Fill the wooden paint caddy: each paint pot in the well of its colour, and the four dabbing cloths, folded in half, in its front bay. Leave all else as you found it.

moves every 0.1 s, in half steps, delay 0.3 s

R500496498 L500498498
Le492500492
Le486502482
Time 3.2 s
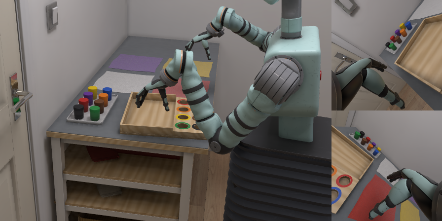C525 R538637689500600500404500529081t513490603i518589604m503590605e618626716 L494652588500600499596500470080t513510603i518411604m503410605e552668560

R503496497 L503496497e483502477
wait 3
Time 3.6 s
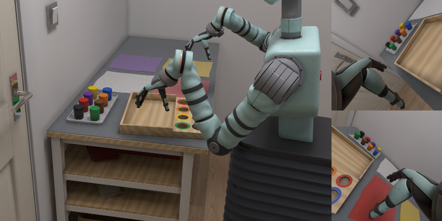C525 R538637689500600500404500529081t513490603i518589604m503590605e618626716 L493652588500600499596499470080t513510603i518411604m503410605e550668558

B502501505
B509504519
B518507536
B524510548
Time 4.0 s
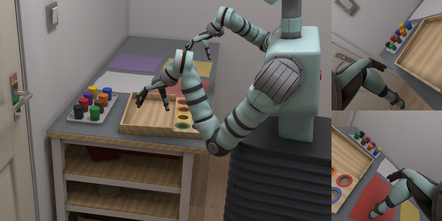C525 R538637689500600500404500529081t513490603i518589604m503590605e618626716 L494652588500600499596500471080t513510603i518411604m503410605e549668556

B525511551
B522510544
R509494498 B515506529
hold
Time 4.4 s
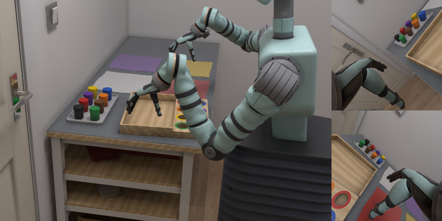C525 R513638676501600500401501516081t513490603i518589604m503590605e588626714 L483653570501600499599499484080t513510603i518411604m503410605e543668546

hold
hold
hold
hold
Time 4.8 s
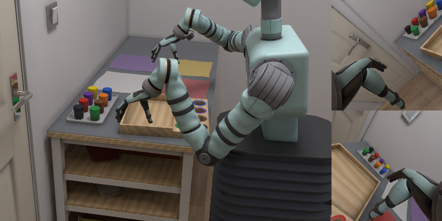C525 R505637670500600500401500511081t513490603i518589604m503590605e579626713 L481652563500600499599500489080t513510603i518411604m503410605e541668543

hold
hold
hold
hold
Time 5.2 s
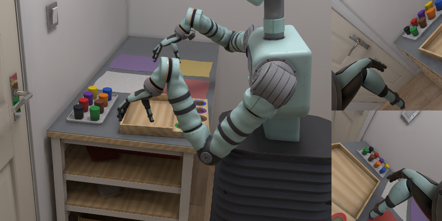C525 R504638671500600500401500511081t513490603i518589604m503590605e578626713 L480652563501600499599499489080t513510603i518411604m503410605e541668542

hold
R494500499500502500500
R488502499
R478504499500506500500t500506502i500496501m500498500
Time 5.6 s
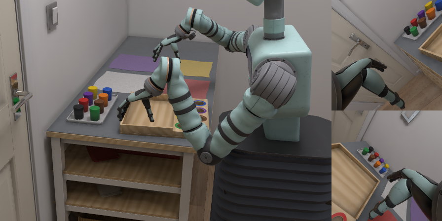C525 R505637671500600500401500511081t513490603i518589604m503590605e578626713 L481652563500600499599500489080t513510603i518411604m503410605e541668543

R467510500500508500500t500502501i500498501
R454516501500510500500t500507502i500496501m500497500e461520484
R442520502501514502500t500518503i500488503m500492501e450526478
R431522504501518502500t500502500i500497500m500496500e445528474
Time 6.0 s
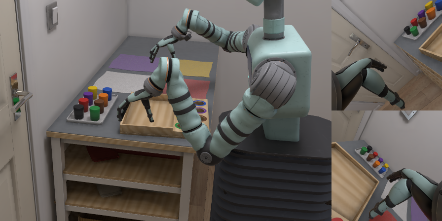C525 R500640671501600500401501515081t513493604i518586605m503588605e574627712 L480652563500600499599500489080t513510603i518411604m503410605e541668543

R424526506500518502500t500507501i500495501e440530467
R420528505500518502500t500493498i500505498m500499499e439528463
R420530505501520502500t500499499i500504498m500496500e438526458
R420528505501520502500i500505498m500495500
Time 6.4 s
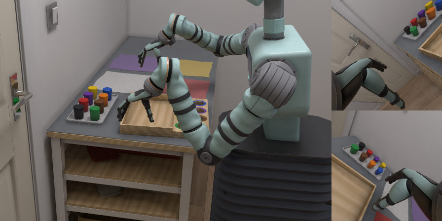C525 R484645673501600500404501527068t513501606i518579607m503583605e562632706 L480652563500600499599499489080t513510603i518411604m503410605e541668543

R420528505501520502500t500501499i500501498m500495500
R421528503501520502500t500502499i500496498m500496500
R425526504501518502500t500503499m500495500
R433526504501516502500t500504500i500499499
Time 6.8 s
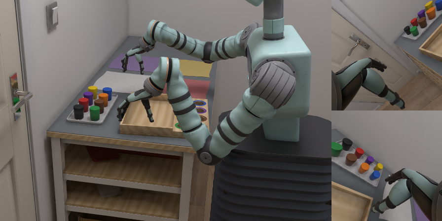C525 R466653675501600500409501541067t513500605i518580607m503579605e549636697 L480652563500600499599500489080t513510603i518411604m503410605e541668543

R443526505501514502500t500504500i500499500m500499500
R458528504501508502500t500512500i500493500m500496500
R470528505t500501500i500498500m500499500
R478526505
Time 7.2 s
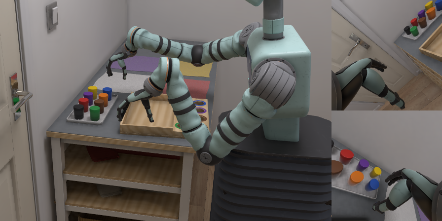C525 R450659676502600500415501552059t513504604i518576605m504574605e538636688 L480652563500600499599500489080t513510603i518411604m503410605e541668543

R487522503m500501500
R493514502m500501500
R496506499
R499502498
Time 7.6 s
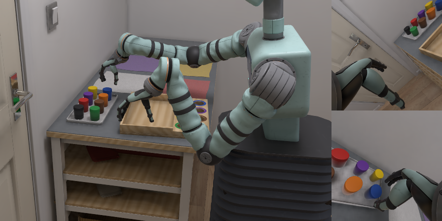C525 R445666677501600500415501553054t513506604i518573605m504573605e535636685 L480652563500600499599500489080t513510603i518411604m503410605e541668543

hold
hold
hold
hold
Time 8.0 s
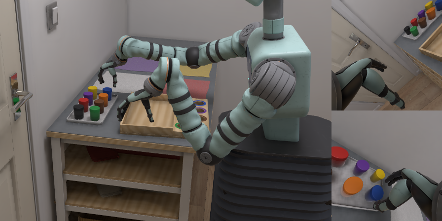C525 R444668678501600500415500553056t513505604i518574605m504573605e535637684 L480652563500600499599499489080t513510603i518411604m503410605e541668543

R503494497
R505492497
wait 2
R500498498
R500502498t500501500i500499500m500499500
R500508498
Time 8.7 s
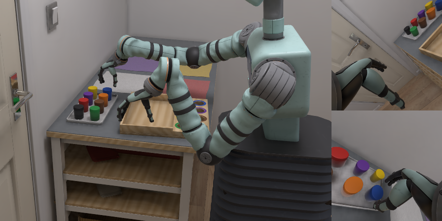C525 R444667677500600500415500553056t513505604i518574605m504573605e535637684 L480652563500600499599499489080t513510603i518411604m503410605e541668543

R500514498m500499500
R500516500t500501500i500499500m500499500
R500516500t500502500
R500514498t500501500i500499500
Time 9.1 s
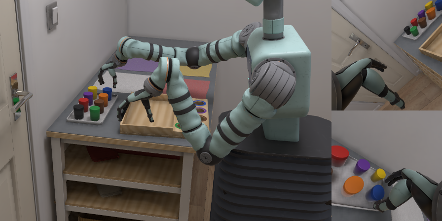C525 R444669677501600500415500553055t513506604i518573605m504573605e535637684 L480652563500600499599499489080t513510603i518411604m503410605e541668543

R500510498
R502506499
R502502499
hold
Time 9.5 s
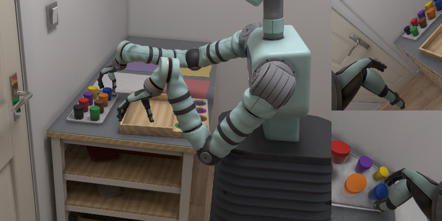C525 R443673678501600500415500553053t513507604i517572605m504572605e535638683 L480652563500600499599499489080t513510603i518411604m503410605e541668543

hold
Rt500503500i500497500m500497500
Rt500505500i500495500m500495500
Rt500505500i500495500m500495500
Rt500505500i500495500m500495500
Rt500504500i500495500m500495500
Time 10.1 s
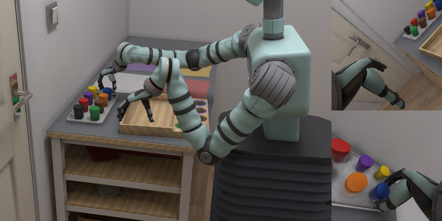C525 R443674678501600500415500553052t513507604i517572605m504572605e536639683 L480652563500600499599499489080t513510603i518411604m503410605e541668543

Rt500504500i500495500m500495500
Rt500504500i500495500m500495500
Rt500504500i500495500m500495500
Rt500499500i500501500m500495500
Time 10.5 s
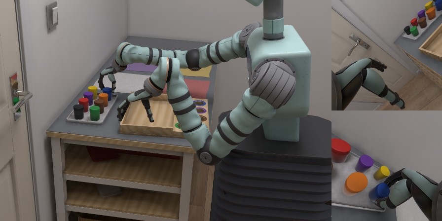C525 R443674678500600500415500553040t513513604i517565605m504565605e536639683 L480652563500600499599499489080t513510603i518411604m503410605e541668543

Rt500502500i500498500m500499500
Rt500509499i500494499m500498499
Rt501516497i500490498m500497498
Rt501513498i500493499m500497499
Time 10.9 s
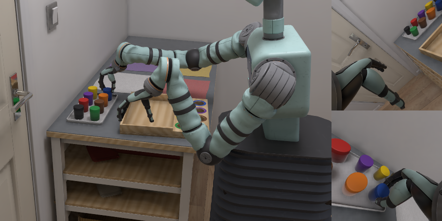C525 R443674678500600500415500553036t513513605i518563606m504560606e535639683 L480652563500600499599499489080t513510603i518411604m503410605e541668543

Rt501513498i500492498m500496499
hold
Ri499491498m500495499
Rt501514498
Rt501514497
R502490499i500491498
R502482499t501515497i500490498
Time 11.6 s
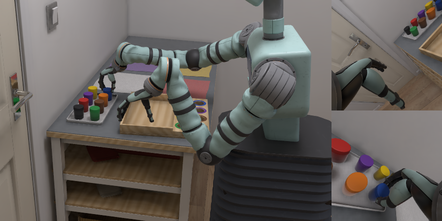C525 R443674678501600500415500553033t513515604i518561605m503560605e536639683 L480652563500600499599499489080t513510603i518411604m503410605e541668543

R502470499
R503458497
R509448496500498500500t501516497i499489498m500494498
R522442495500494500500t501517496
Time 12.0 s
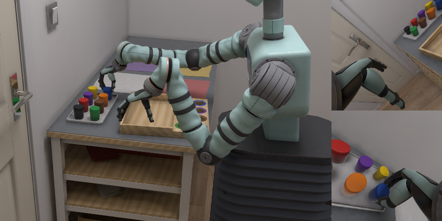C525 R443672678501600500415500553033t513515604i518561605m503560605e535638683 L480652563500600499599499489080t513510603i518411604m503410605e541668543

R541442493500486500500
R558448491500476500500
R562462490500470500500
R564478491500468500500
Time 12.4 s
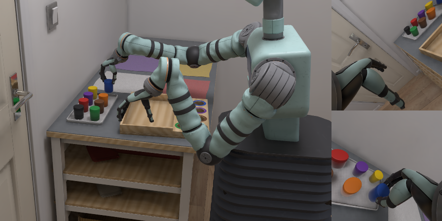C525 R445663677500600500414500551033t513516604i517561605m503560605e536636685 L480652563500600499599499489080t513510603i518411604m503410605e541668543

R562488490500468498500
R562494490499466498500
R562498490499466498500
R562498492500466498500
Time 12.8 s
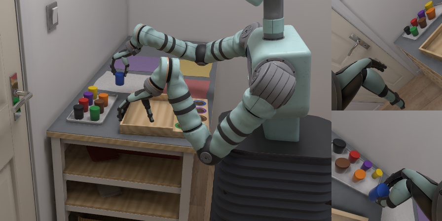C525 R460655675499600501404499529032t513516604i517561605m503560605e549637697 L480652563500600499599499489080t513510603i518411604m503410605e541668543

R562496490499466498500
R562496490498466500500
R562498490498466500500
R562498490500466498500
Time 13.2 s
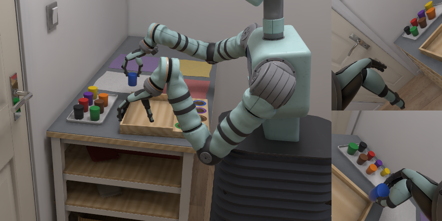C525 R471655674500600501400499507032t513516604i517561605m503560605e558637702 L480652563500600499599499489080t513510603i518411604m503410605e541668543

R562498490500466498500
R562498490499466498500
R560496490499466498500
R560496490500466500500
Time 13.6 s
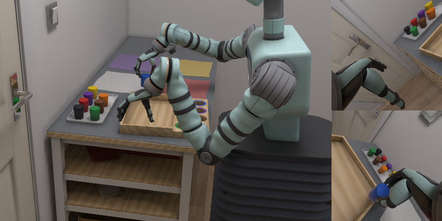C525 R487655672499600501402500478032t513516604i517561605m503560605e573635708 L480652563500600499599499489080t513510603i518411604m503410605e541668543

R562498490500466500500e547504503
R562498490499466498500e543504500
R562498490499466498500e543500502
R562498490500466498500e541500502
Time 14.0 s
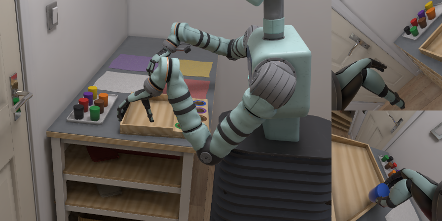C525 R500655670499600501411500453032t513516604i517561605m503560605e584635710 L480652563500600499599499489080t513510603i518411604m503410605e541668543

R562498490500468498500
R560496490499468498500t500517496i500488497m501494498
R560496490499466498500
R562498490500466500500
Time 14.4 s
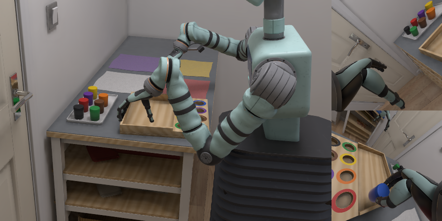C525 R512655669500600501424500435032t513516604i517561605m503560605e592635710 L480652563501600499599499489080t513510603i518411604m503410605e541668543

R560498492500466500500
R558498491500468498500e530500495
R551506492500474498500
R543516492499480498500
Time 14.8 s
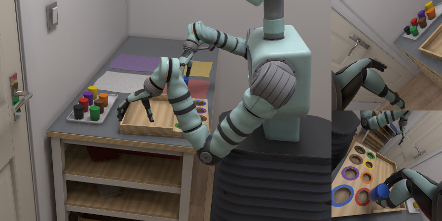C525 R525655667499600500443500418032t512516604i518561605m503560605e601634710 L480652563500600499599499489080t513510603i518411604m503410605e541668543

R537522492
R530528495
R524526495
R517520496
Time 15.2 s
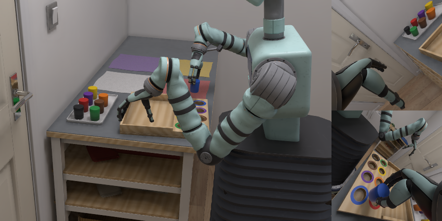C525 R536657666500600500461500408032t512516604i518561605m504560605e609635708 L480652563500600499599499489080t513510603i518411604m503410605e541668543

R513514497
R509508498
hold
hold
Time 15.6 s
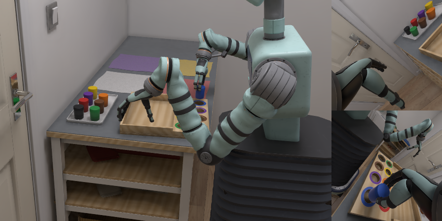C525 R542663665500600500462500408032t512516604i518561605m504560605e616640703 L480652563500600499599499489080t513510603i518411604m503410605e541668543

hold
R501498496
R501502496
R499506496t502517497
R499508496
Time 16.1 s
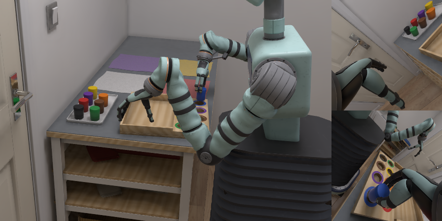C525 R542665665500600500462500408032t512516604i518561605m504560605e616640703 L480652563500600499599499489080t513510603i518411604m503410605e541668543

R499508498
R500506498e498514491
R501504496
hold
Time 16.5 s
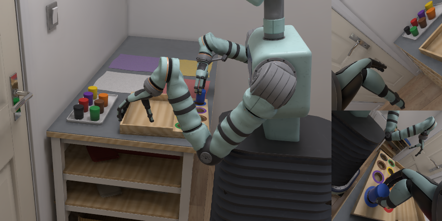C525 R541667665500600500462500408033t512515605i518561605m504560605e616642702 L480652563500600499599499489080t513510603i518411604m503410605e541668543

R502498499
hold
hold
hold
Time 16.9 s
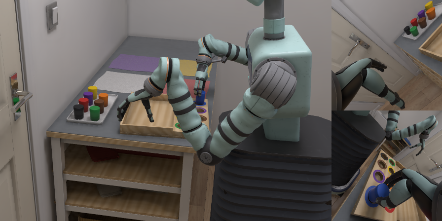C525 R542668664500600500462500408032t513515605i518561605m504560605e616643701 L480652563500600499599499489080t513510603i518411604m503410605e541668542

R500496498
R498496500
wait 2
R502500499
R503504497
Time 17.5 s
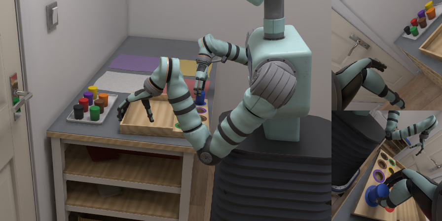C525 R541668665500600500462500408032t513515605i518561605m504560605e616643701 L480652563500600499599499489080t513510603i518411604m503410605e541668542

R503504497
R502504499t503518496i499489498m500495499
R500506498
R500508498
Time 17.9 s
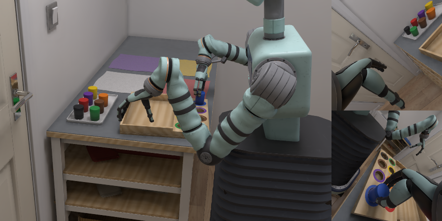C525 R541669665500600500462500408032t513515605i518561605m504560605e616644700 L480652563500600499599499489080t513510603i518411604m503410605e541668543

R502508499
R502506499
R502506499
R500504498t500517496i500488497
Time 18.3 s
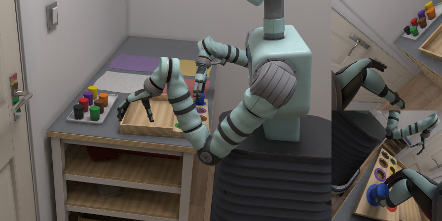C525 R541671665500600500462500408032t514516604i517561606m503560605e617645699 L480652563500600499599499489080t513510603i518411604m503410605e541668543

R500500498
hold
hold
Rt500509499i500494499m500497499
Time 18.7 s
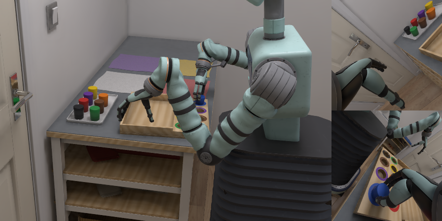C525 R541673665500600500462500408032t514516604i517561605m503560605e617646699 L480652563500600499599499489080t513510603i518411604m503410605e541668543

Rt501500500i499500500m500499500
Rt500499500i500501500m500501500
R502498499t500499500i500502500m500502500
Rt500499500i500502500m500503500
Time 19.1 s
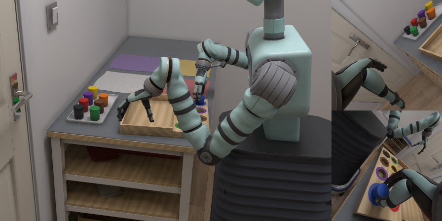C525 R541673665500600500462500408034t513515605i518562606m503560605e617646699 L480652563500600499599499489080t513510603i518411604m503410605e541668543

Rt500498500i500503500m500503500
Rt500492500i500508500m500509500
Ri500508500m500509500
Rt499495500
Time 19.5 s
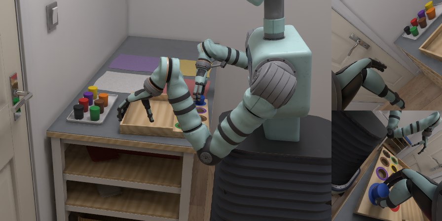C525 R541673665500600500462500408038t513513605i517564606m503563606e617646699 L480652563500600499599499489080t513510603i518411604m503410605e541668543

hold
hold
hold
hold
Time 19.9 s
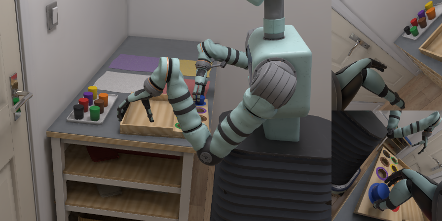C525 R541673665500600500462500408053t513506605i517572606m503572606e617646699 L480652563500600499599499489080t513510603i518411604m503410605e541668542

hold
R500490498
R500482498m500501500
R501474496
R499464496t500499500i500501500
R486456499502502500500e474480522
R470454497500506500500
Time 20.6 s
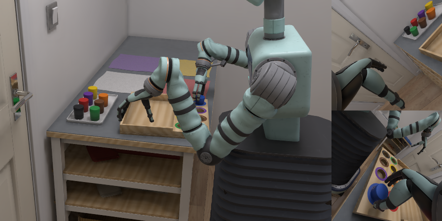C525 R541671665500600500462500408054t513506605i517572606m503572606e616644700 L480652563500600499599499489080t513510603i518411604m503410605e541668543

R456462495500514500500
R445472497500522500500
R443484496500528502500
R444494495500530502500e458512502
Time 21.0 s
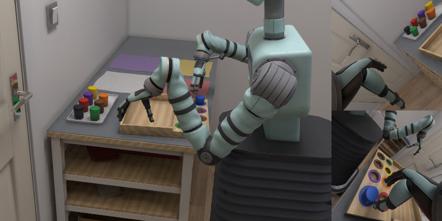C525 R537663664500600500460500409055t513506605i517573606m503573606e611640705 L480652563500600499599500489080t513510603i518411604m503410605e541668542

R444498495500532502500e457516498
R444498495500532502500e457512498
R443498496500532502500e457510498
R443498496500534502500e456510495
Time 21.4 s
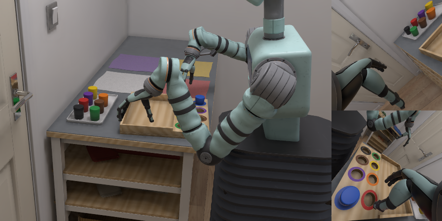C525 R523660664501600500440501420055t513505605i517573606m503573606e598640708 L480652563500600499599499489080t513510603i518411604m503410605e541668543

R444498495500534502500e454510495
R444498495501532502500e452508493
R444498495501532502500e451508490
R444498495501534502500e449508488
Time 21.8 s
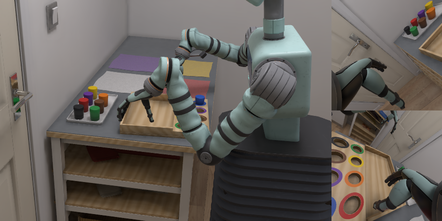C525 R510660664501600500422500438055t513505605i517573606m503573606e588641707 L480652563500600499599500489080t513510603i518411604m503410605e541668543

R444498495500534502500e448510487
R444498495500532502500e446510485
R443498496500532500500e445510480
R444498495502532500500
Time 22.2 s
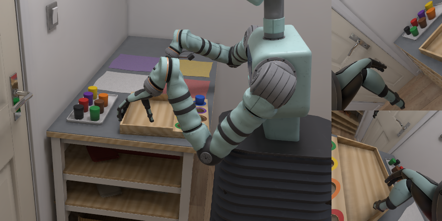C525 R497660663501600500409501459055t513505605i517573606m503573606e576642705 L480652563500600499599499489080t513510603i518411604m503410605e541668543

R444498495501534502500
R444498495501534502500
R444498495501532502500
R444500495500532502500
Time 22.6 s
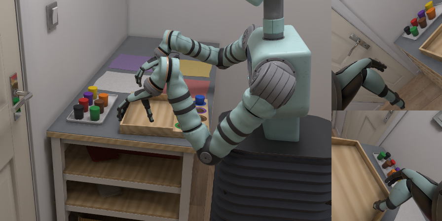C525 R484661662501600500401501483055t513505605i517573606m503573606e564643701 L480652563500600499599499489080t513510603i518411604m503410605e541668543

R444500495500532500500
R444498495502532500500
R444498495501534502500
R446498493501532502500
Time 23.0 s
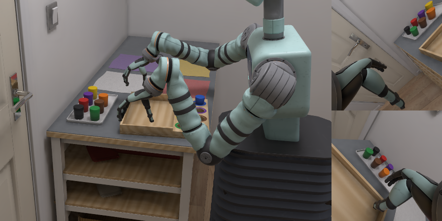C525 R471661662501600500400501508055t513505605i517573606m503573606e552643695 L480652563500600499599500489080t513510603i518411604m503410605e541668543

R446498493502530500500
R448500495502530500500
R454504495501526502500
R460510494501520502500
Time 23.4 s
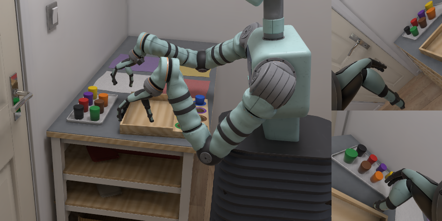C525 R458661661501600500405501532055t513505605i517573606m503573606e540642686 L480652563500600499599500489080t513510603i518411604m503410605e541668543

R466516496
R470520495
R476520496
R483518496
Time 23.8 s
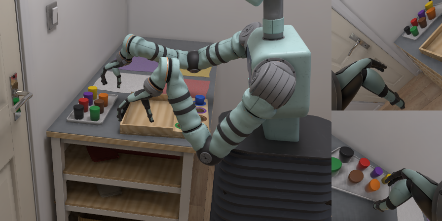C525 R447663661501600500413501548055t513505605i517573606m503573606e533640679 L480652563500600499599500489080t513510603i518411604m503410605e541668543

R488512497500502502500
R494506499
R499500498
hold
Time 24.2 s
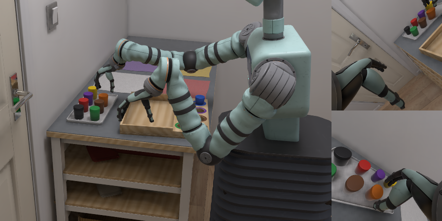C525 R442667661501600500413500548055t513505605i517573606m503573606e531639676 L480652563500600499599500489080t513510603i518411604m503410605e541668543

hold
R502502499i500501500
R500506498t500501500i500499500m500499500
R500512498t500504500i500498500m500498500
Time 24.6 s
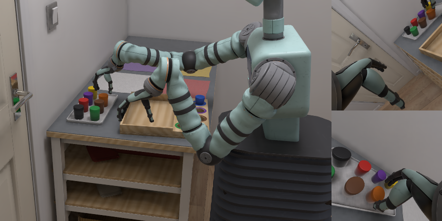C525 R441668661500600500413500549055t513505605i517573606m503573606e530639675 L480652563500600499599499489080t513510603i518411604m503410605e541668543

R500518498t500501500i500499500m500499500
R500520498t500503500i500499500m500499500
R502516499t500499500m501500500
R502510500
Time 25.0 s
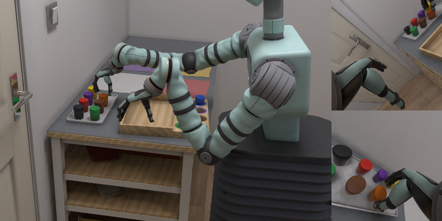C525 R441671661500600500413500549052t513507605i517572606m503572606e531640675 L480652563500600499599499489080t513510603i518411604m503410605e541668543

R502504500
R502500499
hold
hold
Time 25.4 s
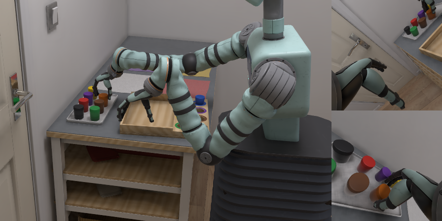C525 R440675661500600500413500549052t513507605i517572606m504571606e531641675 L480652563500600499599499489080t513510603i518411604m503410605e541668543

Rt500502500i500498500m499497500
Rt500504500i500496500m499495500
Rm500495500
Rt500504500i500496500m500494500
Rt500504500i500495500m500494500
Rt500504500i500495500m500494500
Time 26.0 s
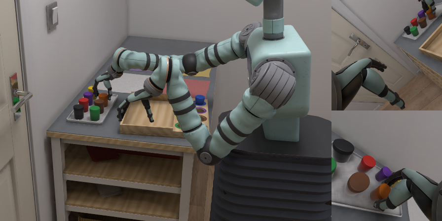C525 R440675661500600500413500549047t513509605i517569606m503568606e531641675 L480652563500600499599499489080t513510603i518411604m503410605e541668543

Rt500504500i500495500m500494500
Rt500504500i500494500m500499500
Rt500499500i500494500
Ri500496500m500500499
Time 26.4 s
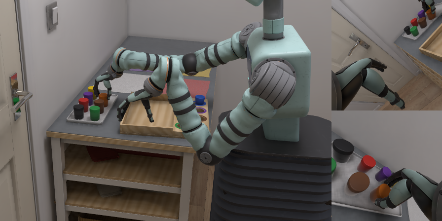C525 R440675661500600500413500549038t513513605i517564606m503562606e531641675 L480652563500600499599499489080t513510603i518411604m503410605e541668543

Rt500507499i500496499m500495499
Rt501515497i500494498m500494498
Rt501513498i500496499m500496499
Rt501513498i500494499m500496499
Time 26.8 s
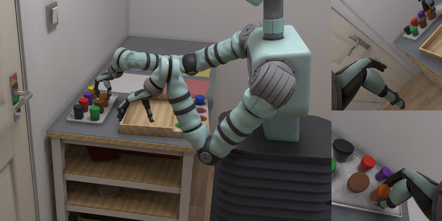C525 R440675661500600500413500549037t513511605i517560606m503561605e531641675 L480652563500600499599499489080t513510603i518411604m503410605e541668543

Ri500493498
Rm501494498
Rt500513498
hold
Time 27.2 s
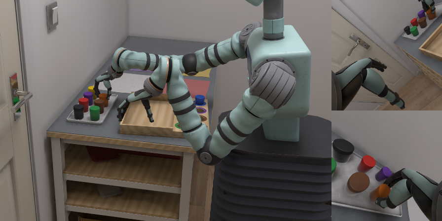C525 R440675661500600500413500549034t513514604i518560606m503560605e531641675 L480652563500600499599499489080t513510603i518411604m503410605e541668543

R502490499t501514498i500493499
R502482499
R502470499t501515498i499492499
R502458499t501515497i499492498
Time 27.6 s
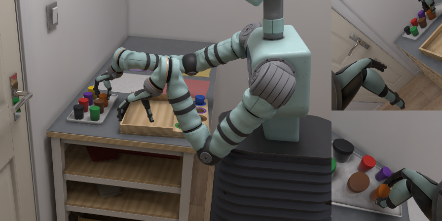C525 R440675661500600500413500549033t513514604i518559605m504560605e531641675 L480652563500600499599499489080t513510603i518411604m503410605e541668543

R509448496500498500500t501516497i499491498
R520442495500494500500t501517496i500490497m500493498
R537440492500486500500
R554446490500476498500
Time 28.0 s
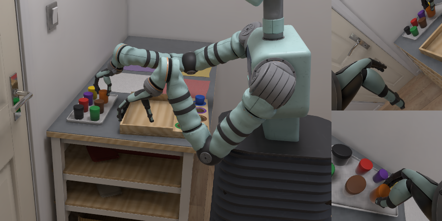C525 R441668661500600500413500549033t513514605i518560605m504560605e530639676 L480652563500600499599499489080t513510603i518411604m503410605e541668543

R560462490500472498500
R558476489500468500500
R554488488500466500500
R552494490500468498500
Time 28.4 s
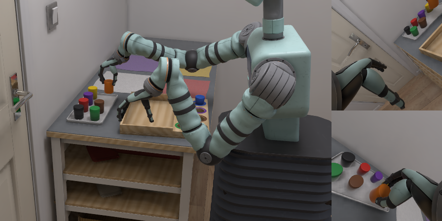C525 R450657659500600500407500537033t513514604i518559605m504560605e536640682 L480652563500600499599499489080t513510603i518411604m503410605e541668543

R552498490500468498500
R552498488499466498500
R554496488499466498500
R554496490499466498500
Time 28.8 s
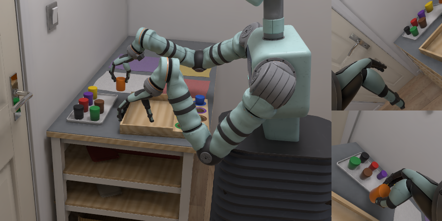C525 R461655657499600501401499513033t513514604i518559605m504560605e544642690 L480652563500600499599499489080t513510603i518411604m503410605e541668543

R552498490500466500500
R552498490500466500500
R552498490499466498500
R552496490499466498500
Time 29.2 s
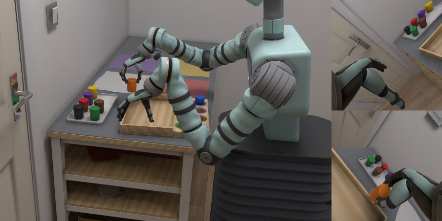C525 R473655655500600500401500487033t513514604i518559605m504560605e553643696 L480652563500600499599499489080t513510603i518411604m503410605e541668543

R552496488500466498500
R552498488500466500500
R552498490498466500500
R552498490499466498500e531504510
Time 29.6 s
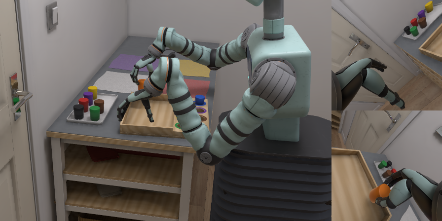C525 R483655654500600500406500465033t513514604i518559605m504560605e559643699 L480652563500600499599499489080t513510603i518411604m503410605e541668543

R552498490500468498500e527504507
R552498488500468498500
R552496488500466498500
R552496490498466500500
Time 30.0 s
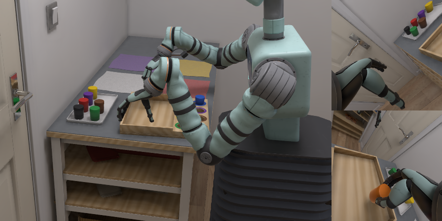C525 R495655651499600500420500440033t513514604i518559605m504560605e569643703 L480652563500600499599499489080t513510603i518411604m503410605e541668543

R552498490498466500500
R552498490500466498500e521500505
R550498489500468498500
R548502489500470498500
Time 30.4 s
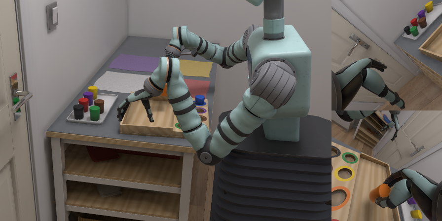C525 R507655650499600500438500422033t513514604i518559605m504560605e575642705 L480652563500600499599499489080t513510603i518411604m503410605e541668543

R544514490500476500500
R537524492498486500500
R531532493499494498500t502517497i499491498
R524534494e529528484
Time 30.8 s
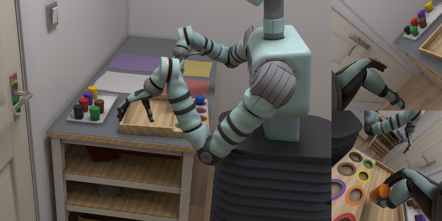C525 R517656648499600501458500409033t513514604i518559605m504560605e581643706 L480652563500600499599499489080t513510603i518411604m503410605e541668543

R518530494e525526483
R514522495e519518488
R511514497e513512491
R509508498
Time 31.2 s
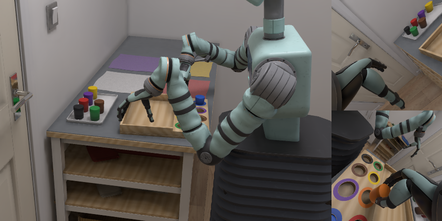C525 R523664647500600500462500408033t514514604i518559605m504560605e588648703 L480652563500600499599499489080t513510603i518411604m503410605e541668543

hold
hold
hold
R500498500
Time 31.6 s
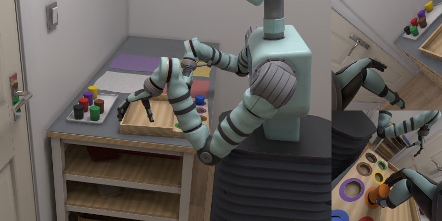C525 R525668646500600500462500408033t514514604i518560605m504560605e590650701 L480652563500600499599499489080t513510603i518411604m503410605e541668542

R498502501
R500504500
R502504499
hold
hold
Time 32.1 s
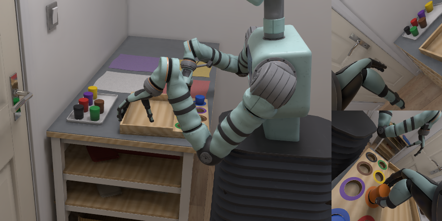C525 R524668647500600500462500408033t514514604i518560605m504560605e591650701 L480652563500600499599499489080t513510603i518411604m503410605e541668542

R500496498
hold
hold
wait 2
R501496496t500517497
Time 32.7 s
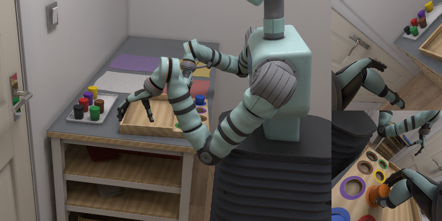C525 R524669647500600500462500408033t514514604i518560605m504560605e591651701 L480652563500600499599499489080t513510603i518411604m503410605e541668542

R499498496
R500500498
R500502498
R500506498
R502508499
R502508499
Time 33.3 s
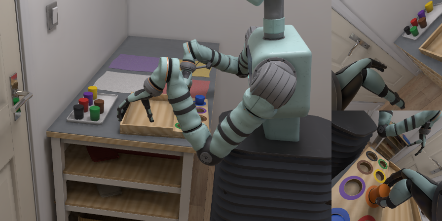C525 R524670647500600500462500408033t513514604i518560605m504560605e591651700 L480652563500600499599499489080t513510603i518411604m503410605e541668542

R502508499
R502508499
R500506498
R500504498
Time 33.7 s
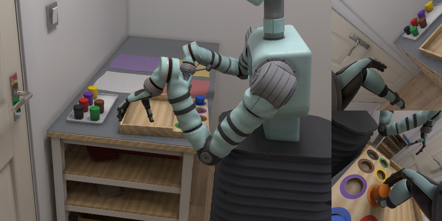C525 R524672647500600500462500408033t513514604i518560605m504560605e591652699 L480652563500600499599499489080t513510603i518411604m503410605e541668542

hold
hold
hold
Rt500509499i500495499m500496499
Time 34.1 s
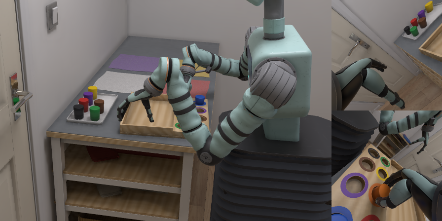C525 R524674647500600500462500408033t513514604i518560605m504560605e592653698 L480652563500600499599499489080t513510603i518411604m503410605e541668542

Rt500499500i500499500m500499500
Ri500501500m500501500
Rt500499500i500502500m500502500
R502498499t500499500i500503500m500503500
Rt500498500i500503500m500503500
Rt500493500i500509500m500509500
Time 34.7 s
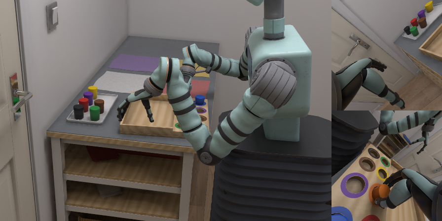C525 R524674647500600500462500408036t513512605i518561605m503561605e592653698 L480652563500600499599499489080t513510603i518411604m503410605e541668542

Rt500495500i500509500m500509500
hold
Rt499499500
hold
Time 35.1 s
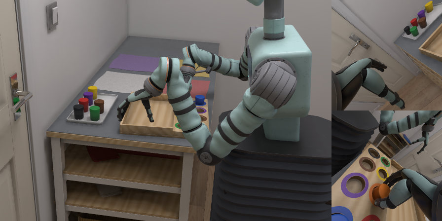C525 R524674647500600500462500408046t513508605i518567605m503567605e593653698 L480652563500600499599499489080t513510603i518411604m503410605e541668542

hold
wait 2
R500490498
R500484498i500501500m500501500
R501474496
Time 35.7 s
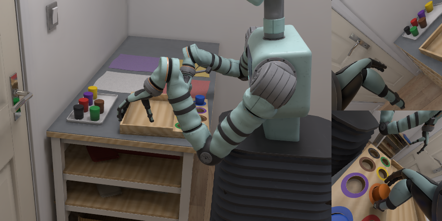C525 R524674647500600500462500408053t513506605i518572605m503572605e593653698 L480652563500600499599499489080t513510603i518411604m503410605e541668542

R499464498t500499500e483486512
R488456499500502500500e470482515
R474452498500506500500e457476516
R460458496500514500500e450478511
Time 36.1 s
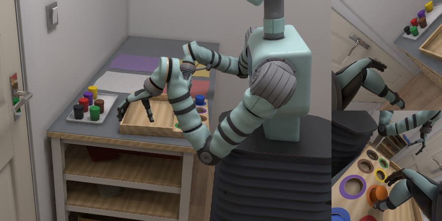C525 R524670647500600500462500408054t512506605i518572605m503573605e591651700 L480652563500600499599499489080t513510603i518411604m503410605e541668542

R451466496500520500500e450486504
R451482496500524500500
R451492496500530502500
R453496497501532502500
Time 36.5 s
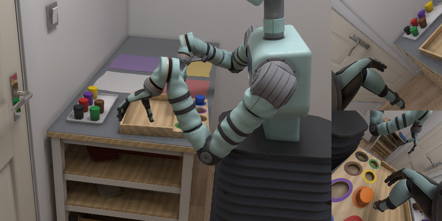C525 R515661646501600500453500412055t512506605i518572605m503573605e580646703 L480652563500600499599499489080t513510603i518411604m503410605e541668543

R453498497501532502500
R454498495500532502500e469512482
R454498495500532502500e468512480
R453498497500534502500e467508482
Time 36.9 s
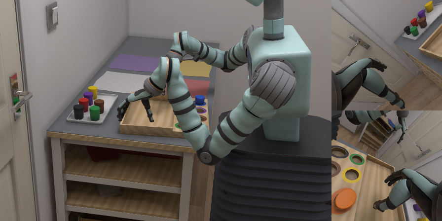C525 R505660646501600500436501423055t512506605i518572605m503573605e574646702 L480652563500600499599500489080t513510603i518411604m503410605e541668543

R453498497500534500500e465506481
R453498497502532500500
R453498497501532502500
R454500495501532502500
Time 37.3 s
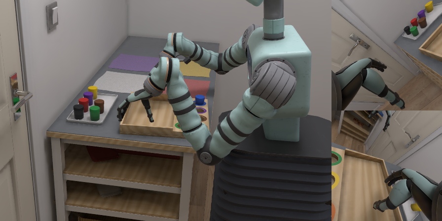C525 R494660646501600499419500442055t512505605i518572605m503573605e567647699 L480652563500600499599499489080t513510603i518411604m503410605e541668543

R454500495501532502500
R453498497500532502500
R453498497500532502500
R453498497502532500500
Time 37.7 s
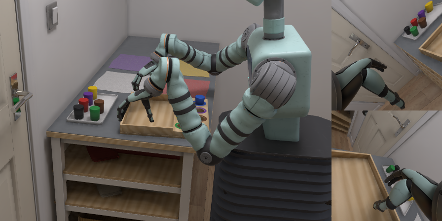C525 R484661646501600500407501463055t512505605i518572605m503573605e559647695 L480652563500600499599499489080t513510603i518411604m503410605e541668543

R454498495502532500500e461504466
R454498495500534502500e461506464
R456498495500532502500e463502464
R455498497502532500500
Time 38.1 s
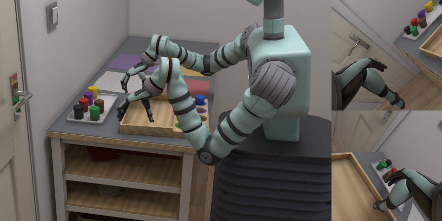C525 R472661645501600500401501487055t512505605i518572605m503573605e550647690 L480652563500600499599500489080t513510603i518411604m503410605e541668543

R453498497502532500500
R454500495501532502500
R456500495501532502500
R457500498502530500500
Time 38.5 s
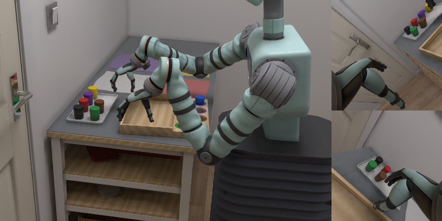C525 R460661645501600500401501515055t512505605i518572605m503573605e539646680 L480652563500600499599500489080t513510603i518411604m503410605e541668543

R458500496500528500500
R462504497500524502500
R466510498501520502500
R470516497
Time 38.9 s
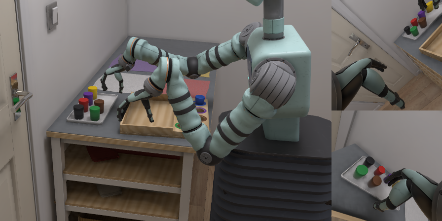C525 R451661645501600500406501535055t512505605i518572605m503573605e533644674 L480652563500600499599500489080t513510603i518411604m503410605e541668543

R472522495
R478520499
R484516500
R490512498
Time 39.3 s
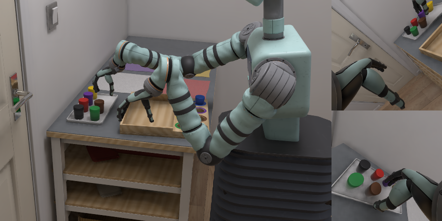C525 R442665644500600500411500546055t512505605i518572605m503573605e527641667 L480652563500600499599500489080t513510603i518411604m503410605e541668543

R494506499
hold
hold
R502496499
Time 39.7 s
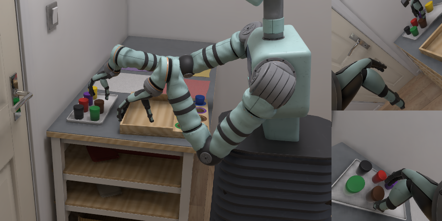C525 R439668644500600500411500546055t512505605i518572605m503573605e526640665 L480652563500600499599499489080t513510603i518411604m503410605e541668543

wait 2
R502500499
R502506499t500501500m500499500
R502514499t500504500i500497500m500498500
R502518500t500501500i500499500m500499500
R502518500t500504500i500496500m500498500
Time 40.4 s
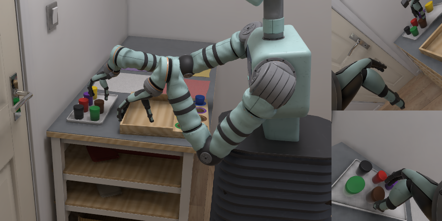C525 R439669644500600500411500546055t512505605i518572605m503573605e526641665 L480652563500600499599499489080t513510603i518411604m503410605e541668543

R502516499t500499500i500501500m500501500
R502510499m500501500
R502504500m500501500
hold
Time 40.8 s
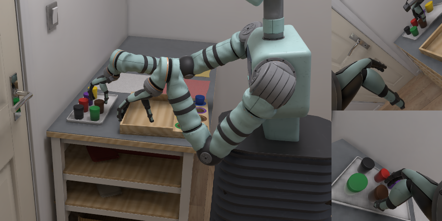C525 R439674644500600500411500546050t513508605i518570605m503571605e527642665 L480652563500600499599499489080t513510603i518411604m503410605e541668543

hold
R502496499t500502500i500497500m500497500
Rt500504500i500495500m500495500
Ri500495500m500495500
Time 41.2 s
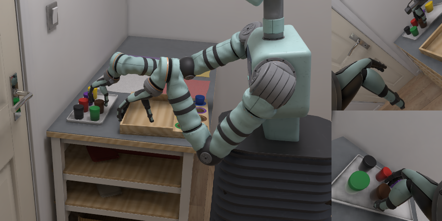C525 R439675644500600500411500545053t512507605i518572605m503572605e527642665 L480652563500600499599499489080t513510603i518411604m503410605e541668543

Rt500504500i500495500m500495500
Rt500504500i500495500m500495500
Rt500504500i500495500m500495500
Rt500504500i500495500m500495500
Rt500504500i500495500m500495500
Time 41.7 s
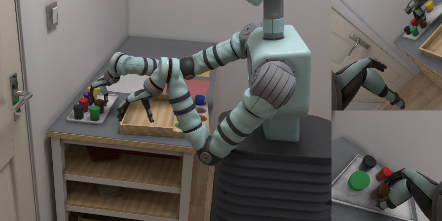C525 R439675644500600500411500546044t513510605i518566605m503567605e527642665 L480652563500600499599499489080t513510603i518411604m503410605e541668543

Rt500500499i500499500m500499500
Rt500507499i499497499m500498499
Rt501514498i499493499m500497499
Rt501518497i499490498m500495498
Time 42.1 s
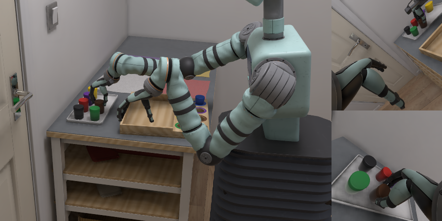C525 R439675644500600500411500546036t513513605i518561606m503562606e527642665 L480652563500600499599499489080t513510603i518411604m503410605e541668543

Ri500490498
Rt501517496i500488497m500492498
hold
hold
R502490499m501493498
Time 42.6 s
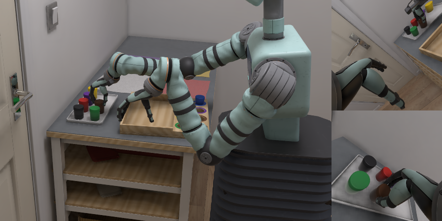C525 R439675644500600500411500546033t513515604i518561605m503561605e527642665 L480652563500600499599499489080t513510603i518411604m503410605e541668543

R502482499
R502472499
R504460499
R509450498500498500500
R517444496500494500500e495486511
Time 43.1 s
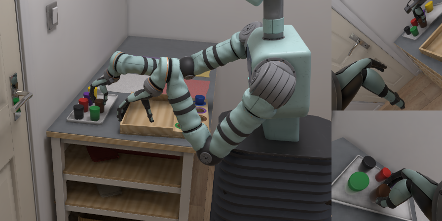C525 R439673644500600500411500546033t513515604i518560605m503561605e527642665 L480652563500600499599499489080t513510603i518411604m503410605e541668543

R534446494500484498500e506494524
R547450491500474498500e517504531
R554460490500468500500e523508534
R554474490500468500500
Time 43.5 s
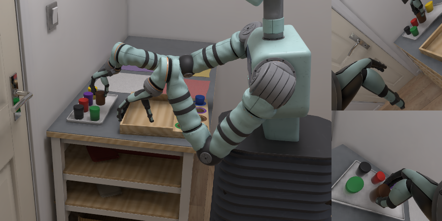C525 R441662644500600500409500542033t513515604i518560605m504561605e527640668 L480652563500600499599499489080t513510603i518411604m503410605e541668543

R551486492500468498500
R547494491500466498500
R546498490499466498500
R547498491499468498500
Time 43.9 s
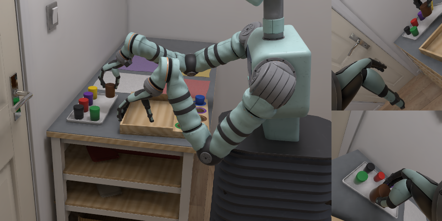C525 R451656642499600500403499523033t513515604i518560605m504561605e532642674 L480652563500600499599499489080t513510603i518411604m503410605e541668543

R547496491500468498500
R547496491500468500500
R547498491498466500500
R547498491499466498500
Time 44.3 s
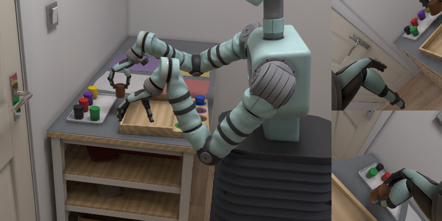C525 R462655640500600501400500495033t513515604i518560605m504561605e540645682 L480652563501600499599499489080t513510603i518411604m503410605e541668543

R547498491500468498500
R546498490500468500500
R546498490499466498500
R548496489499466498500e522506511
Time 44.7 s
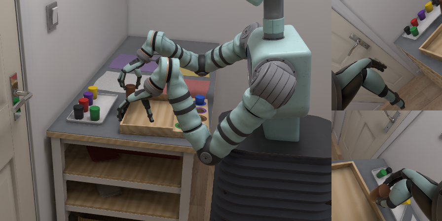C525 R471655639500600500404500473033t513515604i518560605m504561605e545646687 L480652563500600499599499489080t513510603i518411604m503410605e541668543

R548496489500468500500
R547498491500468500500
R547498491499466498500
R546498490500466498500
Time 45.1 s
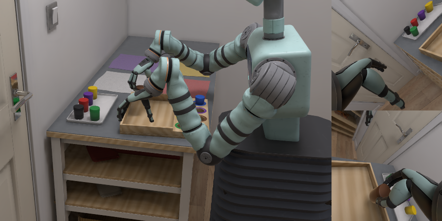C525 R483655637499600500415500447033t513515604i518560605m504561605e552647691 L480652563500600499599499489080t513510603i518411604m503410605e541668543

R546498490500468498500
R548498489499468498500e517504506
R548496489498466500500
R547498491500466500500
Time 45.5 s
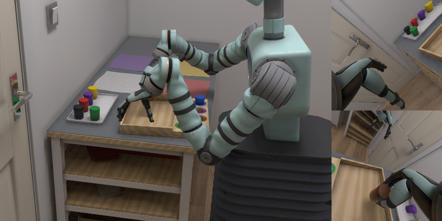C525 R491655636499600501429500430033t513515604i518560605m504561605e555647694 L480652563500600499599499489080t513510603i518411604m503410605e541668543

R546498490500468498500
R546498490500468498500
R547496491500466498500e509500504
R547496491499466498500e509502504
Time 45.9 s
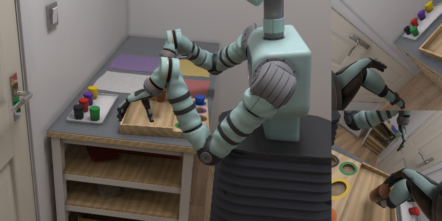C525 R503655634499600500451500413033t513515604i518560605m504561605e560647697 L480652563500600499599499489080t513510603i518411604m503410605e541668543

R546498489498468500500
R546498489500468500500
R548498489500466498500
R547498491500466498500
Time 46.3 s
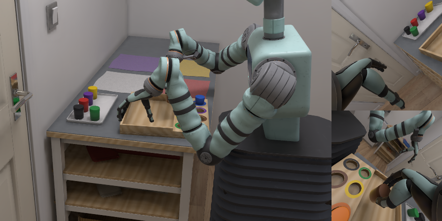C525 R513655632500600500475500403033t513515604i518560605m504561605e563646698 L480652563500600499599499489080t513510603i518411604m503410605e541668543

R547496491500468498500
R546498490500468498500e502500500
R544500490500468498500e500506498
R542504490500472498500
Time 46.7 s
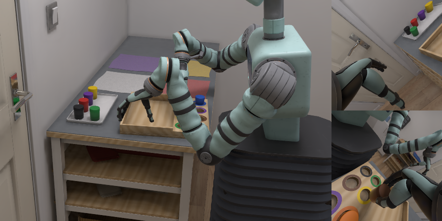C525 R522655630499600500497500400033t513515604i518560605m504561605e564645700 L480652563500600499599499489080t513510603i518411604m503410605e541668543

R537516491500480500500
R532526493500488500500
R528532494
R524532495t502517496
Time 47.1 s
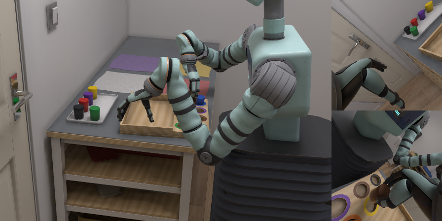C525 R531656629500600501520501402033t513515604i518560605m504561605e565645700 L480652563500600499599499489080t513510603i518411604m503410605e541668543

R518528494
R514522495
R509514496
R507506498
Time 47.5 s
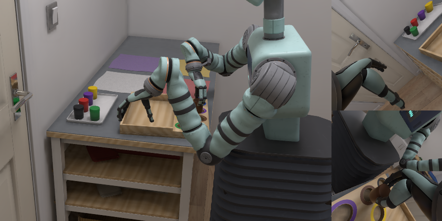C525 R538664628500600500525500403033t513515604i518560605m504561605e573651698 L480652563500600499599499489080t513510603i518411604m503410605e541668543

R504502499500500500500
hold
hold
hold
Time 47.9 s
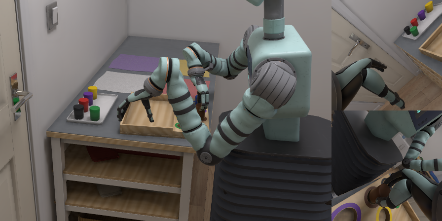C525 R539668627500600500525500403033t513515604i518560605m504561605e576653698 L480652563500600499599499489080t513510603i518411604m503410605e541668543

hold
R500498498
Re499508494
R500500498
R500502498
R500502498
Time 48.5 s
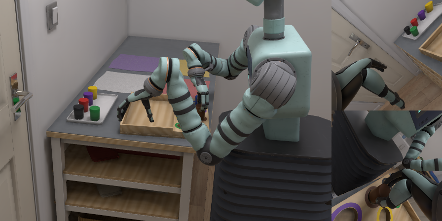C525 R539668628500600500525500403033t513515604i518560605m504561605e576653697 L480652563500600499599499489080t513510603i518411604m503410605e541668543

R502504499
R502506499
R502506499
R500508498
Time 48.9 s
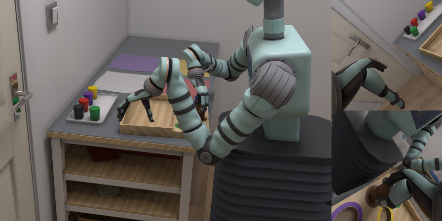C525 R539669628500600500525500403033t513515604i518560605m504561605e577654696 L480652563500600499599499489080t513510603i518411604m503410605e541668543

R500508498
R502508499
R502508499
R500504498
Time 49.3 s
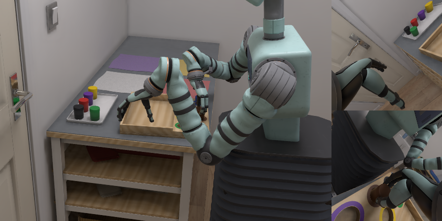C525 R539672628500600500525500403033t513515604i518560605m504561605e578655696 L480652563500600499599499489080t513510603i518411604m503410605e541668543

R500502498
hold
hold
hold
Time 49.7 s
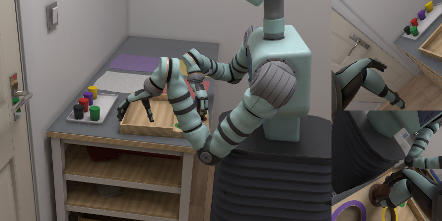C525 R539674628500600500525500403033t513515604i518560605m504561605e580657695 L480652563500600499599499489080t513510603i518411604m503410605e541668543

Rt501509499i500494499m500497499
Rt500501500i500499500m500499500
Rt500499500i500501500m500501500
Rt500499500i500502500m500502500
Rt500499500i500502500m500503500
Rt500498500i500503500m500503500
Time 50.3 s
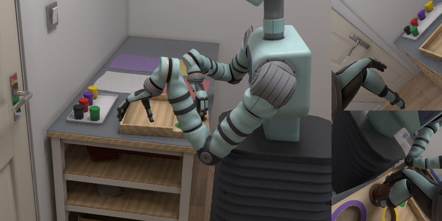C525 R539674628500600500525500403035t513514604i518561605m503561605e580657695 L480652563500600499599499489080t513510603i518411604m503410605e541668543

R503498497t500492500i500509500m500509500
Rt500493500
Rt500496500i499507500
hold
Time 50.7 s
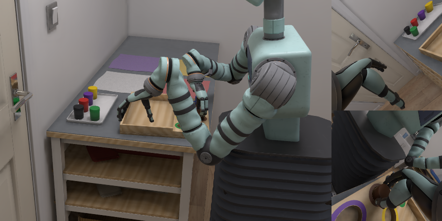C525 R539674628500600500525500403040t513512604i518564605m503565606e580657695 L480652563500600499599499489080t513510603i518411604m503410605e541668543

hold
hold
hold
hold
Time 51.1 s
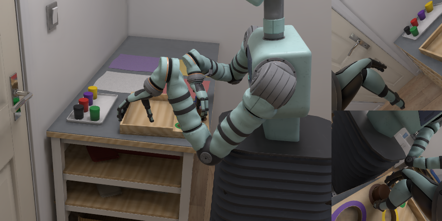C525 R539674627500600500525500403053t513507604i518572605m503572605e580657695 L480652563500600499599499489080t513510603i518411604m503410605e541668543

R502490499
R500484498t500499500i500501500m500501500
R500474498
R498462500m500501500
R484456498500504500500e463478509
R469454499500508500500e455478506
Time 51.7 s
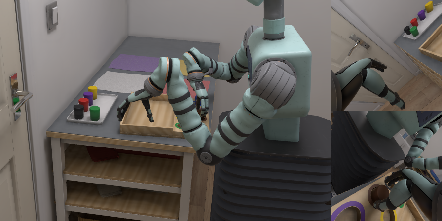C525 R539671627500600500525500403054t513506604i518573605m503572605e578655696 L480652563500600499599499489080t513510603i518411604m503410605e541668543

R459460498500514500500e458480502
R453470499500520500500e464486497
R453482499500526500500
R455494497500532500500
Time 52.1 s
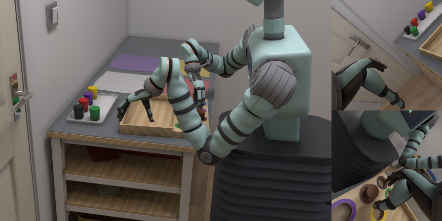C525 R534663628500600500521500402055t513506604i518573605m503573605e571651698 L480652563500600499599500489080t513510603i518411604m503410605e541668543

R455498497500532502500
R457498498500532502500
R457498500500534502500e491512486
R455498497500534502500e490514483
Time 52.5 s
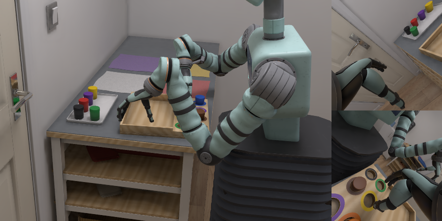C525 R523660628501600500500500400055t513506604i518573605m503573605e565649697 L480652563500600499599499489080t513510603i518411604m503410605e541668543

R457498498500532500500e485510484
R457498498502532500500
R455498497501532502500
R457498498500532502500
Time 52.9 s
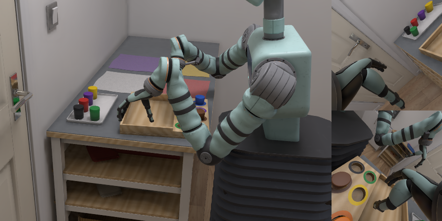C525 R513660628501600500475500403055t513506604i518573605m503573605e563651695 L480652563500600499599500489080t513510603i518411604m503410605e541668543

R457498500500534502500
R457498498501534502500e482508481
R457498498501532502500e480508479
R457498498500532502500e480504481
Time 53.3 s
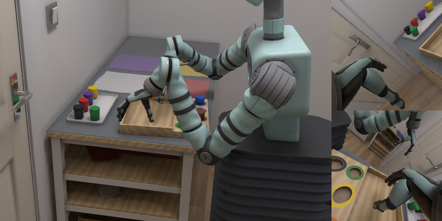C525 R501660628501600500449500414055t513506604i518573605m503573605e558652691 L480652563500600499599500489080t513510603i518411604m503410605e541668543

R455498497500534500500e478502480
R457498498502534500500e476502480
R457498500501532502500e476502480
R457498498501532502500e477502478
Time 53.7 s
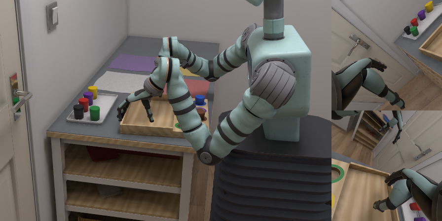C525 R491661628501600499429500430055t513506604i518573605m503573605e553652687 L480652563500600499599499489080t513510603i518411604m503410605e541668543

R457498498501532502500e475500477
R457498498500532502500e473500475
R457498498500534500500e473500475
R455496499502534500500e472496473
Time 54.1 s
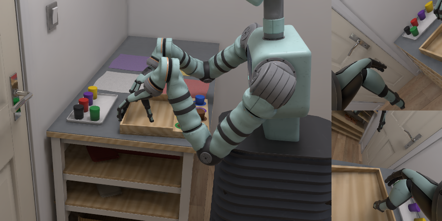C525 R481661628500600500413500450055t513506604i518573605m503573605e548652683 L480652563500600499599500489080t513510603i518411604m503410605e541668543

R457498500501532502500
R457498498501532502500
R457496498501534502500
R457498498500534500500
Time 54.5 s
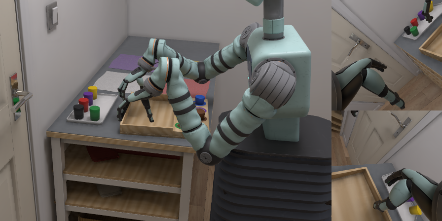C525 R472661628501600500404501471055t513506604i518573605m503573605e543652679 L480652563500600499599500489080t513510603i518411604m503410605e541668543

R457500498502532500500
R457498498501532502500
R457496498501532502500
R457498500502532500500
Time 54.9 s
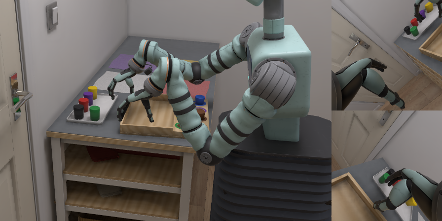C525 R460661628501600500400501499055t513506604i518573605m503573605e535649670 L480652563500600499599499489080t513510603i518411604m503410605e541668543

R459498500502532500500
R461498499501530502500
R464502497500526502500
R466508498500520502500
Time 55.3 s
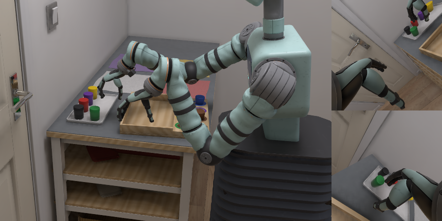C525 R451661628501600500402501520055t513506604i518573605m503573605e530647664 L480652563500600499599500489080t513510603i518411604m503410605e541668543

R469516501501512502500
R471520499
R475518500
R482516500
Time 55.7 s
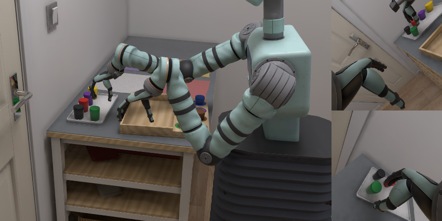C525 R443663628500600500407501538055t513506604i518573605m503573605e525643657 L480652563500600499599500489080t513510603i518411604m503410605e541668543

R490510500
R496506501
hold
hold
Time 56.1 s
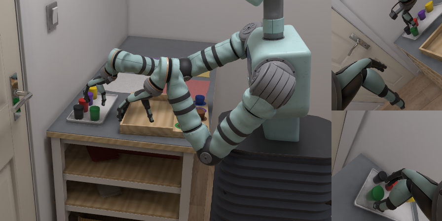C525 R437668628500600500408500538055t513506604i518573605m503573605e523640655 L480652563500600499599499489080t513510603i518411604m503410605e541668543

R502496499
hold
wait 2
R502502500
R502506500t500501500
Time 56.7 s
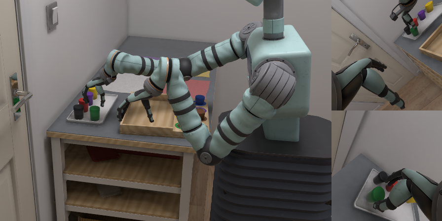C525 R437668628500600500408500538055t513506604i518573605m503573605e523640655 L480652563500600499599499489080t513510603i518411604m503410605e541668543

R502512500i500499500m500499500
R502518499
R502518499
R502514499
R502510500
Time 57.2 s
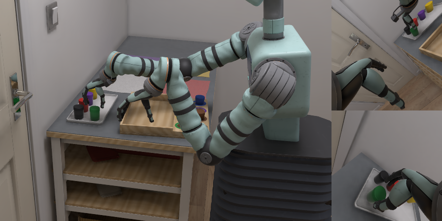C525 R436671628500600500408500538054t513506604i518573605m503572605e523641655 L480652563500600499599499489080t513510603i518411604m503410605e541668543

R502504500
R502500499
hold
hold
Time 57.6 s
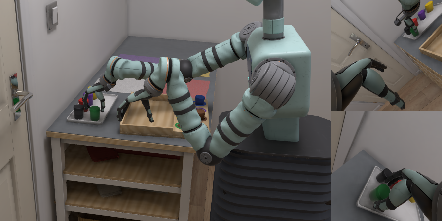C525 R436675628500600500408500538053t513506604i518572605m503572605e524642654 L480652563500600499599499489080t513510603i518411604m503410605e541668543

Rt500503500i500498500m500497500
Rt500505500i500496500m500495500
Rt500505500i500496500m500495500
Rt500505500i500495500m500495500
Rt500504500i500495500m500495500
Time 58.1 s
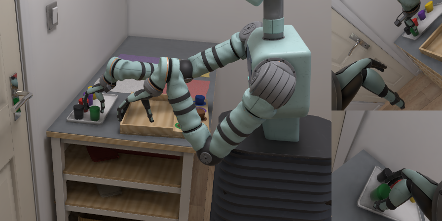C525 R436675628500600500408500538052t513507604i517572605m503571605e524642654 L480652563500600499599499489080t513510603i518411604m503410605e541668543

Rt500504500i500495500m500495500
Rt500504500i500495500m500495500
Rt500504500i500495500m500494500
Rt500499500i500494500m500499500
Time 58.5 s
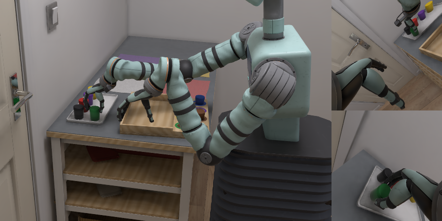C525 R436675628500600500408500538041t513512604i517566605m503565605e524642654 L480652563500600499599499489080t513510603i518411604m503410605e541668543

Rt500501500i500499500m500499500
Rt500508499i500496499m500497499
Rt501515497i500494498m500495498
Rt501513498
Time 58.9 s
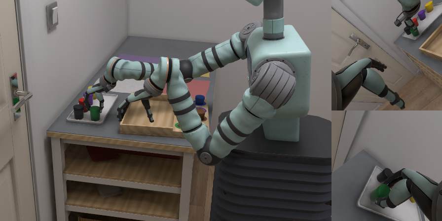C525 R436675628500600500408500538035t513514605i517561606m503562606e524642654 L480652563500600499599499489080t513510603i518411604m503410605e541668543

Rt500513498i500493499m500495499
hold
hold
Rm501494498
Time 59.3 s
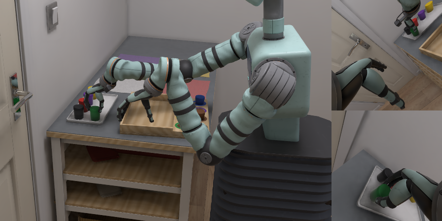C525 R436675628500600500408500538033t513515604i518560605m503561605e524642654 L480652563500600499599499489080t513510603i518411604m503410605e541668543

hold
R502490500
R502482500
R502470499
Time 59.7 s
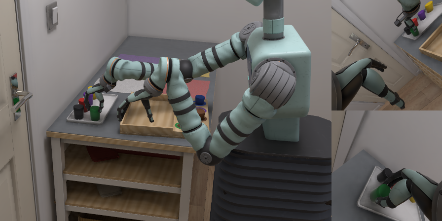C525 R436675628500600500408500538033t513515604i518560606m504561606e524642654 L480652563500600499599499489080t513510603i518411604m503410605e541668543

R504460499
R511448497500496500500i499492498
R520442495500492500500t501515497i499491498m500494498e495490511
R539442493500484500500t501517496i499490497m500493498e505500522
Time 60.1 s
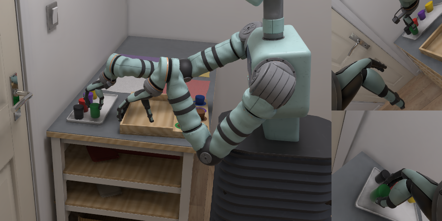C525 R437670628500600500408500538033t513515604i518560606m504561605e523641654 L480652563500600499599499489080t513510603i518411604m503410605e541668543

R554448490500476498500t502518496
R558462489500470498500
R556478489500468500500i500490498
R552490488500468498500
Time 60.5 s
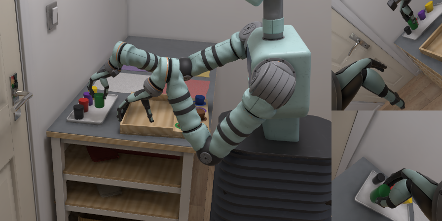C525 R442659626499600500404499529033t513515604i517560605m504561605e524641657 L480652563500600499599499489080t513510603i518411604m503410605e541668543

R550496489500468498500
R550498489500466498500
R550498489500466498500
R550498488499466498500
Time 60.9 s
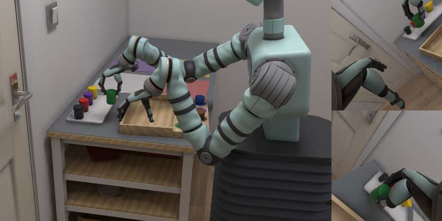C525 R454655624499600500400499505032t514515604i518560605m503561605e529645663 L480652563500600499599499489080t513510603i518411604m503410605e541668543

R550498489499466498500
R550498489500466500500
R550498489500468500500
R550498488499468498500
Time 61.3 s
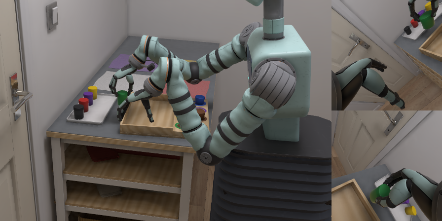C525 R465655622500600500402500480032t514515604i518560605m503561605e534649669 L480652563500600499599499489080t513510603i518411604m503410605e541668543

R550496488499466498500
R550498489500466498500
R548498489500466498500
R548498487499466498500
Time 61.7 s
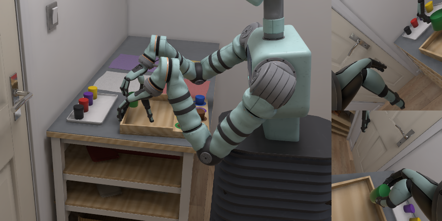C525 R477655619499600500412499453032t514515604i518560605m503561605e540651675 L480652563500600499599499489080t513510603i518411604m503410605e541668543

R550498488499466498500
R550498489500466498500e516506510
R550498489500466500500e515508508
R550496488500466500500e512504509
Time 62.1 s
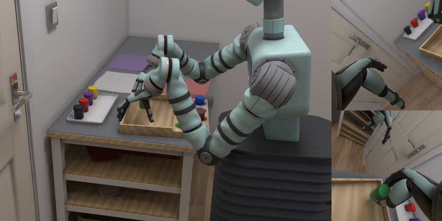C525 R488655617500600500427500432032t514515604i518560605m503561605e544652679 L480652563500600499599499489080t513510603i518411604m503410605e541668543

R550498488500468498500
R548498489499468498500
R548498487499466498500t500517496
R550496488500466498500
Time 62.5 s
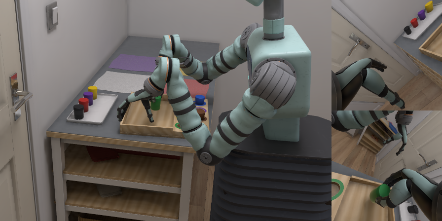C525 R498655615499600501446500416032t514515604i518560605m503561605e547653681 L480652563500600499599500489080t513510603i518411604m503410605e541668543

R550498489500466498500e505502503
R548500489499466498500e506506499
R546504489499470498500e508506500
R542514490500478500500
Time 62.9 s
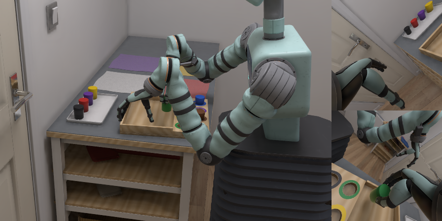C525 R508655613499600501467500406032t513515604i518560605m503561605e548652683 L480652563500600499599499489080t513510603i518411604m503410605e541668543

R535526490500488500500
R529532493500494498500
R524534495
R517530496e532528487
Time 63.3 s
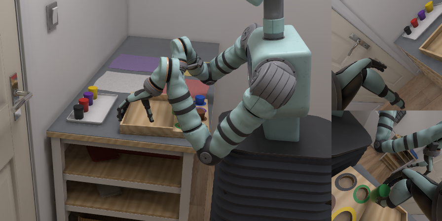C525 R518659611499600500486500401032t513516604i518560605m503561605e553656683 L480652563500600499599499489080t513510603i518411604m503410605e541668543

R514522495
R511514497
R507508498
R505502497
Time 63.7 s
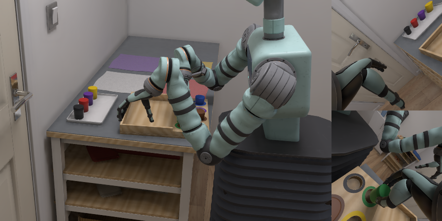C525 R522666610500600500487500401032t513516604i518560605m503561605e560661681 L480652563500600499599499489080t513510603i518411604m503410605e541668543

hold
hold
hold
hold
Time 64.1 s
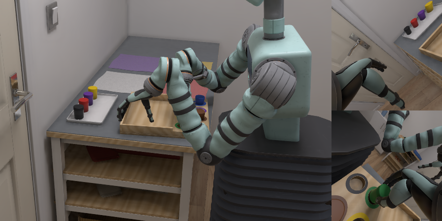C525 R523668610500600500487500401032t513516604i518560605m503561605e561662681 L480652563500600499599499489080t513510603i518411604m503410605e541668543

R500498500
hold
R502500500
R502502500
R502504499
R502504499
R502506499
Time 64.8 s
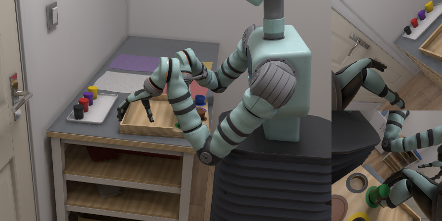C525 R522669610500600500487500401032t513516604i518560605m503561605e562662681 L480652563500600499599499489080t513510603i518411604m503410605e541668543

R500506498
R500508498
R502508499
R502508499
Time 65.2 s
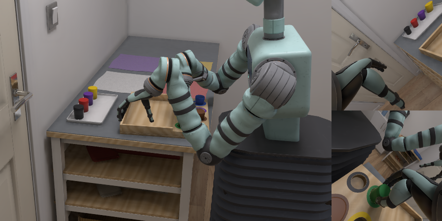C525 R522671610500600500487500401032t513516604i518560605m503561605e563664680 L480652563500600499599499489080t513510603i518411604m503410605e541668543

R502508499
R502506499
R502502499
hold
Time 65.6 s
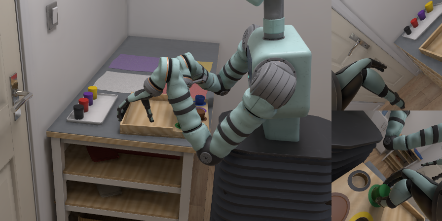C525 R522673610500600500487500401032t513516604i518560605m503561605e565665679 L480652563500600499599499489080t513510603i518411604m503410605e541668543

hold
Rt501513498i499492498m500495499
Rt500504500i500497500m500498500
Rt500499500i500501500m500501500
Rt500499500
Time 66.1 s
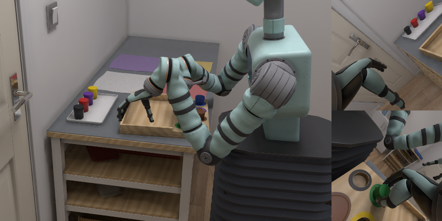C525 R522674610500600500487500401033t513515604i518560605m503561606e566665679 L480652563500600499599499489080t513510603i518411604m503410605e541668543

Rt500499500i500502500m500502500
Rt500498500i500502500m500503500
Rt500495500i500507500m500506500
Rt500492500i500510500m500509500
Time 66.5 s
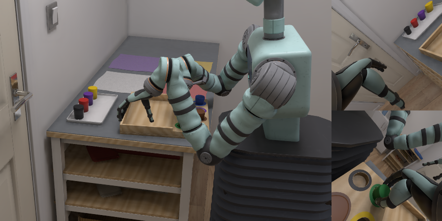C525 R522674610500600500487500401037t513513605i518562606m503563606e566665679 L480652563500600499599499489080t513510603i518411604m503410605e541668543

Rt500495500
hold
hold
hold
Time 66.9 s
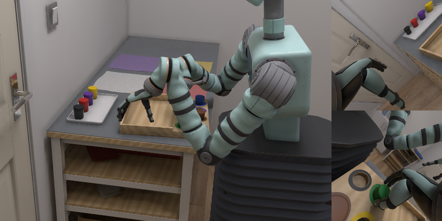C525 R522674610500600500487500401051t513507605i518571606m503571606e566665679 L480652563500600499599499489080t513510603i518411604m503410605e541668543

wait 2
R500492498
R500484500t500499500i500501500
R500472500e483490504
R498462501
R487454509500504500500
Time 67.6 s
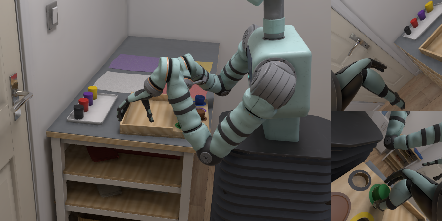C525 R522673610500600500487500401053t513507605i518572606m503572606e565665679 L480652563500600499599499489080t513510603i518411604m503410605e541668543

R472452520500510500500
R458462531500516500500
R447474539500522500500e487482513
R445486540500528500500e497494505
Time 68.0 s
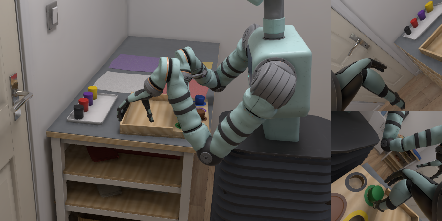C525 R520664612500600500485500401054t513506605i518573606m503572606e558658684 L480652563500600499599499489080t513510603i518411604m503410605e541668542

R443494542501534502500e501498504
R443498542501534502500e501498502
R443500542500534500500e498498500
R442500544502534500500e494500499
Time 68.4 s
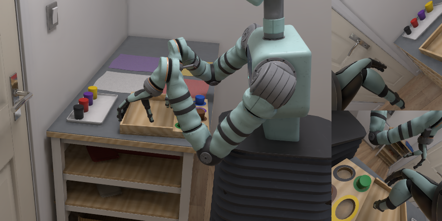C525 R508660620501600500467500406054t513506605i518573606m503572606e556655686 L480652563500600499599499489080t513510603i518411604m503410605e541668543

R442498544501534502500e493500496
R441498541501534502500e491498496
R441498541501534502500e487496493
R443500542502534500500e485498492
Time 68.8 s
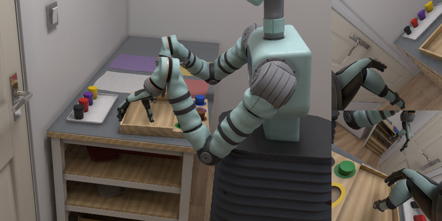C525 R496660629501600500446500416054t513506605i518573606m503572606e556655686 L480652563500600499599499489080t513510603i518411604m503410605e541668543

R443498542502534500500e482496489
R441498541501534502500e480496489
R443498542501536502500e478494489
R442498544501536502500e476494488
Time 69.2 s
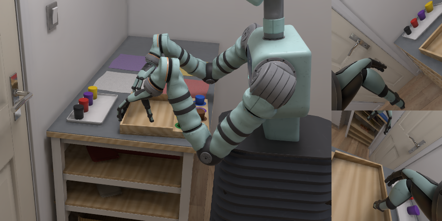C525 R481660640501600500424501435054t513506605i518573606m503572606e552653685 L480652563500600499599499489080t513510603i518411604m503410605e541668543

R443498542501534502500e475490486
R443500542502534500500e471488485
R441498541502534500500
R441498541503534503500
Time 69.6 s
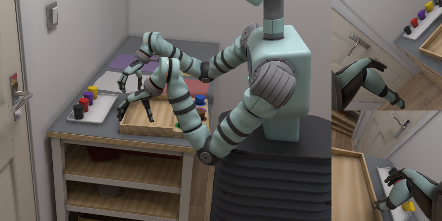C525 R469660649501600499411500454054t513506605i518573606m503572606e548652683 L480652563500600499599500489080t513510603i518411604m503410605e541668543

R443498542503534503500
R443500542501534502500
R443498540501534502500
R443498540502534500500
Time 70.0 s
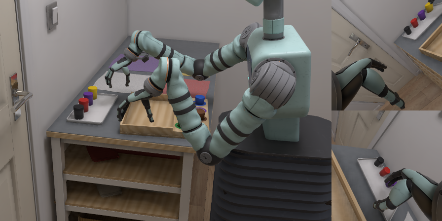C525 R455661659501600499402501478054t513506605i518573606m503572606e541648680 L480652563500600499599500489080t513510603i518411604m503410605e541668543

R445500538504532501500
R451502533503528503500
R456506530501524502500
R465514524501514502500
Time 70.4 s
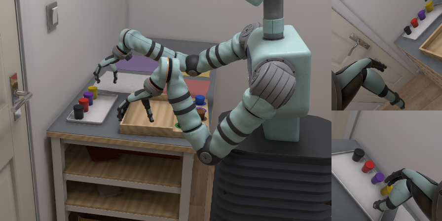C525 R442661669501600499400501504054t513506605i518573606m503572606e533642677 L480652563500600499599500489080t513510603i518411604m503410605e541668543

R472520520
R480520516
R485518511
R490512506
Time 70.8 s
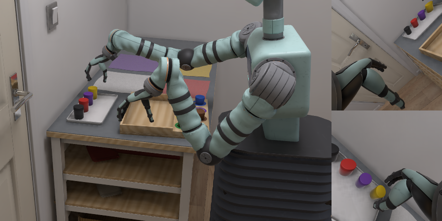C525 R431664676501600499402501521054t513506605i518573606m503572606e526634672 L480652563500600499599500489080t513510603i518411604m503410605e541668543

R495506503502500500500
hold
hold
hold
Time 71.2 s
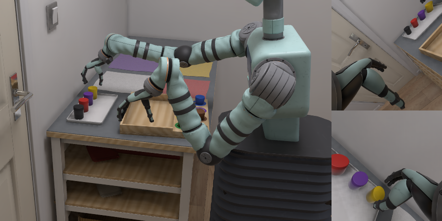C525 R427668679500600500402500521054t513506605i518573606m503572606e523631671 L480652563500600499599499489080t513510603i518411604m503410605e541668543

hold
R502500499
R502506499
R503512497t500501500i500499500
R505518497m500499500
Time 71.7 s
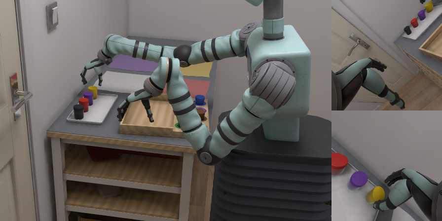C525 R427668679500600500402500521054t513506605i518573606m503572606e523631671 L480652563500600499599499489080t513510603i518411604m503410605e541668543

R504518499t500504500i499498500m500498499
R502514499t500501500i500499500m500499500
R502508499
R502502499m500501500
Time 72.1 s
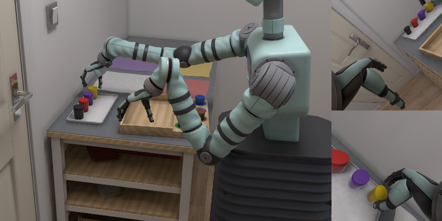C525 R427672679500600500402500521054t513506605i518572606m503572606e523632670 L480652563500600499599499489080t513510603i518411604m503410605e541668543

R504500499
hold
hold
Rt500502500i500498500m500497500
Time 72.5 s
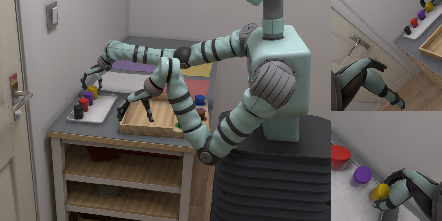C525 R427675679500600500402500521051t513508605i518571606m503571606e523633669 L480652563500600499599499489080t513510603i518411604m503410605e541668543

Rt500504500i500496500m500495500
Ri500496500m500495500
Rt500504500i500495500m500495500
Rt500504500i500495500m500495500
Rt500504500i500495500m500495500
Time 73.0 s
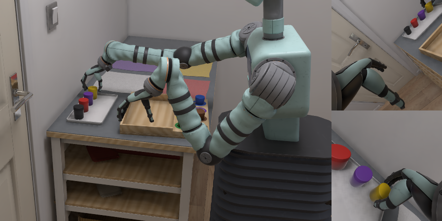C525 R427675679500600500402500521048t513509605i518570606m503570605e524633670 L480652563500600499599499489080t513510603i518411604m503410605e541668543

Rt500504500i500494500m500495500
Rt499504500i500494500m500495500
Rt499500500i500499500m500499500
Rt500507499i499496499m500499499
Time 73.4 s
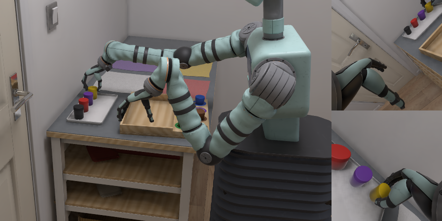C525 R427675679500600500402500521038t513513605i518564606m503563605e524633670 L480652563500600499599499489080t513510603i518411604m503410605e541668543

Rt501514498i499493498m500497499
Rt502518496i499489497m500495498
hold
Rt501518496i500488497m500493498
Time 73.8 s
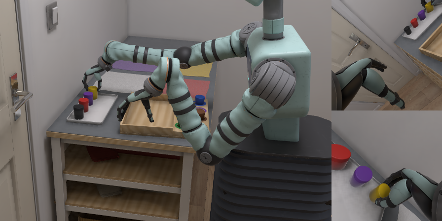C525 R427675679500600500402500521035t513514605i518561606m503561605e524633670 L480652563500600499599499489080t513510603i518411604m503410605e541668543

Rt501517496
R503494497
hold
hold
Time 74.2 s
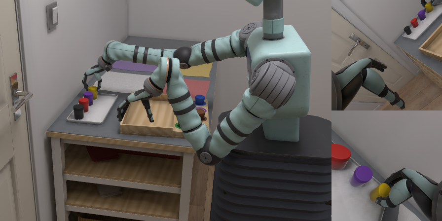C525 R427675679500600500402500521033t513516604i518561605m503561605e524633670 L480652563500600499599499489080t513510603i518411604m503410605e541668543

hold
R504490499
R504482499
R503468497
R503456497
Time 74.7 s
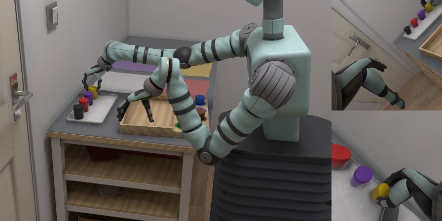C525 R427675679500600500402500521033t513515604i518561605m503561605e524633670 L480652563500600499599499489080t513510603i518411604m503410605e541668543

R512448495500498500500
R521442489500494500500
R536442480500486500500
R552446472500478500500
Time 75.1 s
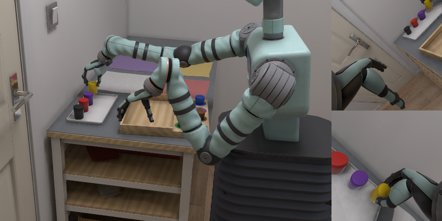C525 R428667679500600500402500521033t513515604i518561605m503561605e524632671 L480652563500600499599499489080t513510603i518411604m503410605e541668543

R564462466500472500500
R568478465500468498500
R568490465499468498500
R567496463499466498500
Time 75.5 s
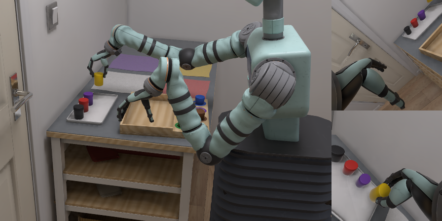C525 R438656673499600501400499505033t513515604i518561605m503561605e530638677 L480652563500600499599499489080t513510603i518411604m503410605e541668543

R567498463499466498500
R569498463499466498500
R569496463499466498500
R567496463499466498500
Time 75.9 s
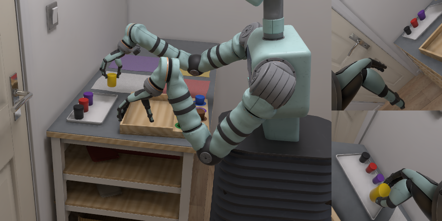C525 R451655667499600501401499483033t513515604i518561605m503561605e537644680 L480652563501600499599499489080t513510603i518411604m503410605e541668543

R567498463499464498500
R569498463499464498500
R569498463499466498500
R567498463499466498500e527510509
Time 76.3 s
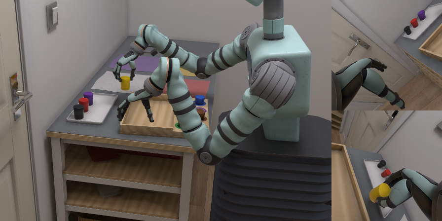C525 R465655659499600501409500459033t513515604i518561605m503561605e546648685 L480652563500600499599499489080t513510603i518411604m503410605e541668543

R567498463499466498500e525510508
R567498463499466498500e524506512
R569498463499466498500e524504512
R569496463499466498500e522502511
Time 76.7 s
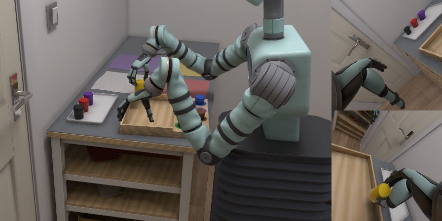C525 R480655651499600501423500437033t513515604i518561605m503561605e553651689 L480652563500600499599499489080t513510603i518411604m503410605e541668543

R567496463500466498500e520500511
R567498463499464498500e518500509
R569498463499464498500e517502508
R567498463499466498500e515502508
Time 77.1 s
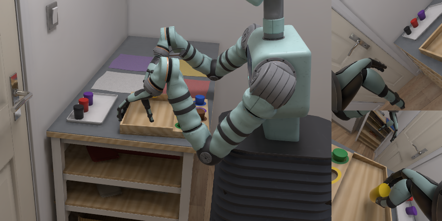C525 R495655644499600501441500419033t513515604i518561605m503561605e559652691 L480652563500600499599499489080t513510603i518411604m503410605e541668543

R564500464499468498500e513502505
R562502466500470498500e512504501
R553514470500476498500e516514494
R541526475499486498500e525524490
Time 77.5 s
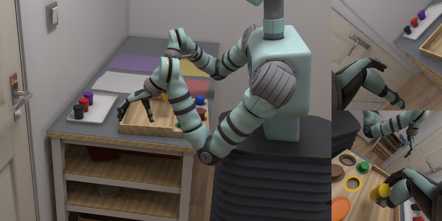C525 R511656635499600500467500406033t513515604i518561605m503561605e564652693 L480652563500600499599499489080t513510603i518411604m503410605e541668543

R531534483498494500500e530528485
R524536487e531530481
R517530490e525526481
R513522491e520518484
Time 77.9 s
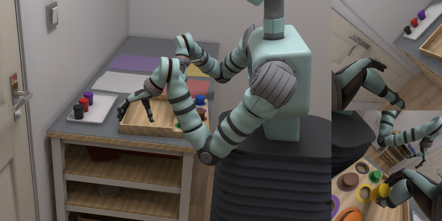C525 R520661630500600500478500402033t513515604i518561605m503561605e570657691 L480652563500600499599499489080t513510603i518411604m503410605e541668543

R510514494e515512489
R507508496
hold
hold
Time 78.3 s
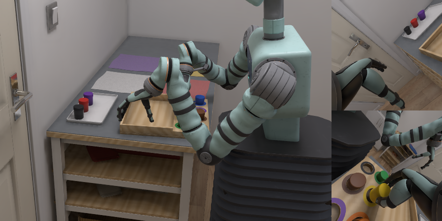C525 R523667629500600500478500402033t513515604i518561605m503561605e575662688 L480652563500600499599500489080t513510603i518411604m503410605e541668543

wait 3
R502498499
R502500499
R500502498
R500504498
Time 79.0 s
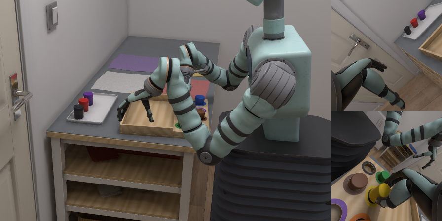C525 R523668629500600500478500402033t513515604i518561605m503561605e576662688 L480652563500600499599499489080t513510603i518411604m503410605e541668543

R502504499
R502504499
R502504499
R502506499
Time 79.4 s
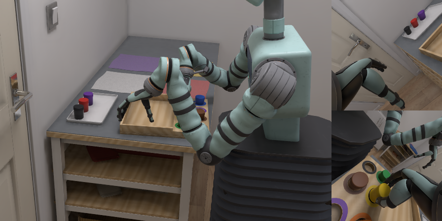C525 R523670629500600500478500402033t513515604i518561605m503561605e577663687 L480652563500600499599499489080t513510603i518411604m503410605e541668543

R500508498
R500508498
R502508499
R502508499
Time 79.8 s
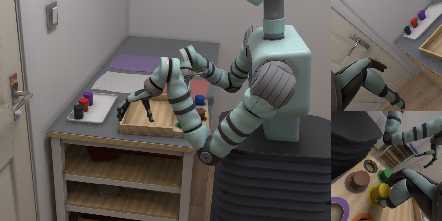C525 R523672629500600500478500402033t513515604i518561605m503561605e578664686 L480652563500600499599499489080t513510603i518411604m503410605e541668543

R502504499
R502502499
hold
R500498498
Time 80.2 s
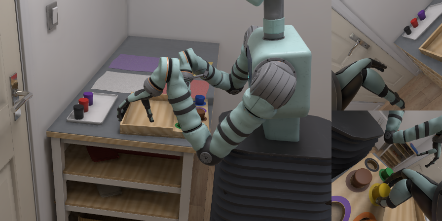C525 R523674629500600500478500402033t513515604i518561605m503561605e580665685 L480652563500600499599499489080t513510603i518411604m503410605e541668543

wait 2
Rt501513497i499491498m501496499
Rt500505500i500497500m500499500
Rt500499500i500501500m500501500
Rt500499500i500501500m500501500
Rt500499500i500502500m500502500
Rt500498500i500502500m500502500
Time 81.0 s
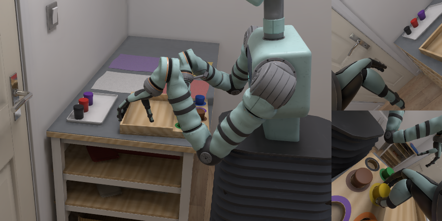C525 R523674629500600500478500402035t513514605i518562605m503561605e580665685 L480652563500600499599499489080t513510603i518411604m503410605e541668543

Rt500495500i500506500m500506500
Rt500492500i500509500m500509500
Rt500495500
hold
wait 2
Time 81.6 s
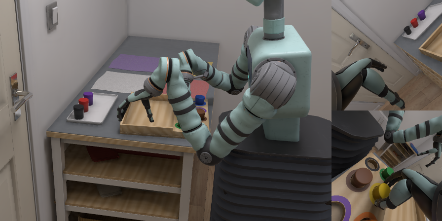C525 R523674629500600500478500402049t513508605i518570605m503569605e580665685 L480652563500600499599499489080t513510603i518411604m503410605e541668543

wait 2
R502492499
R502484499t500499500i500501500m500501500e489496503
R500472498e479490509
R498462500e471480518
R485454504500502500500e462472522
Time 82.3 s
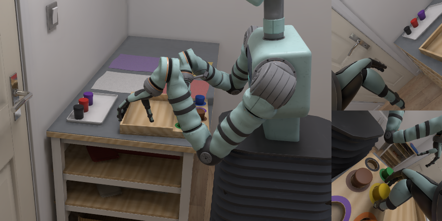C525 R523674629500600500478500402053t513507605i518572605m503572605e579665685 L480652563500600499599499489080t513510603i518411604m503410605e541668543

R471452509500508500500e454468520
R455458514500516500500e455472514
R444468517500522500500e460480505
R438482520500526500500e468490494
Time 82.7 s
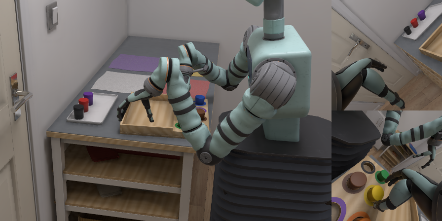C525 R520665630500600500477500403055t513506605i518573605m503573605e571659690 L480652563500600499599500489080t513510603i518411604m503410605e541668543

R435494521500530500500e474498488
R435498521500534502500e477504486
R435498521501534502500e475504484
R435498523501534502500e474502481
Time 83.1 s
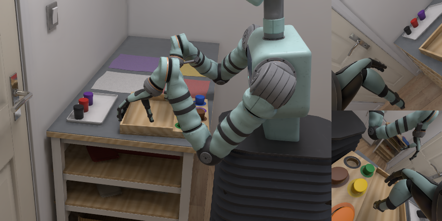C525 R509660633501600500463500407055t513506605i518573605m503573605e565656690 L480652563500600499599499489080t513510603i518411604m503410605e541668542

R435498521501534502500e474502479
R435500521501534502500e470500478
R435500521501534502500e470498478
R435498521502534500500e468498478
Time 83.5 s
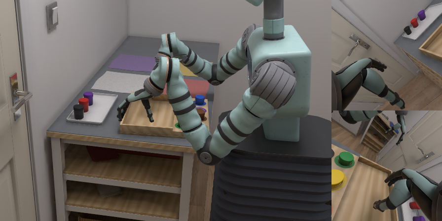C525 R492660639501600500438500422055t513506605i518573605m503573605e558656686 L480652563500600499599500489080t513510603i518411604m503410605e541668543

R435498521501534502500
R435498521501534502500
R435498521501532502500
R435500521501532502500
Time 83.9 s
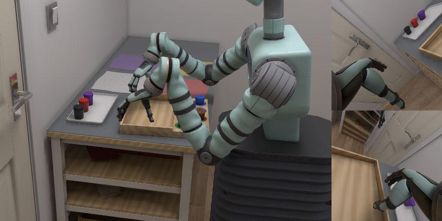C525 R477660645501600500420501440055t513506605i518573605m503573605e550655682 L480652563500600499599499489080t513510603i518411604m503410605e541668543

R435500521501534502500
R435498521501534502500e462486470
R435498521501534502500
R436498519501534502500
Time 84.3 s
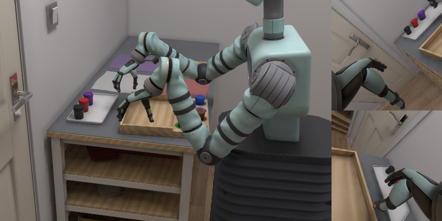C525 R464661649501600500409501459055t513506605i518573605m503573605e545653679 L480652563500600499599500489080t513510603i518411604m503410605e541668543

R437498522502534500500
R439498522502532500500
R440500518503530503500
R447504516503528503500
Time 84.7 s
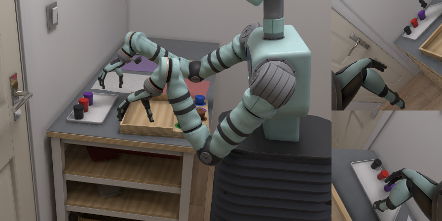C525 R449661654501600499401501484055t513506605i518573605m503573605e536648673 L480652563500600499599500489080t513510603i518411604m503410605e541668543

R453508515501522502500
R462514513501512502500
R469520511
R475522508
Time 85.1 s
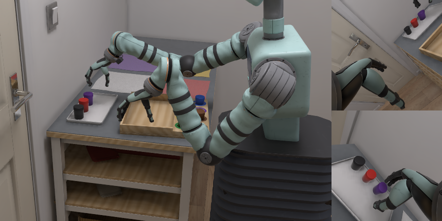C525 R434662660501600499400501509055t513506605i518573605m503573605e526639667 L480652563500600499599500489080t513510603i518411604m503410605e541668543

R482518506
R489512502
R496506499
hold
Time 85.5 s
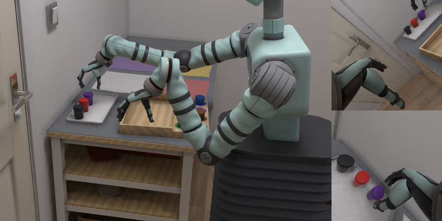C525 R426667662501600500401501513055t513506605i518573605m503573605e522634664 L480652563500600499599500489080t513510603i518411604m503410605e541668543

hold
hold
R502500500
R502504500t500501500
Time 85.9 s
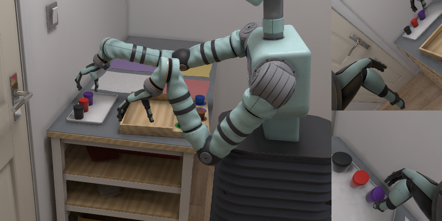C525 R425668663500600500401500512055t513506605i518573605m503573605e521633664 L480652563500600499599499489080t513510603i518411604m503410605e541668543

R502508499i500499500
R502512499
R502514499m500499500
R502514499
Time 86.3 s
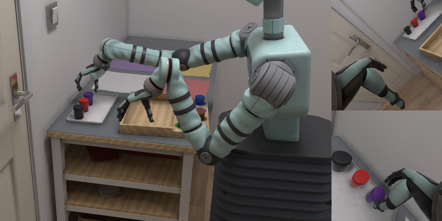C525 R425669663500600500401500512054t513506605i518573605m503573605e521633663 L480652563500600499599499489080t513510603i518411604m503410605e541668543

R504514501
R504510499
R504506499
hold
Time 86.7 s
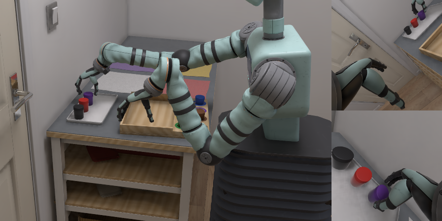C525 R425674663500600500401500512053t513506605i518572605m503572605e522634663 L480652563500600499599499489080t513510603i518411604m503410605e541668543

R502498499
Rt500502500i500497500m500497500
Rt500505500i500495500m500495500
hold
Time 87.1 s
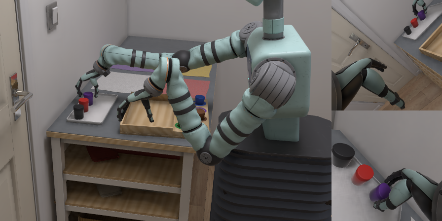C525 R425675663500600500401500512053t513506605i518572605m503572605e522634663 L480652563500600499599499489080t513510603i518411604m503410605e541668543

Rt500505500i500495500m500495500
Rt500504500i500495500m500495500
Rt500504500i500495500m500495500
Rt500504500i500495500m500495500
Rt500504500i500495500m500495500
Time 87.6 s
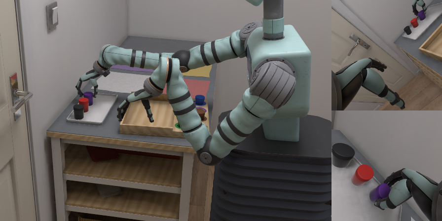C525 R425675663500600500401500512042t513512605i518566605m503566605e522634663 L480652563500600499599499489080t513510603i518411604m503410605e541668543

Rt500500499i500499500m500499500
Rt500507499i499496499m500499499
Rt501513498i499493499m501497499
Rt501518497i499490498m501495499
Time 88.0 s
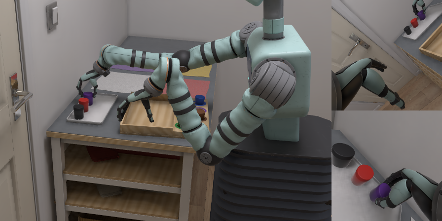C525 R425675663500600500401500512036t513513604i518562606m503561606e522634663 L480652563500600499599499489080t513510603i518411604m503410605e541668543

hold
Rt501517496i500488497m500493498
Rt501517497
hold
hold
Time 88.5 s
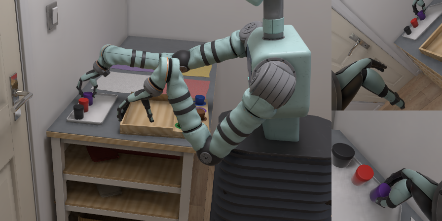C525 R425675663500600500401500512034t513515604i518562606m504562605e522634663 L480652563500600499599499489080t513510603i518411604m503410605e541668543

R505490497
R504482499
R502470499
R505460497
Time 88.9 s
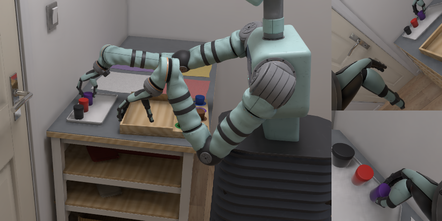C525 R425675663500600500401500512033t513515605i518561605m503561605e522634663 L480652563500600499599499489080t513510603i518411604m503410605e541668543

R511448498
R517442496500496500500
R537442492500486500500
R556446491500476500500
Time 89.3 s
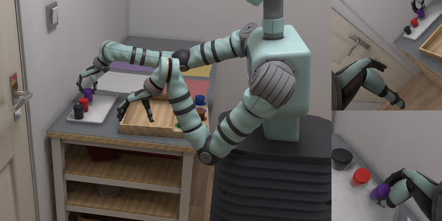C525 R425669663500600500401500512033t513515605i518561605m503561605e522634664 L480652563500600499599499489080t513510603i518411604m503410605e541668543

R566460491500472500500
R568474490500470498500
R571486488499468498500
R571494486499466498500
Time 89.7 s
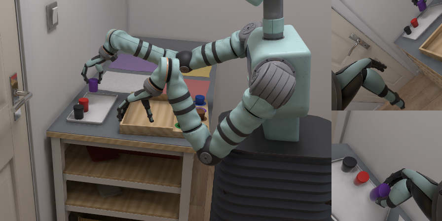C525 R434657662499600500400499500033t513515605i518561605m503561605e528639670 L480652563501600499599499489080t513510603i518411604m503410605e541668543

R571498488500466498500
R571498488499466498500
R571496488499466498500
R571496488499466498500
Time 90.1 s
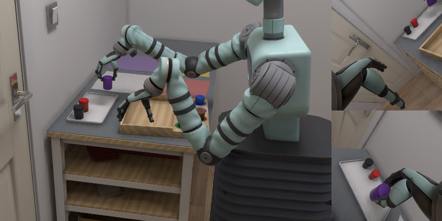C525 R447655660499600500402499479033t512515605i518561605m503561605e534645675 L480652563501600499599499489080t513510603i518411604m503410605e541668543

R571498488499466498500t503518496
R569498486499466498500
R571496488500466498500
R571496488499468498500e536508521
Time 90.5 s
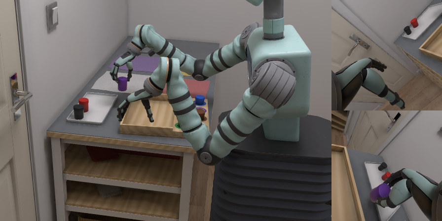C525 R463655658499600501411500455033t512515605i518561605m503561605e544650681 L480652563500600499599499489080t513510603i518411604m503410605e541668543

R571498486499466498500e535508519
R571498488499466498500e536502523
R569496488499468498500e536500523
R569496488500466498500e534498523
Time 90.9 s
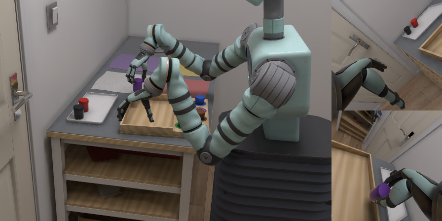C525 R478655655499600500425500434033t514515605i518561605m503561605e553652687 L480652563500600499599499489080t513510603i518411604m503410605e541668543

R571498486500466498500e534498521
R571498486499466498500t500518496
R571496488499466498500
R571496488499468498500
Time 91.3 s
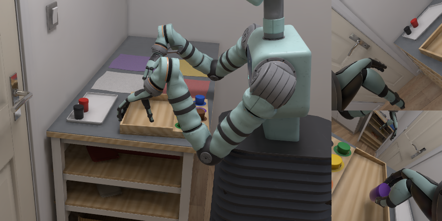C525 R495655653499600501447500415033t514515605i518561605m503561605e563652693 L480652563500600499599499489080t513510603i518411604m503410605e541668543

R571498486499468498500e534496514
R569498486499466498500e530498511
R569498488499466498500e529492515
R569498488500466498500e531490516
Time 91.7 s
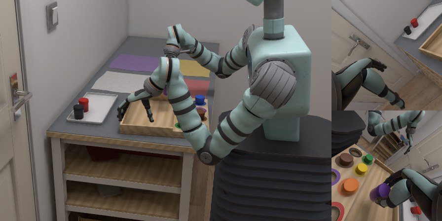C525 R511655650499600501469500405033t513515605i518561605m503561605e572651698 L480652563500600499599499489080t513510603i518411604m503410605e541668543

R567500487500468498500e530492511
R562504488499470498500e531496508
R554516490499478498500e533508500
R541526491500490498500
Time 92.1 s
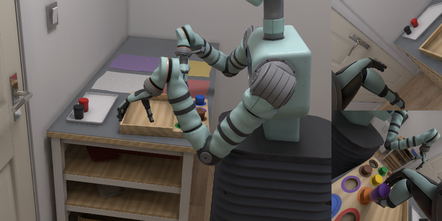C525 R526656648499600501495501400033t513515605i518561605m503561605e579650701 L480652563500600499599499489080t513510603i518411604m503410605e541668543

R531532493500496498500
R524534495
R517530496
R514522495
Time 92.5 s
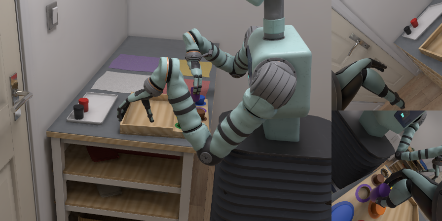C525 R536661646500600501508501400033t513515605i518561605m503561605e588653699 L480652563500600499599499489080t513510603i518411604m503410605e541668543

R511514497
R507508498
hold
hold
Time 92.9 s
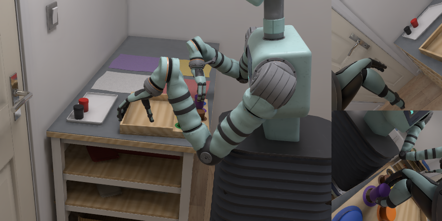C525 R540667646500600500508500400033t513515605i518561605m503561605e593657696 L480652563500600499599499489080t513510603i518411604m503410605e541668543

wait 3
R502498499
hold
R500500498e498508491
R500502498
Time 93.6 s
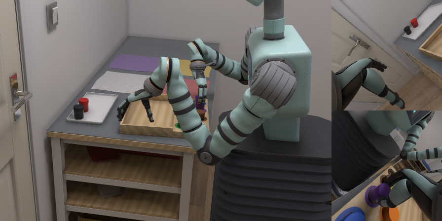C525 R540668646500600500508500400033t513515605i518561605m503561605e594657695 L480652563500600499599499489080t513510603i518411604m503410605e541668543

R502502499t502517496
R502504499
R500506498
R500506498
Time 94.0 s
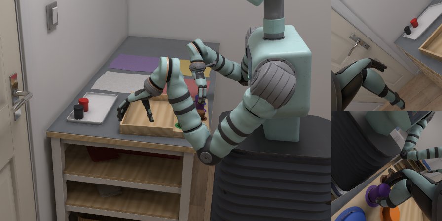C525 R540669646500600500508500400033t513515605i518561605m503561605e594658694 L480652563500600499599499489080t513510603i518411604m503410605e541668543

R502508499
R502508499
R502508499
R502508499
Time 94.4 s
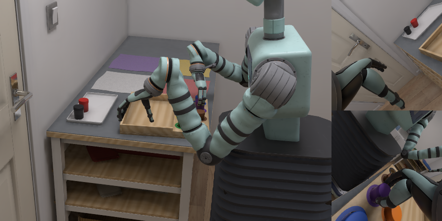C525 R540671646500600500508500400033t513515604i518561605m503561605e595659693 L480652563500600499599499489080t513510603i518411604m503410605e541668543

R502504499
R500502498
hold
hold
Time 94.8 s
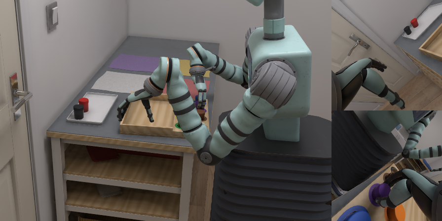C525 R540674646500600500508500400033t513515604i518561605m503561605e597661691 L480652563500600499599499489080t513510603i518411604m503410605e541668543

hold
Rt501509498i500495499m500497499
Rt499500500i500499500m500499500
Rt500499500i500501500m500501500
Rt500499500i500502500m500502500
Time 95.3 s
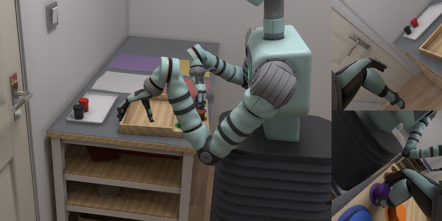C525 R540674646500600500508500400033t513515604i518561605m503561605e597661691 L480652563500600499599499489080t513510603i518411604m503410605e541668543

R502498499t500498500i500502500m500503500
Rt500498500i500503500m500503500
Rt500493500i500508500m500509500
Rt500494500i500508500
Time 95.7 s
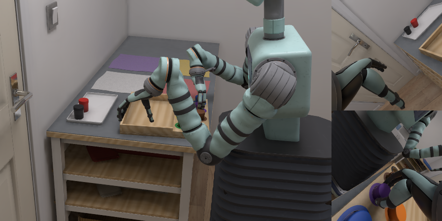C525 R540674646500600500508500400037t513513604i518563605m503562605e597661691 L480652563500600499599499489080t513510603i518411604m503410605e541668543

Ri499506500
hold
hold
hold
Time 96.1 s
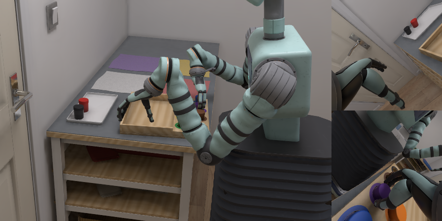C525 R540674646500600500508500400049t513508605i518569605m503570605e597661691 L480652563500600499599499489080t513510603i518411604m503410605e541668543

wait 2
R500490498
R500482498i500501500m500501500
R500472498
R499464498t500499500e481484518
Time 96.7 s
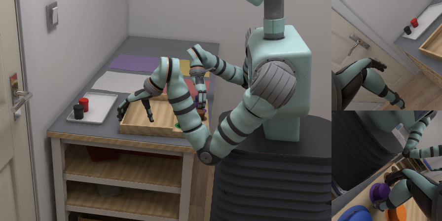C525 R540674646500600500508500400053t513506605i517572605m503572605e596660691 L480652563500600499599499489080t513510603i518411604m503410605e541668543

R487456495500504500500e465482518
R471452493500508500500
R452458493500514500500
R436468491498520500500
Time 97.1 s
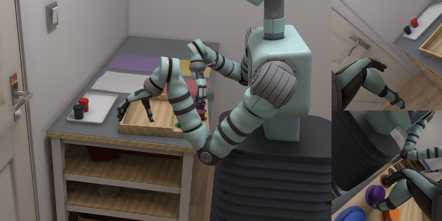C525 R539666646500600501507500400055t513506604i517573605m503573605e591657696 L480652563500600499599500489080t513510603i518411604m503410605e541668542

R429482489500526502500e440506485
R427494486500532502500e447518473
R425498486500534502500e451516472
R425498488500534502500e452514470
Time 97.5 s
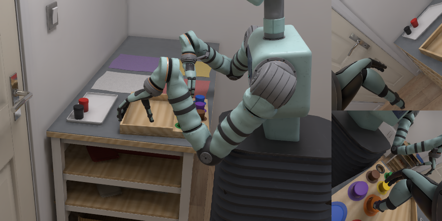C525 R527660645501600500495500400055t513505604i517573605m503573605e581653698 L480652563500600499599499489080t513510603i518411604m503410605e541668542

R425498488500532502500e452514468
R425498486501532502500e451512465
R425498488501534502500e453510464
R425500488501534502500e454508462
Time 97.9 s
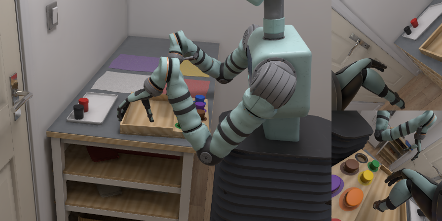C525 R510660642501600500470500404055t513505604i517573605m503573605e569656692 L480652563500600499599500489080t513510603i518411604m503410605e541668543

R425500488501534502500e454508460
R425498486500534502500e455504458
R425498486500534502500e455502458
R425498488501534502500e457500457
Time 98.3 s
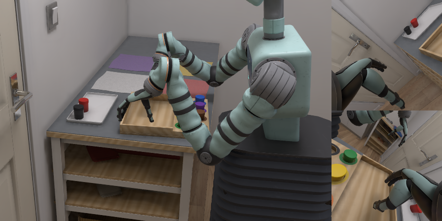C525 R491660640501600500445501417055t513505605i517573605m503573605e556657683 L480652563500600499599499489080t513510603i518411604m503410605e541668543

R425500488501534502500e457496457
R425500486501534502500e457492457
R425500486501532502500e457490457
R425498488501532502500e457486459
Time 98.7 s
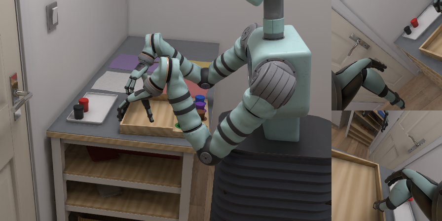C525 R475660637501600500427501431055t513505605i517573605m503573605e548657677 L480652563500600499599500489080t513510603i518411604m503410605e541668543

R425498488501534502500e458482459
R425500488501534502500
R427498488501534502500
R427498486501534502500
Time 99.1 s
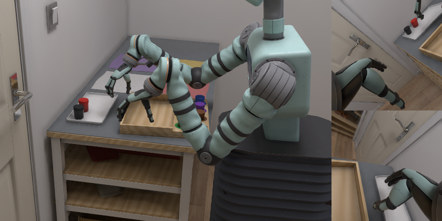C525 R458661635502600500413501451055t513505605i517573605m503573605e538654668 L480652563500600499599499489080t513510603i518411604m503410605e541668543

R429500487501532502500
R431500487501530502500
R439504489501526504500
R447510491501522504500
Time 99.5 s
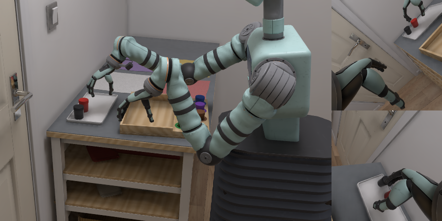C525 R439661632502600499402502478055t513505605i517573605m503573605e526644657 L480652563500600499599500489080t513510603i518411604m503410605e541668543

R458516494501512502500
R468522494
R477522494
R483520496
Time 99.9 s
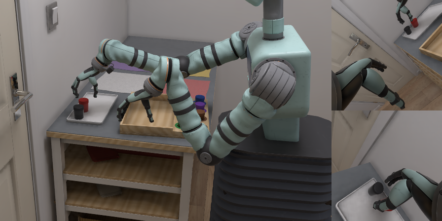C525 R426663631501600499400501493055t513505605i517573605m503573605e519635651 L480652563500600499599500489080t513510603i518411604m503410605e541668543

R490512498
R497506497
R500502498
hold
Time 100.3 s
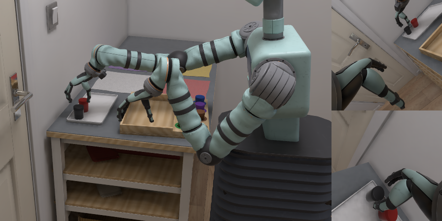C525 R421668630501600500400501493055t513505605i517573605m503573605e517631648 L480652563500600499599500489080t513510603i518411604m503410605e541668543

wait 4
R504496501
hold
hold
hold
R504500499
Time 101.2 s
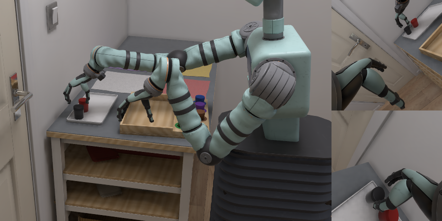C525 R421668630500600500400500493055t513505605i517573605m503573605e516630647 L480652563500600499599499489080t513510603i518411604m503410605e541668543

R504506501t500501500
R504514501
R506518501
R506518501t500505500i500497500m500498500
R504514501t500501500i500499500m500499500
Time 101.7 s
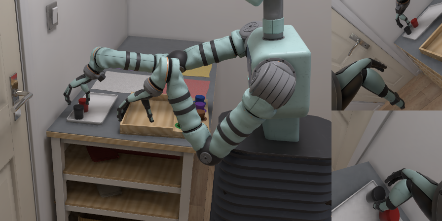C525 R421671630500600500400500493054t513506604i517573605m503573605e516630647 L480652563500600499599499489080t513510603i518411604m503410605e541668543

R502508499
R502504499
hold
hold
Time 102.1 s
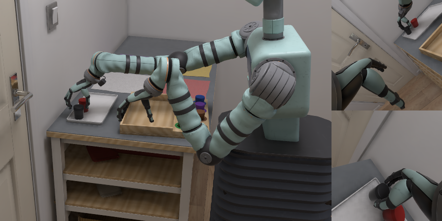C525 R421674630500600500400500493051t513508605i517571605m503572605e517631646 L480652563500600499599499489080t513510603i518411604m503410605e541668543

Rt500503500i500498500m500497500
Rt500505500i500496500m500495500
Ri500496500
Rt500505500i500495500m500495500
Rt500504500i500495500m500495500
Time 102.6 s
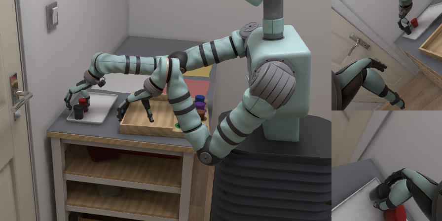C525 R421675630500600500400500493048t513509605i517570605m503569605e517631646 L480652563500600499599499489080t513510603i518411604m503410605e541668543

Rt500504500i500495500m500495500
Rt500504500i500495500m500495500
Rt500501500i500494500m500495500
Ri500499500m500499500
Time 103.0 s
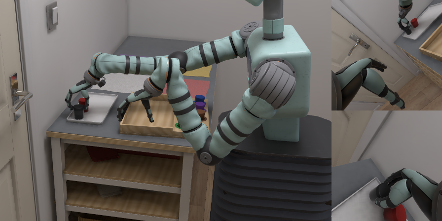C525 R421675630500600500400500493038t513514605i517565605m503564605e517631646 L480652563500600499599499489080t513510603i518411604m503410605e541668543

Rt500508499i500496499m500499499
Rt501515497i500493498m500498499
Rt501518496i500490497m501496498
Ri500490498m501495499
Rt501516497i500488498m501493499
Ri499488498
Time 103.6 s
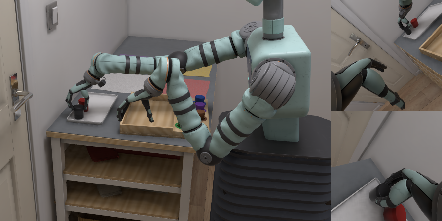C525 R421675630500600500400500493034t513515605i518562605m503562605e517631646 L480652563500600499599499489080t513510603i518411604m503410605e541668543

Rm500493498
Rt501517496m500494498
hold
R504490499
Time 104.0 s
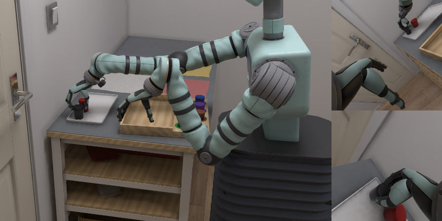C525 R421675630500600500400500493033t513516604i518561605m504561606e517631646 L480652563500600499599499489080t513510603i518411604m503410605e541668543

R504482499
R504470499
R506460499
R513448499500498500500
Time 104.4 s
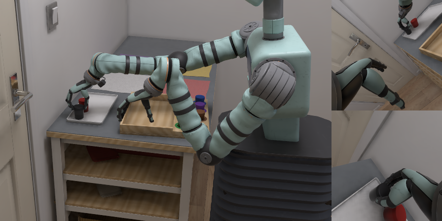C525 R421675630500600500400500493033t513516604i518561605m503561605e517631646 L480652563500600499599499489080t513510603i518411604m503410605e541668543

R521442497500494500500
R539442493500486500500
R558448489500476498500
R567462487500470498500
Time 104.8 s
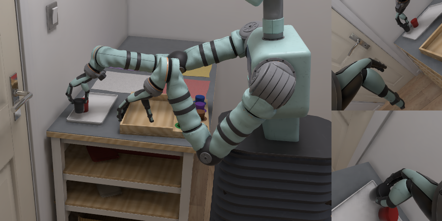C525 R422667630500600500400500493033t513516604i518561605m503561605e517631648 L480652563500600499599499489080t513510603i518411604m503410605e541668543

R571478488500468500500
R571490488500466500500
R571496486500466498500
R572498484499466496500
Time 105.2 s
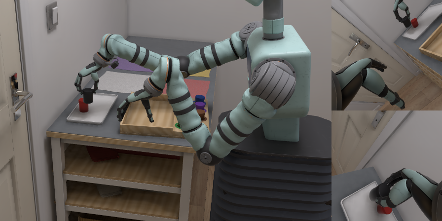C525 R434656628499600500403499474033t513516604i518561605m503561605e523641654 L480652563500600499599499489080t513510603i518411604m503410605e541668543

R571498486499466496500
R571498486500466498500
R571498486500466498500
R571498486499466498500
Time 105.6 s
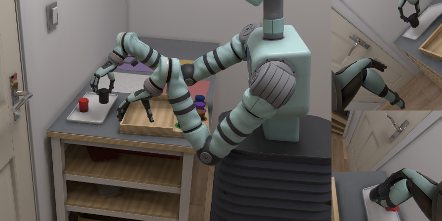C525 R450656625499600500413500450033t513516604i518561605m503561605e530649659 L480652563501600499599499489080t513510603i518411604m503410605e541668543

R571498486499466498500
R572496484499466498500
R572496484499466498500
R571498486499466498500
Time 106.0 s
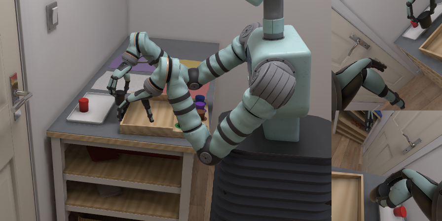C525 R465655622499600501429499430033t513516604i518561605m503561605e536654664 L480652563500600499599499489080t513510603i518411604m503410605e541668543

R569498486500466498500e520508519
R570498484500466498500e519506517
R572498484499466496500e518504521
R571498486499466496500e516502520
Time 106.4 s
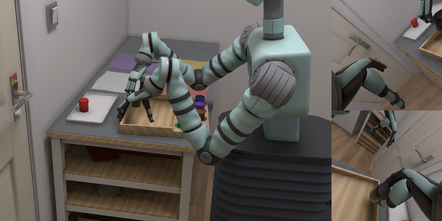C525 R481655620499600500449499414033t513516604i518561605m503561605e541656669 L480652563500600499599499489080t513510603i518411604m503410605e541668543

R571498486500466498500e516502520
R572496484500466498500e516500518
R571498486499466498500t502517496e514498518
R572498484499466498500e513500515
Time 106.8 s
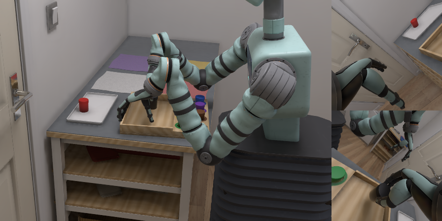C525 R494655617499600500469500405033t513516604i518561605m503561605e545657672 L480652563500600499599499489080t513510603i518411604m503410605e541668543

R572498484500466498500e509498514
R571498486500466498500e507498512
R571498486499466496500e508498510
R567500485499466496500e507500506
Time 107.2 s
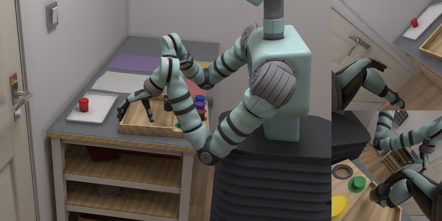C525 R510655614499600500494500400033t514516604i518561605m503561605e548657676 L480652563500600499599499489080t513510603i518411604m503410605e541668543

R563504486500470498500
R554514488500478498500
R544524490499488498500
R533532492
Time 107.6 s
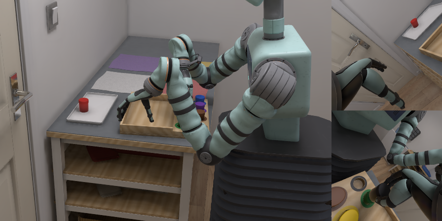C525 R525656612499600500520500402033t514516604i518561605m503561605e551657679 L480652563500600499599499489080t513510603i518411604m503410605e541668543

R524534494500498500500e541532483
R520530495
R515524496
R511514497
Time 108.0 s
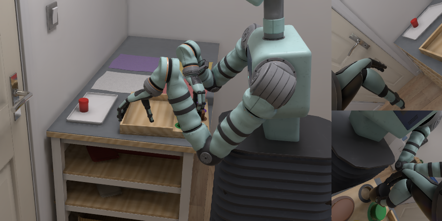C525 R535662610500600500530500405033t514516604i518561605m503561605e559663677 L480652563500600499599499489080t513510603i518411604m503410605e541668543

R506508499
hold
R502498499
hold
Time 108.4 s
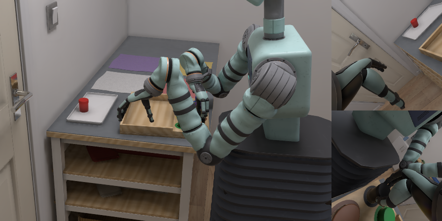C525 R538668609500600500530500405033t514516604i518561605m503561605e564666676 L480652563500600499599499489080t513510603i518411604m503410605e541668542

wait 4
R500498498
R499498498
hold
hold
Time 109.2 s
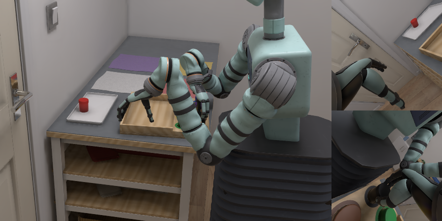C525 R538668609500600500530500405033t514516604i518561605m503561605e564667676 L480652563500600499599499489080t513510603i518411604m503410605e541668542

hold
R502498500t500517496
R504500501
R504500501
R502500500
R500502498
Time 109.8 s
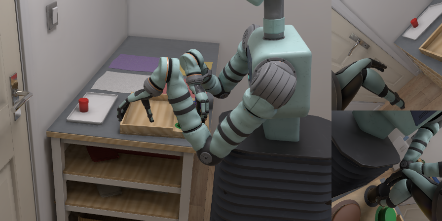C525 R537668609500600500530500405033t514516604i518561605m503561605e564667676 L480652563500600499599499489080t513510603i518411604m503410605e541668542

R500504498
R502506499
R502506499
R502508499
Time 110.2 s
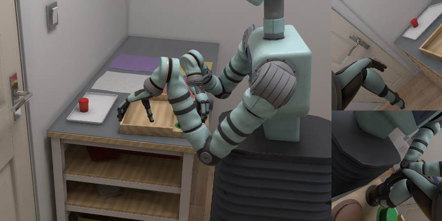C525 R537669609500600500530500405033t513516604i518561605m503561605e565667675 L480652563500600499599499489080t513510603i518411604m503410605e541668542

R502508499
R500508498
R500508498e511510490
R502506500e509508490
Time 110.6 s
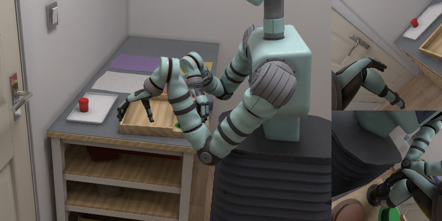C525 R538672609500600500530500405033t513516604i518561605m503561605e568668674 L480652563500600499599499489080t513510603i518411604m503410605e541668542

R502502500
hold
hold
R502498499t501513498i500492498m500496499
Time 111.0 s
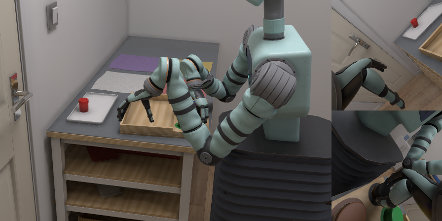C525 R538674609500600500530500405033t513516604i518561605m503561605e570670673 L480652563500600499599499489080t513510603i518411604m503410605e541668543

Rt500504500i500497500m500498500
Rt500499500i500501500m500501500
Rt500499500i500501500m500501500
Rt500499500i500502500m500502500
Rt500498500i500502500m500503500
Rt500495500i500506500m500506500
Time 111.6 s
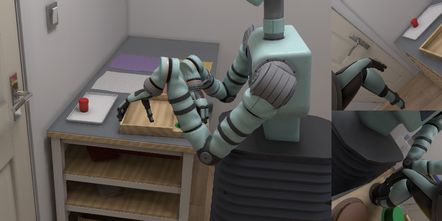C525 R538674609500600500530500405035t513514605i518562606m503561606e570670673 L480652563500600499599499489080t513510603i518411604m503410605e541668543

Rt500492500i500508500m500509500
Rt500494500
hold
hold
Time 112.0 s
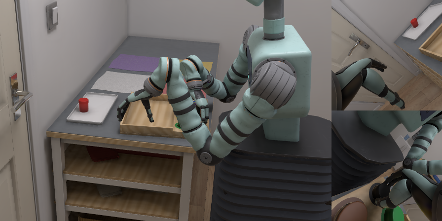C525 R538674609500600500530500405043t513511605i518567606m503566606e570670673 L480652563500600499599499489080t513510603i518411604m503410605e541668543

hold
hold
R500492498
R500484498i500501500m500501500
R502472499
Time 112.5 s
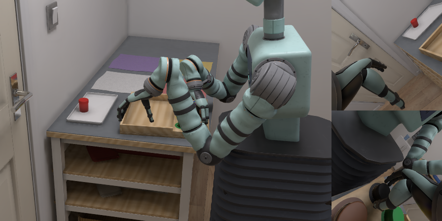C525 R538674609500600500530500405053t513506605i518572606m503572606e570670673 L480652563500600499599499489080t513510603i518411604m503410605e541668543

R500462500
R491450502500502500500
R483442504e444464517
R473432508500504498500e438456518
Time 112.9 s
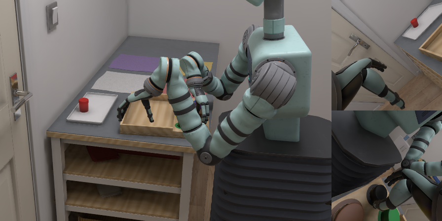C525 R537670609500600500530500405054t513506605i518572606m503573606e567668675 L480652563500600499599499489080t513510603i518411604m503410605e541668543

R467428510500506498500e435448521
R462438511500510500500
R458452512500516500500
R453472515500524500500
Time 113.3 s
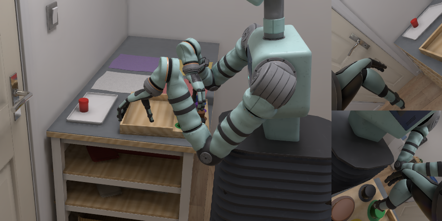C525 R531654611500600501527501404054t513506605i518573606m503573606e551656680 L480652563500600499599499489080t513510603i518411604m503410605e541668542

R451488517500530500500
R449498516500532502500e505508497
R447500516500532502500e504512491
R447502516500532500500e502508492
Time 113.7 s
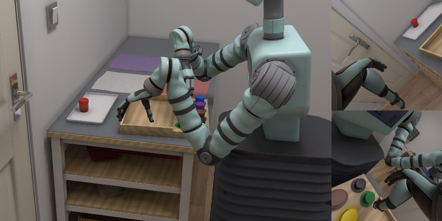C525 R522648614501600501513500401054t513506605i518573606m503573606e546651683 L480652563500600499599500489080t513510603i518411604m503410605e541668543

R449502516501534502500e500506492
R449502516501534502500e498506491
R447500516500532502500e497506489
R447500514500532502500e495506486
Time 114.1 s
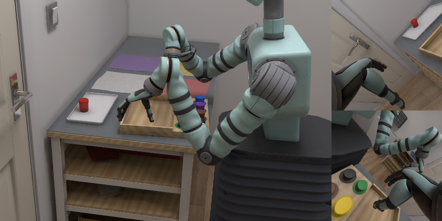C525 R508649619501600500485500401054t513506605i518573606m503573606e546652682 L480652563500600499599499489080t513510603i518411604m503410605e541668543

R449500514501534502500e493504486
R449502516501534502500e491504486
R449502516502534500500e490504483
R449502516502532500500
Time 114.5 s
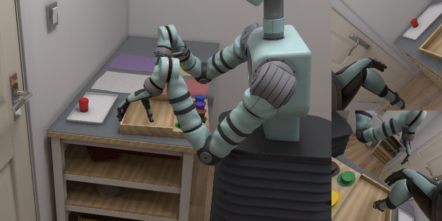C525 R498649622501600499464500407054t513506605i518573606m503573606e546652680 L480652563500600499599500489080t513510603i518411604m503410605e541668543

R447500516501532502500
R447500514501534502500
R449502516501534502500e487504478
R449500516500534502500e486504474
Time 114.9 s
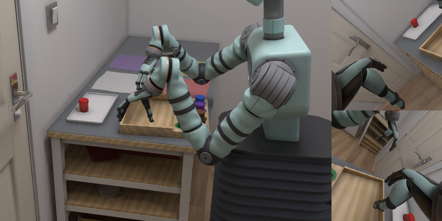C525 R484650627501600500439501421054t513506605i518573606m503573606e543652677 L480652563500600499599499489080t513510603i518411604m503410605e541668543

R449500514501532502500
R449502514501532502500
R449502514501534502500
R447500516501534502500
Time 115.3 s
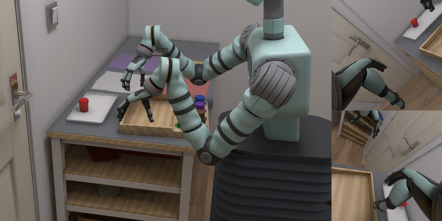C525 R473650630501600499423500437054t513506605i518573606m503573606e540652674 L480652563500600499599500489080t513510603i518411604m503410605e541668543

R447500516501532502500
R449500514502532500500
R449500514502534500500e478488474
R449502516501534502500
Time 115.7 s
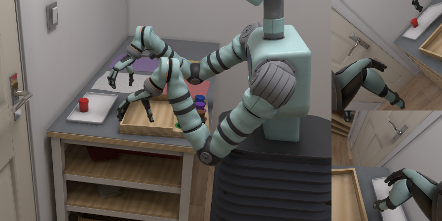C525 R460651635501600500408500461054t513506605i518573606m503573606e535649669 L480652563500600499599500489080t513510603i518411604m503410605e541668543

R449502514501534502500
R447502514501532502500
R447508516501530502500
R449520516501522502500
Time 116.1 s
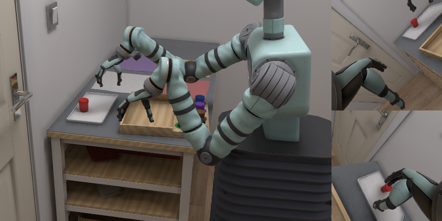C525 R447652639501600499401501486054t513506605i518573606m503573606e529645665 L480652563500600499599500489080t513510603i518411604m503410605e541668542

R449530514501512502500
R454536513
R457538514
R464536512
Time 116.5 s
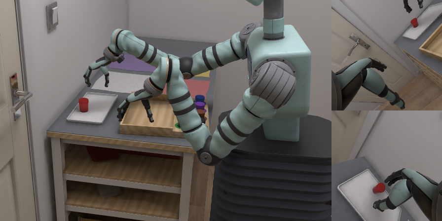C525 R437656642501600499400501502054t513506605i518573606m503573606e525641662 L480652563500600499599500489080t513510603i518411604m503410605e541668542

R471530507
R476522505
R483518504
R489510503
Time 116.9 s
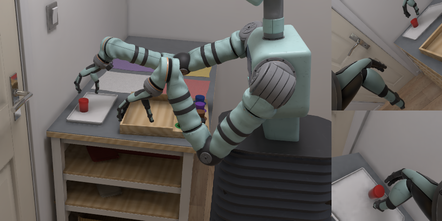C525 R427664645501600500400501503054t513506605i518573606m503573606e522636659 L480652563500600499599500489080t513510603i518411604m503410605e541668543

R496504501
R500500500
hold
hold
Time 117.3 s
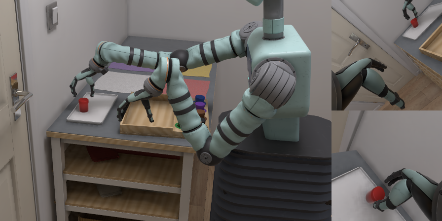C525 R423668646500600500400500502054t513506605i518573606m503573606e519632657 L480652563500600499599499489080t513510603i518411604m503410605e541668543

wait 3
R504496499
hold
hold
R504500499i500501500
R504504499i500499500m500499500
R504512499t500504500i500498500m500498500
R504518499t500501500i500499500m500499500
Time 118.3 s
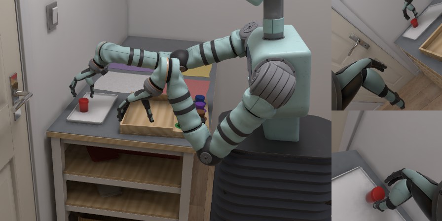C525 R423669646500600500400500502054t513506605i518573606m503573606e519632657 L480652563500600499599499489080t513510603i518411604m503410605e541668543

R502518499t500503500i500499500m500498500
R502516500t499499500m500500499
R504510499
R504504499m500501500
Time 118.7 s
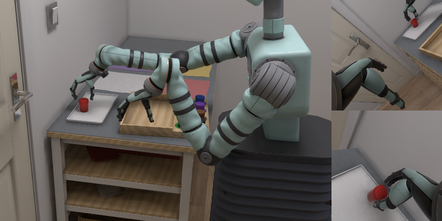C525 R423672646500600500400500502051t513508605i518572606m503572606e519633656 L480652563500600499599499489080t513510603i518411604m503410605e541668543

Rt500499500
hold
Rt500502500i500498500m500497500
Rt500504500i500496500m500495500
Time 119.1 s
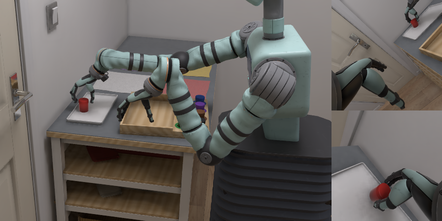C525 R423675647500600500400500502052t513507605i518571606m503572605e520634656 L480652563500600499599499489080t513510603i518411604m503410605e541668543

Rm500495500
Rt500504500i500496500m500495500
Rt500504500i500495500m500495500
Rt500504500i500495500m500495500
Rt500504500i500494500m500495500
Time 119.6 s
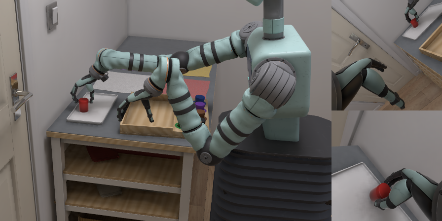C525 R423675647500600500400500502044t513511605i518567606m503567605e520634656 L480652563500600499599499489080t513510603i518411604m503410605e541668543

Rt500504500i500494500m500495500
Rt500499500i500499500m500495500
Rt500506499i500496499m500499499
Rt501513498i499492498m500498499
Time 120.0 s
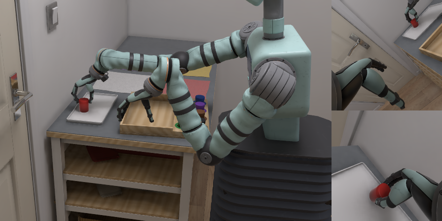C525 R423675647500600500400500502036t513514605i518562606m503562605e520634656 L480652563500600499599499489080t513510603i518411604m503410605e541668543

Rt501519496i499489497m500497498
Rm500495498
Rt501518496i500488497m501494498
hold
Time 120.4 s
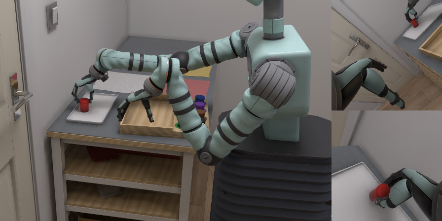C525 R423675647500600500400500502034t513514605i518561605m503561605e520634656 L480652563500600499599499489080t513510603i518411604m503410605e541668543

hold
R502490499
R502482499
R504470499
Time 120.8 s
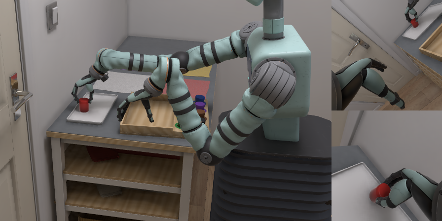C525 R423675647500600500400500502033t513515604i518561605m504561605e520634656 L480652563500600499599499489080t513510603i518411604m503410605e541668543

R506458499
R510448500500498500500
R520442501500496500500
R540442506500492500500
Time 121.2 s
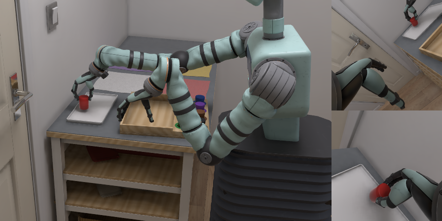C525 R423671647500600500400500502033t513515604i518561605m504561605e519633656 L480652563500600499599499489080t513510603i518411604m503410605e541668543

R559448510500488500500
R573462514500482498500
R581478514500478498500
R585488514500476498500
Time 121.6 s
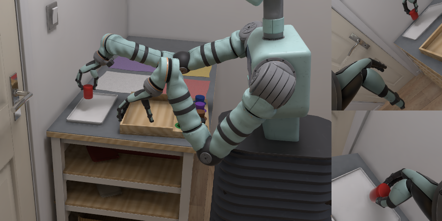C525 R429659648499600500400499498033t513515604i518561605m504561605e521635661 L480652563501600499599499489080t513510603i518411604m503410605e541668543

R587494515499476498500
R587498513499474498500
R587498515500474498500
R589498515500474498500
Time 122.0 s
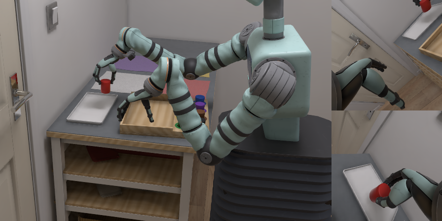C525 R449655651499600500402499479033t513515604i518561605m504561605e534647672 L480652563501600499599499489080t513510603i518411604m503410605e541668543

R589498513499474498500
R587498513499474496500
R587498515499476496500
R587498515499476498500t503517497m500494499
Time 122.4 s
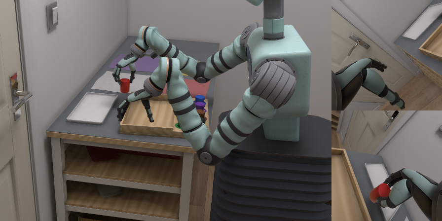C525 R466655654498600501407499463033t513515604i518561605m504561605e544651680 L480652563501600499599499489080t513510603i518411604m503410605e541668543

R587496513499474498500e563504536
R589496513500474498500e562502532
R589498513500474498500e567500531
R587498513499474498500e568496527
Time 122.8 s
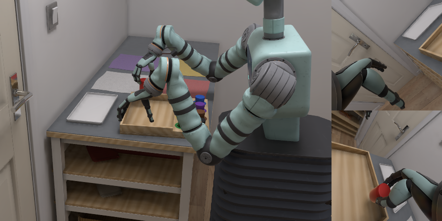C525 R485655658499600500416499446033t513515605i518561605m504561605e559653689 L480652563500600499599499489080t513510603i518411604m503410605e541668542

R587498515499474498500t500518496e569494523
R583500514499476498500e568494518
R578504511501478496500e565496512
R564516509500484498500
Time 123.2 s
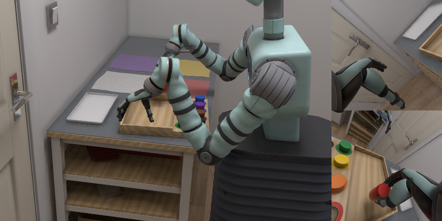C525 R507655662499600500430499429033t514515605i518561605m504560605e578654697 L480652563500600499599499489080t513510603i518411604m503410605e541668543

R548526507499490498500
R534532502
R524534502
R520530501
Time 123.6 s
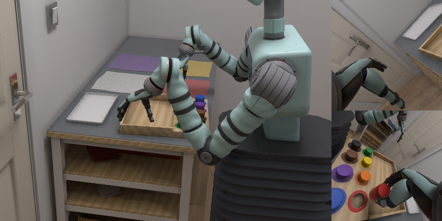C525 R520658664499600500438499421033t514515605i518561605m504560605e589655697 L480652563500600499599499489080t513510603i518411604m503410605e541668542

R516524500e518520478
R510514500
R506506499
hold
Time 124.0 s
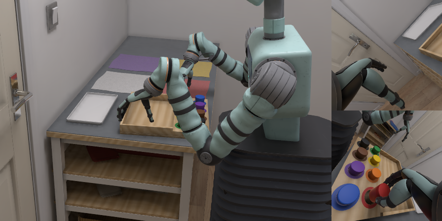C525 R525666665500600500439500421033t514515605i518561605m504560605e598659693 L480652563500600499599499489080t513510603i518411604m503410605e541668542

R502498499
hold
hold
hold
hold
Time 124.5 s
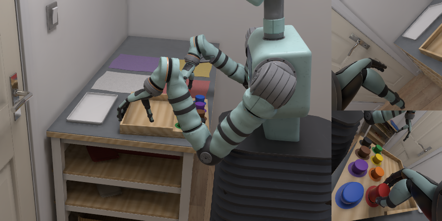C525 R526668665500600500439500421033t514515605i518561605m504560605e600661690 L480652563500600499599499489080t513510603i518411604m503410605e541668543

hold
R499496498
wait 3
R500498498
R498500500
hold
hold
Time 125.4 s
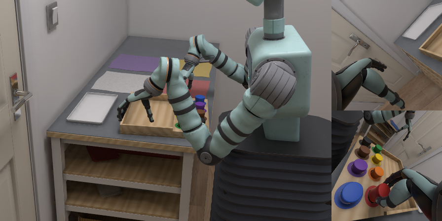C525 R525668665500600500439500421033t514515605i518561605m504560605e599661690 L480652563500600499599499489080t513510603i518411604m503410605e541668543

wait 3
R503498497
hold
Rt500517496m500494498
R502498499
R502500499
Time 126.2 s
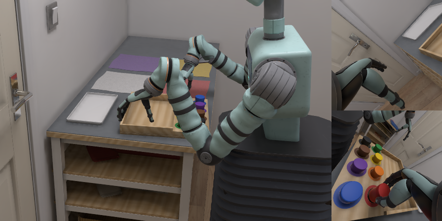C525 R525669665500600500439500421033t514515605i518561605m504560605e599661690 L480652563500600499599499489080t513510603i518411604m503410605e541668543

R500502498
R501506496
R503508497
R502506499
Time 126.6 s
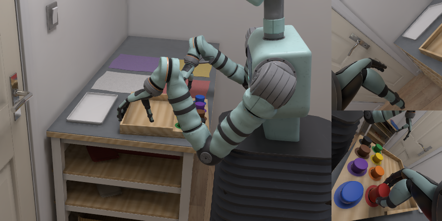C525 R525669665500600500439500421033t513515604i518561605m503560605e599662690 L480652563500600499599499489080t513510603i518411604m503410605e541668543

R502506499
R502508499
R500508498
R500504498
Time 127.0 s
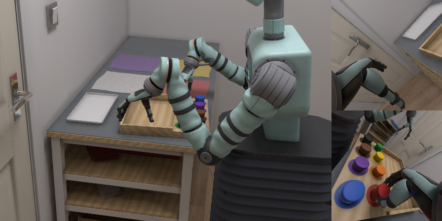C525 R525672665500600500439500421033t513515604i518561605m503560605e600663688 L480652563500600499599499489080t513510603i518411604m503410605e541668543

R502502499502500500500
R502500499
hold
hold
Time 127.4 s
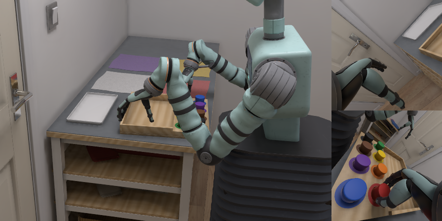C525 R525674665500600500439500421033t513515604i518561605m503560605e601664686 L480652563500600499599499489080t513510603i518411604m503410605e541668543

Rt500509499i499494499m500497499
Rt501500500i500499500m500499500
Rt500499500i500501500m500501500
Rt500499500i500502500m500502500
Rt500499500i500502500m500503500
Rt500498500i500503500m500503500
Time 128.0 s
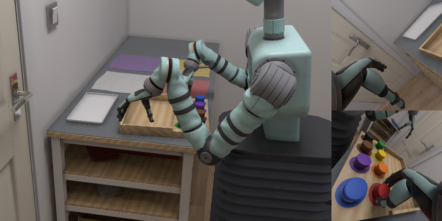C525 R525674665500600500439500421035t513513605i518561605m503561605e601664686 L480652563500600499599499489080t513510603i518411604m503410605e541668543

Rt500493500i500508500m500509500
Ri500509500m500509500
Rt500496500
hold
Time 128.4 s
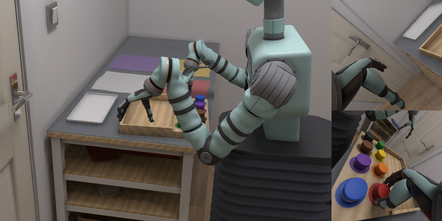C525 R525674665500600500439500421039t513512605i518563605m503563605e601664686 L480652563500600499599499489080t513510603i518411604m503410605e541668543

hold
hold
hold
hold
hold
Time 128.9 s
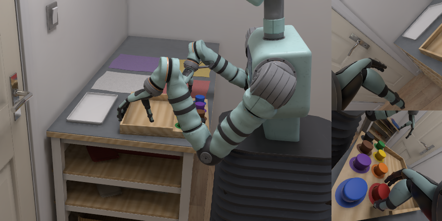C525 R525674665500600500439500421053t513507605i518572605m503572605e601664686 L480652563500600499599499489080t513510603i518411604m503410605e541668543

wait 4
R500492498
R500484498e493496504
R502472499e490490514
R501462496e488482526
R496458493500506500500e483480527
R488460489500514500500i499500500
R480464483500522500500
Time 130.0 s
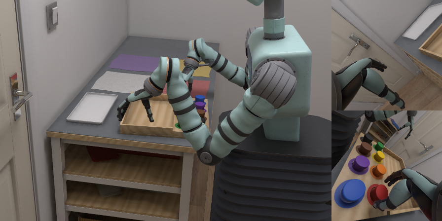C525 R525670665500600500439500421053t513507605i518572605m503572605e599662690 L480652563500600499599499489080t513510603i518411604m503410605e541668543

R470466478500528502500
R466468477500532502500
R469470476498532500500e459492509
R469470476500532500500t500505500i500497500m500498500e454490510
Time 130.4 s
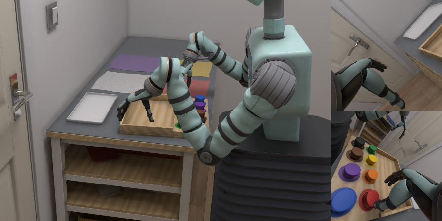C525 R521662663500600501429501429053t513506605i517572605m503572605e593658694 L480652563500600499599499489080t513510603i518411604m503410605e541668542

R469468476500532502500t500501500i500499500m500499500e452484513
R469468476500532502500t500505500i500497500m500498500e449478514
R469468476500532502500t500499500i500501500m501500500e447472514
R467468475500534502500e443468513
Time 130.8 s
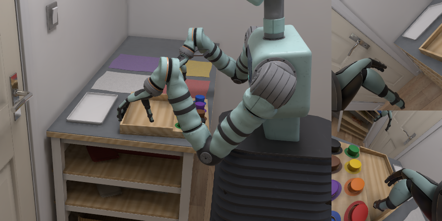C525 R513656658501600501414501449050t513508605i517571605m503572605e583655697 L480652563500600499599499489080t513510603i518411604m503410605e541668543

R467470475500534500500i500501500e439464512
R469470476500532500500
R471470476500530502500m499500500
R474472479498526501500
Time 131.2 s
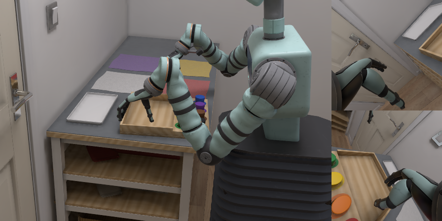C525 R507650654500600501405500470049t513509605i517571605m504571605e573649700 L480652563500600499599500489080t513510603i518411604m503410605e541668543

R478474482498524501500
R481478485500520500500
R485482486500518500500
R489484487500514502500
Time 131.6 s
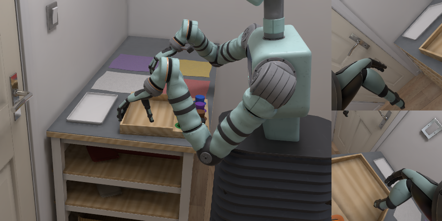C525 R500645649500600500400500493051t513508605i517571605m503571605e560639702 L480652563500600499599499489080t513510603i518411604m503410605e541668542

R490486489500510502500
R494490492500506500500
R497492495500504500500
hold
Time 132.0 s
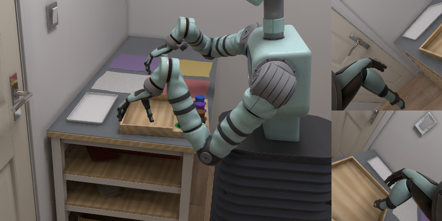C525 R496641646500600500400500507051t513508605i517571605m503571605e552631702 L480652563500600499599499489080t513510603i518411604m503410605e541668542

hold
hold
L501492504501502502500
L498476526504506507500e479492493
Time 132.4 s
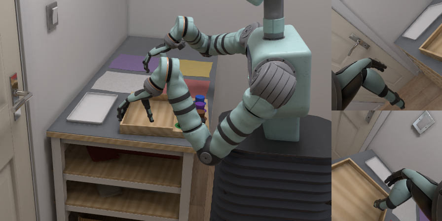C525 R494640646500600500401500511051t513508605i517571605m503571605e550629701 L480652563500600499599499489080t513510603i518411604m503410605e541668542

L495448565511512515500e454478487
L501424607516522520500e425458478
L521416635518528519500e403436468
L544430640514530512500e390412461
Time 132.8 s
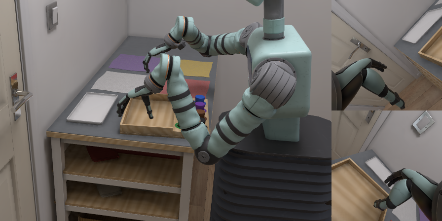C525 R494640645500600500401500510051t513508605i517571605m503571605e550629701 L479647571494600503599506484080t513510603i518411604m503410605e536666542

L559460621506524501500e389388457
L558492582498512489500e398370453
L541518537492494484500e416362455
L519528498488478481500e440368459
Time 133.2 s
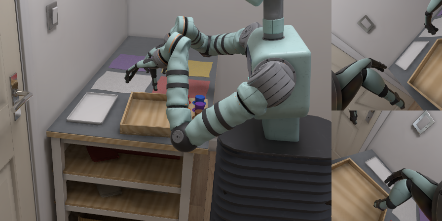C525 R494640646500600500401500510051t513508605i517571605m503571605e550629701 L485633597486598512593517468080t513510603i518411604m503410605e520654537

L498524473490470483500e461386464
L490516465491470487500e476412472
L491506471494478492500e488444483
L496498485499488496500
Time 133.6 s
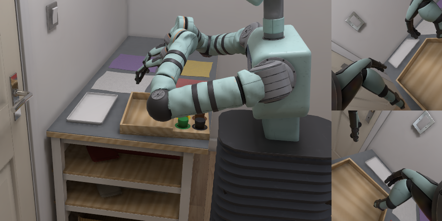C525 R494640646500600500401500510051t513508605i517571605m503571605e550629701 L491639602497600503598504479080t513510603i518411604m503410605e499618526

hold
hold
hold
hold
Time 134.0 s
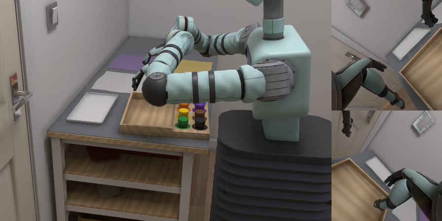C525 R494640646500600500401500510051t513508605i517571605m503571605e550629701 L489640599500600500599500490080t513510603i518411604m503410605e498610524

hold
L503496495
L503494495
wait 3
B500497500
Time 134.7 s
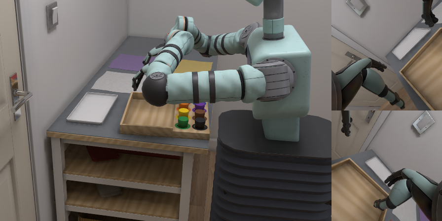C525 R494640646500600500401500510051t513508605i517571605m503571605e550629701 L490640598500600500599500490080t513510603i518411604m503410605e498610524

B500490499
B499481499
B499471499
L506498510498500501500 B499462498
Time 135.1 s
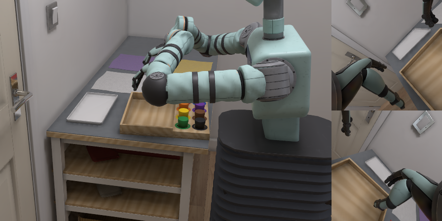C525 R494640646500600500401500510051t513508605i517571605m503571605e550629702 L490640599500600501599500490080t513510603i518411604m503410605e498610524

L504498509 B498455497
B498448497
B498442496
B497438496
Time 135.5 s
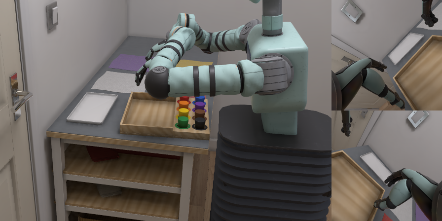C525 R497640661500600500401500511051t513508605i517571605m503571605e553629714 L492640614500600500599500489080t513510603i518411604m503410605e499609537

B497436496
B497434496
B497433496
B498434496
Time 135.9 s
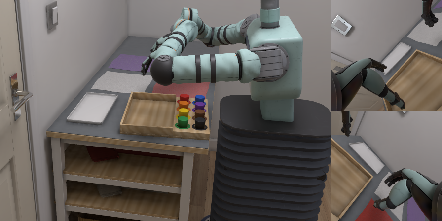C525 R503640692500600500401500512051t513508605i517571605m503571605e559629747 L497640645500600500599500488080t513510603i518411604m503410605e504609571

B498438496
B497443496
B498449497
B498455497
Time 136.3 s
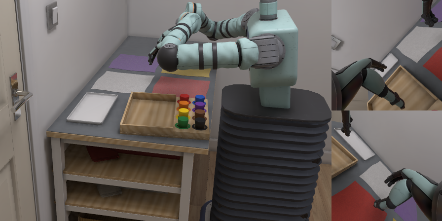C525 R508640719500600500401500513051t513508605i517571605m503571605e564629769 L502640672500600500599500487080t513510603i518411604m503410605e507609593

B498462498
B499471499
B500480499
B500490499
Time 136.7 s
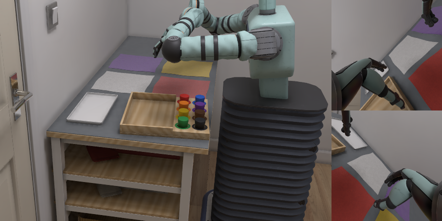C525 R513640742500600500401500514051t513508605i517571605m503571605e569629793 L506640695500600500599500486080t513510603i518411604m503410605e511609617

hold
hold
hold
hold
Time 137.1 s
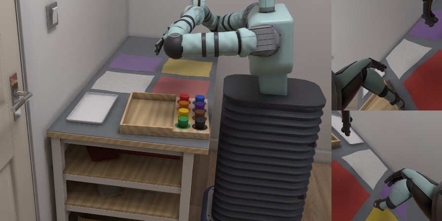C525 R514640749500600500401500515051t513508605i517571605m503571605e571629802 L507640702500600500599500485080t513510603i518411604m503410605e512610627

hold
hold
hold
hold
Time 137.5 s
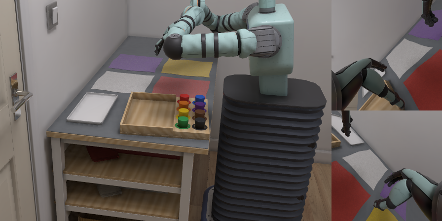C525 R514640749500600500401500515051t513508605i517571605m503571605e572629802 L507640702500600500599500485080t513510603i518411604m503410605e512609627

R505502497 L505502497m500501500
R509508498t500499500 L507508498t500498501i500502501m500502500
R513516497 L511518498t500491503i500506502m500503501
R515526496t500498500i500501500m500502500 L515528497t500498501i500502501m500502500
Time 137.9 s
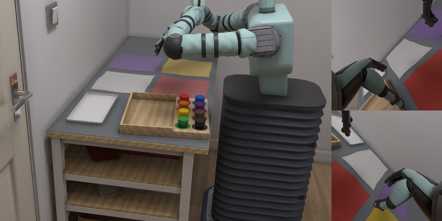C525 R514640749500600500401500515051t513508605i517571605m503571605e572629802 L507640702500600500599500485080t513510603i518411604m503410605e512609627

R522538495 L520538495t500498501i500502501
R526548494t500497500i500503500m500503500e535550490 L524546494t500488502i500508502m500505500e509542498
R531558493e545558486 L530558495t500498500i500500499m500502500e511552498
R534564494t500497500i500503500m500503500e553558486 L532566493t500498500i500504500m500506500e513554499
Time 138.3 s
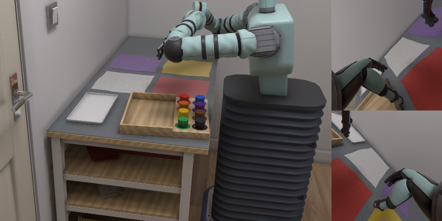C525 R517646749500600500401500515052t513507605i517572605m503572605e575633802 L509646702500600500599500485079t513506605i518415605m503413606e512612627

R534566494 L531568493t500502499i500505499e515554497
R532564495 L528564494i500503499m500504499e517552498
R526560496 L524560495t500500499i500502499m500505500e519548496
R518554494 L517554496t500500499i500502500e518542494
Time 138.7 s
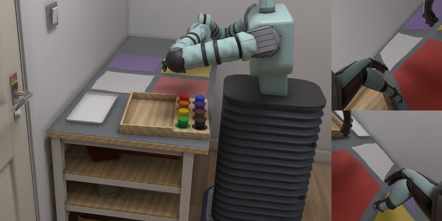C525 R523660748500600500401500515058t513504605i517575606m503575605e585644800 L516660701500600500599500485071t513502605i518419606m504418605e515622627

R514546495 L513546497t500498499i500502500m500503500e515536496
R509540496 L509540496t500497500
R507530498 L507530496t500497500i500501500
R507524498 L507522498t500490501i500507500m500504500
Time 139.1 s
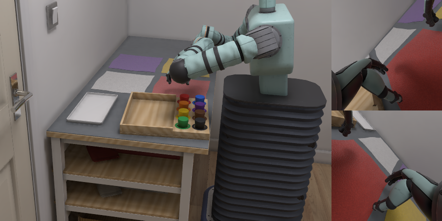C525 R528673747500600500401500515060t513503605i517575606m503576605e597653797 L520673700500600500599500485065t513501605i518423605m504423605e519632626

R504514499 L505514497t500499500i501500500m500501500
R504508499 L503508497t500495500i500503500m500502500
L502502499t500503499i500496500m500498500
hold
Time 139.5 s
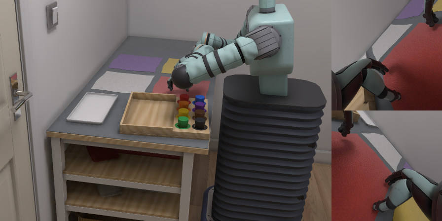C525 R529680747500600500401500515060t513503605i517575606m503576605e602655796 L521680700500600500599500485056t513495605i518428605m504426605e521638626

hold
Li500499500
hold
hold
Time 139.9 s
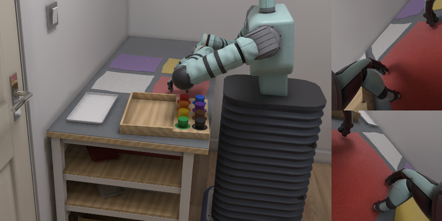C525 R530681747500600500401500514060t513503605i517575606m503576605e603655796 L521681700500600500599500485060t513497604i518425605m504424605e521638625

R500502498 L500504498
R500508498 L500508498
R502510499 L502508499
R502508499 L502508499
R500506498 L502508499
R501504496 L503506497
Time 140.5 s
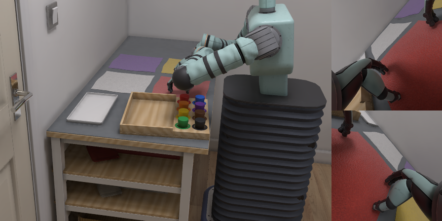C525 R529683747500600500401500515060t513503605i517575606m503576605e604656796 L521683700500600500599500485060t513497604i518424605m504424605e522639625

R503502497 L501502496
Rm501500500 L500500498
R502500499
Rm501499500
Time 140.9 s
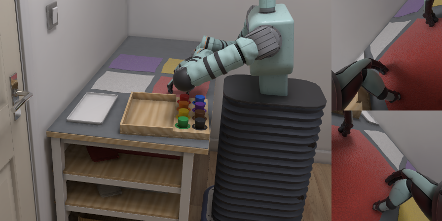C525 R529685747500600500401500515059t513503605i517575606m503576605e604656795 L521685700500600500599500485060t513497604i518424605m504424605e522640625

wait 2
Rt500504500i500497500m500498500 Lt500496500i500501500m500501500
Rt500518499i500489500m500493500 Lt500489500i500506500m500503500
Rt501531495i500480498m500489499 Lt500495500i500502500m500501500
Rt502532493i500480497m500486498 Lt500491500i500506500m500505500
R500500498t502522494i500485497m500487498 Lt500490500i500507500m500507500
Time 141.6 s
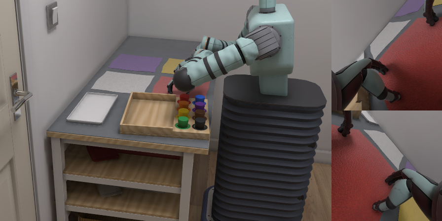C525 R529685747500600500401500515059t513504605i517575605m503576605e605656795 L521685700500600500599500485060t513497604i518424605m504424605e522640625

Rt501506498i500494499m500492499 Lt500491500i500506500m500506500
Rt499489503i500506501m500501501 Lt500498500i500501500m500503500
Rt498476506i500516503m500509502 Lt500506500i500497500m500499500
Rt498474504i500518502m500511502 Lt500508500i500496500
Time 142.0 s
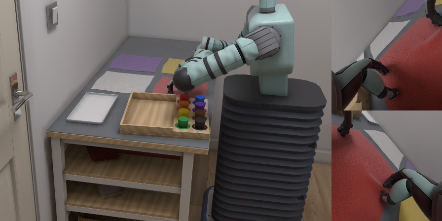C525 R529685747500600500401500514012t514534600i517553603m503563603e605656795 L521685700500600500599500485046t513488604i518431605m504427605e522640625

Ri500516501m500511501 Lt500509500i500496500
Rt500487500i501513500m500509501 Lt500507500
Rt500491500i501509500 Lt500505500
Rt500492500m500506501 Lt500504500m500499501
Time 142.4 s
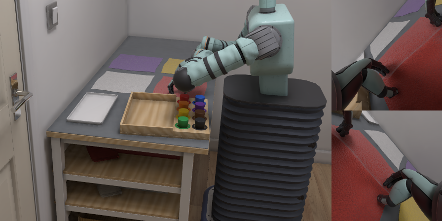C525 R530685747500600500401500514040t513515604i517566605m503568605e605656795 L521685700500600500599500485047t513490605i518430605m504429605e522640625

Ri500499500 Lt500502500m500498501
Ri500496500 Lt500499500
Rt500501500i500495500m500500501 Lm499500500
Ri499500500 Lt501487499i500508499m500504499
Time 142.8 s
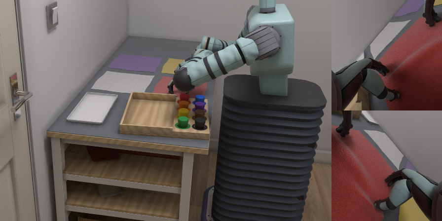C525 R530685747500600500401500515055t513507604i518576605m503571605e604656795 L521685700500600500599500485053t513495605i518429605m504430605e522640625

Rt501514499i499493500m500495500 Lt500498500i500502500m500501500
Rt502527496i499484499m500491499 Lt500494500i500504500m500503500
Rt502532492i500479497m500488497 Lt501484498i500510499m500508499
Rt501520495i500486497m500487498 Lt501481497i500512498
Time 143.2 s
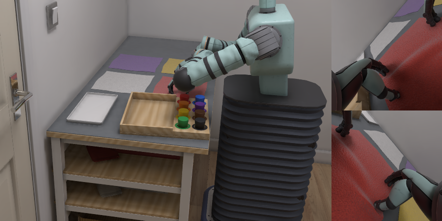C525 R529685747500600500401500515052t513507604i518573605m503571605e604656795 L521685700500600500599500485046t513490604i518432605m503431605e522640625

Rt500507498i500494499m500493499 Lm500508499
Rt499490503i500505501m500501501 Lt500494499i500505500m500506500
Rt498478505i500513502m500508501 Lt499515502i500490502m500494501
Rt499476505i500514502m500509502 Lm500492501
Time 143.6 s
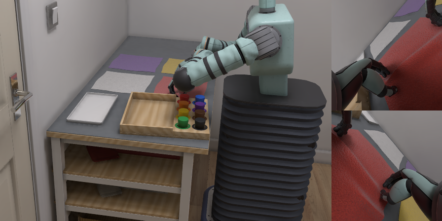C525 R529685747500600500401500514006t515537599i517553603m503559603e605656795 L521685700500600500599500485023t514476603i518442604m503438604e522640625

Ri501512502m500509502 Li500490501
Rt500490501i501510501m500507501 Li500493500
Rt500493500
Rt500494500i500505500 Li500496499
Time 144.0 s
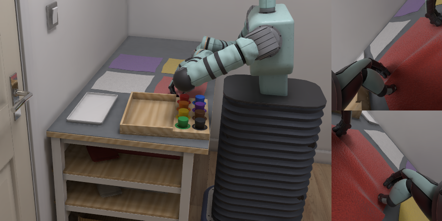C525 R530685747500600500401500514034t513518604i517563605m503565605e605656795 L521685700500600500599500485037t513485604i518436605m503434605e522640625

R500498498m500503501 Li500497500
Li500499500
Ri500501500 Li500501500
Ri500497500 Li500502500m500498501
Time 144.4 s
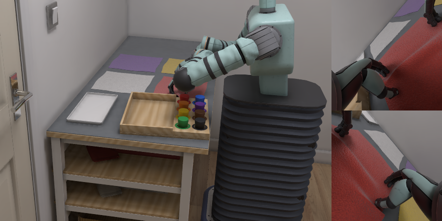C525 R530685747500600500401500514045t513511604i518570606m503568605e604656795 L521685700500600500599500485043t513489604i518432605m503433605e522640625

Rt500502500 Li500502500
Rt500499500i500499500m501505501
R502498499501500504500t500499500 Lm500497501
Rt500505500i500496500m500496500 L502498499501500502500t500495500i500505500m500504500
R500500498t500511500i500490500m500489500 Lm500505500
Rt500506499i500497499m500498499 L500500498500500500500i500505500
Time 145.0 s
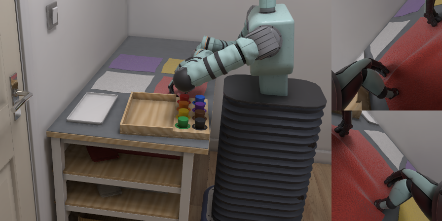C525 R530685747500600500401500515048t513509605i518569606m503569605e604656795 L521685700500600500599500485044t513489604i518432605m503433605e522640625

Rt501521496i499490498m500494498 Lt500496500i500505500m500505500
Rt503533491i499483495m500490497 Lt500496500i500505500m500505500
Rt503534489i499480495m500488497
Rt502524491i500484495m500489498 Lt500495500
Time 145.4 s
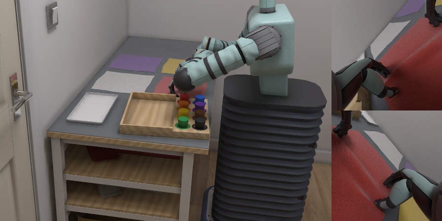C525 R530685747498600500401498515040t513511605i518563606m504564606e605656795 L522685700499600500599501485037t513487604i518437605m503437605e522640625

Rt501510496m500492498 Lt500495500
Rt500504500i500494499m500496500 Lt500494500
Rt499498502i500497500m500499501 Lt500488498i500506499m500504499
Rt499496503i500498501m500500502 Lt502476493i499515496m500508497
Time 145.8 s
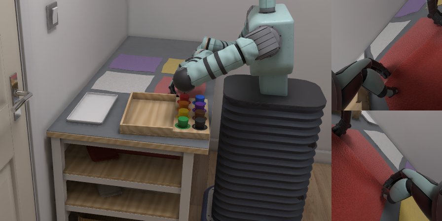C525 R529685747498600500401498515000t515539599i517550602m504554602e605656795 L521685700499600500599501485033t513486605i518441605m503439606e522640625

Rt499495502 Lt503469489i499519493m500511496
Rt499495502i500500501 L500498498t502481493i500512496m500508498
Rt499496502 Lt499515504i501487503m500493502
Rt499496502 Lt499519505i501485504
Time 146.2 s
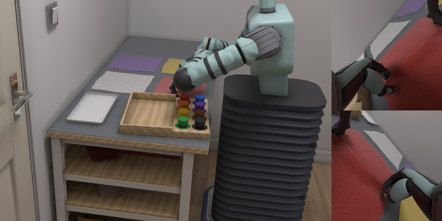C525 R530685747498600500401498515002t514536601i517549604m504551604e605656795 L521685700499600500599501485009t514470602i517451603m503446604e522640625

Rt499488502i500510501m500508501 Lt498520505i500485503
Rt499486501i501511501m500509501 Lt499508502i500494501m500497501
Rt500485501i500508501m500507501
Rt500488500i500503500 L502498499i500501500
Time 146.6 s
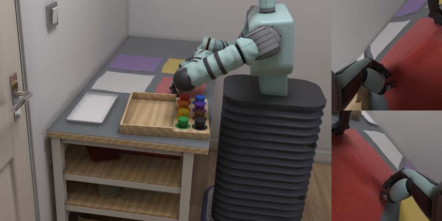C525 R530685747498600500401498515006t513532603i517549604m504551604e605656795 L521685700499600500599501485017t513474603i518445604m503444604e522640625

R502498499t500490501m500502500 Li500502500
Rt500492501
Lt500502500
Rt500496501
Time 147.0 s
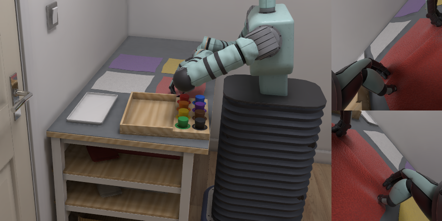C525 R529685747498600500401498515026t513519604i518558605m504558605e605656795 L521685700499600500599501485027t513480605i518440606m503441605e522640625

Rm500499500 Lt500495500i500505500m500504500
Rt500497501 Li500506500m500505500
Rt500498500 Lt500495500i500506500m500505500
Lt500494500i500506500m500505500
Lt500493499i500506500m500505500
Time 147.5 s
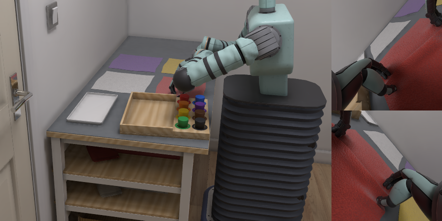C525 R529685747498600500401498515029t513517604i518559605m504559605e605656795 L521685700499600500599501485024t513479605i518443606m503443605e522640625

Rt500498501 Lt500492499i500506500m500505500
Rt500499501 Lt500497499i500506500m500505500
Li500507500m500505500
Li500507499m500505500
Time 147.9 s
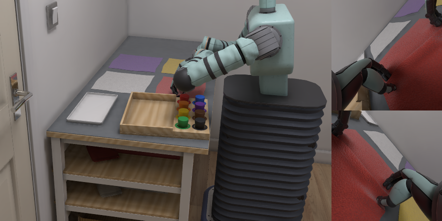C525 R530685747498600500401498515028t513518604i518559605m504559605e605656795 L522685700499600500599501485013t512476605i518451606m503449605e522640625

Rt500500501 Li500508498m500506500
Lm500506500
Rt500501500 Lm500506499
Lt501496499i499503499m500502499
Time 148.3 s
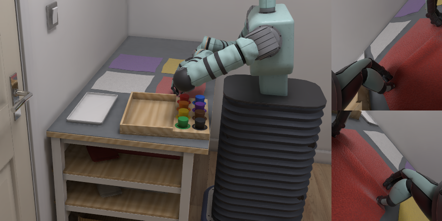C525 R530685747498600500401498514028t513518605i518559605m504559605e605656795 L521685700499600500599501485006t512474604i518456606m503454606e522640625

Lt502482494i498511495m501506496
Lt503471488i497518490m501509494
Rt500501499 Lt504467484i497521488m501510494
hold
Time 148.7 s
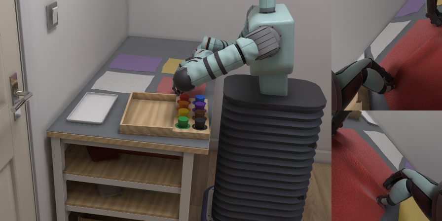C525 R530684747498600500401498514027t513519605i518559605m504559605e605656795 L521685700499600500599501485000t512473604i518461604m504460605e522640625

Li496521487m501510494
Lt504467483i496522487
Rt500502500
Lt504467483m502510495
hold
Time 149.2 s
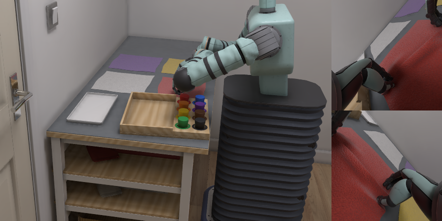C525 R530685747498600500401498514028t513519604i518559605m504559605e605656795 L521685700499600500599501485000t513472604i518461605m503461604e522640625

Lt504466483
Rt500503500
hold
Lm502509495
hold
hold
hold
hold
hold
Rt500503499
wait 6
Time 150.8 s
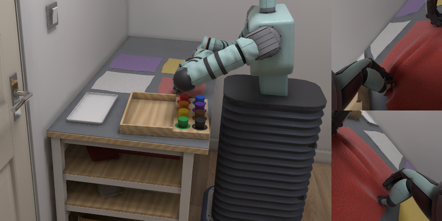C525 R530685747498600500401498514026t513521605i518559605m504559605e605656795 L521685700499600500599501485000t513471604i518460605m503463604e522640625

Rt501503500
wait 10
Rt500502500
hold
hold
hold
R500498498
hold
hold
hold
hold
hold
Rt501501500
hold
hold
hold
hold
hold
hold
hold
hold
Rt501501500
hold
hold
Rt501498500i500502500m500503500
Rt501497500i500503500
Rt501496500
R500498498
Rt500502500i500497500m500498500
Rt500505500i500495500m500496500
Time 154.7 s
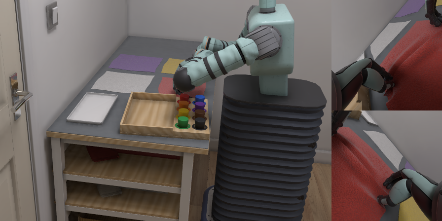C525 R530685747498600500401498515030t513519604i518561605m504561605e605656795 L521685700499600500599501485000t513471604i518460605m503463604e522640625

Rm500496500
Rt500505500i500495500m500496500
Rt500505500i500495500m500496500
Rt500505500m500496500
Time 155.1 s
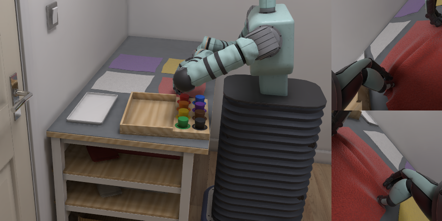C525 R530685747498600500401498514025t513521605i518558605m504558605e605656795 L522685700499600500599501485000t513471604i518460605m503463604e522640625

Rt500506499i500495500m500496500
Rt500507499i500495500m500496500
Rt500507499i500495500m500495500
Rt500505500i500495500m500495500
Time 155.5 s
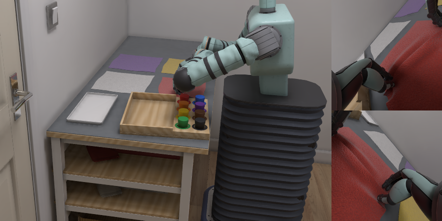C525 R530684747498600500401498514019t513522605i518553605m504554605e605656795 L522685700499600500599501485000t513471604i518460605m503463604e522640625

Rt500505500i500495500m500495500
Rt500505500i500495500m500495500
Rt500506500i500494500m500495500
Rt500507499i500494499m500495500
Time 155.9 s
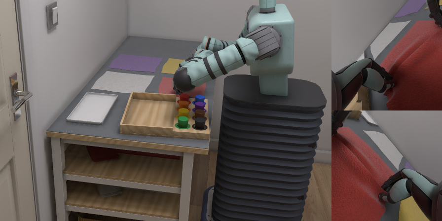C525 R530685747498600500401498515008t513527605i518547605m504549605e605656795 L521685700499600500599501485000t513471604i518460605m503463604e522640625

Rt500503499i500494498m500495500
Rm500495500
Rt501511497i499494498m500498499
Rt503526489i498485493m500493495
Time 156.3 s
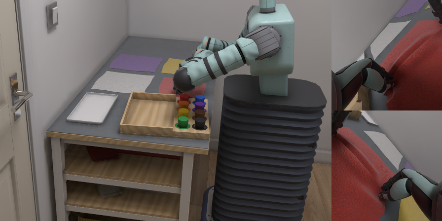C525 R530684747498600500401498515001t512529606i518542606m504543606e605656795 L521685700499600500599501485000t513471604i518460605m503463604e522640625

Rt505539479i497476486m501489492
Rt506542474i497473483m501487491
hold
hold
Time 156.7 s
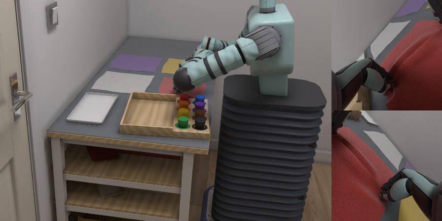C525 R530684747498600500401498515000t512530605i518541605m503542605e605656795 L521685700499600500599501485000t513471604i518460605m503463604e522640625

R500496500 L500496498
R500492498 L500492498
R500484498500500498500 L500486498
R500478498 L500480498
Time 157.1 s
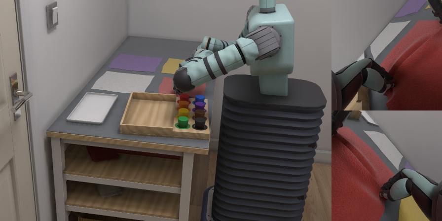C525 R530684747498600500401498515000t513531605i518541605m504543605e605656795 L522685700499600500599501485000t513471604i518460605m503463604e522640625

R499474498500500498500 L499474498m502509494
R496468499 L496468499500500498500
R492464500 L492464500
R485464501 L485464501
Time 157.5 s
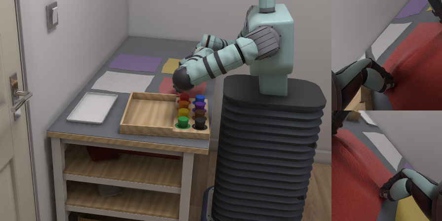C525 R529681747499600500401499515000t513531605i518541605m504543605e604656795 L521682700499600500599501485000t513471604i518460605m503463604e522639625

R485466501 L485466501
R488468499 L488468499
R490472500 L490472500
R492476500 L492476500
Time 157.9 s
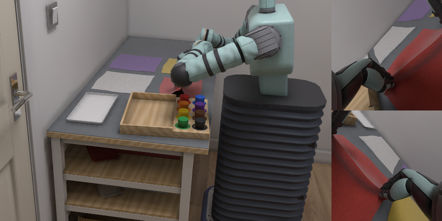C525 R526673747500600501401500515000t513531605i518541605m504543605e597654796 L518674700500600500599500485000t513471604i518460605m503463604e519634626

R494480501 L494480499
R494484499 L496486499
R496488499 L498490500
R499492498 L499492498
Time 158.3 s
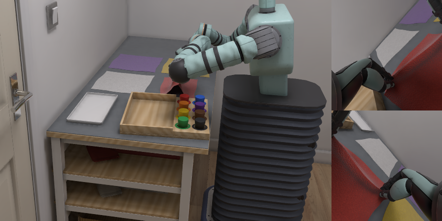C525 R524669748500600500401500515000t513531605i518541605m504543606e593652797 L516669701500600500599500485000t513471604i518460605m503463604e518631626

L500494498
R502496499
R502496499
hold
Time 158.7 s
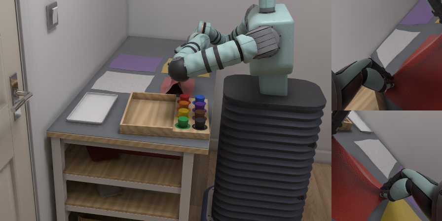C525 R523667748500600501401500515000t513531605i518541605m504543606e591652797 L515668701500600500599500485000t513471604i518460605m503463604e517630626

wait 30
R500494498 L500494498
R499490498 L499490498
R496484499 L497484497
R494480499 L496478499
R492474500 L494474501
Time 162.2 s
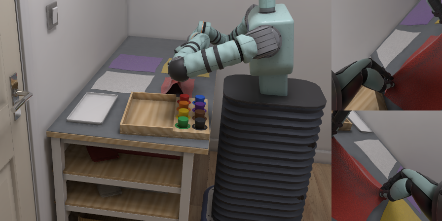C525 R523667748500600501401500515000t513532605i518541605m504544606e591651797 L515667701500600500599500485000t513471604i518460605m503463604e517630626

R488468499 L490468500
R485460501 L488460499
R484454500 L485456501
R479448501 L484448500
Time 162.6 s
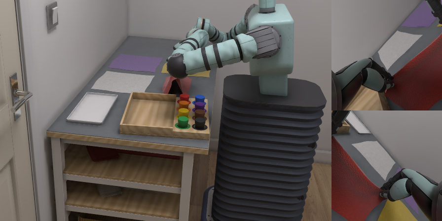C525 R521662748500600501401500515000t513532605i518541605m504544606e586648798 L513662701500600500599500485000t513471604i518460605m503463604e516626626

R477446501 L482444500
R476446496 L481444495
R476448488 L480448489
R477458476 L479458476e496484481
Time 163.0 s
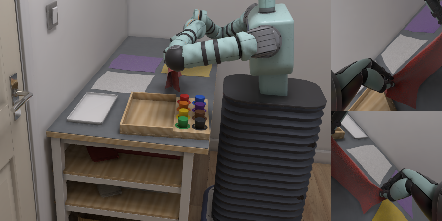C525 R516653749500600500401500515000t513532605i518541605m504544606e580643799 L509653702500600500599500485000t513471604i518460605m503463604e514620626

R477468466500498500500 L480468464e499496469
R478478454e449490471 L480480454500498502500e502500457
R479488443e449496463 L481490444e505506448
R480494439498498500500e448496459 L482496438500498500500e508512440
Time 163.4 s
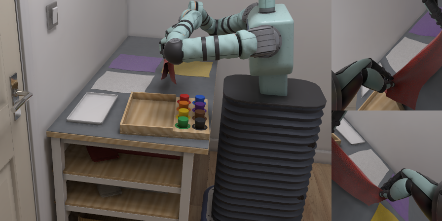C525 R511643745500600501401500515000t513532605i518541605m504544606e570633799 L504643698500600500599500485000t513470604i518460605m503463604e512613624

R481496436e451498455 L483496436e513512439
R481496436500498502500e454498452 L483496436500498500500e515514440
R480496438500498502500e457498450 L483498436e518514443
R480496438500498500500e459500449 L482498438498498500500e520514443
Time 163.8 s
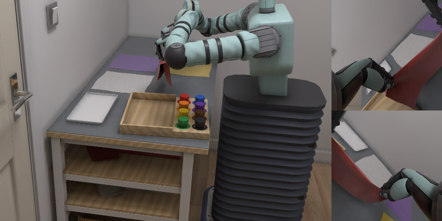C525 R506642733501600500401501513000t513532605i518542605m504544606e558630792 L500641686500600500599500487000t513470604i518460605m503463604e513614612

R481496436 L482496438
R481496436500496502500 L482498438500498500500
R480496438 L482498438500496500500
R480496438e473504442 L482496438
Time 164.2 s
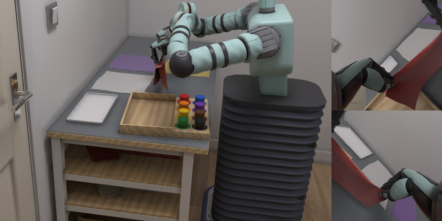C525 R500641719501600501401501512000t513532605i518542605m504544606e548629781 L495641672500600500599500488000t513470604i518460605m503463604e517616598

R482496438e475506440 L482496438498498501500
R482496440498498501500 L482498438
R480498439498496501500 L482498438500498500500e536512455
R480498439 L482496438500496500500
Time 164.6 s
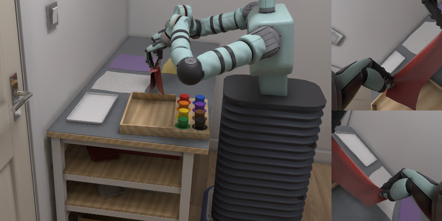C525 R495641705500600501401500511000t513532605i518542605m504544606e540628769 L491641658500600500599500489000t513470604i518460605m503463604e524618586

R482496440500498502500 L482498440
R483496442 L483498442
R483496444 L485496445
R484496449498498500500 L486496449498498501500
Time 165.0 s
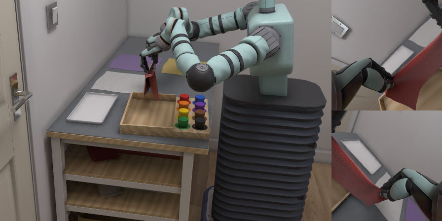C525 R489642689500600501400500509000t513532605i518542605m504544606e535627752 L485641642500600500600500491000t513470604i518460605m503463604e534619573

R486496455e491482461 L487496454
R487496460500498502500e491472471 L490496458500498500500
R489496462e493476469 L491498463
R490496467 L492496467
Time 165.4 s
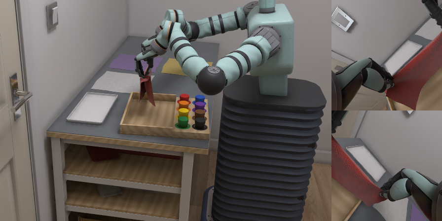C525 R486642678501600501400501508000t513532605i518542605m504544606e533624743 L482641631500600500600500492000t513470604i518460605m503463604e539618567

R493496471498498501500 L493496469500498502500
R494496476 L494496474e512508495
R495496480 L495496478
R496496485 L496496485
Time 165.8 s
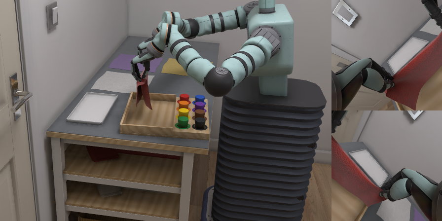C525 R483642670501600501400500507000t513532605i518542605m504544606e532619736 L479641623500600500600500493000t513470604i518460605m503463604e544617563

R497496489 L497498487
R500496492 L500496492
R503498497 L501496496
hold
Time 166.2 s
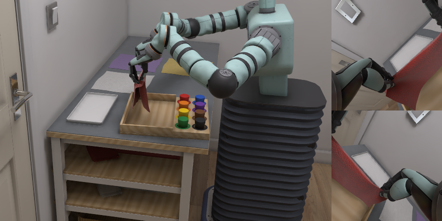C525 R481641665500600500400500507000t513532605i518542605m504544606e532618730 L478641617499600500600501493000t513470604i518460605m503463604e548617561

hold
R501496502
hold
R504496501
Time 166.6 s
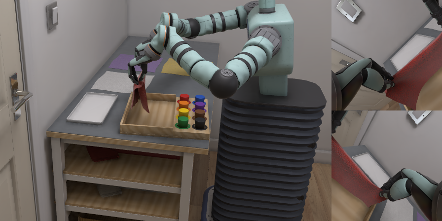C525 R481642664500600500400500507000t513532605i518542605m504544606e532618730 L477641617499600500600501493000t513470604i518460605m503463604e548617560

hold
L503496505
hold
L503494505
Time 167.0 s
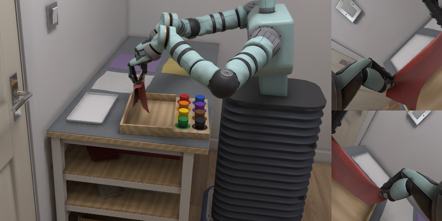C525 R480642664500600500400500507000t513532605i518542605m504544606e532617730 L477641617499600500600501493000t513470604i518460605m503463604e548617560

hold
hold
hold
Ri496472483m501485491
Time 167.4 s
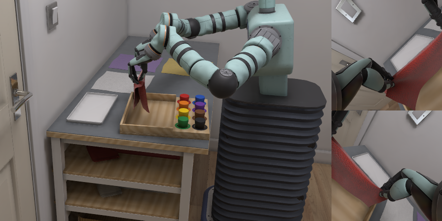C525 R480642664500600500400500507000t513532605i518542605m504544606e532617730 L477641617499600500600501493000t513470604i518460605m503463604e548617561

hold
hold
hold
hold
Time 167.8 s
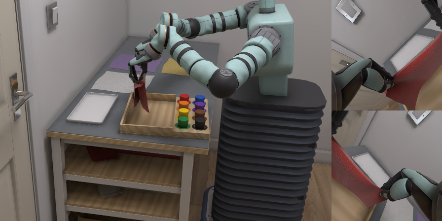C525 R480642664500600500400500507000t513532605i518542605m503543605e532617730 L478641617499600500600501493000t513470604i518460605m503463604e548617561

hold
hold
hold
hold
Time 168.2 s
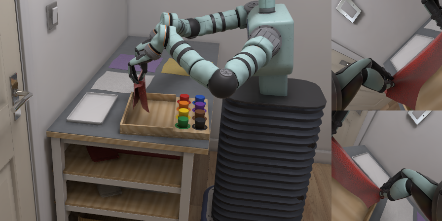C525 R480642664500600500400500507000t514533605i518542605m503539603e532617730 L477641617499600500600501493000t513470604i518460605m503463604e548617561

hold
hold
hold
R501500502500500498500 L502500500500500498500
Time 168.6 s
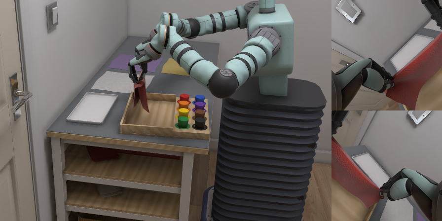C525 R480642664500600500400500507000t514533605i518542605m503539603e532617730 L478641617499600500600501493000t513470604i518460605m503463604e548617561

R500502502 L500502502499500496500
R496506501499500496500 L496508501499500494500
R493512502500500492500 L494512501500500492500
R489518502498500489500 L489518502498500489500
R487522501499500487500 L485522501499500487500
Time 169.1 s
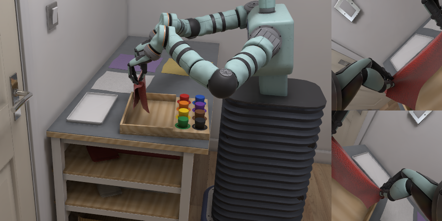C525 R480642664501600500400501506000t514533605i518542605m503539603e532617729 L477642617501600500600499493000t513470604i518460605m503463604e547617561

R485528501499500485500 L483526502499500485500
R485530503497500485500 L485528501499500485500
R491526502497500487500 L492528500499500487500
R502524500498500489500t505539475 L502526500498500489500
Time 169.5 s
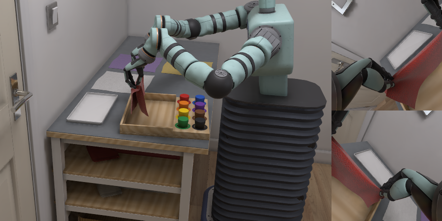C525 R477648664511599500401511507000t514533605i518542605m503539603e532617726 L474647617511599500599489493000t513471604i518460605m503464604e543620565

R516520500 L516520500
R529516501 L529516499
R537516501 L533514500
R537516499 L535516500
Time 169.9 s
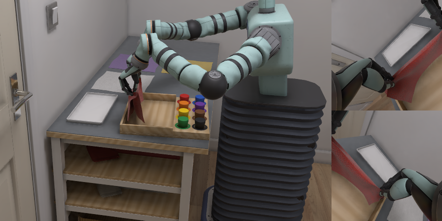C525 R475654664520598499402520506000t514533605i518542605m503539603e533618723 L473653617520598499598480493000t513471604i518460605m503464604e541621567

R535516500 L535516500
R533516502500500502500 L533516500500500502500
R531516501 L531516499e521514491
R531514499501500502500 L529514499500498502500
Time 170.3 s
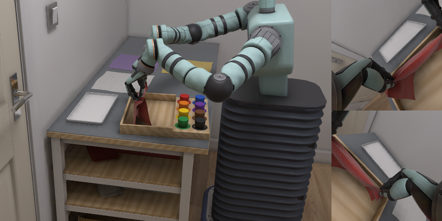C525 R482658663520598499402520506000t514533605i518542605m503539603e534623726 L479658616520598499598480493000t513471604i518460605m503464604e546622563

R527510500 L525510500
R522508501 L521508499500500502500
R516508500500500500500 L518506500
R514506501 L514504501
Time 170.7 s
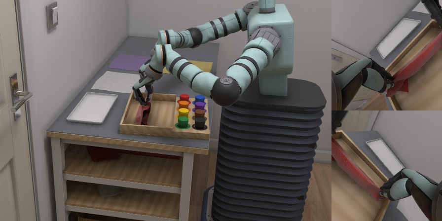C525 R489663663518598499402518506000t514533605i518542605m503539603e535628729 L486662616518598499598482494000t513471604i518460605m503464604e551624560

R510502502 L510502500
R508500502 L508500502
hold
hold
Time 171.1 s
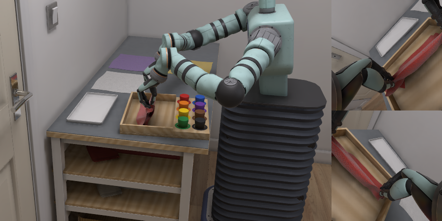C525 R492665663518598499402518506000t514533605i518542605m503539603e536631730 L489664616517598499598483494000t513471604i518460605m503464604e554624559

hold
hold
hold
R503496505500500502500
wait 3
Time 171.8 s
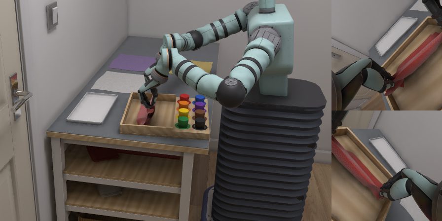C525 R493665663518598499402518506000t514533605i518542605m503539603e536631731 L490665616517598499598482494000t513471604i518460605m503464604e554624559

R503494503 L504494501501500502500
R506490501 L504490501
R508484502501500504500 L506486501499500504500
R508480502501500506500 L508480500499500504500
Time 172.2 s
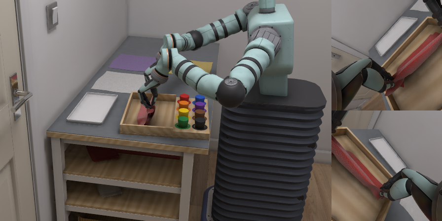C525 R493665663517598499402517506000t514533605i518542605m503539603e536631731 L490665616517599499598483494000t513471604i518460605m503464604e555624558

R510474500501500506500 L510474500501500506500
R512468501501500506500 L512468501500500508500
R516464500500500508500 L516464500500500510500
R518462500502500511500e493484504 L518464500502500511500
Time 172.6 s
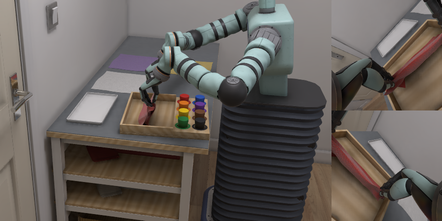C525 R494661663514599500401514507000t514533605i518542605m503539603e536630731 L491661616513599499599487494000t513471604i518460605m503464604e556622557

R522468501502500511500e489474510 L523468499502500509500
R527474500500500508500e489468512 L527474500500500508500
R529482499501500506500e492474508 L529482501501500506500
R529488501501500504500e492478506 L529488499499500504500
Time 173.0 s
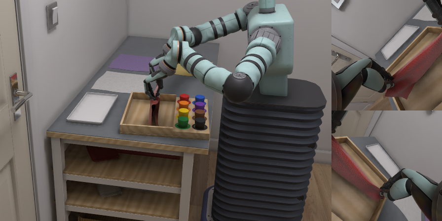C525 R497654663506600500400506507000t514533605i518542605m503539603e534627733 L495654615506600500600494494000t513470604i518460605m503464604e560617554

R527490500e492478506 L527492500500500502500
R525494500500500502500e493480504 L525494500500500502500
R520496501e496486501 L520494501500500502500
R516494500500500502500 L516494500501500502500
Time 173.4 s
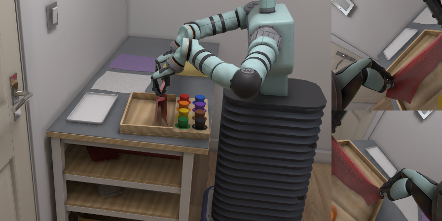C525 R503652662502600500400502506000t514533605i518542605m503539603e533622734 L500652615502600500600498494000t513470604i519460605m503464604e563613552

R512494501 L512496501
R510496502 L508498500
R506496501 L504496501
hold
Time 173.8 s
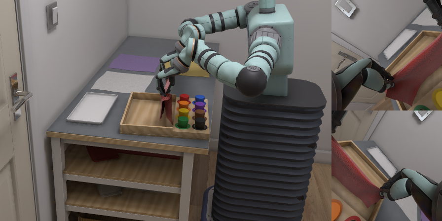C525 R506652662500600500400500506000t514533605i518542605m503539603e532619735 L503651615500600501600500494000t513470604i519460605m503464604e567611550

hold
hold
hold
hold
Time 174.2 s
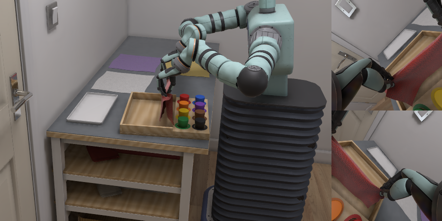C525 R507652662500600500400500506000t514533605i518542605m503539603e531619735 L504651615500600501600500494000t513470604i519460605m503464604e568611550

hold
hold
hold
hold
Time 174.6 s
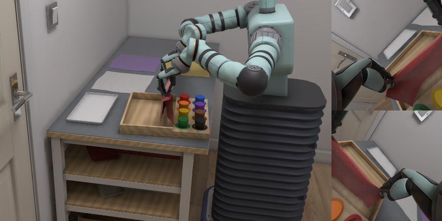C525 R507651662500600500400500506000t514533605i518542605m503539603e531619735 L504651615500600501600500494000t513470604i519460605m503464604e568611550

hold
hold
hold
hold
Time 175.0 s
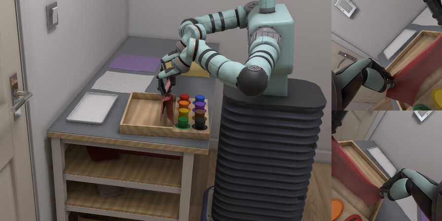C525 R507651662500600500400500506000t514533605i518542605m503539603e531619735 L504651615500600501600500494000t513470604i519460605m503464604e568611550

hold
R501500502 L504500501
R501504502 L504504501
R504508501 L501508502
R502514500 L500512502
R495518503 L495516503
R489518503 L487518503
R481518504 L481518504500500502500e489538510
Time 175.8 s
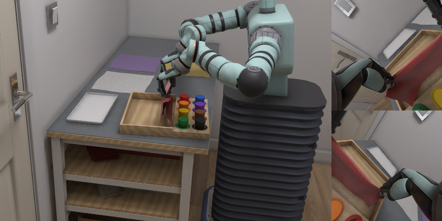C525 R507653662500600500400500506000t514533605i518542605m503539603e532620735 L504653615500600500600500494000t513470604i519460605m503464604e568613550

R476518505 L477516503
R476518505 L477518503498500500500
R476518505500500498500 L474516504499500498500
R477518503499500496500 L476518505501500496500
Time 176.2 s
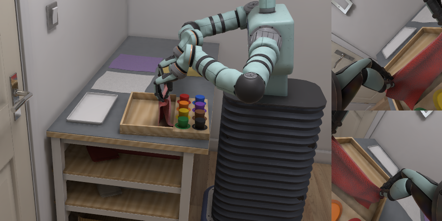C525 R504658662501600500400501506000t514533605i518542605m503539603e533623735 L501657615500600500600500494000t513470604i519460605m503464604e566618552

R477518503499500496500 L477518503501500496500
R476520505499500496500 L477518503499500496500
R476520505499500496500 L477518503499500494500
R477518503499500496500 L476518505499500494500
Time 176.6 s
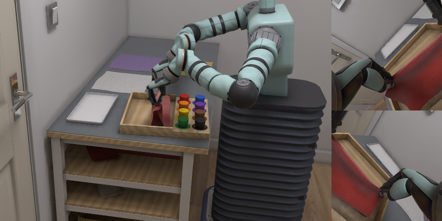C525 R497663663503600500400503507000t514533605i518542605m503539603e533626735 L494663615503600500600497493000t513470604i519460605m503464604e561625555

R477518503499500496500 L476520505499500496500
R479520503499500494500i495472482 L477520503499500496500
R479522503499500494500 L479520503499500494500
R479522503499500496500 L479520503499500496500
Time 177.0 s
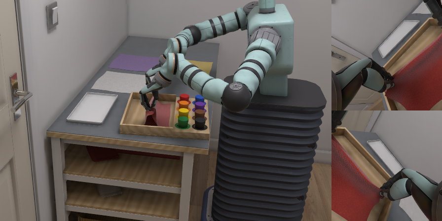C525 R491668663508600500400508506000t514533604i518542605m503539603e534627733 L488668616508600500599492493000t513470604i519460605m503464604e557629559

R481520504497500495500 L479522503499500496500
R481520504497500495500m501490494 L481520504501500496500
R483520504499500496500 L483518502501500496500
R487516503t505539475m501490494 L485516503499500496500
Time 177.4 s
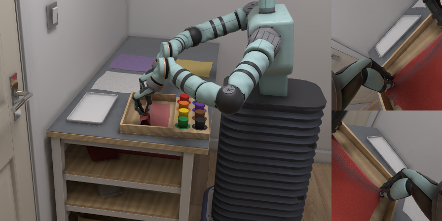C525 R486674663513599500401513506000t514533604i519542605m503539603e535628731 L483674616512599499599488493000t513470604i518460605m503464604e553632562

R489514503500500498500 L487514501
R491512504 L491510502
R493508502499500498500 L493508502500500500500
R498504501 L496504501
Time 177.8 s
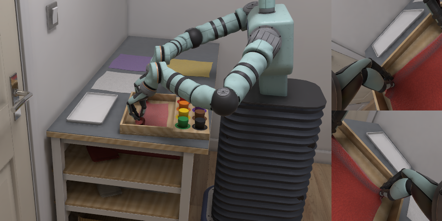C525 R482679664516599500401516506000t514533605i519542605m504539603e535628728 L479679616516599499598484493000t513471604i518460605m503464604e550635565

R500502502 L500500502
R500500502 L501498502
hold
hold
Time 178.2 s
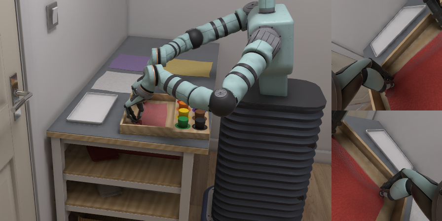C525 R480681664518598499402518506000t514533605i519542605m504539603e536629727 L477681616516599499598484493000t513471604i518460605m503464604e550636566

hold
Rt504538476i495473483m501490494 L502496500500500498500t504468484i496522488m501508495
Rt502524487i497485492m500499498 Lt502479491i498511494m501499498
Rt499501498i499504499m500512501 Lt500498498i500491500m500488500
Rt499487500i500515500m500516502 Lt500508500i500483502m500483501
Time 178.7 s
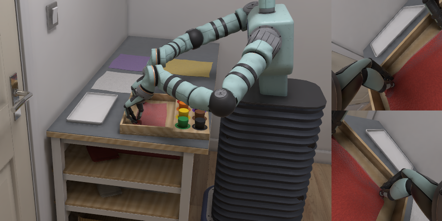C525 R480681664518598499402518506000t514533605i519542606m504539603e536629727 L477681616516599499598484493000t513471604i518460605m503464604e550636567

Rt499484500i499516499m500517502 Lt500511500i501481499m500480501
Rt499484501i498515499m500517502 Lm500485501
Rt500493501i499506500m501517501 Li500494499m500493500
Rt500499500i500501500m501514500 Lt500502501i500499501m500496501
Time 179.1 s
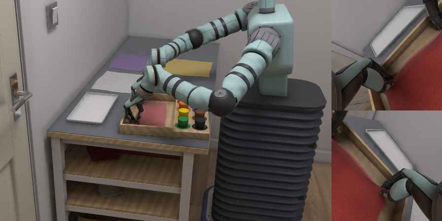C525 R480681664518598499402518506007t513529604i519551605m503548604e536629727 L477681616517599499598483493009t513472604i518450606m504451604e549636567

Ri500498500m501510500 Li500501501
Rt500501500i500498500
Rm500508501 Lt500499500
L500500502
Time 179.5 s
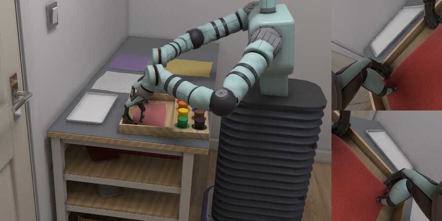C525 R481681664517599499402517506029t513519605i517560605m504559604e536629727 L477680616517599499598483493027t513480604i518440605m504441605e549636567

hold
R497498503m499506501 L500498502498500500500
R497494503 L500494502m499498501
R497490503i500501500 L500490502500500500500t500501500i500499500
R499482504500500500500m500505501 L500482502500500502500m499497500
R499472504501500502500t500498500i500502500m500506501 L501472502500500502500t500502500i500498500m500497500
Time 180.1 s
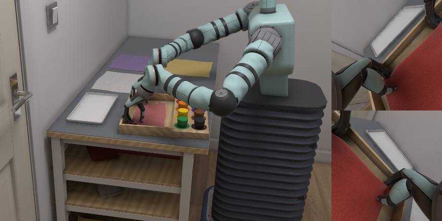C525 R481681664517599499402517506027t513520605i517559605m504561605e536629727 L477680616517599499598483494026t513480605i518441606m504441605e549636567

R501464502501500504500 L504464501501500504500m500499500
R505458503499500504500t500495500i500504500 L505458503501500506500t500503500i500497500m501499500
R507454506499500506500m500498499 L507454506501500506500t500504500i500497500m501498500
R506454510500500508500t500496500i500504500m500499499 L506452508501500506500t500503500
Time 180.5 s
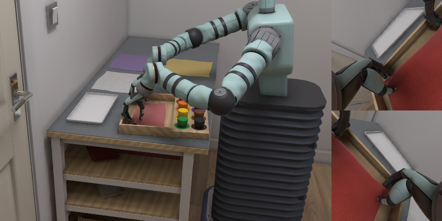C525 R480678664516599500401516507030t513519605i517560605m503565606e535627727 L477677617516599499599484494029t513481605i518440606m503439606e549634566

R506456510501500506500t500496500i500504500m500500499 L506456510501500506500t500505500i500495500m500496500e496492499
R506460510501500506500t500496500i500504500m500502500 L504462509501500506500t500502500i500498500m500498500
R504466507t500496500i500504500m500503500 L504468509501500506500t500505500i500495500m500495500
R504472507501500504500t500497500m500503500 L504470507t500502500i500498500m500498500
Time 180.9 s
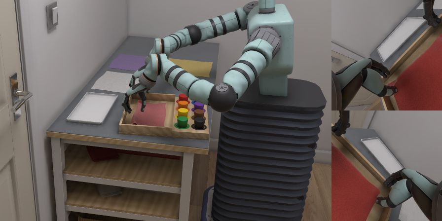C525 R480668665510599499401510507038t512515605i518564605m503565605e533624732 L477667618510599499599490494035t513485605i518437606m504436606e549630564

R504478507t500497500i500503500m500503500 L505474505500500502500t500505500i500496500m500496500
R503482505501500502500t500497500m500503500 L503480505499500504500t500502500i500498500
R503486505500500502500i500502500m500502500 L503486505t500503500i500497500
R503490503
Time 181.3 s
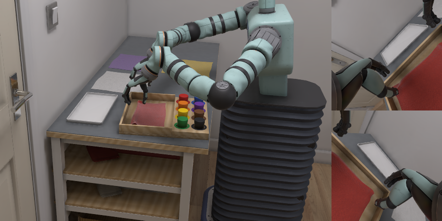C525 R481662666507600500400507506045t512511605i518568605m503568605e533622733 L478661619507600500600493494043t512488605i518433606m504432606e548628564

hold
L502496500
hold
hold
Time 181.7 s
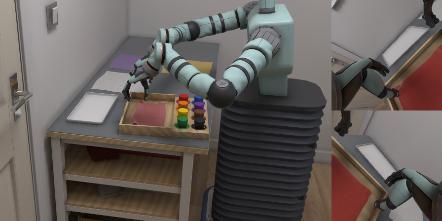C525 R481659667506600500400506506050t512508605i518570605m503571605e532621734 L478659620505600499600495494049t512491605i518430606m504430606e548627563

Lt501500500i500499500m500499499
Lt519495500i500488498m500494500
Lt539472493i502474494m500480501
Lt545451478i503463486m500462495
Lt527438465i504466482m500450481
Lt496442462m500466484
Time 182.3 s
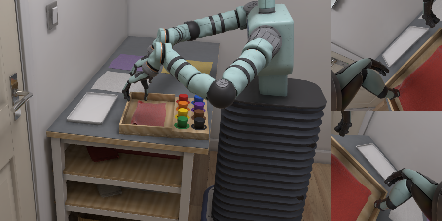C525 R481659667506600500400506506050t512508605i518570605m503571605e532621734 L478659619505600499600495494052t522490605i518423605m504427606e548627563

Lt485463474i501489491
Lt492485488i500495495m500494494
Lt497499500i496509508m500507505
Lt497514509i492536521m499542516
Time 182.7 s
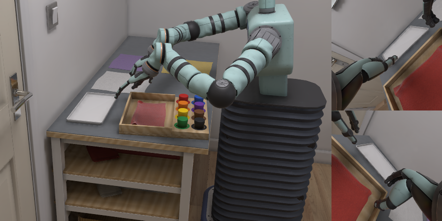C525 R481659667506600500400506506050t512508605i518570605m503571605e532621734 L478659619505600499600495494029t557423569i522385588m503377592e548627563

Lt488526511i493563521m500578499
Lt478535506i496564510m502575470
Lt474535496i500542501m503546458
Li501519497
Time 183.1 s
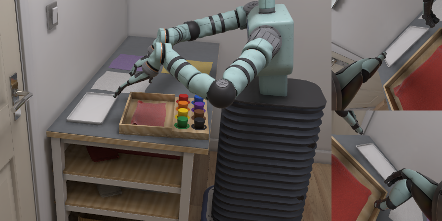C525 R481659667506600500400506506050t512508605i518570605m503571605e532621734 L478659619505600499600495494015t549418567i518394595m503387598e548627563

hold
Li500503499m500501496
Rt500501500i500499500m500499500 Lt497503499i500504499
R506498499500498502500 L504498501t498502499m500500499
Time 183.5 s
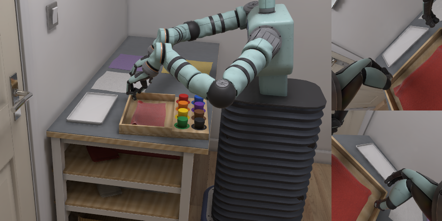C525 R481659667506600500400506506050t512508605i518570605m503571605e532621734 L478659619505600499600495494000t522458570i514456606m505463565e548627563

R509500496500494502500t500503500i500497500m500497500 L507500498500502500500
R514502491500492500500t501507500i500495500m500498500e500496498 L510502494500504502500i500501500
R520504484500490500500t501500500i500499500m500499500 L512504493498504501500
R524506479500486502500t500503500i500497500m500496500 L517508488498506501500
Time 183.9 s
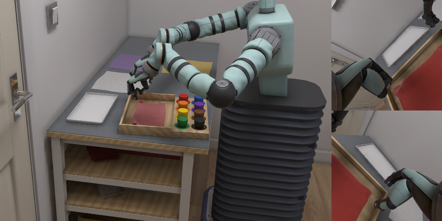C525 R481659667505600500400505505049t512509605i518570605m503570605e532622735 L478659619505600499600495493000t518462568i514459605m505464562e548627563

R529510474500480502500t500510499i500493500 L520512486498508501500
R534514469500478502500t500499500i500499500m500499500 L523516483497508503500
R538516464500476502500t500503500i500496500m500496500 L526518479495510503500
R542516461499472504500t500503500i500495500m500491500 L527518476495510503500
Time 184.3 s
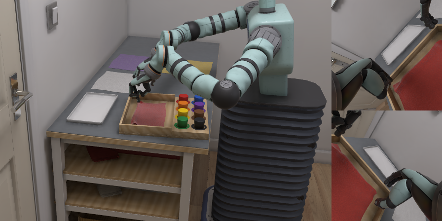C525 R485661662504600500400504495042t513512605i518566605m503567605e533623734 L481661617504600498599496489000t518463568i514460604m505464562e553627560

R542518461499470504500t500509500i500491500m500488500 L527520476496510501500
R542518461498472501500t500511500i500488500m500488500 L528520476496512501500
R540518462498474501500t500504500i500495500m500495500 L526520478495510503500
R534520469500476502500t500504500i500494500m500495500 L521522482495508503500
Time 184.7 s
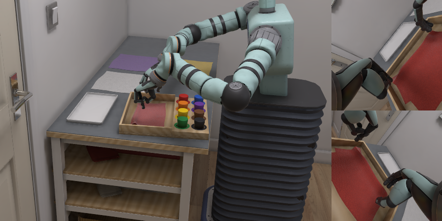C525 R493666654502600501403502475030t513517605i518560605m503560605e534626732 L486666611501600495598498482000t518463568i515460604m505464562e561626556

R530524477500482502500t500504500i500494500m500495500 L517524488498508501500
R522526485498490501500m500495500 L510524492
R516526492t500505500i500494500m500495500 L507524498
R511526497t500505500i500494500m500495500 L504522501
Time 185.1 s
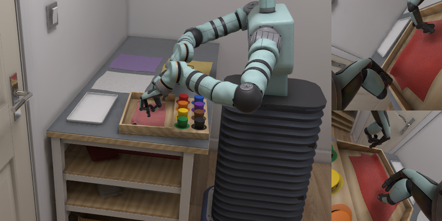C525 R501670646500600501409501459015t513524605i518552605m503552605e535629730 L490671607499600492597499475000t518463568i515460604m505464562e567626553

R511522498t500505500m500495500 L502518500
R509518498t500505500m500496500 L502514500
R506514499t500505500 L502510500
R506508501t500508498i500494498m500497499 L501506502
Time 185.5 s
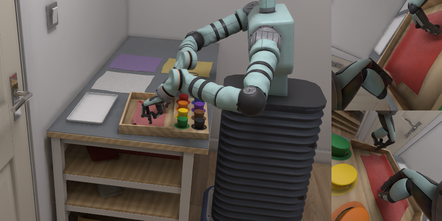C525 R504677644500600500411500455003t513530605i518545606m503546606e537633729 L491677606499600492596498473000t518463568i515460604m505464562e569629554

R504502501t502520491i498486494m501493496
Rt502521490i498485493
Rt501509497i498494498m500498499
hold
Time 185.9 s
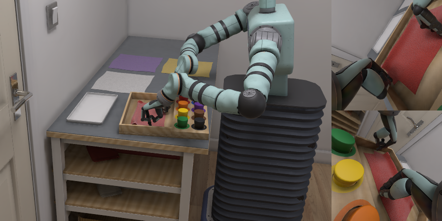C525 R505681643500600500411500455000t513535605i518542605m503541605e538635728 L491680606499600492596498473000t518463568i515460604m505464562e570631554

Rt501501500i499500500m499500500 L502498500
Rt500498500i500501500m500501500
hold
hold
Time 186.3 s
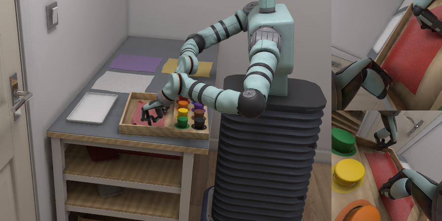C525 R505681643500600500411500455000t511538604i519541605m503541605e538635728 L491680606499600492596499473000t518463568i515460604m505464562e570631554

Rt501501499i500499500
Rt501502499
Rt501503499m500499500
R504500501 L500498502
R504502501t500502499 L495502503
R501504502 L493506502
R501504502 L498506501
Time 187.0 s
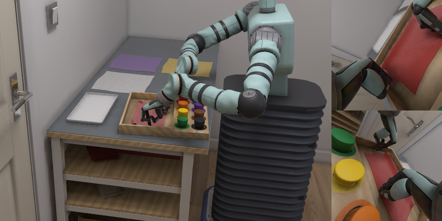C525 R505681643500600500411500455000t512536603i519541605m503541605e538635728 L491680606499600492596498473000t518463568i515460604m505464562e570631554

R501502502 L501504502
R501502502
Rt501507498i499493497m500496499 L502500500
R504498501t503521490i497483492m501492496
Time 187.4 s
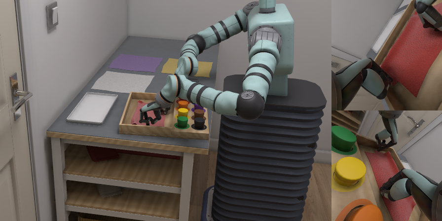C525 R505682643500600500411500455000t511536603i519541605m503541605e539635728 L490682606499600492596498473000t518463568i515460604m505464562e569632555

Rt506533480i496476485m501487493
Rt507534477i495476484m501487492
Rt507532478
Rt507532478i496479485
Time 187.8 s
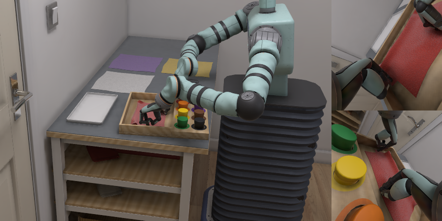C525 R505683643500600500411500455000t511538603i519539605m504540605e539636728 L490683606499600492596499473000t518463568i515460604m505464562e569633555

Ri496479486
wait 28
L501498502
hold
L504498501
L506498501
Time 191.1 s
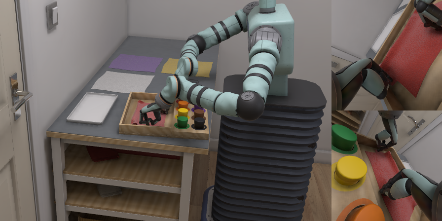C525 R505683643500600500411500455000t511541602i517535603m503540605e539636728 L490683606499600492596499473000t518463568i515460604m505464562e569633555

L508496502
L510496500
L512498501e508506500
L514496501
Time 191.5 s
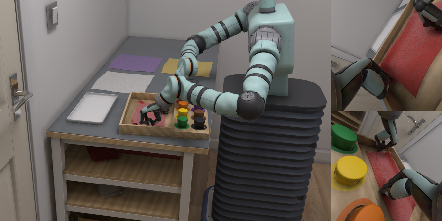C525 R505683643500600500411500455000t511541602i517535603m503540605e539636728 L490683606499600492596499473000t518463568i515460604m505464562e569633555

L516496500
L516498500
L514498501
L512496501
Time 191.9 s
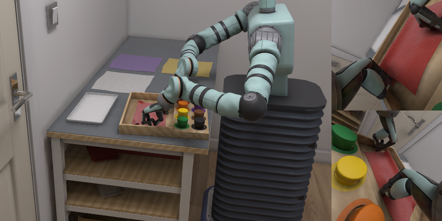C525 R505683643500600500411500455000t511541602i517535603m503540605e539636728 L492683606499600492596499473000t518463568i515460604m505464562e571633555

L510496500
hold
L504498501
hold
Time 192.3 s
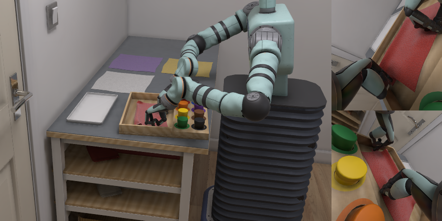C525 R505683643500600500411500455000t511541602i517535603m503540605e539636728 L495683605499600492596499473000t518463568i515460604m505464562e573633554

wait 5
Li500499500
hold
hold
Li500498501
hold
hold
hold
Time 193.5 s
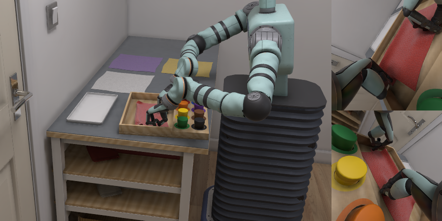C525 R505683643500600500411500455000t511541602i517535603m503540605e539636728 L496683605499600492596499473000t518463567i515461604m505464562e574632554

Li499498500
hold
hold
Li499497501
Li499497501
Li499496501
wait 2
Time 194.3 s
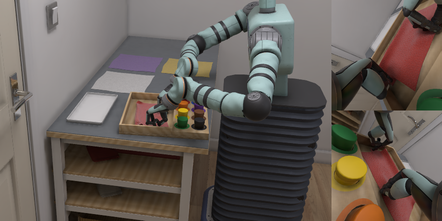C525 R505683643500600500411500455000t511541602i517535603m503540605e539636728 L496683605499600492596499473000t518463567i515460604m505464562e574632554

hold
hold
Li499496501
hold
hold
hold
Li499496501
hold
Li499495501
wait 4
R501492502 L501498502499500498500i499495501
R501486502 L503498503
R501480502 L507498504499498496500
R502478500t507531479i496480486e492484498 L510498502498498493500i499495501
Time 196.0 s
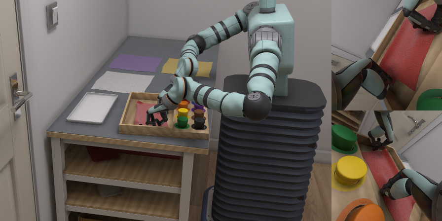C525 R505683643500600500411500455000t511541602i517535603m503540605e539636728 L496683605499600492596499473000t518463568i514460605m505464562e574632554

R502476500t505521488i498489493m501493495 L512498501498500491500i499495501
R502474500t502500498i501505500m500506499 L514498501498500491500i499497500
R502472500t501484502i502518503m499515501 L516498502498500493500
R502472500t500482502i502518503m498512501 L516500500498500493500
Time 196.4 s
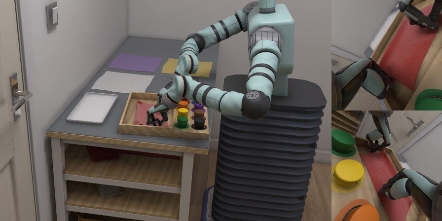C525 R505679643500600500411500455000t511541602i517535603m503540605e538634728 L497683606503599490596495474000t518463568i514458605m505464562e573632554

R501470502t500482503i502516503m499511501 L516498500498500493500i499496500
R503472503t500491501i500508501m499505500 L518498500498498493500i499495501
R502480500i499503500 L516500500498498493500
R502490500t501499500 L514500501500500492500
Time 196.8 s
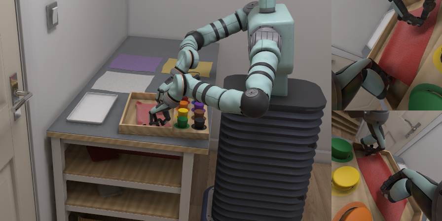C525 R505674643500600500411500455006t511532603i519548605m504552606e537631728 L500683605508599489596489474000t518463568i514459605m505464562e572630553

L514500501498500491500i499496500
Rm501499500 L513500499498500493500i499496500
Rt501500501i499500500 L510500500498500493500
L510500500498500491500i499495500
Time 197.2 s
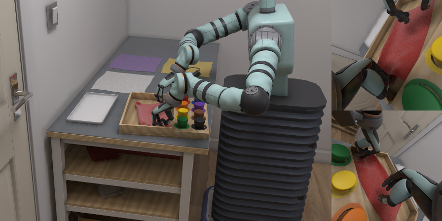C525 R505670643500600500411500455021t511523604i519556606m503557606e536630728 L503683605514598488595484475000t518463568i514458605m505464562e571628553

L510500500498498491500
Ri500500499 L508500502498498493500
Li499494501
L502500500500500498500i499494501
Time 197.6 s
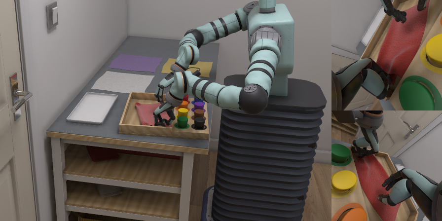C525 R505670643500600500411500455021t512523605i518556606m504556606e536630728 L506683605520597486594477476000t518463568i514459605m505464562e570626552

Li499494501
hold
R501496502 Li499493501
R501496504500502500500 L501500502500500502500i499493501
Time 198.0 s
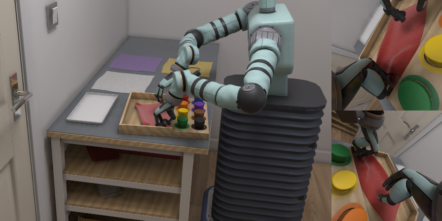C525 R505670643500600500411500455020t512523605i518556605m504556606e536630728 L506683605523596485594474477000t518463568i514459605m505464562e569626553

R500494508500504500500t500499500i500501500m500501500 L500498502501500504500i499493501
R499492514500508500500 L497498503502500507500
R495490519500512500500t500497500i500502501m500502500 L494498507502502509500i499493501
R492488523500514500500t500498500 L494498507502502509500i499492501
R493484529500516500500t500498500i500502500m500502500 L494498507502500509500i499492501
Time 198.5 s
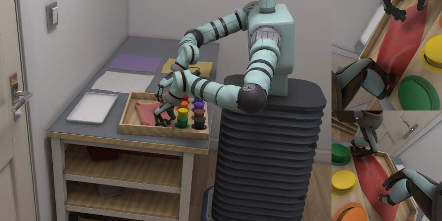C525 R505670644500600500410500456020t512523605i518556605m504556606e536630729 L506683605521597486594476476000t518463568i514459605m505464562e569626553

R492482533500520500500t500498500m500502500 L495498505502500509500i499493501
R491484535500522500500 L497498503502502509500i499493501
R491484537502522500500t500497500i500503500m500503500 L501496502502500509500i499493501
R489482538502522500500i500502500m500502500 L501490502502500507500i499493501
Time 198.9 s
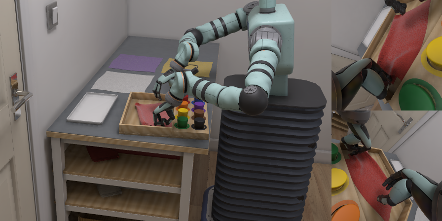C525 R503667650500600500405500468025t512521605i518558606m504558606e535629732 L504683606514598487595483475000t518463568i514458605m505464562e571628553

R489480538500522500500t500496500i500504500m500504500 L500478502i499494500
R491482537500522500500t501498500i500501500m500502500 L500468502501500504500i500501500
R492484533502522500500t501497500i500503500m500503500 L497458503500500508500i501504499
R493484529500518500500 L497452505502502509500i501504499
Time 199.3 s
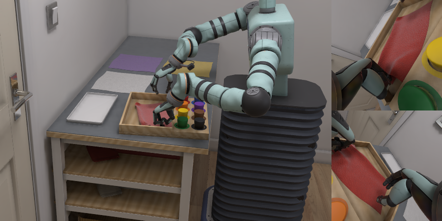C525 R500664658500600500401500484030t512518605i518561605m504561606e535628736 L503682607509599489596488474000t518463568i514455606m505463562e573627552

R496486526500514500500t500497500i500503500m500502500 L497452505502502509500
R497490522502512500500 L497456505502500509500e501488496
R498492516502510500500m500501500e495490503 L497466505502500507500i500501500
R500494508500506500500 L499478504501500504500
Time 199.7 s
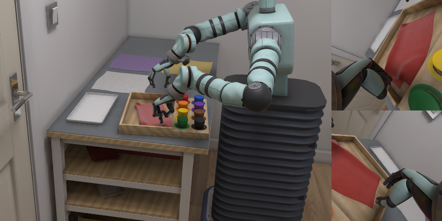C525 R498661664500600500400500498036t513515605i518563605m503564606e534628738 L502674607505599490596493474000t518463568i514458605m505463562e573623551

R501496504 L500486502
hold
hold
hold
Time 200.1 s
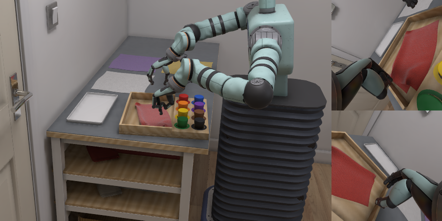C525 R497660667500600500400500506039t513513605i518565605m503565606e534626740 L501667608500600491596498474000t518463568i515460605m505463562e573620550

Lt500500502i500498501m500500501
Lt499502515i499486503m500499510
Lt497516532i500470503m499489528
Lt496536534i501460500m498463539
Lt496544521i503463497m499452532
Lt498535506i503475496m500457515
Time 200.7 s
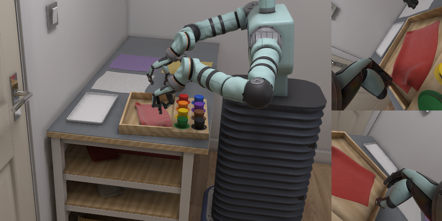C525 R497660667500600500400500506039t513513605i518565605m503565606e534626740 L501667608500600491596498474000t517463576i514453606m505464568e573620550

Lt499517499m500481502
Lt500506499m500491499
Lt500503499
hold
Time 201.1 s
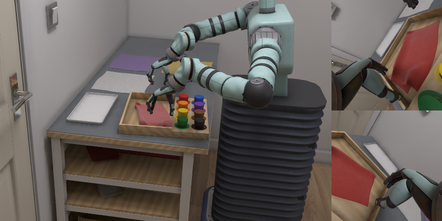C525 R497660667500600500400500506039t513513605i518565605m503565606e534626740 L501667608500600491596498474078t513506604i517415605m504416606e573620550

hold
Lm500499500
hold
hold
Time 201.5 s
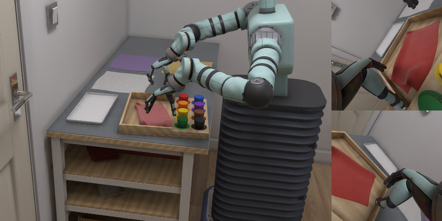C525 R497660667500600500400500506039t513513605i518565605m503565606e534626740 L501667608500600491596498474080t513510603i517411604m504410605e573620550

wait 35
L501500502502500500500t500493501i501502500m500503500
L500502502503502503500t500487501i501508501m500508500
Lt499483501i500512501m500513500
L501500502502500500500t499486500i500513500m500512500
L501502502502500500500t500486500i500512500m500512500
L500502502501500502500t500486500i500511500m500512500
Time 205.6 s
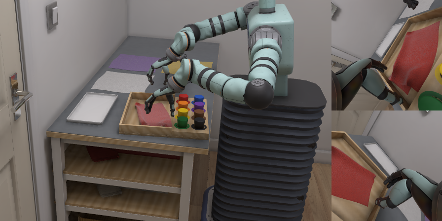C525 R497660667500600500400500506039t513513605i518565605m503565606e534626740 L500667608498600493596500473073t513502604i518417605m504416605e574621550

L500502502503500503500t500488500i500512500m500512500
L500502502t500496500i500512500m500512500
L500500502502500500500t500498500i500505500m500505500
L500500502502500500500t500498500i500505500m500505500
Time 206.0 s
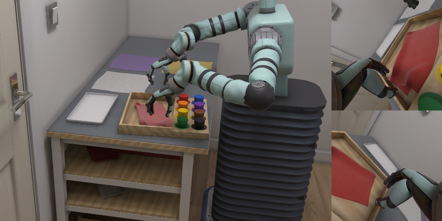C525 R497660667500600500400500506039t513513605i518565605m503565606e534626740 L500669608497600494596501473041t513485604i518432605m504431605e574622550

L500502502501502502500m500504500
L500502502501502502500t501494499i500506499m500503500
L502500500502500500500t500499500i500501500
L502500500504500501500t501492498i500505498m500503499
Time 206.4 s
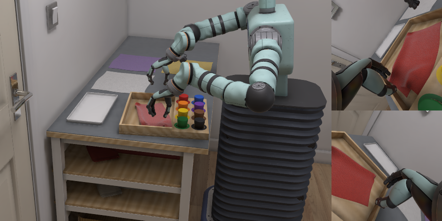C525 R497660667500600500400500506039t513513605i518565605m503565606e534626740 L499670609497600496596502472026t513480604i518442605m504441605e575624550

L500502502503500503500t500501500i500498500m500501500
L500502502501500502500
L500500502501500502500t499504501
L500500502m500499500
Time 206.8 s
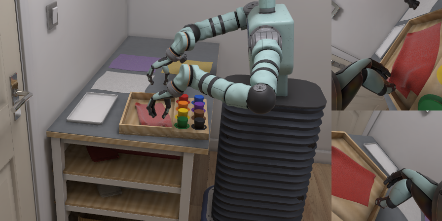C525 R497660667500600500400500506039t513513605i518565605m503565606e534626740 L499671609495600499596504472018t513475603i518446604m504444605e576625551

L500500502502500500500
L500500502504502501500
L500502502
L501502502501500502500
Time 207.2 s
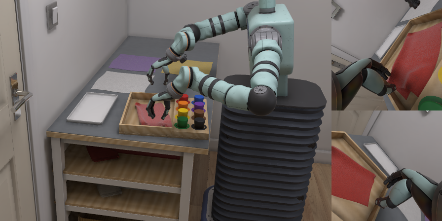C525 R497660667500600500400500506039t513513605i518565605m503565606e534626740 L498672609495600500596505472024t513479604i518443605m504443605e577626551

L501502502
L504502501
L504506499
L506510499501500502500
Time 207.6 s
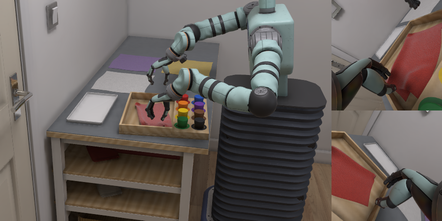C525 R497660667500600500400500506039t513513605i518565605m503565606e534626740 L498673609494600502596507472024t513479604i518443605m504442605e577628551

L506514501
L506516501500500502500
L508516500500500502500
L508514500
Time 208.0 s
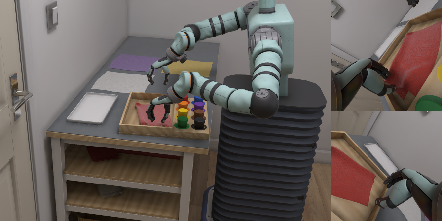C525 R497660667500600500400500506039t513513605i518565605m503565606e534626740 L498676609493600503596508472024t513479604i518443605m504442605e579630552

L506512501
L504508501500500502500
L504504501
hold
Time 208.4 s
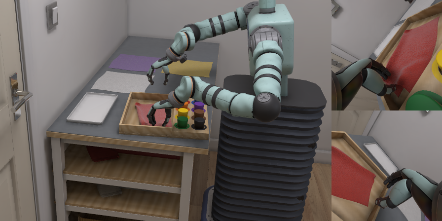C525 R497660667500600500400500506039t513513605i518565605m503565606e534626740 L499679609492600502596509472024t513479604i518443605m504442605e581632552

L502498500
L502498500
hold
hold
L502500500
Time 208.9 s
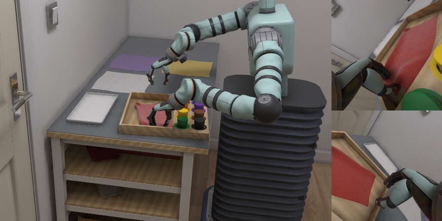C525 R497660667500600500400500506039t513513605i518565605m503565606e534626740 L500681608491600502595509472024t513479604i518443605m504442605e582634553

L501502502
L501504502
L502504500
hold
L503500503
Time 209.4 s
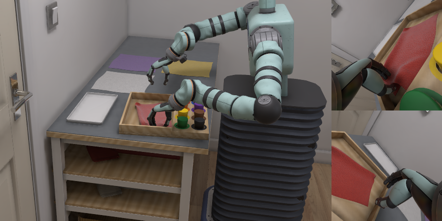C525 R497660667500600500400500506039t513513605i518565605m503565606e534626740 L500682608491600502595509472024t513479604i518443605m504442605e582634553

hold
L502500500500500498500t501503500i500498500m500498500
L500500502
L498498501t501505500i500497500m500497500
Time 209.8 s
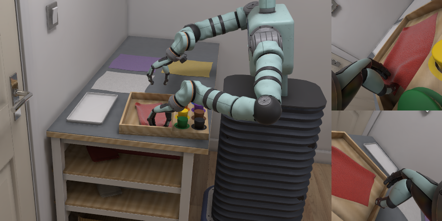C525 R497660667500600500400500506039t513513605i518565605m503565606e534626740 L500683609491600502596509472023t512478604i518443605m504442605e582635553

L498498501t501505501
L499498504499500498500t501507501i500497500m500497500
L499498504t500507501
L498500501t501507500i500497500m500497500
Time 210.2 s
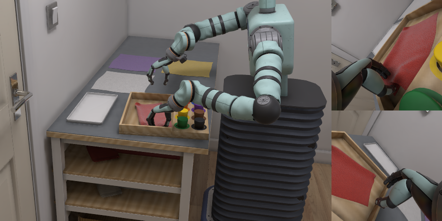C525 R497660667500600500400500506039t513513605i518565605m503565606e534626739 L499683608492600503596508472028t513481604i518440605m504440605e581635553

L498500501t501507500i500497500m500497500
Lt500507500
L500500502500500498500t500508500i500497500m500497500
L497500503t500508500i500497500m500497500
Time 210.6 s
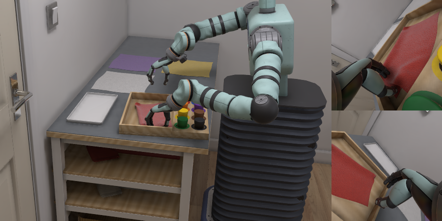C525 R497660667500600500400500506039t513513605i518565605m503565606e534626739 L498683609494600502596507472035t513485604i518437605m504437605e580635553

Lt500508500i500497500m500497500
L500498502t500507500i500497500m500497500
L498498501498500500500t500506500i500497500m500497500
hold
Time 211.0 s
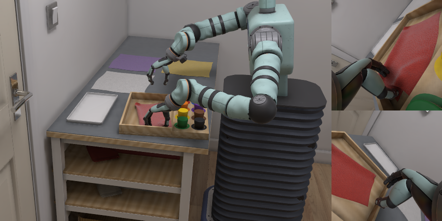C525 R497660667500600500400500506039t513513605i518565605m503565606e534626739 L497683609495600502596506472045t513491604i518434605m504433605e578635553

L500498502
Lt500501500
Lt500499500i500502500m500501500
Lt500489500i500506500m500503500
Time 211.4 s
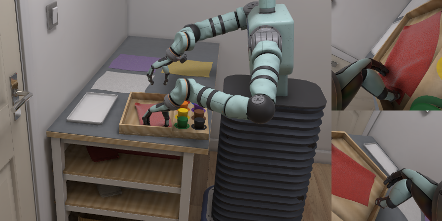C525 R497660667500600500400500506039t513513605i518565605m503565606e534626739 L497683609495600501596505472053t513496604i518430605m504430605e577635554

Lt501480499i499511499m500506499
L501500502t501477498i499512499m500507499
L501500502500500500500t501486498i500508499m500506499
L502500500500500498500t500495499i500505500m500506500
hold
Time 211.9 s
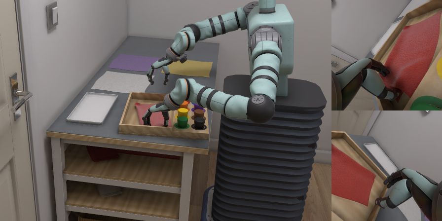C525 R497660667500600500400500506039t513513605i518565605m503565606e534626739 L497683609495600501596505472041t513488604i518436605m504433605e577635554

L500498502498500500500t499505501i500497501m500500501
Lt499507502i500495501
L498498501t499514502i500487501m500491501
L497498503t499507502i500494501m500497501
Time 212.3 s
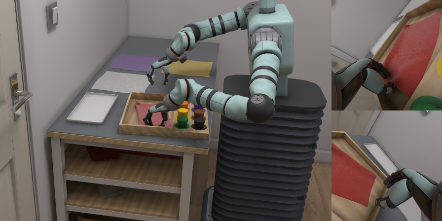C525 R497660667500600500400500506039t513513605i518565605m503565606e534626740 L497683609496600502596504472020t514475603i517444604m504440604e577635554

L497500503t499512500i500492500m500492500
Lt500507500i501500500m500499500
L500502502500500500500t500513500i500495500m500493500
L498500501t500509500i500499500m500498500
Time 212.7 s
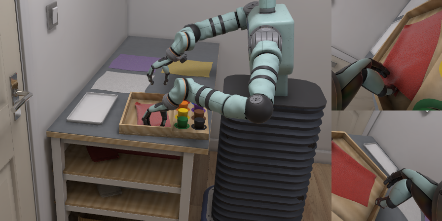C525 R497660667500600500400500506039t513513605i518565605m503565606e534626739 L496683610497600501596503472035t512483605i517435606m504435605e575635554

L498500501500500500500t501515500i500493500m500492500
L500500502t501519498i500490500m500490500
L501500502t501518498m500490500
Lt501513498m500492500
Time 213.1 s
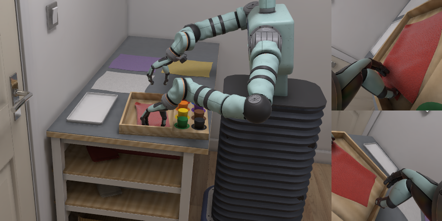C525 R497660667500600500400500506039t513513605i518565605m503565606e534626739 L495683610497600501596503472047t512491604i518432606m503431605e574635555

hold
Lt500502500m500495500
Lt500489502i500504500m500503500
Lt500475503i500511501m500509500
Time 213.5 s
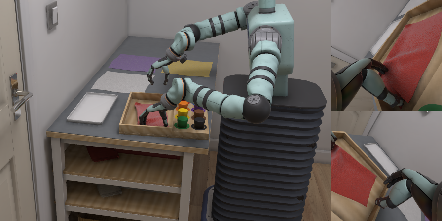C525 R497660667500600500400500506039t513513605i518565605m503565606e534626739 L495683610497600501596503472074t513509603i518422606m503422605e574635555

Lt501464500i499518499m500513499
L502494500t501466498i499518499m500512499
L502492500t501479497i500511498m500509499
L501482502t500489496i500510498m500514499
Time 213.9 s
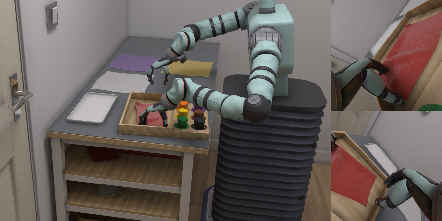C525 R497660667500600500400500506039t513513605i518565605m503565606e534626740 L495683610497600501596503472059t513498605i518429606m503425605e574635555

L501472502t500499499i501506499m500512500
L501464504500500500500t499503500i500502500m500508500
L501458506500498500500t499505502
L497452514500492500500t499507502i500495501m500497501
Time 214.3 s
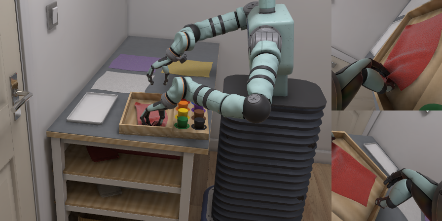C525 R497660667500600500400500506039t513513605i518565605m503565606e534626740 L495681610497600501596503472015t514471602i517445604m503440604e574633554

L490450522500484498500i500496501m500498501
L488454524500482498500t500510501i500490501m500491501
L490460524499484498500t500503501i500497501m500497501
L490464522499486498500t500507500i500494500m500494500
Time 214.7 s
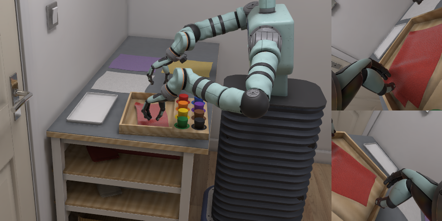C525 R497660667500600500400500506039t513513605i518565605m503565606e534626740 L494672612497600501597503476020t513476604i517444605m503443605e569629554

L493468521500488498500t500501500i501500500m500500499
L496474516500490500500t500507500i500494500m500495500
L497478512500492500500t500511500i500490500m500490500
L498484510t500513500i500487500m500487500
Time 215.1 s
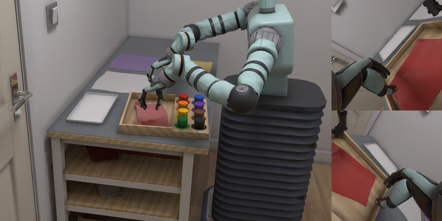C525 R497660667500600500400500506039t513513605i518565605m503565606e534626740 L491664616499600500599501487031t513482605i517439606m503438606e562628556

L499490506500498500500
L501494504500498500500
L501496502i500499500
hold
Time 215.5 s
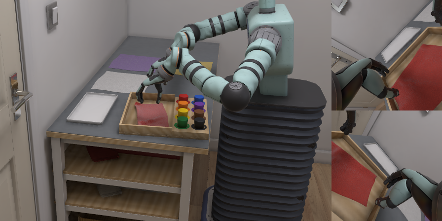C525 R497660667500600500400500506039t513513605i518565605m503565606e534626739 L490660619500600500600500493051t513492605i518429606m503429605e557627558

hold
R501496506 L500496508
R497498514 L499496514
R494500525500502500500 L494498525t500499500m500501500
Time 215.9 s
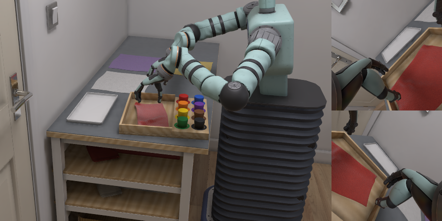C525 R497660667500600500400500506039t513513605i518565605m503565606e534626739 L489660619500600500600500494060t513497605i518424605m503424605e557627558

R489498536t500499500m500501500 L489500536500502500500i500501500
R484500550500502502500 L482500547t500494500i500503500m500502500e462530536
R479500561i499501500 L478500556500502502500t500498500i500501500
R477500570500504500500 L475500568500504502500t500493500i500504500m500503500
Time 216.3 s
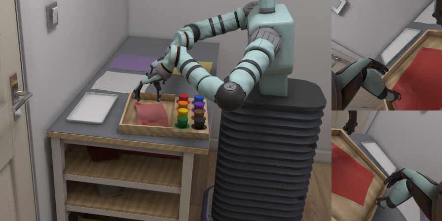C525 R495661672500600500400500506040t513513605i518565605m503565606e534627744 L488660624500600500600500493059t513497605i518425606m503425605e552629561

R473502578i500501500 L473500576500504502500t501487499i500509500m500506500
R470504581500504500500 L471500577500504502500t500498500i500501500m500501500
R472502582 L470500579501504502500t500503500i500499500m500501500
R472502582501504502500 L470502579501504502500m500499500
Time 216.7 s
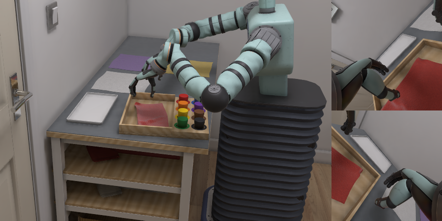C525 R491661685500600500400500508041t513513605i517566605m503566606e535627753 L482661636500600500600500491052t513492605i518428606m503427605e544634570

R472500582501504502500t500499500m500501500 L470500579501504502500t500503500i500500499m500501500
R472502582500504502500 L470500579i500501500
R470502581500504502500i500501500 L470502579501504502500t500499500m500502500
R470502581500504500500 L470502579i500501500
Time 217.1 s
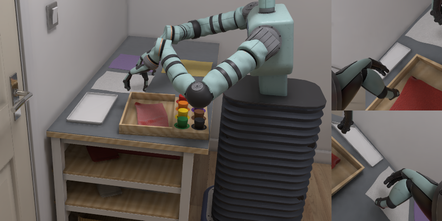C525 R483663706499600501401499511041t513513605i518566605m503566606e540627769 L474662656499600500599501488050t513492605i518429605m503429605e531638589

R472502582500504500500 L471502577500504502500i500502500m500502500
R472502582501504502500 L471502577501504502500t500493500i500504500
R472502580501504502500t500499500 L470502579501504502500t500498500i500502500m500502500
R471504577 L471504577501504502500t500492499i500505500m500503500
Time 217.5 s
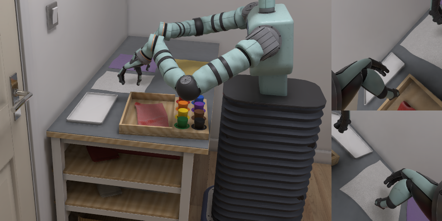C525 R475664724499600500401499514043t513512605i518567605m503567606e546627779 L467663674498600500599501486048t513491605i518430605m503431605e524638606

R471510577500504500500 L469508575501504502500t500502500i500499500m500501500
R472518571e511496515 L471518569t500502500i500499500
R472526563 L473528561
R474530555 L475530554
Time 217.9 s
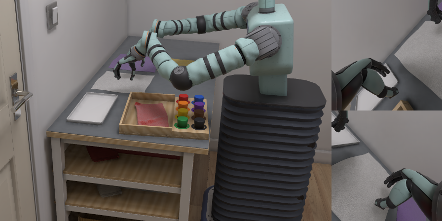C525 R468666742498600500401498517043t513511605i518567605m503567606e550626786 L459665692498600500598502483039t513485604i518434605m503433605e520635623

R478530546 L477530546
R486530532501500502500 L484532531
R493530519 L491532518
R498528508 L496530507
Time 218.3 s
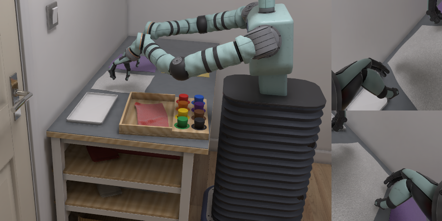C525 R462673755499600500402499517043t513511605i518567605m503567606e552627787 L453672705498600500598502482044t513489604i518432605m503433605e520632638

R500524500 L500524498
R500516498 L501516496
R502508499 L501510496
hold
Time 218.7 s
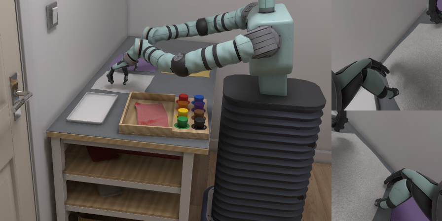C525 R461680758498600501402498517043t513511605i518567605m503567606e552630786 L452679708497600500598503482044t513489604i518432605m503433605e521632643

hold
hold
hold
hold
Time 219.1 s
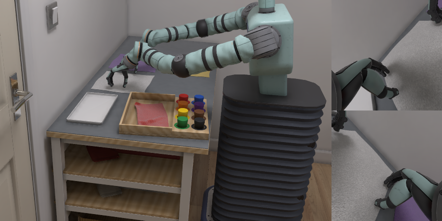C525 R461682758498600501402497517043t513511605i518567605m503567606e552630786 L452681707497600500598503482044t513489604i518432605m503433605e522633643

R501496494 L503496497
L503496495
hold
R503496497
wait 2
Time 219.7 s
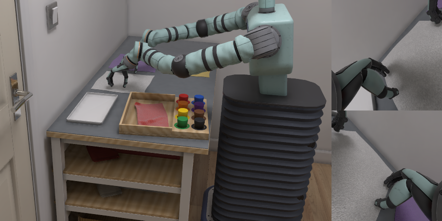C525 R461682758498600501402497517043t513511605i518567605m503567606e552630786 L452681707497600500598503482044t513489604i518432605m503433605e522633643

R500500498 L499504494
R500506498 L498510491
R502508499 L499510494
R502508499 L503508497
R502506499 L504504499
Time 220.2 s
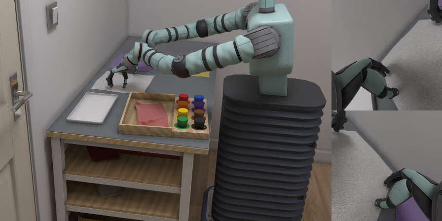C525 R461682757498600501402497517043t513511605i518567605m503567606e552631785 L451682706497600500598503483044t513489604i518432605m503433605e522633643

R504504499 L502502499
L503502497
R502502499
hold
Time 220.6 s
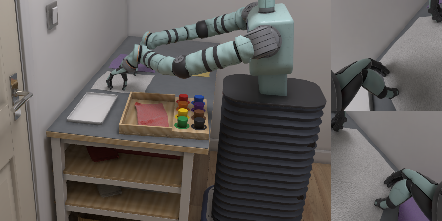C525 R461684757498600501402497517043t513511605i518567605m503567606e552632785 L451685706497600500598503482044t513489604i518432605m503433605e522634643

Rm500501500
Rt500499500
Rm500501499 Lt499502500
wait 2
Rt500505500i500495500m500495500 Lt500496500i500505500m500505500
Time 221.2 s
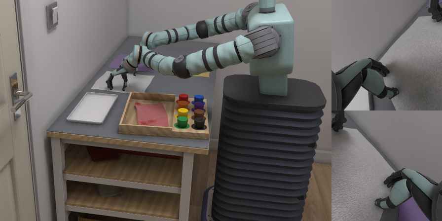C525 R461684757498600501402498517043t513512604i518567605m503568605e552632785 L451685706497600500598503482043t513488604i518432605m503433605e522634644

Rm500496500 Lt500495500
Ri500495500m500496500 Li500505500
Rt500505500i500495500m500496500 Lt500495500i500505500m500505500
Ri500495500m500496500 Li500505500
Rt500505500i500495500m500496501 Lt500495500i500505500m500504500
Ri500495500m500496501 Li500505500m500504500
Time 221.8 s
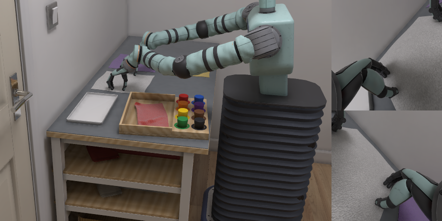C525 R461684757498600501402498517038t513513605i518562605m503564605e552632784 L451685706497600500598503482036t513486604i518437605m504437605e522634644

Rt500506500i500495500m500495500 Lt500495500i500505500m500504500
Ri500495500m500494500 Lt500494500i500505500m500504500
Rt500502500i500495500m500494500 Lt500493500i500505500m500504500
Ri500494500m500495500 Lt500493499i500505500m500504500
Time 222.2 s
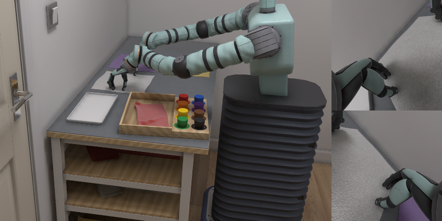C525 R461684757498600501402498517032t513513605i518556605m503559606e552632784 L451685706497600500598503482029t513485605i518444605m504443605e522634644

Ri500494500m500494500 Lt500492499i500506500m500504500
Ri500494500m500494500 Lt500492499i500506500m500505500
Ri500494500m500494500 Li500506500m500505500
Ri500494499m500494499 Lt500494500i500506500m500505500
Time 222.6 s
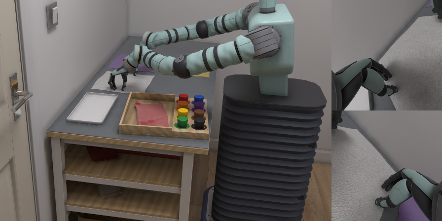C525 R461684757498600501402498517026t513513605i518550606m503552606e552632784 L451685706497600500598503482021t513482605i518449606m504447605e522634644

Ri500493498m500493499 Lt500494500i500506499m500505500
Rm500493499 Lt500495500i500506498m500505500
Ri500497499m500495500 Lt500498499i500505498m500505500
Rt500506499 Lm500505500
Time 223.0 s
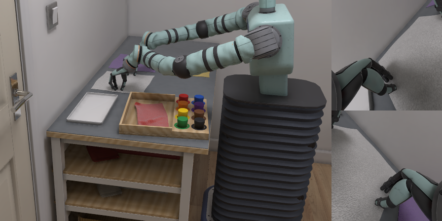C525 R461684757498600501402498517019t513512605i518542605m503546606e552632784 L451685706497600500598503482011t513478605i518456606m504453605e522634644

Rt500513499i499499500m500499499 Li500501500m500505500
Rt501519497i499495498m500496498 Lt500492499i500498501m500500499
Rt502523495i498492496m501495497 Lt501485497i499502499m500501498
Rt502521495i499491496m501494498 Lt501480495i499508497m500504497
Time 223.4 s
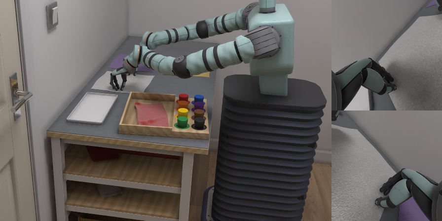C525 R461684757498600501402498517014t513514605i518539604m503541606e552632784 L451685706497600500598503482005t513478605i518462604m504459605e522634644

Lt502482494i499508496m500505498
Rt500497501i502503501m499501502 Lt502485495
Rt500504500i502502501m499502501 Li497508496m501504499
Rt501511498i501498499m500499500 Lt502487496
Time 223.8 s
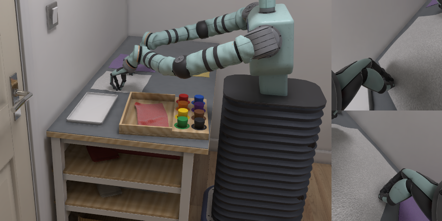C525 R461685757498600501402498517000t513527603i515535603m504536603e552632785 L451685706497600500598503482000t512469603i518463604m503461603e522634644

R502496499t502517495i500494497m500497498 Lt502487495
Ri499493496m500496498 Lm500504498
Rt502515495i499492496
hold
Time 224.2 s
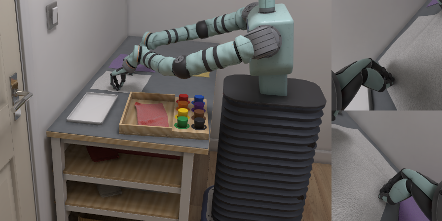C525 R461685757498600501402498517000t513529604i517536603m504536604e552632785 L451685706497600500598503482000t513466603i520463604m504463604e522634643

Rt502513495 Lm500504498
hold
R502500499500500498500t502513495i498491495 L503498497500500498500
R502502499499500496500 L503500497t502487495
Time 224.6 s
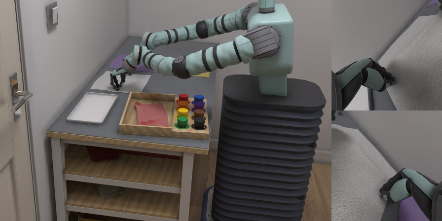C525 R461685757498600501402497517000t512532603i518537604m503535604e552632785 L451685706497600500598503482000t513465603i521463604m504463604e522634643

L502500499499500498500
hold
R504500499 L507500498
R509500498 L509498496
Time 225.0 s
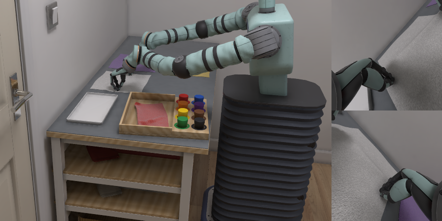C525 R461685757499600500402499517000t512533603i518537604m503535604e552632784 L451685706498600500598501482000t512464603i521463604m503464604e522634644

R511500497 L512500495i496508496m501504498
R515500497 L514500495
R515500497 L515500496i497509495
R515500497 L515500496i499512495
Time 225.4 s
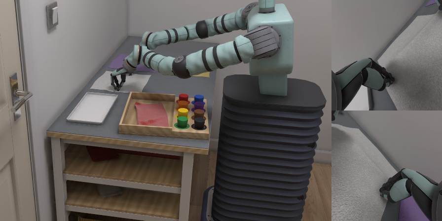C525 R461685757499600500402499517000t512533603i518537604m503535604e552632785 L452685706499600500598501482000t512463602i520463604m503463604e522634644

R511498497 L511498497
R505494497 L507494498
R500490498t502508498i498495498m501501500 L503490497t503494498i499505497m501502499
R498484500t501504500i499501500m500505501 L499484498t502498500i499499500m501498500
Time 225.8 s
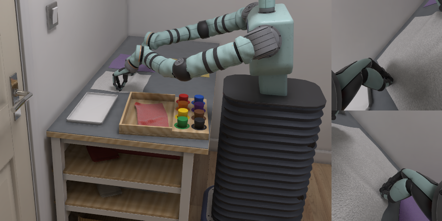C525 R464685757499600500402499517000t512533603i518538604m503535604e554632786 L454685706499600500598501482000t511463602i517461604m503463604e522636641

R496482499t501494501i500512501m500515501 L496482499t502508502i499489502m500488501
R494484499t500498501i500508501m500509501 L496484499t501505502i500492501m500492501
R494488499t500494501i500510501m500511501 L494488499t501510502i500491501m500489501
R494492499t500491500i500512500m500511500 L492492498t500512501i500488500m500488500
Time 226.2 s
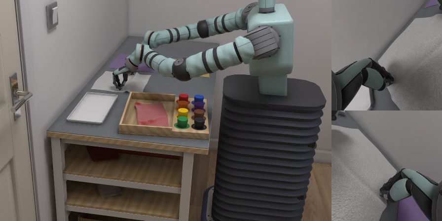C525 R463683757500600500402499517000t512532604i518541605m503541605e553631786 L454683706499600500598501482000t512463603i518458605m503460605e522635641

R494496499t500486500i500515500m500515500 L494496499t500516500i500485500m500485500
R494496499t500483500i500518500m500516500 L496496499t500518500i500482500m500484500
Rt500481500i500518500m500518500 Lt500519500i500482500m500482500
Rt500485500i500514500m500515500 Lt500515500i500485500m500485500
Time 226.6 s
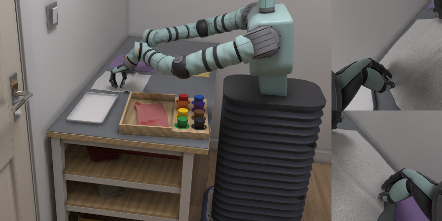C525 R461682757500600500402500517020t512523604i518556605m503556605e552630785 L452682706499600500598501482019t512477605i518445606m503445605e522633643

hold
hold
hold
hold
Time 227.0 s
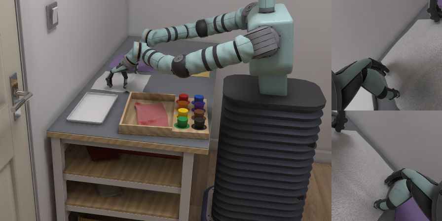C525 R461682757500600500402500517057t512505605i518574606m503574605e552630785 L451682706499600500598501482057t512495605i518425606m503426605e522633643

R498502500 L502502499
R496508499 L502508499
R499510498 L502508499
R501508496 L504508499
R503506497 L504506499
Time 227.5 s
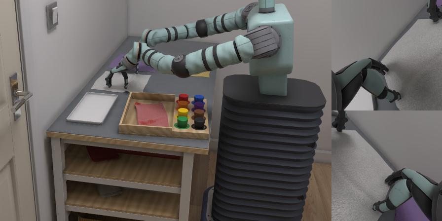C525 R460683758500600500402500517060t512503604i518575605m503576605e551631784 L451683706499600500598501482060t512497605i518424606m503425605e522633644

R502504499 L503504497
hold
R502502499 L503500497
hold
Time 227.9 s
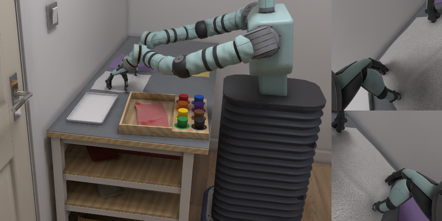C525 R460685757499600500402499517060t512503604i518575605m503576605e551632784 L451685707499600500598501482060t512497605i518424606m503425605e522634644

Rt501500500
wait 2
Rt500503500i500499500m500499500
Rt501510500i500495500m500497500 Lt500493500i499504500m500503500
Rt501516500i500491500m500494500 Lt501487500i499508500m500505500
Rt501519499i500489500m500493500 L500502498t501483499i499510500m500506499
Rt501518499i500490500m500492500 Lt501483498i500509499m500507499
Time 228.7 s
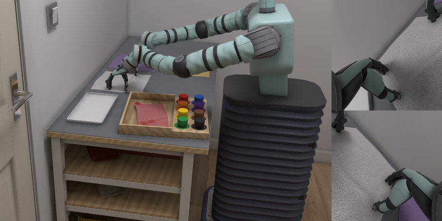C525 R460685757499600500402499517060t512503604i518575605m503576605e551632783 L452685706499600500598501482060t513497605i518424606m503424605e522634645

Rt501514498i500492499m500493499 Lt501483498i500508499m500507499
Rt500509499m500494500 L499502498t501488498m500507500
R500504498t500504499m500495500 Lt500493499
Rt499500500m500496500 Lt500496500m500504500
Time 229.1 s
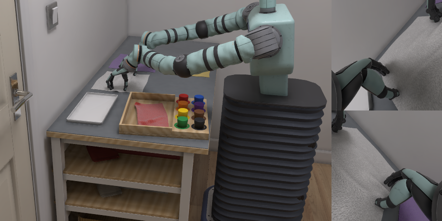C525 R460685757499600500402499517038t513517604i518566606m503569605e551632783 L452685706499600500598501482041t513487604i517435605m503431604e522634645

Rt500499500i500497500
Rt500498500i500499500m500498500 Lt500499500i500499500m500502500
Rt500494501i500502501m500501501 Lt500503501i500496501m500498501
Rt500490501i500506500m500504500 Lt500507501i500493501m500494501
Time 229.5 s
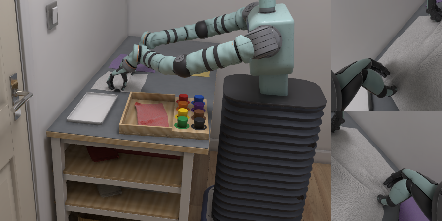C525 R460685757499600500402499517030t513521603i518562605m503564605e551632783 L451685706499600500598501482032t513482604i517439605m503437604e522634645

Rt500489501i500507500m500505500 Lt500508501i500493501m500493501
Rt500488500i500508500m500506500 Lt500510500i500494500m500493500
Rt500487501i500506501m500505501 Lt500511500i501495499m500495500
Rt500486500i500505500m501504501 Lt500512500m500496500
Rt500488500i500505500m501504501 Lt500511500i500499500m500497500
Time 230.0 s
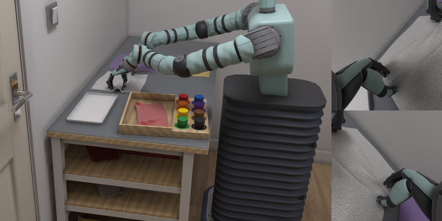C525 R460685757499600500402499517037t513518604i518567605m503567605e551632783 L451685706499600500598501482038t513483604i517432606m503433605e522634645

Rt500490500 Lt500510500i500501500
Lt500510500
Rt500501500i500499500m500501500 Lt500500501
Rt500509500i500493500m500498500 Lt500492500i500504500m500502500
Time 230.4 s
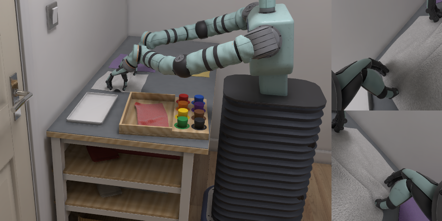C525 R460685757499600500402499517048t513509604i518571605m504569605e551632783 L451685706499600500598501482047t513489604i518429605m503430605e522634645

Rt500516499i500489500m500496500 Lt501485499i500508500m500505500
Rt501518498i500488499m500494499 Lt501482497i499510499m500506499
Rt501518498i500490499m500493499 Lt501482497i499508499m500506499
Rt501515497i500491498m500493499 Li500506499m500506499
Rt500507499i500494499m500495500 Lt500496499i500503500m500504500
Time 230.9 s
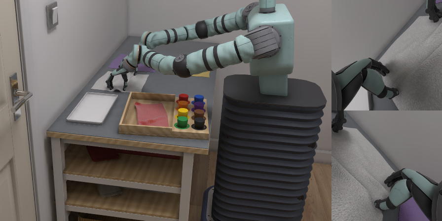C525 R460685757499600500402499517045t513510604i518567605m504568605e551632783 L452685706499600500598501482043t513488605i518433605m503430605e522634645

Rt500501500i500496500 Lt500501501i500501501m500504501
Rt500497502m500498501 Lt500504502i500499501
Rt500496502i500498501
Lm500503500
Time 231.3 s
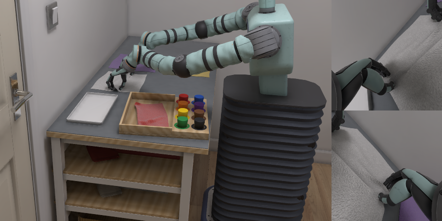C525 R460685757499600500402499517021t513527602i518560604m504560604e551632783 L451685706499600500598501482020t514472602i517442604m503436604e522634645

Rt499496500i500498500 Lt499503501
Rt499494501i500500499m500501501 Lt499506501i500498500m500502500
Rt499492501i500502500m500504501 Lt499510501i500496500m500501500
Rt500492501i500503500m500505500 Lt499511501i500496500m500499500
Rt500491500 Lt499511501
Rt500489500i500503500m500505500 Lt500511501
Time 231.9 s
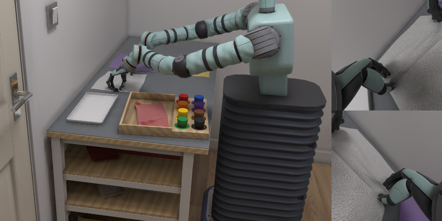C525 R460685757499600500402499517024t513523604i518560605m504559605e551632783 L451685706498600500598502482024t513475604i517440605m503437605e522634645

Rt499489501m500504501 Lt500511500m500501500
Rt499491501i500503501m499504501 Lt500511500
Rt499492501i500503501 Lt500511500
Ri500503501 Lt500509501
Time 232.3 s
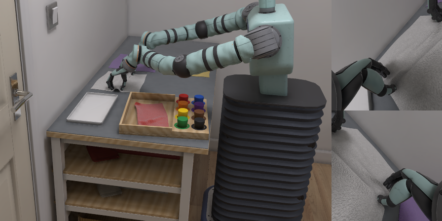C525 R460685757499600500402499517032t513518604i518562605m504563604e551632783 L451685706499600500598501482031t513480604i517437605m503436605e522634645

Rt500493501m500503501
Ri501504500 Lt500497501i500503500
Lt501489499i500507499m500503499
Lt501482497i500510498m500505499
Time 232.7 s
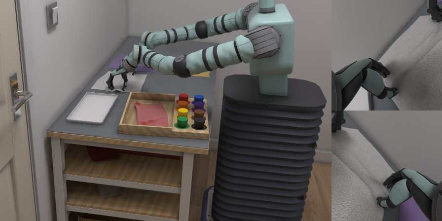C525 R460685757499600500402499517037t513514604i517563606m503564605e551632783 L451685706499600500598501482038t513487604i517437605m503436605e522634645

Lt501485497m500505499
Ri500499500 L500502498500500498500t500503500i500493501m500498501
Rt500498500m500501500 L500500498499500496500t499511502m500496501
Rt500507499i499495500m500498500 L502500499499500496500t499514502m500495501
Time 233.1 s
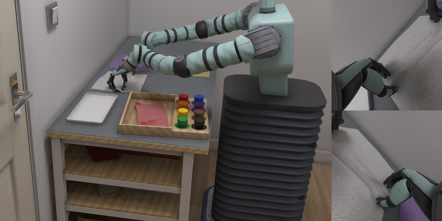C525 R460685757499600500402499517038t513514605i518566605m503564605e551632783 L452685706499600500598501482020t513476603i517446603m503440604e522634645

Rt501514497i499491498m500496499 Lt499511501i501494501m500495501
Rt501516497i499490498m500494499 Lt500509501i501494501m500495502
R500498498 L500498498
Ri500496500m500493500 Li501494501m500495502
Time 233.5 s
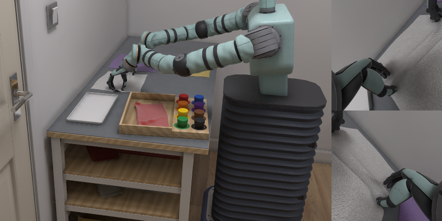C525 R460685757499600500402499517033t513518604i518562605m503564605e551632783 L452685706501600499598498482033t512485604i517440605m503438604e522633646

Rt500504499i500497500m500494499 Li500495501
Rt500504500i500496500m500495500 Lt500497499m500495501
Ri500496499m500495499 Lt500495499m500495501
Ri500497500
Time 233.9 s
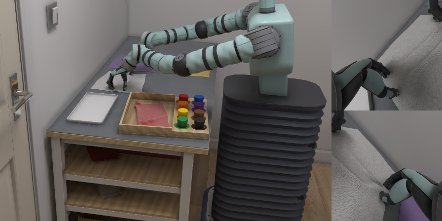C525 R460685757499600500402499517013t514530602i517554604m503558605e551632783 L451685706501600499598498482041t512491605i518437605m504437605e522633646

Rm500498500 Lt500497500
Rt499498501i500501501
Rm500499501 Li501497500
Rt499496502i500502501 L502498499t500502500i501494499m500494500
L502494499502500500500t500502500
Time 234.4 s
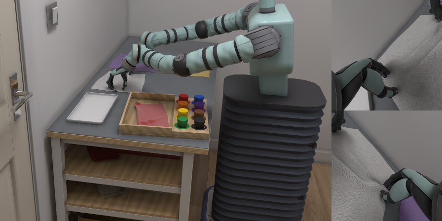C525 R460685757499600500402499517006t514533602i517551604m503553604e551632783 L451685706501600499598499482037t513486604i518436606m504436605e522633646

Rt500497501 L500492498t500505500i500491499m500490500
L500492498t500510500i499492500m500490500
L499492498t500510500m500494500
L497494497
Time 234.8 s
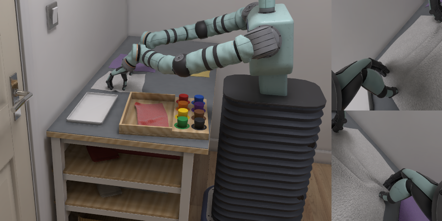C525 R460685757500600500402499517010t513530604i517552605m503552605e551632783 L451685707501600500598499482043t513487604i518431605m504431605e522633645

L496494499
L498496500
Rt500498500 L500498498m500501500
L500498498
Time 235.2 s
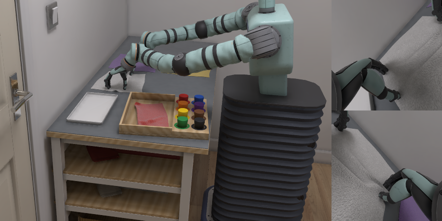C525 R460685757499600500402499517011t513529604i517552605m503552605e551632783 L450684707501600500598499482060t513496605i518424605m504424605e522632646

Rt500498501 L500500498
L502504499
L503504497
L503504497
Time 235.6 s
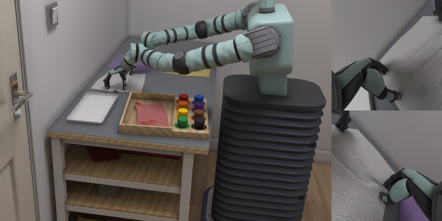C525 R460685757500600500402499517012t513528604i517552605m503552605e551632783 L449684707501600500598499482060t513497604i517424605m504424605e522631647

L503504497
L503504497
L503506497
Lm500499501
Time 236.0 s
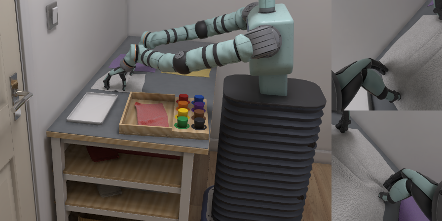C525 R460685757499600500402499517011t513529604i517553605m503552605e551632783 L449685707500600500598500482060t513497604i517424605m503425605e522631648

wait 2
Lt500499500i500501500m500500501
L505504495500500500500t500492500i500506500m500503500
Lt501486500i500510500m500505500
Lt501481499i500512500m500507500
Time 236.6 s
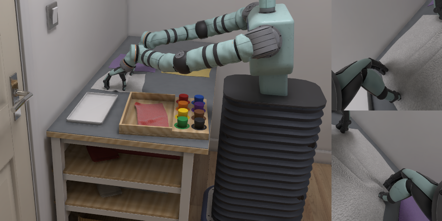C525 R460685757499600500402499517011t513529604i517553605m503552605e551632783 L449685707500600500598500482060t513498604i517424605m503425605e522631648

Lt501481499i500509500m500508500
Lt501482498i500508499m500508500
Lt501484498i500508499m500509500
Lt501485497i500509498m500510499
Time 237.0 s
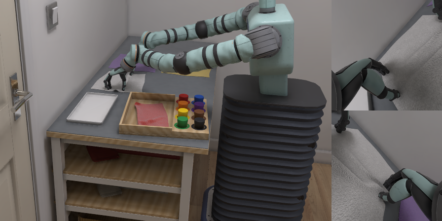C525 R460685757499600500402499517011t513529604i517553605m503552605e551632783 L449685707500600500598500482044t513489605i517435605m503429605e522632648

Lt500489498i500507499m500511499
Lt500493498i500506499m500512499
Lt500495499i500505500m500512499
Lt500496499i500504499m500511499
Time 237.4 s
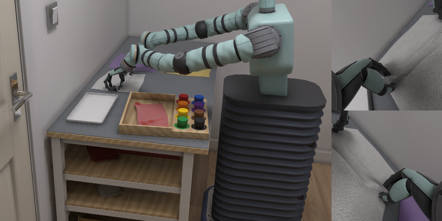C525 R460685757500600500402500517012t513528604i517553605m503552605e551632783 L449685707499600500598501482023t514473602i517443604m503432605e522631648

Lt500496499i500504499m500510499
Lm500509499
Lt500500501i500501501
Lt500502501i500500501m500505500
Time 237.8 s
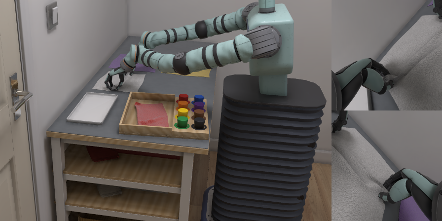C525 R460685757500600500402500517012t513528604i517553605m503552605e551632783 L449685707499600500598501482011t514468601i517449603m503439604e522632648

Lt500503502i500499501
Lt499504502
hold
Lt499503501i500499501
Rt500502499i500498500m500499500 Lt499500500i500501500m500504500
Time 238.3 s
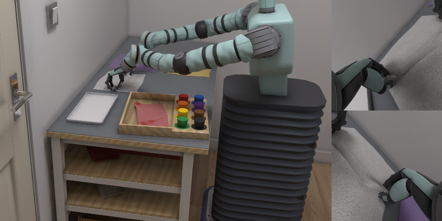C525 R460685757500600500402500517011t513529604i517553605m503552605e551632783 L449685707499600500598501482011t513470603i517449604m503444604e522632648

R502500499t500508497i500494498m500497499 Lt500494498i500505499m500507499
Rt501515495i500490497m500495498 Lt501488495i500509497m501509498
Rt502516494i500489496m500494498
Rt501511496 Lt501490496
Li499506498m500505499
Rt501511495 Lm500505499
R500498498i499492497m501496499 Lt501491497i499507498
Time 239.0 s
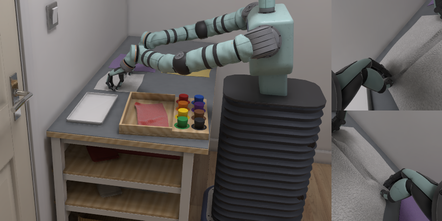C525 R460685757500600500402499517000t513535602i518548604m503548604e551632783 L449685707500600500598500482002t513465601i518453604m504449604e522632648

Rt501511495 Lm500506499
Lt502490497i500508497
Rt501512495i500491497 Lt502490496
Lt502489496i500509497m500506498
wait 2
Li499509496m500507498
Lt501488495
L503502495i499510496
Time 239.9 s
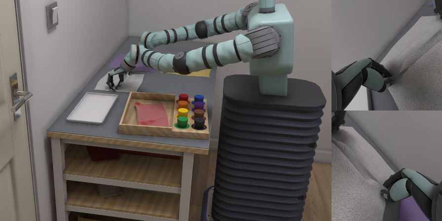C525 R460685757499600500402499517000t514535602i518548604m504548604e551632783 L449685707500600500598500482000t513465602i518453604m503451604e522632648

R502496499 L503500495
R503492497 L503496495
R501486496 L503488495
R500478498 L503480495
R502470499 L505470497
R502466499 L505464497
R502460499 L505458497
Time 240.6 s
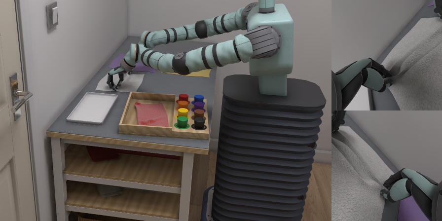C525 R460683757500600500402500517000t514535602i518548604m504548604e551631784 L449684707500600500598500482000t513465602i518453604m503453604e522632647

R502454499 L503452497
R504448499 L503448497
R505444497 L505446497
R507446498500500498500 L509446496
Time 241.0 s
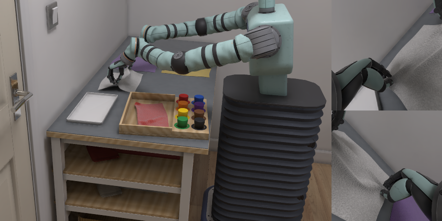C525 R460676757499600500402499517000t514535602i518548604m504548604e551629785 L449676707500600500598500482000t513465602i518453604m503454604e521630645

R509448496 L509448496500498498500
R511452497499498498500 L511454497
R511456497 L513456497500498498500e493482496
R511460497499500498500 L514462495
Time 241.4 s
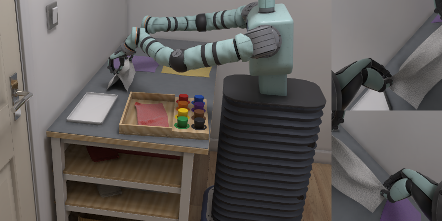C525 R461665757500600500402500517000t514535602i518548604m504548604e550624787 L450665707500600500598500483000t513465602i518453604m503454604e519627643

R511466497501500496500 L512466495499500498500
R511470497 L511470497
R511474497500498498500 L511474497500500498500
R509478496 L509478496500498498500
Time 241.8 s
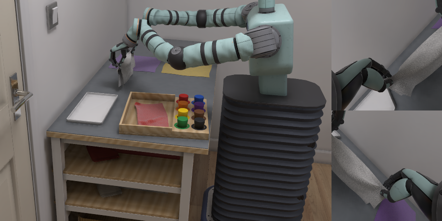C525 R463655757502600500401502517000t514535602i518548604m504548604e550618789 L452655706502600500599498484000t513465602i518453604m503454604e517624642

R507482498 L507482498
R504488499 L507488498
R502490499 L505492497
hold
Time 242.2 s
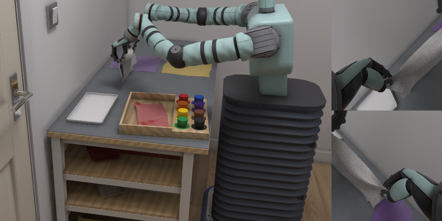C525 R465651756503600500401503516000t514535602i518548604m504548604e551617790 L454651706503600500599497484000t513465602i518453604m503454604e517623642

hold
hold
hold
hold
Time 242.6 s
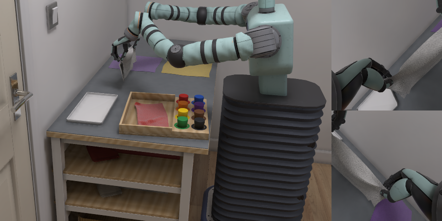C525 R465650757503600500401503516000t514535602i518548604m504548604e551616790 L454650706503600500599497484000t513465602i518453604m503454604e517623642

hold
hold
hold
hold
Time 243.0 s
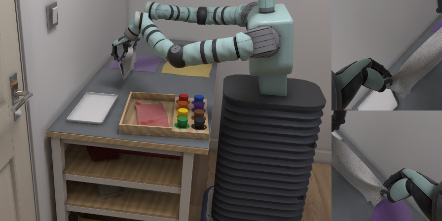C525 R465650757503600500401503516000t514535602i518548604m504548604e551616790 L454650706503600500599497484000t513465602i518453604m503454604e517623642

hold
hold
hold
hold
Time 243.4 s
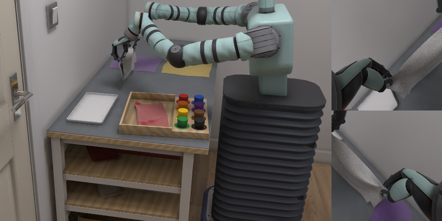C525 R465650757503600500401503516000t514535602i518548604m504548604e551616790 L454650706503600500599497484000t513465602i518453604m503454604e517623642

hold
hold
hold
R505494495 L505494495
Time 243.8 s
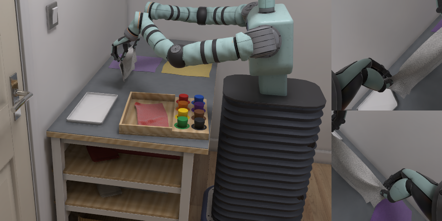C525 R465650757503600500401503516000t514535602i518548604m504548604e551616790 L454650706503600500599497484000t513465602i518453604m503454604e517623642

R506492493 L508492492500500498500
R507490487500500498500 L510490486
R511486482 L512486482
R515482479499500498500 L518482478499500498500
R518478476 L523480475499502498500
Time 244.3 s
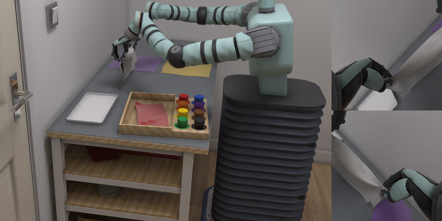C525 R465650756503600500401503516000t514535602i518548604m504548604e551616791 L455650706504600500599496484000t513465602i518453604m503454604e517623641

R520476470499502498500 L526478467499502498500
R521478464499502496500 L528476461499500496500
R525480455 L530480454
R529484447501498496500 L534484446499500496500
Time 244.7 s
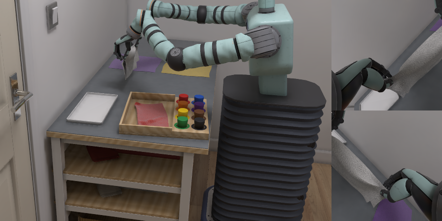C525 R468646752505600499401505516000t514535602i518548604m504548604e550614790 L458647701505600499599495484000t513465602i518453604m503454604e517625637

R531488442 L535488439499498496500
R530492435499498498500 L536494435499498496500
R533496434499498496500 L535496432499498496500
R533496434 L535496430499498496500
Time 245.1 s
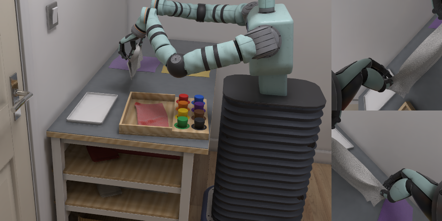C525 R474643741507600499402507516000t514535602i518548604m504548604e547611788 L466643690507600499598493484000t513465602i518453604m503454604e517630625

R533496434499498498500 L535496430499498496500
R533494432499496498500 L537496433499498496500
R533496432 L537496433499496496500
R533496434501498496500 L537498433
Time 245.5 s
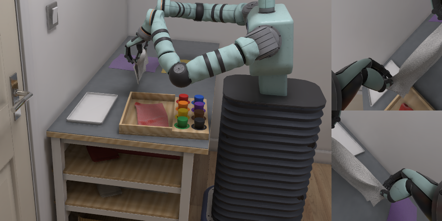C525 R481642726509600499402509515000t514535602i518548604m504547604e543609783 L473643675509600499599491485000t513465602i518453604m503454604e520633611

R532496436499498496500 L537498433499498496500
R532496436499498498500 L537496433497498495500
R533496434499498498500 L537496433497498495500
R533496434499498496500 L537496433499498496500e533496440
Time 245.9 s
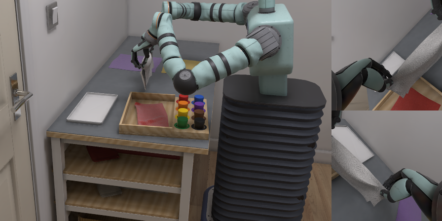C525 R488642711511599499401511513000t514535602i518548604m504547604e538607775 L481643660510599499599490487000t513465602i518453604m503454604e524633595

R534496436 L534496434499496496500e536496443
R534496436500496498500 L534496434e541494442
R532496436499496498500 L536496435499498496500e547496443
R532498436499498498500 L536498435499498496500e550498448
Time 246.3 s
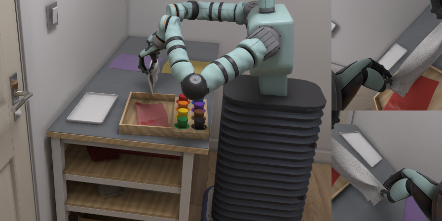C525 R495642696514599499402514512000t514535602i518548604m504547604e533604764 L489642645513599499599487489000t513465602i518453604m503454604e532631581

R531498440499498498500 L534498438e551500453
R528500443499498498500 L531500442499498496500e549502458
R523500448 L525502446
R522502452499498498500 L524502450499498498500
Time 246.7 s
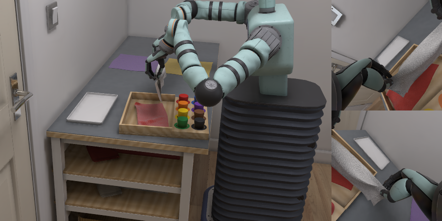C525 R501642684515599499402515510000t514535602i518548604m504547604e531601755 L496642632514599499598486490000t513465602i518453604m503454604e541630571

R521504458 L523504454
R519504463 L520504462499498498500
R515508473500498500500 L515508473e529518493
R512514482 L512514482e522528501
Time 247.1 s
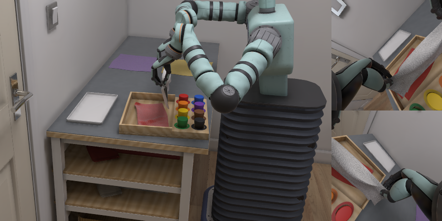C525 R506643670517599499402517508000t514535602i518548604m504547604e529600742 L502643618516599499598484491000t513465602i518453604m503454604e555632561

R510518492 L510520492
R506520499 L507520498
R506516501 L506516499
R506512501 L506512501
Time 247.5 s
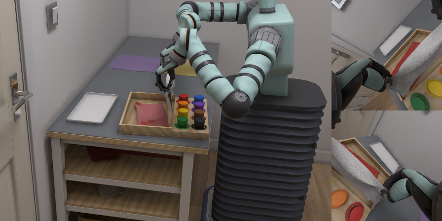C525 R509646664517598499402517507000t514535602i518548604m504547604e529601738 L505646613517599499598483492000t513465602i518453604m503454604e560635560

R504508501 L503508503
R503504503 L503504503
R501502502
hold
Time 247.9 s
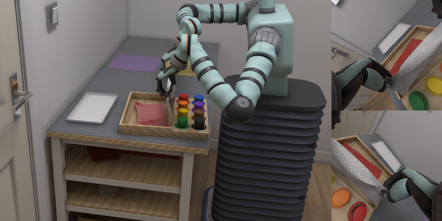C525 R510650664517599499402517507000t514535602i518548604m504547604e529604738 L506651612517598499598483492000t513465602i518453604m503454604e563640561

hold
hold
hold
hold
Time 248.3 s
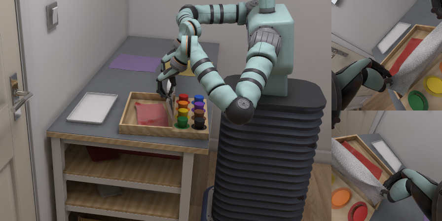C525 R510651664517599499402517507000t514535602i518548604m504547604e529604738 L506652612517598499598483492000t513465602i518453604m503454604e563640561

R503496503
R503496505 L501496504
R503498505
R503498505
Re502510500 L503498503
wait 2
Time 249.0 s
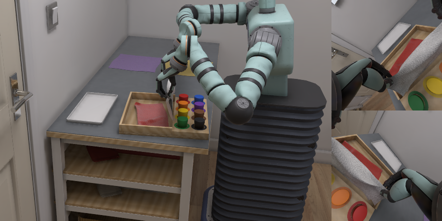C525 R510651664517599499402517507000t514535602i518548604m504547604e529604738 L506651613517598499598483492000t513465602i518453604m503454604e563640561

hold
hold
hold
hold
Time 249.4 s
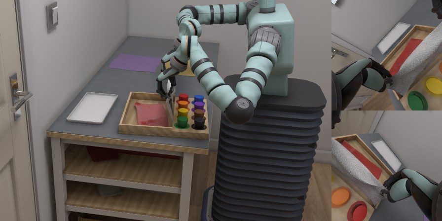C525 R510651664517599499402517507000t514535602i518548604m504547604e529605738 L506652613517598499598483492000t513465602i518453604m503454604e563640562

R501496502 L500496502
R498498501 L498498501500498500500
R491500502 L496500501
R487502503500498500500 L491502502
R485506503 L487504503500498502500
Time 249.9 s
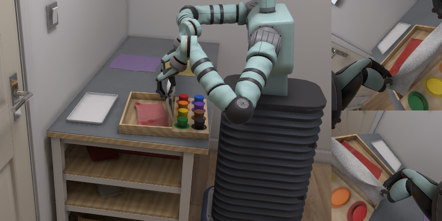C525 R509651664517599499402517507000t514535602i518548604m504547604e529605738 L506652613518598499598482493000t513465602i518453604m503454604e562640562

R483510504500498500500 L485508503e490520516
R483514504 L485514503500498500500e491526520
R483520502 L483520502e495528521
R485522501 L487522503e501530523
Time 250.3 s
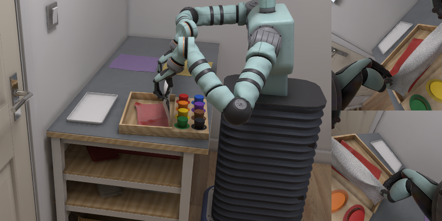C525 R506653665517598499402517506000t514535602i518548604m504547604e529607738 L503653613517599499598483494000t513465602i518453604m503454604e562641563

R489526503 L489524502e505530524
R489524503 L489524502e505528524
R487522503 L487522503
R485522503 L483520504
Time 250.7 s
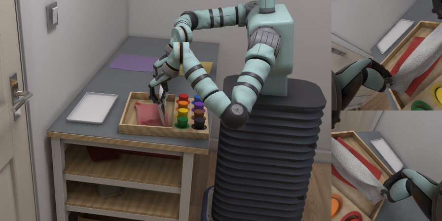C525 R502658665518598500402518506000t514535602i518548604m504547604e530611738 L499659613518598500598482495000t513465602i518453604m503454604e561647567

R481520504 L479518503
R477518503 L477518503
R477516503 L479518503
R481516504 L479516503
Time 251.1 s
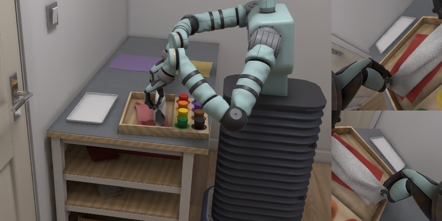C525 R497665665518598500402518506000t514535602i518548604m504547604e531616737 L494665613518598500598482494000t513465602i518453604m503454604e561653573

R481518504 L479516503
R479518503 L479516503e492516523
R479518503 L479518503
R479518503 L481518504
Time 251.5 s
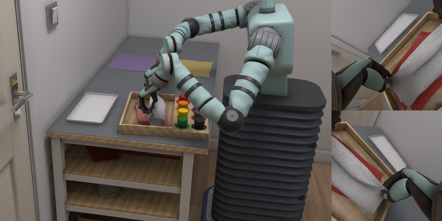C525 R493669665518598500402518506000t514535602i518548604m504547604e531618736 L490669614518598500598482494000t513465602i518453604m503454604e560655575

R481518504 L481518504
R483518504 L483516502
R485516504 L485514503
R489514503 L487512503
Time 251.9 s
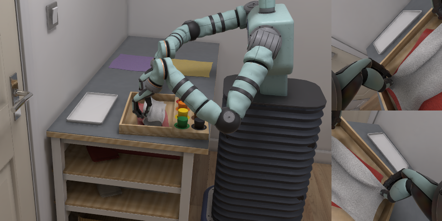C525 R487674666518598500402518506000t514535602i518548604m504547604e532621733 L484675614518598499598482494000t513465602i518453604m503454604e558658580

R491512502 L491512502
R493508502 L494508501
R495504503 L496506501
R498502501 L498502501
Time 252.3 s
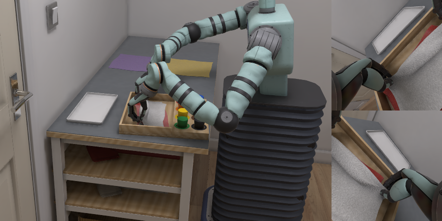C525 R483678666518598500402518506000t514535602i518548604m504547604e533623732 L480678614518598499598482494000t513465602i518453604m503454604e557659582

R500502502 L498500501
L500498502
hold
hold
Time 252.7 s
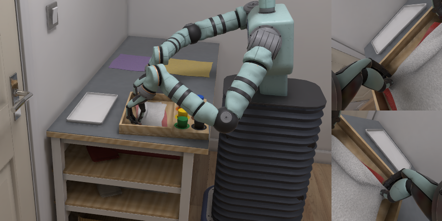C525 R482680666518598500402518506000t514535602i518548604m504547604e533624731 L479680614518598499598482494000t513465602i518453604m503454604e556659583

hold
R502494500t501510496i499493497m500498499 Lt501490496i499508497m500502499
R500494502t500499500i499500500m500503501 L501494502t500501500i500500499m500496500
Rt499489502i500507501m500509501 Lt500511502i500492501m500490501
Rt499486502i500509501m500510501 Lt500514502i500490501m500490501
Rt499487502i501509501 Lt500513502i500490501m500492501
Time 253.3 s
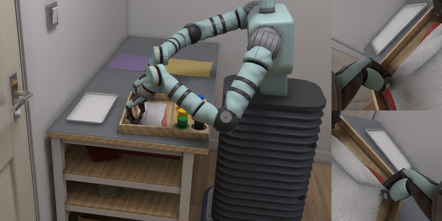C525 R482679666517598500402517506000t514535602i517548604m504548604e533624731 L479680614517598499598483494000t513465602i518453604m503454604e556659583

Rt500493501i500505501 L502496500t500507501
Ri500501500 Li500498500
hold
R502496500 L500494502
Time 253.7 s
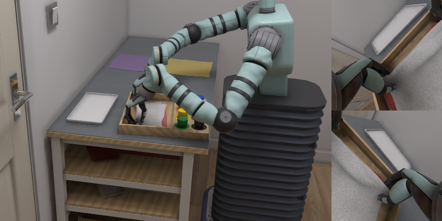C525 R482679666517598500402517506024t512521605i518558605m504558605e533624731 L479680614517598499598483494023t513478604i518442605m503442605e556659583

R498494501 L497494503
R493490502 L493492502
R489488503 L489488502
R487484503500500502500 L487484501500500502500
R485480503499500504500 L485478503
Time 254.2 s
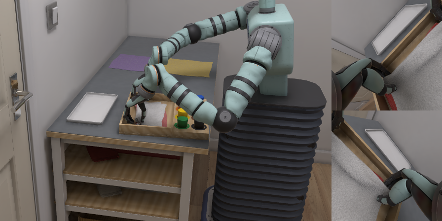C525 R481679666517598500402517506025t513520605i517557605m504558605e533623730 L478679615517598499598483494025t513479605i518442605m503442605e555659583

R485472503499500506500 L485472503501500504500
R487468503501500506500t500499500i500502500m500501500 L487468503500500508500t500501500i500499500m500499500
R493464502501500506500 L491464502500500508500
R500464502501500506500m500502500 L498464501501500506500m500499500
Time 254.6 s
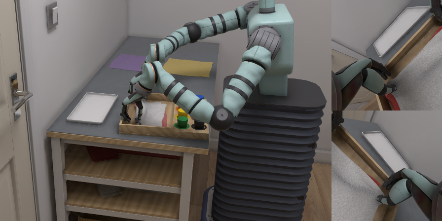C525 R478676666516599499402516506025t513520605i517557605m504558605e533622729 L475677615517599499598483494025t513479605i518442605m503442605e552657584

R501466502501500506500i500501500 L500466502499500506500t500501500i500499500
R501470502501500506500t500499500i500501500 L501468502499500504500t500501500i500499500m500499500
R500474502 L501472502501500504500e493498504
R500478502499500504500t500499500i500501500 L500478500501500504500t500501500i500499500m500499500
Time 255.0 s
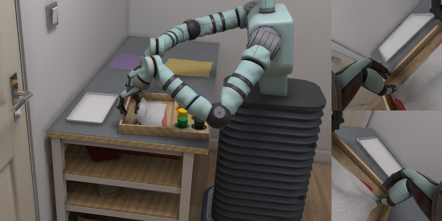C525 R475669666511599500401511506027t513520605i518559605m504559605e532618731 L472669615511599500599489494026t513480605i518441605m503441605e550655583

R501482502t500499500 L502482500t500501500
R504484501 L502484500500500502500
R504488501500500502500 L501488502
R502492500 L501490502500500502500
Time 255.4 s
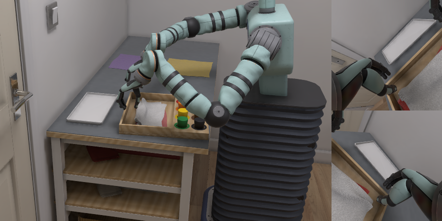C525 R475664666508600499400508506028t512519605i518560605m504560605e531616731 L472665615508600500599492494028t513481605i518440605m503440605e549654583

R501494502
hold
hold
R505494505t500499500i500501500m500501500 L504494507t500501500m500499500
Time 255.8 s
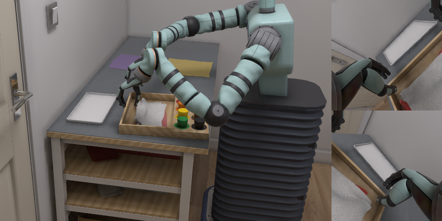C525 R474662666507600499400507506029t512519605i518560605m504560605e531615732 L472663615507600500600493494029t513481605i518440605m503440605e548653583

R507490512t500498500i500502500m500502500 L507490512t500502500i500498500m500498500
R509486523 L509484523
R512480534501502502500t500498500i500502500m500502500 L511478531500502502500t500502500i500498500m500498500
R516472543t500497500i500502500m500502500 L512472542t500503500i500498500m500498500
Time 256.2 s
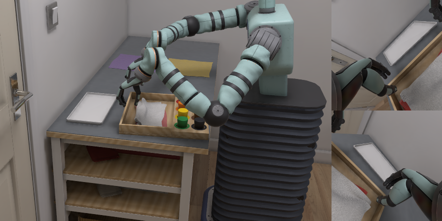C525 R475662667507600499400507506030t512518605i518561605m504560605e531615732 L472662616507600500600493494030t513482605i518440605m503439605e548653583

R520468552m500502500 L516468551500502502500
R522464563500502502500t500496500i500503500m500504500e501480564 L520462562501502502500t500504500i500497500m500496500
R526460570501504502500t500498500i500502500m500502500 L524460572501502502500t500502500i500498500m501498500
R531462575t501496500i500505500m500504500 L527464575500504502500t500504500i500495500m501495500e467492535
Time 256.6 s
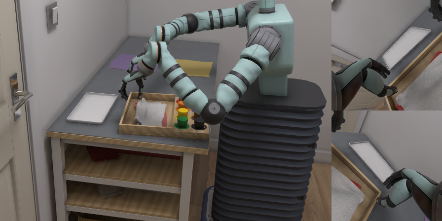C525 R477657675505600500400505507035t512516605i518563605m504563605e530614740 L474658623506600499600494493035t512484605i518437605m503437605e546653585

R535470576500502500500t501498500i500502500m500502500 L531470575501504502500t500502500i500498500m500498500e468494538
R539480577500504502500t500495500i500505500m500505500 L534478578501502502500t500505500i500495500m500496500e471492536
R542488580t500498500i500501500m500502500 L536486579500502502500t500502500i500498500m500499500e475492537
R545494579502502500500t500495500i500505500m500505500 L540492580501504502500t501505500i500495500m500495500e473484528
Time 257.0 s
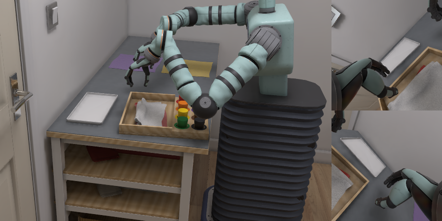C525 R483650690503600500400503508042t513512605i518567605m504567605e532610756 L479650639503600500600497491042t512488605i518433605m504433605e539650590

R547498579502502500500t500498500i500502500m500502500 L543496578t501502500i500498500m500498500e469472517
R549502580502502500500t500495500i500505500m500505500 L545500579502502500500t500505500i500496500m500495500e463460516
R547502577502504500500t500497500i500502500m500502500 L545500579502504500500t500503500i500498500m500498500e463458524
R548506575t500496500i500504500m500504500 L545504577t500504500i500496500m500496500e463460532
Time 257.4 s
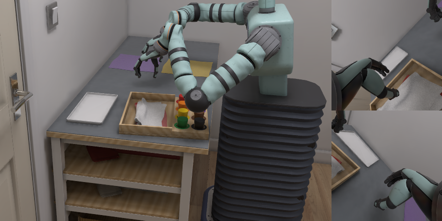C525 R493648710501600500401501511051t513508605i518571605m504571605e540608779 L488649659501600500599499489051t513492605i518429605m504429605e531646598

R549508576500502500500 L546508573500502500500e468464540
R548512571500502500500 L545510569500502500500e475474545
R546514563 L542512564e477474546
R542514556500502498500 L540514557502502499500e481482545
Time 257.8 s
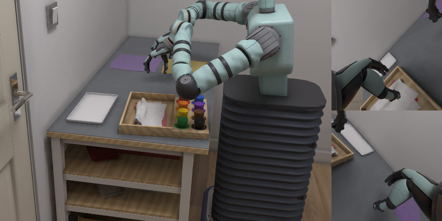C525 R504650727499600500401499512058t513504605i518575605m504575605e553608795 L497651676500600499599500488058t513496605i518425605m503425605e523636605

R536514548 L535512550
R531512541 L529510540e491490537
R527508533500502500500 L525508533500502500500e491480529
R522506526 L522506526e494488523
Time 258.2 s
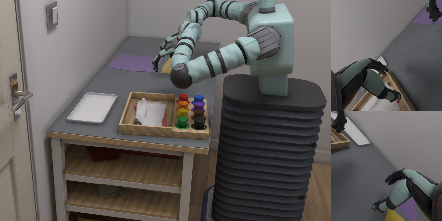C525 R512653739500600500401500513060t513504605i518576605m504576605e564607803 L505654688500600500599500487059t513496605i518424605m503425605e519632613

R518506521 L518502521502502500500e499500520
R511502513 L511500513
R507500506 L507500506
R504498501 L504500501
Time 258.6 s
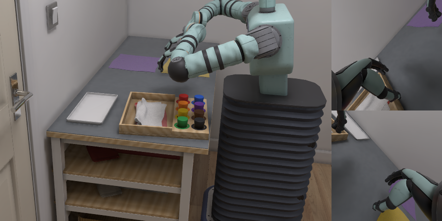C525 R518656747499600499401500514060t513504605i518576605m504576605e576605810 L510656696499600500599501486059t513496605i518424605m503425605e517629621

hold
R502496499
hold
hold
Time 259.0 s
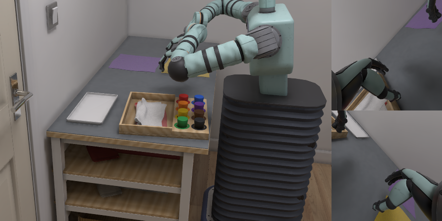C525 R518656748500600500401500514060t513504605i518576605m504576605e578605810 L511657697500600500599501485059t513496605i518424605m503425605e517629622

hold
R501498496 L503496497
R501498494 L503496495
R501496494
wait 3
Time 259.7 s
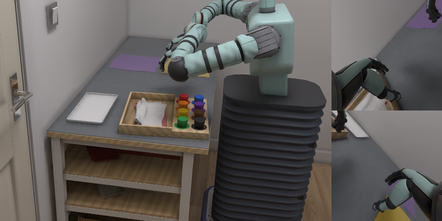C525 R518657748500600500401500514060t513504605i518576605m504576605e577605810 L511657697500600500599500485059t513496605i518424605m503425605e517629622

B499495500
B498485500
B497474500
R504500509500502500500 L504496509498500500500 B496464500
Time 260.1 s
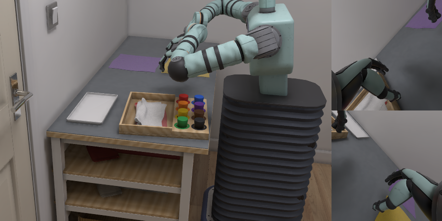C525 R518656748500600500401500514060t513504605i518576605m504576605e577605811 L511657697500600501599500485059t513496605i518424605m503425605e517629623

R503500511 B495455500
B494448500
B493442500
B492438500
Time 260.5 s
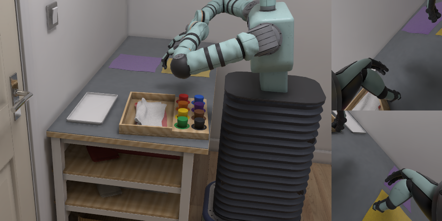C525 R522656760500600500401500515060t513504605i518576605m504576605e580605820 L514657709500600500599500485059t513496605i518424605m503425605e520629633

B492436500
B493437500
L502498499 B493439500
B493443500
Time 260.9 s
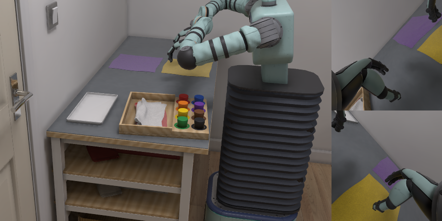C525 R529656786500600500401500515060t513504605i518576605m504576605e586605845 L521657735500600500599500485059t513496605i518424605m503425605e527629657

B494450500
B495458500
B496467500
B497478500
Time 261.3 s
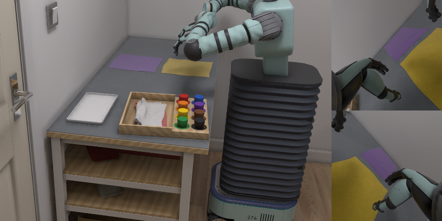C525 R536657812500600500401500515060t513504605i518576605m504576605e593605871 L529657761500600500599500485059t513496605i518424605m503425605e534629683

B499489500
hold
hold
hold
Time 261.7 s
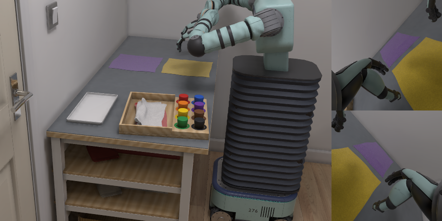C525 R540657825500600500401500515060t513504605i518576605m504576605e597605886 L532657773500600500599500485059t513496605i518424605m503425605e538629697

hold
hold
R502500499 L502500499
R501506496 L501506496
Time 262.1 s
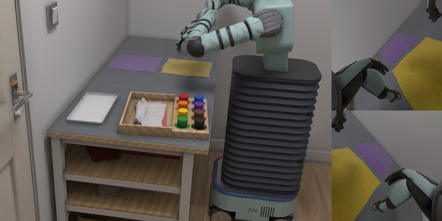C525 R539656824500600500401500515060t513504605i518576605m504576605e597605887 L532657773500600500599500485059t513496605i518424605m503425605e538629698

R502514492 L501514494
R504520493500502500500 L501520494500502500500
R505530495 L501528494
R506538493 L501536494
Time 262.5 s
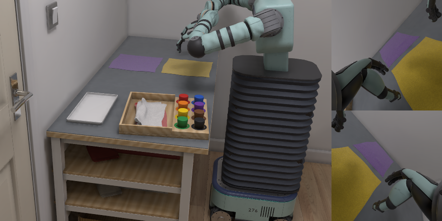C525 R539658824500600500401500515060t513504605i518576605m504576605e598606887 L532658773500600500599500485059t513496605i518424605m503425605e539630698

R504544491501502502500 L500542492500502500500
R504546491 L500546492
R504542491500502500500 L500544492502502500500
R506540493500502500500 L501538494502502500500
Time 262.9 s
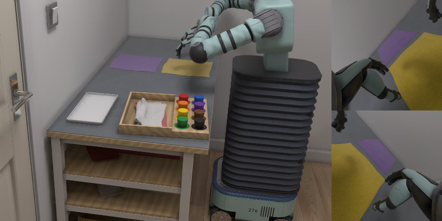C525 R540666823500600500401500516060t513504605i518576605m504576605e597611886 L532666772500600500599500484059t513496605i518424605m503425605e541635696

R503534495 L501532496500502500500
R503528497 L501528496
R502522499 L503522497
R503516497 L502516499
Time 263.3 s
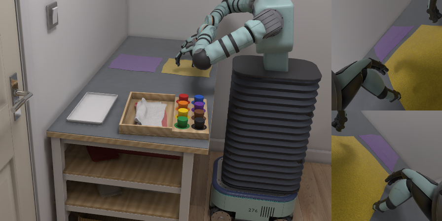C525 R541676821499600500402499518060t513504605i518576605m504576605e596620884 L531676771500600500598500483059t513496605i518424605m503425605e545641693

R502510499 L502510499
R500504498 L502506499
R500500498
hold
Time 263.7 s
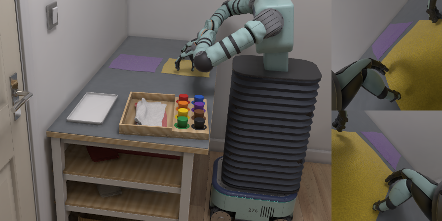C525 R541681821499600500402499518060t513504605i518576605m504576605e597624883 L531681771501600500598499482059t513496605i518424605m503425605e546644692

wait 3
R502500499 L500502498
R502504499 L500508498
R500508498 L500510498
R500508498 L500508498
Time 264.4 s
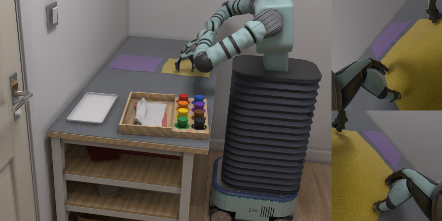C525 R541682821499600500402499518060t513504605i518576605m504576605e597624883 L531682771500600500598500482059t513496605i518424605m503425605e547644692

R502506499 L502506499
R502504499 L502504499
R502502499
R502502499 L500502498
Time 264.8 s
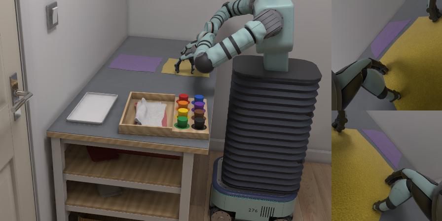C525 R541684821499600500402499518060t513504605i518576605m504576605e598626883 L531685771500600500598499482059t513496605i518424605m503425605e547645692

hold
hold
Rt500499499m500499500
hold
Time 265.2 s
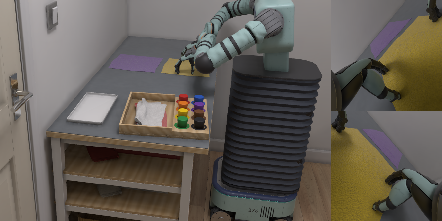C525 R541685821499600501402499518060t512504605i518576605m504576605e598626882 L531685771500600500598500482059t513497605i518424605m504424605e548645692

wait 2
Rt500503500i500497500m500497500 Lt500498500i500502500m500503501
Rt500507500m500498500 Lt500496500m500502500
Rt501514500i500492500m500495500 Lt500488500i499507500m500504500
Rt501522499i500488500m500492500 L502502499t501481499i499512500m500507500
Rt501522498i500488499m500491499 Lt501480498i500512499m500509499
R500502500500502500500t501520497i500489499m500491499 Lt501481497i500511499m500510499
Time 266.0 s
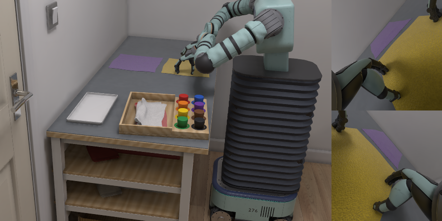C525 R541685821499600501402499518056t512506604i518572605m503576605e598626882 L531685771500600500598500482055t513494605i518427605m504425605e547645692

Rt501516496i500490498m500491499 Lt501483496i500512498m500512499
Rt501508499m500493500 Lt500490497m500510499
Rt500500501i500495500 Lt500498500i500508499m500507500
R507500498t500496502i500498500 Lt499503502i500505500
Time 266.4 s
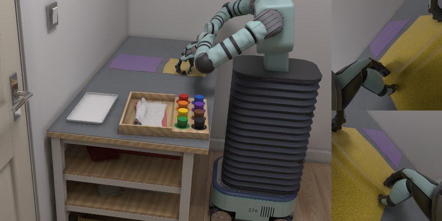C525 R540685821499600500402499518026t513525602i518562605m504566604e598626882 L531685771500600500598500482028t514476603i518437605m504434604e547645692

Rt500495502m500497501 Lt499505502
Ri500499500 Lt500504502m500501501
Rt499496501i500499500 Lt500503501i500504500
Rt499495501i500501501m500498500 Lt500504501i500503500
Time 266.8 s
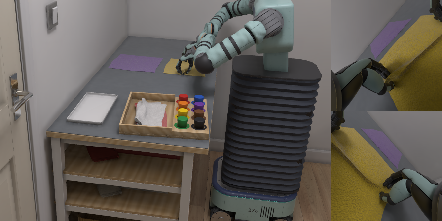C525 R540685821499600501402498518020t513528603i518559605m504562604e598626882 L531685771500600500598500482019t513473603i518440605m504442604e547645692

Rt499493501i500503501m500499500 Lt500506501i501500500m500498501
Rt499491501 Lt500507501i500498500m500497501
Ri500504500 Lt500507500m500496500
Rt500491501m500499500 Lt500507500
Rt500491501i500504500 Li500499500m500496500
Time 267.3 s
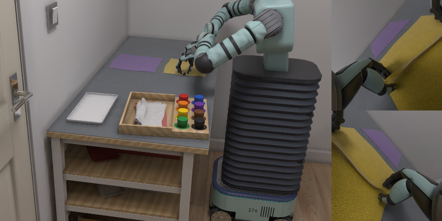C525 R540685821499600501402498518023t513524604i518558605m503562605e598626882 L531685771500600500598500482024t513477604i518440605m504441605e547645692

Rt500491501 Lt500505501
Rt500491501i500500501 Lm500497501
Rt500491501i500499500
Rt500491501m500499501
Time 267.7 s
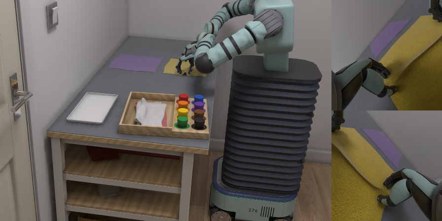C525 R540685821499600501402499518029t513520604i518562605m503562605e597626882 L531685771500600500598500482032t513483604i517439605m504438605e548645692

Rt500491501 Lt499504500
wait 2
Li501499500
hold
Lm499498501
hold
Rt500498500i500499500m500497499 Lt500500501i500501500m500500501
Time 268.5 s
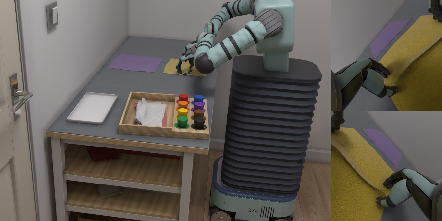C525 R540685821499600501402499518033t513516605i518561605m503562606e597626882 L531685771500600500598500482033t513484604i518439605m504438605e547645692

Rt500502500m500498499 Lt500496500i500504500m500504500
R504502499499500498500t501510498i500495499m500496499 L502502499500500498500t500495500
Rt501517496i500490498m500494498 Lt500494500i500504500m500505500
Rt502519495i500489497m500493498 L502502499i500505500m500501500
Rt501514496i500491498m500493498 Lt500494500
Rt501508498i499494499m500493499 L502502499t501496499i499501500m500502500
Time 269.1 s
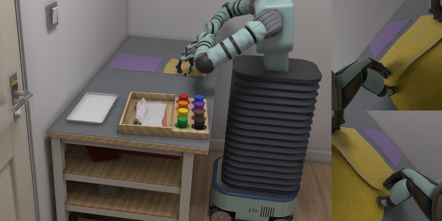C525 R541685821500600500402500518026t513520604i518558605m503560605e598626882 L531685771501600500598499482029t512482605i518441605m503439605e547645692

Rt500505499 Lt501488497i499505498m500505499
Rt500504499i500496499m500495500 Lt502481494i499509497m500508498
Rt500504499i500496499m500496500 Lt502482494i500510497m500509498
hold
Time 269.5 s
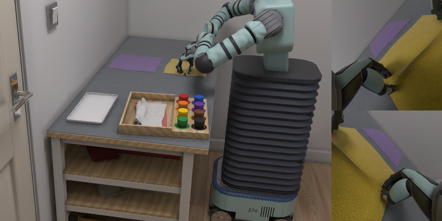C525 R541685821500600500402500518001t514536600i517548602m503553603e598626882 L531685771501600500598499482024t513479605i518445605m503438605e547645692

Rt500504499i500496499m500496499 Lt500494498i500504499
Rt500505499i500495499m500496500 Lt500494498i500505498m501505499
Ri500494499 Lt500493498i500506498
R500496498t501506498m500497500 L502498499m500505499
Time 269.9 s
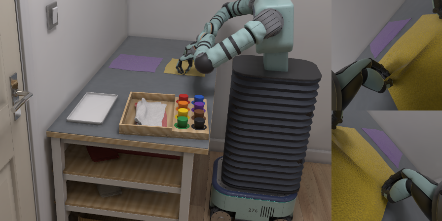C525 R541685821500600500402500518000t514538600i517547603m503549603e598626882 L531685771501600500598499482003t514464601i517452603m503444604e547645692

Rt501507498i499493498m500497500 Lt500492497i499507498
Ri499492497m500497499 L502498499m500505499
Rt501508497
Ri500491497m500497499 Lt501491497i500508497
Lm500505499
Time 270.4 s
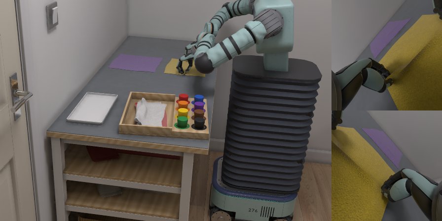C525 R541685821500600500402500518000t513539601i517546604m503544603e598626882 L531685771501600500598499482002t514464601i517452604m503447604e547645692

Rt502508497
R502494499t502509496i499491496 Lt501490496i499509497
R500490498 Lm500503500
R500488498t501500500i500498499m500504501
R502488499501500502500t500484503i500512501m500513502 Lt501489496i500510497
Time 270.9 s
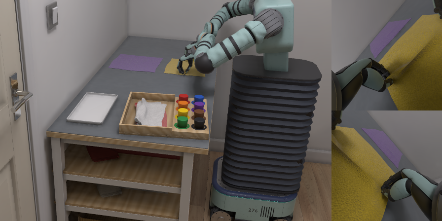C525 R541685821500600500402500518000t513539601i518545604m503543603e598626882 L531685771501600500598499482000t514464602i518452604m503450603e547645692

R502488499t500473503i500520501m499522502 Lm500503499
R503490497t500474502i500520501m501517501 Lt501488495i500510496
R501492496t500480501m501513500 Li499511496m501503499
R500494498t500489500 Lt501487495
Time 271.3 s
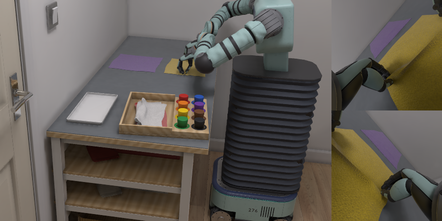C525 R541683821499600500402499518005t513533603i518550605m503550604e598625883 L531685771501600500598499482000t514464602i517453604m503451604e547645692

Rt500497500m500504500
Ri500501500 Lm500503499
Rt500502500 Li500512495
hold
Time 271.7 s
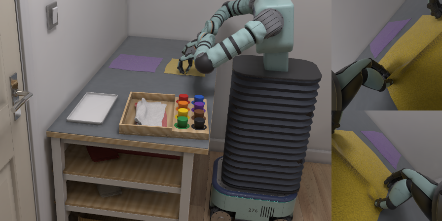C525 R541682821499600500402499518045t513510604i518567605m504567605e597625883 L531685771501600500598499482000t514464603i517453605m504452604e547645692

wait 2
Rt500494500i500506500m500506500
R500498498t500489500i500511500m500511500
R500502498t500490500
R502506499e496500499
R502508499
R500508498
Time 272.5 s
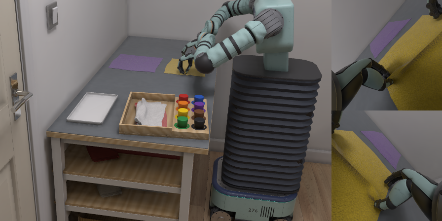C525 R541682821499600500402499518058t513504604i518575606m503575605e597625883 L531685771501600500598499482000t514464603i517453605m504452604e547645692

R500506498
R502504499
R502502499
hold
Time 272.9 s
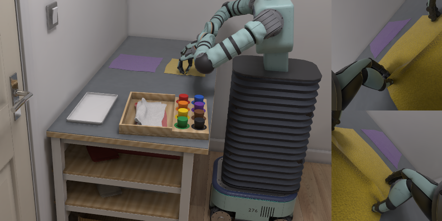C525 R541685821499600500402499518066t513500604i518578605m503578605e597626883 L531685771501600500598499482000t514464603i517453605m504452604e547646692

Rt500504500i500498500m500497500
Rm500498500
Rt500512500i500493500m500496500
Rt501520500i500489500m500492500
Rt501523499i500488500m500491500
Rt501522498i500489500m500491500
Rt501521497i500490499m500492499
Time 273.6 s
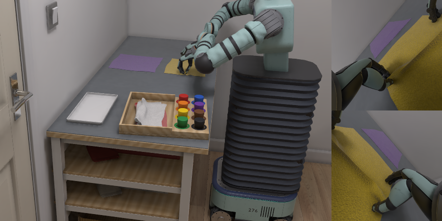C525 R541685821499600500402499518063t513501604i518576605m503578605e597626883 L531685771501600500598499482000t514464603i517453605m504452604e547646692

Rt501519496i500489498m500491499
Rt501510498m500492499
Rt500501500i500493499m500494500
Rt499497502i500496500
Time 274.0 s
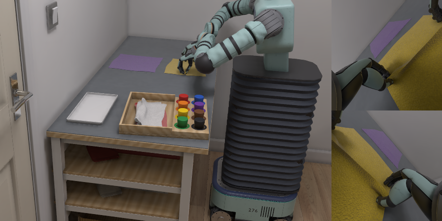C525 R541685821499600500402499518033t513521603i518564605m503568605e597626883 L531685771501600500598499482000t514464603i517453605m504452604e547646692

Rt499495502i500498500m500498501
Ri500499500
Rt500494501i500501500m500501501
Rt500491501i500502500m500502500
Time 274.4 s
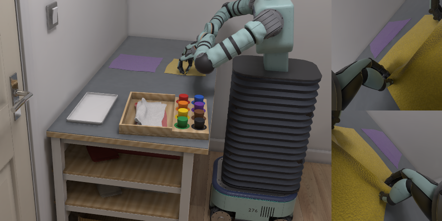C525 R540685821498600500402498518019t513528603i518559605m503560604e597626883 L531685771501600500598499482000t514464603i517453605m504452604e547646692

Rt499490501i500503500
Rt499490502i500503501m500503501
Rt499490501i500503501
Rt500497501i500501501m500501501
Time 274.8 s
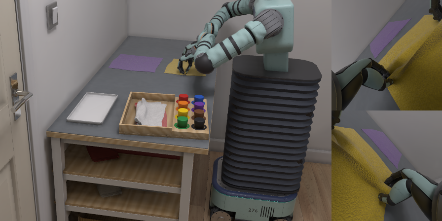C525 R541685821498600500402498518024t513524603i518560605m503560605e597626883 L531685771501600500598499482000t514464603i517453605m504452604e547646692

Rt500505499i500496499m500498499
Rt501514497i500491498m500495499
Rt502518495i499488497m500494498
Rt502517495m500495499
Rt501509498i500494499m500495500
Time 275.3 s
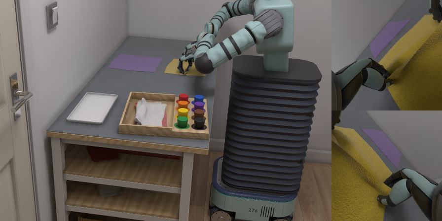C525 R541685821499600500402499518028t513521604i518561605m503561605e597626883 L531685771501600500598499482000t514464603i517453605m504452604e547646692

Rt500501500i500498500m500498500
R502500499t499498501i500499500
Rt499497502m500500501
Rt499495502i500501501
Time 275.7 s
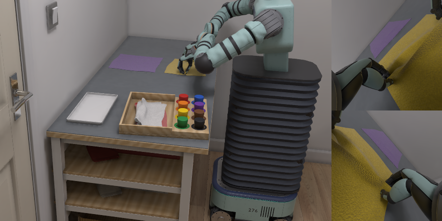C525 R541685821499600500402499518006t514535601i517553604m504555604e597626883 L531685771501600500598499482000t514464603i517453605m504452604e547646692

Rt499495502m500501501
Rm500500501
hold
Rt500497501
Rt500500501i500499500m500499500
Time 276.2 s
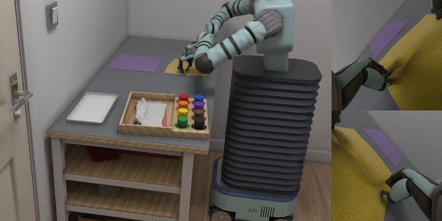C525 R541685821499600500402498518010t513531603i517553604m503554604e597626883 L531685771501600500598499482000t514464603i517453605m504452604e547646692

Rt500506498i500496499m500497499
Rt501513495i500491497m500495498
Rt501514495i500490497
Rm500496499
hold
Rt501511496i500490497
Rm500496499
hold
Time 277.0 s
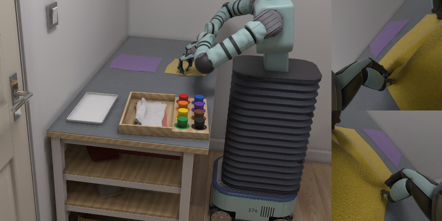C525 R541685821499600500402498518002t514536602i518551605m503550604e597626883 L531685771501600500598499482000t514464603i517453605m504452604e547646692

Rt501512495i499489496 L500498498
R500498498 L500494498
R500494498 L500490498
R502486499m501496499 L500484498
R502478499 L502476499
R500472498 L502468499
R500466498 L502464499
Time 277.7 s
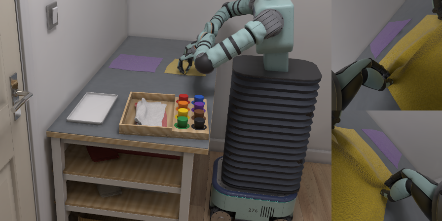C525 R541684821499600500402499518000t513536602i517549604m503549604e597625883 L531684771501600500598499482000t514464603i517453605m504452604e547645692

R500462498500500498500i500491497 L500458498
R499458498 L499450498
R496454499501500496500t501512495 L496444499498500500500
R494448499499500496500 L495440497499500498500
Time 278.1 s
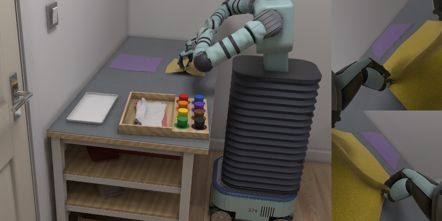C525 R541678821499600500402499518000t513537602i517549604m504549604e596621884 L531677771501600500598499482000t514464603i517453605m504452604e545643693

R493444496499498496500 L493436496
R489440493i500490497 L491434494499498498500
R488438491499498496500m500496498 L488436491499498496500
R485438484t501513494i500490496 L487440487499498496500
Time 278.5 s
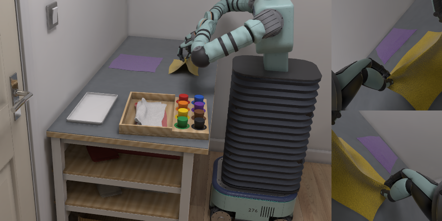C525 R540669821501600500402501518000t513536602i517548604m504548604e595616884 L530667771502600500598498482000t514464603i517453605m504453604e543638694

R485446476501498496500m500495498 L487446476
R483456467501498496500 L486454466500498498500
R482464456499498498500 L486464455499498496500
R482472446499498498500 L486472447499498496500
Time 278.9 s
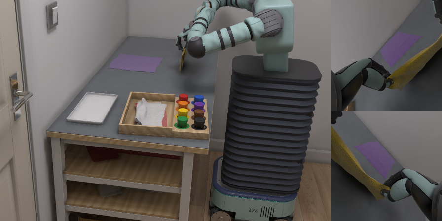C525 R536655819504600499402504517000t513536603i517548605m504548604e589607882 L527652768505600499599495484000t514464603i517453605m504453604e537625692

R481478442500498498500 L487478441499498498500
R482480438500498498500 L488482438499498498500e515498446
R483480436499498498500 L486482437499498496500e520504445
R484482438499498498500 L488484438499498496500e520500445
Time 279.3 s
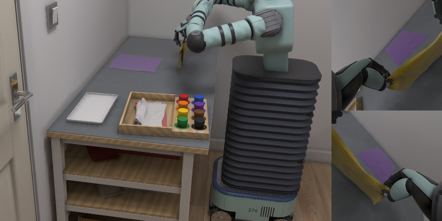C525 R532648809507600499401507515000t514536602i518548604m504548604e577604874 L523645758507600499599493485000t514464603i517453605m504453604e537619682

R486486439499498498500 L490486438499496498500e521498446
R486486437499496498500 L493486437e525500446
R489488436 L493488437499498498500e527502447
R491492436500498500500 L495492435499498498500e531504448
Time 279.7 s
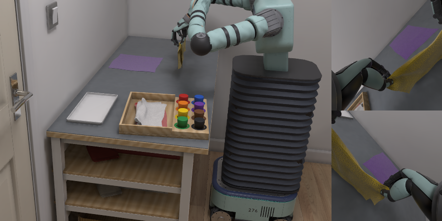C525 R528645797509600499401509514000t514536602i518548604m504548604e569603866 L521642746510600499599490486000t514464603i517453605m504453604e541619672

R491494436500498500500 L497494436498496500500m500503499e533506448
R493494437498496500500 L499496436500496500500
R495496437498496500500 L499496436500498498500
R495494437 L499494438499498498500t501486494
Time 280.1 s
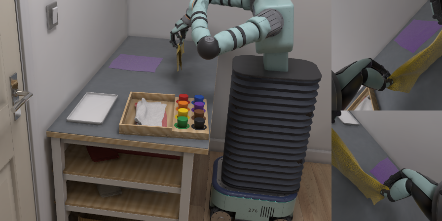C525 R524643781511599499401511512000t514536602i518548604m504548604e558601850 L519640730511599499599489489000t514464603i517453605m504453604e549619657

R496496439500498500500 L498496440498496500500e540506462
R495496443 L500496442498496500500e539508466
R496496450498498500500 L501496447
R497496454498496500500 L499496452498498500500
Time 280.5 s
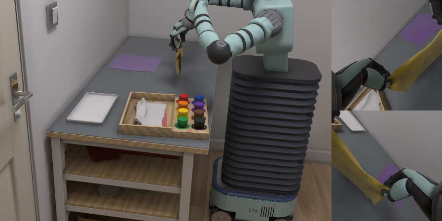C525 R523643768512599499401512510000t514536602i518548604m504548604e554600840 L518639717512599500599488490000t514464603i517453605m504453604e556619648

R496496458 L498496458
R497496462498498500500 L499496463500498498500
R498496467 L502496466e524508487
R499496471 L501496469498498500500e519510490
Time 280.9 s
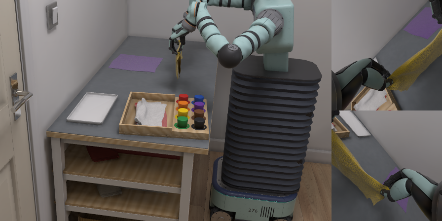C525 R521642754513599500401513508000t514536602i518548604m504548604e551599826 L517639703513599499599487493000t514464603i517453605m504453604e567620639

R500496475500498500500 L500496475
R498496481 L501496480
R499496485 L502496484
R501496488 L503496488
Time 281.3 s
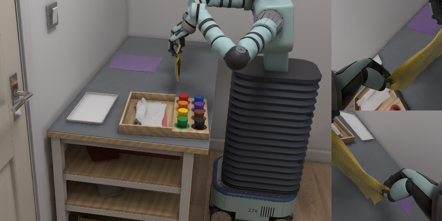C525 R520642747514599499401514507000t514536602i518548604m504548604e550599819 L517639695514599499599486494000t514464603i517453605m504453604e572621636

R502496492 L504496493500498500500
L503498497
R502496500 L502496500
hold
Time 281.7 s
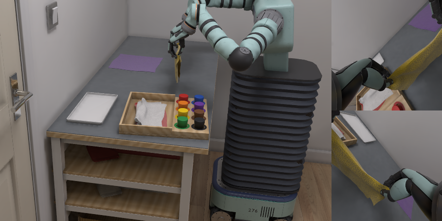C525 R519642743514599500401514506000t514536602i518548604m504548604e550599816 L517639692514599499599486494000t514464603i517453605m504453604e574621635

hold
hold
hold
R503498503 L503496503
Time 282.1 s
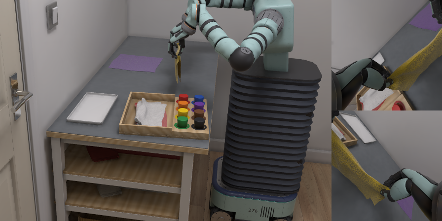C525 R519642743514599500401514506000t514536602i518548604m504548604e550599816 L517639691514599500599486495000t514464603i517453605m504453604e574621635

R505498505 L502496507
hold
R503496505
hold
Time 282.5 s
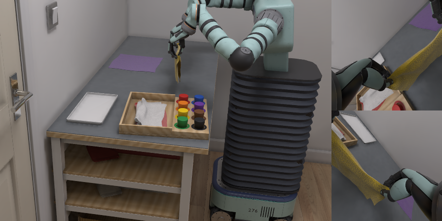C525 R520642743514599500401514506000t514536602i518548604m504548604e550599816 L517639692514599500599486495000t514464603i517453605m504453604e574621635

hold
hold
hold
hold
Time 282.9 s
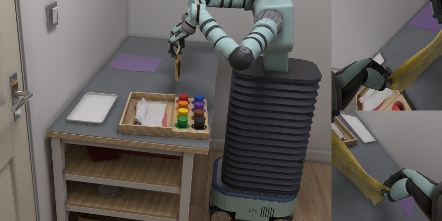C525 R520642743514599499401514506000t514536602i518548604m504548604e550599816 L517639692514599499599486495000t514464603i517453605m504453604e574621635

hold
R500496502 L500496502
R497496503 L497496503
R493498504500500502500 L490498506500502502500
R486496507499502504500 L484498506499502504500
R479496509501502504500 L479498509501500504500
R475496510501502504500 L473500510501500506500e481526520
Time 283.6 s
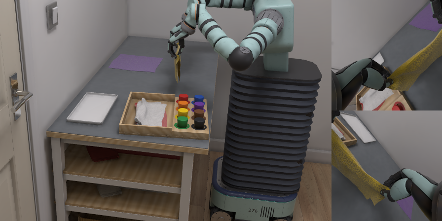C525 R519642744514599500401514506000t514536602i518548604m504548604e550599816 L516639692514599499599486494000t514464603i517453605m504453604e573621636

R472496512501502506500 L467500510501502506500e477530525
R468496513500502508500 L464498512501502506500e477526525
R466494512500502508500 L464500514500502508500
R466496512501502506500 L464500514500502508500
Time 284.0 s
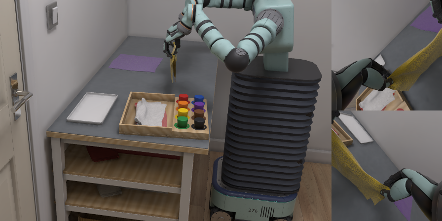C525 R513642745511599500401511508000t514536602i518548604m504548604e550600817 L510640694510599500599490493000t514464603i517453605m504453604e569625640

R466496512501502506500 L462500513500502508500
R466496512500502508500 L462500513500502508500
R466498514500502508500 L462500513500502508500
R466498514500502508500 L462502513500502508500e482526531
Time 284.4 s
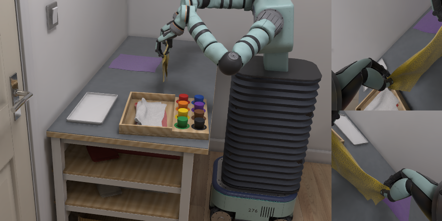C525 R505642748506600500401506509000t513536602i518548604m504548604e550601817 L501640696506600500599494492000t514464603i517453605m504453604e564629645

R468502513500502508500 L464504512500502508500e484528531
R470506511502502509500 L464506512502504511500
R471510509502502511500 L464510512502504511500
R470512511500502510500 L467512510502502511500
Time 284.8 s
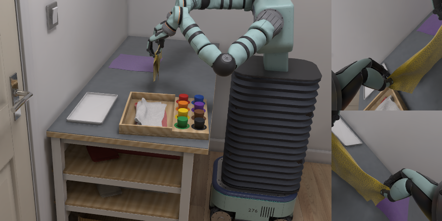C525 R496642750500600500401500511000t513536602i518548604m504548604e550602817 L491642699501600500599499490000t514464603i517453605m504453604e560634651

R470514513500502510500 L466514512500502510500
R470514511502502509500 L466514512500502510500
R477516511502504509500 L473514510502502509500
R486518507500502508500 L482518508502502509500
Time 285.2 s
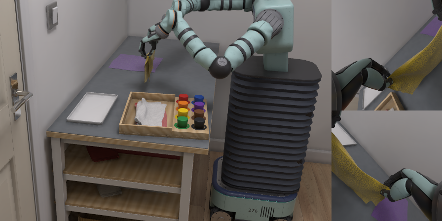C525 R489645753494600501401494513000t513536602i518548604m504548604e550605816 L482645701494600501599506488000t514464603i517453605m504453604e558638656

R500524502500500508500 L497526503
R514532501 L514530501501500504500
R525532500 L525530500501500504500
R531528499 L530528497
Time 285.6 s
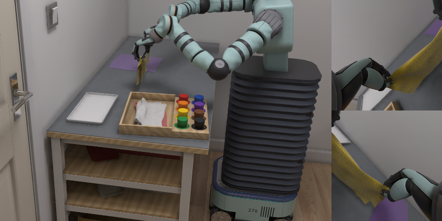C525 R483649754489599502402488514000t513536602i518548604m504548604e551607815 L476649703489599502598512486000t514464603i517453605m504453604e558640659

R533526498 L533526498
R536524496 L535524498
R536524496 L536524496
R536524496 L536524496
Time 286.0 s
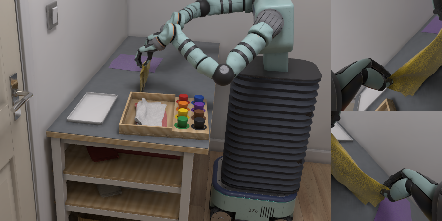C525 R488657754486599502402486514000t513536602i518548604m504548604e551613817 L481657702486599502598514486000t513464603i517453605m504453604e565646656

R536526496 L536524496
R536524496 L534526496
R535524498 L534526496
R533526498 L533526498
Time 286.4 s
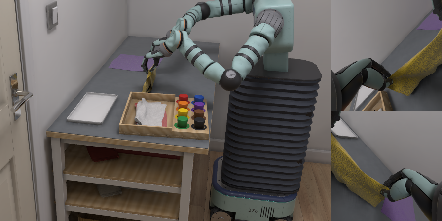C525 R496663752486599502402486514000t513536602i518548604m504548604e552617818 L489663701486599502598514486000t513464603i517453605m504453604e573650653

R533528498 L533526498
R534526496 L534526496
R534526496 L532526497
R530526497e505514497 L530526497
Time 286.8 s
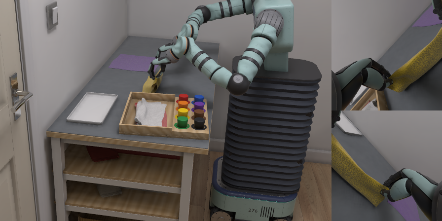C525 R503670752486599502402486514000t513536602i518548604m504548604e553622819 L496670700486599503598514486000t513464603i517453605m503453604e580653650

R527522498e505510497 L527522498
R525520500e505514497 L525520498
R521518499e505514497 L521518499
R516516500 L516516500
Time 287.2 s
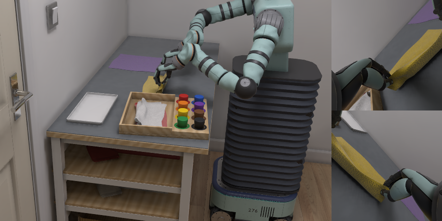C525 R509676750486599502402486514000t513536602i518548604m504548604e554625819 L502676699486599503598514486000t513463603i517453605m503453604e586655649

R513512499 L512510501
R510508500 L512508501
R508504500 L508506500
R506502501 L506502499
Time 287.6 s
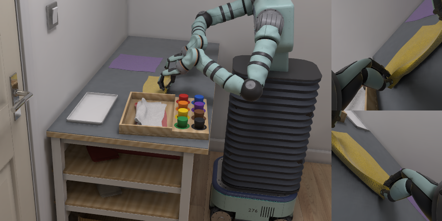C525 R513681750486599502402486514000t513536602i518548604m504548604e556628819 L506680699486599503598514486000t513463603i517453605m503453604e591657648

R504500501
hold
hold
Rm500496498 Lt501487494
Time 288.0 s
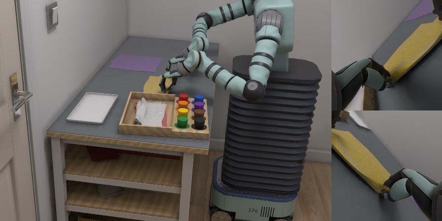C525 R515683750486599502402486514000t513536602i518548604m504548604e556629818 L508682699486599503598514486000t513463603i517453605m503453604e593657648

R503494503t501506497i500496498m500500499 Lt501494497i500506497m500499499
Rt500492501i500505500m500507501 Lt500508501i500495500m500492501
Rt499483502i500512501m500512501 L501494502t499517502i501487501m500488502
R502494500t499481502i500513501m500512501 L501492502t499519502i500486501m500489502
R502488500i500509501 L504488501t499513501
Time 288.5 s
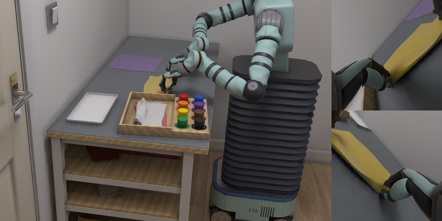C525 R515682750487599502402486514001t514536602i518549604m504549604e556629819 L508682699486599503598514486001t513464603i517452604m503450604e593657648

R504480501t500494500i500503500m500503500 L504480499t500506500i500496500m500497500
R506474501 L506474501
R508466502 L507466504i500501500
R505460505 L505460503
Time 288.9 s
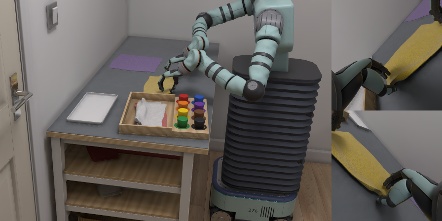C525 R515681750487599502402486514030t513519604i518561605m504561605e556629819 L508681699486599502598514486029t512481605i517439605m503440606e593657648

R498458516 L502456507499506498500
R493458527500498500500e491472527 L497456514497514495500
R487458536500496498500 L491458520498518493500
R481462543499494498500 L489460522498520491500
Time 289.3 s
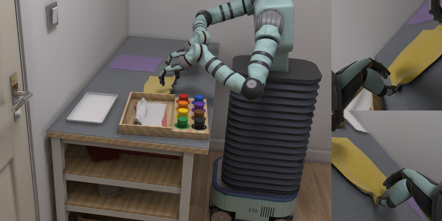C525 R515673751486599502402486514031t513518604i518561605m504561605e555625821 L509672699487599502598513484030t513482604i518440605m503439606e589654646

R481464543499494498500 L489462522498520493500e455476506
R484466541500496498500 L489466522498518493500e459480509
R485470536 L491470518498516493500e463480508
R486474532500498498500 L492474515498514493500
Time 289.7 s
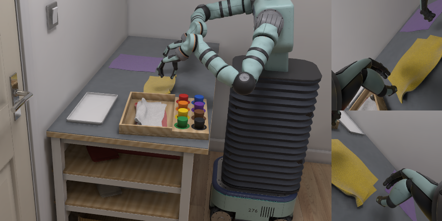C525 R511664759488599501401488510031t513518604i518561605m504561605e554619831 L506664704493600502595507470030t513482604i518440605m503439606e580648646

R489476528500496498500 L494476515499512496500
R492480523 L495478513499510498500
R495484519500498500500 L497482512499508498500
R496486516 L498486508500506498500
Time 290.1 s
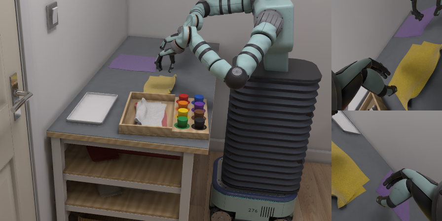C525 R508660766489599501401489508031t513518604i518561605m504561605e555616836 L504659707498600501592502460030t513482604i518440605m503439606e574644647

R497488512 L499490506500504498500
R499492506 L501492504
L501494502500502500500
hold
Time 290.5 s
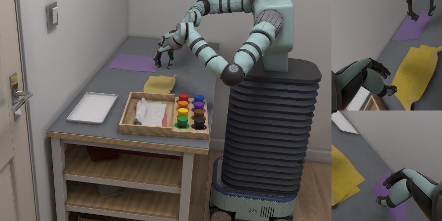C525 R507656770489599501401489507031t513518604i518561605m504561605e555614840 L503656709500600500589500455030t513482604i518440605m503439606e570641648

R503496503
hold
hold
hold
B500502500
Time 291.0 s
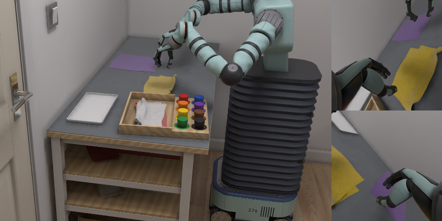C525 R506656770489599501401489507031t513518604i518561605m504561605e555614840 L503656709500600501589500454030t513482604i518440605m503439606e569641648

B500509500
B500518500
L501498494500500500500 B500528500
L500500490 B499537500
B499545500
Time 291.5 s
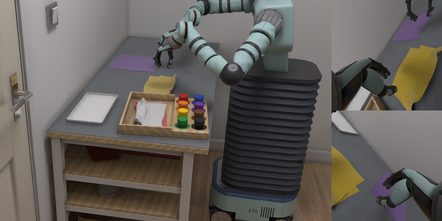C525 R506656769489599501401489507031t513518604i518561605m504561605e555614836 L503656707500600500589500454030t513482604i518440605m503439606e569641644

B499552500
B499558501
B500562501
B500565500
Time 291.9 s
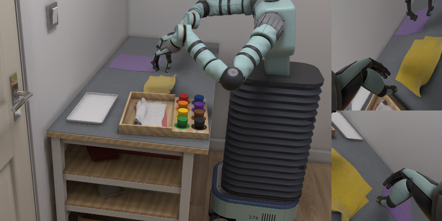C525 R504656750489599501401489507031t513518604i518561605m504561605e552614817 L500656689500600500589500454030t513482604i518440605m503439606e566641624

B499566500
B499566500
B499565500
B499562501
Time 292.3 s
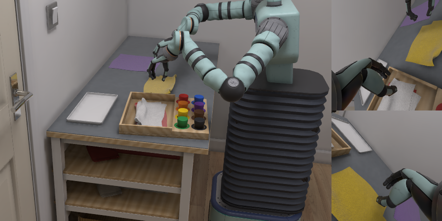C525 R499656722489599501401489507031t513518604i518561605m504561605e548614789 L496656661500600500589500454030t513482604i518440605m503439606e562641596

B499557501
B500551500
B500544500
B499536500
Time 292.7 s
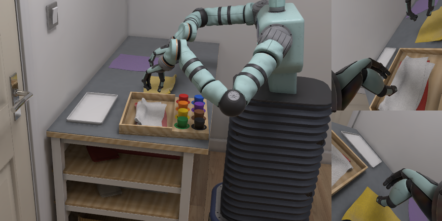C525 R496656693489599501401489506031t513518604i518561605m504561605e544614761 L492656632500600500589500454030t513482604i518440605m503439606e559641568

B499527500
L505494505 B500518500
hold
hold
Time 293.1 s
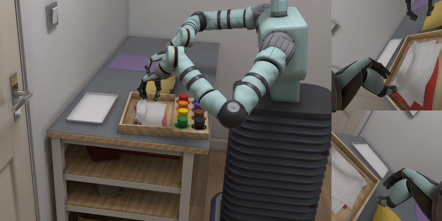C525 R493656675489599501401489506031t513518604i518561605m504561605e542614745 L490656614500600500589500454030t513482604i518440605m503439606e556641552

R502498507498498500500
hold
hold
R501496494
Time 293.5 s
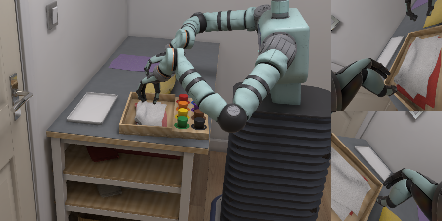C525 R493656673489599501401489506031t513518604i518561605m504561605e542614744 L489656611500600500589500454030t513482604i518440605m503439606e556641550

hold
hold
hold
R503500503t500501500i500499500 L503500503
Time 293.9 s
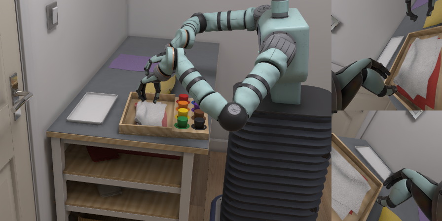C525 R493656672490599501401490506031t513518604i518561605m504561605e542614743 L490656611500600500589500454030t513482604i518440605m503439606e556641550

R502504499500500502500t500506499i500496499m500498499 L502504500500502500500t500499500m500501500
R502512499501500504500t500501500i500499500m499500500 L502510499501506502500
R502520500501500506500t500506500i500497500m500498500 L502516499501508502500i500501500
R502526499500500508500t500499501i500500501m500499501 L504524501501510502500
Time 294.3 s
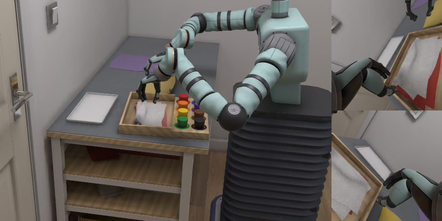C525 R493657672489599501401489506030t513518604i518560605m504561605e542614743 L490657611500600500589500454030t513482604i518440605m503439606e556641550

R502532499500500508500t500500501i500499500m500500501 L504530501501512504500m500501500
R502538499500500510500t500506499i500495499m500497500 L502534500501512504500t500499500
R502540499500500510500t500503500i500497500m500495500 L502536500503512505500
R502538500501500506500t500504499m500498499 L504536501501510502500
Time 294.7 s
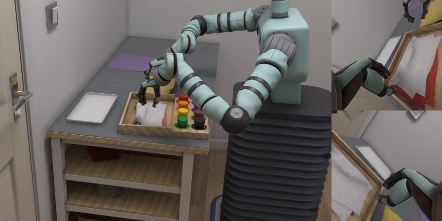C525 R493662672484599501401484506025t513522604i518558605m504559605e543619742 L490662611498600502585502448028t513481604i517441605m503440606e560645550

R502534500501500504500t500499501m500498500 L504532501
R502530500t500503499i500497499m500498499 L502526500e511520513
R501524502t501510497i500493498m500496499 L502520500
R503518503t500499500i500500501m500499500 L503516503
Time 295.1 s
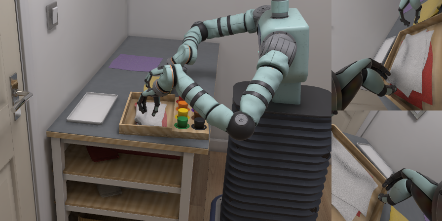C525 R492671671479598502402479505018t513525604i518555605m504556605e544625741 L490671611497600503581504441027t513481604i517441605m503441605e564650552

R504514501i500502501 L502512500
R502508500 L502508500
R502504500
Ri500501500 L501498502
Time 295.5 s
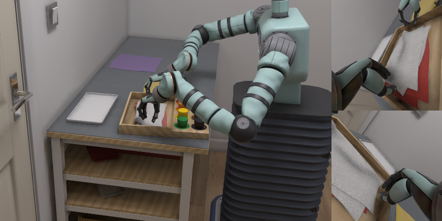C525 R492677671478598502403478505012t513529603i518552605m504554605e545628741 L490676611496600503581504441027t513481604i517441605m503441605e566653553

hold
hold
hold
hold
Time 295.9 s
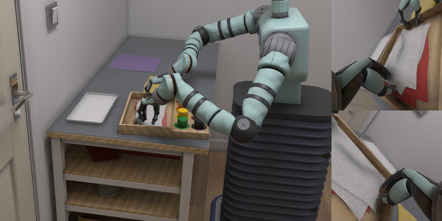C525 R492678671478598502403478505018t513524604i518555606m504554605e546629741 L490677611496600503581504441027t513481604i517441605m503441605e566653553

hold
hold
R502496500
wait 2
R502502499 L502504500
R502508499e497500495 L500510502
R504508501 L500512502
R502506500 L502512500
R502506500 L502510500
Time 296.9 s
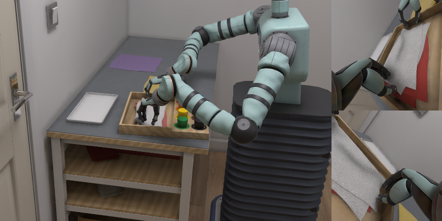C525 R492680671478598502403478505018t513524604i518555606m504554605e545629740 L489678611496600503581504441027t513481604i517441605m503441605e567654554

R501506502 L501508502
R501504502 L501506502
R503504503 L502504500
L502502500
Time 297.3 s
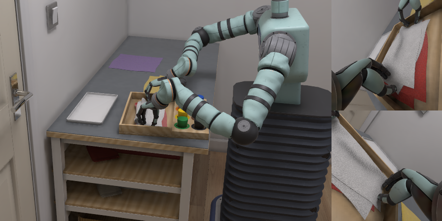C525 R492682671478598502403478505018t513524604i518555606m504554605e546630740 L489681611497600503581504441027t513481604i517441605m503441605e568655555

hold
Rt500498501 L501498502
hold
Rt499497501
hold
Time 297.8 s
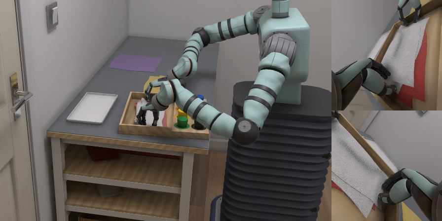C525 R493682671478598502403478505017t513525604i518555606m504554605e546630740 L489682611496600503581504441027t513480604i517441605m503441605e568655555

hold
Rt499496501 L501500502
L501502502
hold
R501502502 Lt500502501i500499500m500499500
R504502501t499495501 L500502502500494500500m500498500
R508502502 L498502501500486500500t501504501i500497500m500496500
R510502500 L496502501500484500500t501504500i500498500m500496499
R510502500 L496502499500486500500
R510502500t500494501 L498502500500488500500t501505500i500498500m500496500
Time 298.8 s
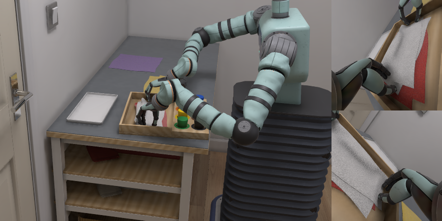C525 R493682671478598501403478505016t513526604i518555606m504554605e546630740 L489682611497600502583504444028t512481605i518440605m503440605e568656555

R510502500 L498502500500488500500t501505500i500498500m500496501
R510500500t500493502 L498502501500488500500t501506500i500497500m500494501
R510500500t500492502 L496502501500488500500t502506500
R510502500 L496502499500488500500t502507500i500497500m500492501
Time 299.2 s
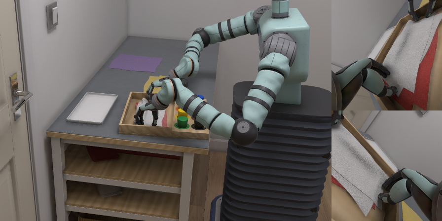C525 R495682671478598502403478505016t512526604i518555606m504554605e546631740 L488682611497600502588504453034t512484605i518438605m504437604e568657557

R510502500t500492501 L498502500500488500500t503507500i500497500
R512502501 L498502500500490500500t502508500i500496500m500492501
R512502501 L498502500500490500500t502508500i500496500m500494500
R510502500 L498502500498488500500t502509500i500495500m500494500
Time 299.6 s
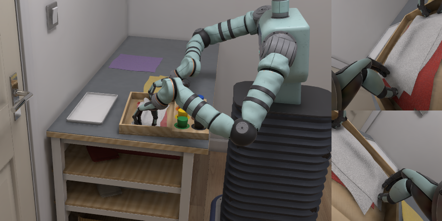C525 R496682670478598502403478505017t513525605i518555606m504554605e546631740 L487682611497600502592503461041t512487604i518435605m504433605e567658558

R510502500 L498502500498490500500i500495500m499495500
L498502500500494500500i500495500
Rt500493500 Lm499499501
Lt501495500i500503499m500501500
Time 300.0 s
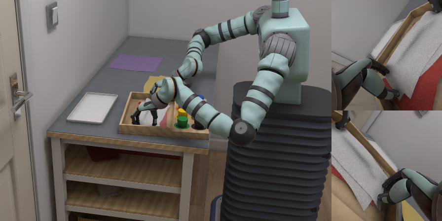C525 R498682670478598502403478505018t513524605i518555606m504554605e547632741 L486683611497600501595503468050t513492604i518431605m504427605e567659560

Lt501485499i500510499m500505500
Rt499494501 Lt501478497i500514498m500507499
Rt500497500i500498499 Li500512499m500507499
Rt500507498i500494498m500498499 Lt500490499m500506500
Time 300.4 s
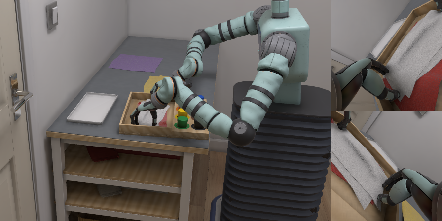C525 R499682670478598502403478505019t513523604i518555606m504554605e547632741 L486683611497600501595503470049t513491604i518432605m503427605e566659560

Rt501514496i499490497m500496498 Lm500505500
Rt501517495i499489497m500494498 L502500499t500502501i500502500
Ri500493498m500496499 Lt500503501
Rt499490504i501509503m500504502 Lt499504501i500500501m500502501
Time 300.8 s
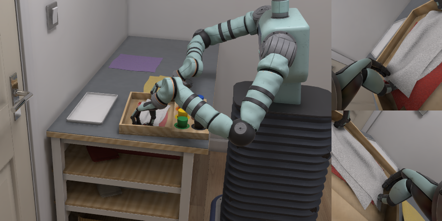C525 R499682670478598502403478505010t513528603i518549604m504553604e547632741 L486683611497600501595503470023t513474602i518442604m503435604e567659560

Rt499488504 Lm500501501
Lt499503501
Rt500494501
Rt500495501i500501500 Lt500502501
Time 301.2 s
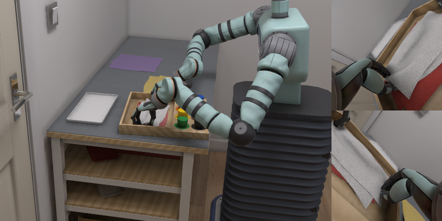C525 R499682670478598502403478505010t513529603i518551605m504553605e547632741 L486683611497600501595503470025t513477603i518442605m503436605e567659560

Rt500495501
Rt500494501
R502496500 L502498499m500502500
R502492500 L502494499
R502484500t500495501e496488501 L502486499
R502476500t500498501e493484502 L502476500
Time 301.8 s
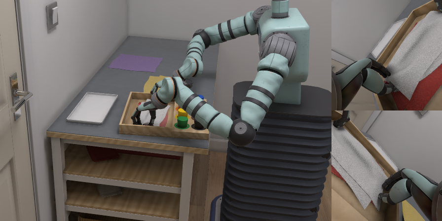C525 R499682670478598502403478505017t513525604i518554606m504555605e547632741 L486682610497600501595503470026t513478604i518442605m504436605e567659560

R500470500t500502500e493484502 L501468502
R498464501499500498500t500501500i500502500m500502500 L501462504
R490460500500500492500 L501458506498494500500t500503500i500498500m500499500
R480458499499500485500m500502500 L498456510499488498500m500501500e473492516
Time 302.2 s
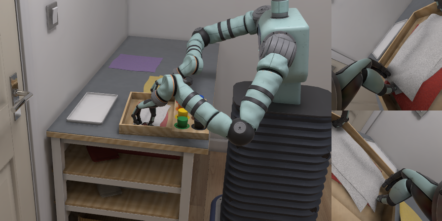C525 R498678670478598501403478505021t513521605i518554606m504555605e546629741 L486678610497600501595503470026t513479604i518442605m504438605e565658559

R478460497498500483500t500498500i500503500m500503500 L495460511500486498500t500509500i500491500m500495500
R478464497498500483500t500499500i500501500m500501500 L497464512500488498500t500503500i500497500m499500500
R482470498499500485500t500498500i500503500m500503500 L500468510499490498500t500507500i500493500m500495500
R484474498500500490500i500501500m500501500 L498470508499490498500t500502500i500498500m500499500
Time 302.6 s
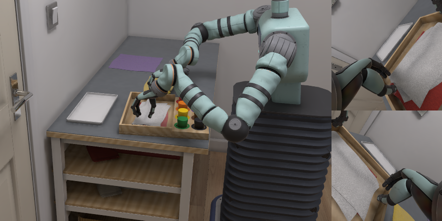C525 R495669669488599501401488506023t513521605i518557606m503557605e543623740 L485670612498600501597502477032t513482604i518439605m504437605e560655561

R488478499500500492500t500498500i500502500m500502500 L500476508t500504500i500496500m500496500
R492482500498500493500 L501482506500496500500m500498500
R496486501499500496500t500498500i500502500 L501486504500496500500
R498490501500500498500m500501500 L501490502
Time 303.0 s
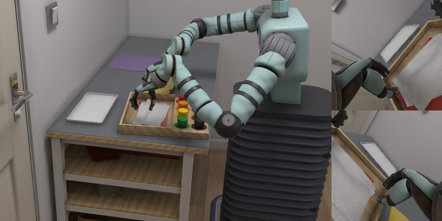C525 R491664669496600501400496506026t513520605i518559606m503559605e542619738 L484664613500600500599500483041t513487604i518434605m503434605e556654563

L501492502500498500500
R501496502500500500500
hold
hold
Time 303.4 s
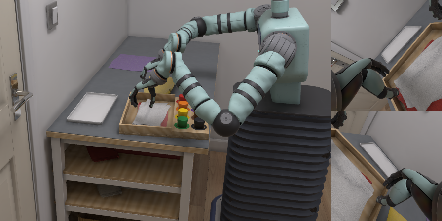C525 R490662669500600500400500506030t512518605i518561606m503560605e541617737 L484662614500600500599500486044t512489604i518432605m503432605e554652564

hold
hold
hold
L502498500
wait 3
B504493500
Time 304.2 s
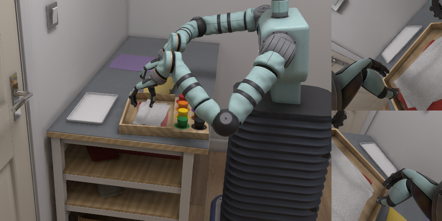C525 R490662669500600500400500506030t512518605i518561606m503561605e541617737 L484662614500600500599500486044t512489604i518432605m503432605e554653564

B511479500
B517467500
B521462500
B520464500
B514473499
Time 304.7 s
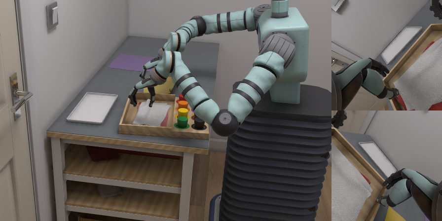C525 R488662674500600501400499506030t512518605i518561606m503561605e538617747 L482662619500600501599501486044t512489604i518432605m503432605e550653573

B507487499
hold
hold
hold
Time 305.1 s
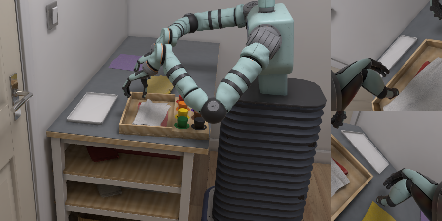C525 R481663691500600499400500506030t512518605i518561606m503561605e534617758 L476663637500600499599500486044t512489604i518432605m503432605e547653584

hold
R498500510
hold
hold
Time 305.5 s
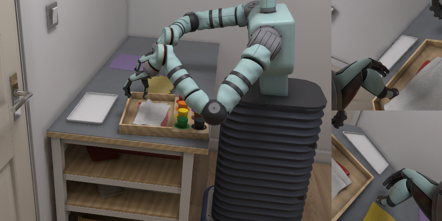C525 R483662689500600501400499506030t512518605i518561606m503561605e534617759 L477662634500600501599501486044t512489604i518432605m503432605e546653585

hold
hold
R502496507 L502496507
R503494513t500498500i500501500m500502500 L505494514t500501500i500499500
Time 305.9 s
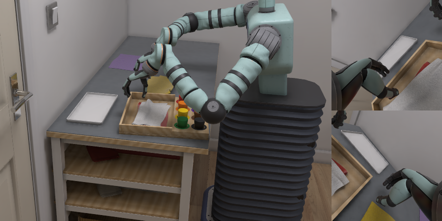C525 R482662690500600500400500506030t512518605i518561606m503561605e533617759 L476662635500600500599500486044t512489604i518432605m503432605e546653585

R507492522i500502500 L507490522500498500500
R509488529500502498500 L507488531500498498500m500499500
R511486540t500497500i500503500m500503500 L510486542499498498500
R511484548499502498500t500498500i500501500m500501500 L512482550499496498500t500501500i500499500m500499500
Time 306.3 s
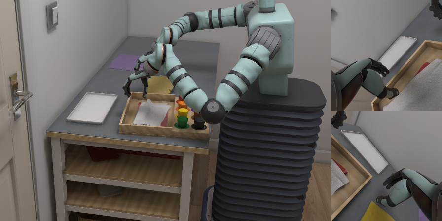C525 R482662692500600500400500506032t512517605i518561606m503561605e534617761 L477662637500600500599500486045t512489604i518432605m503432605e545653586

R513482559499502498500t500495500i500505500m500505500 L516480562500496498500
R516482568501504496500t500499500i500501500m500501500 L518482570500496498500m500499500
R517486574501504496500t501495500i500505500m500505500 L518486578499496496500
R518494578499502496500 L517492582499498496500
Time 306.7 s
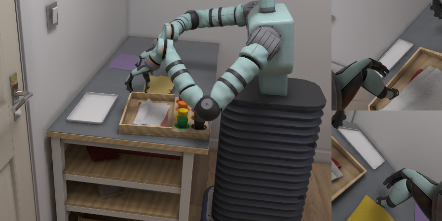C525 R484659701501600500400501507037t512515605i518564606m503564605e537615770 L479659646501600500599499489046t512490604i518431605m503431605e539652594

R519504581499500494500 L519502583501498496500
R518508580 L521508583501500494500
R518512580501500496500 L521512583
R518514580499500494500 L519514583499500496500
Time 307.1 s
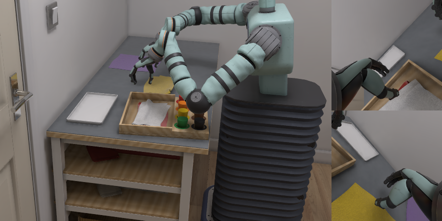C525 R488658718504600499400504509046t513510605i518569606m503569605e545614785 L482658664504600500600496491047t512490604i518431605m503431605e533651607

R518514577499500494500 L519512581499500496500
R517516574 L518514577501500496500
R514522561501500496500 L515522563503500497500
R511530548501500496500 L513528548
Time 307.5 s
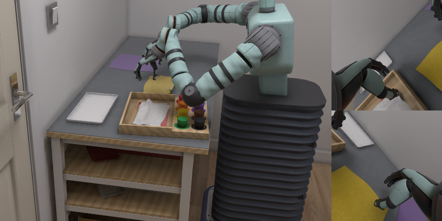C525 R491661733507600499401507509047t513510605i518569606m503569605e553613794 L486661680508600499599492491047t512490604i518431605m503430605e531652619

R508536533501500496500 L510536533500500498500
R507540522 L506540524
R503538513500502498500 L505538514500502498500
R502534507 L505534505
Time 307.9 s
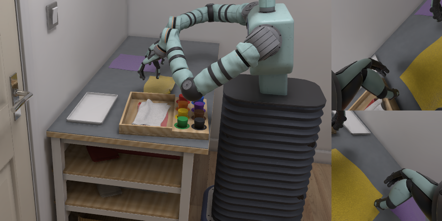C525 R494668749510599499401510509047t513510605i518569606m503569605e564615802 L489667696511599499599489492047t512491604i518431605m503430605e532652631

R501526502500500500500 L502526500
R502520499 L502520499
R503514497 L502514499
R502508499 L500506498
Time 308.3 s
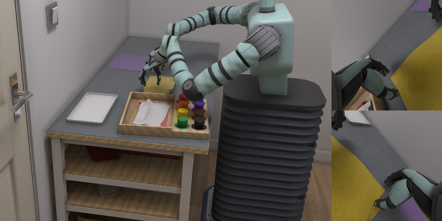C525 R495675752512599499401512509047t513510605i518569606m503569605e565618802 L490675700512599498599488491047t512491604i518431605m503430605e533653631

hold
L502498499
hold
hold
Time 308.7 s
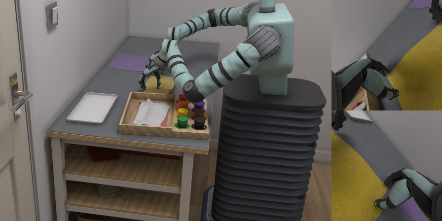C525 R495680752512599499401512509047t513510605i518569606m503569605e566620802 L490679700512599499599488491047t512491604i518431605m503430605e533654630

hold
hold
R501496496
L501496496
R501496496
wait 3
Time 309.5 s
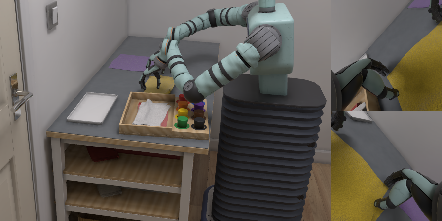C525 R495680752512599499401512509047t513510605i518569606m503569605e565620802 L490679700512599499599488491047t512491604i518431605m503430605e533654630

Le488486491
Le466464477
L502496499e453446472
Le452436476
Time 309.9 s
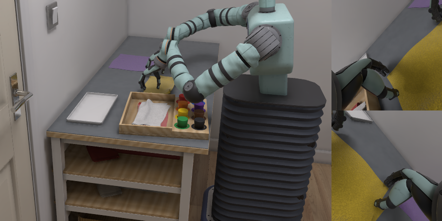C525 R495680752512599499401512509047t513510605i518569606m503569605e565620802 L490679700512599499599488491047t512491604i518431605m503430605e532653630

Le459434482
Le476458490
hold
hold
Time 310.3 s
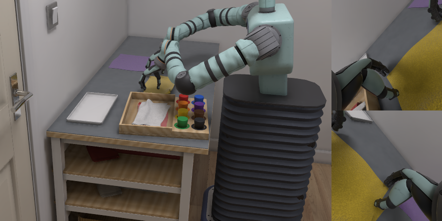C525 R494680752512599499401512509047t513510605i518569606m503569605e565620802 L490680700511599499599489491047t512491604i518431605m503430605e523640624

hold
hold
R505502497 L503506497
R507508498 L505512497
R507510498 L504514499
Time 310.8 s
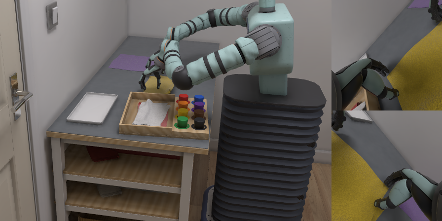C525 R495680752512599499401512509047t513510605i518569606m503569605e565620802 L489679699512599499599488491047t512491604i518431605m503430605e522638624

R502510499 L504514499
R500510498 L502510499
R502508499 L500508498
R502504499
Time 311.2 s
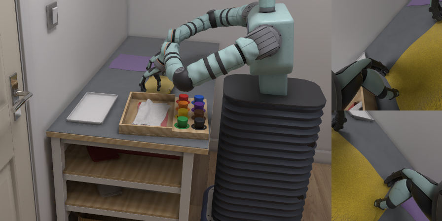C525 R495682752512599499401512509047t513510605i518569606m503569605e566622802 L490683699512599499599488491047t512491604i518431605m503430605e522639624

L502502499
R499502498i499500500 L500502498
R496502499 L496500499
R492500500m500501500 L492500500
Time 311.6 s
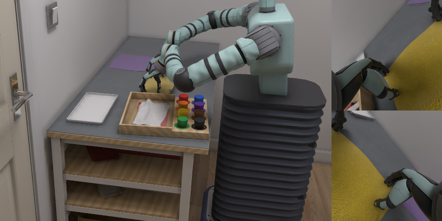C525 R495684752512599499401512509047t513510605i518569606m503569605e566623802 L490684699511599499599489491047t512491604i518431605m503431605e523640624

R487500501i500502500 L487500501i500498501
R483500502m500502500 L484500500m501498501
R483500502i500505499 L482500500i500497501m501497501
R481500502i500506500 L481500502i500495500
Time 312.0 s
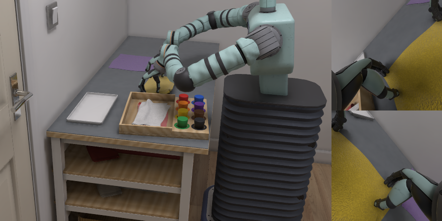C525 R494684752512599499401512509045t513509605i517566605m503568605e565623801 L488684700511599499599489491046t512491604i518432605m503432605e523640625

R479500501i500507500m500503501 L479500501i500494500
R479498501i500506500m500504501 L479500501m500496500
R479498503i500506500 L479500501i500494500
R481500502i500505500 L481500502i500494500m499496500
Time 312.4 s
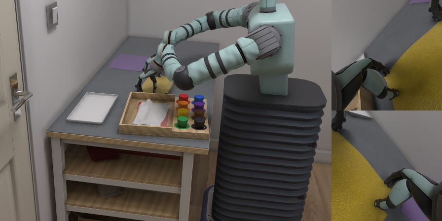C525 R490684752512599499401512509046t513509605i517567605m503568605e563624799 L484684700512599499599488491045t512491604i518433606m504432605e522639626

R484500500m500504500 L484500500i500493500
R487500501 L488500499m499497501
R489500502 L492500500
Rm500504501 Lm500498501
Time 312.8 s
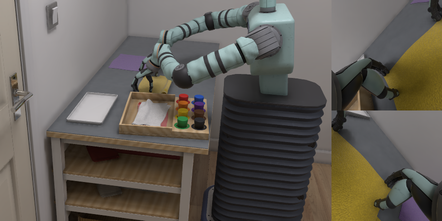C525 R486684753512599499401512509048t513509605i517570605m503569605e561624797 L480684701511599499599488491047t512491604i517432605m503430605e521638628

hold
L499502498m500498500
Ri501504501 Li501496499
Ri501503501
hold
Rm500502501 Li500498500m500498501
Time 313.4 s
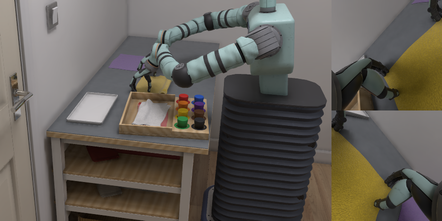C525 R484684753512599499401512509049t513509605i517571605m503570605e560624797 L479684701511599499599489491048t512491604i517429606m503430605e521637628

R500500498t500499500m500503501 L500498498t500501500i500503500m500497501
R500494498 L500492498m500496501
R502490499500500500500i500504499m500502500 L502488499i500503501m500496501
R507492498501502506500i500502499 L506488499501502506500
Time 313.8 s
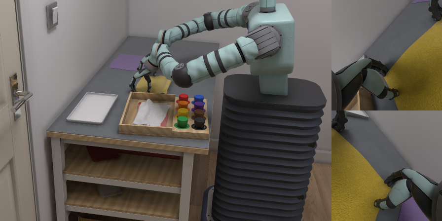C525 R484684753511599499401511509049t513509605i518570606m504571606e560624797 L479684701511599499599489491049t512491604i518426605m503431605e521637628

R512494495501504513500i500498500m500498500 L513490499503504513500m500501500
R516496494502502517500i500497500m500498500 L516496500503502515500m500502500
R514500495502500517500 L515500499501500515500
R507504498502500511500e507504504 L510504500502500509500e500502498
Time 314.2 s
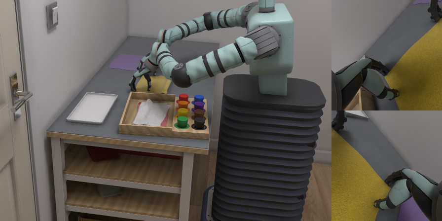C525 R485683753508600499401508510052t513508605i518573605m503573606e562624798 L479683701508600499599492490050t512491604i518429606m503427606e521638626

R502506499 L504508499m500501499
R500504498 L500508498
R502504499 L500506498
R502502499 L502504499
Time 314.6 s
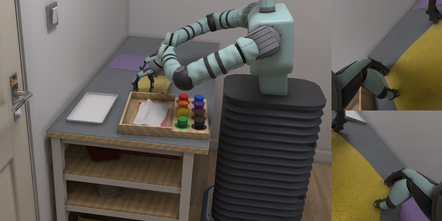C525 R487684752499600500401498511050t513508605i518571605m503571606e565625800 L481683701500600500599500489049t512491604i518429606m503429606e522639625

R502502499
Rm500499499
hold
Rm500498499 Lt501501500i499501499
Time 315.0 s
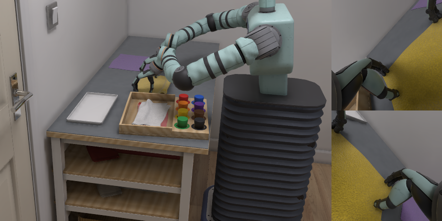C525 R486685752498600500401498511050t513508605i518571605m503571606e565626800 L481685701500600500599500489049t512491604i518429606m503430605e522639625

Rm500499500
Rt500500499
hold
Rt500503500i500497500m500497500 Lt501497500i500503500m500503500
R502502499t500505500m500499500 Lt501495500m500501500
Rt501513500i499492500m500496500 L502504499t501487499i500508500m500504500
Rt501520497i499488498m500494499 Lt502480497i500511499m500506499
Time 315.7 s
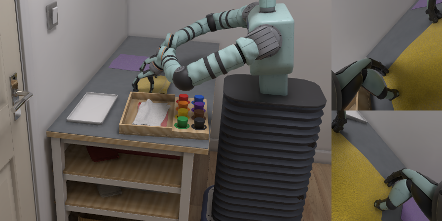C525 R486685752499600500401499511049t513508604i518571605m503570605e564626799 L481685701500600500599500489048t512491604i517430605m503430605e522639625

Rt502521497i499488498m500493499 Lt502479497i500511499m500507499
R498504500t501520496i500490498m500492499 Lt502482496i500510498m500508499
R498502500t501514497i500492499m500492499 Lt501487497i500508498m500508499
Rt500507499 Lt500495499i500505499m500507500
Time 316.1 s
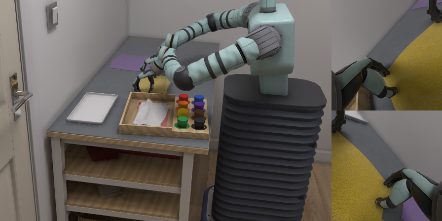C525 R487685752499600500401499511032t513518604i517561604m503565604e565626799 L482685701500600500599500489031t513481603i517440604m503434604e522639625

Rt500499501i500498500m500495500 Lt499502502i500500501m500505501
Rt499495502i500501501m500496501 Lt499505503
Rt499494502 Lt499506502i500497501
Ri500502501 Lt500503501i500499501m500506500
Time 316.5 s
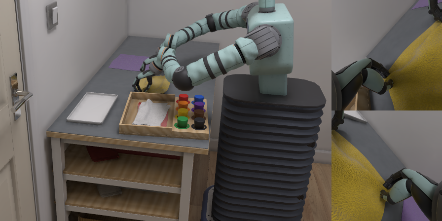C525 R486685752498600500401498511010t514533601i517552603m503559604e565626799 L481685702499600500599501489011t514468601i517448603m503438604e522639625

Rt499494502i501504501m500501500 Lt500503501m500505500
Rt500496501i501503501m500500501 Lt500497499i500503500m500507499
Rt500504500i500497500m500498500 Lt501490497i500508498m500509498
Rt501511497i500492498m500495499 Lt501487496i500509497m500510498
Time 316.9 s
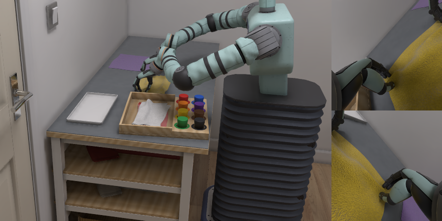C525 R486685752498600500401498510016t513528603i517554604m503559605e565626799 L481685702499600500599501489017t513472603i517446604m503438605e522639625

Rt502515495i499490497m500493498 Lm500509498
Ri500491497m500492498 Lt500493498i500505499m500507499
Lm500507499
Lt500495498i500504499
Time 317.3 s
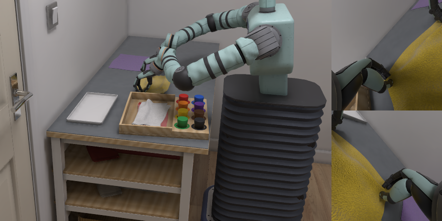C525 R486685752498600500401498511009t513533602i518550604m503559605e565626799 L481685701499600500599501489004t514465601i517453603m503443604e522639625

Rt500506498 Lt500498499i500503499
Rt500503500i499498500m500498501 Lt499501501i500501500m500502500
Rt499500500i499499500m500500501 Lt499503501i500500501
Rt499498501i500500501 Lt499504502i500499501m500501501
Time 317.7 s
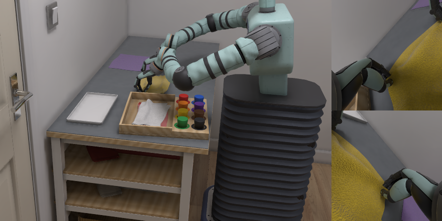C525 R486685752498600500401498511002t514536601i518549603m503553603e565626799 L481685702499600500599501489002t514464601i517452604m503447604e522639625

hold
Rt500497502i500500501 Lt500503501
Ri500501501m500501501
Rm500500501
Rt500505498i500496499m500498500 Lt500496499i500503499m500503499
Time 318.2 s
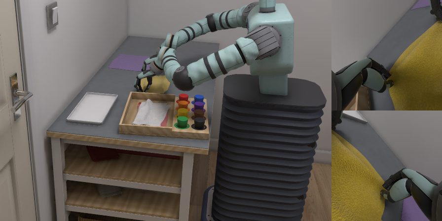C525 R486685752498600500401498511004t513534603i517549604m503553604e565626799 L481685702499600500599501489005t513467603i517452605m503447605e522639625

Rt501511495i500492497m500495499 Lt501490496i500507497m501506498
Rt501514494i500490496m500494498 Lt501487495i500509496m501507498
hold
hold
Lt501489495i499508497
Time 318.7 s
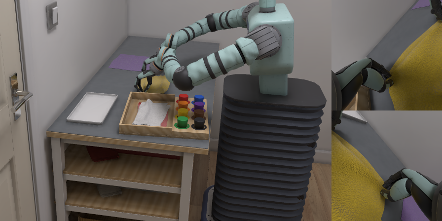C525 R486685752498600500401498511000t513536602i518548604m503550604e565626799 L481685701500600500599501489000t513465602i518454604m504451604e522639625

Lt501488495
hold
Lm500502499
R503498497 L500498498i499509497
R503496497 L500494498
R502490499 L501488496
R502480499 L503480497
R503472497 L502472499m500502500
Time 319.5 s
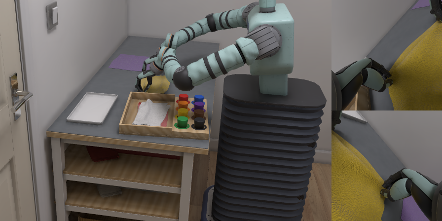C525 R486685752498600500401498511000t514537602i518548604m503549604e565626799 L481685702500600501599500489000t513464602i517454604m504453603e522639625

R503468497 L502466499
R502462499 L505460497
R504456499 L505456497t502487495i500510496m500502499
R505450497 L505450497
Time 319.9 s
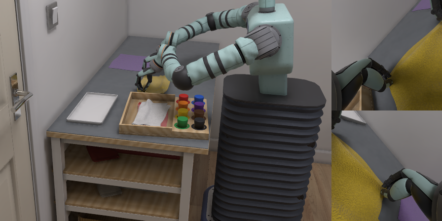C525 R487681752498600500401498511000t514537602i519548604m503548603e565623800 L481681701500600501599500489000t513464602i517454604m504454603e521638625

R507444498500500498500 L507444498500498500500
R507438498 L507440498m500503499e487472503
R507438496500498498500 L507438496
R507438498 L507438496
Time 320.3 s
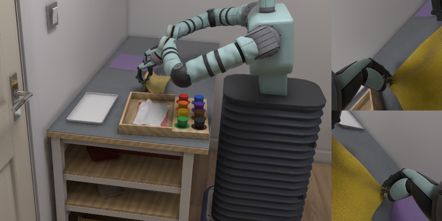C525 R487673752498600500401498511000t513537602i519548604m503548603e565619802 L482672701500600501599500489000t513464602i518454604m504454603e520635625

R505438497 L507438498
R505438497 L507438498i499511496
R507438498499500498500 L507438498499498498500
R507436498 L507438498
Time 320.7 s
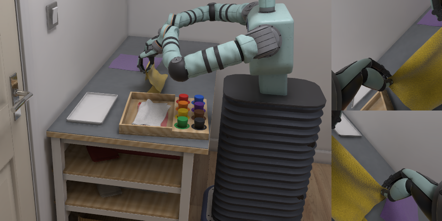C525 R488658752499600500400499510000t513537602i519548604m503548603e564610804 L483658701500600501600500490000t513464603i518453604m504454604e517628625

R505438497500498498500t502512495 L507438498t502486494m500503499
R505440497 L507440496
R503440495500500498500 L506440493
R502446490 L504444491500500498500
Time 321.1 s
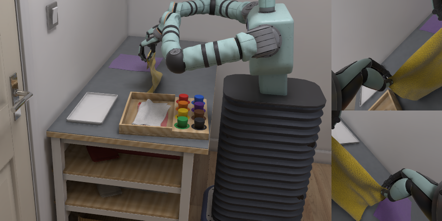C525 R489644752500600500400500510000t513537602i519548604m503549603e564603804 L484644701501600500600499491000t513464603i518454605m504454604e514620627

R501450486500500498500i498490497 L503450486
R500456484 L502458484499500498500
R500460482499498498500m500497499 L500462482499498496500
R500464482t503513494 L500464482
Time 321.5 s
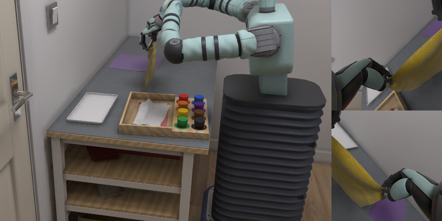C525 R490633751502600500400502509000t513537602i519548604m503549603e563596803 L485632700501600500600499491000t513464603i518454605m504455604e512611626

R498468483500500498500 L500468482
R499474485i500490495 L502472484500500498500
R501478486500500498500 L501478486
R501480488 L500482490
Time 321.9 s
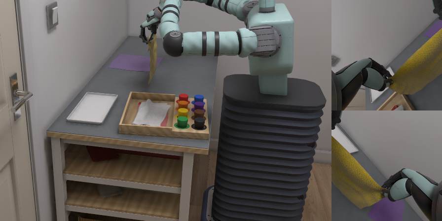C525 R489625747503600499400503509000t512537603i517547605m503548603e560592800 L485624696503600500600497492000t513464603i518454605m504455604e512604624

R500484492i499490496 L500484492
R501488494 L502488492499500498500
R501492494 L501492494
L503494497
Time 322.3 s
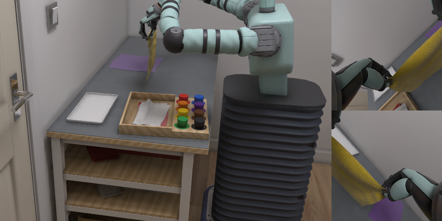C525 R489620745505600500400505509000t512538602i519547604m503548603e558590799 L484620694504600500600496492000t513464603i518454605m504455604e512601622

R502496499
L502496499
hold
hold
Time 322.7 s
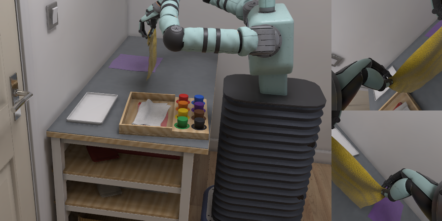C525 R489619744505600500400505509000t512538602i519547605m503548603e558590798 L484619693505600500600495492000t513464603i518454605m504455604e512600622

hold
hold
hold
hold
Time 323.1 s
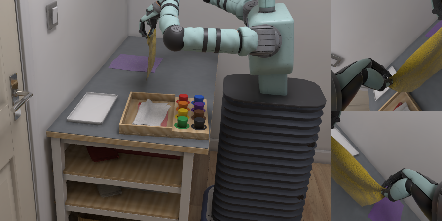C525 R489619744504600500400504509000t512538602i519547605m503548603e558590799 L484619693505600500600495492000t513464603i518454605m504455604e512600622

hold
hold
hold
hold
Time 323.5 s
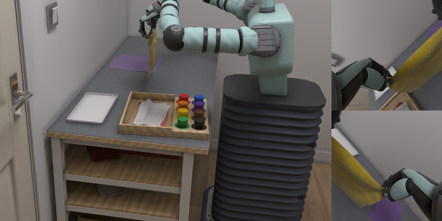C525 R489619744504600500400504509000t512538602i519547605m503548603e558590799 L484619693505600500600495492000t513464603i518454605m504455604e512600622

hold
hold
hold
R501496494 L501498494e500514502
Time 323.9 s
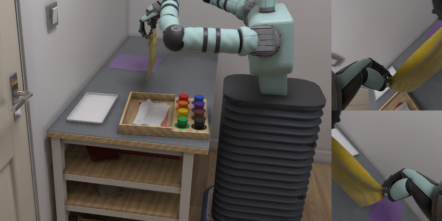C525 R489619744504600500400504509000t512538602i519547605m503548603e558590799 L484619693505600500600495492000t513464603i518454605m504455604e512600622

R502496492 L502496492
R501496488 L501498488
R500496484 L500496484
R497496477 L499496477
R496496472 L498496473501500502500
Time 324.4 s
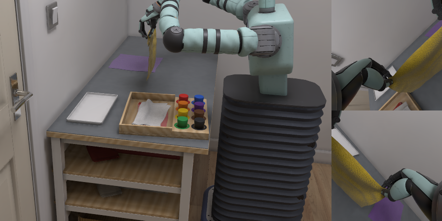C525 R489619744505600500400505509000t512538602i519547605m503548603e557590798 L484619692505600500600495492000t513464603i518454605m504455604e512601621

R497496468500498500500 L498496467
R497496462 L497496462500498500500
R496496458 L498496458
R495496453500500502500 L495496453e507514463
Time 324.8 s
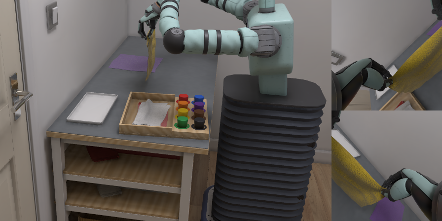C525 R488619739505600500400505509000t512538602i519547605m503548603e554589795 L484619688504600500600496492000t513464603i518454605m504455604e512602617

R494494447 L494496449500500502500e509518463
R493496445 L495496443e512516458
R494496441500498502500 L494496439e513514454
R493496437 L493496437500498500500e515516454
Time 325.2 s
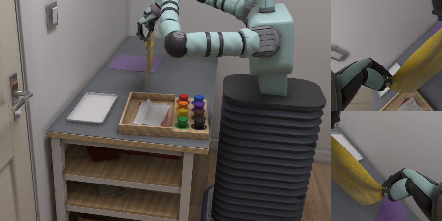C525 R486619731504600500400504508000t512538602i519547605m503548603e549588790 L482619679504600500600496492000t513464603i518454605m504455604e513603609

R493496437501500502500 L493498437500498502500
R493496437 L495498437
R495500437500500502500 L495498437
R495500437499498504500 L494498439e522520462
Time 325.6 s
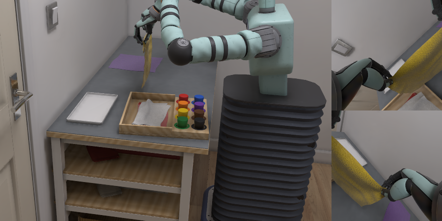C525 R484619717504600500400504507000t512538602i519547605m503548603e542587780 L480619666504600500600497493000t513464603i518454605m504455604e516606598

R494500439 L494500439500498502500
R492498438 L495500437
R493498437 L495498437
R495500437 L494500439e526520467
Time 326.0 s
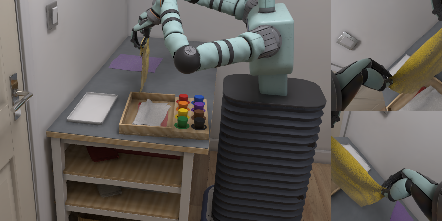C525 R482619703502600500400502507000t512538602i519547605m503548603e536586769 L479619652503600501600497493000t513464603i518454605m504455604e522609587

R496500439499498504500 L496500439500500502500e527524472
R495500443 L496498441e527520474
R495498445 L495498445498498501500
R496500450 L496500450
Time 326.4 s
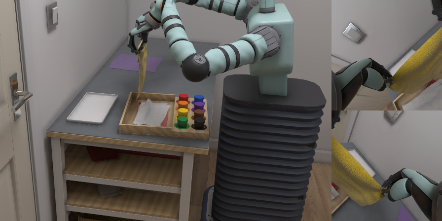C525 R480620687502600501400502506000t512538602i519547605m503548603e531585752 L476620636502600501600498494000t513464603i518454605m504455604e530614576

R495502453499500504500 L495502453500498502500
R493504459 L493506459
R493512469499498504500 L493512468499500504500e514528495
R492518475499498504500 L492516475e510536500
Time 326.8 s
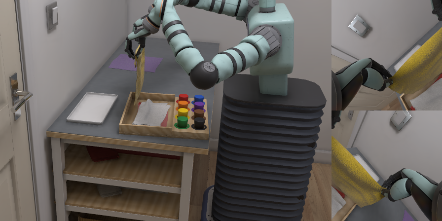C525 R478620676501600500400501506000t512538602i519547605m503548603e530585743 L475620624501600500600499494000t513464603i518454605m504455604e535616572

R490520481499500504500 L490520481499500504500
R491522486501500504500 L491520486499500504500
R496520491499500504500 L496520491499500504500
R499518496499500504500 L497518495
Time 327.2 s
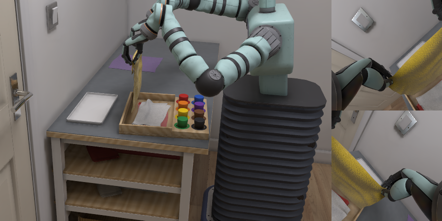C525 R475624667499600500400499505000t512538602i519547605m503548603e530588734 L472624616499600501600502495000t513464603i518454605m504455604e539623569

R498516500 L498518500
R500516502 L500516502
R501514502 L501512502
R502508500 L501506502
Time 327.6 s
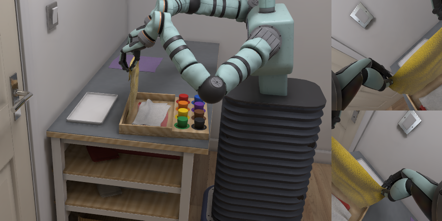C525 R474629665496600500400496505000t512538602i519547605m503548603e530590732 L471629613496600501600504495000t513464603i518454605m504455604e541626570

R504504501 L503504503
L504502501
R503498503
hold
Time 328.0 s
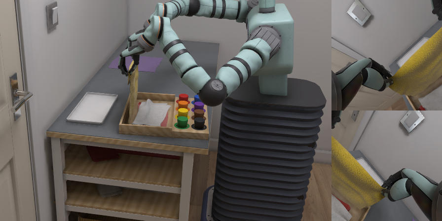C525 R473632665496600500400496505000t512538602i519547605m503548603e530593732 L470632613496600501600504495000t513464603i518454605m504455604e542629570

hold
hold
hold
R503496503 L503496505
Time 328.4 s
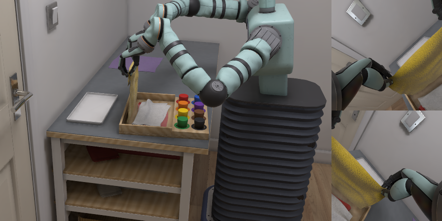C525 R473633665496600500400496505000t512538602i519547605m503548603e530593732 L470633613496600500600504495000t513464603i518454605m504455604e542629570

R505496505
hold
L503494503
hold
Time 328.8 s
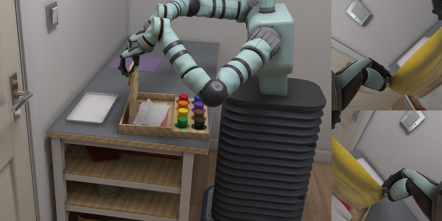C525 R473633665496600500400496505000t512538602i519547605m503548603e530593733 L470633614496600500600504495000t513464603i518454605m504455604e542629570

hold
hold
hold
hold
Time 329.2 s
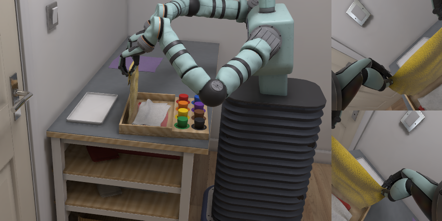C525 R473633665496600500400496505000t512538602i519547605m503548603e530593733 L470633614496600500600504495000t513464603i518454605m504455604e542629570

hold
R501498502
R503500503 L503498503
R506502501 L506500501
R508506502 L508502502
R510510502 L508506502
R512516501 L512508501
R514520501 L516510502
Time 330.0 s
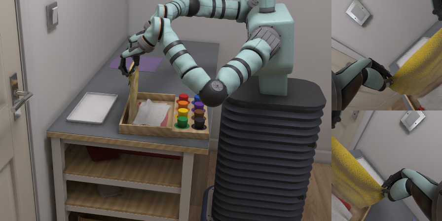C525 R473633665496600500400496505000t512538602i519547605m503548603e530593733 L471633614496600500600504495000t513464603i518454605m504455604e542629570

R520520501499500496500 L520514501500500498500e511516498
R526520502499500494500 L525516500499500494500e513514497
R529518501499500494500 L527518500499500494500
R529516501 L529518501499500494500
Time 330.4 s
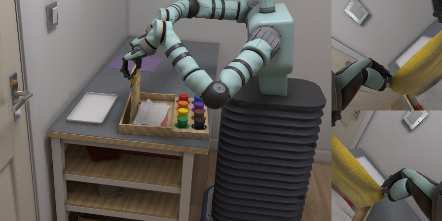C525 R475638665496600500400496505000t512538602i519547605m503548603e529595734 L473636614496600500600504494000t513464603i518454605m504455604e544631569

R529518501501500496500 L531518501
R529518501499500494500 L529516499499500496500
R531518499499500494500 L529516499499500494500
R531518501499500494500 L529518501499500494500
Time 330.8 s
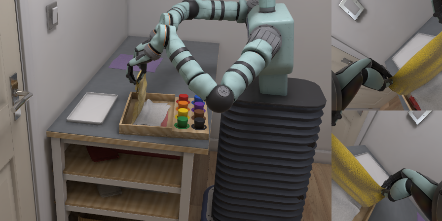C525 R482643665500600500400500505000t512538602i519547605m503548603e529598735 L479641614501600500600499494000t513464603i518454605m504455604e549633566

R529518501499500494500 L529518501499500494500
R529518501499500494500 L529518501499500494500
R529518499499500494500 L529518501499500494500
R529518499 L529518499e517514496
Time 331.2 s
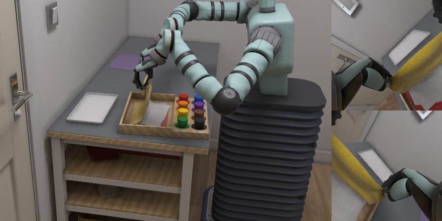C525 R488648664505600500400505505000t512538602i519547605m503548603e529600736 L485646613505600500600495495000t513464603i518454605m504455604e553634564

R529518501501500496500 L529518501501500496500e519516498
R529518501499500494500 L529518501499500494500e517510496
R529518501499500494500 L529518501499500494500
R529520501499500494500 L529520501499500494500
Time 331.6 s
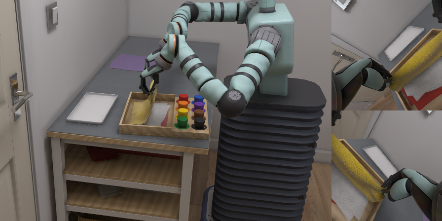C525 R494653664508600500401508505000t512538602i519547605m503548603e529602737 L491651613508600500600492495000t513464603i518454605m504455604e558636562

R529518501 L527518500499500496500
R527518500501500496500 L527518498499500496500
R525516500501500496500 L525516500499500496500
R525514500499500496500 L522512501501500496500
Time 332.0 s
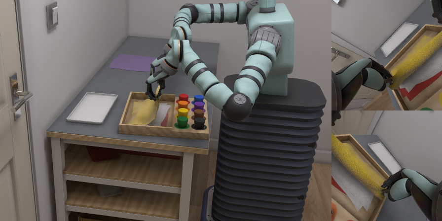C525 R500658664513599499401513505000t512538602i519547605m503548603e529604737 L498656613513599500599487495000t513464603i518454605m504455604e563638561

R520512501 L520510501
R516510502500500498500 L518508500499500498500
R514506501500500498500 L514508501499500498500
R512504501 L510506500
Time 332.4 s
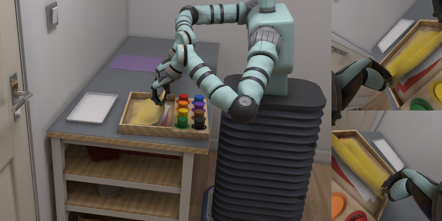C525 R505662663516599499401516505000t512538602i519547605m503548603e529606737 L503660612515599500599485495000t513464603i518454605m504455604e567639560

R508502502 L508502500500500498500
R506500501500500498500 L506500501e501508504
L503498503
hold
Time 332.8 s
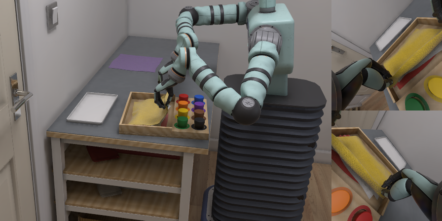C525 R508664663516599499402516505000t512538602i519547605m503548603e529606737 L505662612517599499598483495000t513464603i518454605m504455604e568639559

hold
hold
R501498502500500502500 L501496502500500502500
R498498501499500506500 L498496501499500504500
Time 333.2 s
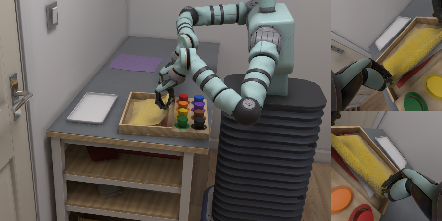C525 R508664663517598500402517506000t512538602i519547605m503548603e530606737 L505663612517598500598483495000t513464603i518454605m504455604e569640560

R493496502500500508500 L493496502500500508500
R489496503500500510500 L489496503501500513500
R485498504501500515500 L483498502501500515500
R481498504502500519500 L479500503500500516500
R479498503502500519500 L479502503502500519500
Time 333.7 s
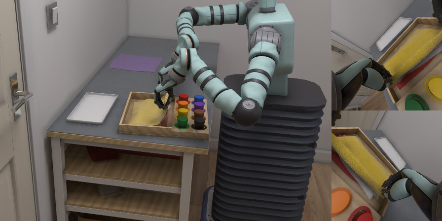C525 R507664663513599500401513505000t512538602i519547605m503548603e530607737 L504662612513599500599487495000t513464603i518454605m504455604e570643561

R479502503501500521500 L479504503501500521500
R479504503501500521500 L477504503501498523500
R479504503501500521500 L477506503501498523500
R479504503501500523500 L477508503501500523500
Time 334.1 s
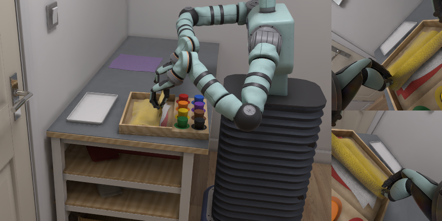C525 R501665664500600501400500506000t512538602i519547605m503548603e530607736 L498663613500600501600500494000t513464603i518454605m504455604e572649565

R479504503499500522500 L476506505501500521500
R479506503499500520500 L477506503499500520500
R479506503502500519500 L477508503499500520500
R481506504502500519500 L479508503502500519500
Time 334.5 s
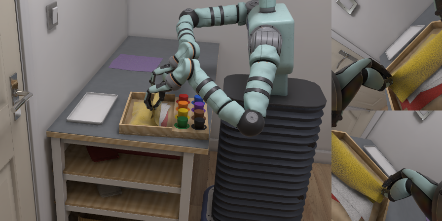C525 R495666664483599501402483505000t512538602i519547605m503548603e530609735 L492666613484599501598517495000t513464603i518454605m504455604e576655569

R481506504500500516500 L481508504502500517500
R485506503501500515500 L483506502500500516500
R487502501501500513500 L487504503501500515500
R491502502500500510500 L489502502500500510500
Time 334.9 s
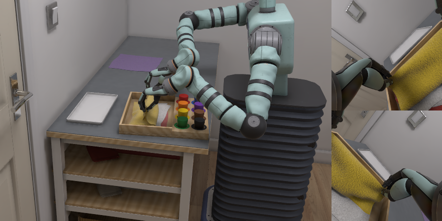C525 R490668665471596502405471505000t512538602i519547605m503548603e530611734 L486668613471596502596529495000t513464603i518454605m504455604e578658571

R493502502500500508500 L491502502500500508500
R495500503501500506500 L495500503501500506500
R498498501 L500498502
R501498502500500502500
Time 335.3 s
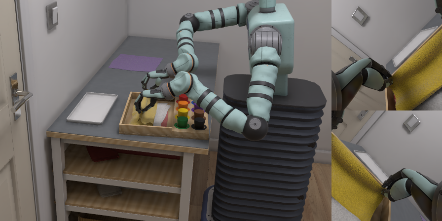C525 R486670665461592502408461505000t512538602i519547605m503548603e531614733 L482669613461592502592539495000t513464603i518454605m504455604e580661574

hold
hold
R502496500
hold
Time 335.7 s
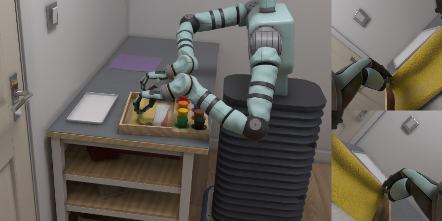C525 R485670665459591503409459505000t512538602i519547604m503548603e531614733 L481670614460591502591541495000t513464603i518454605m504455604e581661574

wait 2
R501498502 L500498502
R497498503 L498498501
R493500502 L493500502
R491502502 L489502502
R491506502 L489504502
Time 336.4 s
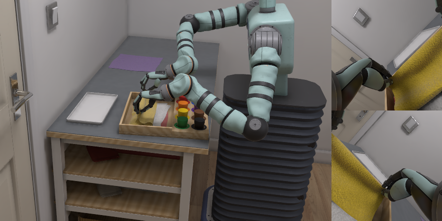C525 R485670665459591503409459505000t512538602i519547604m503548603e531614733 L481670614460591502591541495000t513464603i518454605m504455604e580661574

R491508502500500498500 L491508502
R495510503499500496500 L498510501500500498500
R501512502499500496500 L503512503501500496500
R508512502499500496500 L508512502499500494500
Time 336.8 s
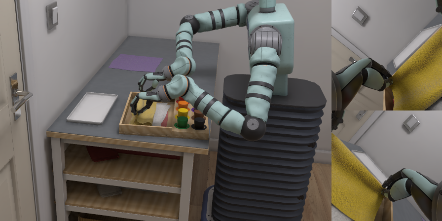C525 R483672665459591503409459505000t512538602i519547604m503548603e531615732 L478672614460591502591540495000t513464603i518454605m504455604e579662575

R512512501499500496500 L512512501499500494500
R514510501499500494500 L512510501499500494500
R514508501500500492500 L512508501499500494500
R510504500499500494500e499496498 L510504500499500494500
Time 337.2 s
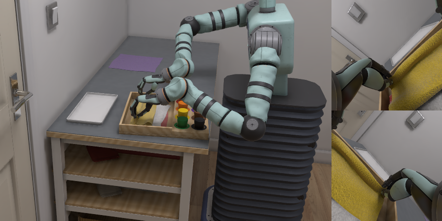C525 R483675665463593502407463505000t512538602i519547604m503548603e531616732 L479675614463593502593537495000t513464603i518454605m504455604e579662575

R508502500499500496500 L510502500499500494500
R508502502 L506500501
R506500501500500498500 L504500501
hold
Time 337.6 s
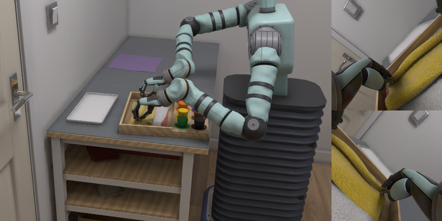C525 R485678665468595502405468505000t512538602i519547604m503548603e531617732 L481678614468595502595532495000t513464603i518454605m504455604e579662575

Rt503512495 L504496501499500498500
R502496500499500496500t502507497i499494497m501499500 L501496502499500496500t501492497i499507497m500500499
R501496502498500491500t501497501i499500500m501502501 L501496502499500494500t500501500i500501499m500498501
R501496502498500489500t501485502i499509501m500508502 L502496500498500489500t500512501i500491500m500490501
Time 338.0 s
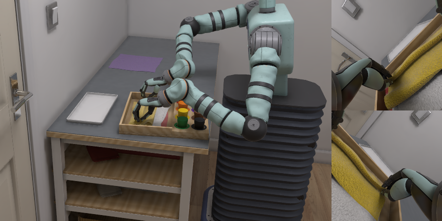C525 R486678665469595502405469505000t512538602i519547605m503548603e531617732 L482678614469595502595531495000t513464603i518454605m504455604e579662575

R500496502499500487500t501489502i499504501m500503501 L500496502499500487500t500509502i500496501m500495502
R500498502499500487500t501486502i500509501m500507501 L500496502499500487500t500513502i500491501m500492501
R500498502499500487500t500496500i500502500m500501500 L500496502499500487500t500505501i500497500m500497500
R501496502498500489500t500493500i500507500m500506500 L500496502501500488500t500508500i500492500m500493500
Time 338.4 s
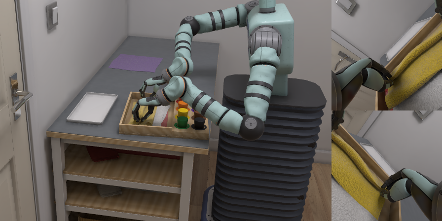C525 R486678665477597501403477506012t513528604i518553605m503553605e531616733 L482678614476597501597524495010t513471604i518449605m504448605e576661574

R501496502500500492500t500493500i500507500m500507500 L502498500500500490500t500508500i500492500m500492500
L502496500
hold
hold
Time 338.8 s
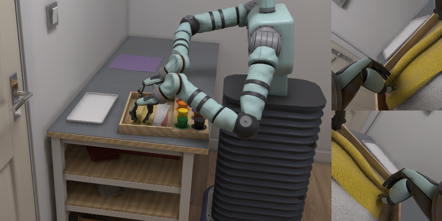C525 R486678665484599501401484506023t513522604i518558606m503557605e531615733 L482678614484599501599516495023t513478605i518443605m504443605e573659574

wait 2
R504492501 L503492503t500501500i500499500m500499500
R501486502t500498500i500501500m500502500 L503486503t500502500i500498500
R493486502499500496500t500497500i500502500 L497486503499500496500t500503500i500497500m500497500
R487492503498500489500t500498500 L491492502498500489500t500502500i500498500m500498500
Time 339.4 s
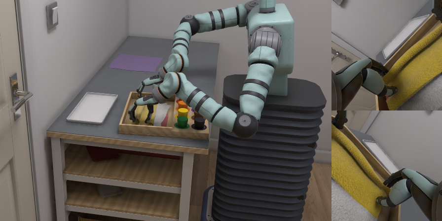C525 R486678665485599501401485506033t513517605i518562606m503562605e531615733 L482678614486599501599514495034t513484605i518438605m504437605e571659574

R483498502498500483500t500495500i500505500m500504500 L487496501500500484500t500504500i500496500m500496500
R483500502498500481500t500496500 L487500503498500481500i500497500
R491506502500500484500 L491506502498500483500
R498510501499500485500t500499500i500501500e502500490 L498508501499500485500t500501500
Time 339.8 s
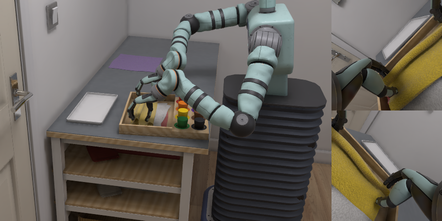C525 R484677665491600501401491506037t513514605i518564606m503564605e531614733 L481677614491600501599509495039t512486605i518435605m503435605e566657574

R501510502498500489500 L501510502500500492500
R503510503 L503514503499500496500m500501500
R503510503500500498500 L503512503
R501508502 L502508500
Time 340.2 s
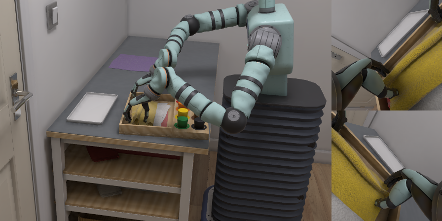C525 R482679665504600500400504506044t512511605i518568606m503568605e531614731 L479679614504600500600496495044t512489605i518432605m503432605e561655575

R502506500 L502506500
R502502500
R501500502 L502500500t500499500
Lt501499500m500499500
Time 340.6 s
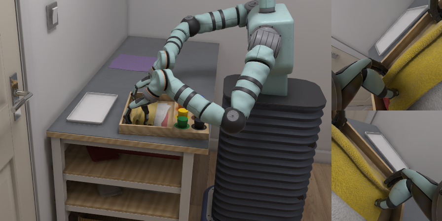C525 R482682665506600500400506506044t512511605i518568606m503568605e531616730 L479682614505600500600495495044t512489605i518432605m503433605e562656576

hold
Ri500499500
hold
Li500501500
hold
Ri500500499 L501498502500500500500
R501500502499500498500t501501500 L501500502501500496500
R501500502499500496500t501499500i500502500m500502500 Lt501502500i500498500m500497500
R504500501t501498500m500503500 L504500501
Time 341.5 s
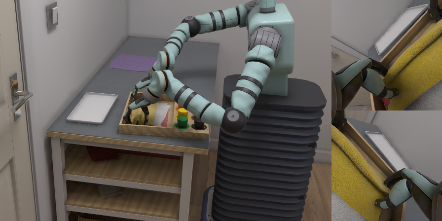C525 R482682665506600500400506506044t513511605i518567606m503567605e531616730 L479682614505600500600495495043t512489605i518433605m503433605e562656576

R506500501t500496500i500504501m500505500 L506500501t501504499i500496500m500495500
R508500502500500502500t500495500i500504500m500505500 L506500501t501505499m500495500
R508502502t500495500i500504500m500505500 L508500500t501506500i500497500m500494500
R506502501t500494499i500505499m500506500 L508500500500500502500t501506500i500496500m500494500
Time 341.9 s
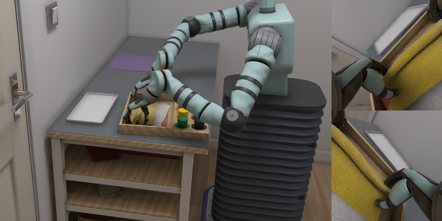C525 R482682665508600500400508506045t513511605i518568605m503568605e531616730 L479682614507600500600493495045t512489605i518432605m503432605e561656576

R506500501t500493499i500506499m500506500 L506500501t500506500i500496500m500494500
R508500502t500493499i500507499m500507500 L506498501t500506500i500495500m500493501
R508500502500500502500t500493500i500506500m500507500 L506498499t500506500i500494500m500493501
R506500501t500494500m500507500 L506500499t500506500i500494500m500494501e505506505
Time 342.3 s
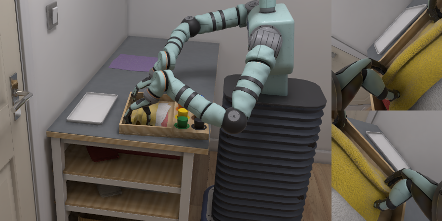C525 R483682665507600500400507506055t513506604i518573605m503573605e531616731 L481683614506600500600494495055t513495604i518427605m503426604e563656575

R506500501i500500501 L506500501i500497500m500495500
Ri500498501m500505501 L504500501500500500500i500501500
Lt500496501m500499500
Rt501500500i500499500m500503501 Lt500486501i500506501m500504500
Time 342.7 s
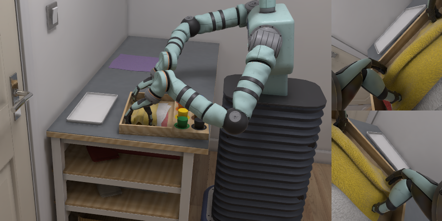C525 R484682665506600500400506506068t513499604i518580605m503578605e531616731 L482682614506600500600494495067t513501604i518421606m504421605e564657576

Rt500509501i500496500m500498500 Lt500478500i500510501m500507500
Rt500517501i500492500m500494500 Lt500479499i500511500m500508500
Rt501522500i500488500m500492500 Li500509500m500507500
Rt501514499i500492500 Lt500493499i500506499m500506500
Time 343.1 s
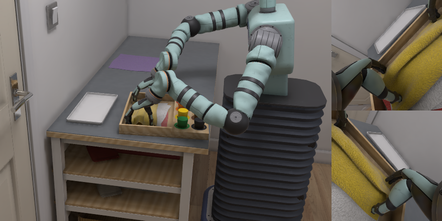C525 R484682665505600500400505506069t513498604i518578605m503580605e531616731 L482682614506600500600494495060t513496605i518424606m504422605e564657576

Rt501509499i500493500m500494500 Lt500494499i500506499m500508500
Rt500505499i500495499m500494499 Lt500497499
Rt500503500m500494500 Lm500505500
Rt500501500 Lt500499500i500501500m500504500
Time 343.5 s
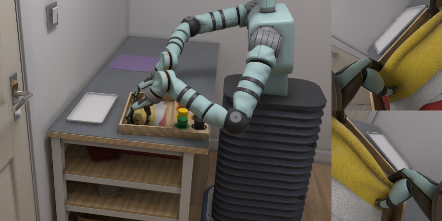C525 R484682665506600500400506506043t513515604i518568605m504572605e531616731 L482682614506600500600494495037t513482604i518434606m504430605e564657576

Ri500499500
Rm500498500 Lt500499500
Lt500499500
Rt499500500
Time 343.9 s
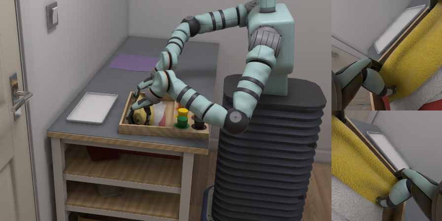C525 R484682665506600500400506506036t513516604i518564605m504565605e531616731 L482682614506600500600494495033t513482604i518437605m504436605e564657576

Lt499500500
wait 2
Li500499500
hold
Lt500501500
Rt499494501i500505501m500505501 L504500501t500506501i500495501m500496501
R506500501t499483501i500515501m500516501 Lt500518501i500484501m500484501
Rt500476499i500523499m500523500 L506500501t500526500i500479500m500476501
R506502501t500477498i500519499m500522500 L506500501t500525498i500481498m500477500
Rt501482496i500514497m500518498 L504502501t500520496i500489498m500481498
R504504501t500491497i500505499m500513498 L504502501t500513495m500486497
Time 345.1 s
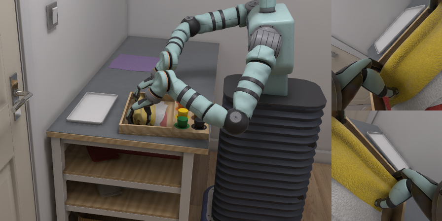C525 R485682665506600499400506506054t512507605i518573606m504573606e531616732 L482682614506600500600494495051t513491605i518426607m504428606e564657576

R504502501t500499500i500501500m500509498 Lt500504499
R506502501t500502501 L504500501t500498501
Rm500503500 Lt500496502m499498500
R505500503t500502501m500502501 L504498501m499500500
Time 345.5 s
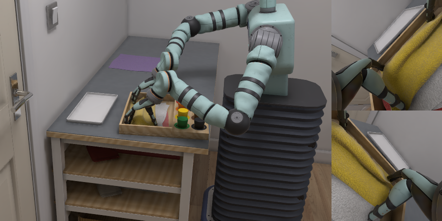C525 R485682665505600500400505506081t513487602i518591604m504593604e531616732 L483683614506600500600494495080t513515601i518412605m504405604e565657575

R505500503m500500501 L504498501t500498501m499502501
Rm500498500 L506498501i500498500m500503501
R506502501m499497500 Lm500504501
R506502501500500498500i500499500m499496501 L504498499m500505501
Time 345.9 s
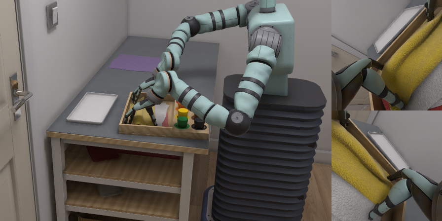C525 R486682665505600500400505506081t513489603i518590604m504595604e531616732 L483683614506600500600494495080t513512603i518412605m503404604e565657575

R506500501m499495502 L506500499m500506501
R508500502m500494502 L506498501m500506501
R508498502i500499501m500494502 L506494501m500506501
R506492501m500493501 L504490501m500505501
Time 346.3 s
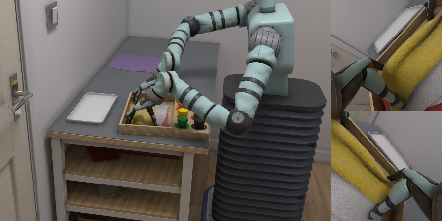C525 R486682665505600500400505505081t513490603i518589604m503594604e531616732 L484683614505600500600495495080t513511603i518410604m503406604e566657575

R506484501i500500501m500494501 L504482501m500503501
R505476503m500497500 L504474501m500500501
R503466503m500501500 L504466501m500498500
R504462501m500502500 L503462503
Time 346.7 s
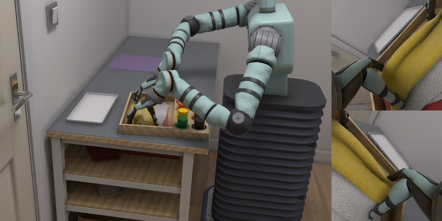C525 R487681665506600500400506505081t513490603i518589604m503589606e531616732 L485682614506600500600494495080t513511603i518410604m503412605e566657575

R504462501 L501462502
R502462500 L502462500
R501466502 L502466500
R503474503 L501472502
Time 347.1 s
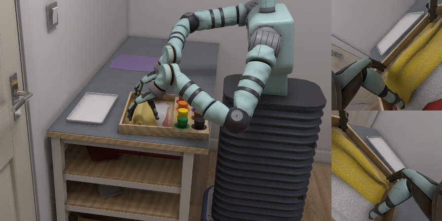C525 R488674665506600500400506505081t513489603i518587605m503589606e530611734 L485674614506600500600494495080t513511603i518410604m503411605e563654573

R502482500 L503482503
R502490500 L504490501
R502494500 L502494500
hold
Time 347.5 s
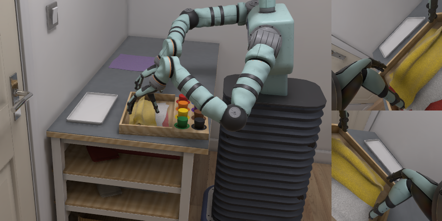C525 R488668665506600500400506505081t513489603i518587605m503589606e530608735 L485668614506600500600494495080t513511603i518410604m503411605e561651571

hold
R501498502t500502501i500498501m500498500 Lt500498501i500506502m500502500
Rt500507501i500492500m500493499 L501498504t500492501i500513501m500508500
R498500501t500512501i500489500m500489499 L498500508t500489501i500516501m500512500
R495502503t500512501i500489500m500489500 L498500508t500488501i500512500m500512500
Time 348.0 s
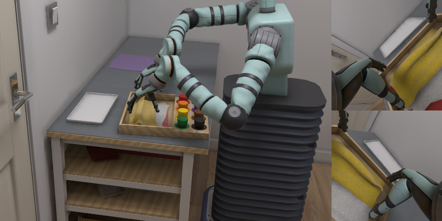C525 R487668665506600500400506506081t513489603i518587605m503589606e530607734 L485668614506600500600494495080t513511603i518410604m503411605e561651571

R495504503i500489499m500487500 L498502510i500510500m500512500
R494504501t500506499i500488500m500488500 L495504511t500494499i500505500m500511500
R492504500t500503498i500495500m500489500 L495504511t500496498i500505500m500505500
R491504502500500498500t500507499i500495500m500495500 L495504511t500493499i500502500m500504500
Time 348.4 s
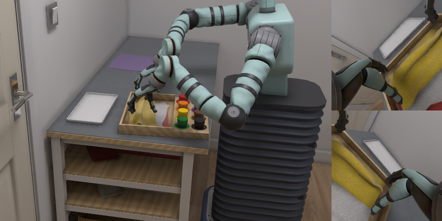C525 R486669665506600500400506506062t513501606i518575605m503577605e530608734 L484669615506600500600494495061t513499606i518427605m503423605e560651572

R491504504t500499500i500499500m500499500 L495504511t500498500i500504500
R491504502t500505500i500494500m500498500 L495504511t500499500i500501500
R492506500498500500500t500502500i500499500 L497504512t500498500i500501500
R492506500t500505500 L497504512t500490499i500505499m500503499
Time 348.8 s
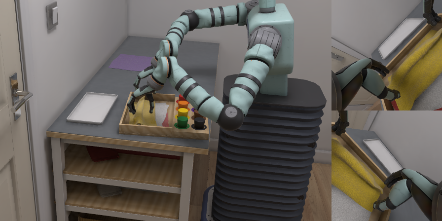C525 R484670665507600500400507506047t513507604i518567605m503566605e530609733 L483671617506600500600494495049t513493604i518432605m503431605e559652574

R491504502t500505500 L495504511t500498500i500499500m500501500
R493502502500500500500t500506500i500497500m500498500 L496502509500500500500t500499500
R495502503t500502500i500501500m500501500 L498502508
R498502501t500501500i500501500m500501500 L498502508
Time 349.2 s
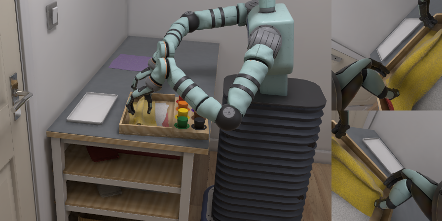C525 R482672665508600500400508506042t513510605i518564605m503564605e530611732 L481672619506600500600494495043t513489604i518435605m503433605e557653576

R498502501 L499502506
R500504502 L501504504
R502510500 L501508502
R502514500 L501512502
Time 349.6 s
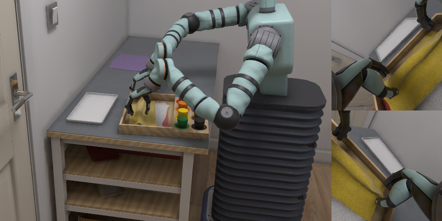C525 R480674665508600500400508506038t513514605i518564605m503565605e531612731 L480674621506600500600494495042t513488604i518433605m503433605e556654577

R501514502 L501516502
R503516503 L502516500
R503516503 L504516501
R501514502 L504514501
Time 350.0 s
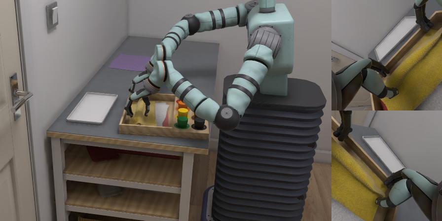C525 R480676665508600500400508505038t513514605i518565605m503565605e531614730 L480676621506600500600494495042t513488604i518433605m503433605e557655578

R501512502 L501510502
R501512502 L500508502
R500510502e502502492 L500506502
R500508502m500504501 L500504502e502508507
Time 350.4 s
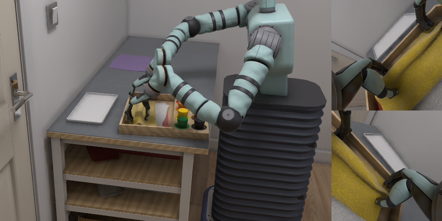C525 R480680665508600500400508505037t513514605i518565605m503563605e532616730 L480680621506600500600494495042t513488604i518433605m503433605e559656578

Rm500505501 L500502500
R499506504m500506501
Lt500501500
Rm501506500
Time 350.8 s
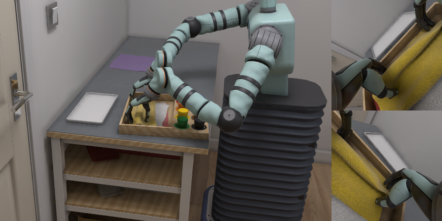C525 R480682665507600500400507506036t513514605i518565605m503562605e532616729 L480682621506600500600494495042t513488604i518433605m503433605e559658579

R497504503m501507500
hold
Rt499499500m500508501 L500500502t499501500
Rm500509501
hold
Rm500509500 Lm500499500
hold
R499504504t500496500i500503500m501513500 Lt500505500i500496500m500495500
R501504502t500489500i500509500m501520499 L504498501t500512500i500490500m500489500
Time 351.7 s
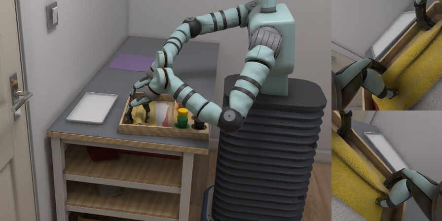C525 R480682665506600500400506506037t512514605i518565605m503562605e532617729 L480683621506600500600494495043t513488604i518433605m503433605e559658579

R505504503t500482499i500514500m501527497 L506498501500500502500t500519499i500486500m500481499
R507502504500500498500t500475498i500517500m501533495 L506500501t500524496i500486500m501476498
R507502504500500500500t501472494i500518499m501537492 L508500500t501522494i500487499m501476497
R507502504500498500500t501478492i500515497m501533491 L508498500t501509498m501481497
R507502504t501491496i500512495m500525492 L506498501500500500500t500499501i500495499m500492499
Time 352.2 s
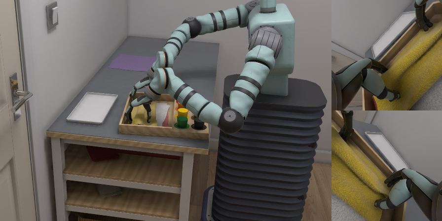C525 R481682664507600500400507506052t512507605i518571605m504571605e532617729 L481683621505600500600495495062t512498605i518424606m503424605e560658579

R507498504500500500500t500505502i500509496m500516494 L506498501500500502500t500494502m499504501
R507496504t501509505i500505497m499510496 L508498502t500495502m499508502
R507496504t501508504i500500499m499505498 L510498502m500509502
R508496502t500505502i500496502m499500500 L510498500m500506502
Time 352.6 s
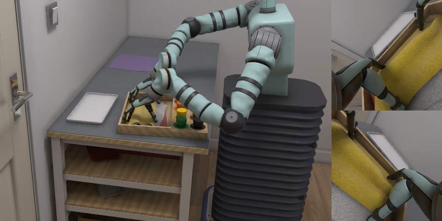C525 R484683664506600500400506505081t513479598i518592602m505602601e532617731 L482683621505600500600495495080t513515602i518411604m504400603e562658578

R508496502501500502500t499503501i500495503m499495502 L508498500500500500500m500506501
R510498500i500495503m499488504 L508498500i500499500
R510498500m499486505 L508498500500500502500m500505501
R508498502i500496502m500489504 L508498502m500504501
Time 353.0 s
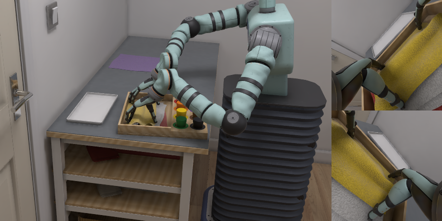C525 R485683665505600500400505506081t514488603i518594601m504607599e532617731 L483683621504600500600496495080t513511603i518411604m504407604e563659578

R508498502m500492502 L508494502
R510500500500500500500i500497501m500493502 L508488500
R510502500m500493502 L508480500m500500501
R510500502500500500500m500493502 L506474501i500501500m500498500
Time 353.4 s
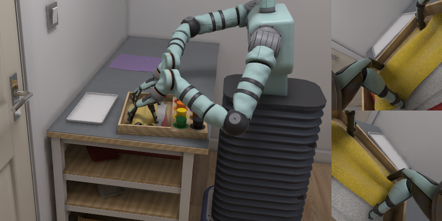C525 R486682664504600500400504506081t513489603i518590604m503595604e531617732 L485683621503600500600497495080t513511603i518410604m503411605e565659577

R510496502 L506468501
R510490500m500494501 L504464501
R510482500i500502500 L503462503
R508474502m500501500 L503464503
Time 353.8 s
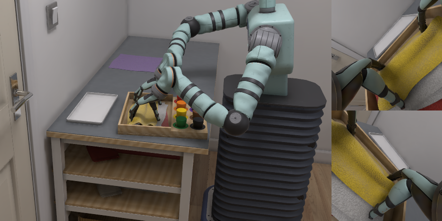C525 R487682664503600501400503506081t513490603i518587605m503591605e531616732 L486680621503600500600497495080t513511603i518411604m503412606e564658576

R506468501m500504499 L502468500
R504464501 L502476500
R503464503e495476503 L502484500
R503466503e497476503 L501488502
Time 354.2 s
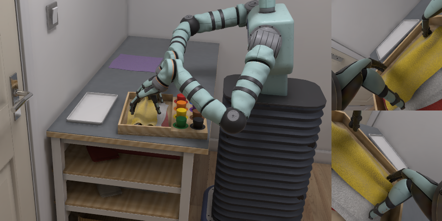C525 R489678664503600500400503506081t513490603i518588605m503586606e531614733 L486671621503600500600497495080t513511603i518411604m503411606e561655575

R501470502
R502476500
R502482500 L504498501
R502488500
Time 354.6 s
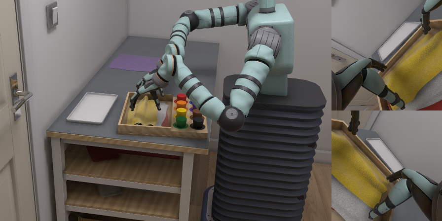C525 R489672664503600500400503506081t513490603i518587605m503589605e530610734 L486669621503600500600497495080t513511603i518411604m503411606e560654575

hold
hold
hold
hold
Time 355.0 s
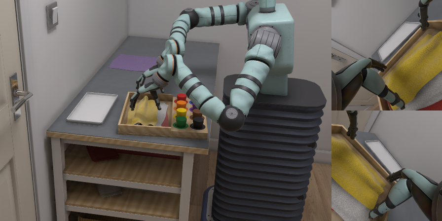C525 R489669664504600500400504506081t513490603i518587605m503589605e530607734 L486669621503600500600497495080t513511603i518411604m503411606e560654575

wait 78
Rt500506501i500499500m500498500
R501498502t500511501i500493500m500492500
R500500502t500515501i500489500m500488500
R498500501t500513500m500488500
R497502503500498502500t500512500i500491499m500488500
R497502503t500506500i500488500m500488500
R497502503t500504500i500497500m500492500
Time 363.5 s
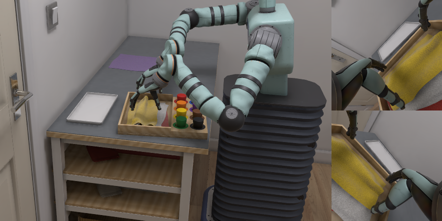C525 R489669664504600500400504506065t513502605i518578606m503580605e530608734 L486669621503600500600497495080t513511603i518411604m503411606e560654575

R496504501500500502500t500509499i500498500m500501500
R496504501t500502500i500498500m500498500
R495502503t500502500
R497502503t500507499i500492499m500493499
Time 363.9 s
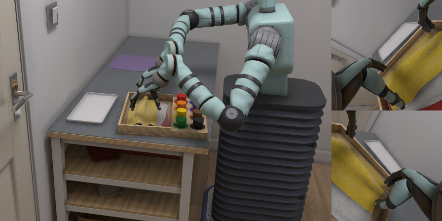C525 R487670665503600500400503505046t513510604i518569605m503568605e530609734 L486669621503600500600497495080t513511603i518411604m503411606e560654575

R497504503500498502500t500501500i500497500m500497500
R495504503t500505500i500497500
R495502503t500497501i500501501
R498500501
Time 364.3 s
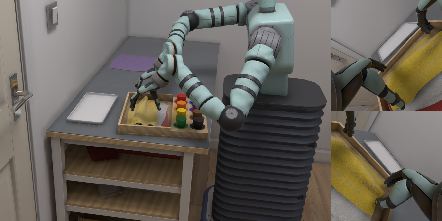C525 R486672665502600500400502504035t513517604i517564605m503565605e530610734 L486669621503600500600497495080t513511603i518411604m503411606e560654575

R500500502500500502500
R501502502
R501504502
R501508502
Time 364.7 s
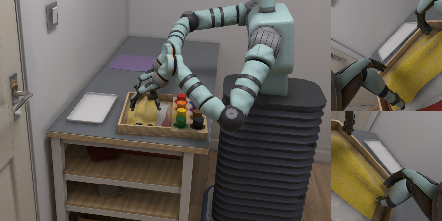C525 R485673665501600500400501504037t513515605i517564606m503565605e530611734 L486669621503600500600497495080t513511603i518411604m503411606e560654575

R504510501
R508510502
R510510500
R512510501
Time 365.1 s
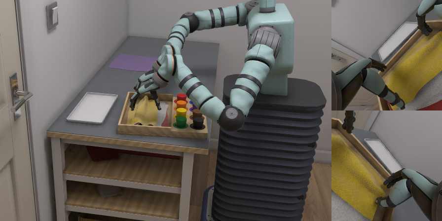C525 R484675665501600500400501504037t513515605i517564606m503565605e531612733 L486669621503600500600497495080t513511603i518411604m503411606e560654575

R512510501
R512510501
R512508501
R508508502
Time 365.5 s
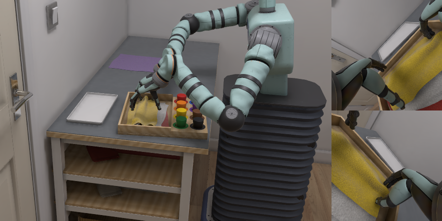C525 R486678665501600500400501504037t513515605i517564606m503565605e531614734 L486669621503600500600497495080t513511603i518411604m503411606e560654575

R506508501
R506506501
R506504501
R503504503
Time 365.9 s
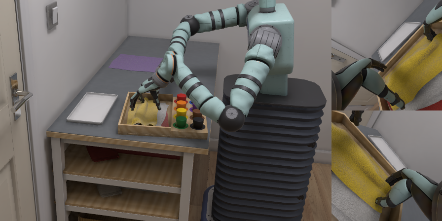C525 R488680665501600500400501504037t513515605i517564606m503565605e531615734 L486669621503600500600497495080t513511603i518411604m503411606e560654575

R503504503i500500499
Rm500499500
hold
Rt499498499i500499500
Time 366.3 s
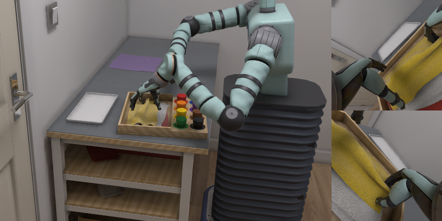C525 R488681665500600500400500504037t513515605i518565606m503565605e531616733 L487669621503600500600497495080t513511603i518411604m503411606e560654575

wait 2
Rm500499500
Rt500494500i501503500m500503500
R500502502500500500500t500488500i501510500m500510500
R498502501t500480500i501517500m500517500
R495502503t500474498i501525499m500524499
R495502503t501472494i500525495m500527497
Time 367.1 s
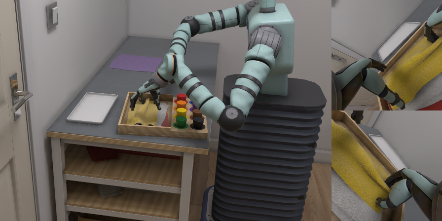C525 R488682665500600500400500504041t513513604i518566605m504566605e531616733 L486669621503600500600497495080t513511603i518411604m503411606e560654575

R498502501t501478492i500514495m500513499
R498500501i499500500m500501501
R497496503t500496497i499497502
R495496503t500507504m500496501
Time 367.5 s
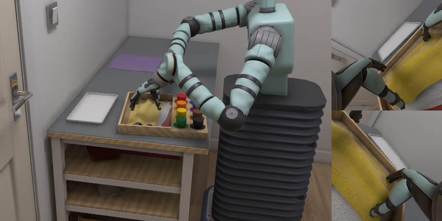C525 R487682665501600500400501504081t512488603i519591604m503590605e531617733 L486669621503600500600497495080t513511603i518411604m503411606e560654575

R496496501t500511506m500498500
R496496501t500511505
R495498503500500500500t499508503
R497498503t500507502
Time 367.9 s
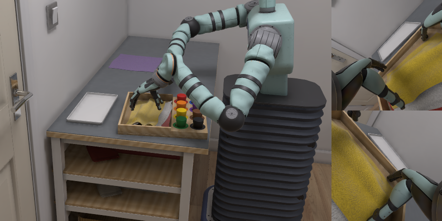C525 R485683665501600500400501504081t513480599i518589604m504591605e532617733 L486669621503600500600497495080t513511603i518411604m503411606e560654575

R500494502t500506502
R500488502t500506502
R504482501
R506476501t500502501
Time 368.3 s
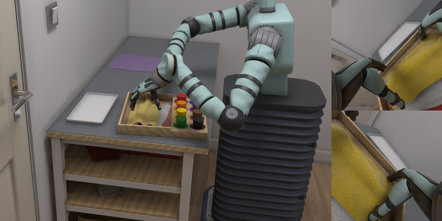C525 R484682665501600500400501504081t513487602i517589604m504590605e532617732 L486669621503600500600497495080t513511603i518411604m503411606e560654575

R508470502t500499499e495478503
R510466500t500497499
R508464500
R506464501
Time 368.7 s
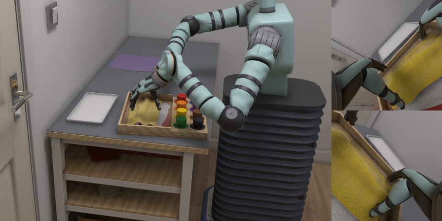C525 R484679665501600500400501504081t513492604i517589604m504590605e531615733 L486669621503600500600497495080t513511603i518411604m503411606e560654575

R505466503
R506472501
R504478501
R502486500
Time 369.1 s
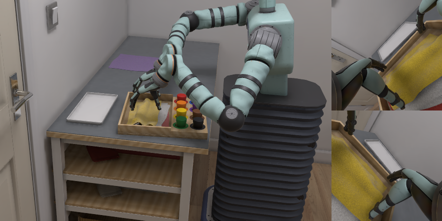C525 R486671665501600500400501504081t513489603i517589604m504590605e530609735 L486669621503600500600497495080t513511603i518411604m503411606e560654575

R502492500
hold
hold
R503498503
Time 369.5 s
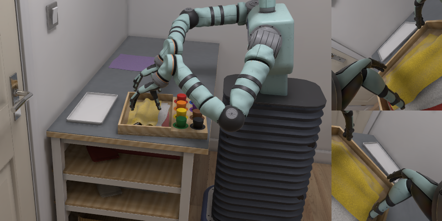C525 R486668665501600500400501504081t513489603i517589604m504590605e530607735 L486669621503600500600497495080t513511603i518411604m503411606e560654575

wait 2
R501492504t500501500i500499500 L501490504t500499500
R501486506t500502501i500498501m500498500 L501484506t500498501i500501501m500501500
R500476510500500498500 L500476508
R499468514500502498500t500503501i500497501m500497500 L497466514t500497501i500503501m500503500
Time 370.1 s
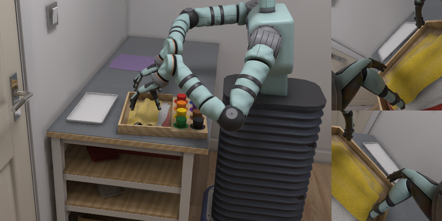C525 R486668665501600500400501504081t513489603i517589604m504590605e530607735 L486669621503600500600497495080t513511603i518411604m503411606e560654575

R497460522499502498500t500504501i500495501m500499500 L493456521
R492454531499502498500t500509502i500492502m500498501 L491450529t500496501i500503501m500501500
R489460547500502498500t500502500i500499500m500499500 L483456543500502500500
R485468562500504500500t500504501i500496501m500496500 L478464558t500492502i500505501m500501500e443488542
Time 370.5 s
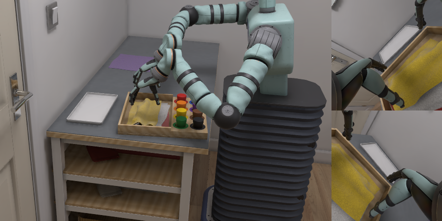C525 R485662667502600500400502505081t513492604i517586605m504587605e529605737 L485663623503600500600497495080t513508604i518413605m503413606e556651575

R480476575t500498499i500501499m500499499 L473472570502502500500t500497500i500503500m500504500e444494554
R477480585500504500500t500502500i500497500m500495500 L469478577501504502500t500497499i500502499e444494561
R479482586502504500500m500495500 L469482579500504502500i500502499m500504500e448492563
R480484584502504500500t500502499i500497499m500494500 L470482579500504502500t499498499i500503499m500504499e453490567
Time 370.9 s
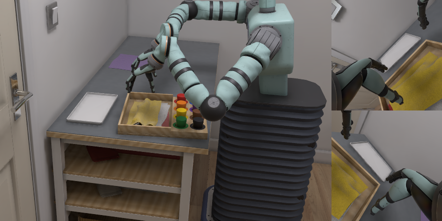C525 R481654681502600500400502507073t513497605i517581606m504584605e530599750 L480654635503600500600497494073t513502606i517418606m504415606e542647583

R477486585500504502500t500503499i500497499m500495500 L470484579501504502500t499497500i500504500m500504500
R477490585t500503500i500497500 L469490577501504502500i500503500m500505500
R477498585502504500500t500504500i500497500m500497500 L469498577501504502500t500494500i500504500m500501500
R477504585t500502500i500499500m500499500 L469504579501504502500t501489501i500507501m500502500
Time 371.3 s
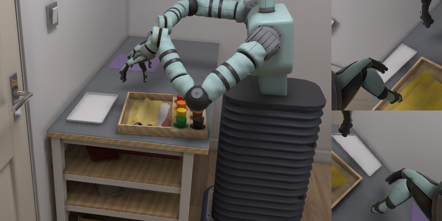C525 R476651697502600500400502509067t513499605i517578605m504579605e532598761 L473651651502600500600498491067t513500604i517421605m504419605e533645594

R478508583500504502500 L469508579501504502500t500498500i500502500
R478512581500504502500 L469510577501504504500t500503500i500498500m500502500
R479512577501504502500e519506533 L472512571501504504500
R481512571501504502500 L474512566501504502500i500498500
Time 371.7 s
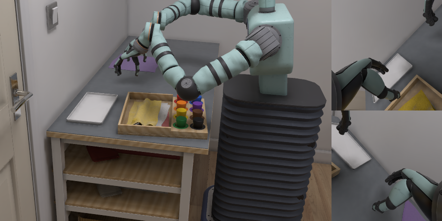C525 R471652716501600500401501512061t513503605i517575605m504576605e537599773 L465652668502600500599498488055t513493605i517427606m504422605e526642609

R482510564500504500500 L476512558501504502500m500501500
R486508556500504500500 L479510551
R488508549 L483508543501502502500
R490506541 L485506537
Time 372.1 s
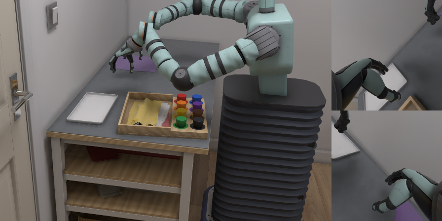C525 R465656735501600500401501515061t513503604i517576605m504576605e542601783 L457655685501600499599499485061t513497605i517424605m504424605e521637625

R492504531500502502500 L489506528501502502500
R494500523 L493502521
R496498516 L496500516
R500498508 L498500508
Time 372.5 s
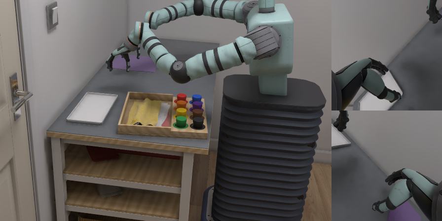C525 R462658745500600500401500517061t513503604i517576605m504576605e545603786 L454658694500600499599500484060t513497605i517424605m504424605e520634633

R501498502
hold
hold
hold
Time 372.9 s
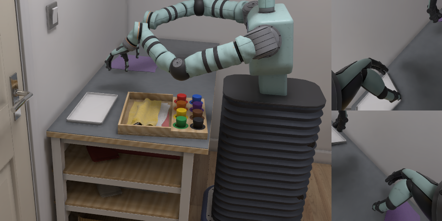C525 R462658748500600500401500517061t513503604i517576605m504576605e545603787 L452658697500600500599500483060t513497605i517424605m504424605e520633635

L502496499
R503498497 L501496496
R501498494
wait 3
B500497500
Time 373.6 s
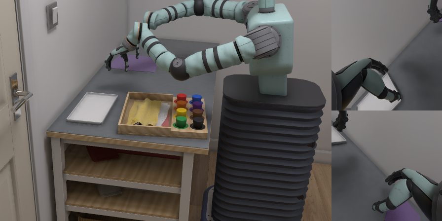C525 R461659747500600500401500517061t513503604i517576605m504576605e545603787 L452658697500600500599500483060t513497605i517424605m504424605e520633635

B500490500
B500480500
R504498507500500500500 L505496505500502500500 B500469500
B500459500
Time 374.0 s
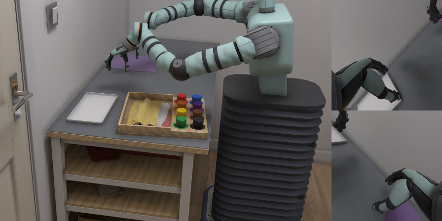C525 R462658748500600500401500517061t513503604i517576605m504576605e545603789 L452658697500600500599500483060t513497605i517424605m504424605e520633637

B500451500
B500445500
B500440500
R502496499 B500437500
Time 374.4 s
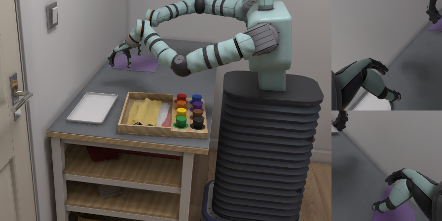C525 R464659766500600500401500517061t513503604i517576605m504576605e548603806 L455658715500600500598500483060t513497605i517424605m504424605e522633654

B500435500
B500435500
B500438501
B500443501
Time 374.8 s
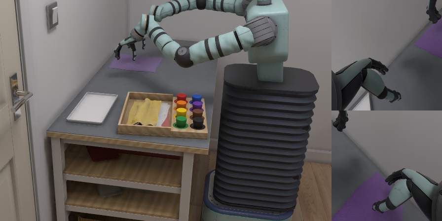C525 R468659794500600500401500517061t513503604i517576605m504576605e552603833 L459658743500600500598500483060t513497605i517424605m504424605e527633681

B500448500
B500456500
B500465500
B500474500
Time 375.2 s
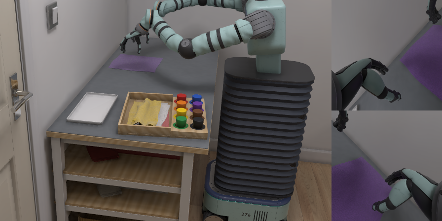C525 R472659817500600500401500517061t513503604i517576605m504576605e555603853 L463658766500600500599500483060t513497605i517424605m504424605e530633701

B500484500
hold
hold
R501500494 L501500494 B500500500
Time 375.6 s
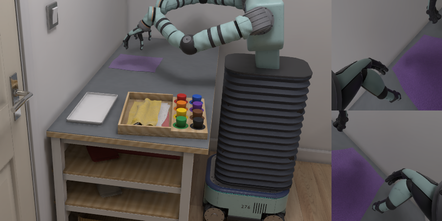C525 R474659832500600500401500517061t513503604i517576605m504576605e557603870 L465658781500600500599500483060t513497605i517424605m504424605e532633718

R502504500 L502504500
R501512506 L501512506
R499520504 L499520504
R496526499 L496528499
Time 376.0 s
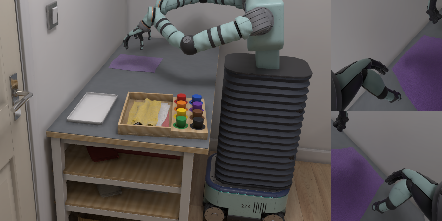C525 R474659831500600500401500517061t513503604i517576605m504576605e558604871 L465659780500600500599500483060t513497605i517424605m504424605e533633719

R494532499 L495532497
R494538499501500502500 L494538499
R494540501 L494544501
R496540501500502502500 L495540503
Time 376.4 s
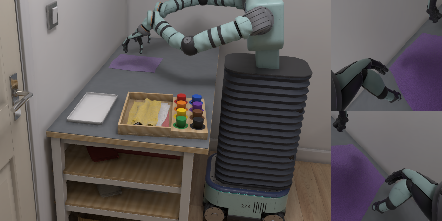C525 R473665832500600500401500517061t513503604i517576605m504576605e557606870 L464665781500600500599500483060t513497605i517424605m504424605e533634719

R498536501 L496536501
R500530500 L498530500
R500524498 L502526499
R502518499 L502520499
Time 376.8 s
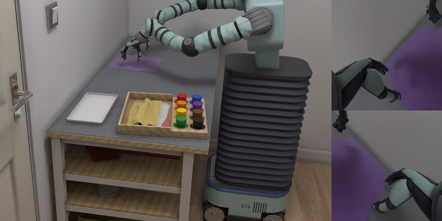C525 R471675832499600500402499518061t513503604i517576605m504576605e556613867 L462675782500600500599500483060t513497605i517424605m504424605e535636721

R502516499 L502514499
R502510499 L502508499
R502504499 L503504497
hold
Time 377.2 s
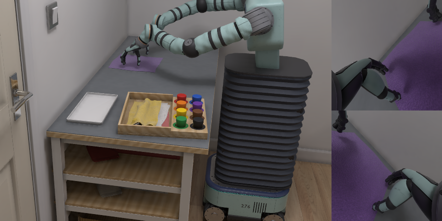C525 R471681832499600500402499518061t513503604i517576605m504576605e556617866 L462681782500600500599500483060t513497605i517424605m504424605e535638722

hold
hold
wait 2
R503502495 L501502496
R502506492 L501508494
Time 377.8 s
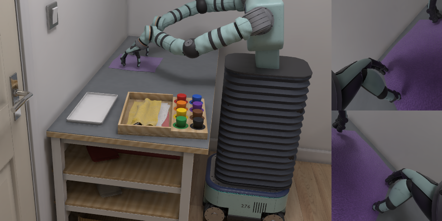C525 R471682832499600500402499518061t513503604i517576605m504576605e556617866 L462682782500600500599500483060t513497605i517424605m504424605e536638722

R501508496 L501510494
R502508499 L503508497
R502506499 L504506499
R503504497 L502504499
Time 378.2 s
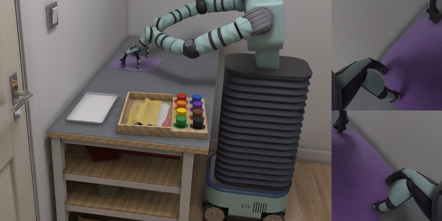C525 R471684832499600500402499518061t513503604i517576605m504576605e556618865 L461684781500600500599500483060t513497605i517424605m504424605e536639722

R503502497
R502502499m500499500 L502502499
hold
hold
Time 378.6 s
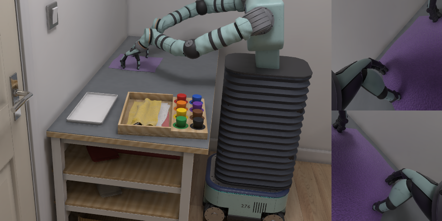C525 R471685832499600500402499518061t513503604i517576605m503577605e556619864 L461685781499600500598501483061t513497605i517424605m504424605e536639722

hold
Rt500501500i500498500 Lt500498500
Rt500509500i500494500m500497500 Lt500493500i500505500m500503500
Rt501517500i500489500m500494500 Lt501485500i500510500m500505500
R502502499t501522499i500487500m500492500 Lt501479499i500513500m500508500
Rt501522498i500489500m500491500 Lt501479498i500511499m500509499
Rt502520496i500490498m500492499 Lt501480497i500510499m500509499
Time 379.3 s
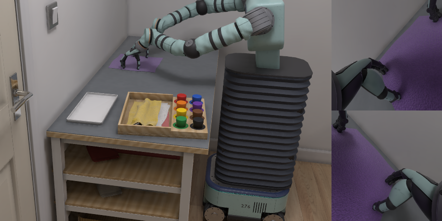C525 R471685832499600500402499518059t513503604i517574605m503576605e556619864 L461685781499600500599501483060t513497605i517425605m504424605e536639722

Rt501514497i500493499m500492499 Lt501485497i500508498m500510499
Rt500505499m500492499 Lt501492498i500505499
Rt499498501i500500501m500494500 Lt500497500i500502500m500506500
Rt499496502 Lt499503501i500499501
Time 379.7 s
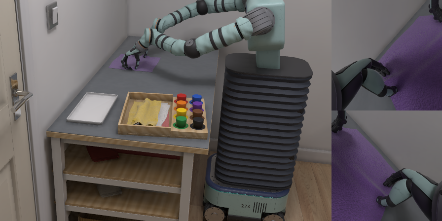C525 R471685831499600500402499517026t514524603i517558604m503567604e556619864 L462685781500600500599500483030t513480604i517440605m504434604e536639723

Rt500496502i500502501m500496501 Lt499504501i500498501m500504501
Rt500493501i500505500m500498500 Lt499506501i500496501m500502501
Rt500490501i501507500m500501500 Lt500509501i500493500m500499500
Rt500489501i501507500m500501500 Lt500509501i500493500m500498500
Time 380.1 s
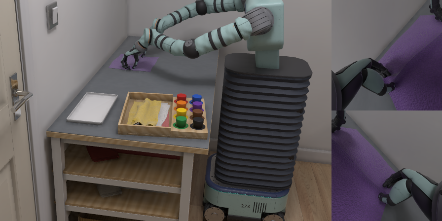C525 R470685831498600500402498517022t513526603i517556604m503564604e556619864 L461685781499600500598501483022t513475603i517443604m504437604e536639722

Rt499489501 Lt500508501i500495500
Rt499488501m500501501 Lt500508501
Rt499488501 Lt500509501m500498501
Rt500489501m500501501 Lt500510501
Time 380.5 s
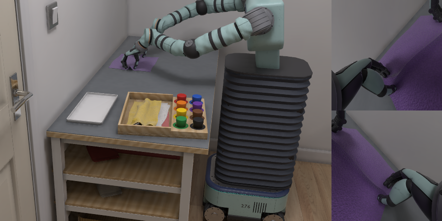C525 R470685831498600500402498517029t513522603i518562605m503564605e556619865 L461685781499600500598501483031t513480604i517437605m504436605e536639722

Rt500498500 Lt500502500m500499500
Rt501508499i499496500m500498499 Lt500493499i500504500m500502500
Rt501516497i499491499m500495499 Lt501485497i500509499m500504499
Rt502520495i499489498m500493498 Lt502480495i500512498m500506499
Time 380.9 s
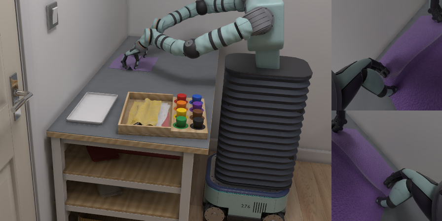C525 R471685831498600500402498518037t513515604i518564605m504565605e556619864 L461685781499600500599501483036t513484604i517435605m504436605e536639722

Rt501518496i500491498m500493499 L502502499i500510498m500507499
Rt500508498i500495499 Lt500494499i500504499
Rt499499502i500500501 Lt499502502i500499501
Rt499494503i500503502m500497501 Lt499506503i500497501m500504500
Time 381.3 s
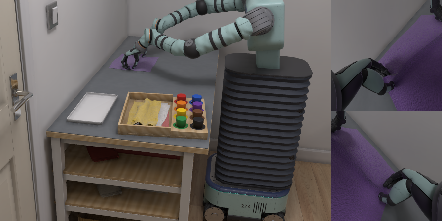C525 R470685832499600500402498517013t514532601i517554603m504561604e556619864 L461685781499600500598501483012t514466600i517446603m504437604e536639722

Lt499506502
Rt500495502m500497501
Rm500496500 Lt500504501m500504500
Li500499500
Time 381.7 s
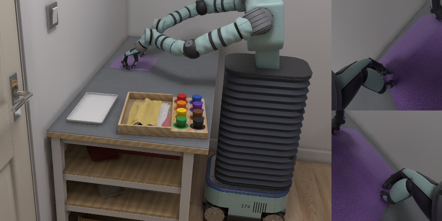C525 R471685832498600500402498517015t513530603i517555605m503560605e556619865 L461685781499600500598501483016t513470603i517444604m503438604e536639722

Rt500498500 Lt500503501i500498501m500503501
Lt500503501m500503500
Ri500501500 Lt500499500i500501500m500504500
Rt500498501 Lt501492498i500506499m500506499
Rm500497500 Lt501485495i500510497m500508498
Lt501486495i500509497m500509498
Li500507498m500508498
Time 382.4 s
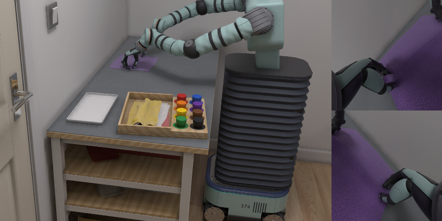C525 R470685832498600500402498517018t513527603i517556605m503559605e556619865 L461685781499600500598501483019t513473604i518443605m503439605e536639722

hold
Lt501494498
Rt500498500 Lt501494498m500505500
Lt501493497i499506498
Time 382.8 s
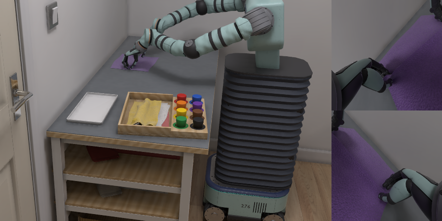C525 R470685832498600500402498517018t513527604i517556605m503559605e556619865 L461685781499600500598501483003t514463601i518449604m503445604e536639722

R504500499i500501500 Li499507498m500505499
R504496499t500497501m500498500 Lm500506499
R504490499t500493501i500505501m500502500 Lt501492498i500507498
R500484498t500488501i500509501m500507500
R499482498t500490500
R498486500i500505500 Lt502491496i500508497m501507498
R498488500
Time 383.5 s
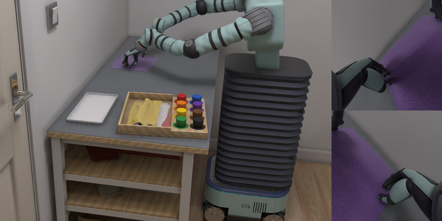C525 R471684832499600500402499517022t513523605i517558605m504558605e556619865 L461685781499600500598501483002t513463601i517450604m503446604e536639722

R499490498
R500492498t500499500
hold
hold
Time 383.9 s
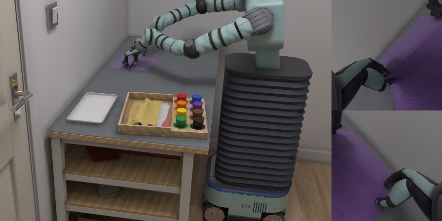C525 R470681832499600500402499517039t513514605i517566606m503565606e555617865 L461685781499600500598501483001t513462601i518450604m503446605e536639722

hold
R502502499t500501500i500498500m500499500
R505506497t500507499i500495499m500497499
R505508497500500502500t500503500i500497500m500497500e497502495
R502508499t500505499i500496499
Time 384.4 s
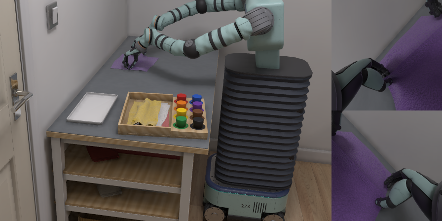C525 R470681832499600500402499518040t513513605i517566606m503565606e555617865 L461685781499600500598501483001t513462601i518450604m504446605e536639722

R502508499t501510498i500493499m500496499
R502508499t500499500i501500500m500499500
R502506499t500497501
R502504499
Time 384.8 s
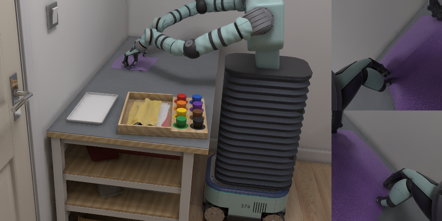C525 R470683831498600500402498518031t513518604i517561605m503562605e555618865 L461685781499600500598501483001t513462601i518450604m504446605e536639722

R502502499i500501500
Rt500496501
Rt500495501
Rm500501500
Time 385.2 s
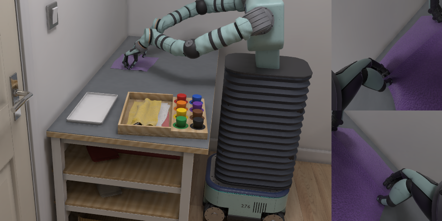C525 R470685831498600500402498518029t513520604i518561605m503561605e555618864 L461685781499600500598501483001t513462601i518450604m504446605e536639722

Rt499494500
hold
Rt500498500i500498500m500498500
R504502499t500504500i500496500
R506502499t501512498i499492498m500496499
R509502498t501518495i499489497m500494498
Rt501517495i499490497m500493498
R504500499t501512496
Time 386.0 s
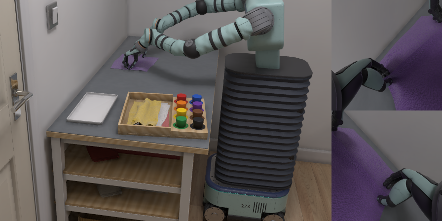C525 R470685831498600500402498517025t513522604i518557605m503560605e556619864 L461685781499600500598501483001t513462601i518450604m504446605e536639722

R507500498i500496499m500495499
Rt501505499i500496499m500495499
R506500499
Rt500504499i500495499m500494499
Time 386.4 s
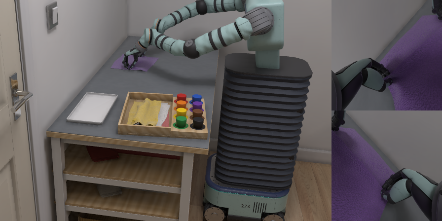C525 R471685831498600500402498518004t514537600i517550603m503556604e556619865 L461685781499600500598501483001t514462601i518450604m504446605e536639722

Rt500505499
Ri500494499m500494499
Rt501506498
Ri500493498m501493499
Rt501506498i500493498
Ri500494498m500496499
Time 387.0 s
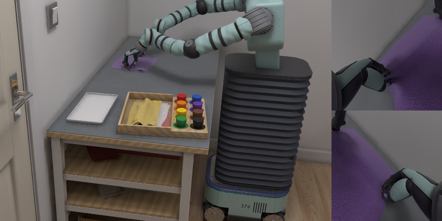C525 R471685831498600500402498517001t514538600i517549603m503554604e556619865 L461685781499600500598501483001t514462601i518450604m504446605e536639722

Rt501506498i500493498m500496499
hold
Rt501506498m500498500
Ri499492497m500498500
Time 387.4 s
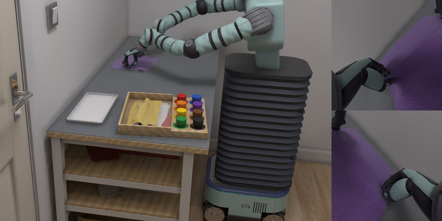C525 R472685831498600500402498517000t514540600i517547603m504549603e556619865 L461685781499600500598501483001t514462601i518450604m504446605e536639722

Rt501507497
Ri499491497m500498500
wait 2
Rt501508497m500498499
Ri500491496
R504498499
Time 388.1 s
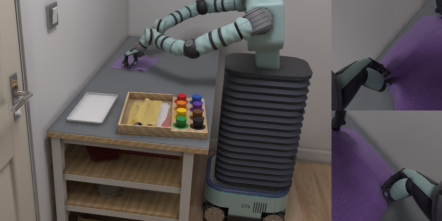C525 R472685831498600500402498518000t513541601i517547604m504545603e556619865 L461685781499600500598501483001t514462601i518450604m504446605e536639722

R504492499i500490496
R502486499t501506498i500492497m500499500
R502482499t501499501i500496499m500501501
R500482500501500502500t500486503i500506501m500508502
R496482499t500483503i500510501m500510502
R494484499501500502500t500487502i500507501m500507501
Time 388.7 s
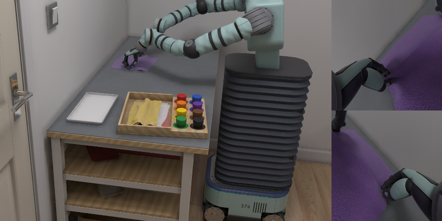C525 R472683831498600500402498518000t513541601i518546604m504545603e556618866 L461685781499600500598501483001t514462601i518450604m504446605e536639722

R494488499501500504500t500488500i500509500m500509500
R498492500t500487500i500511500m500512500
R500494500i500510500
Ri500507500
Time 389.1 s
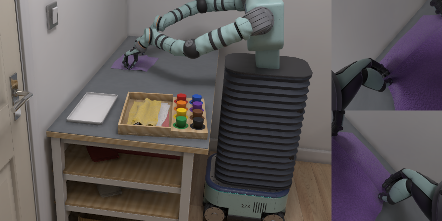C525 R470680831495600501402495517018t513524604i518555605m503555605e556617866 L461685781499600500598501483001t514462601i518450604m504446605e536639722

hold
hold
Rt500499500
hold
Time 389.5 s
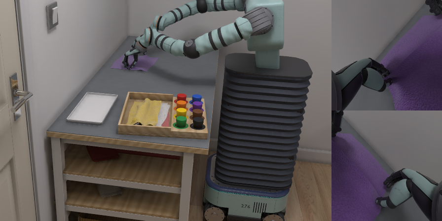C525 R470680832495600501402495518039t513514604i518566605m503565605e556616866 L461685781499600500598501483001t514462601i518450604m504446605e536639722

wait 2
R500498498498500489500
R498498500495500476500
R496500499495500470500
R497502497495500470500
R498502500496500472500
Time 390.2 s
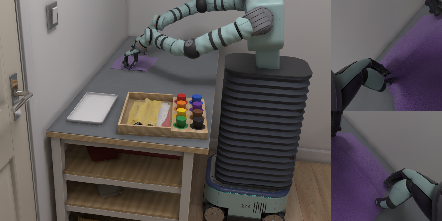C525 R470680832501600500402501518040t513513604i518566605m503566605e555616865 L461685781499600500598501483001t514462601i518450604m504446605e536639722

R498502500496500474500
R500504498497500479500
R500504498498500483500t500499500m500501500
R500502498497500487500
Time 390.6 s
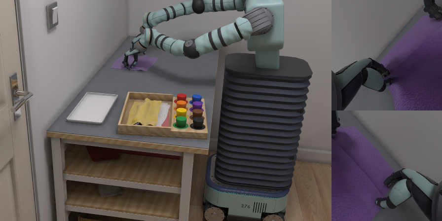C525 R470681832526596495405526517040t513513604i518566605m503566605e549616854 L461685781499600500598501483001t514462601i518450604m504446605e536639722

R502500499498500491500i500501500
Rt500499500m500501500
R504500499t500497500i500503500m500503500
R502500499501500502500i500504500m500504500
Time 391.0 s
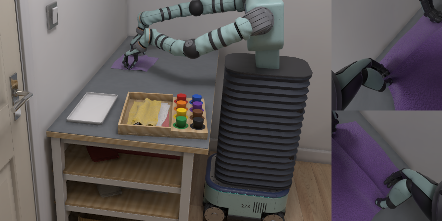C525 R469682831536593493408536516041t513513604i518566605m503566605e547617847 L461685781499600500598501483001t514462601i518450604m504446605e536639722

R500500498503500505500
R500498500502500507500t500497500i500508500m500507500
R498498501500500508500t500498500
R498498501500500508500t500496500i500511500m500509500
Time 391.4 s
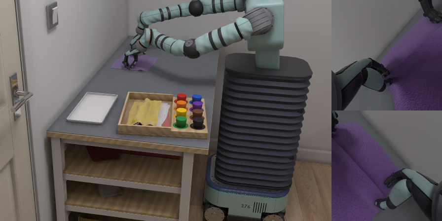C525 R469682831535593494408536516043t513510604i518566605m503567605e547617845 L461685781499600500598501483001t514462601i518450604m504446605e536639722

R498498500502500507500t500498500i500508500m500506500
R498500500501500504500t500495500i500511500m500509500
R498500500501500504500t500498500m500506500
R500500500501500504500t500496500i500512499m500508500
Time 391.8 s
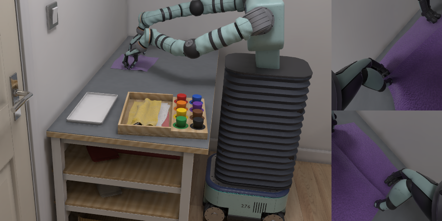C525 R468682832530595495406530517053t512507604i518572605m503573605e547617848 L461685781499600500598501483001t514462601i518450604m504446605e536639722

hold
hold
Ri500508499m500504501
hold
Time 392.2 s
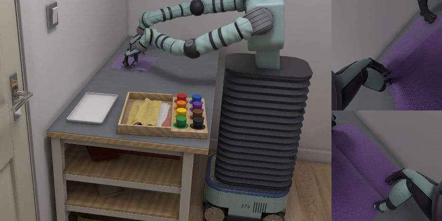C525 R467682832527596495405527516062t512503604i518577606m503578605e548617849 L461685781499600500598501483001t514462601i518450604m504446605e536639722

Rm500503501
Ri500505499m501502501
hold
R502502500501500502500i500504499m500502501
R502504500502500509500i500502499m500501501
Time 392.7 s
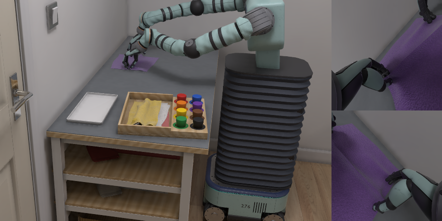C525 R467682832527596495405527516064t512502604i518579606m503578605e548617849 L461685781499600500598501483001t514462601i518450604m504446605e536639722

R504506501502500517500
R504508501503500521500i500501499e513498532
R504508499505500522500i500500499
R506506499504500519500i500497500m500505500
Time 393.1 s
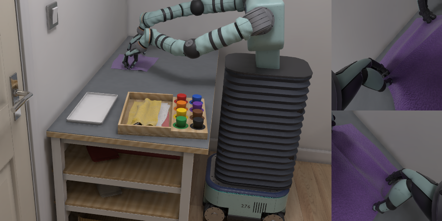C525 R467682832524597496404524517063t512502604i518580605m504577606e548617851 L461685781499600500598501483001t514462601i518450604m504447605e536639722

R506506499502500517500i500496501
R504506499503500515500
R504504499501500513500m499505500
R504502499500500508500
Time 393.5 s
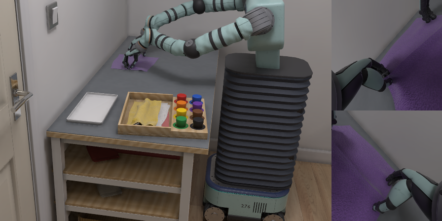C525 R467684832507600499402508517062t512502604i518580604m504574606e552616859 L461685781499600500598501483001t514462601i518450604m504447605e536639722

R502502499501500504500
Rm499504499
R503500497500500502500t500503500i500497500m500499499
R502500499m500496500
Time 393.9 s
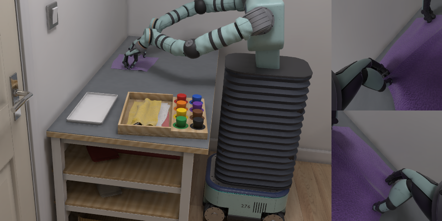C525 R467685832498600500402498517063t512502604i518577605m503578606e554617862 L461685781499600500598501483001t514462601i518450604m504447605e536639722

R500502500500498500500t501505500i500496500m500495500
R500502500500496500500i500497500m500495500
R500500498t500507500i500496500m500495500
R498500500501498502500t500503500m500495500
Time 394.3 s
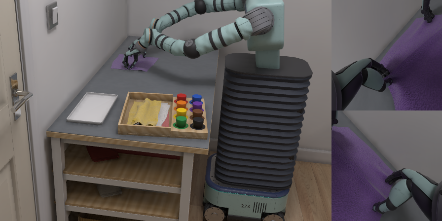C525 R467685832497600500402497517061t512502604i517574605m503577605e553617862 L461685781499600500598501483001t514462601i518450604m504447605e536639722

R498500500501498504500i500495500m500495500
R498500500m500495500
R498502500500498502500t500507501i500498500m500499500
R498502500500496502500t501516500i500494500m500498500
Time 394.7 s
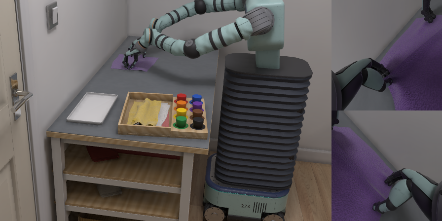C525 R467685832497600501401497515057t513502604i517570605m503572605e553617861 L461685781499600500598501483001t514462601i518450604m504447605e536639722

R498502500t500503500i500495500m500496500
R498502501501498504500t500502500m500495500
Ri500496500m500495500
R498502500501498504500m500495500
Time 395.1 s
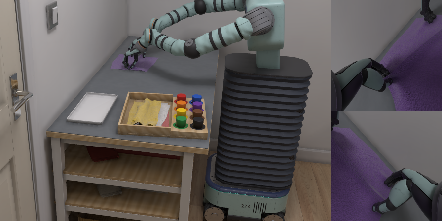C525 R466684832497600500401497514053t513502604i517566605m503569605e553618861 L461685781499600500598501483001t514462601i518450604m504447605e536639722

R498502500501496504500i500496500m500495500
Rm500495500
R498504501501498504500t500506501m501500500
R498504501501498504500t500513500i500495499m500499499
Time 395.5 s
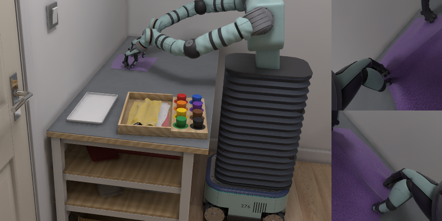C525 R465684832495600501401495512049t513501604i517560605m503563605e553618861 L461685781499600500598501483001t514462601i518450604m504447605e536639722

R498504501501498504500t499503500i500496500m500496500
R498504501501496506500t499503500i500496500
R498504501501496506500i500497501
R498506501500498508500i500496500m500496500
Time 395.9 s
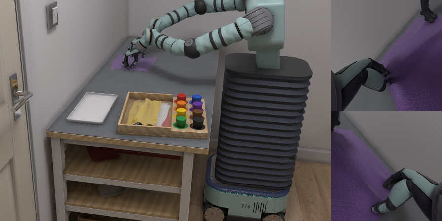C525 R465684832494600501401494510047t513499604i517557605m504560605e553618861 L461685781499600500598501483001t514462601i518450604m504447605e536639722

R498506501500498508500t499503500i500495500m500495500
R498506501501498506500t499503500
R498508501501498506500i500495500m500495500
R498508501501498506500t498503500i500495500m500495500
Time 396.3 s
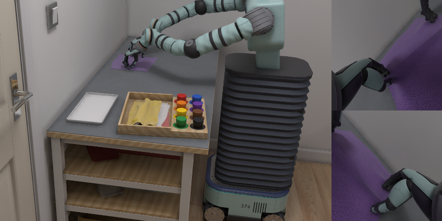C525 R464684832490600501401490508043t514498604i517552605m503554605e554618862 L461685781499600500598501483001t514462601i518450604m504447605e536639723

Rt498503500i500495500m500495500
Ri500494500m500495500
Ri500495499m500495500
Ri500494499m500495500
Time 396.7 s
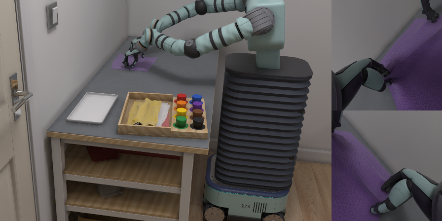C525 R464684832489599500401489507039t515496604i517547606m503549605e554619862 L461685781499600500598501483001t514462601i518450604m504447605e536639723

Rm500495500
Rt498504501i500498500
Rt498510502i500499500m500499499
Rt498506501i500501501m500498500
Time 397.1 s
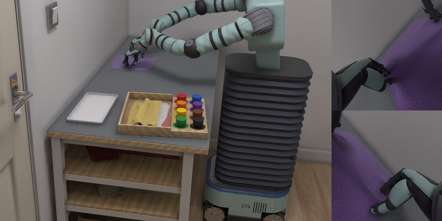C525 R463684832489599500401489507034t515495604i517541605m503543605e554619862 L461685781499600500598501483001t514462601i518450604m504447605e536639723

Rt498507501i500499500m500498500
Rt498506500
hold
hold
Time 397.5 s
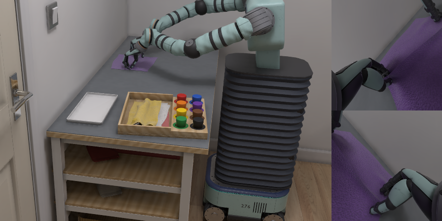C525 R463684832489599500401489507031t515495604i517539604m503540605e554619862 L461685781499600500598501483001t514462601i518450604m504447605e536639723

Rt498509501i500498499m500498499
Rt498502500i500501500m500499500
Rt498508501i500499500m500498499
Rt498516501i499496498m501497498
Rt499524501i499491496m501495497
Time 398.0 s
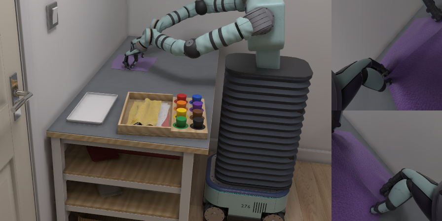C525 R464684832489599500401489507028t515496604i517537603m503537605e554619862 L461685781499600500598501483001t514462601i518450604m504447605e536639723

hold
hold
Rt499521500
hold
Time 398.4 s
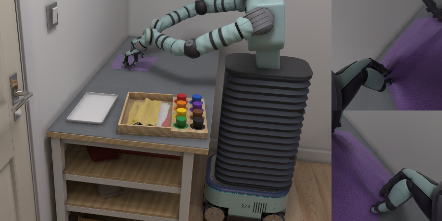C525 R464684832489599501401489507020t514499605i516530601m504533602e554619862 L462685781499600500598501483000t514462601i518450604m504448605e536639723

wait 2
Rt498498499i501509504m499506503
Rt499523498i501507503m499505502
Rt498504500i501508504m499505503
Rt499509500i501503501m500500501
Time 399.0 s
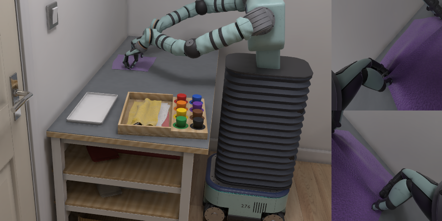C525 R464684832489599501401489507017t514502605i516530600m504533602e554619862 L462685781499600500598501483000t514462601i518450604m504448605e536639723

Rt500516500i500497499m501497499
Rt500524498i499492495m501494496
Rt500525498i499494497
Rt500527497i500498499
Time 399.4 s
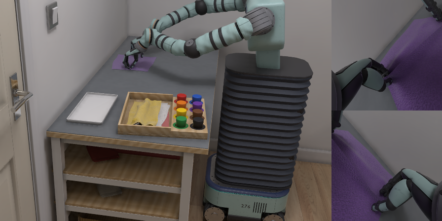C525 R463684832489599500401489507021t514501604i517533602m504536605e554619862 L461685781499600500598501483000t514462601i518450604m504448604e536639723

Rt500523497i500499500
Rt501519496
Rm500501501
Rt501516497
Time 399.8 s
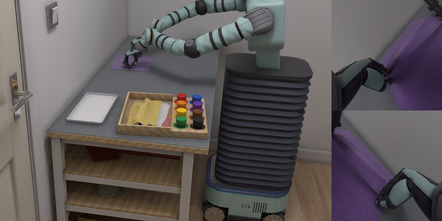C525 R464684832488599501401488507002t514515604i516528599m504531601e554619862 L462685781499600500598501483000t514462601i518450604m504448604e536639723

hold
hold
Rm500499500
Rt501516496
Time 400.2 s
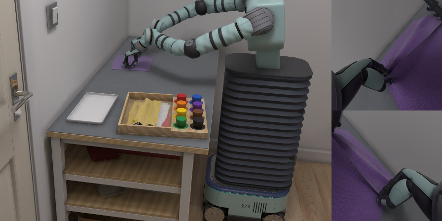C525 R463684832488599501401488507000t513518604i516529600m504532602e554619862 L462685781499600500598501483000t514462601i518450604m504448604e536639723

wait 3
R507500498500500498500
R513496497501502496500
R515490496499504496500
R519486496499504494500
R515488497499504494500
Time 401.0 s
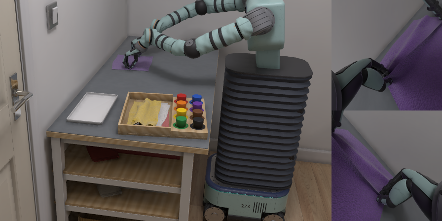C525 R464684832489599501401489507000t513520604i516530600m504532602e555618863 L461685781499600500598501483000t514462601i518450604m504449604e536639722

R507494498499504496500m500500499
R503496497500504500500t500513498i500502501m500504501 Li499509497
R501494496501502506500t500511499i501511503m499511502
R500494498t499505501i501519505m499519503
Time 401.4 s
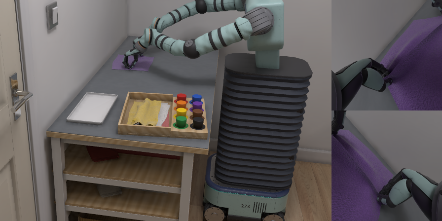C525 R467682832493600501401493511000t513520604i516530601m504532602e555617864 L461685781499600500598501483000t514462601i518450604m504449604e536639722

R498496501t500507501i501515503m499513502
R496498501t500499501i501517501m500513501
R496498499t500501500i500506500m500504500
R496496499t500494500i500508500m500507500
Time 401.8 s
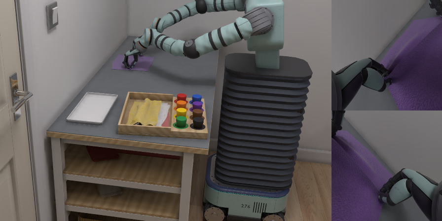C525 R467682832491600501401491512006t513526604i517544605m504546605e555617865 L461685781499600500598501483000t514462601i518450604m504449604e536639722

R494496499t500498500i500501500m500501500
R494498499500502498500t500493500i500505500m500506500
R496498499t500498500i500501500m500502500
R496496499500500498500t500492499i500506500m500507500
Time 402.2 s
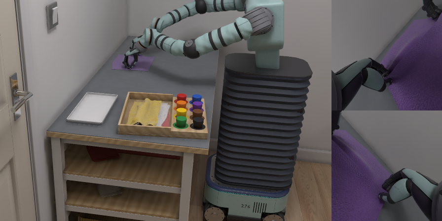C525 R465682832491600501401491512015t513526605i518554605m503553605e555617864 L461685781499600500598501483000t514462601i518450604m504449604e536639722

R494496499t500497499i500501500m500502500
R494498501500500498500t500492499i500506500m500506500
R496498499t500498500i500502500m500502500
R496496499501500496500t500494500i500508500m500507500
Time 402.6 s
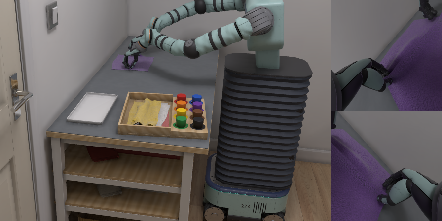C525 R464682832493600501401493513025t513521605i518558605m503558605e554617862 L461685781499600500598501483000t514462601i518450604m504449604e536639722

R496496499499500496500t500493501i500509500m500509500
R498498500499500496500
R500498498499500494500
R502498499
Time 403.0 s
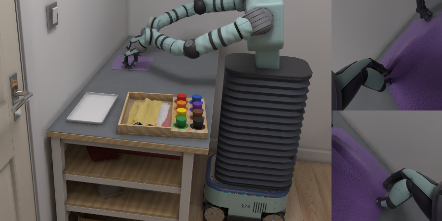C525 R462682832495600501401495513036t512515604i518563605m503563605e552617860 L461685781499600500598501483000t514462601i518450604m504449604e536639722

hold
hold
hold
hold
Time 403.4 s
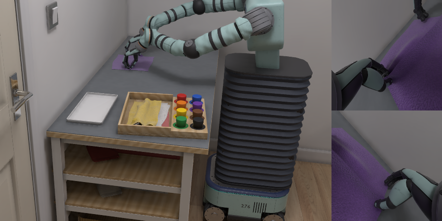C525 R462682832499600500401499513050t512508605i518571605m503571605e552617858 L461685781499600500598501483000t514462601i518450604m504449604e536639722

R509496498502502509500t500499500i500501500e502494507
R515496497503504515500t500498500m500501500e509496521
R519496496504502519500i500501500
R519498496504500519500i500502500m500502500
R517500498502500519500
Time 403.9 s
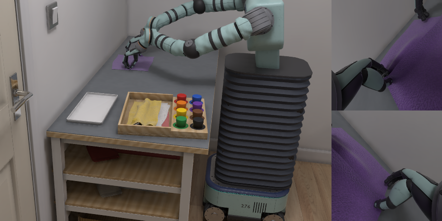C525 R463682832493600501401492514051t512507605i518571605m503571605e553616861 L461685781499600500598501483000t514462601i518450604m504449604e536639722

R513502497502500517500t500498500i500502500m500502500
R509500496503500513500
R505500497502500511500t500498500i500502500m500502500
R505502497t501497499
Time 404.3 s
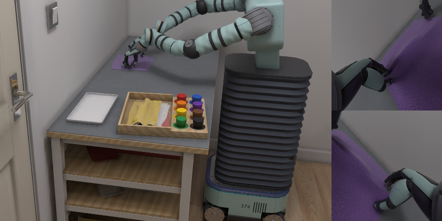C525 R466682832480598503403479514054t512506605i518573605m503573605e556618866 L461685781499600500598501483000t514462601i518450604m504449604e536639722

R507502498500500500500t501495499i500503500m500503500
R507502498499500496500t501492499m500503500
R509500498499500496500t501492500i500501500m500501500
R511500497499500496500t501487500i500504500m500504500
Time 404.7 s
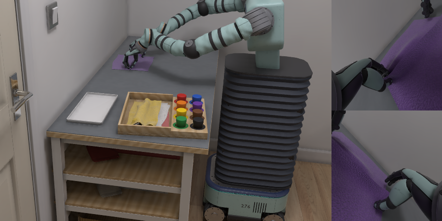C525 R467682832474596504405473514055t512507604i518575605m503575605e558621867 L461685781499600500598501483000t514462601i518450604m504449604e536639722

R511500497499500496500t501489500i500501500m500501500
R511502498501500496500t501484498i500506500m500506500
R511502498501500494500i500503500m500503500
R511502497t501483496i500506500m500507500
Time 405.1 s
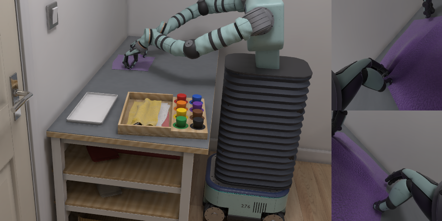C525 R468682832477597503404477514064t513502605i518578605m503578605e558620868 L461685781499600500598501483000t514462601i518450604m504449604e536639722

R511502497499500498500i500503500m500503500
R511500498499500498500t501487495i500504500m500504500
Rt500491496
Rt500495497
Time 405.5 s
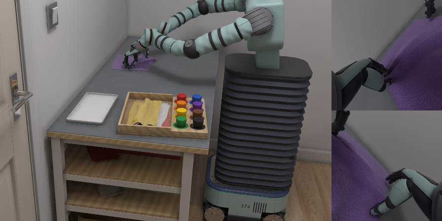C525 R470683831479598503403479514079t513492604i518584606m503584605e558619869 L461685781499600500598501483000t514462601i518450604m504449604e536639722

R503498497500500498500t499503501
R502494499499500494500t499508504
R500490498498500491500t499509504
R498486500498500489500
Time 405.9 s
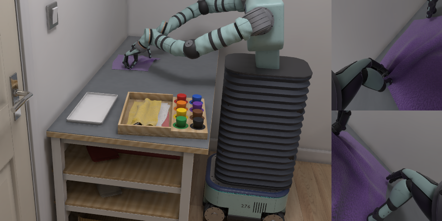C525 R471683831481598503403481514081t514483600i518587605m503586605e559619869 L461685781499600500598501483000t514462601i518450604m504449604e536639722

R496486499499500487500t500507502i500497500m500497500e485476484
R494488499499500485500t500507502i499497501m500499500e482478481
R494490499499500487500t500511502i499494501m500497500
R494494499498500491500t500504500i500496500m500496500
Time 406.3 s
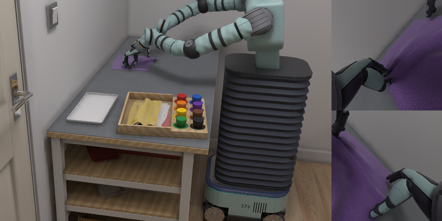C525 R471682832488599502402488514081t513491604i518586605m503586605e558617868 L461685781499600500598501483000t514462601i518450604m504449604e536639722

R494492501499500496500t500502500i500498500m500498500
R496494499t500497499i500502499m500498500
R496496499t500501499i500497499m500495500
R494498499i500497499
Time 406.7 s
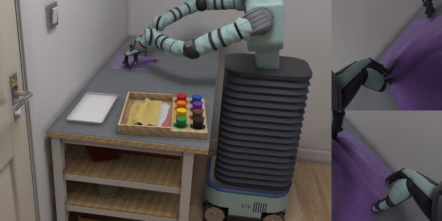C525 R469680832496600500401496515068t513500605i518580606m503582605e555614866 L461685781499600500598501483000t514462601i518450604m504449604e536639722

R494498499t500505500i500494500m500495500
R496496501501500502500t500505500i500494500m500495500
R496496501t500505500i500494500m500495500
R496498499t500504500i500495500m500495500
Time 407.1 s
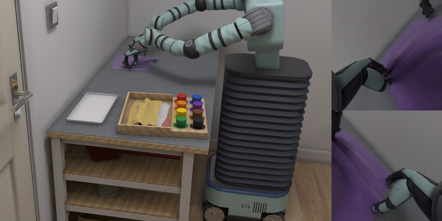C525 R468680832496600500401496514065t513500604i518578605m503578605e554614864 L461685781499600500598501483000t514462601i518450604m504449604e536639722

R498498500t500504500i500496500m500495500
R500498500t500504500
R500498498t500504500i500497500m500499500
Rt500510500i500493500m500497500
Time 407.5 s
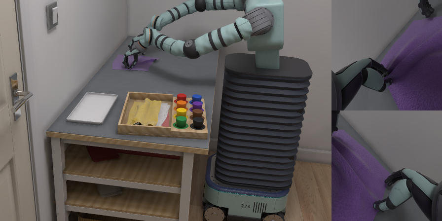C525 R466680832495600501401495514052t513506605i517571605m503571605e553614863 L461685781499600500598501483000t514462601i518450604m504449604e536639722

Rt500501500i500499500m500499500
Ri500501500
hold
R502498499i500502500
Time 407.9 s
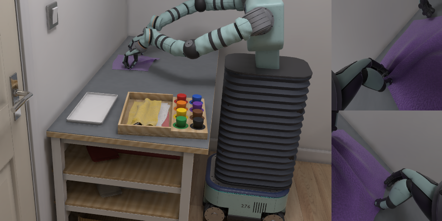C525 R466680832495600501401495514041t513513605i517565605m503568605e553614863 L461685781499600500598501483000t514462601i518450604m504449604e536639722

R505504495
R506508493499502498500
R505510495
R504510499
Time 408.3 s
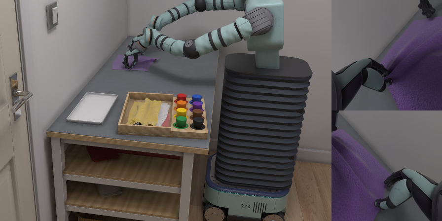C525 R466681832495600501401495514046t513510605i517568605m503568605e553614863 L461685781499600500598501483000t514462601i518450604m504449604e536639722

R502508499
R502506499
R502504499
R502502499
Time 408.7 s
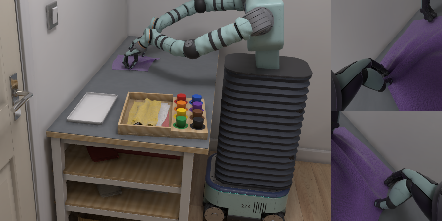C525 R467684831496600500401496515046t513510605i517569605m503568605e553616862 L461685781499600500598501483000t514462601i518450604m504449604e536639722

hold
Rt500503500i500498500m500498500
R500502498t500505500i500497500
R498502500502498500500t500502500i500498500m500498500
Rt500504500i500498500
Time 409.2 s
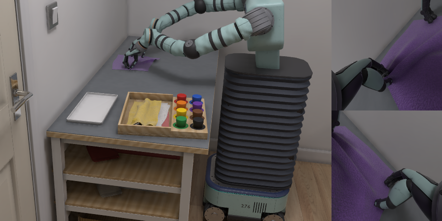C525 R467684831497600500401497515046t513510605i517569605m503568605e553617862 L461685781499600500598501483000t514462601i518450604m504449604e536639722

R498502500500498502500t500512499i500494499m500497499 Lt501491497
R496502501500498502500t501520497i500490499m500495499
R496502501501498502500t501523496i500489498m500494498
R496502501501498502500t501521496i500491498m500494499 Lt501491496
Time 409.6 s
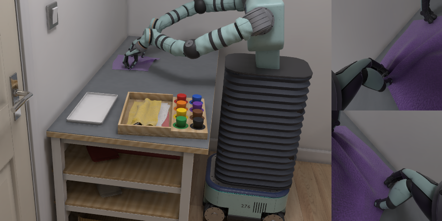C525 R466684831497600501401497514045t513509605i517566605m503566605e553617861 L461685781499600500598501483000t514462601i518450604m504449604e536639722

R496500501t500492501i500500501m500498501 Lm500505498
R498498500500498502500m500498502
R498496500t499494502m500502501
R500498500501498502500t500506499i500496499m500499499
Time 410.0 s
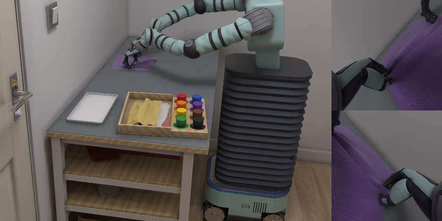C525 R465685831496600501401496513017t513528602i517555603m503560604e553617861 L461685781499600500598501483000t514461601i518450604m504449604e536639722

R500500500501498502500t501515496i500490497m500496498
R498500500t501517495i500490497
R496498499500498502500t501510498i500495499m500497500
R499496498t500507498i500496499m500497500
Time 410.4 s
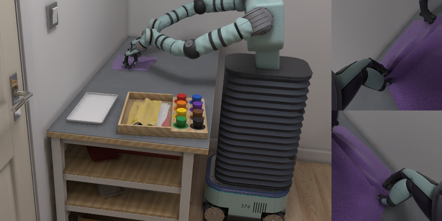C525 R464685832495600501401495511023t513523603i517556605m503560605e553617861 L461685781499600500598501483000t514461601i518450604m503449604e536639722

R499496498501498502500i500495499m500497500
R498498500t500506498i500494498m500496499
R498498500500498502500t501507498
R498496500500498502500i499493498m500497500
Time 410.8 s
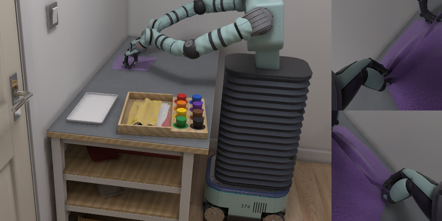C525 R463685832494600500401494510004t514536601i518549603m503555604e553618860 L461685781499600500598501483000t514462601i518450604m503449604e536639722

Rt500508497
R500498498i499492498m500498500
Rt501509497m500498500
Ri500491497
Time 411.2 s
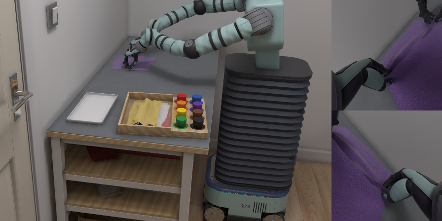C525 R462685832493600501401493509001t514537601i518549603m503551603e553618860 L461685781499600500598501483000t514461601i518450604m503449604e536639722

Rm500498500
Rt501510496i500490497m500497499
hold
Rt501511496
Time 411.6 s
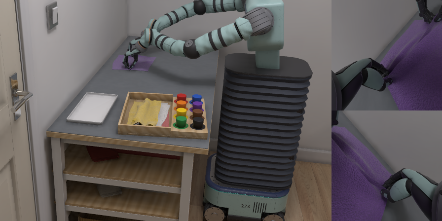C525 R462685832492600501401492509000t514537602i518548604m503549604e553618860 L461685781499600500598501483000t514461601i518450604m503449604e536639722

Ri499490496
R502500499500498500500
Ri499489496m500498499
Rt501512495
R500500500
R500500500500500492500
R500498500500500484500
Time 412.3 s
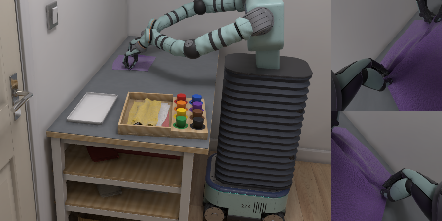C525 R462685832492600500401492508000t514537602i517548605m503548603e553618860 L461685781499600500598501483000t514461601i518450604m503449604e536639722

R500498500500502482500t500507497i500492497m500499500
R504498499498502481500t499497500i500499499m500502501
R507498498498500481500t499490502i500504500m500505502
R507498498500498482500t499490502
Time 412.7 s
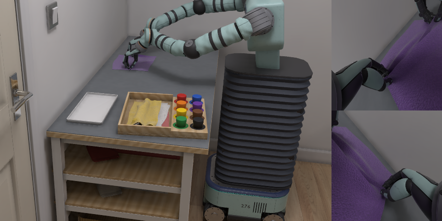C525 R462685832498600500400498508000t514537602i517548605m503548603e551617858 L461685781499600500598501483000t514461601i518450604m503449604e536639722

R509496498500500484500t499488502i500508501m500506501
R509496498499500485500t500494501m500503501
R509496498498500489500t500493500i501509500m500507500
R509496498498500491500t500498500i501506500m501504500
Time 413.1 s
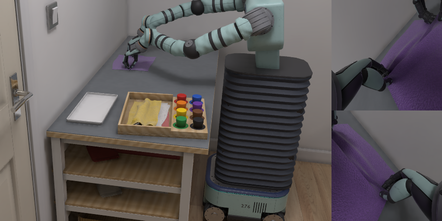C525 R463684832512599499401512508009t513530604i517551605m503551605e549617852 L461685781499600500598501483000t514461601i518450604m503449604e536639722

R509498498499500494500t500494500i501510500m501508500
R509498496t500497500i500507500m500505500
R509496496t500493500i500511500m500510500
R509498498t500497500i500507501m500506500
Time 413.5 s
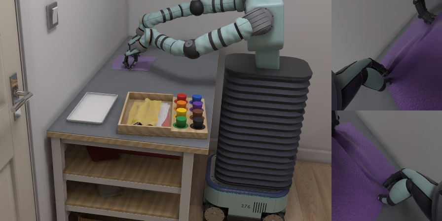C525 R465684832522598498403522508024t512522604i518559605m504558605e548617849 L461685781499600500598501483000t514461601i518450604m503449604e536639722

R509498498501500502500t500494500i500510500m500509500
R507498498501500504500e502494507
R504500499499500504500i501508500
R504500499499500504500
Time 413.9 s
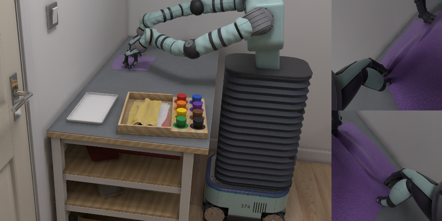C525 R466683832522598498403522508036t512516604i518565605m504565605e548616852 L461685781499600500598501483000t514461601i518450604m503449604e536639722

hold
Ri501503500m500501500
Ri500502501m500500501
Ri500501501m500499501
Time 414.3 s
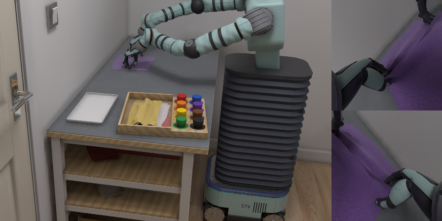C525 R467683832519598498402519508044t512513604i518570605m504570605e549615854 L461685781499600500598501483000t514461601i518450604m503449604e536639722

Ri500501501
Ri501500500m499498500
Rt500502500
R500502498501500502500i500496500m500495500
R499502498502500507500t500504500i500495500m500495500
R498504500502500509500t500504500i500495500m500495500
R498504500502500511500t500504500i500495500m500495500
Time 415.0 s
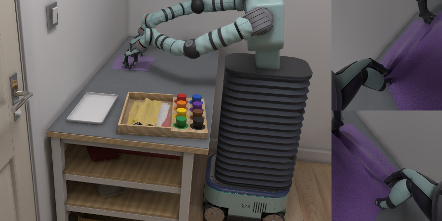C525 R466683832517598498402518508041t512513604i518568605m503567605e549615854 L461685781499600500598501483000t514461601i518450604m503449604e536639722

R500502500501500513500t500504500i500495500m500496500
R502502499501500515500i500498500m500499500
R502502499502500517500t500501500i500498500m500498500
R504502499502500517500t500502500i500497500
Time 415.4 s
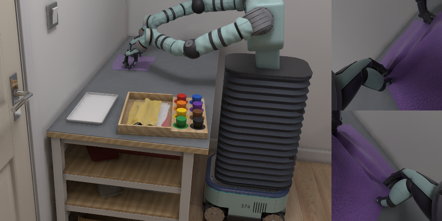C525 R465684832510599499401510508032t513517604i518562605m503561605e550615856 L461685781499600500598501483000t514461601i518450604m503449604e536639722

R504500499501500515500t501509498i500493499m500496499
R502500499500500510500t500503500i500497500m500497500
R500500498501500506500t501507499i500497500
R498500500501500504500t501513497i500494498m500496499
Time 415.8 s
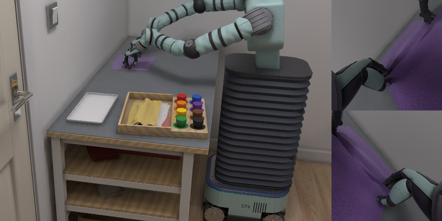C525 R465684832498600501400498508027t513519604i518559605m503559605e552616860 L461685781499600500598501483000t514461601i518450604m503449604e536639722

R496502499t502520494i499489496m500494498
R496502499499500504500
R496498499i500494498m500496499
R498498500501500502500i500494499
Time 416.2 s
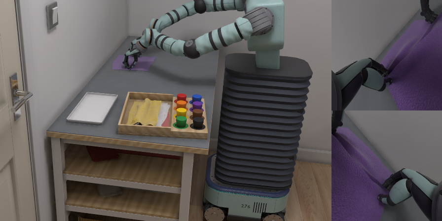C525 R465685832494600501401494508015t513526603i518552604m503555604e553616861 L461685781499600500598501483000t514461601i518450604m503449604e536639722

R498498500501500502500t501507498m500498500
R498498500499500504500t501508498i500493499m500498500
Ri500493498m500497500
R498498500501500502500t501509497i500491497m500497499
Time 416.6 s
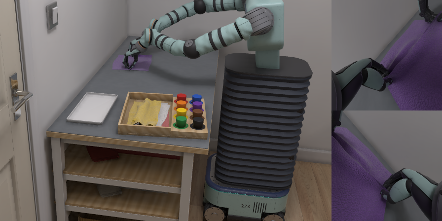C525 R463685832491600501401491508002t514535601i517549603m503550603e553617861 L461685781499600500598501483000t514461601i518450604m503449604e536639722

R496500499m500496499
Ri499491497
hold
Rt501510496i499491497
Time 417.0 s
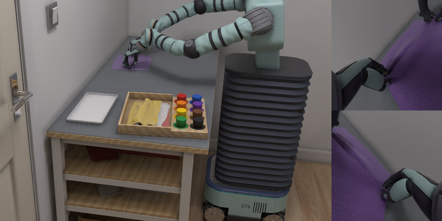C525 R462685832490599501401490508001t514535601i518549604m503549604e553617860 L461685781499600500598501483000t514461601i518450604m503449604e536639722

hold
Ri500490497m501496499
Rt501511496
hold
Ri499490496m500496498
Rt501512495
Rm500495498
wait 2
R500500498
R500498498 L503498497
R500496498500500498500t501513495 L503494497
R500492498499500498500 L500490498500498500500
R502488499499500496500 L500486498500496500500
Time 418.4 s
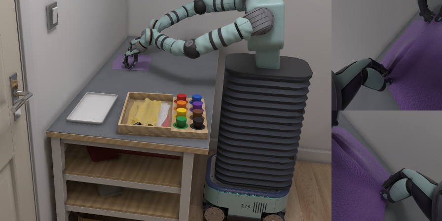C525 R462684832490599501401490508000t514535602i518547605m504547604e553617860 L461685781499600500598501483000t514461601i518450604m503449604e536639722

R504484499499498496500 L504482499500496500500
R505480497501498496500i499489496 L504478499500496500500
R505476497501500494500e494482492 L505476497500496500500
R507476498499500494500 L505478497500496498500
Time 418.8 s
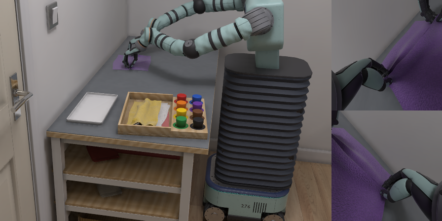C525 R462683832492600500401492508000t514535602i518548605m504547604e552616860 L461684781500600500599500485000t513462601i518450604m503449604e536639722

R507480498499498494500 L502480499500494498500
R505482497499498494500m500495498 L502480499499494498500
R506482499 L504482499499496498500
R506484499501500496500 L504484499500496498500
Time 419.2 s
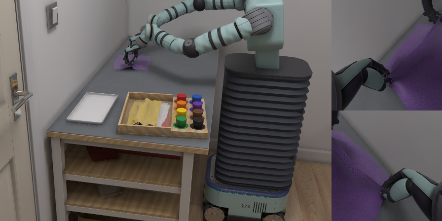C525 R463679832497600500400497507000t514535603i518547605m504547604e552612861 L461679781501600500599499489000t513462601i518450604m503449604e535638723

R505486497499500496500 L504486499500496498500
R505488497t501514495 L505488497
R504490499500500498500 L503490497500498500500
R502492499
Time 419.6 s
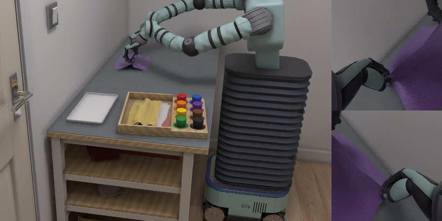C525 R463676832500600500400500506000t514535603i518547605m503547604e552611861 L462676781502600500600498492000t513462601i518450604m503449604e535637723

R502494499t501514494i499488495m500494498 L502496499
hold
L504496499500500498500
Rm501494497
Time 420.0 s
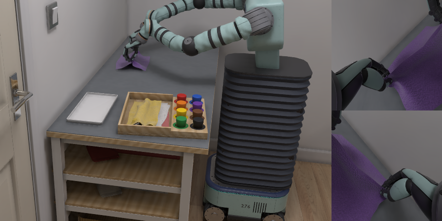C525 R464675832501600500400501506000t514535603i518548605m503547605e552610861 L462675781503600500600497493000t513462601i518450604m503449604e535636724

Rt501515494i498487495
hold
hold
Rm500494497
hold
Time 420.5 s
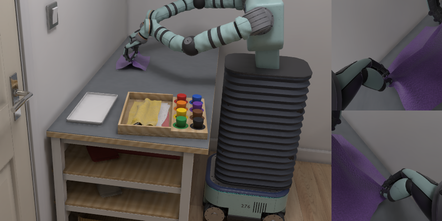C525 R464675832501600500400501506000t514535603i518548605m503547605e552610861 L462675781504600500600496493000t513462601i518450604m503449604e535636724

hold
R502492499 L503494497
R502490499 L503490497
R504486499500500498500 L502486499500498500500
R504482499 L502482499
R504478499500498498500 L504478499e494486501
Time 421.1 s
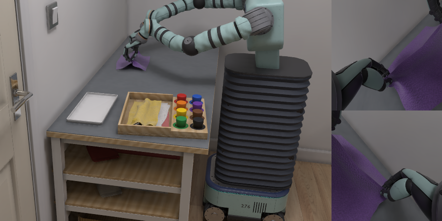C525 R464674832501600500400501506000t513535603i516548605m503547605e552609861 L462675781504600500600497493000t513462601i518450604m503449604e535636724

R503474497 L505474497
R503470497499498498500 L505470497500498498500
R505466497499498496500 L505466497
R507462498 L505462497499498498500
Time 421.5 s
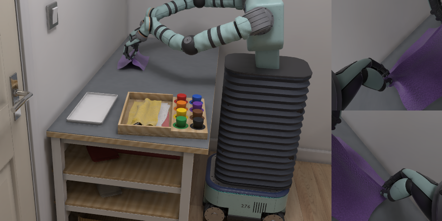C525 R464671832503600500400503506000t513535603i516548605m503547605e552608861 L462672781504600500600496494000t513462601i518450604m503449604e534635724

R509458498501500496500 L507458498
R511452498 L511454497500500498500
R512452495501498496500 L512454493501500496500
R513456489499498496500 L513456489499498496500
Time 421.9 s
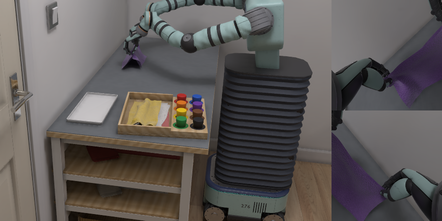C525 R464665831505600500400505505000t513535603i516548605m503547605e552604862 L462665781505600500600495495000t513462601i518450604m503449604e533632724

R516464483 L516462483499498496500
R518472476500500498500 L518472476
R522480468e496482493 L521480466
R524486461500500498500 L524486459
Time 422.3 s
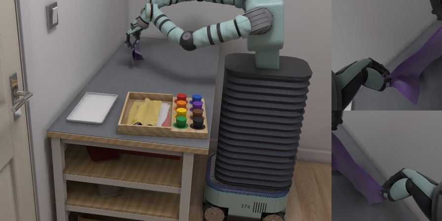C525 R467654830508600500400508504000t513535603i516548605m503547605e553598864 L465654779508600500600492496000t513462601i518450604m503449604e532630723

R525488457 L525490457e503516464
R525490457 L525492457499500498500
R525488457 L525492457
R525490457 L525492457
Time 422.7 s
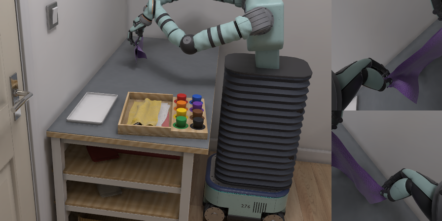C525 R471651824509600500400509504000t513535603i516548605m503547605e553595864 L469651773508600500600492496000t513462601i518450604m503449604e533634718

R525490457499500498500 L525490457500500498500
R525490457 L523490456
R525492457 L525492457
R524492459 L525492457499500498500
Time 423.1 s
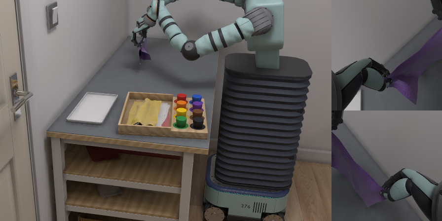C525 R477649813509600500401509504000t513535603i516548605m503547605e552592861 L475650762509600500600491496000t513462601i518450604m503449604e535639708

R524490459 L525492457
R527490457500500498500 L525492457
R525490457 L524490459
R524490459 L524490459
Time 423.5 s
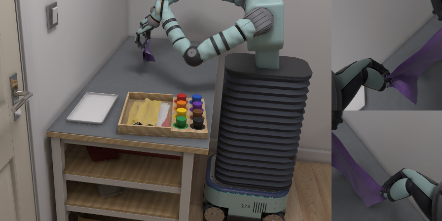C525 R482648804510600499401510504000t513535603i516548605m503547605e550590858 L480648753510600500599490496000t513462601i518450604m503449604e537643701

R524490459 L524492459
R524490459500498498500 L524490459499500498500e505492454
R524490459 L524490459e503480439
R526492459 L525490457500500498500e505474435
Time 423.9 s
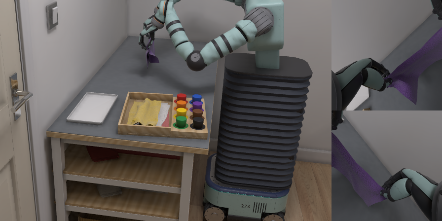C525 R487647794511599500401511504000t513535603i516548605m503547605e548587853 L485647743510600500599490496000t513462601i518450604m503449604e540645694

R527490457 L524490459e511476439
R524490459 L524490459e514484452
R524492459499500498500 L524490459499500498500e515488456
R526490459 L524490459e516480452
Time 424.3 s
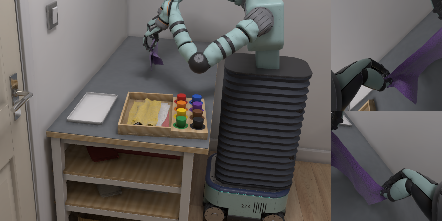C525 R491645786511599500401511503000t513535603i516548605m503547605e547586849 L489646735510599500599490496000t514462601i518450604m503449604e541642683

R526490461 L524490461500500498500e519476449
R524490461 L524490459e523484456
R524492459 L524490459e523492464
R524490461 L524490461499500498500e524494469
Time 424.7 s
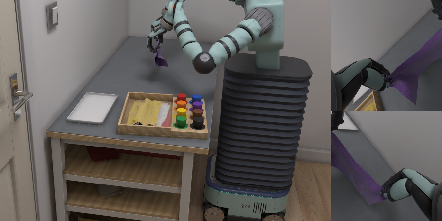C525 R497644775512599500401512504000t513535603i516548605m503547605e545583841 L495644724511599499599489496000t514462601i518450604m503449604e546636668

R524490462 L524492462
R523490464 L521492466
R523492466500500498500 L520492468
R519492472 L520490470500498498500
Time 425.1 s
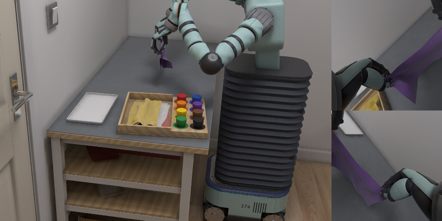C525 R501643767512599500401512503000t513535603i516548605m503547605e545581836 L499643716512599500599488495000t514462601i518450604m503450604e551635661

R519492474 L517492471
R516492475498500500500 L516492475
R515494479 L515492479e515504489
R515494481 L513494481
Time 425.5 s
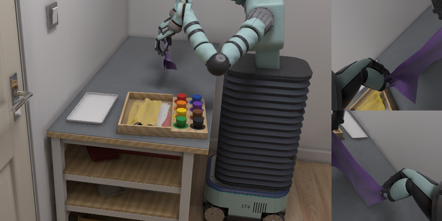C525 R506641758513599500401513504000t513535603i516548605m503547605e544579828 L504641707513599500599487496000t514462601i518450604m503450604e558633653

R512494482 L512494482
R510494486 L512494486498500500500
R511496488 L509494488
R508496492 L508494492
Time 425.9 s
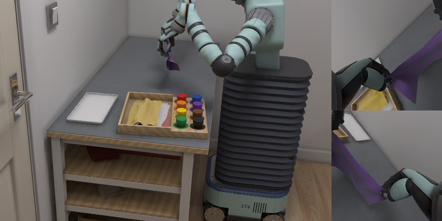C525 R509641754514599499401514503000t513535603i516548605m503547605e544578825 L506641703513599500599487496000t514462601i518450604m503450604e561634651

R506496493 L508496494
R505496497 L505496495
R504496499
hold
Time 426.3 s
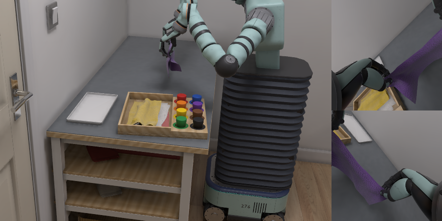C525 R510640750514599500401514504000t513535603i516548605m503547605e545578822 L508640700513599500599487496000t514462601i518450604m503450604e564633649

hold
hold
hold
hold
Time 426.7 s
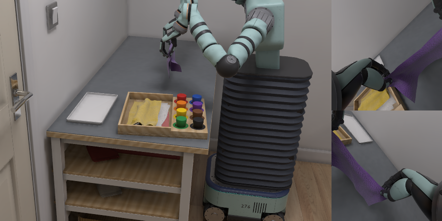C525 R511640750514599499401514503000t513535603i516548605m503547605e545578821 L508640699513599500599487496000t514462601i518450604m503450604e565633648

R503496505 L503496503
hold
hold
hold
hold
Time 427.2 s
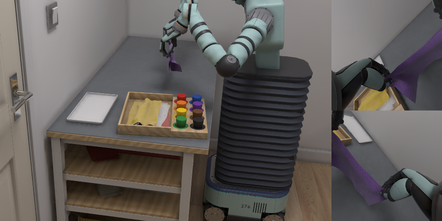C525 R511640750514599499401514503000t513535603i516548605m503547605e545577822 L508640699513599500599487496000t514462601i518450604m503450604e564632648

hold
B500501500
B500506500
B500516500
R503498497 B500527500
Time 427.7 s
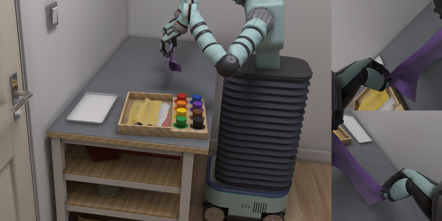C525 R511640750514599499401514503000t513535603i516548605m503547605e545577822 L508640699513599500599487496000t514462601i518450604m503450604e564632648

B501537500
L500502490 B501545500
B500553500
B500559500
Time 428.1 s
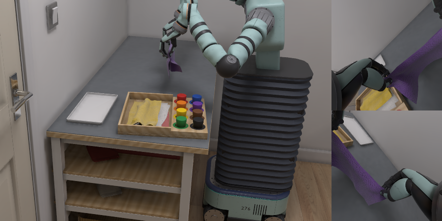C525 R510640743513599499401513503000t513535603i516548605m503547605e543577810 L507640691513599499599487496000t514462601i518450604m503450604e563633637

B501563501
B501565501
B501565500
B501563500
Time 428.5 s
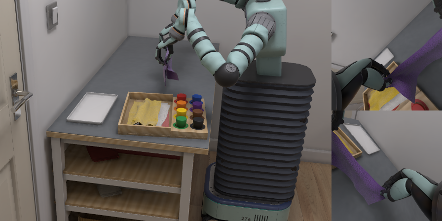C525 R506640721514599499401514503000t513535603i516548605m503547605e540577792 L504640670513599499599487496000t514462601i518450604m503450604e560633619

R503496505500500500500 B500560500
B500555500
L505494505500500500500 B501548500
B501540501
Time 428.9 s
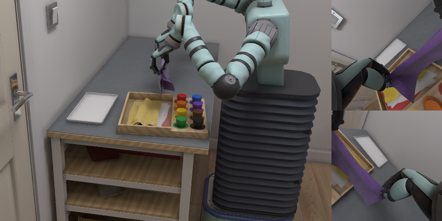C525 R501640688514599500401514503000t513535603i516548605m503547605e534577757 L499641637513599500599487496000t514462601i518450604m503450604e554633584

B500531501
B500521500
B500510500
hold
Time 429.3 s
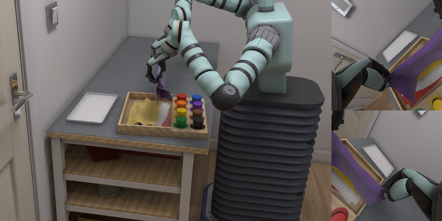C525 R498640668514599500401514503000t513535603i516548605m503547605e531577739 L496641617514599500599486496000t514462601i518450604m503450604e551632566

hold
hold
hold
hold
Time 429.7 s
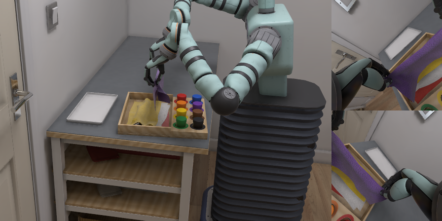C525 R497640664514599500401514503000t513535603i516548605m503547605e531577737 L495640613514599500599486496000t514462601i518450604m503450604e551632563

hold
hold
hold
hold
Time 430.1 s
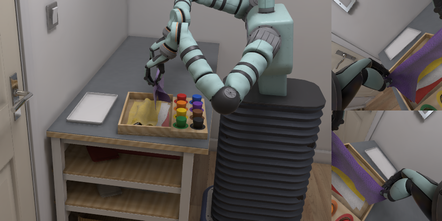C525 R497640665514599500401514503000t513535603i516548605m503547605e531577736 L495640614514599500599486496000t514462601i518450604m503450604e551633563

hold
hold
hold
hold
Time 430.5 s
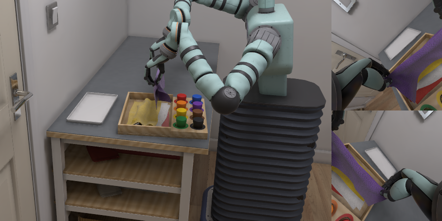C525 R498640665514599500401514503000t513535603i516548605m503547605e531577736 L495640614514599500599486496000t514462601i518450604m503450604e551633563

R504500501 L504498501
R504502501 L504502501
R506506501 L506506501500500498500
R508512500500500498500 L508510500
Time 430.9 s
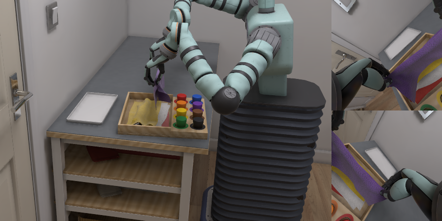C525 R497640665514599500401514503000t513535603i516548605m503547605e531577736 L495640614514599500599486496000t514462601i518450604m503450604e552633563

R509518498 L511516498
R509522498499498498500 L513520499499498498500
R511526498499498496500 L513522499499498496500
R510528500 L511526498e512528509
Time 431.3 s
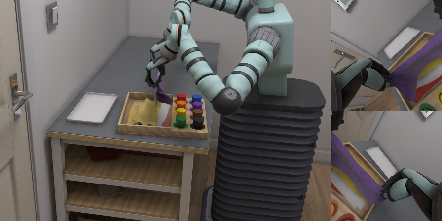C525 R498643664515599500401515503000t513535603i516548605m503547605e531579735 L496643613514599500599486496000t514462601i518450604m503450604e554635563

R508528500 L508526500500500498500e513536513
R506528499 L506528501
R502528500 L501528502
R497528503 L498528501
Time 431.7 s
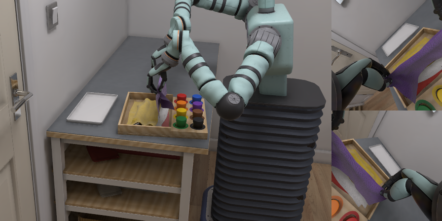C525 R500649664517599500401517502000t513535603i516548605m503547605e530583735 L498649613517599500599483497000t514462601i518450604m503450604e557640564

R495526503 L495524503
R493522502 L493522502e505530522
R491518502 L491518502e503528521
R493514502500500500500 L493514502e500520516
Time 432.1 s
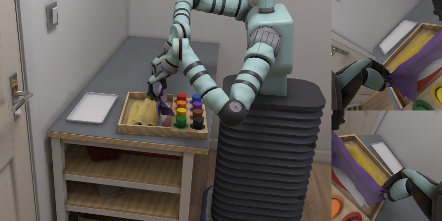C525 R500656664517599500401517502000t513535603i516548605m503547605e529588734 L498656613517598500598483497000t514462601i518450604m503450604e559647567

R495512503 L496510501e501516513
R496508501 L496506501
R498504501 L498504501
hold
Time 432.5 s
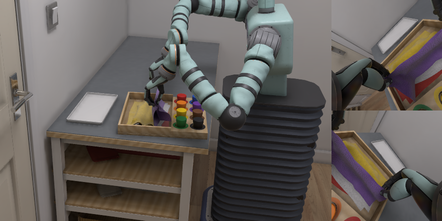C525 R498660664517599500401517502000t513535603i516548605m503547605e529591734 L496660613517598500598483497000t514462601i518450604m503450604e560651570

R502498500 L501498502
hold
hold
hold
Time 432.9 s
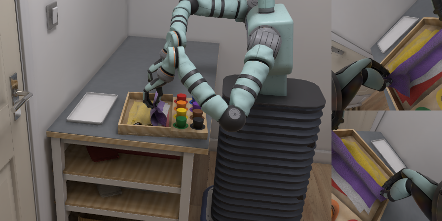C525 R497662664517599500401517502000t513535603i516548605m503547605e528592733 L495662613517598500598483497000t514462601i518450604m503450604e560652572

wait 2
R501498502 L500496502
R497498503 L498498501
R493500502 L494500501
R489500502 L489500502
R485502503 L485500503
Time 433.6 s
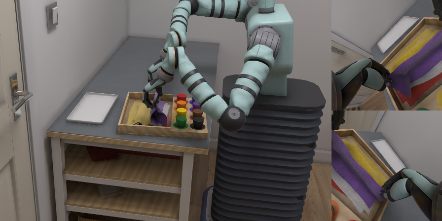C525 R496662664517599500401517502000t513535603i516548605m503547605e528592733 L494662613517599500598483497000t514462601i518450604m503450604e560652572

R481504504 L481504504
R479508503 L479506503
R477510503 L477508503
R477512503 L477512503
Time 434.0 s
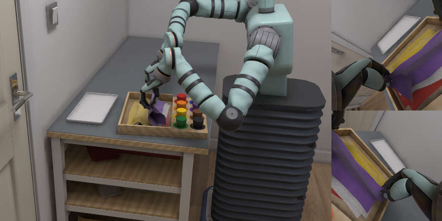C525 R493663664517599500402517502000t513535603i516548605m503547605e528594733 L491663613517598500598483497000t514462601i518450604m503450604e558653573

R477512501 L479512503e490514524
R479512501 L479512501
R481514502 L479514501
R483514502 L483514502
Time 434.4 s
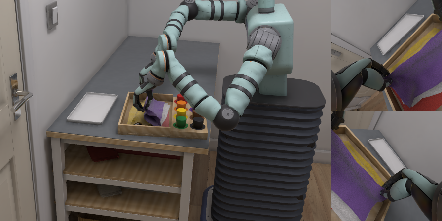C525 R487667664517598500402517502000t513535603i516548605m503547605e528597732 L486667613518598500598482497000t514462601i518450604m503450604e556654577

R485512503 L485512503
R489510503 L487508503
R491510502 L491508502
R494508501 L493506502
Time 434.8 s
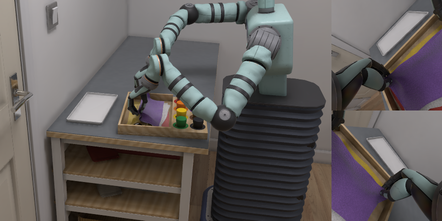C525 R482670664517598500402517502000t513535603i516548605m503547605e529601729 L481670613518598500598482497000t514462601i518450604m503450604e554656580

R496504501 L496504501
R497500503 L498500501
R500500502 L500500502
hold
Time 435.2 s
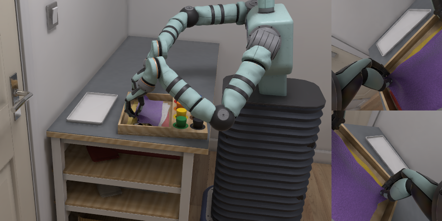C525 R480673664517599500402517502000t513535603i516548605m503547605e529604728 L478673613517598500598483497000t514462601i518450604m503450604e553657582

hold
R501496502
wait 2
R501498502 L501498502
R501500502 L500500502
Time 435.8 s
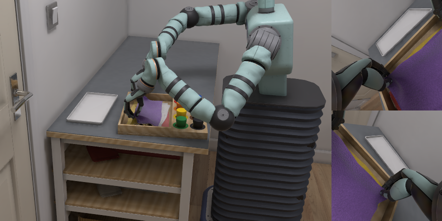C525 R479674664517599500401517502000t513535603i516548605m503547605e529605728 L478674613517599500598483497000t514462601i518450604m503450604e553657582

R501504502 L500502502
R500506502 L500506502
R498506501 L498506501
R500506502 L498504500
R500502502 L500502502
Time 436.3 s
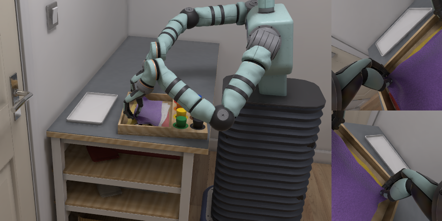C525 R479675664517599500401517502000t513535603i516548605m503547605e529606727 L477675614517598500598483497000t514462601i518450604m503450604e553657583

R500500502 L501500502
hold
hold
R504496501
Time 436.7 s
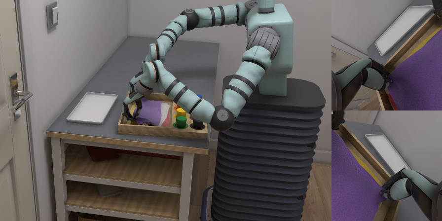C525 R478677664517599500401517502000t513535603i516548605m503547605e529607727 L476676614517598500598483497000t514462601i518450604m503450604e553658583

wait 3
R501496502t501513495i500489496m501495498 Lt501493497i499508497m500503499
R501494502t500502498i501497498m500502499 L500494502t500502500i500502499m500499500
Rt500490501i501506500m500509500 Lt499513503i500495501m500495501
Rt499486501i501510500m500511500 Lt499517503i500493501m500493501
Rt499485501i501510500 Lt500516503i500492501
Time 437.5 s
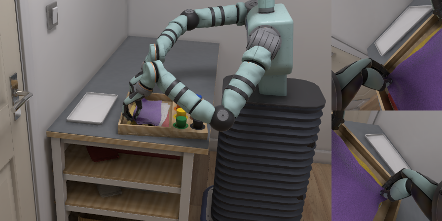C525 R478676664517599500401517502000t513535603i516548606m503547605e529607727 L476676614517599500598483497000t513462601i518450604m503449604e553658583

Rt500492500i500506500 Lt500509501
Rt500497500i500502500m500501500 Lt500503500i500498500
R501496502
R500496502 L500494500
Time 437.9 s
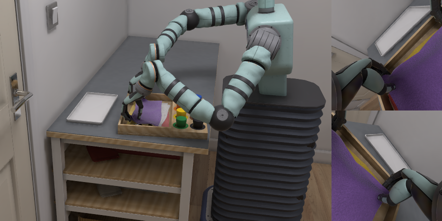C525 R478676664517599500401517502024t512521604i518557605m503558605e529607727 L476676614517599500598483497024t513479605i518442605m503443605e553658583

R498494501t500501500 L498494501
R494492501 L493492502
R489488502 L489488502
R487484503 L487482503500500502500
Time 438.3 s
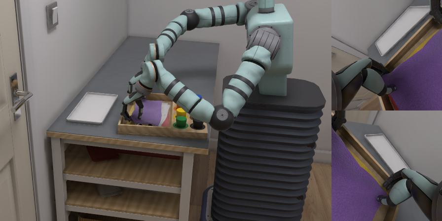C525 R477676664517599500401517502025t513520604i518558605m503558605e529607726 L476676614517598500598483497024t513479604i518442605m503442605e553657583

R487480503499500504500 L485478503499500504500
R487472503501500506500 L485472501499500506500
R487466501501500506500t500499500i500501500m500501500 L487466501501500506500t500501500i500499500m500499500
R492466500501500506500 L493464502501500506500
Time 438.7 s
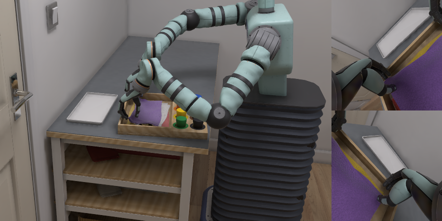C525 R474673664516599500401516503024t513521604i518558605m503558605e530606725 L472673614516599500599484497024t513479604i518442605m503442605e549656584

R498464501501500506500t500498500i500502500m500502500 L497464503501500506500t500502500i500499500m500498500
R501466504499500506500i500501500 L500466502501500506500i500499500
R501470504499500506500t500498500i500501500 L502470500501500506500t500502500i500499500e493498504
R501474502501500504500 L501474502m500499500
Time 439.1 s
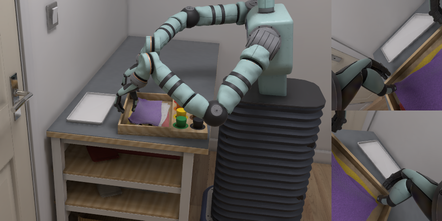C525 R471666664512599500401512502026t513520604i518559605m503559605e529603725 L470666614512599500599488497026t513480604i518441605m503441605e547653584

R501478502501500504500i500501500m500501500 L501476502499500504500i500499500
R502482500 L502480500
R502484500500500502500 L502484500500500502500
R501488502 L501488502
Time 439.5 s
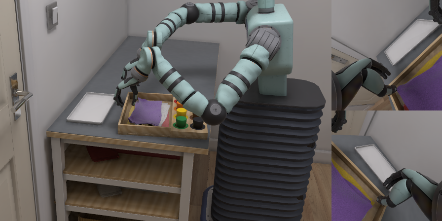C525 R471662664508600500400508503029t512519604i518560605m503560605e529600727 L469662614509600500600491497028t513481604i518440605m503440605e546653584

R503492503 L501490502500500502500
R503494503
hold
hold
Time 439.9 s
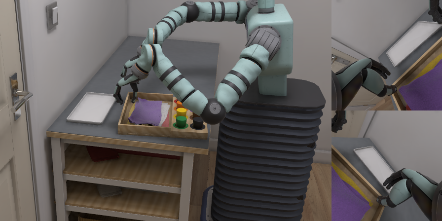C525 R471659664507600500400507502030t512519604i518560605m503561605e529598728 L469659614507600500600493497029t513481604i518440605m503440605e545652583

R503494503t500499500i500501500m500501500 L504498501t500498500i500503500m500503500
R507490506t500497500i500503500m500503500 L506500501t500497500i500502500m500502500
R510484511 L508502502501500504500t501491498i500506499m500503499
R510480517t500497500e499482514 L510504500t500496500i500504500m500504500
R513474522t500495500i500505500m500505500 L513508499499500506500t500497500i500504500m500505500
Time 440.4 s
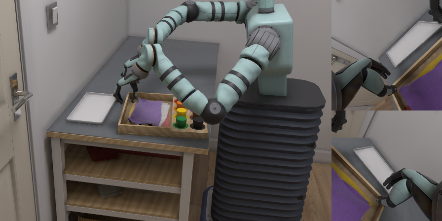C525 R471659664507600500400507502030t512518604i518561605m503561605e529598728 L469659614507600500600493497028t513481604i518440605m503440605e545652583

R516468527t500497500i500502500m500502500 L515512499500500508500i500503500
R519466531t500492500i500507500m500507500 L515516499501500506500t500498501i500504500m500505500
R522468538500502500500t500498500i500502500m500502500 L513518499501500506500t500497500i500504500m500505500
R526472547500504500500t500493500i500507500m500507500 L511520498501500506500t500497500i500504500m500505500
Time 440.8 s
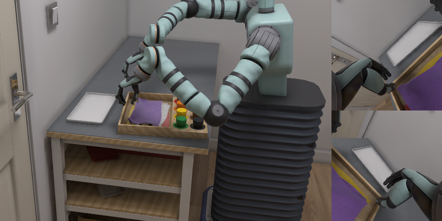C525 R472655668507600500400507502037t512515604i518564605m503564605e529594732 L471661613503600500600497497018t513476604i518445605m503445605e549654583

R526474554500506498500t501498500i500502500m500502500 L511520498499500506500t500496500i500504500m500505500
R527476558500506498500t501493500i500507500m500507500 L508520500499500506500t500496500i500504500m500505500
R527480558500506498500t500498500i500501500m500501500 L506520499501500506500t500496500i500504500m500505500
R527480558500506498500t500493500i500506500m500506500 L504522499t500496500i500505500m500505500
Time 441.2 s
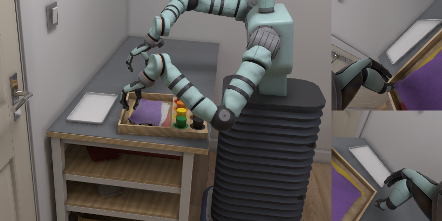C525 R477649676506600499400506504047t512510604i518569605m503569605e529588742 L473666613498600501600502497011t513473604i518450605m503450605e555657582

R528478556502506500500t500498500i500502500m500502500 L504522501t500496500i500505500
R527480558502506500500t500493500i500507500m500507500 L503522503t499496500i500504500
R527480558500506498500t500498500i500502500m500502500 L501520502t499496500
R525480558500506498500t500493500i500507500m500507500 L501518502t500495500i500505498m500504499
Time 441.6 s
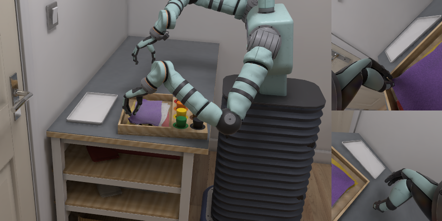C525 R483644690506600499401506509060t513503604i518575606m503575605e532581758 L474672612494600501600506497000t513468604i518455605m503457606e560661582

R526480556500506498500t500498500i500502500m500502500 L502516500t500495500m500504500
R525482551500506498500t500494500i500506500m500506500 L502514500t500494500
R522482546500506498500t500497500i500502500m500503500 L502510500t501493498i499503499m500502499
R521484542500506498500t500495499i500505499m500505499 L502508500t501487495i499507497m501504497
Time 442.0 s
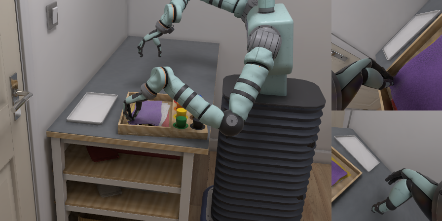C525 R488640701506600499401506513068t513499604i518580606m503580605e536578766 L474677613494600501600506497000t512466605i518457606m503459606e562662582

R518486537i500502500m500503500 L501506502t502479492i498513494m501507496
R515488532502502500500t500497499i500503499m500504500 L501502502t503477491i498516493m501508496
R514490528502504500500t500499500i500501500m500502500 L504500501
R511490521t500498500i500502499m500502500
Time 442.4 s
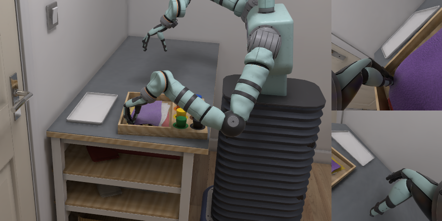C525 R493637712507600498402507517081t512493604i518586605m503586605e543574777 L474680612494600501600506497000t512463605i518458605m503461605e563663583

R510492517t500499500m500501500
R507494512
R504496507500502500500
R503496503 L500494500
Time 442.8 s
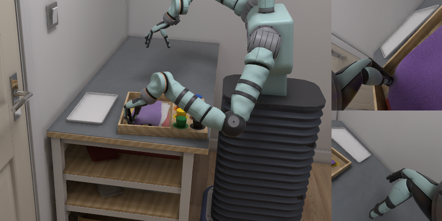C525 R495635717506600499402506519081t512490604i518587605m503588605e545573780 L474681613494600501600506497000t511461605i517459605m503462605e563663583

L502490500
L502484500
L502480500
L502474500
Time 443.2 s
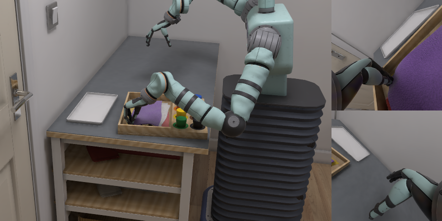C525 R496635719506600499402506520081t512490603i518589604m503589605e546573781 L474680613495600501600506497000t511461605i517459605m503462605e563663583

L502468500t504480491
L502464500
L502462500
L501464502t502502500i500499500m501497500
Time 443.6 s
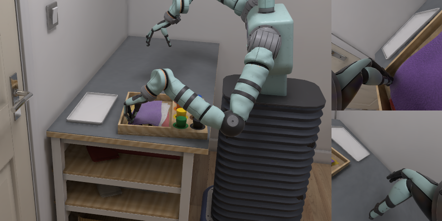C525 R496635719506600499402506520081t512490603i518589604m503589605e546573781 L474677612494600501600506497000t511461605i517459605m503462605e562662582

L501466502
L502472500
L502476500t501497499i500503499m500500499e488498505
L502482500t501498499
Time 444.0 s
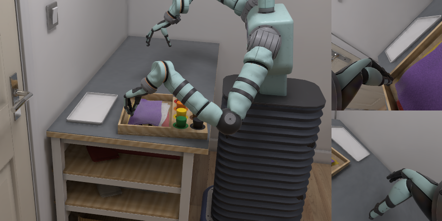C525 R496635718506600499402506520081t512490603i518589604m503589605e546573781 L474669613494600501600506497000t511463605i518457606m503460606e558659581

L504490501
Lt500498499
L502496500t500497499
hold
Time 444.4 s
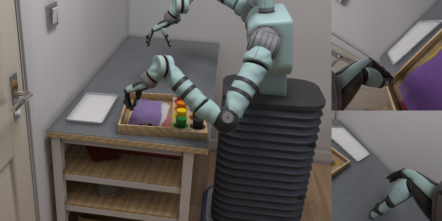C525 R496635719506600499402506520081t512490603i518589604m503589605e546573781 L474665613494600501600506497000t512463605i518457606m503459605e557659582

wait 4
L502496499i500502499
hold
hold
Lt500498498
hold
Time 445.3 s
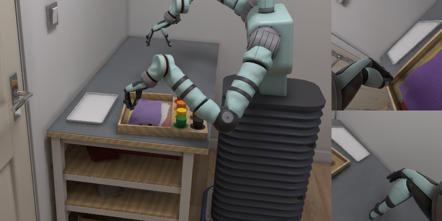C525 R496635719506600499402506520081t512490603i518589604m503589605e546573781 L474665612494600501600506497000t512463604i518457606m503459605e557659581

Li500503499
Li500502499m500499500
L504492501t500501500i500499500m500498500
L504486499500500498500t500508501i500493501m500492501
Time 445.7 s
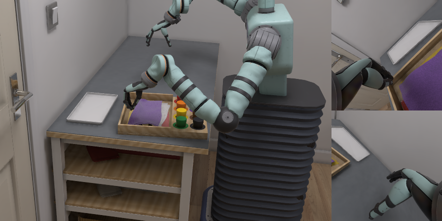C525 R496635719506600499402506520081t512490603i518589604m503589605e546573781 L474665612494600501600506497000t512463603i519457605m503459605e557658581

L504480499499500496500m500493501
L506474499499500496500t500508500i500493500m500492500
R502498500 L508470500499500496500t500506500i500494500m500494500
L509464496499500494500t500505500i499495500m500495500
L512460495500500492500t500506501i499494500m500494501
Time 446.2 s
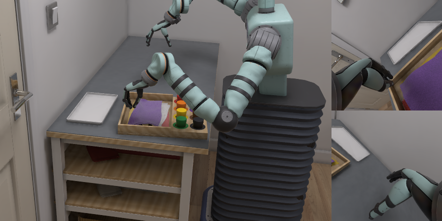C525 R496635718506600499402506520081t512490603i518589604m503589605e546573781 L474662612497600500600503497005t512470604i519451606m503452605e554657581

L514462495500500492500t501505500i499495499m500495500
L514462493t501506501i500494500m500494500
L516462492501500496500t501504500i500497500
L519464490501500496500t500504500i500496500m500495500e491478486
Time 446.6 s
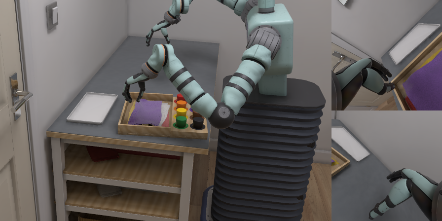C525 R496635718506600499402506520081t512490603i518589604m503589605e546573781 L476656611501600500600499497016t512475604i518446606m503447605e552653579

L519464488499500496500t500504500i500496500m500496500e494478484
L519466488t500505500i500495500m500494500
L519466488500500498500i500496500m500496500
L522466487501500496500t500504500i500496500m500496500
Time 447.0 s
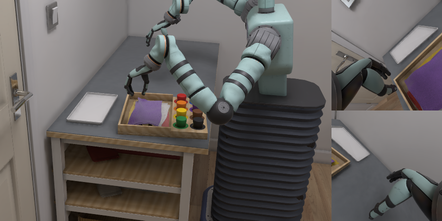C525 R496635718506600499402506520081t512490603i518589604m503589605e546573781 L480647609504600500600496497029t513481604i518440605m503440605e549646573

L522466487t500504500i500496500m500497500
L520466486500500498500t500504500i500496500m500496500
L519468488499500496500t500505500i500496500m500496500
L519470490t500505500i500497500m500495500e502472484
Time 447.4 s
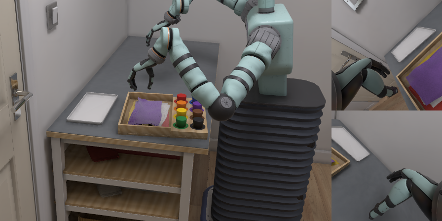C525 R496635718506600499402506520081t512490603i518589604m503589605e546573781 L484641606506600500600494497037t512485604i518435605m503435605e550641569

L516472492500500498500t500505500i500496500
L514476493500500498500t500505500m500496500
L512480495500500498500t500504500i500495500m500496500
L509484496t500505500i500495500m500496500
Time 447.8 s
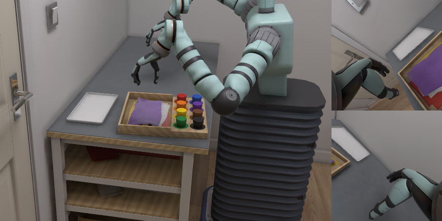C525 R496635718506600499402506520081t512490603i518589604m503589605e546573781 L488634603508600500600492497049t512491605i518430606m503429605e552632563

L507488496t501505500i500495500m500495500
L507490498t501509500i500491500m500491500
Lt500513499i500490500m500487500
Li500491499m500489500
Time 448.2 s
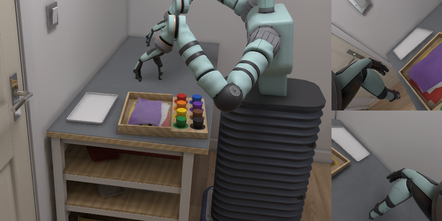C525 R496635718506600499402506520081t512490603i518589604m503589605e546573781 L490630601510600500599490497059t512496605i518425606m503425605e553629561

Li500494499
hold
hold
hold
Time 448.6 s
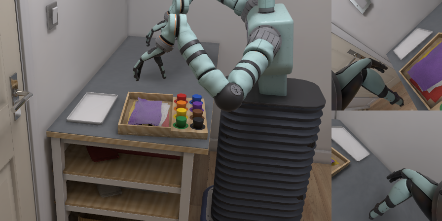C525 R496635718506600499402506520081t512490603i518589604m503589605e546573781 L490630601510600500599490497080t512509604i518413605m503412606e553628560

hold
hold
hold
hold
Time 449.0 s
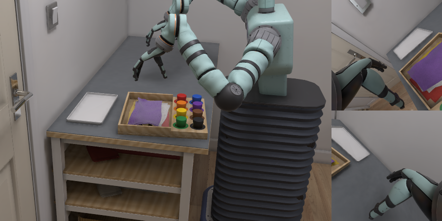C525 R496635718506600499402506520081t512490603i518589604m503589605e546573781 L490630601510600500599490497080t512510603i518411604m503411606e553628560

hold
hold
hold
hold
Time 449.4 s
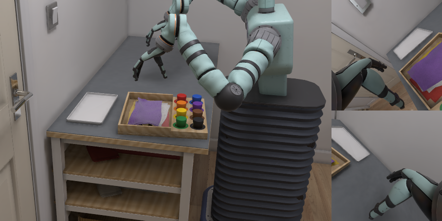C525 R496635718506600499402506520081t512490603i518589604m503589605e546573781 L490630601510600500599490497080t512510603i518411604m503411606e553628560

hold
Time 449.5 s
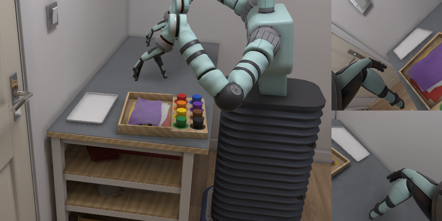C525 R496635718506600499402506520081t512490603i518589604m503589605e546573781 L490630601510600500599490497080t512510603i518411604m503411606e553628560

hold
hold
hold
hold
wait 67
done
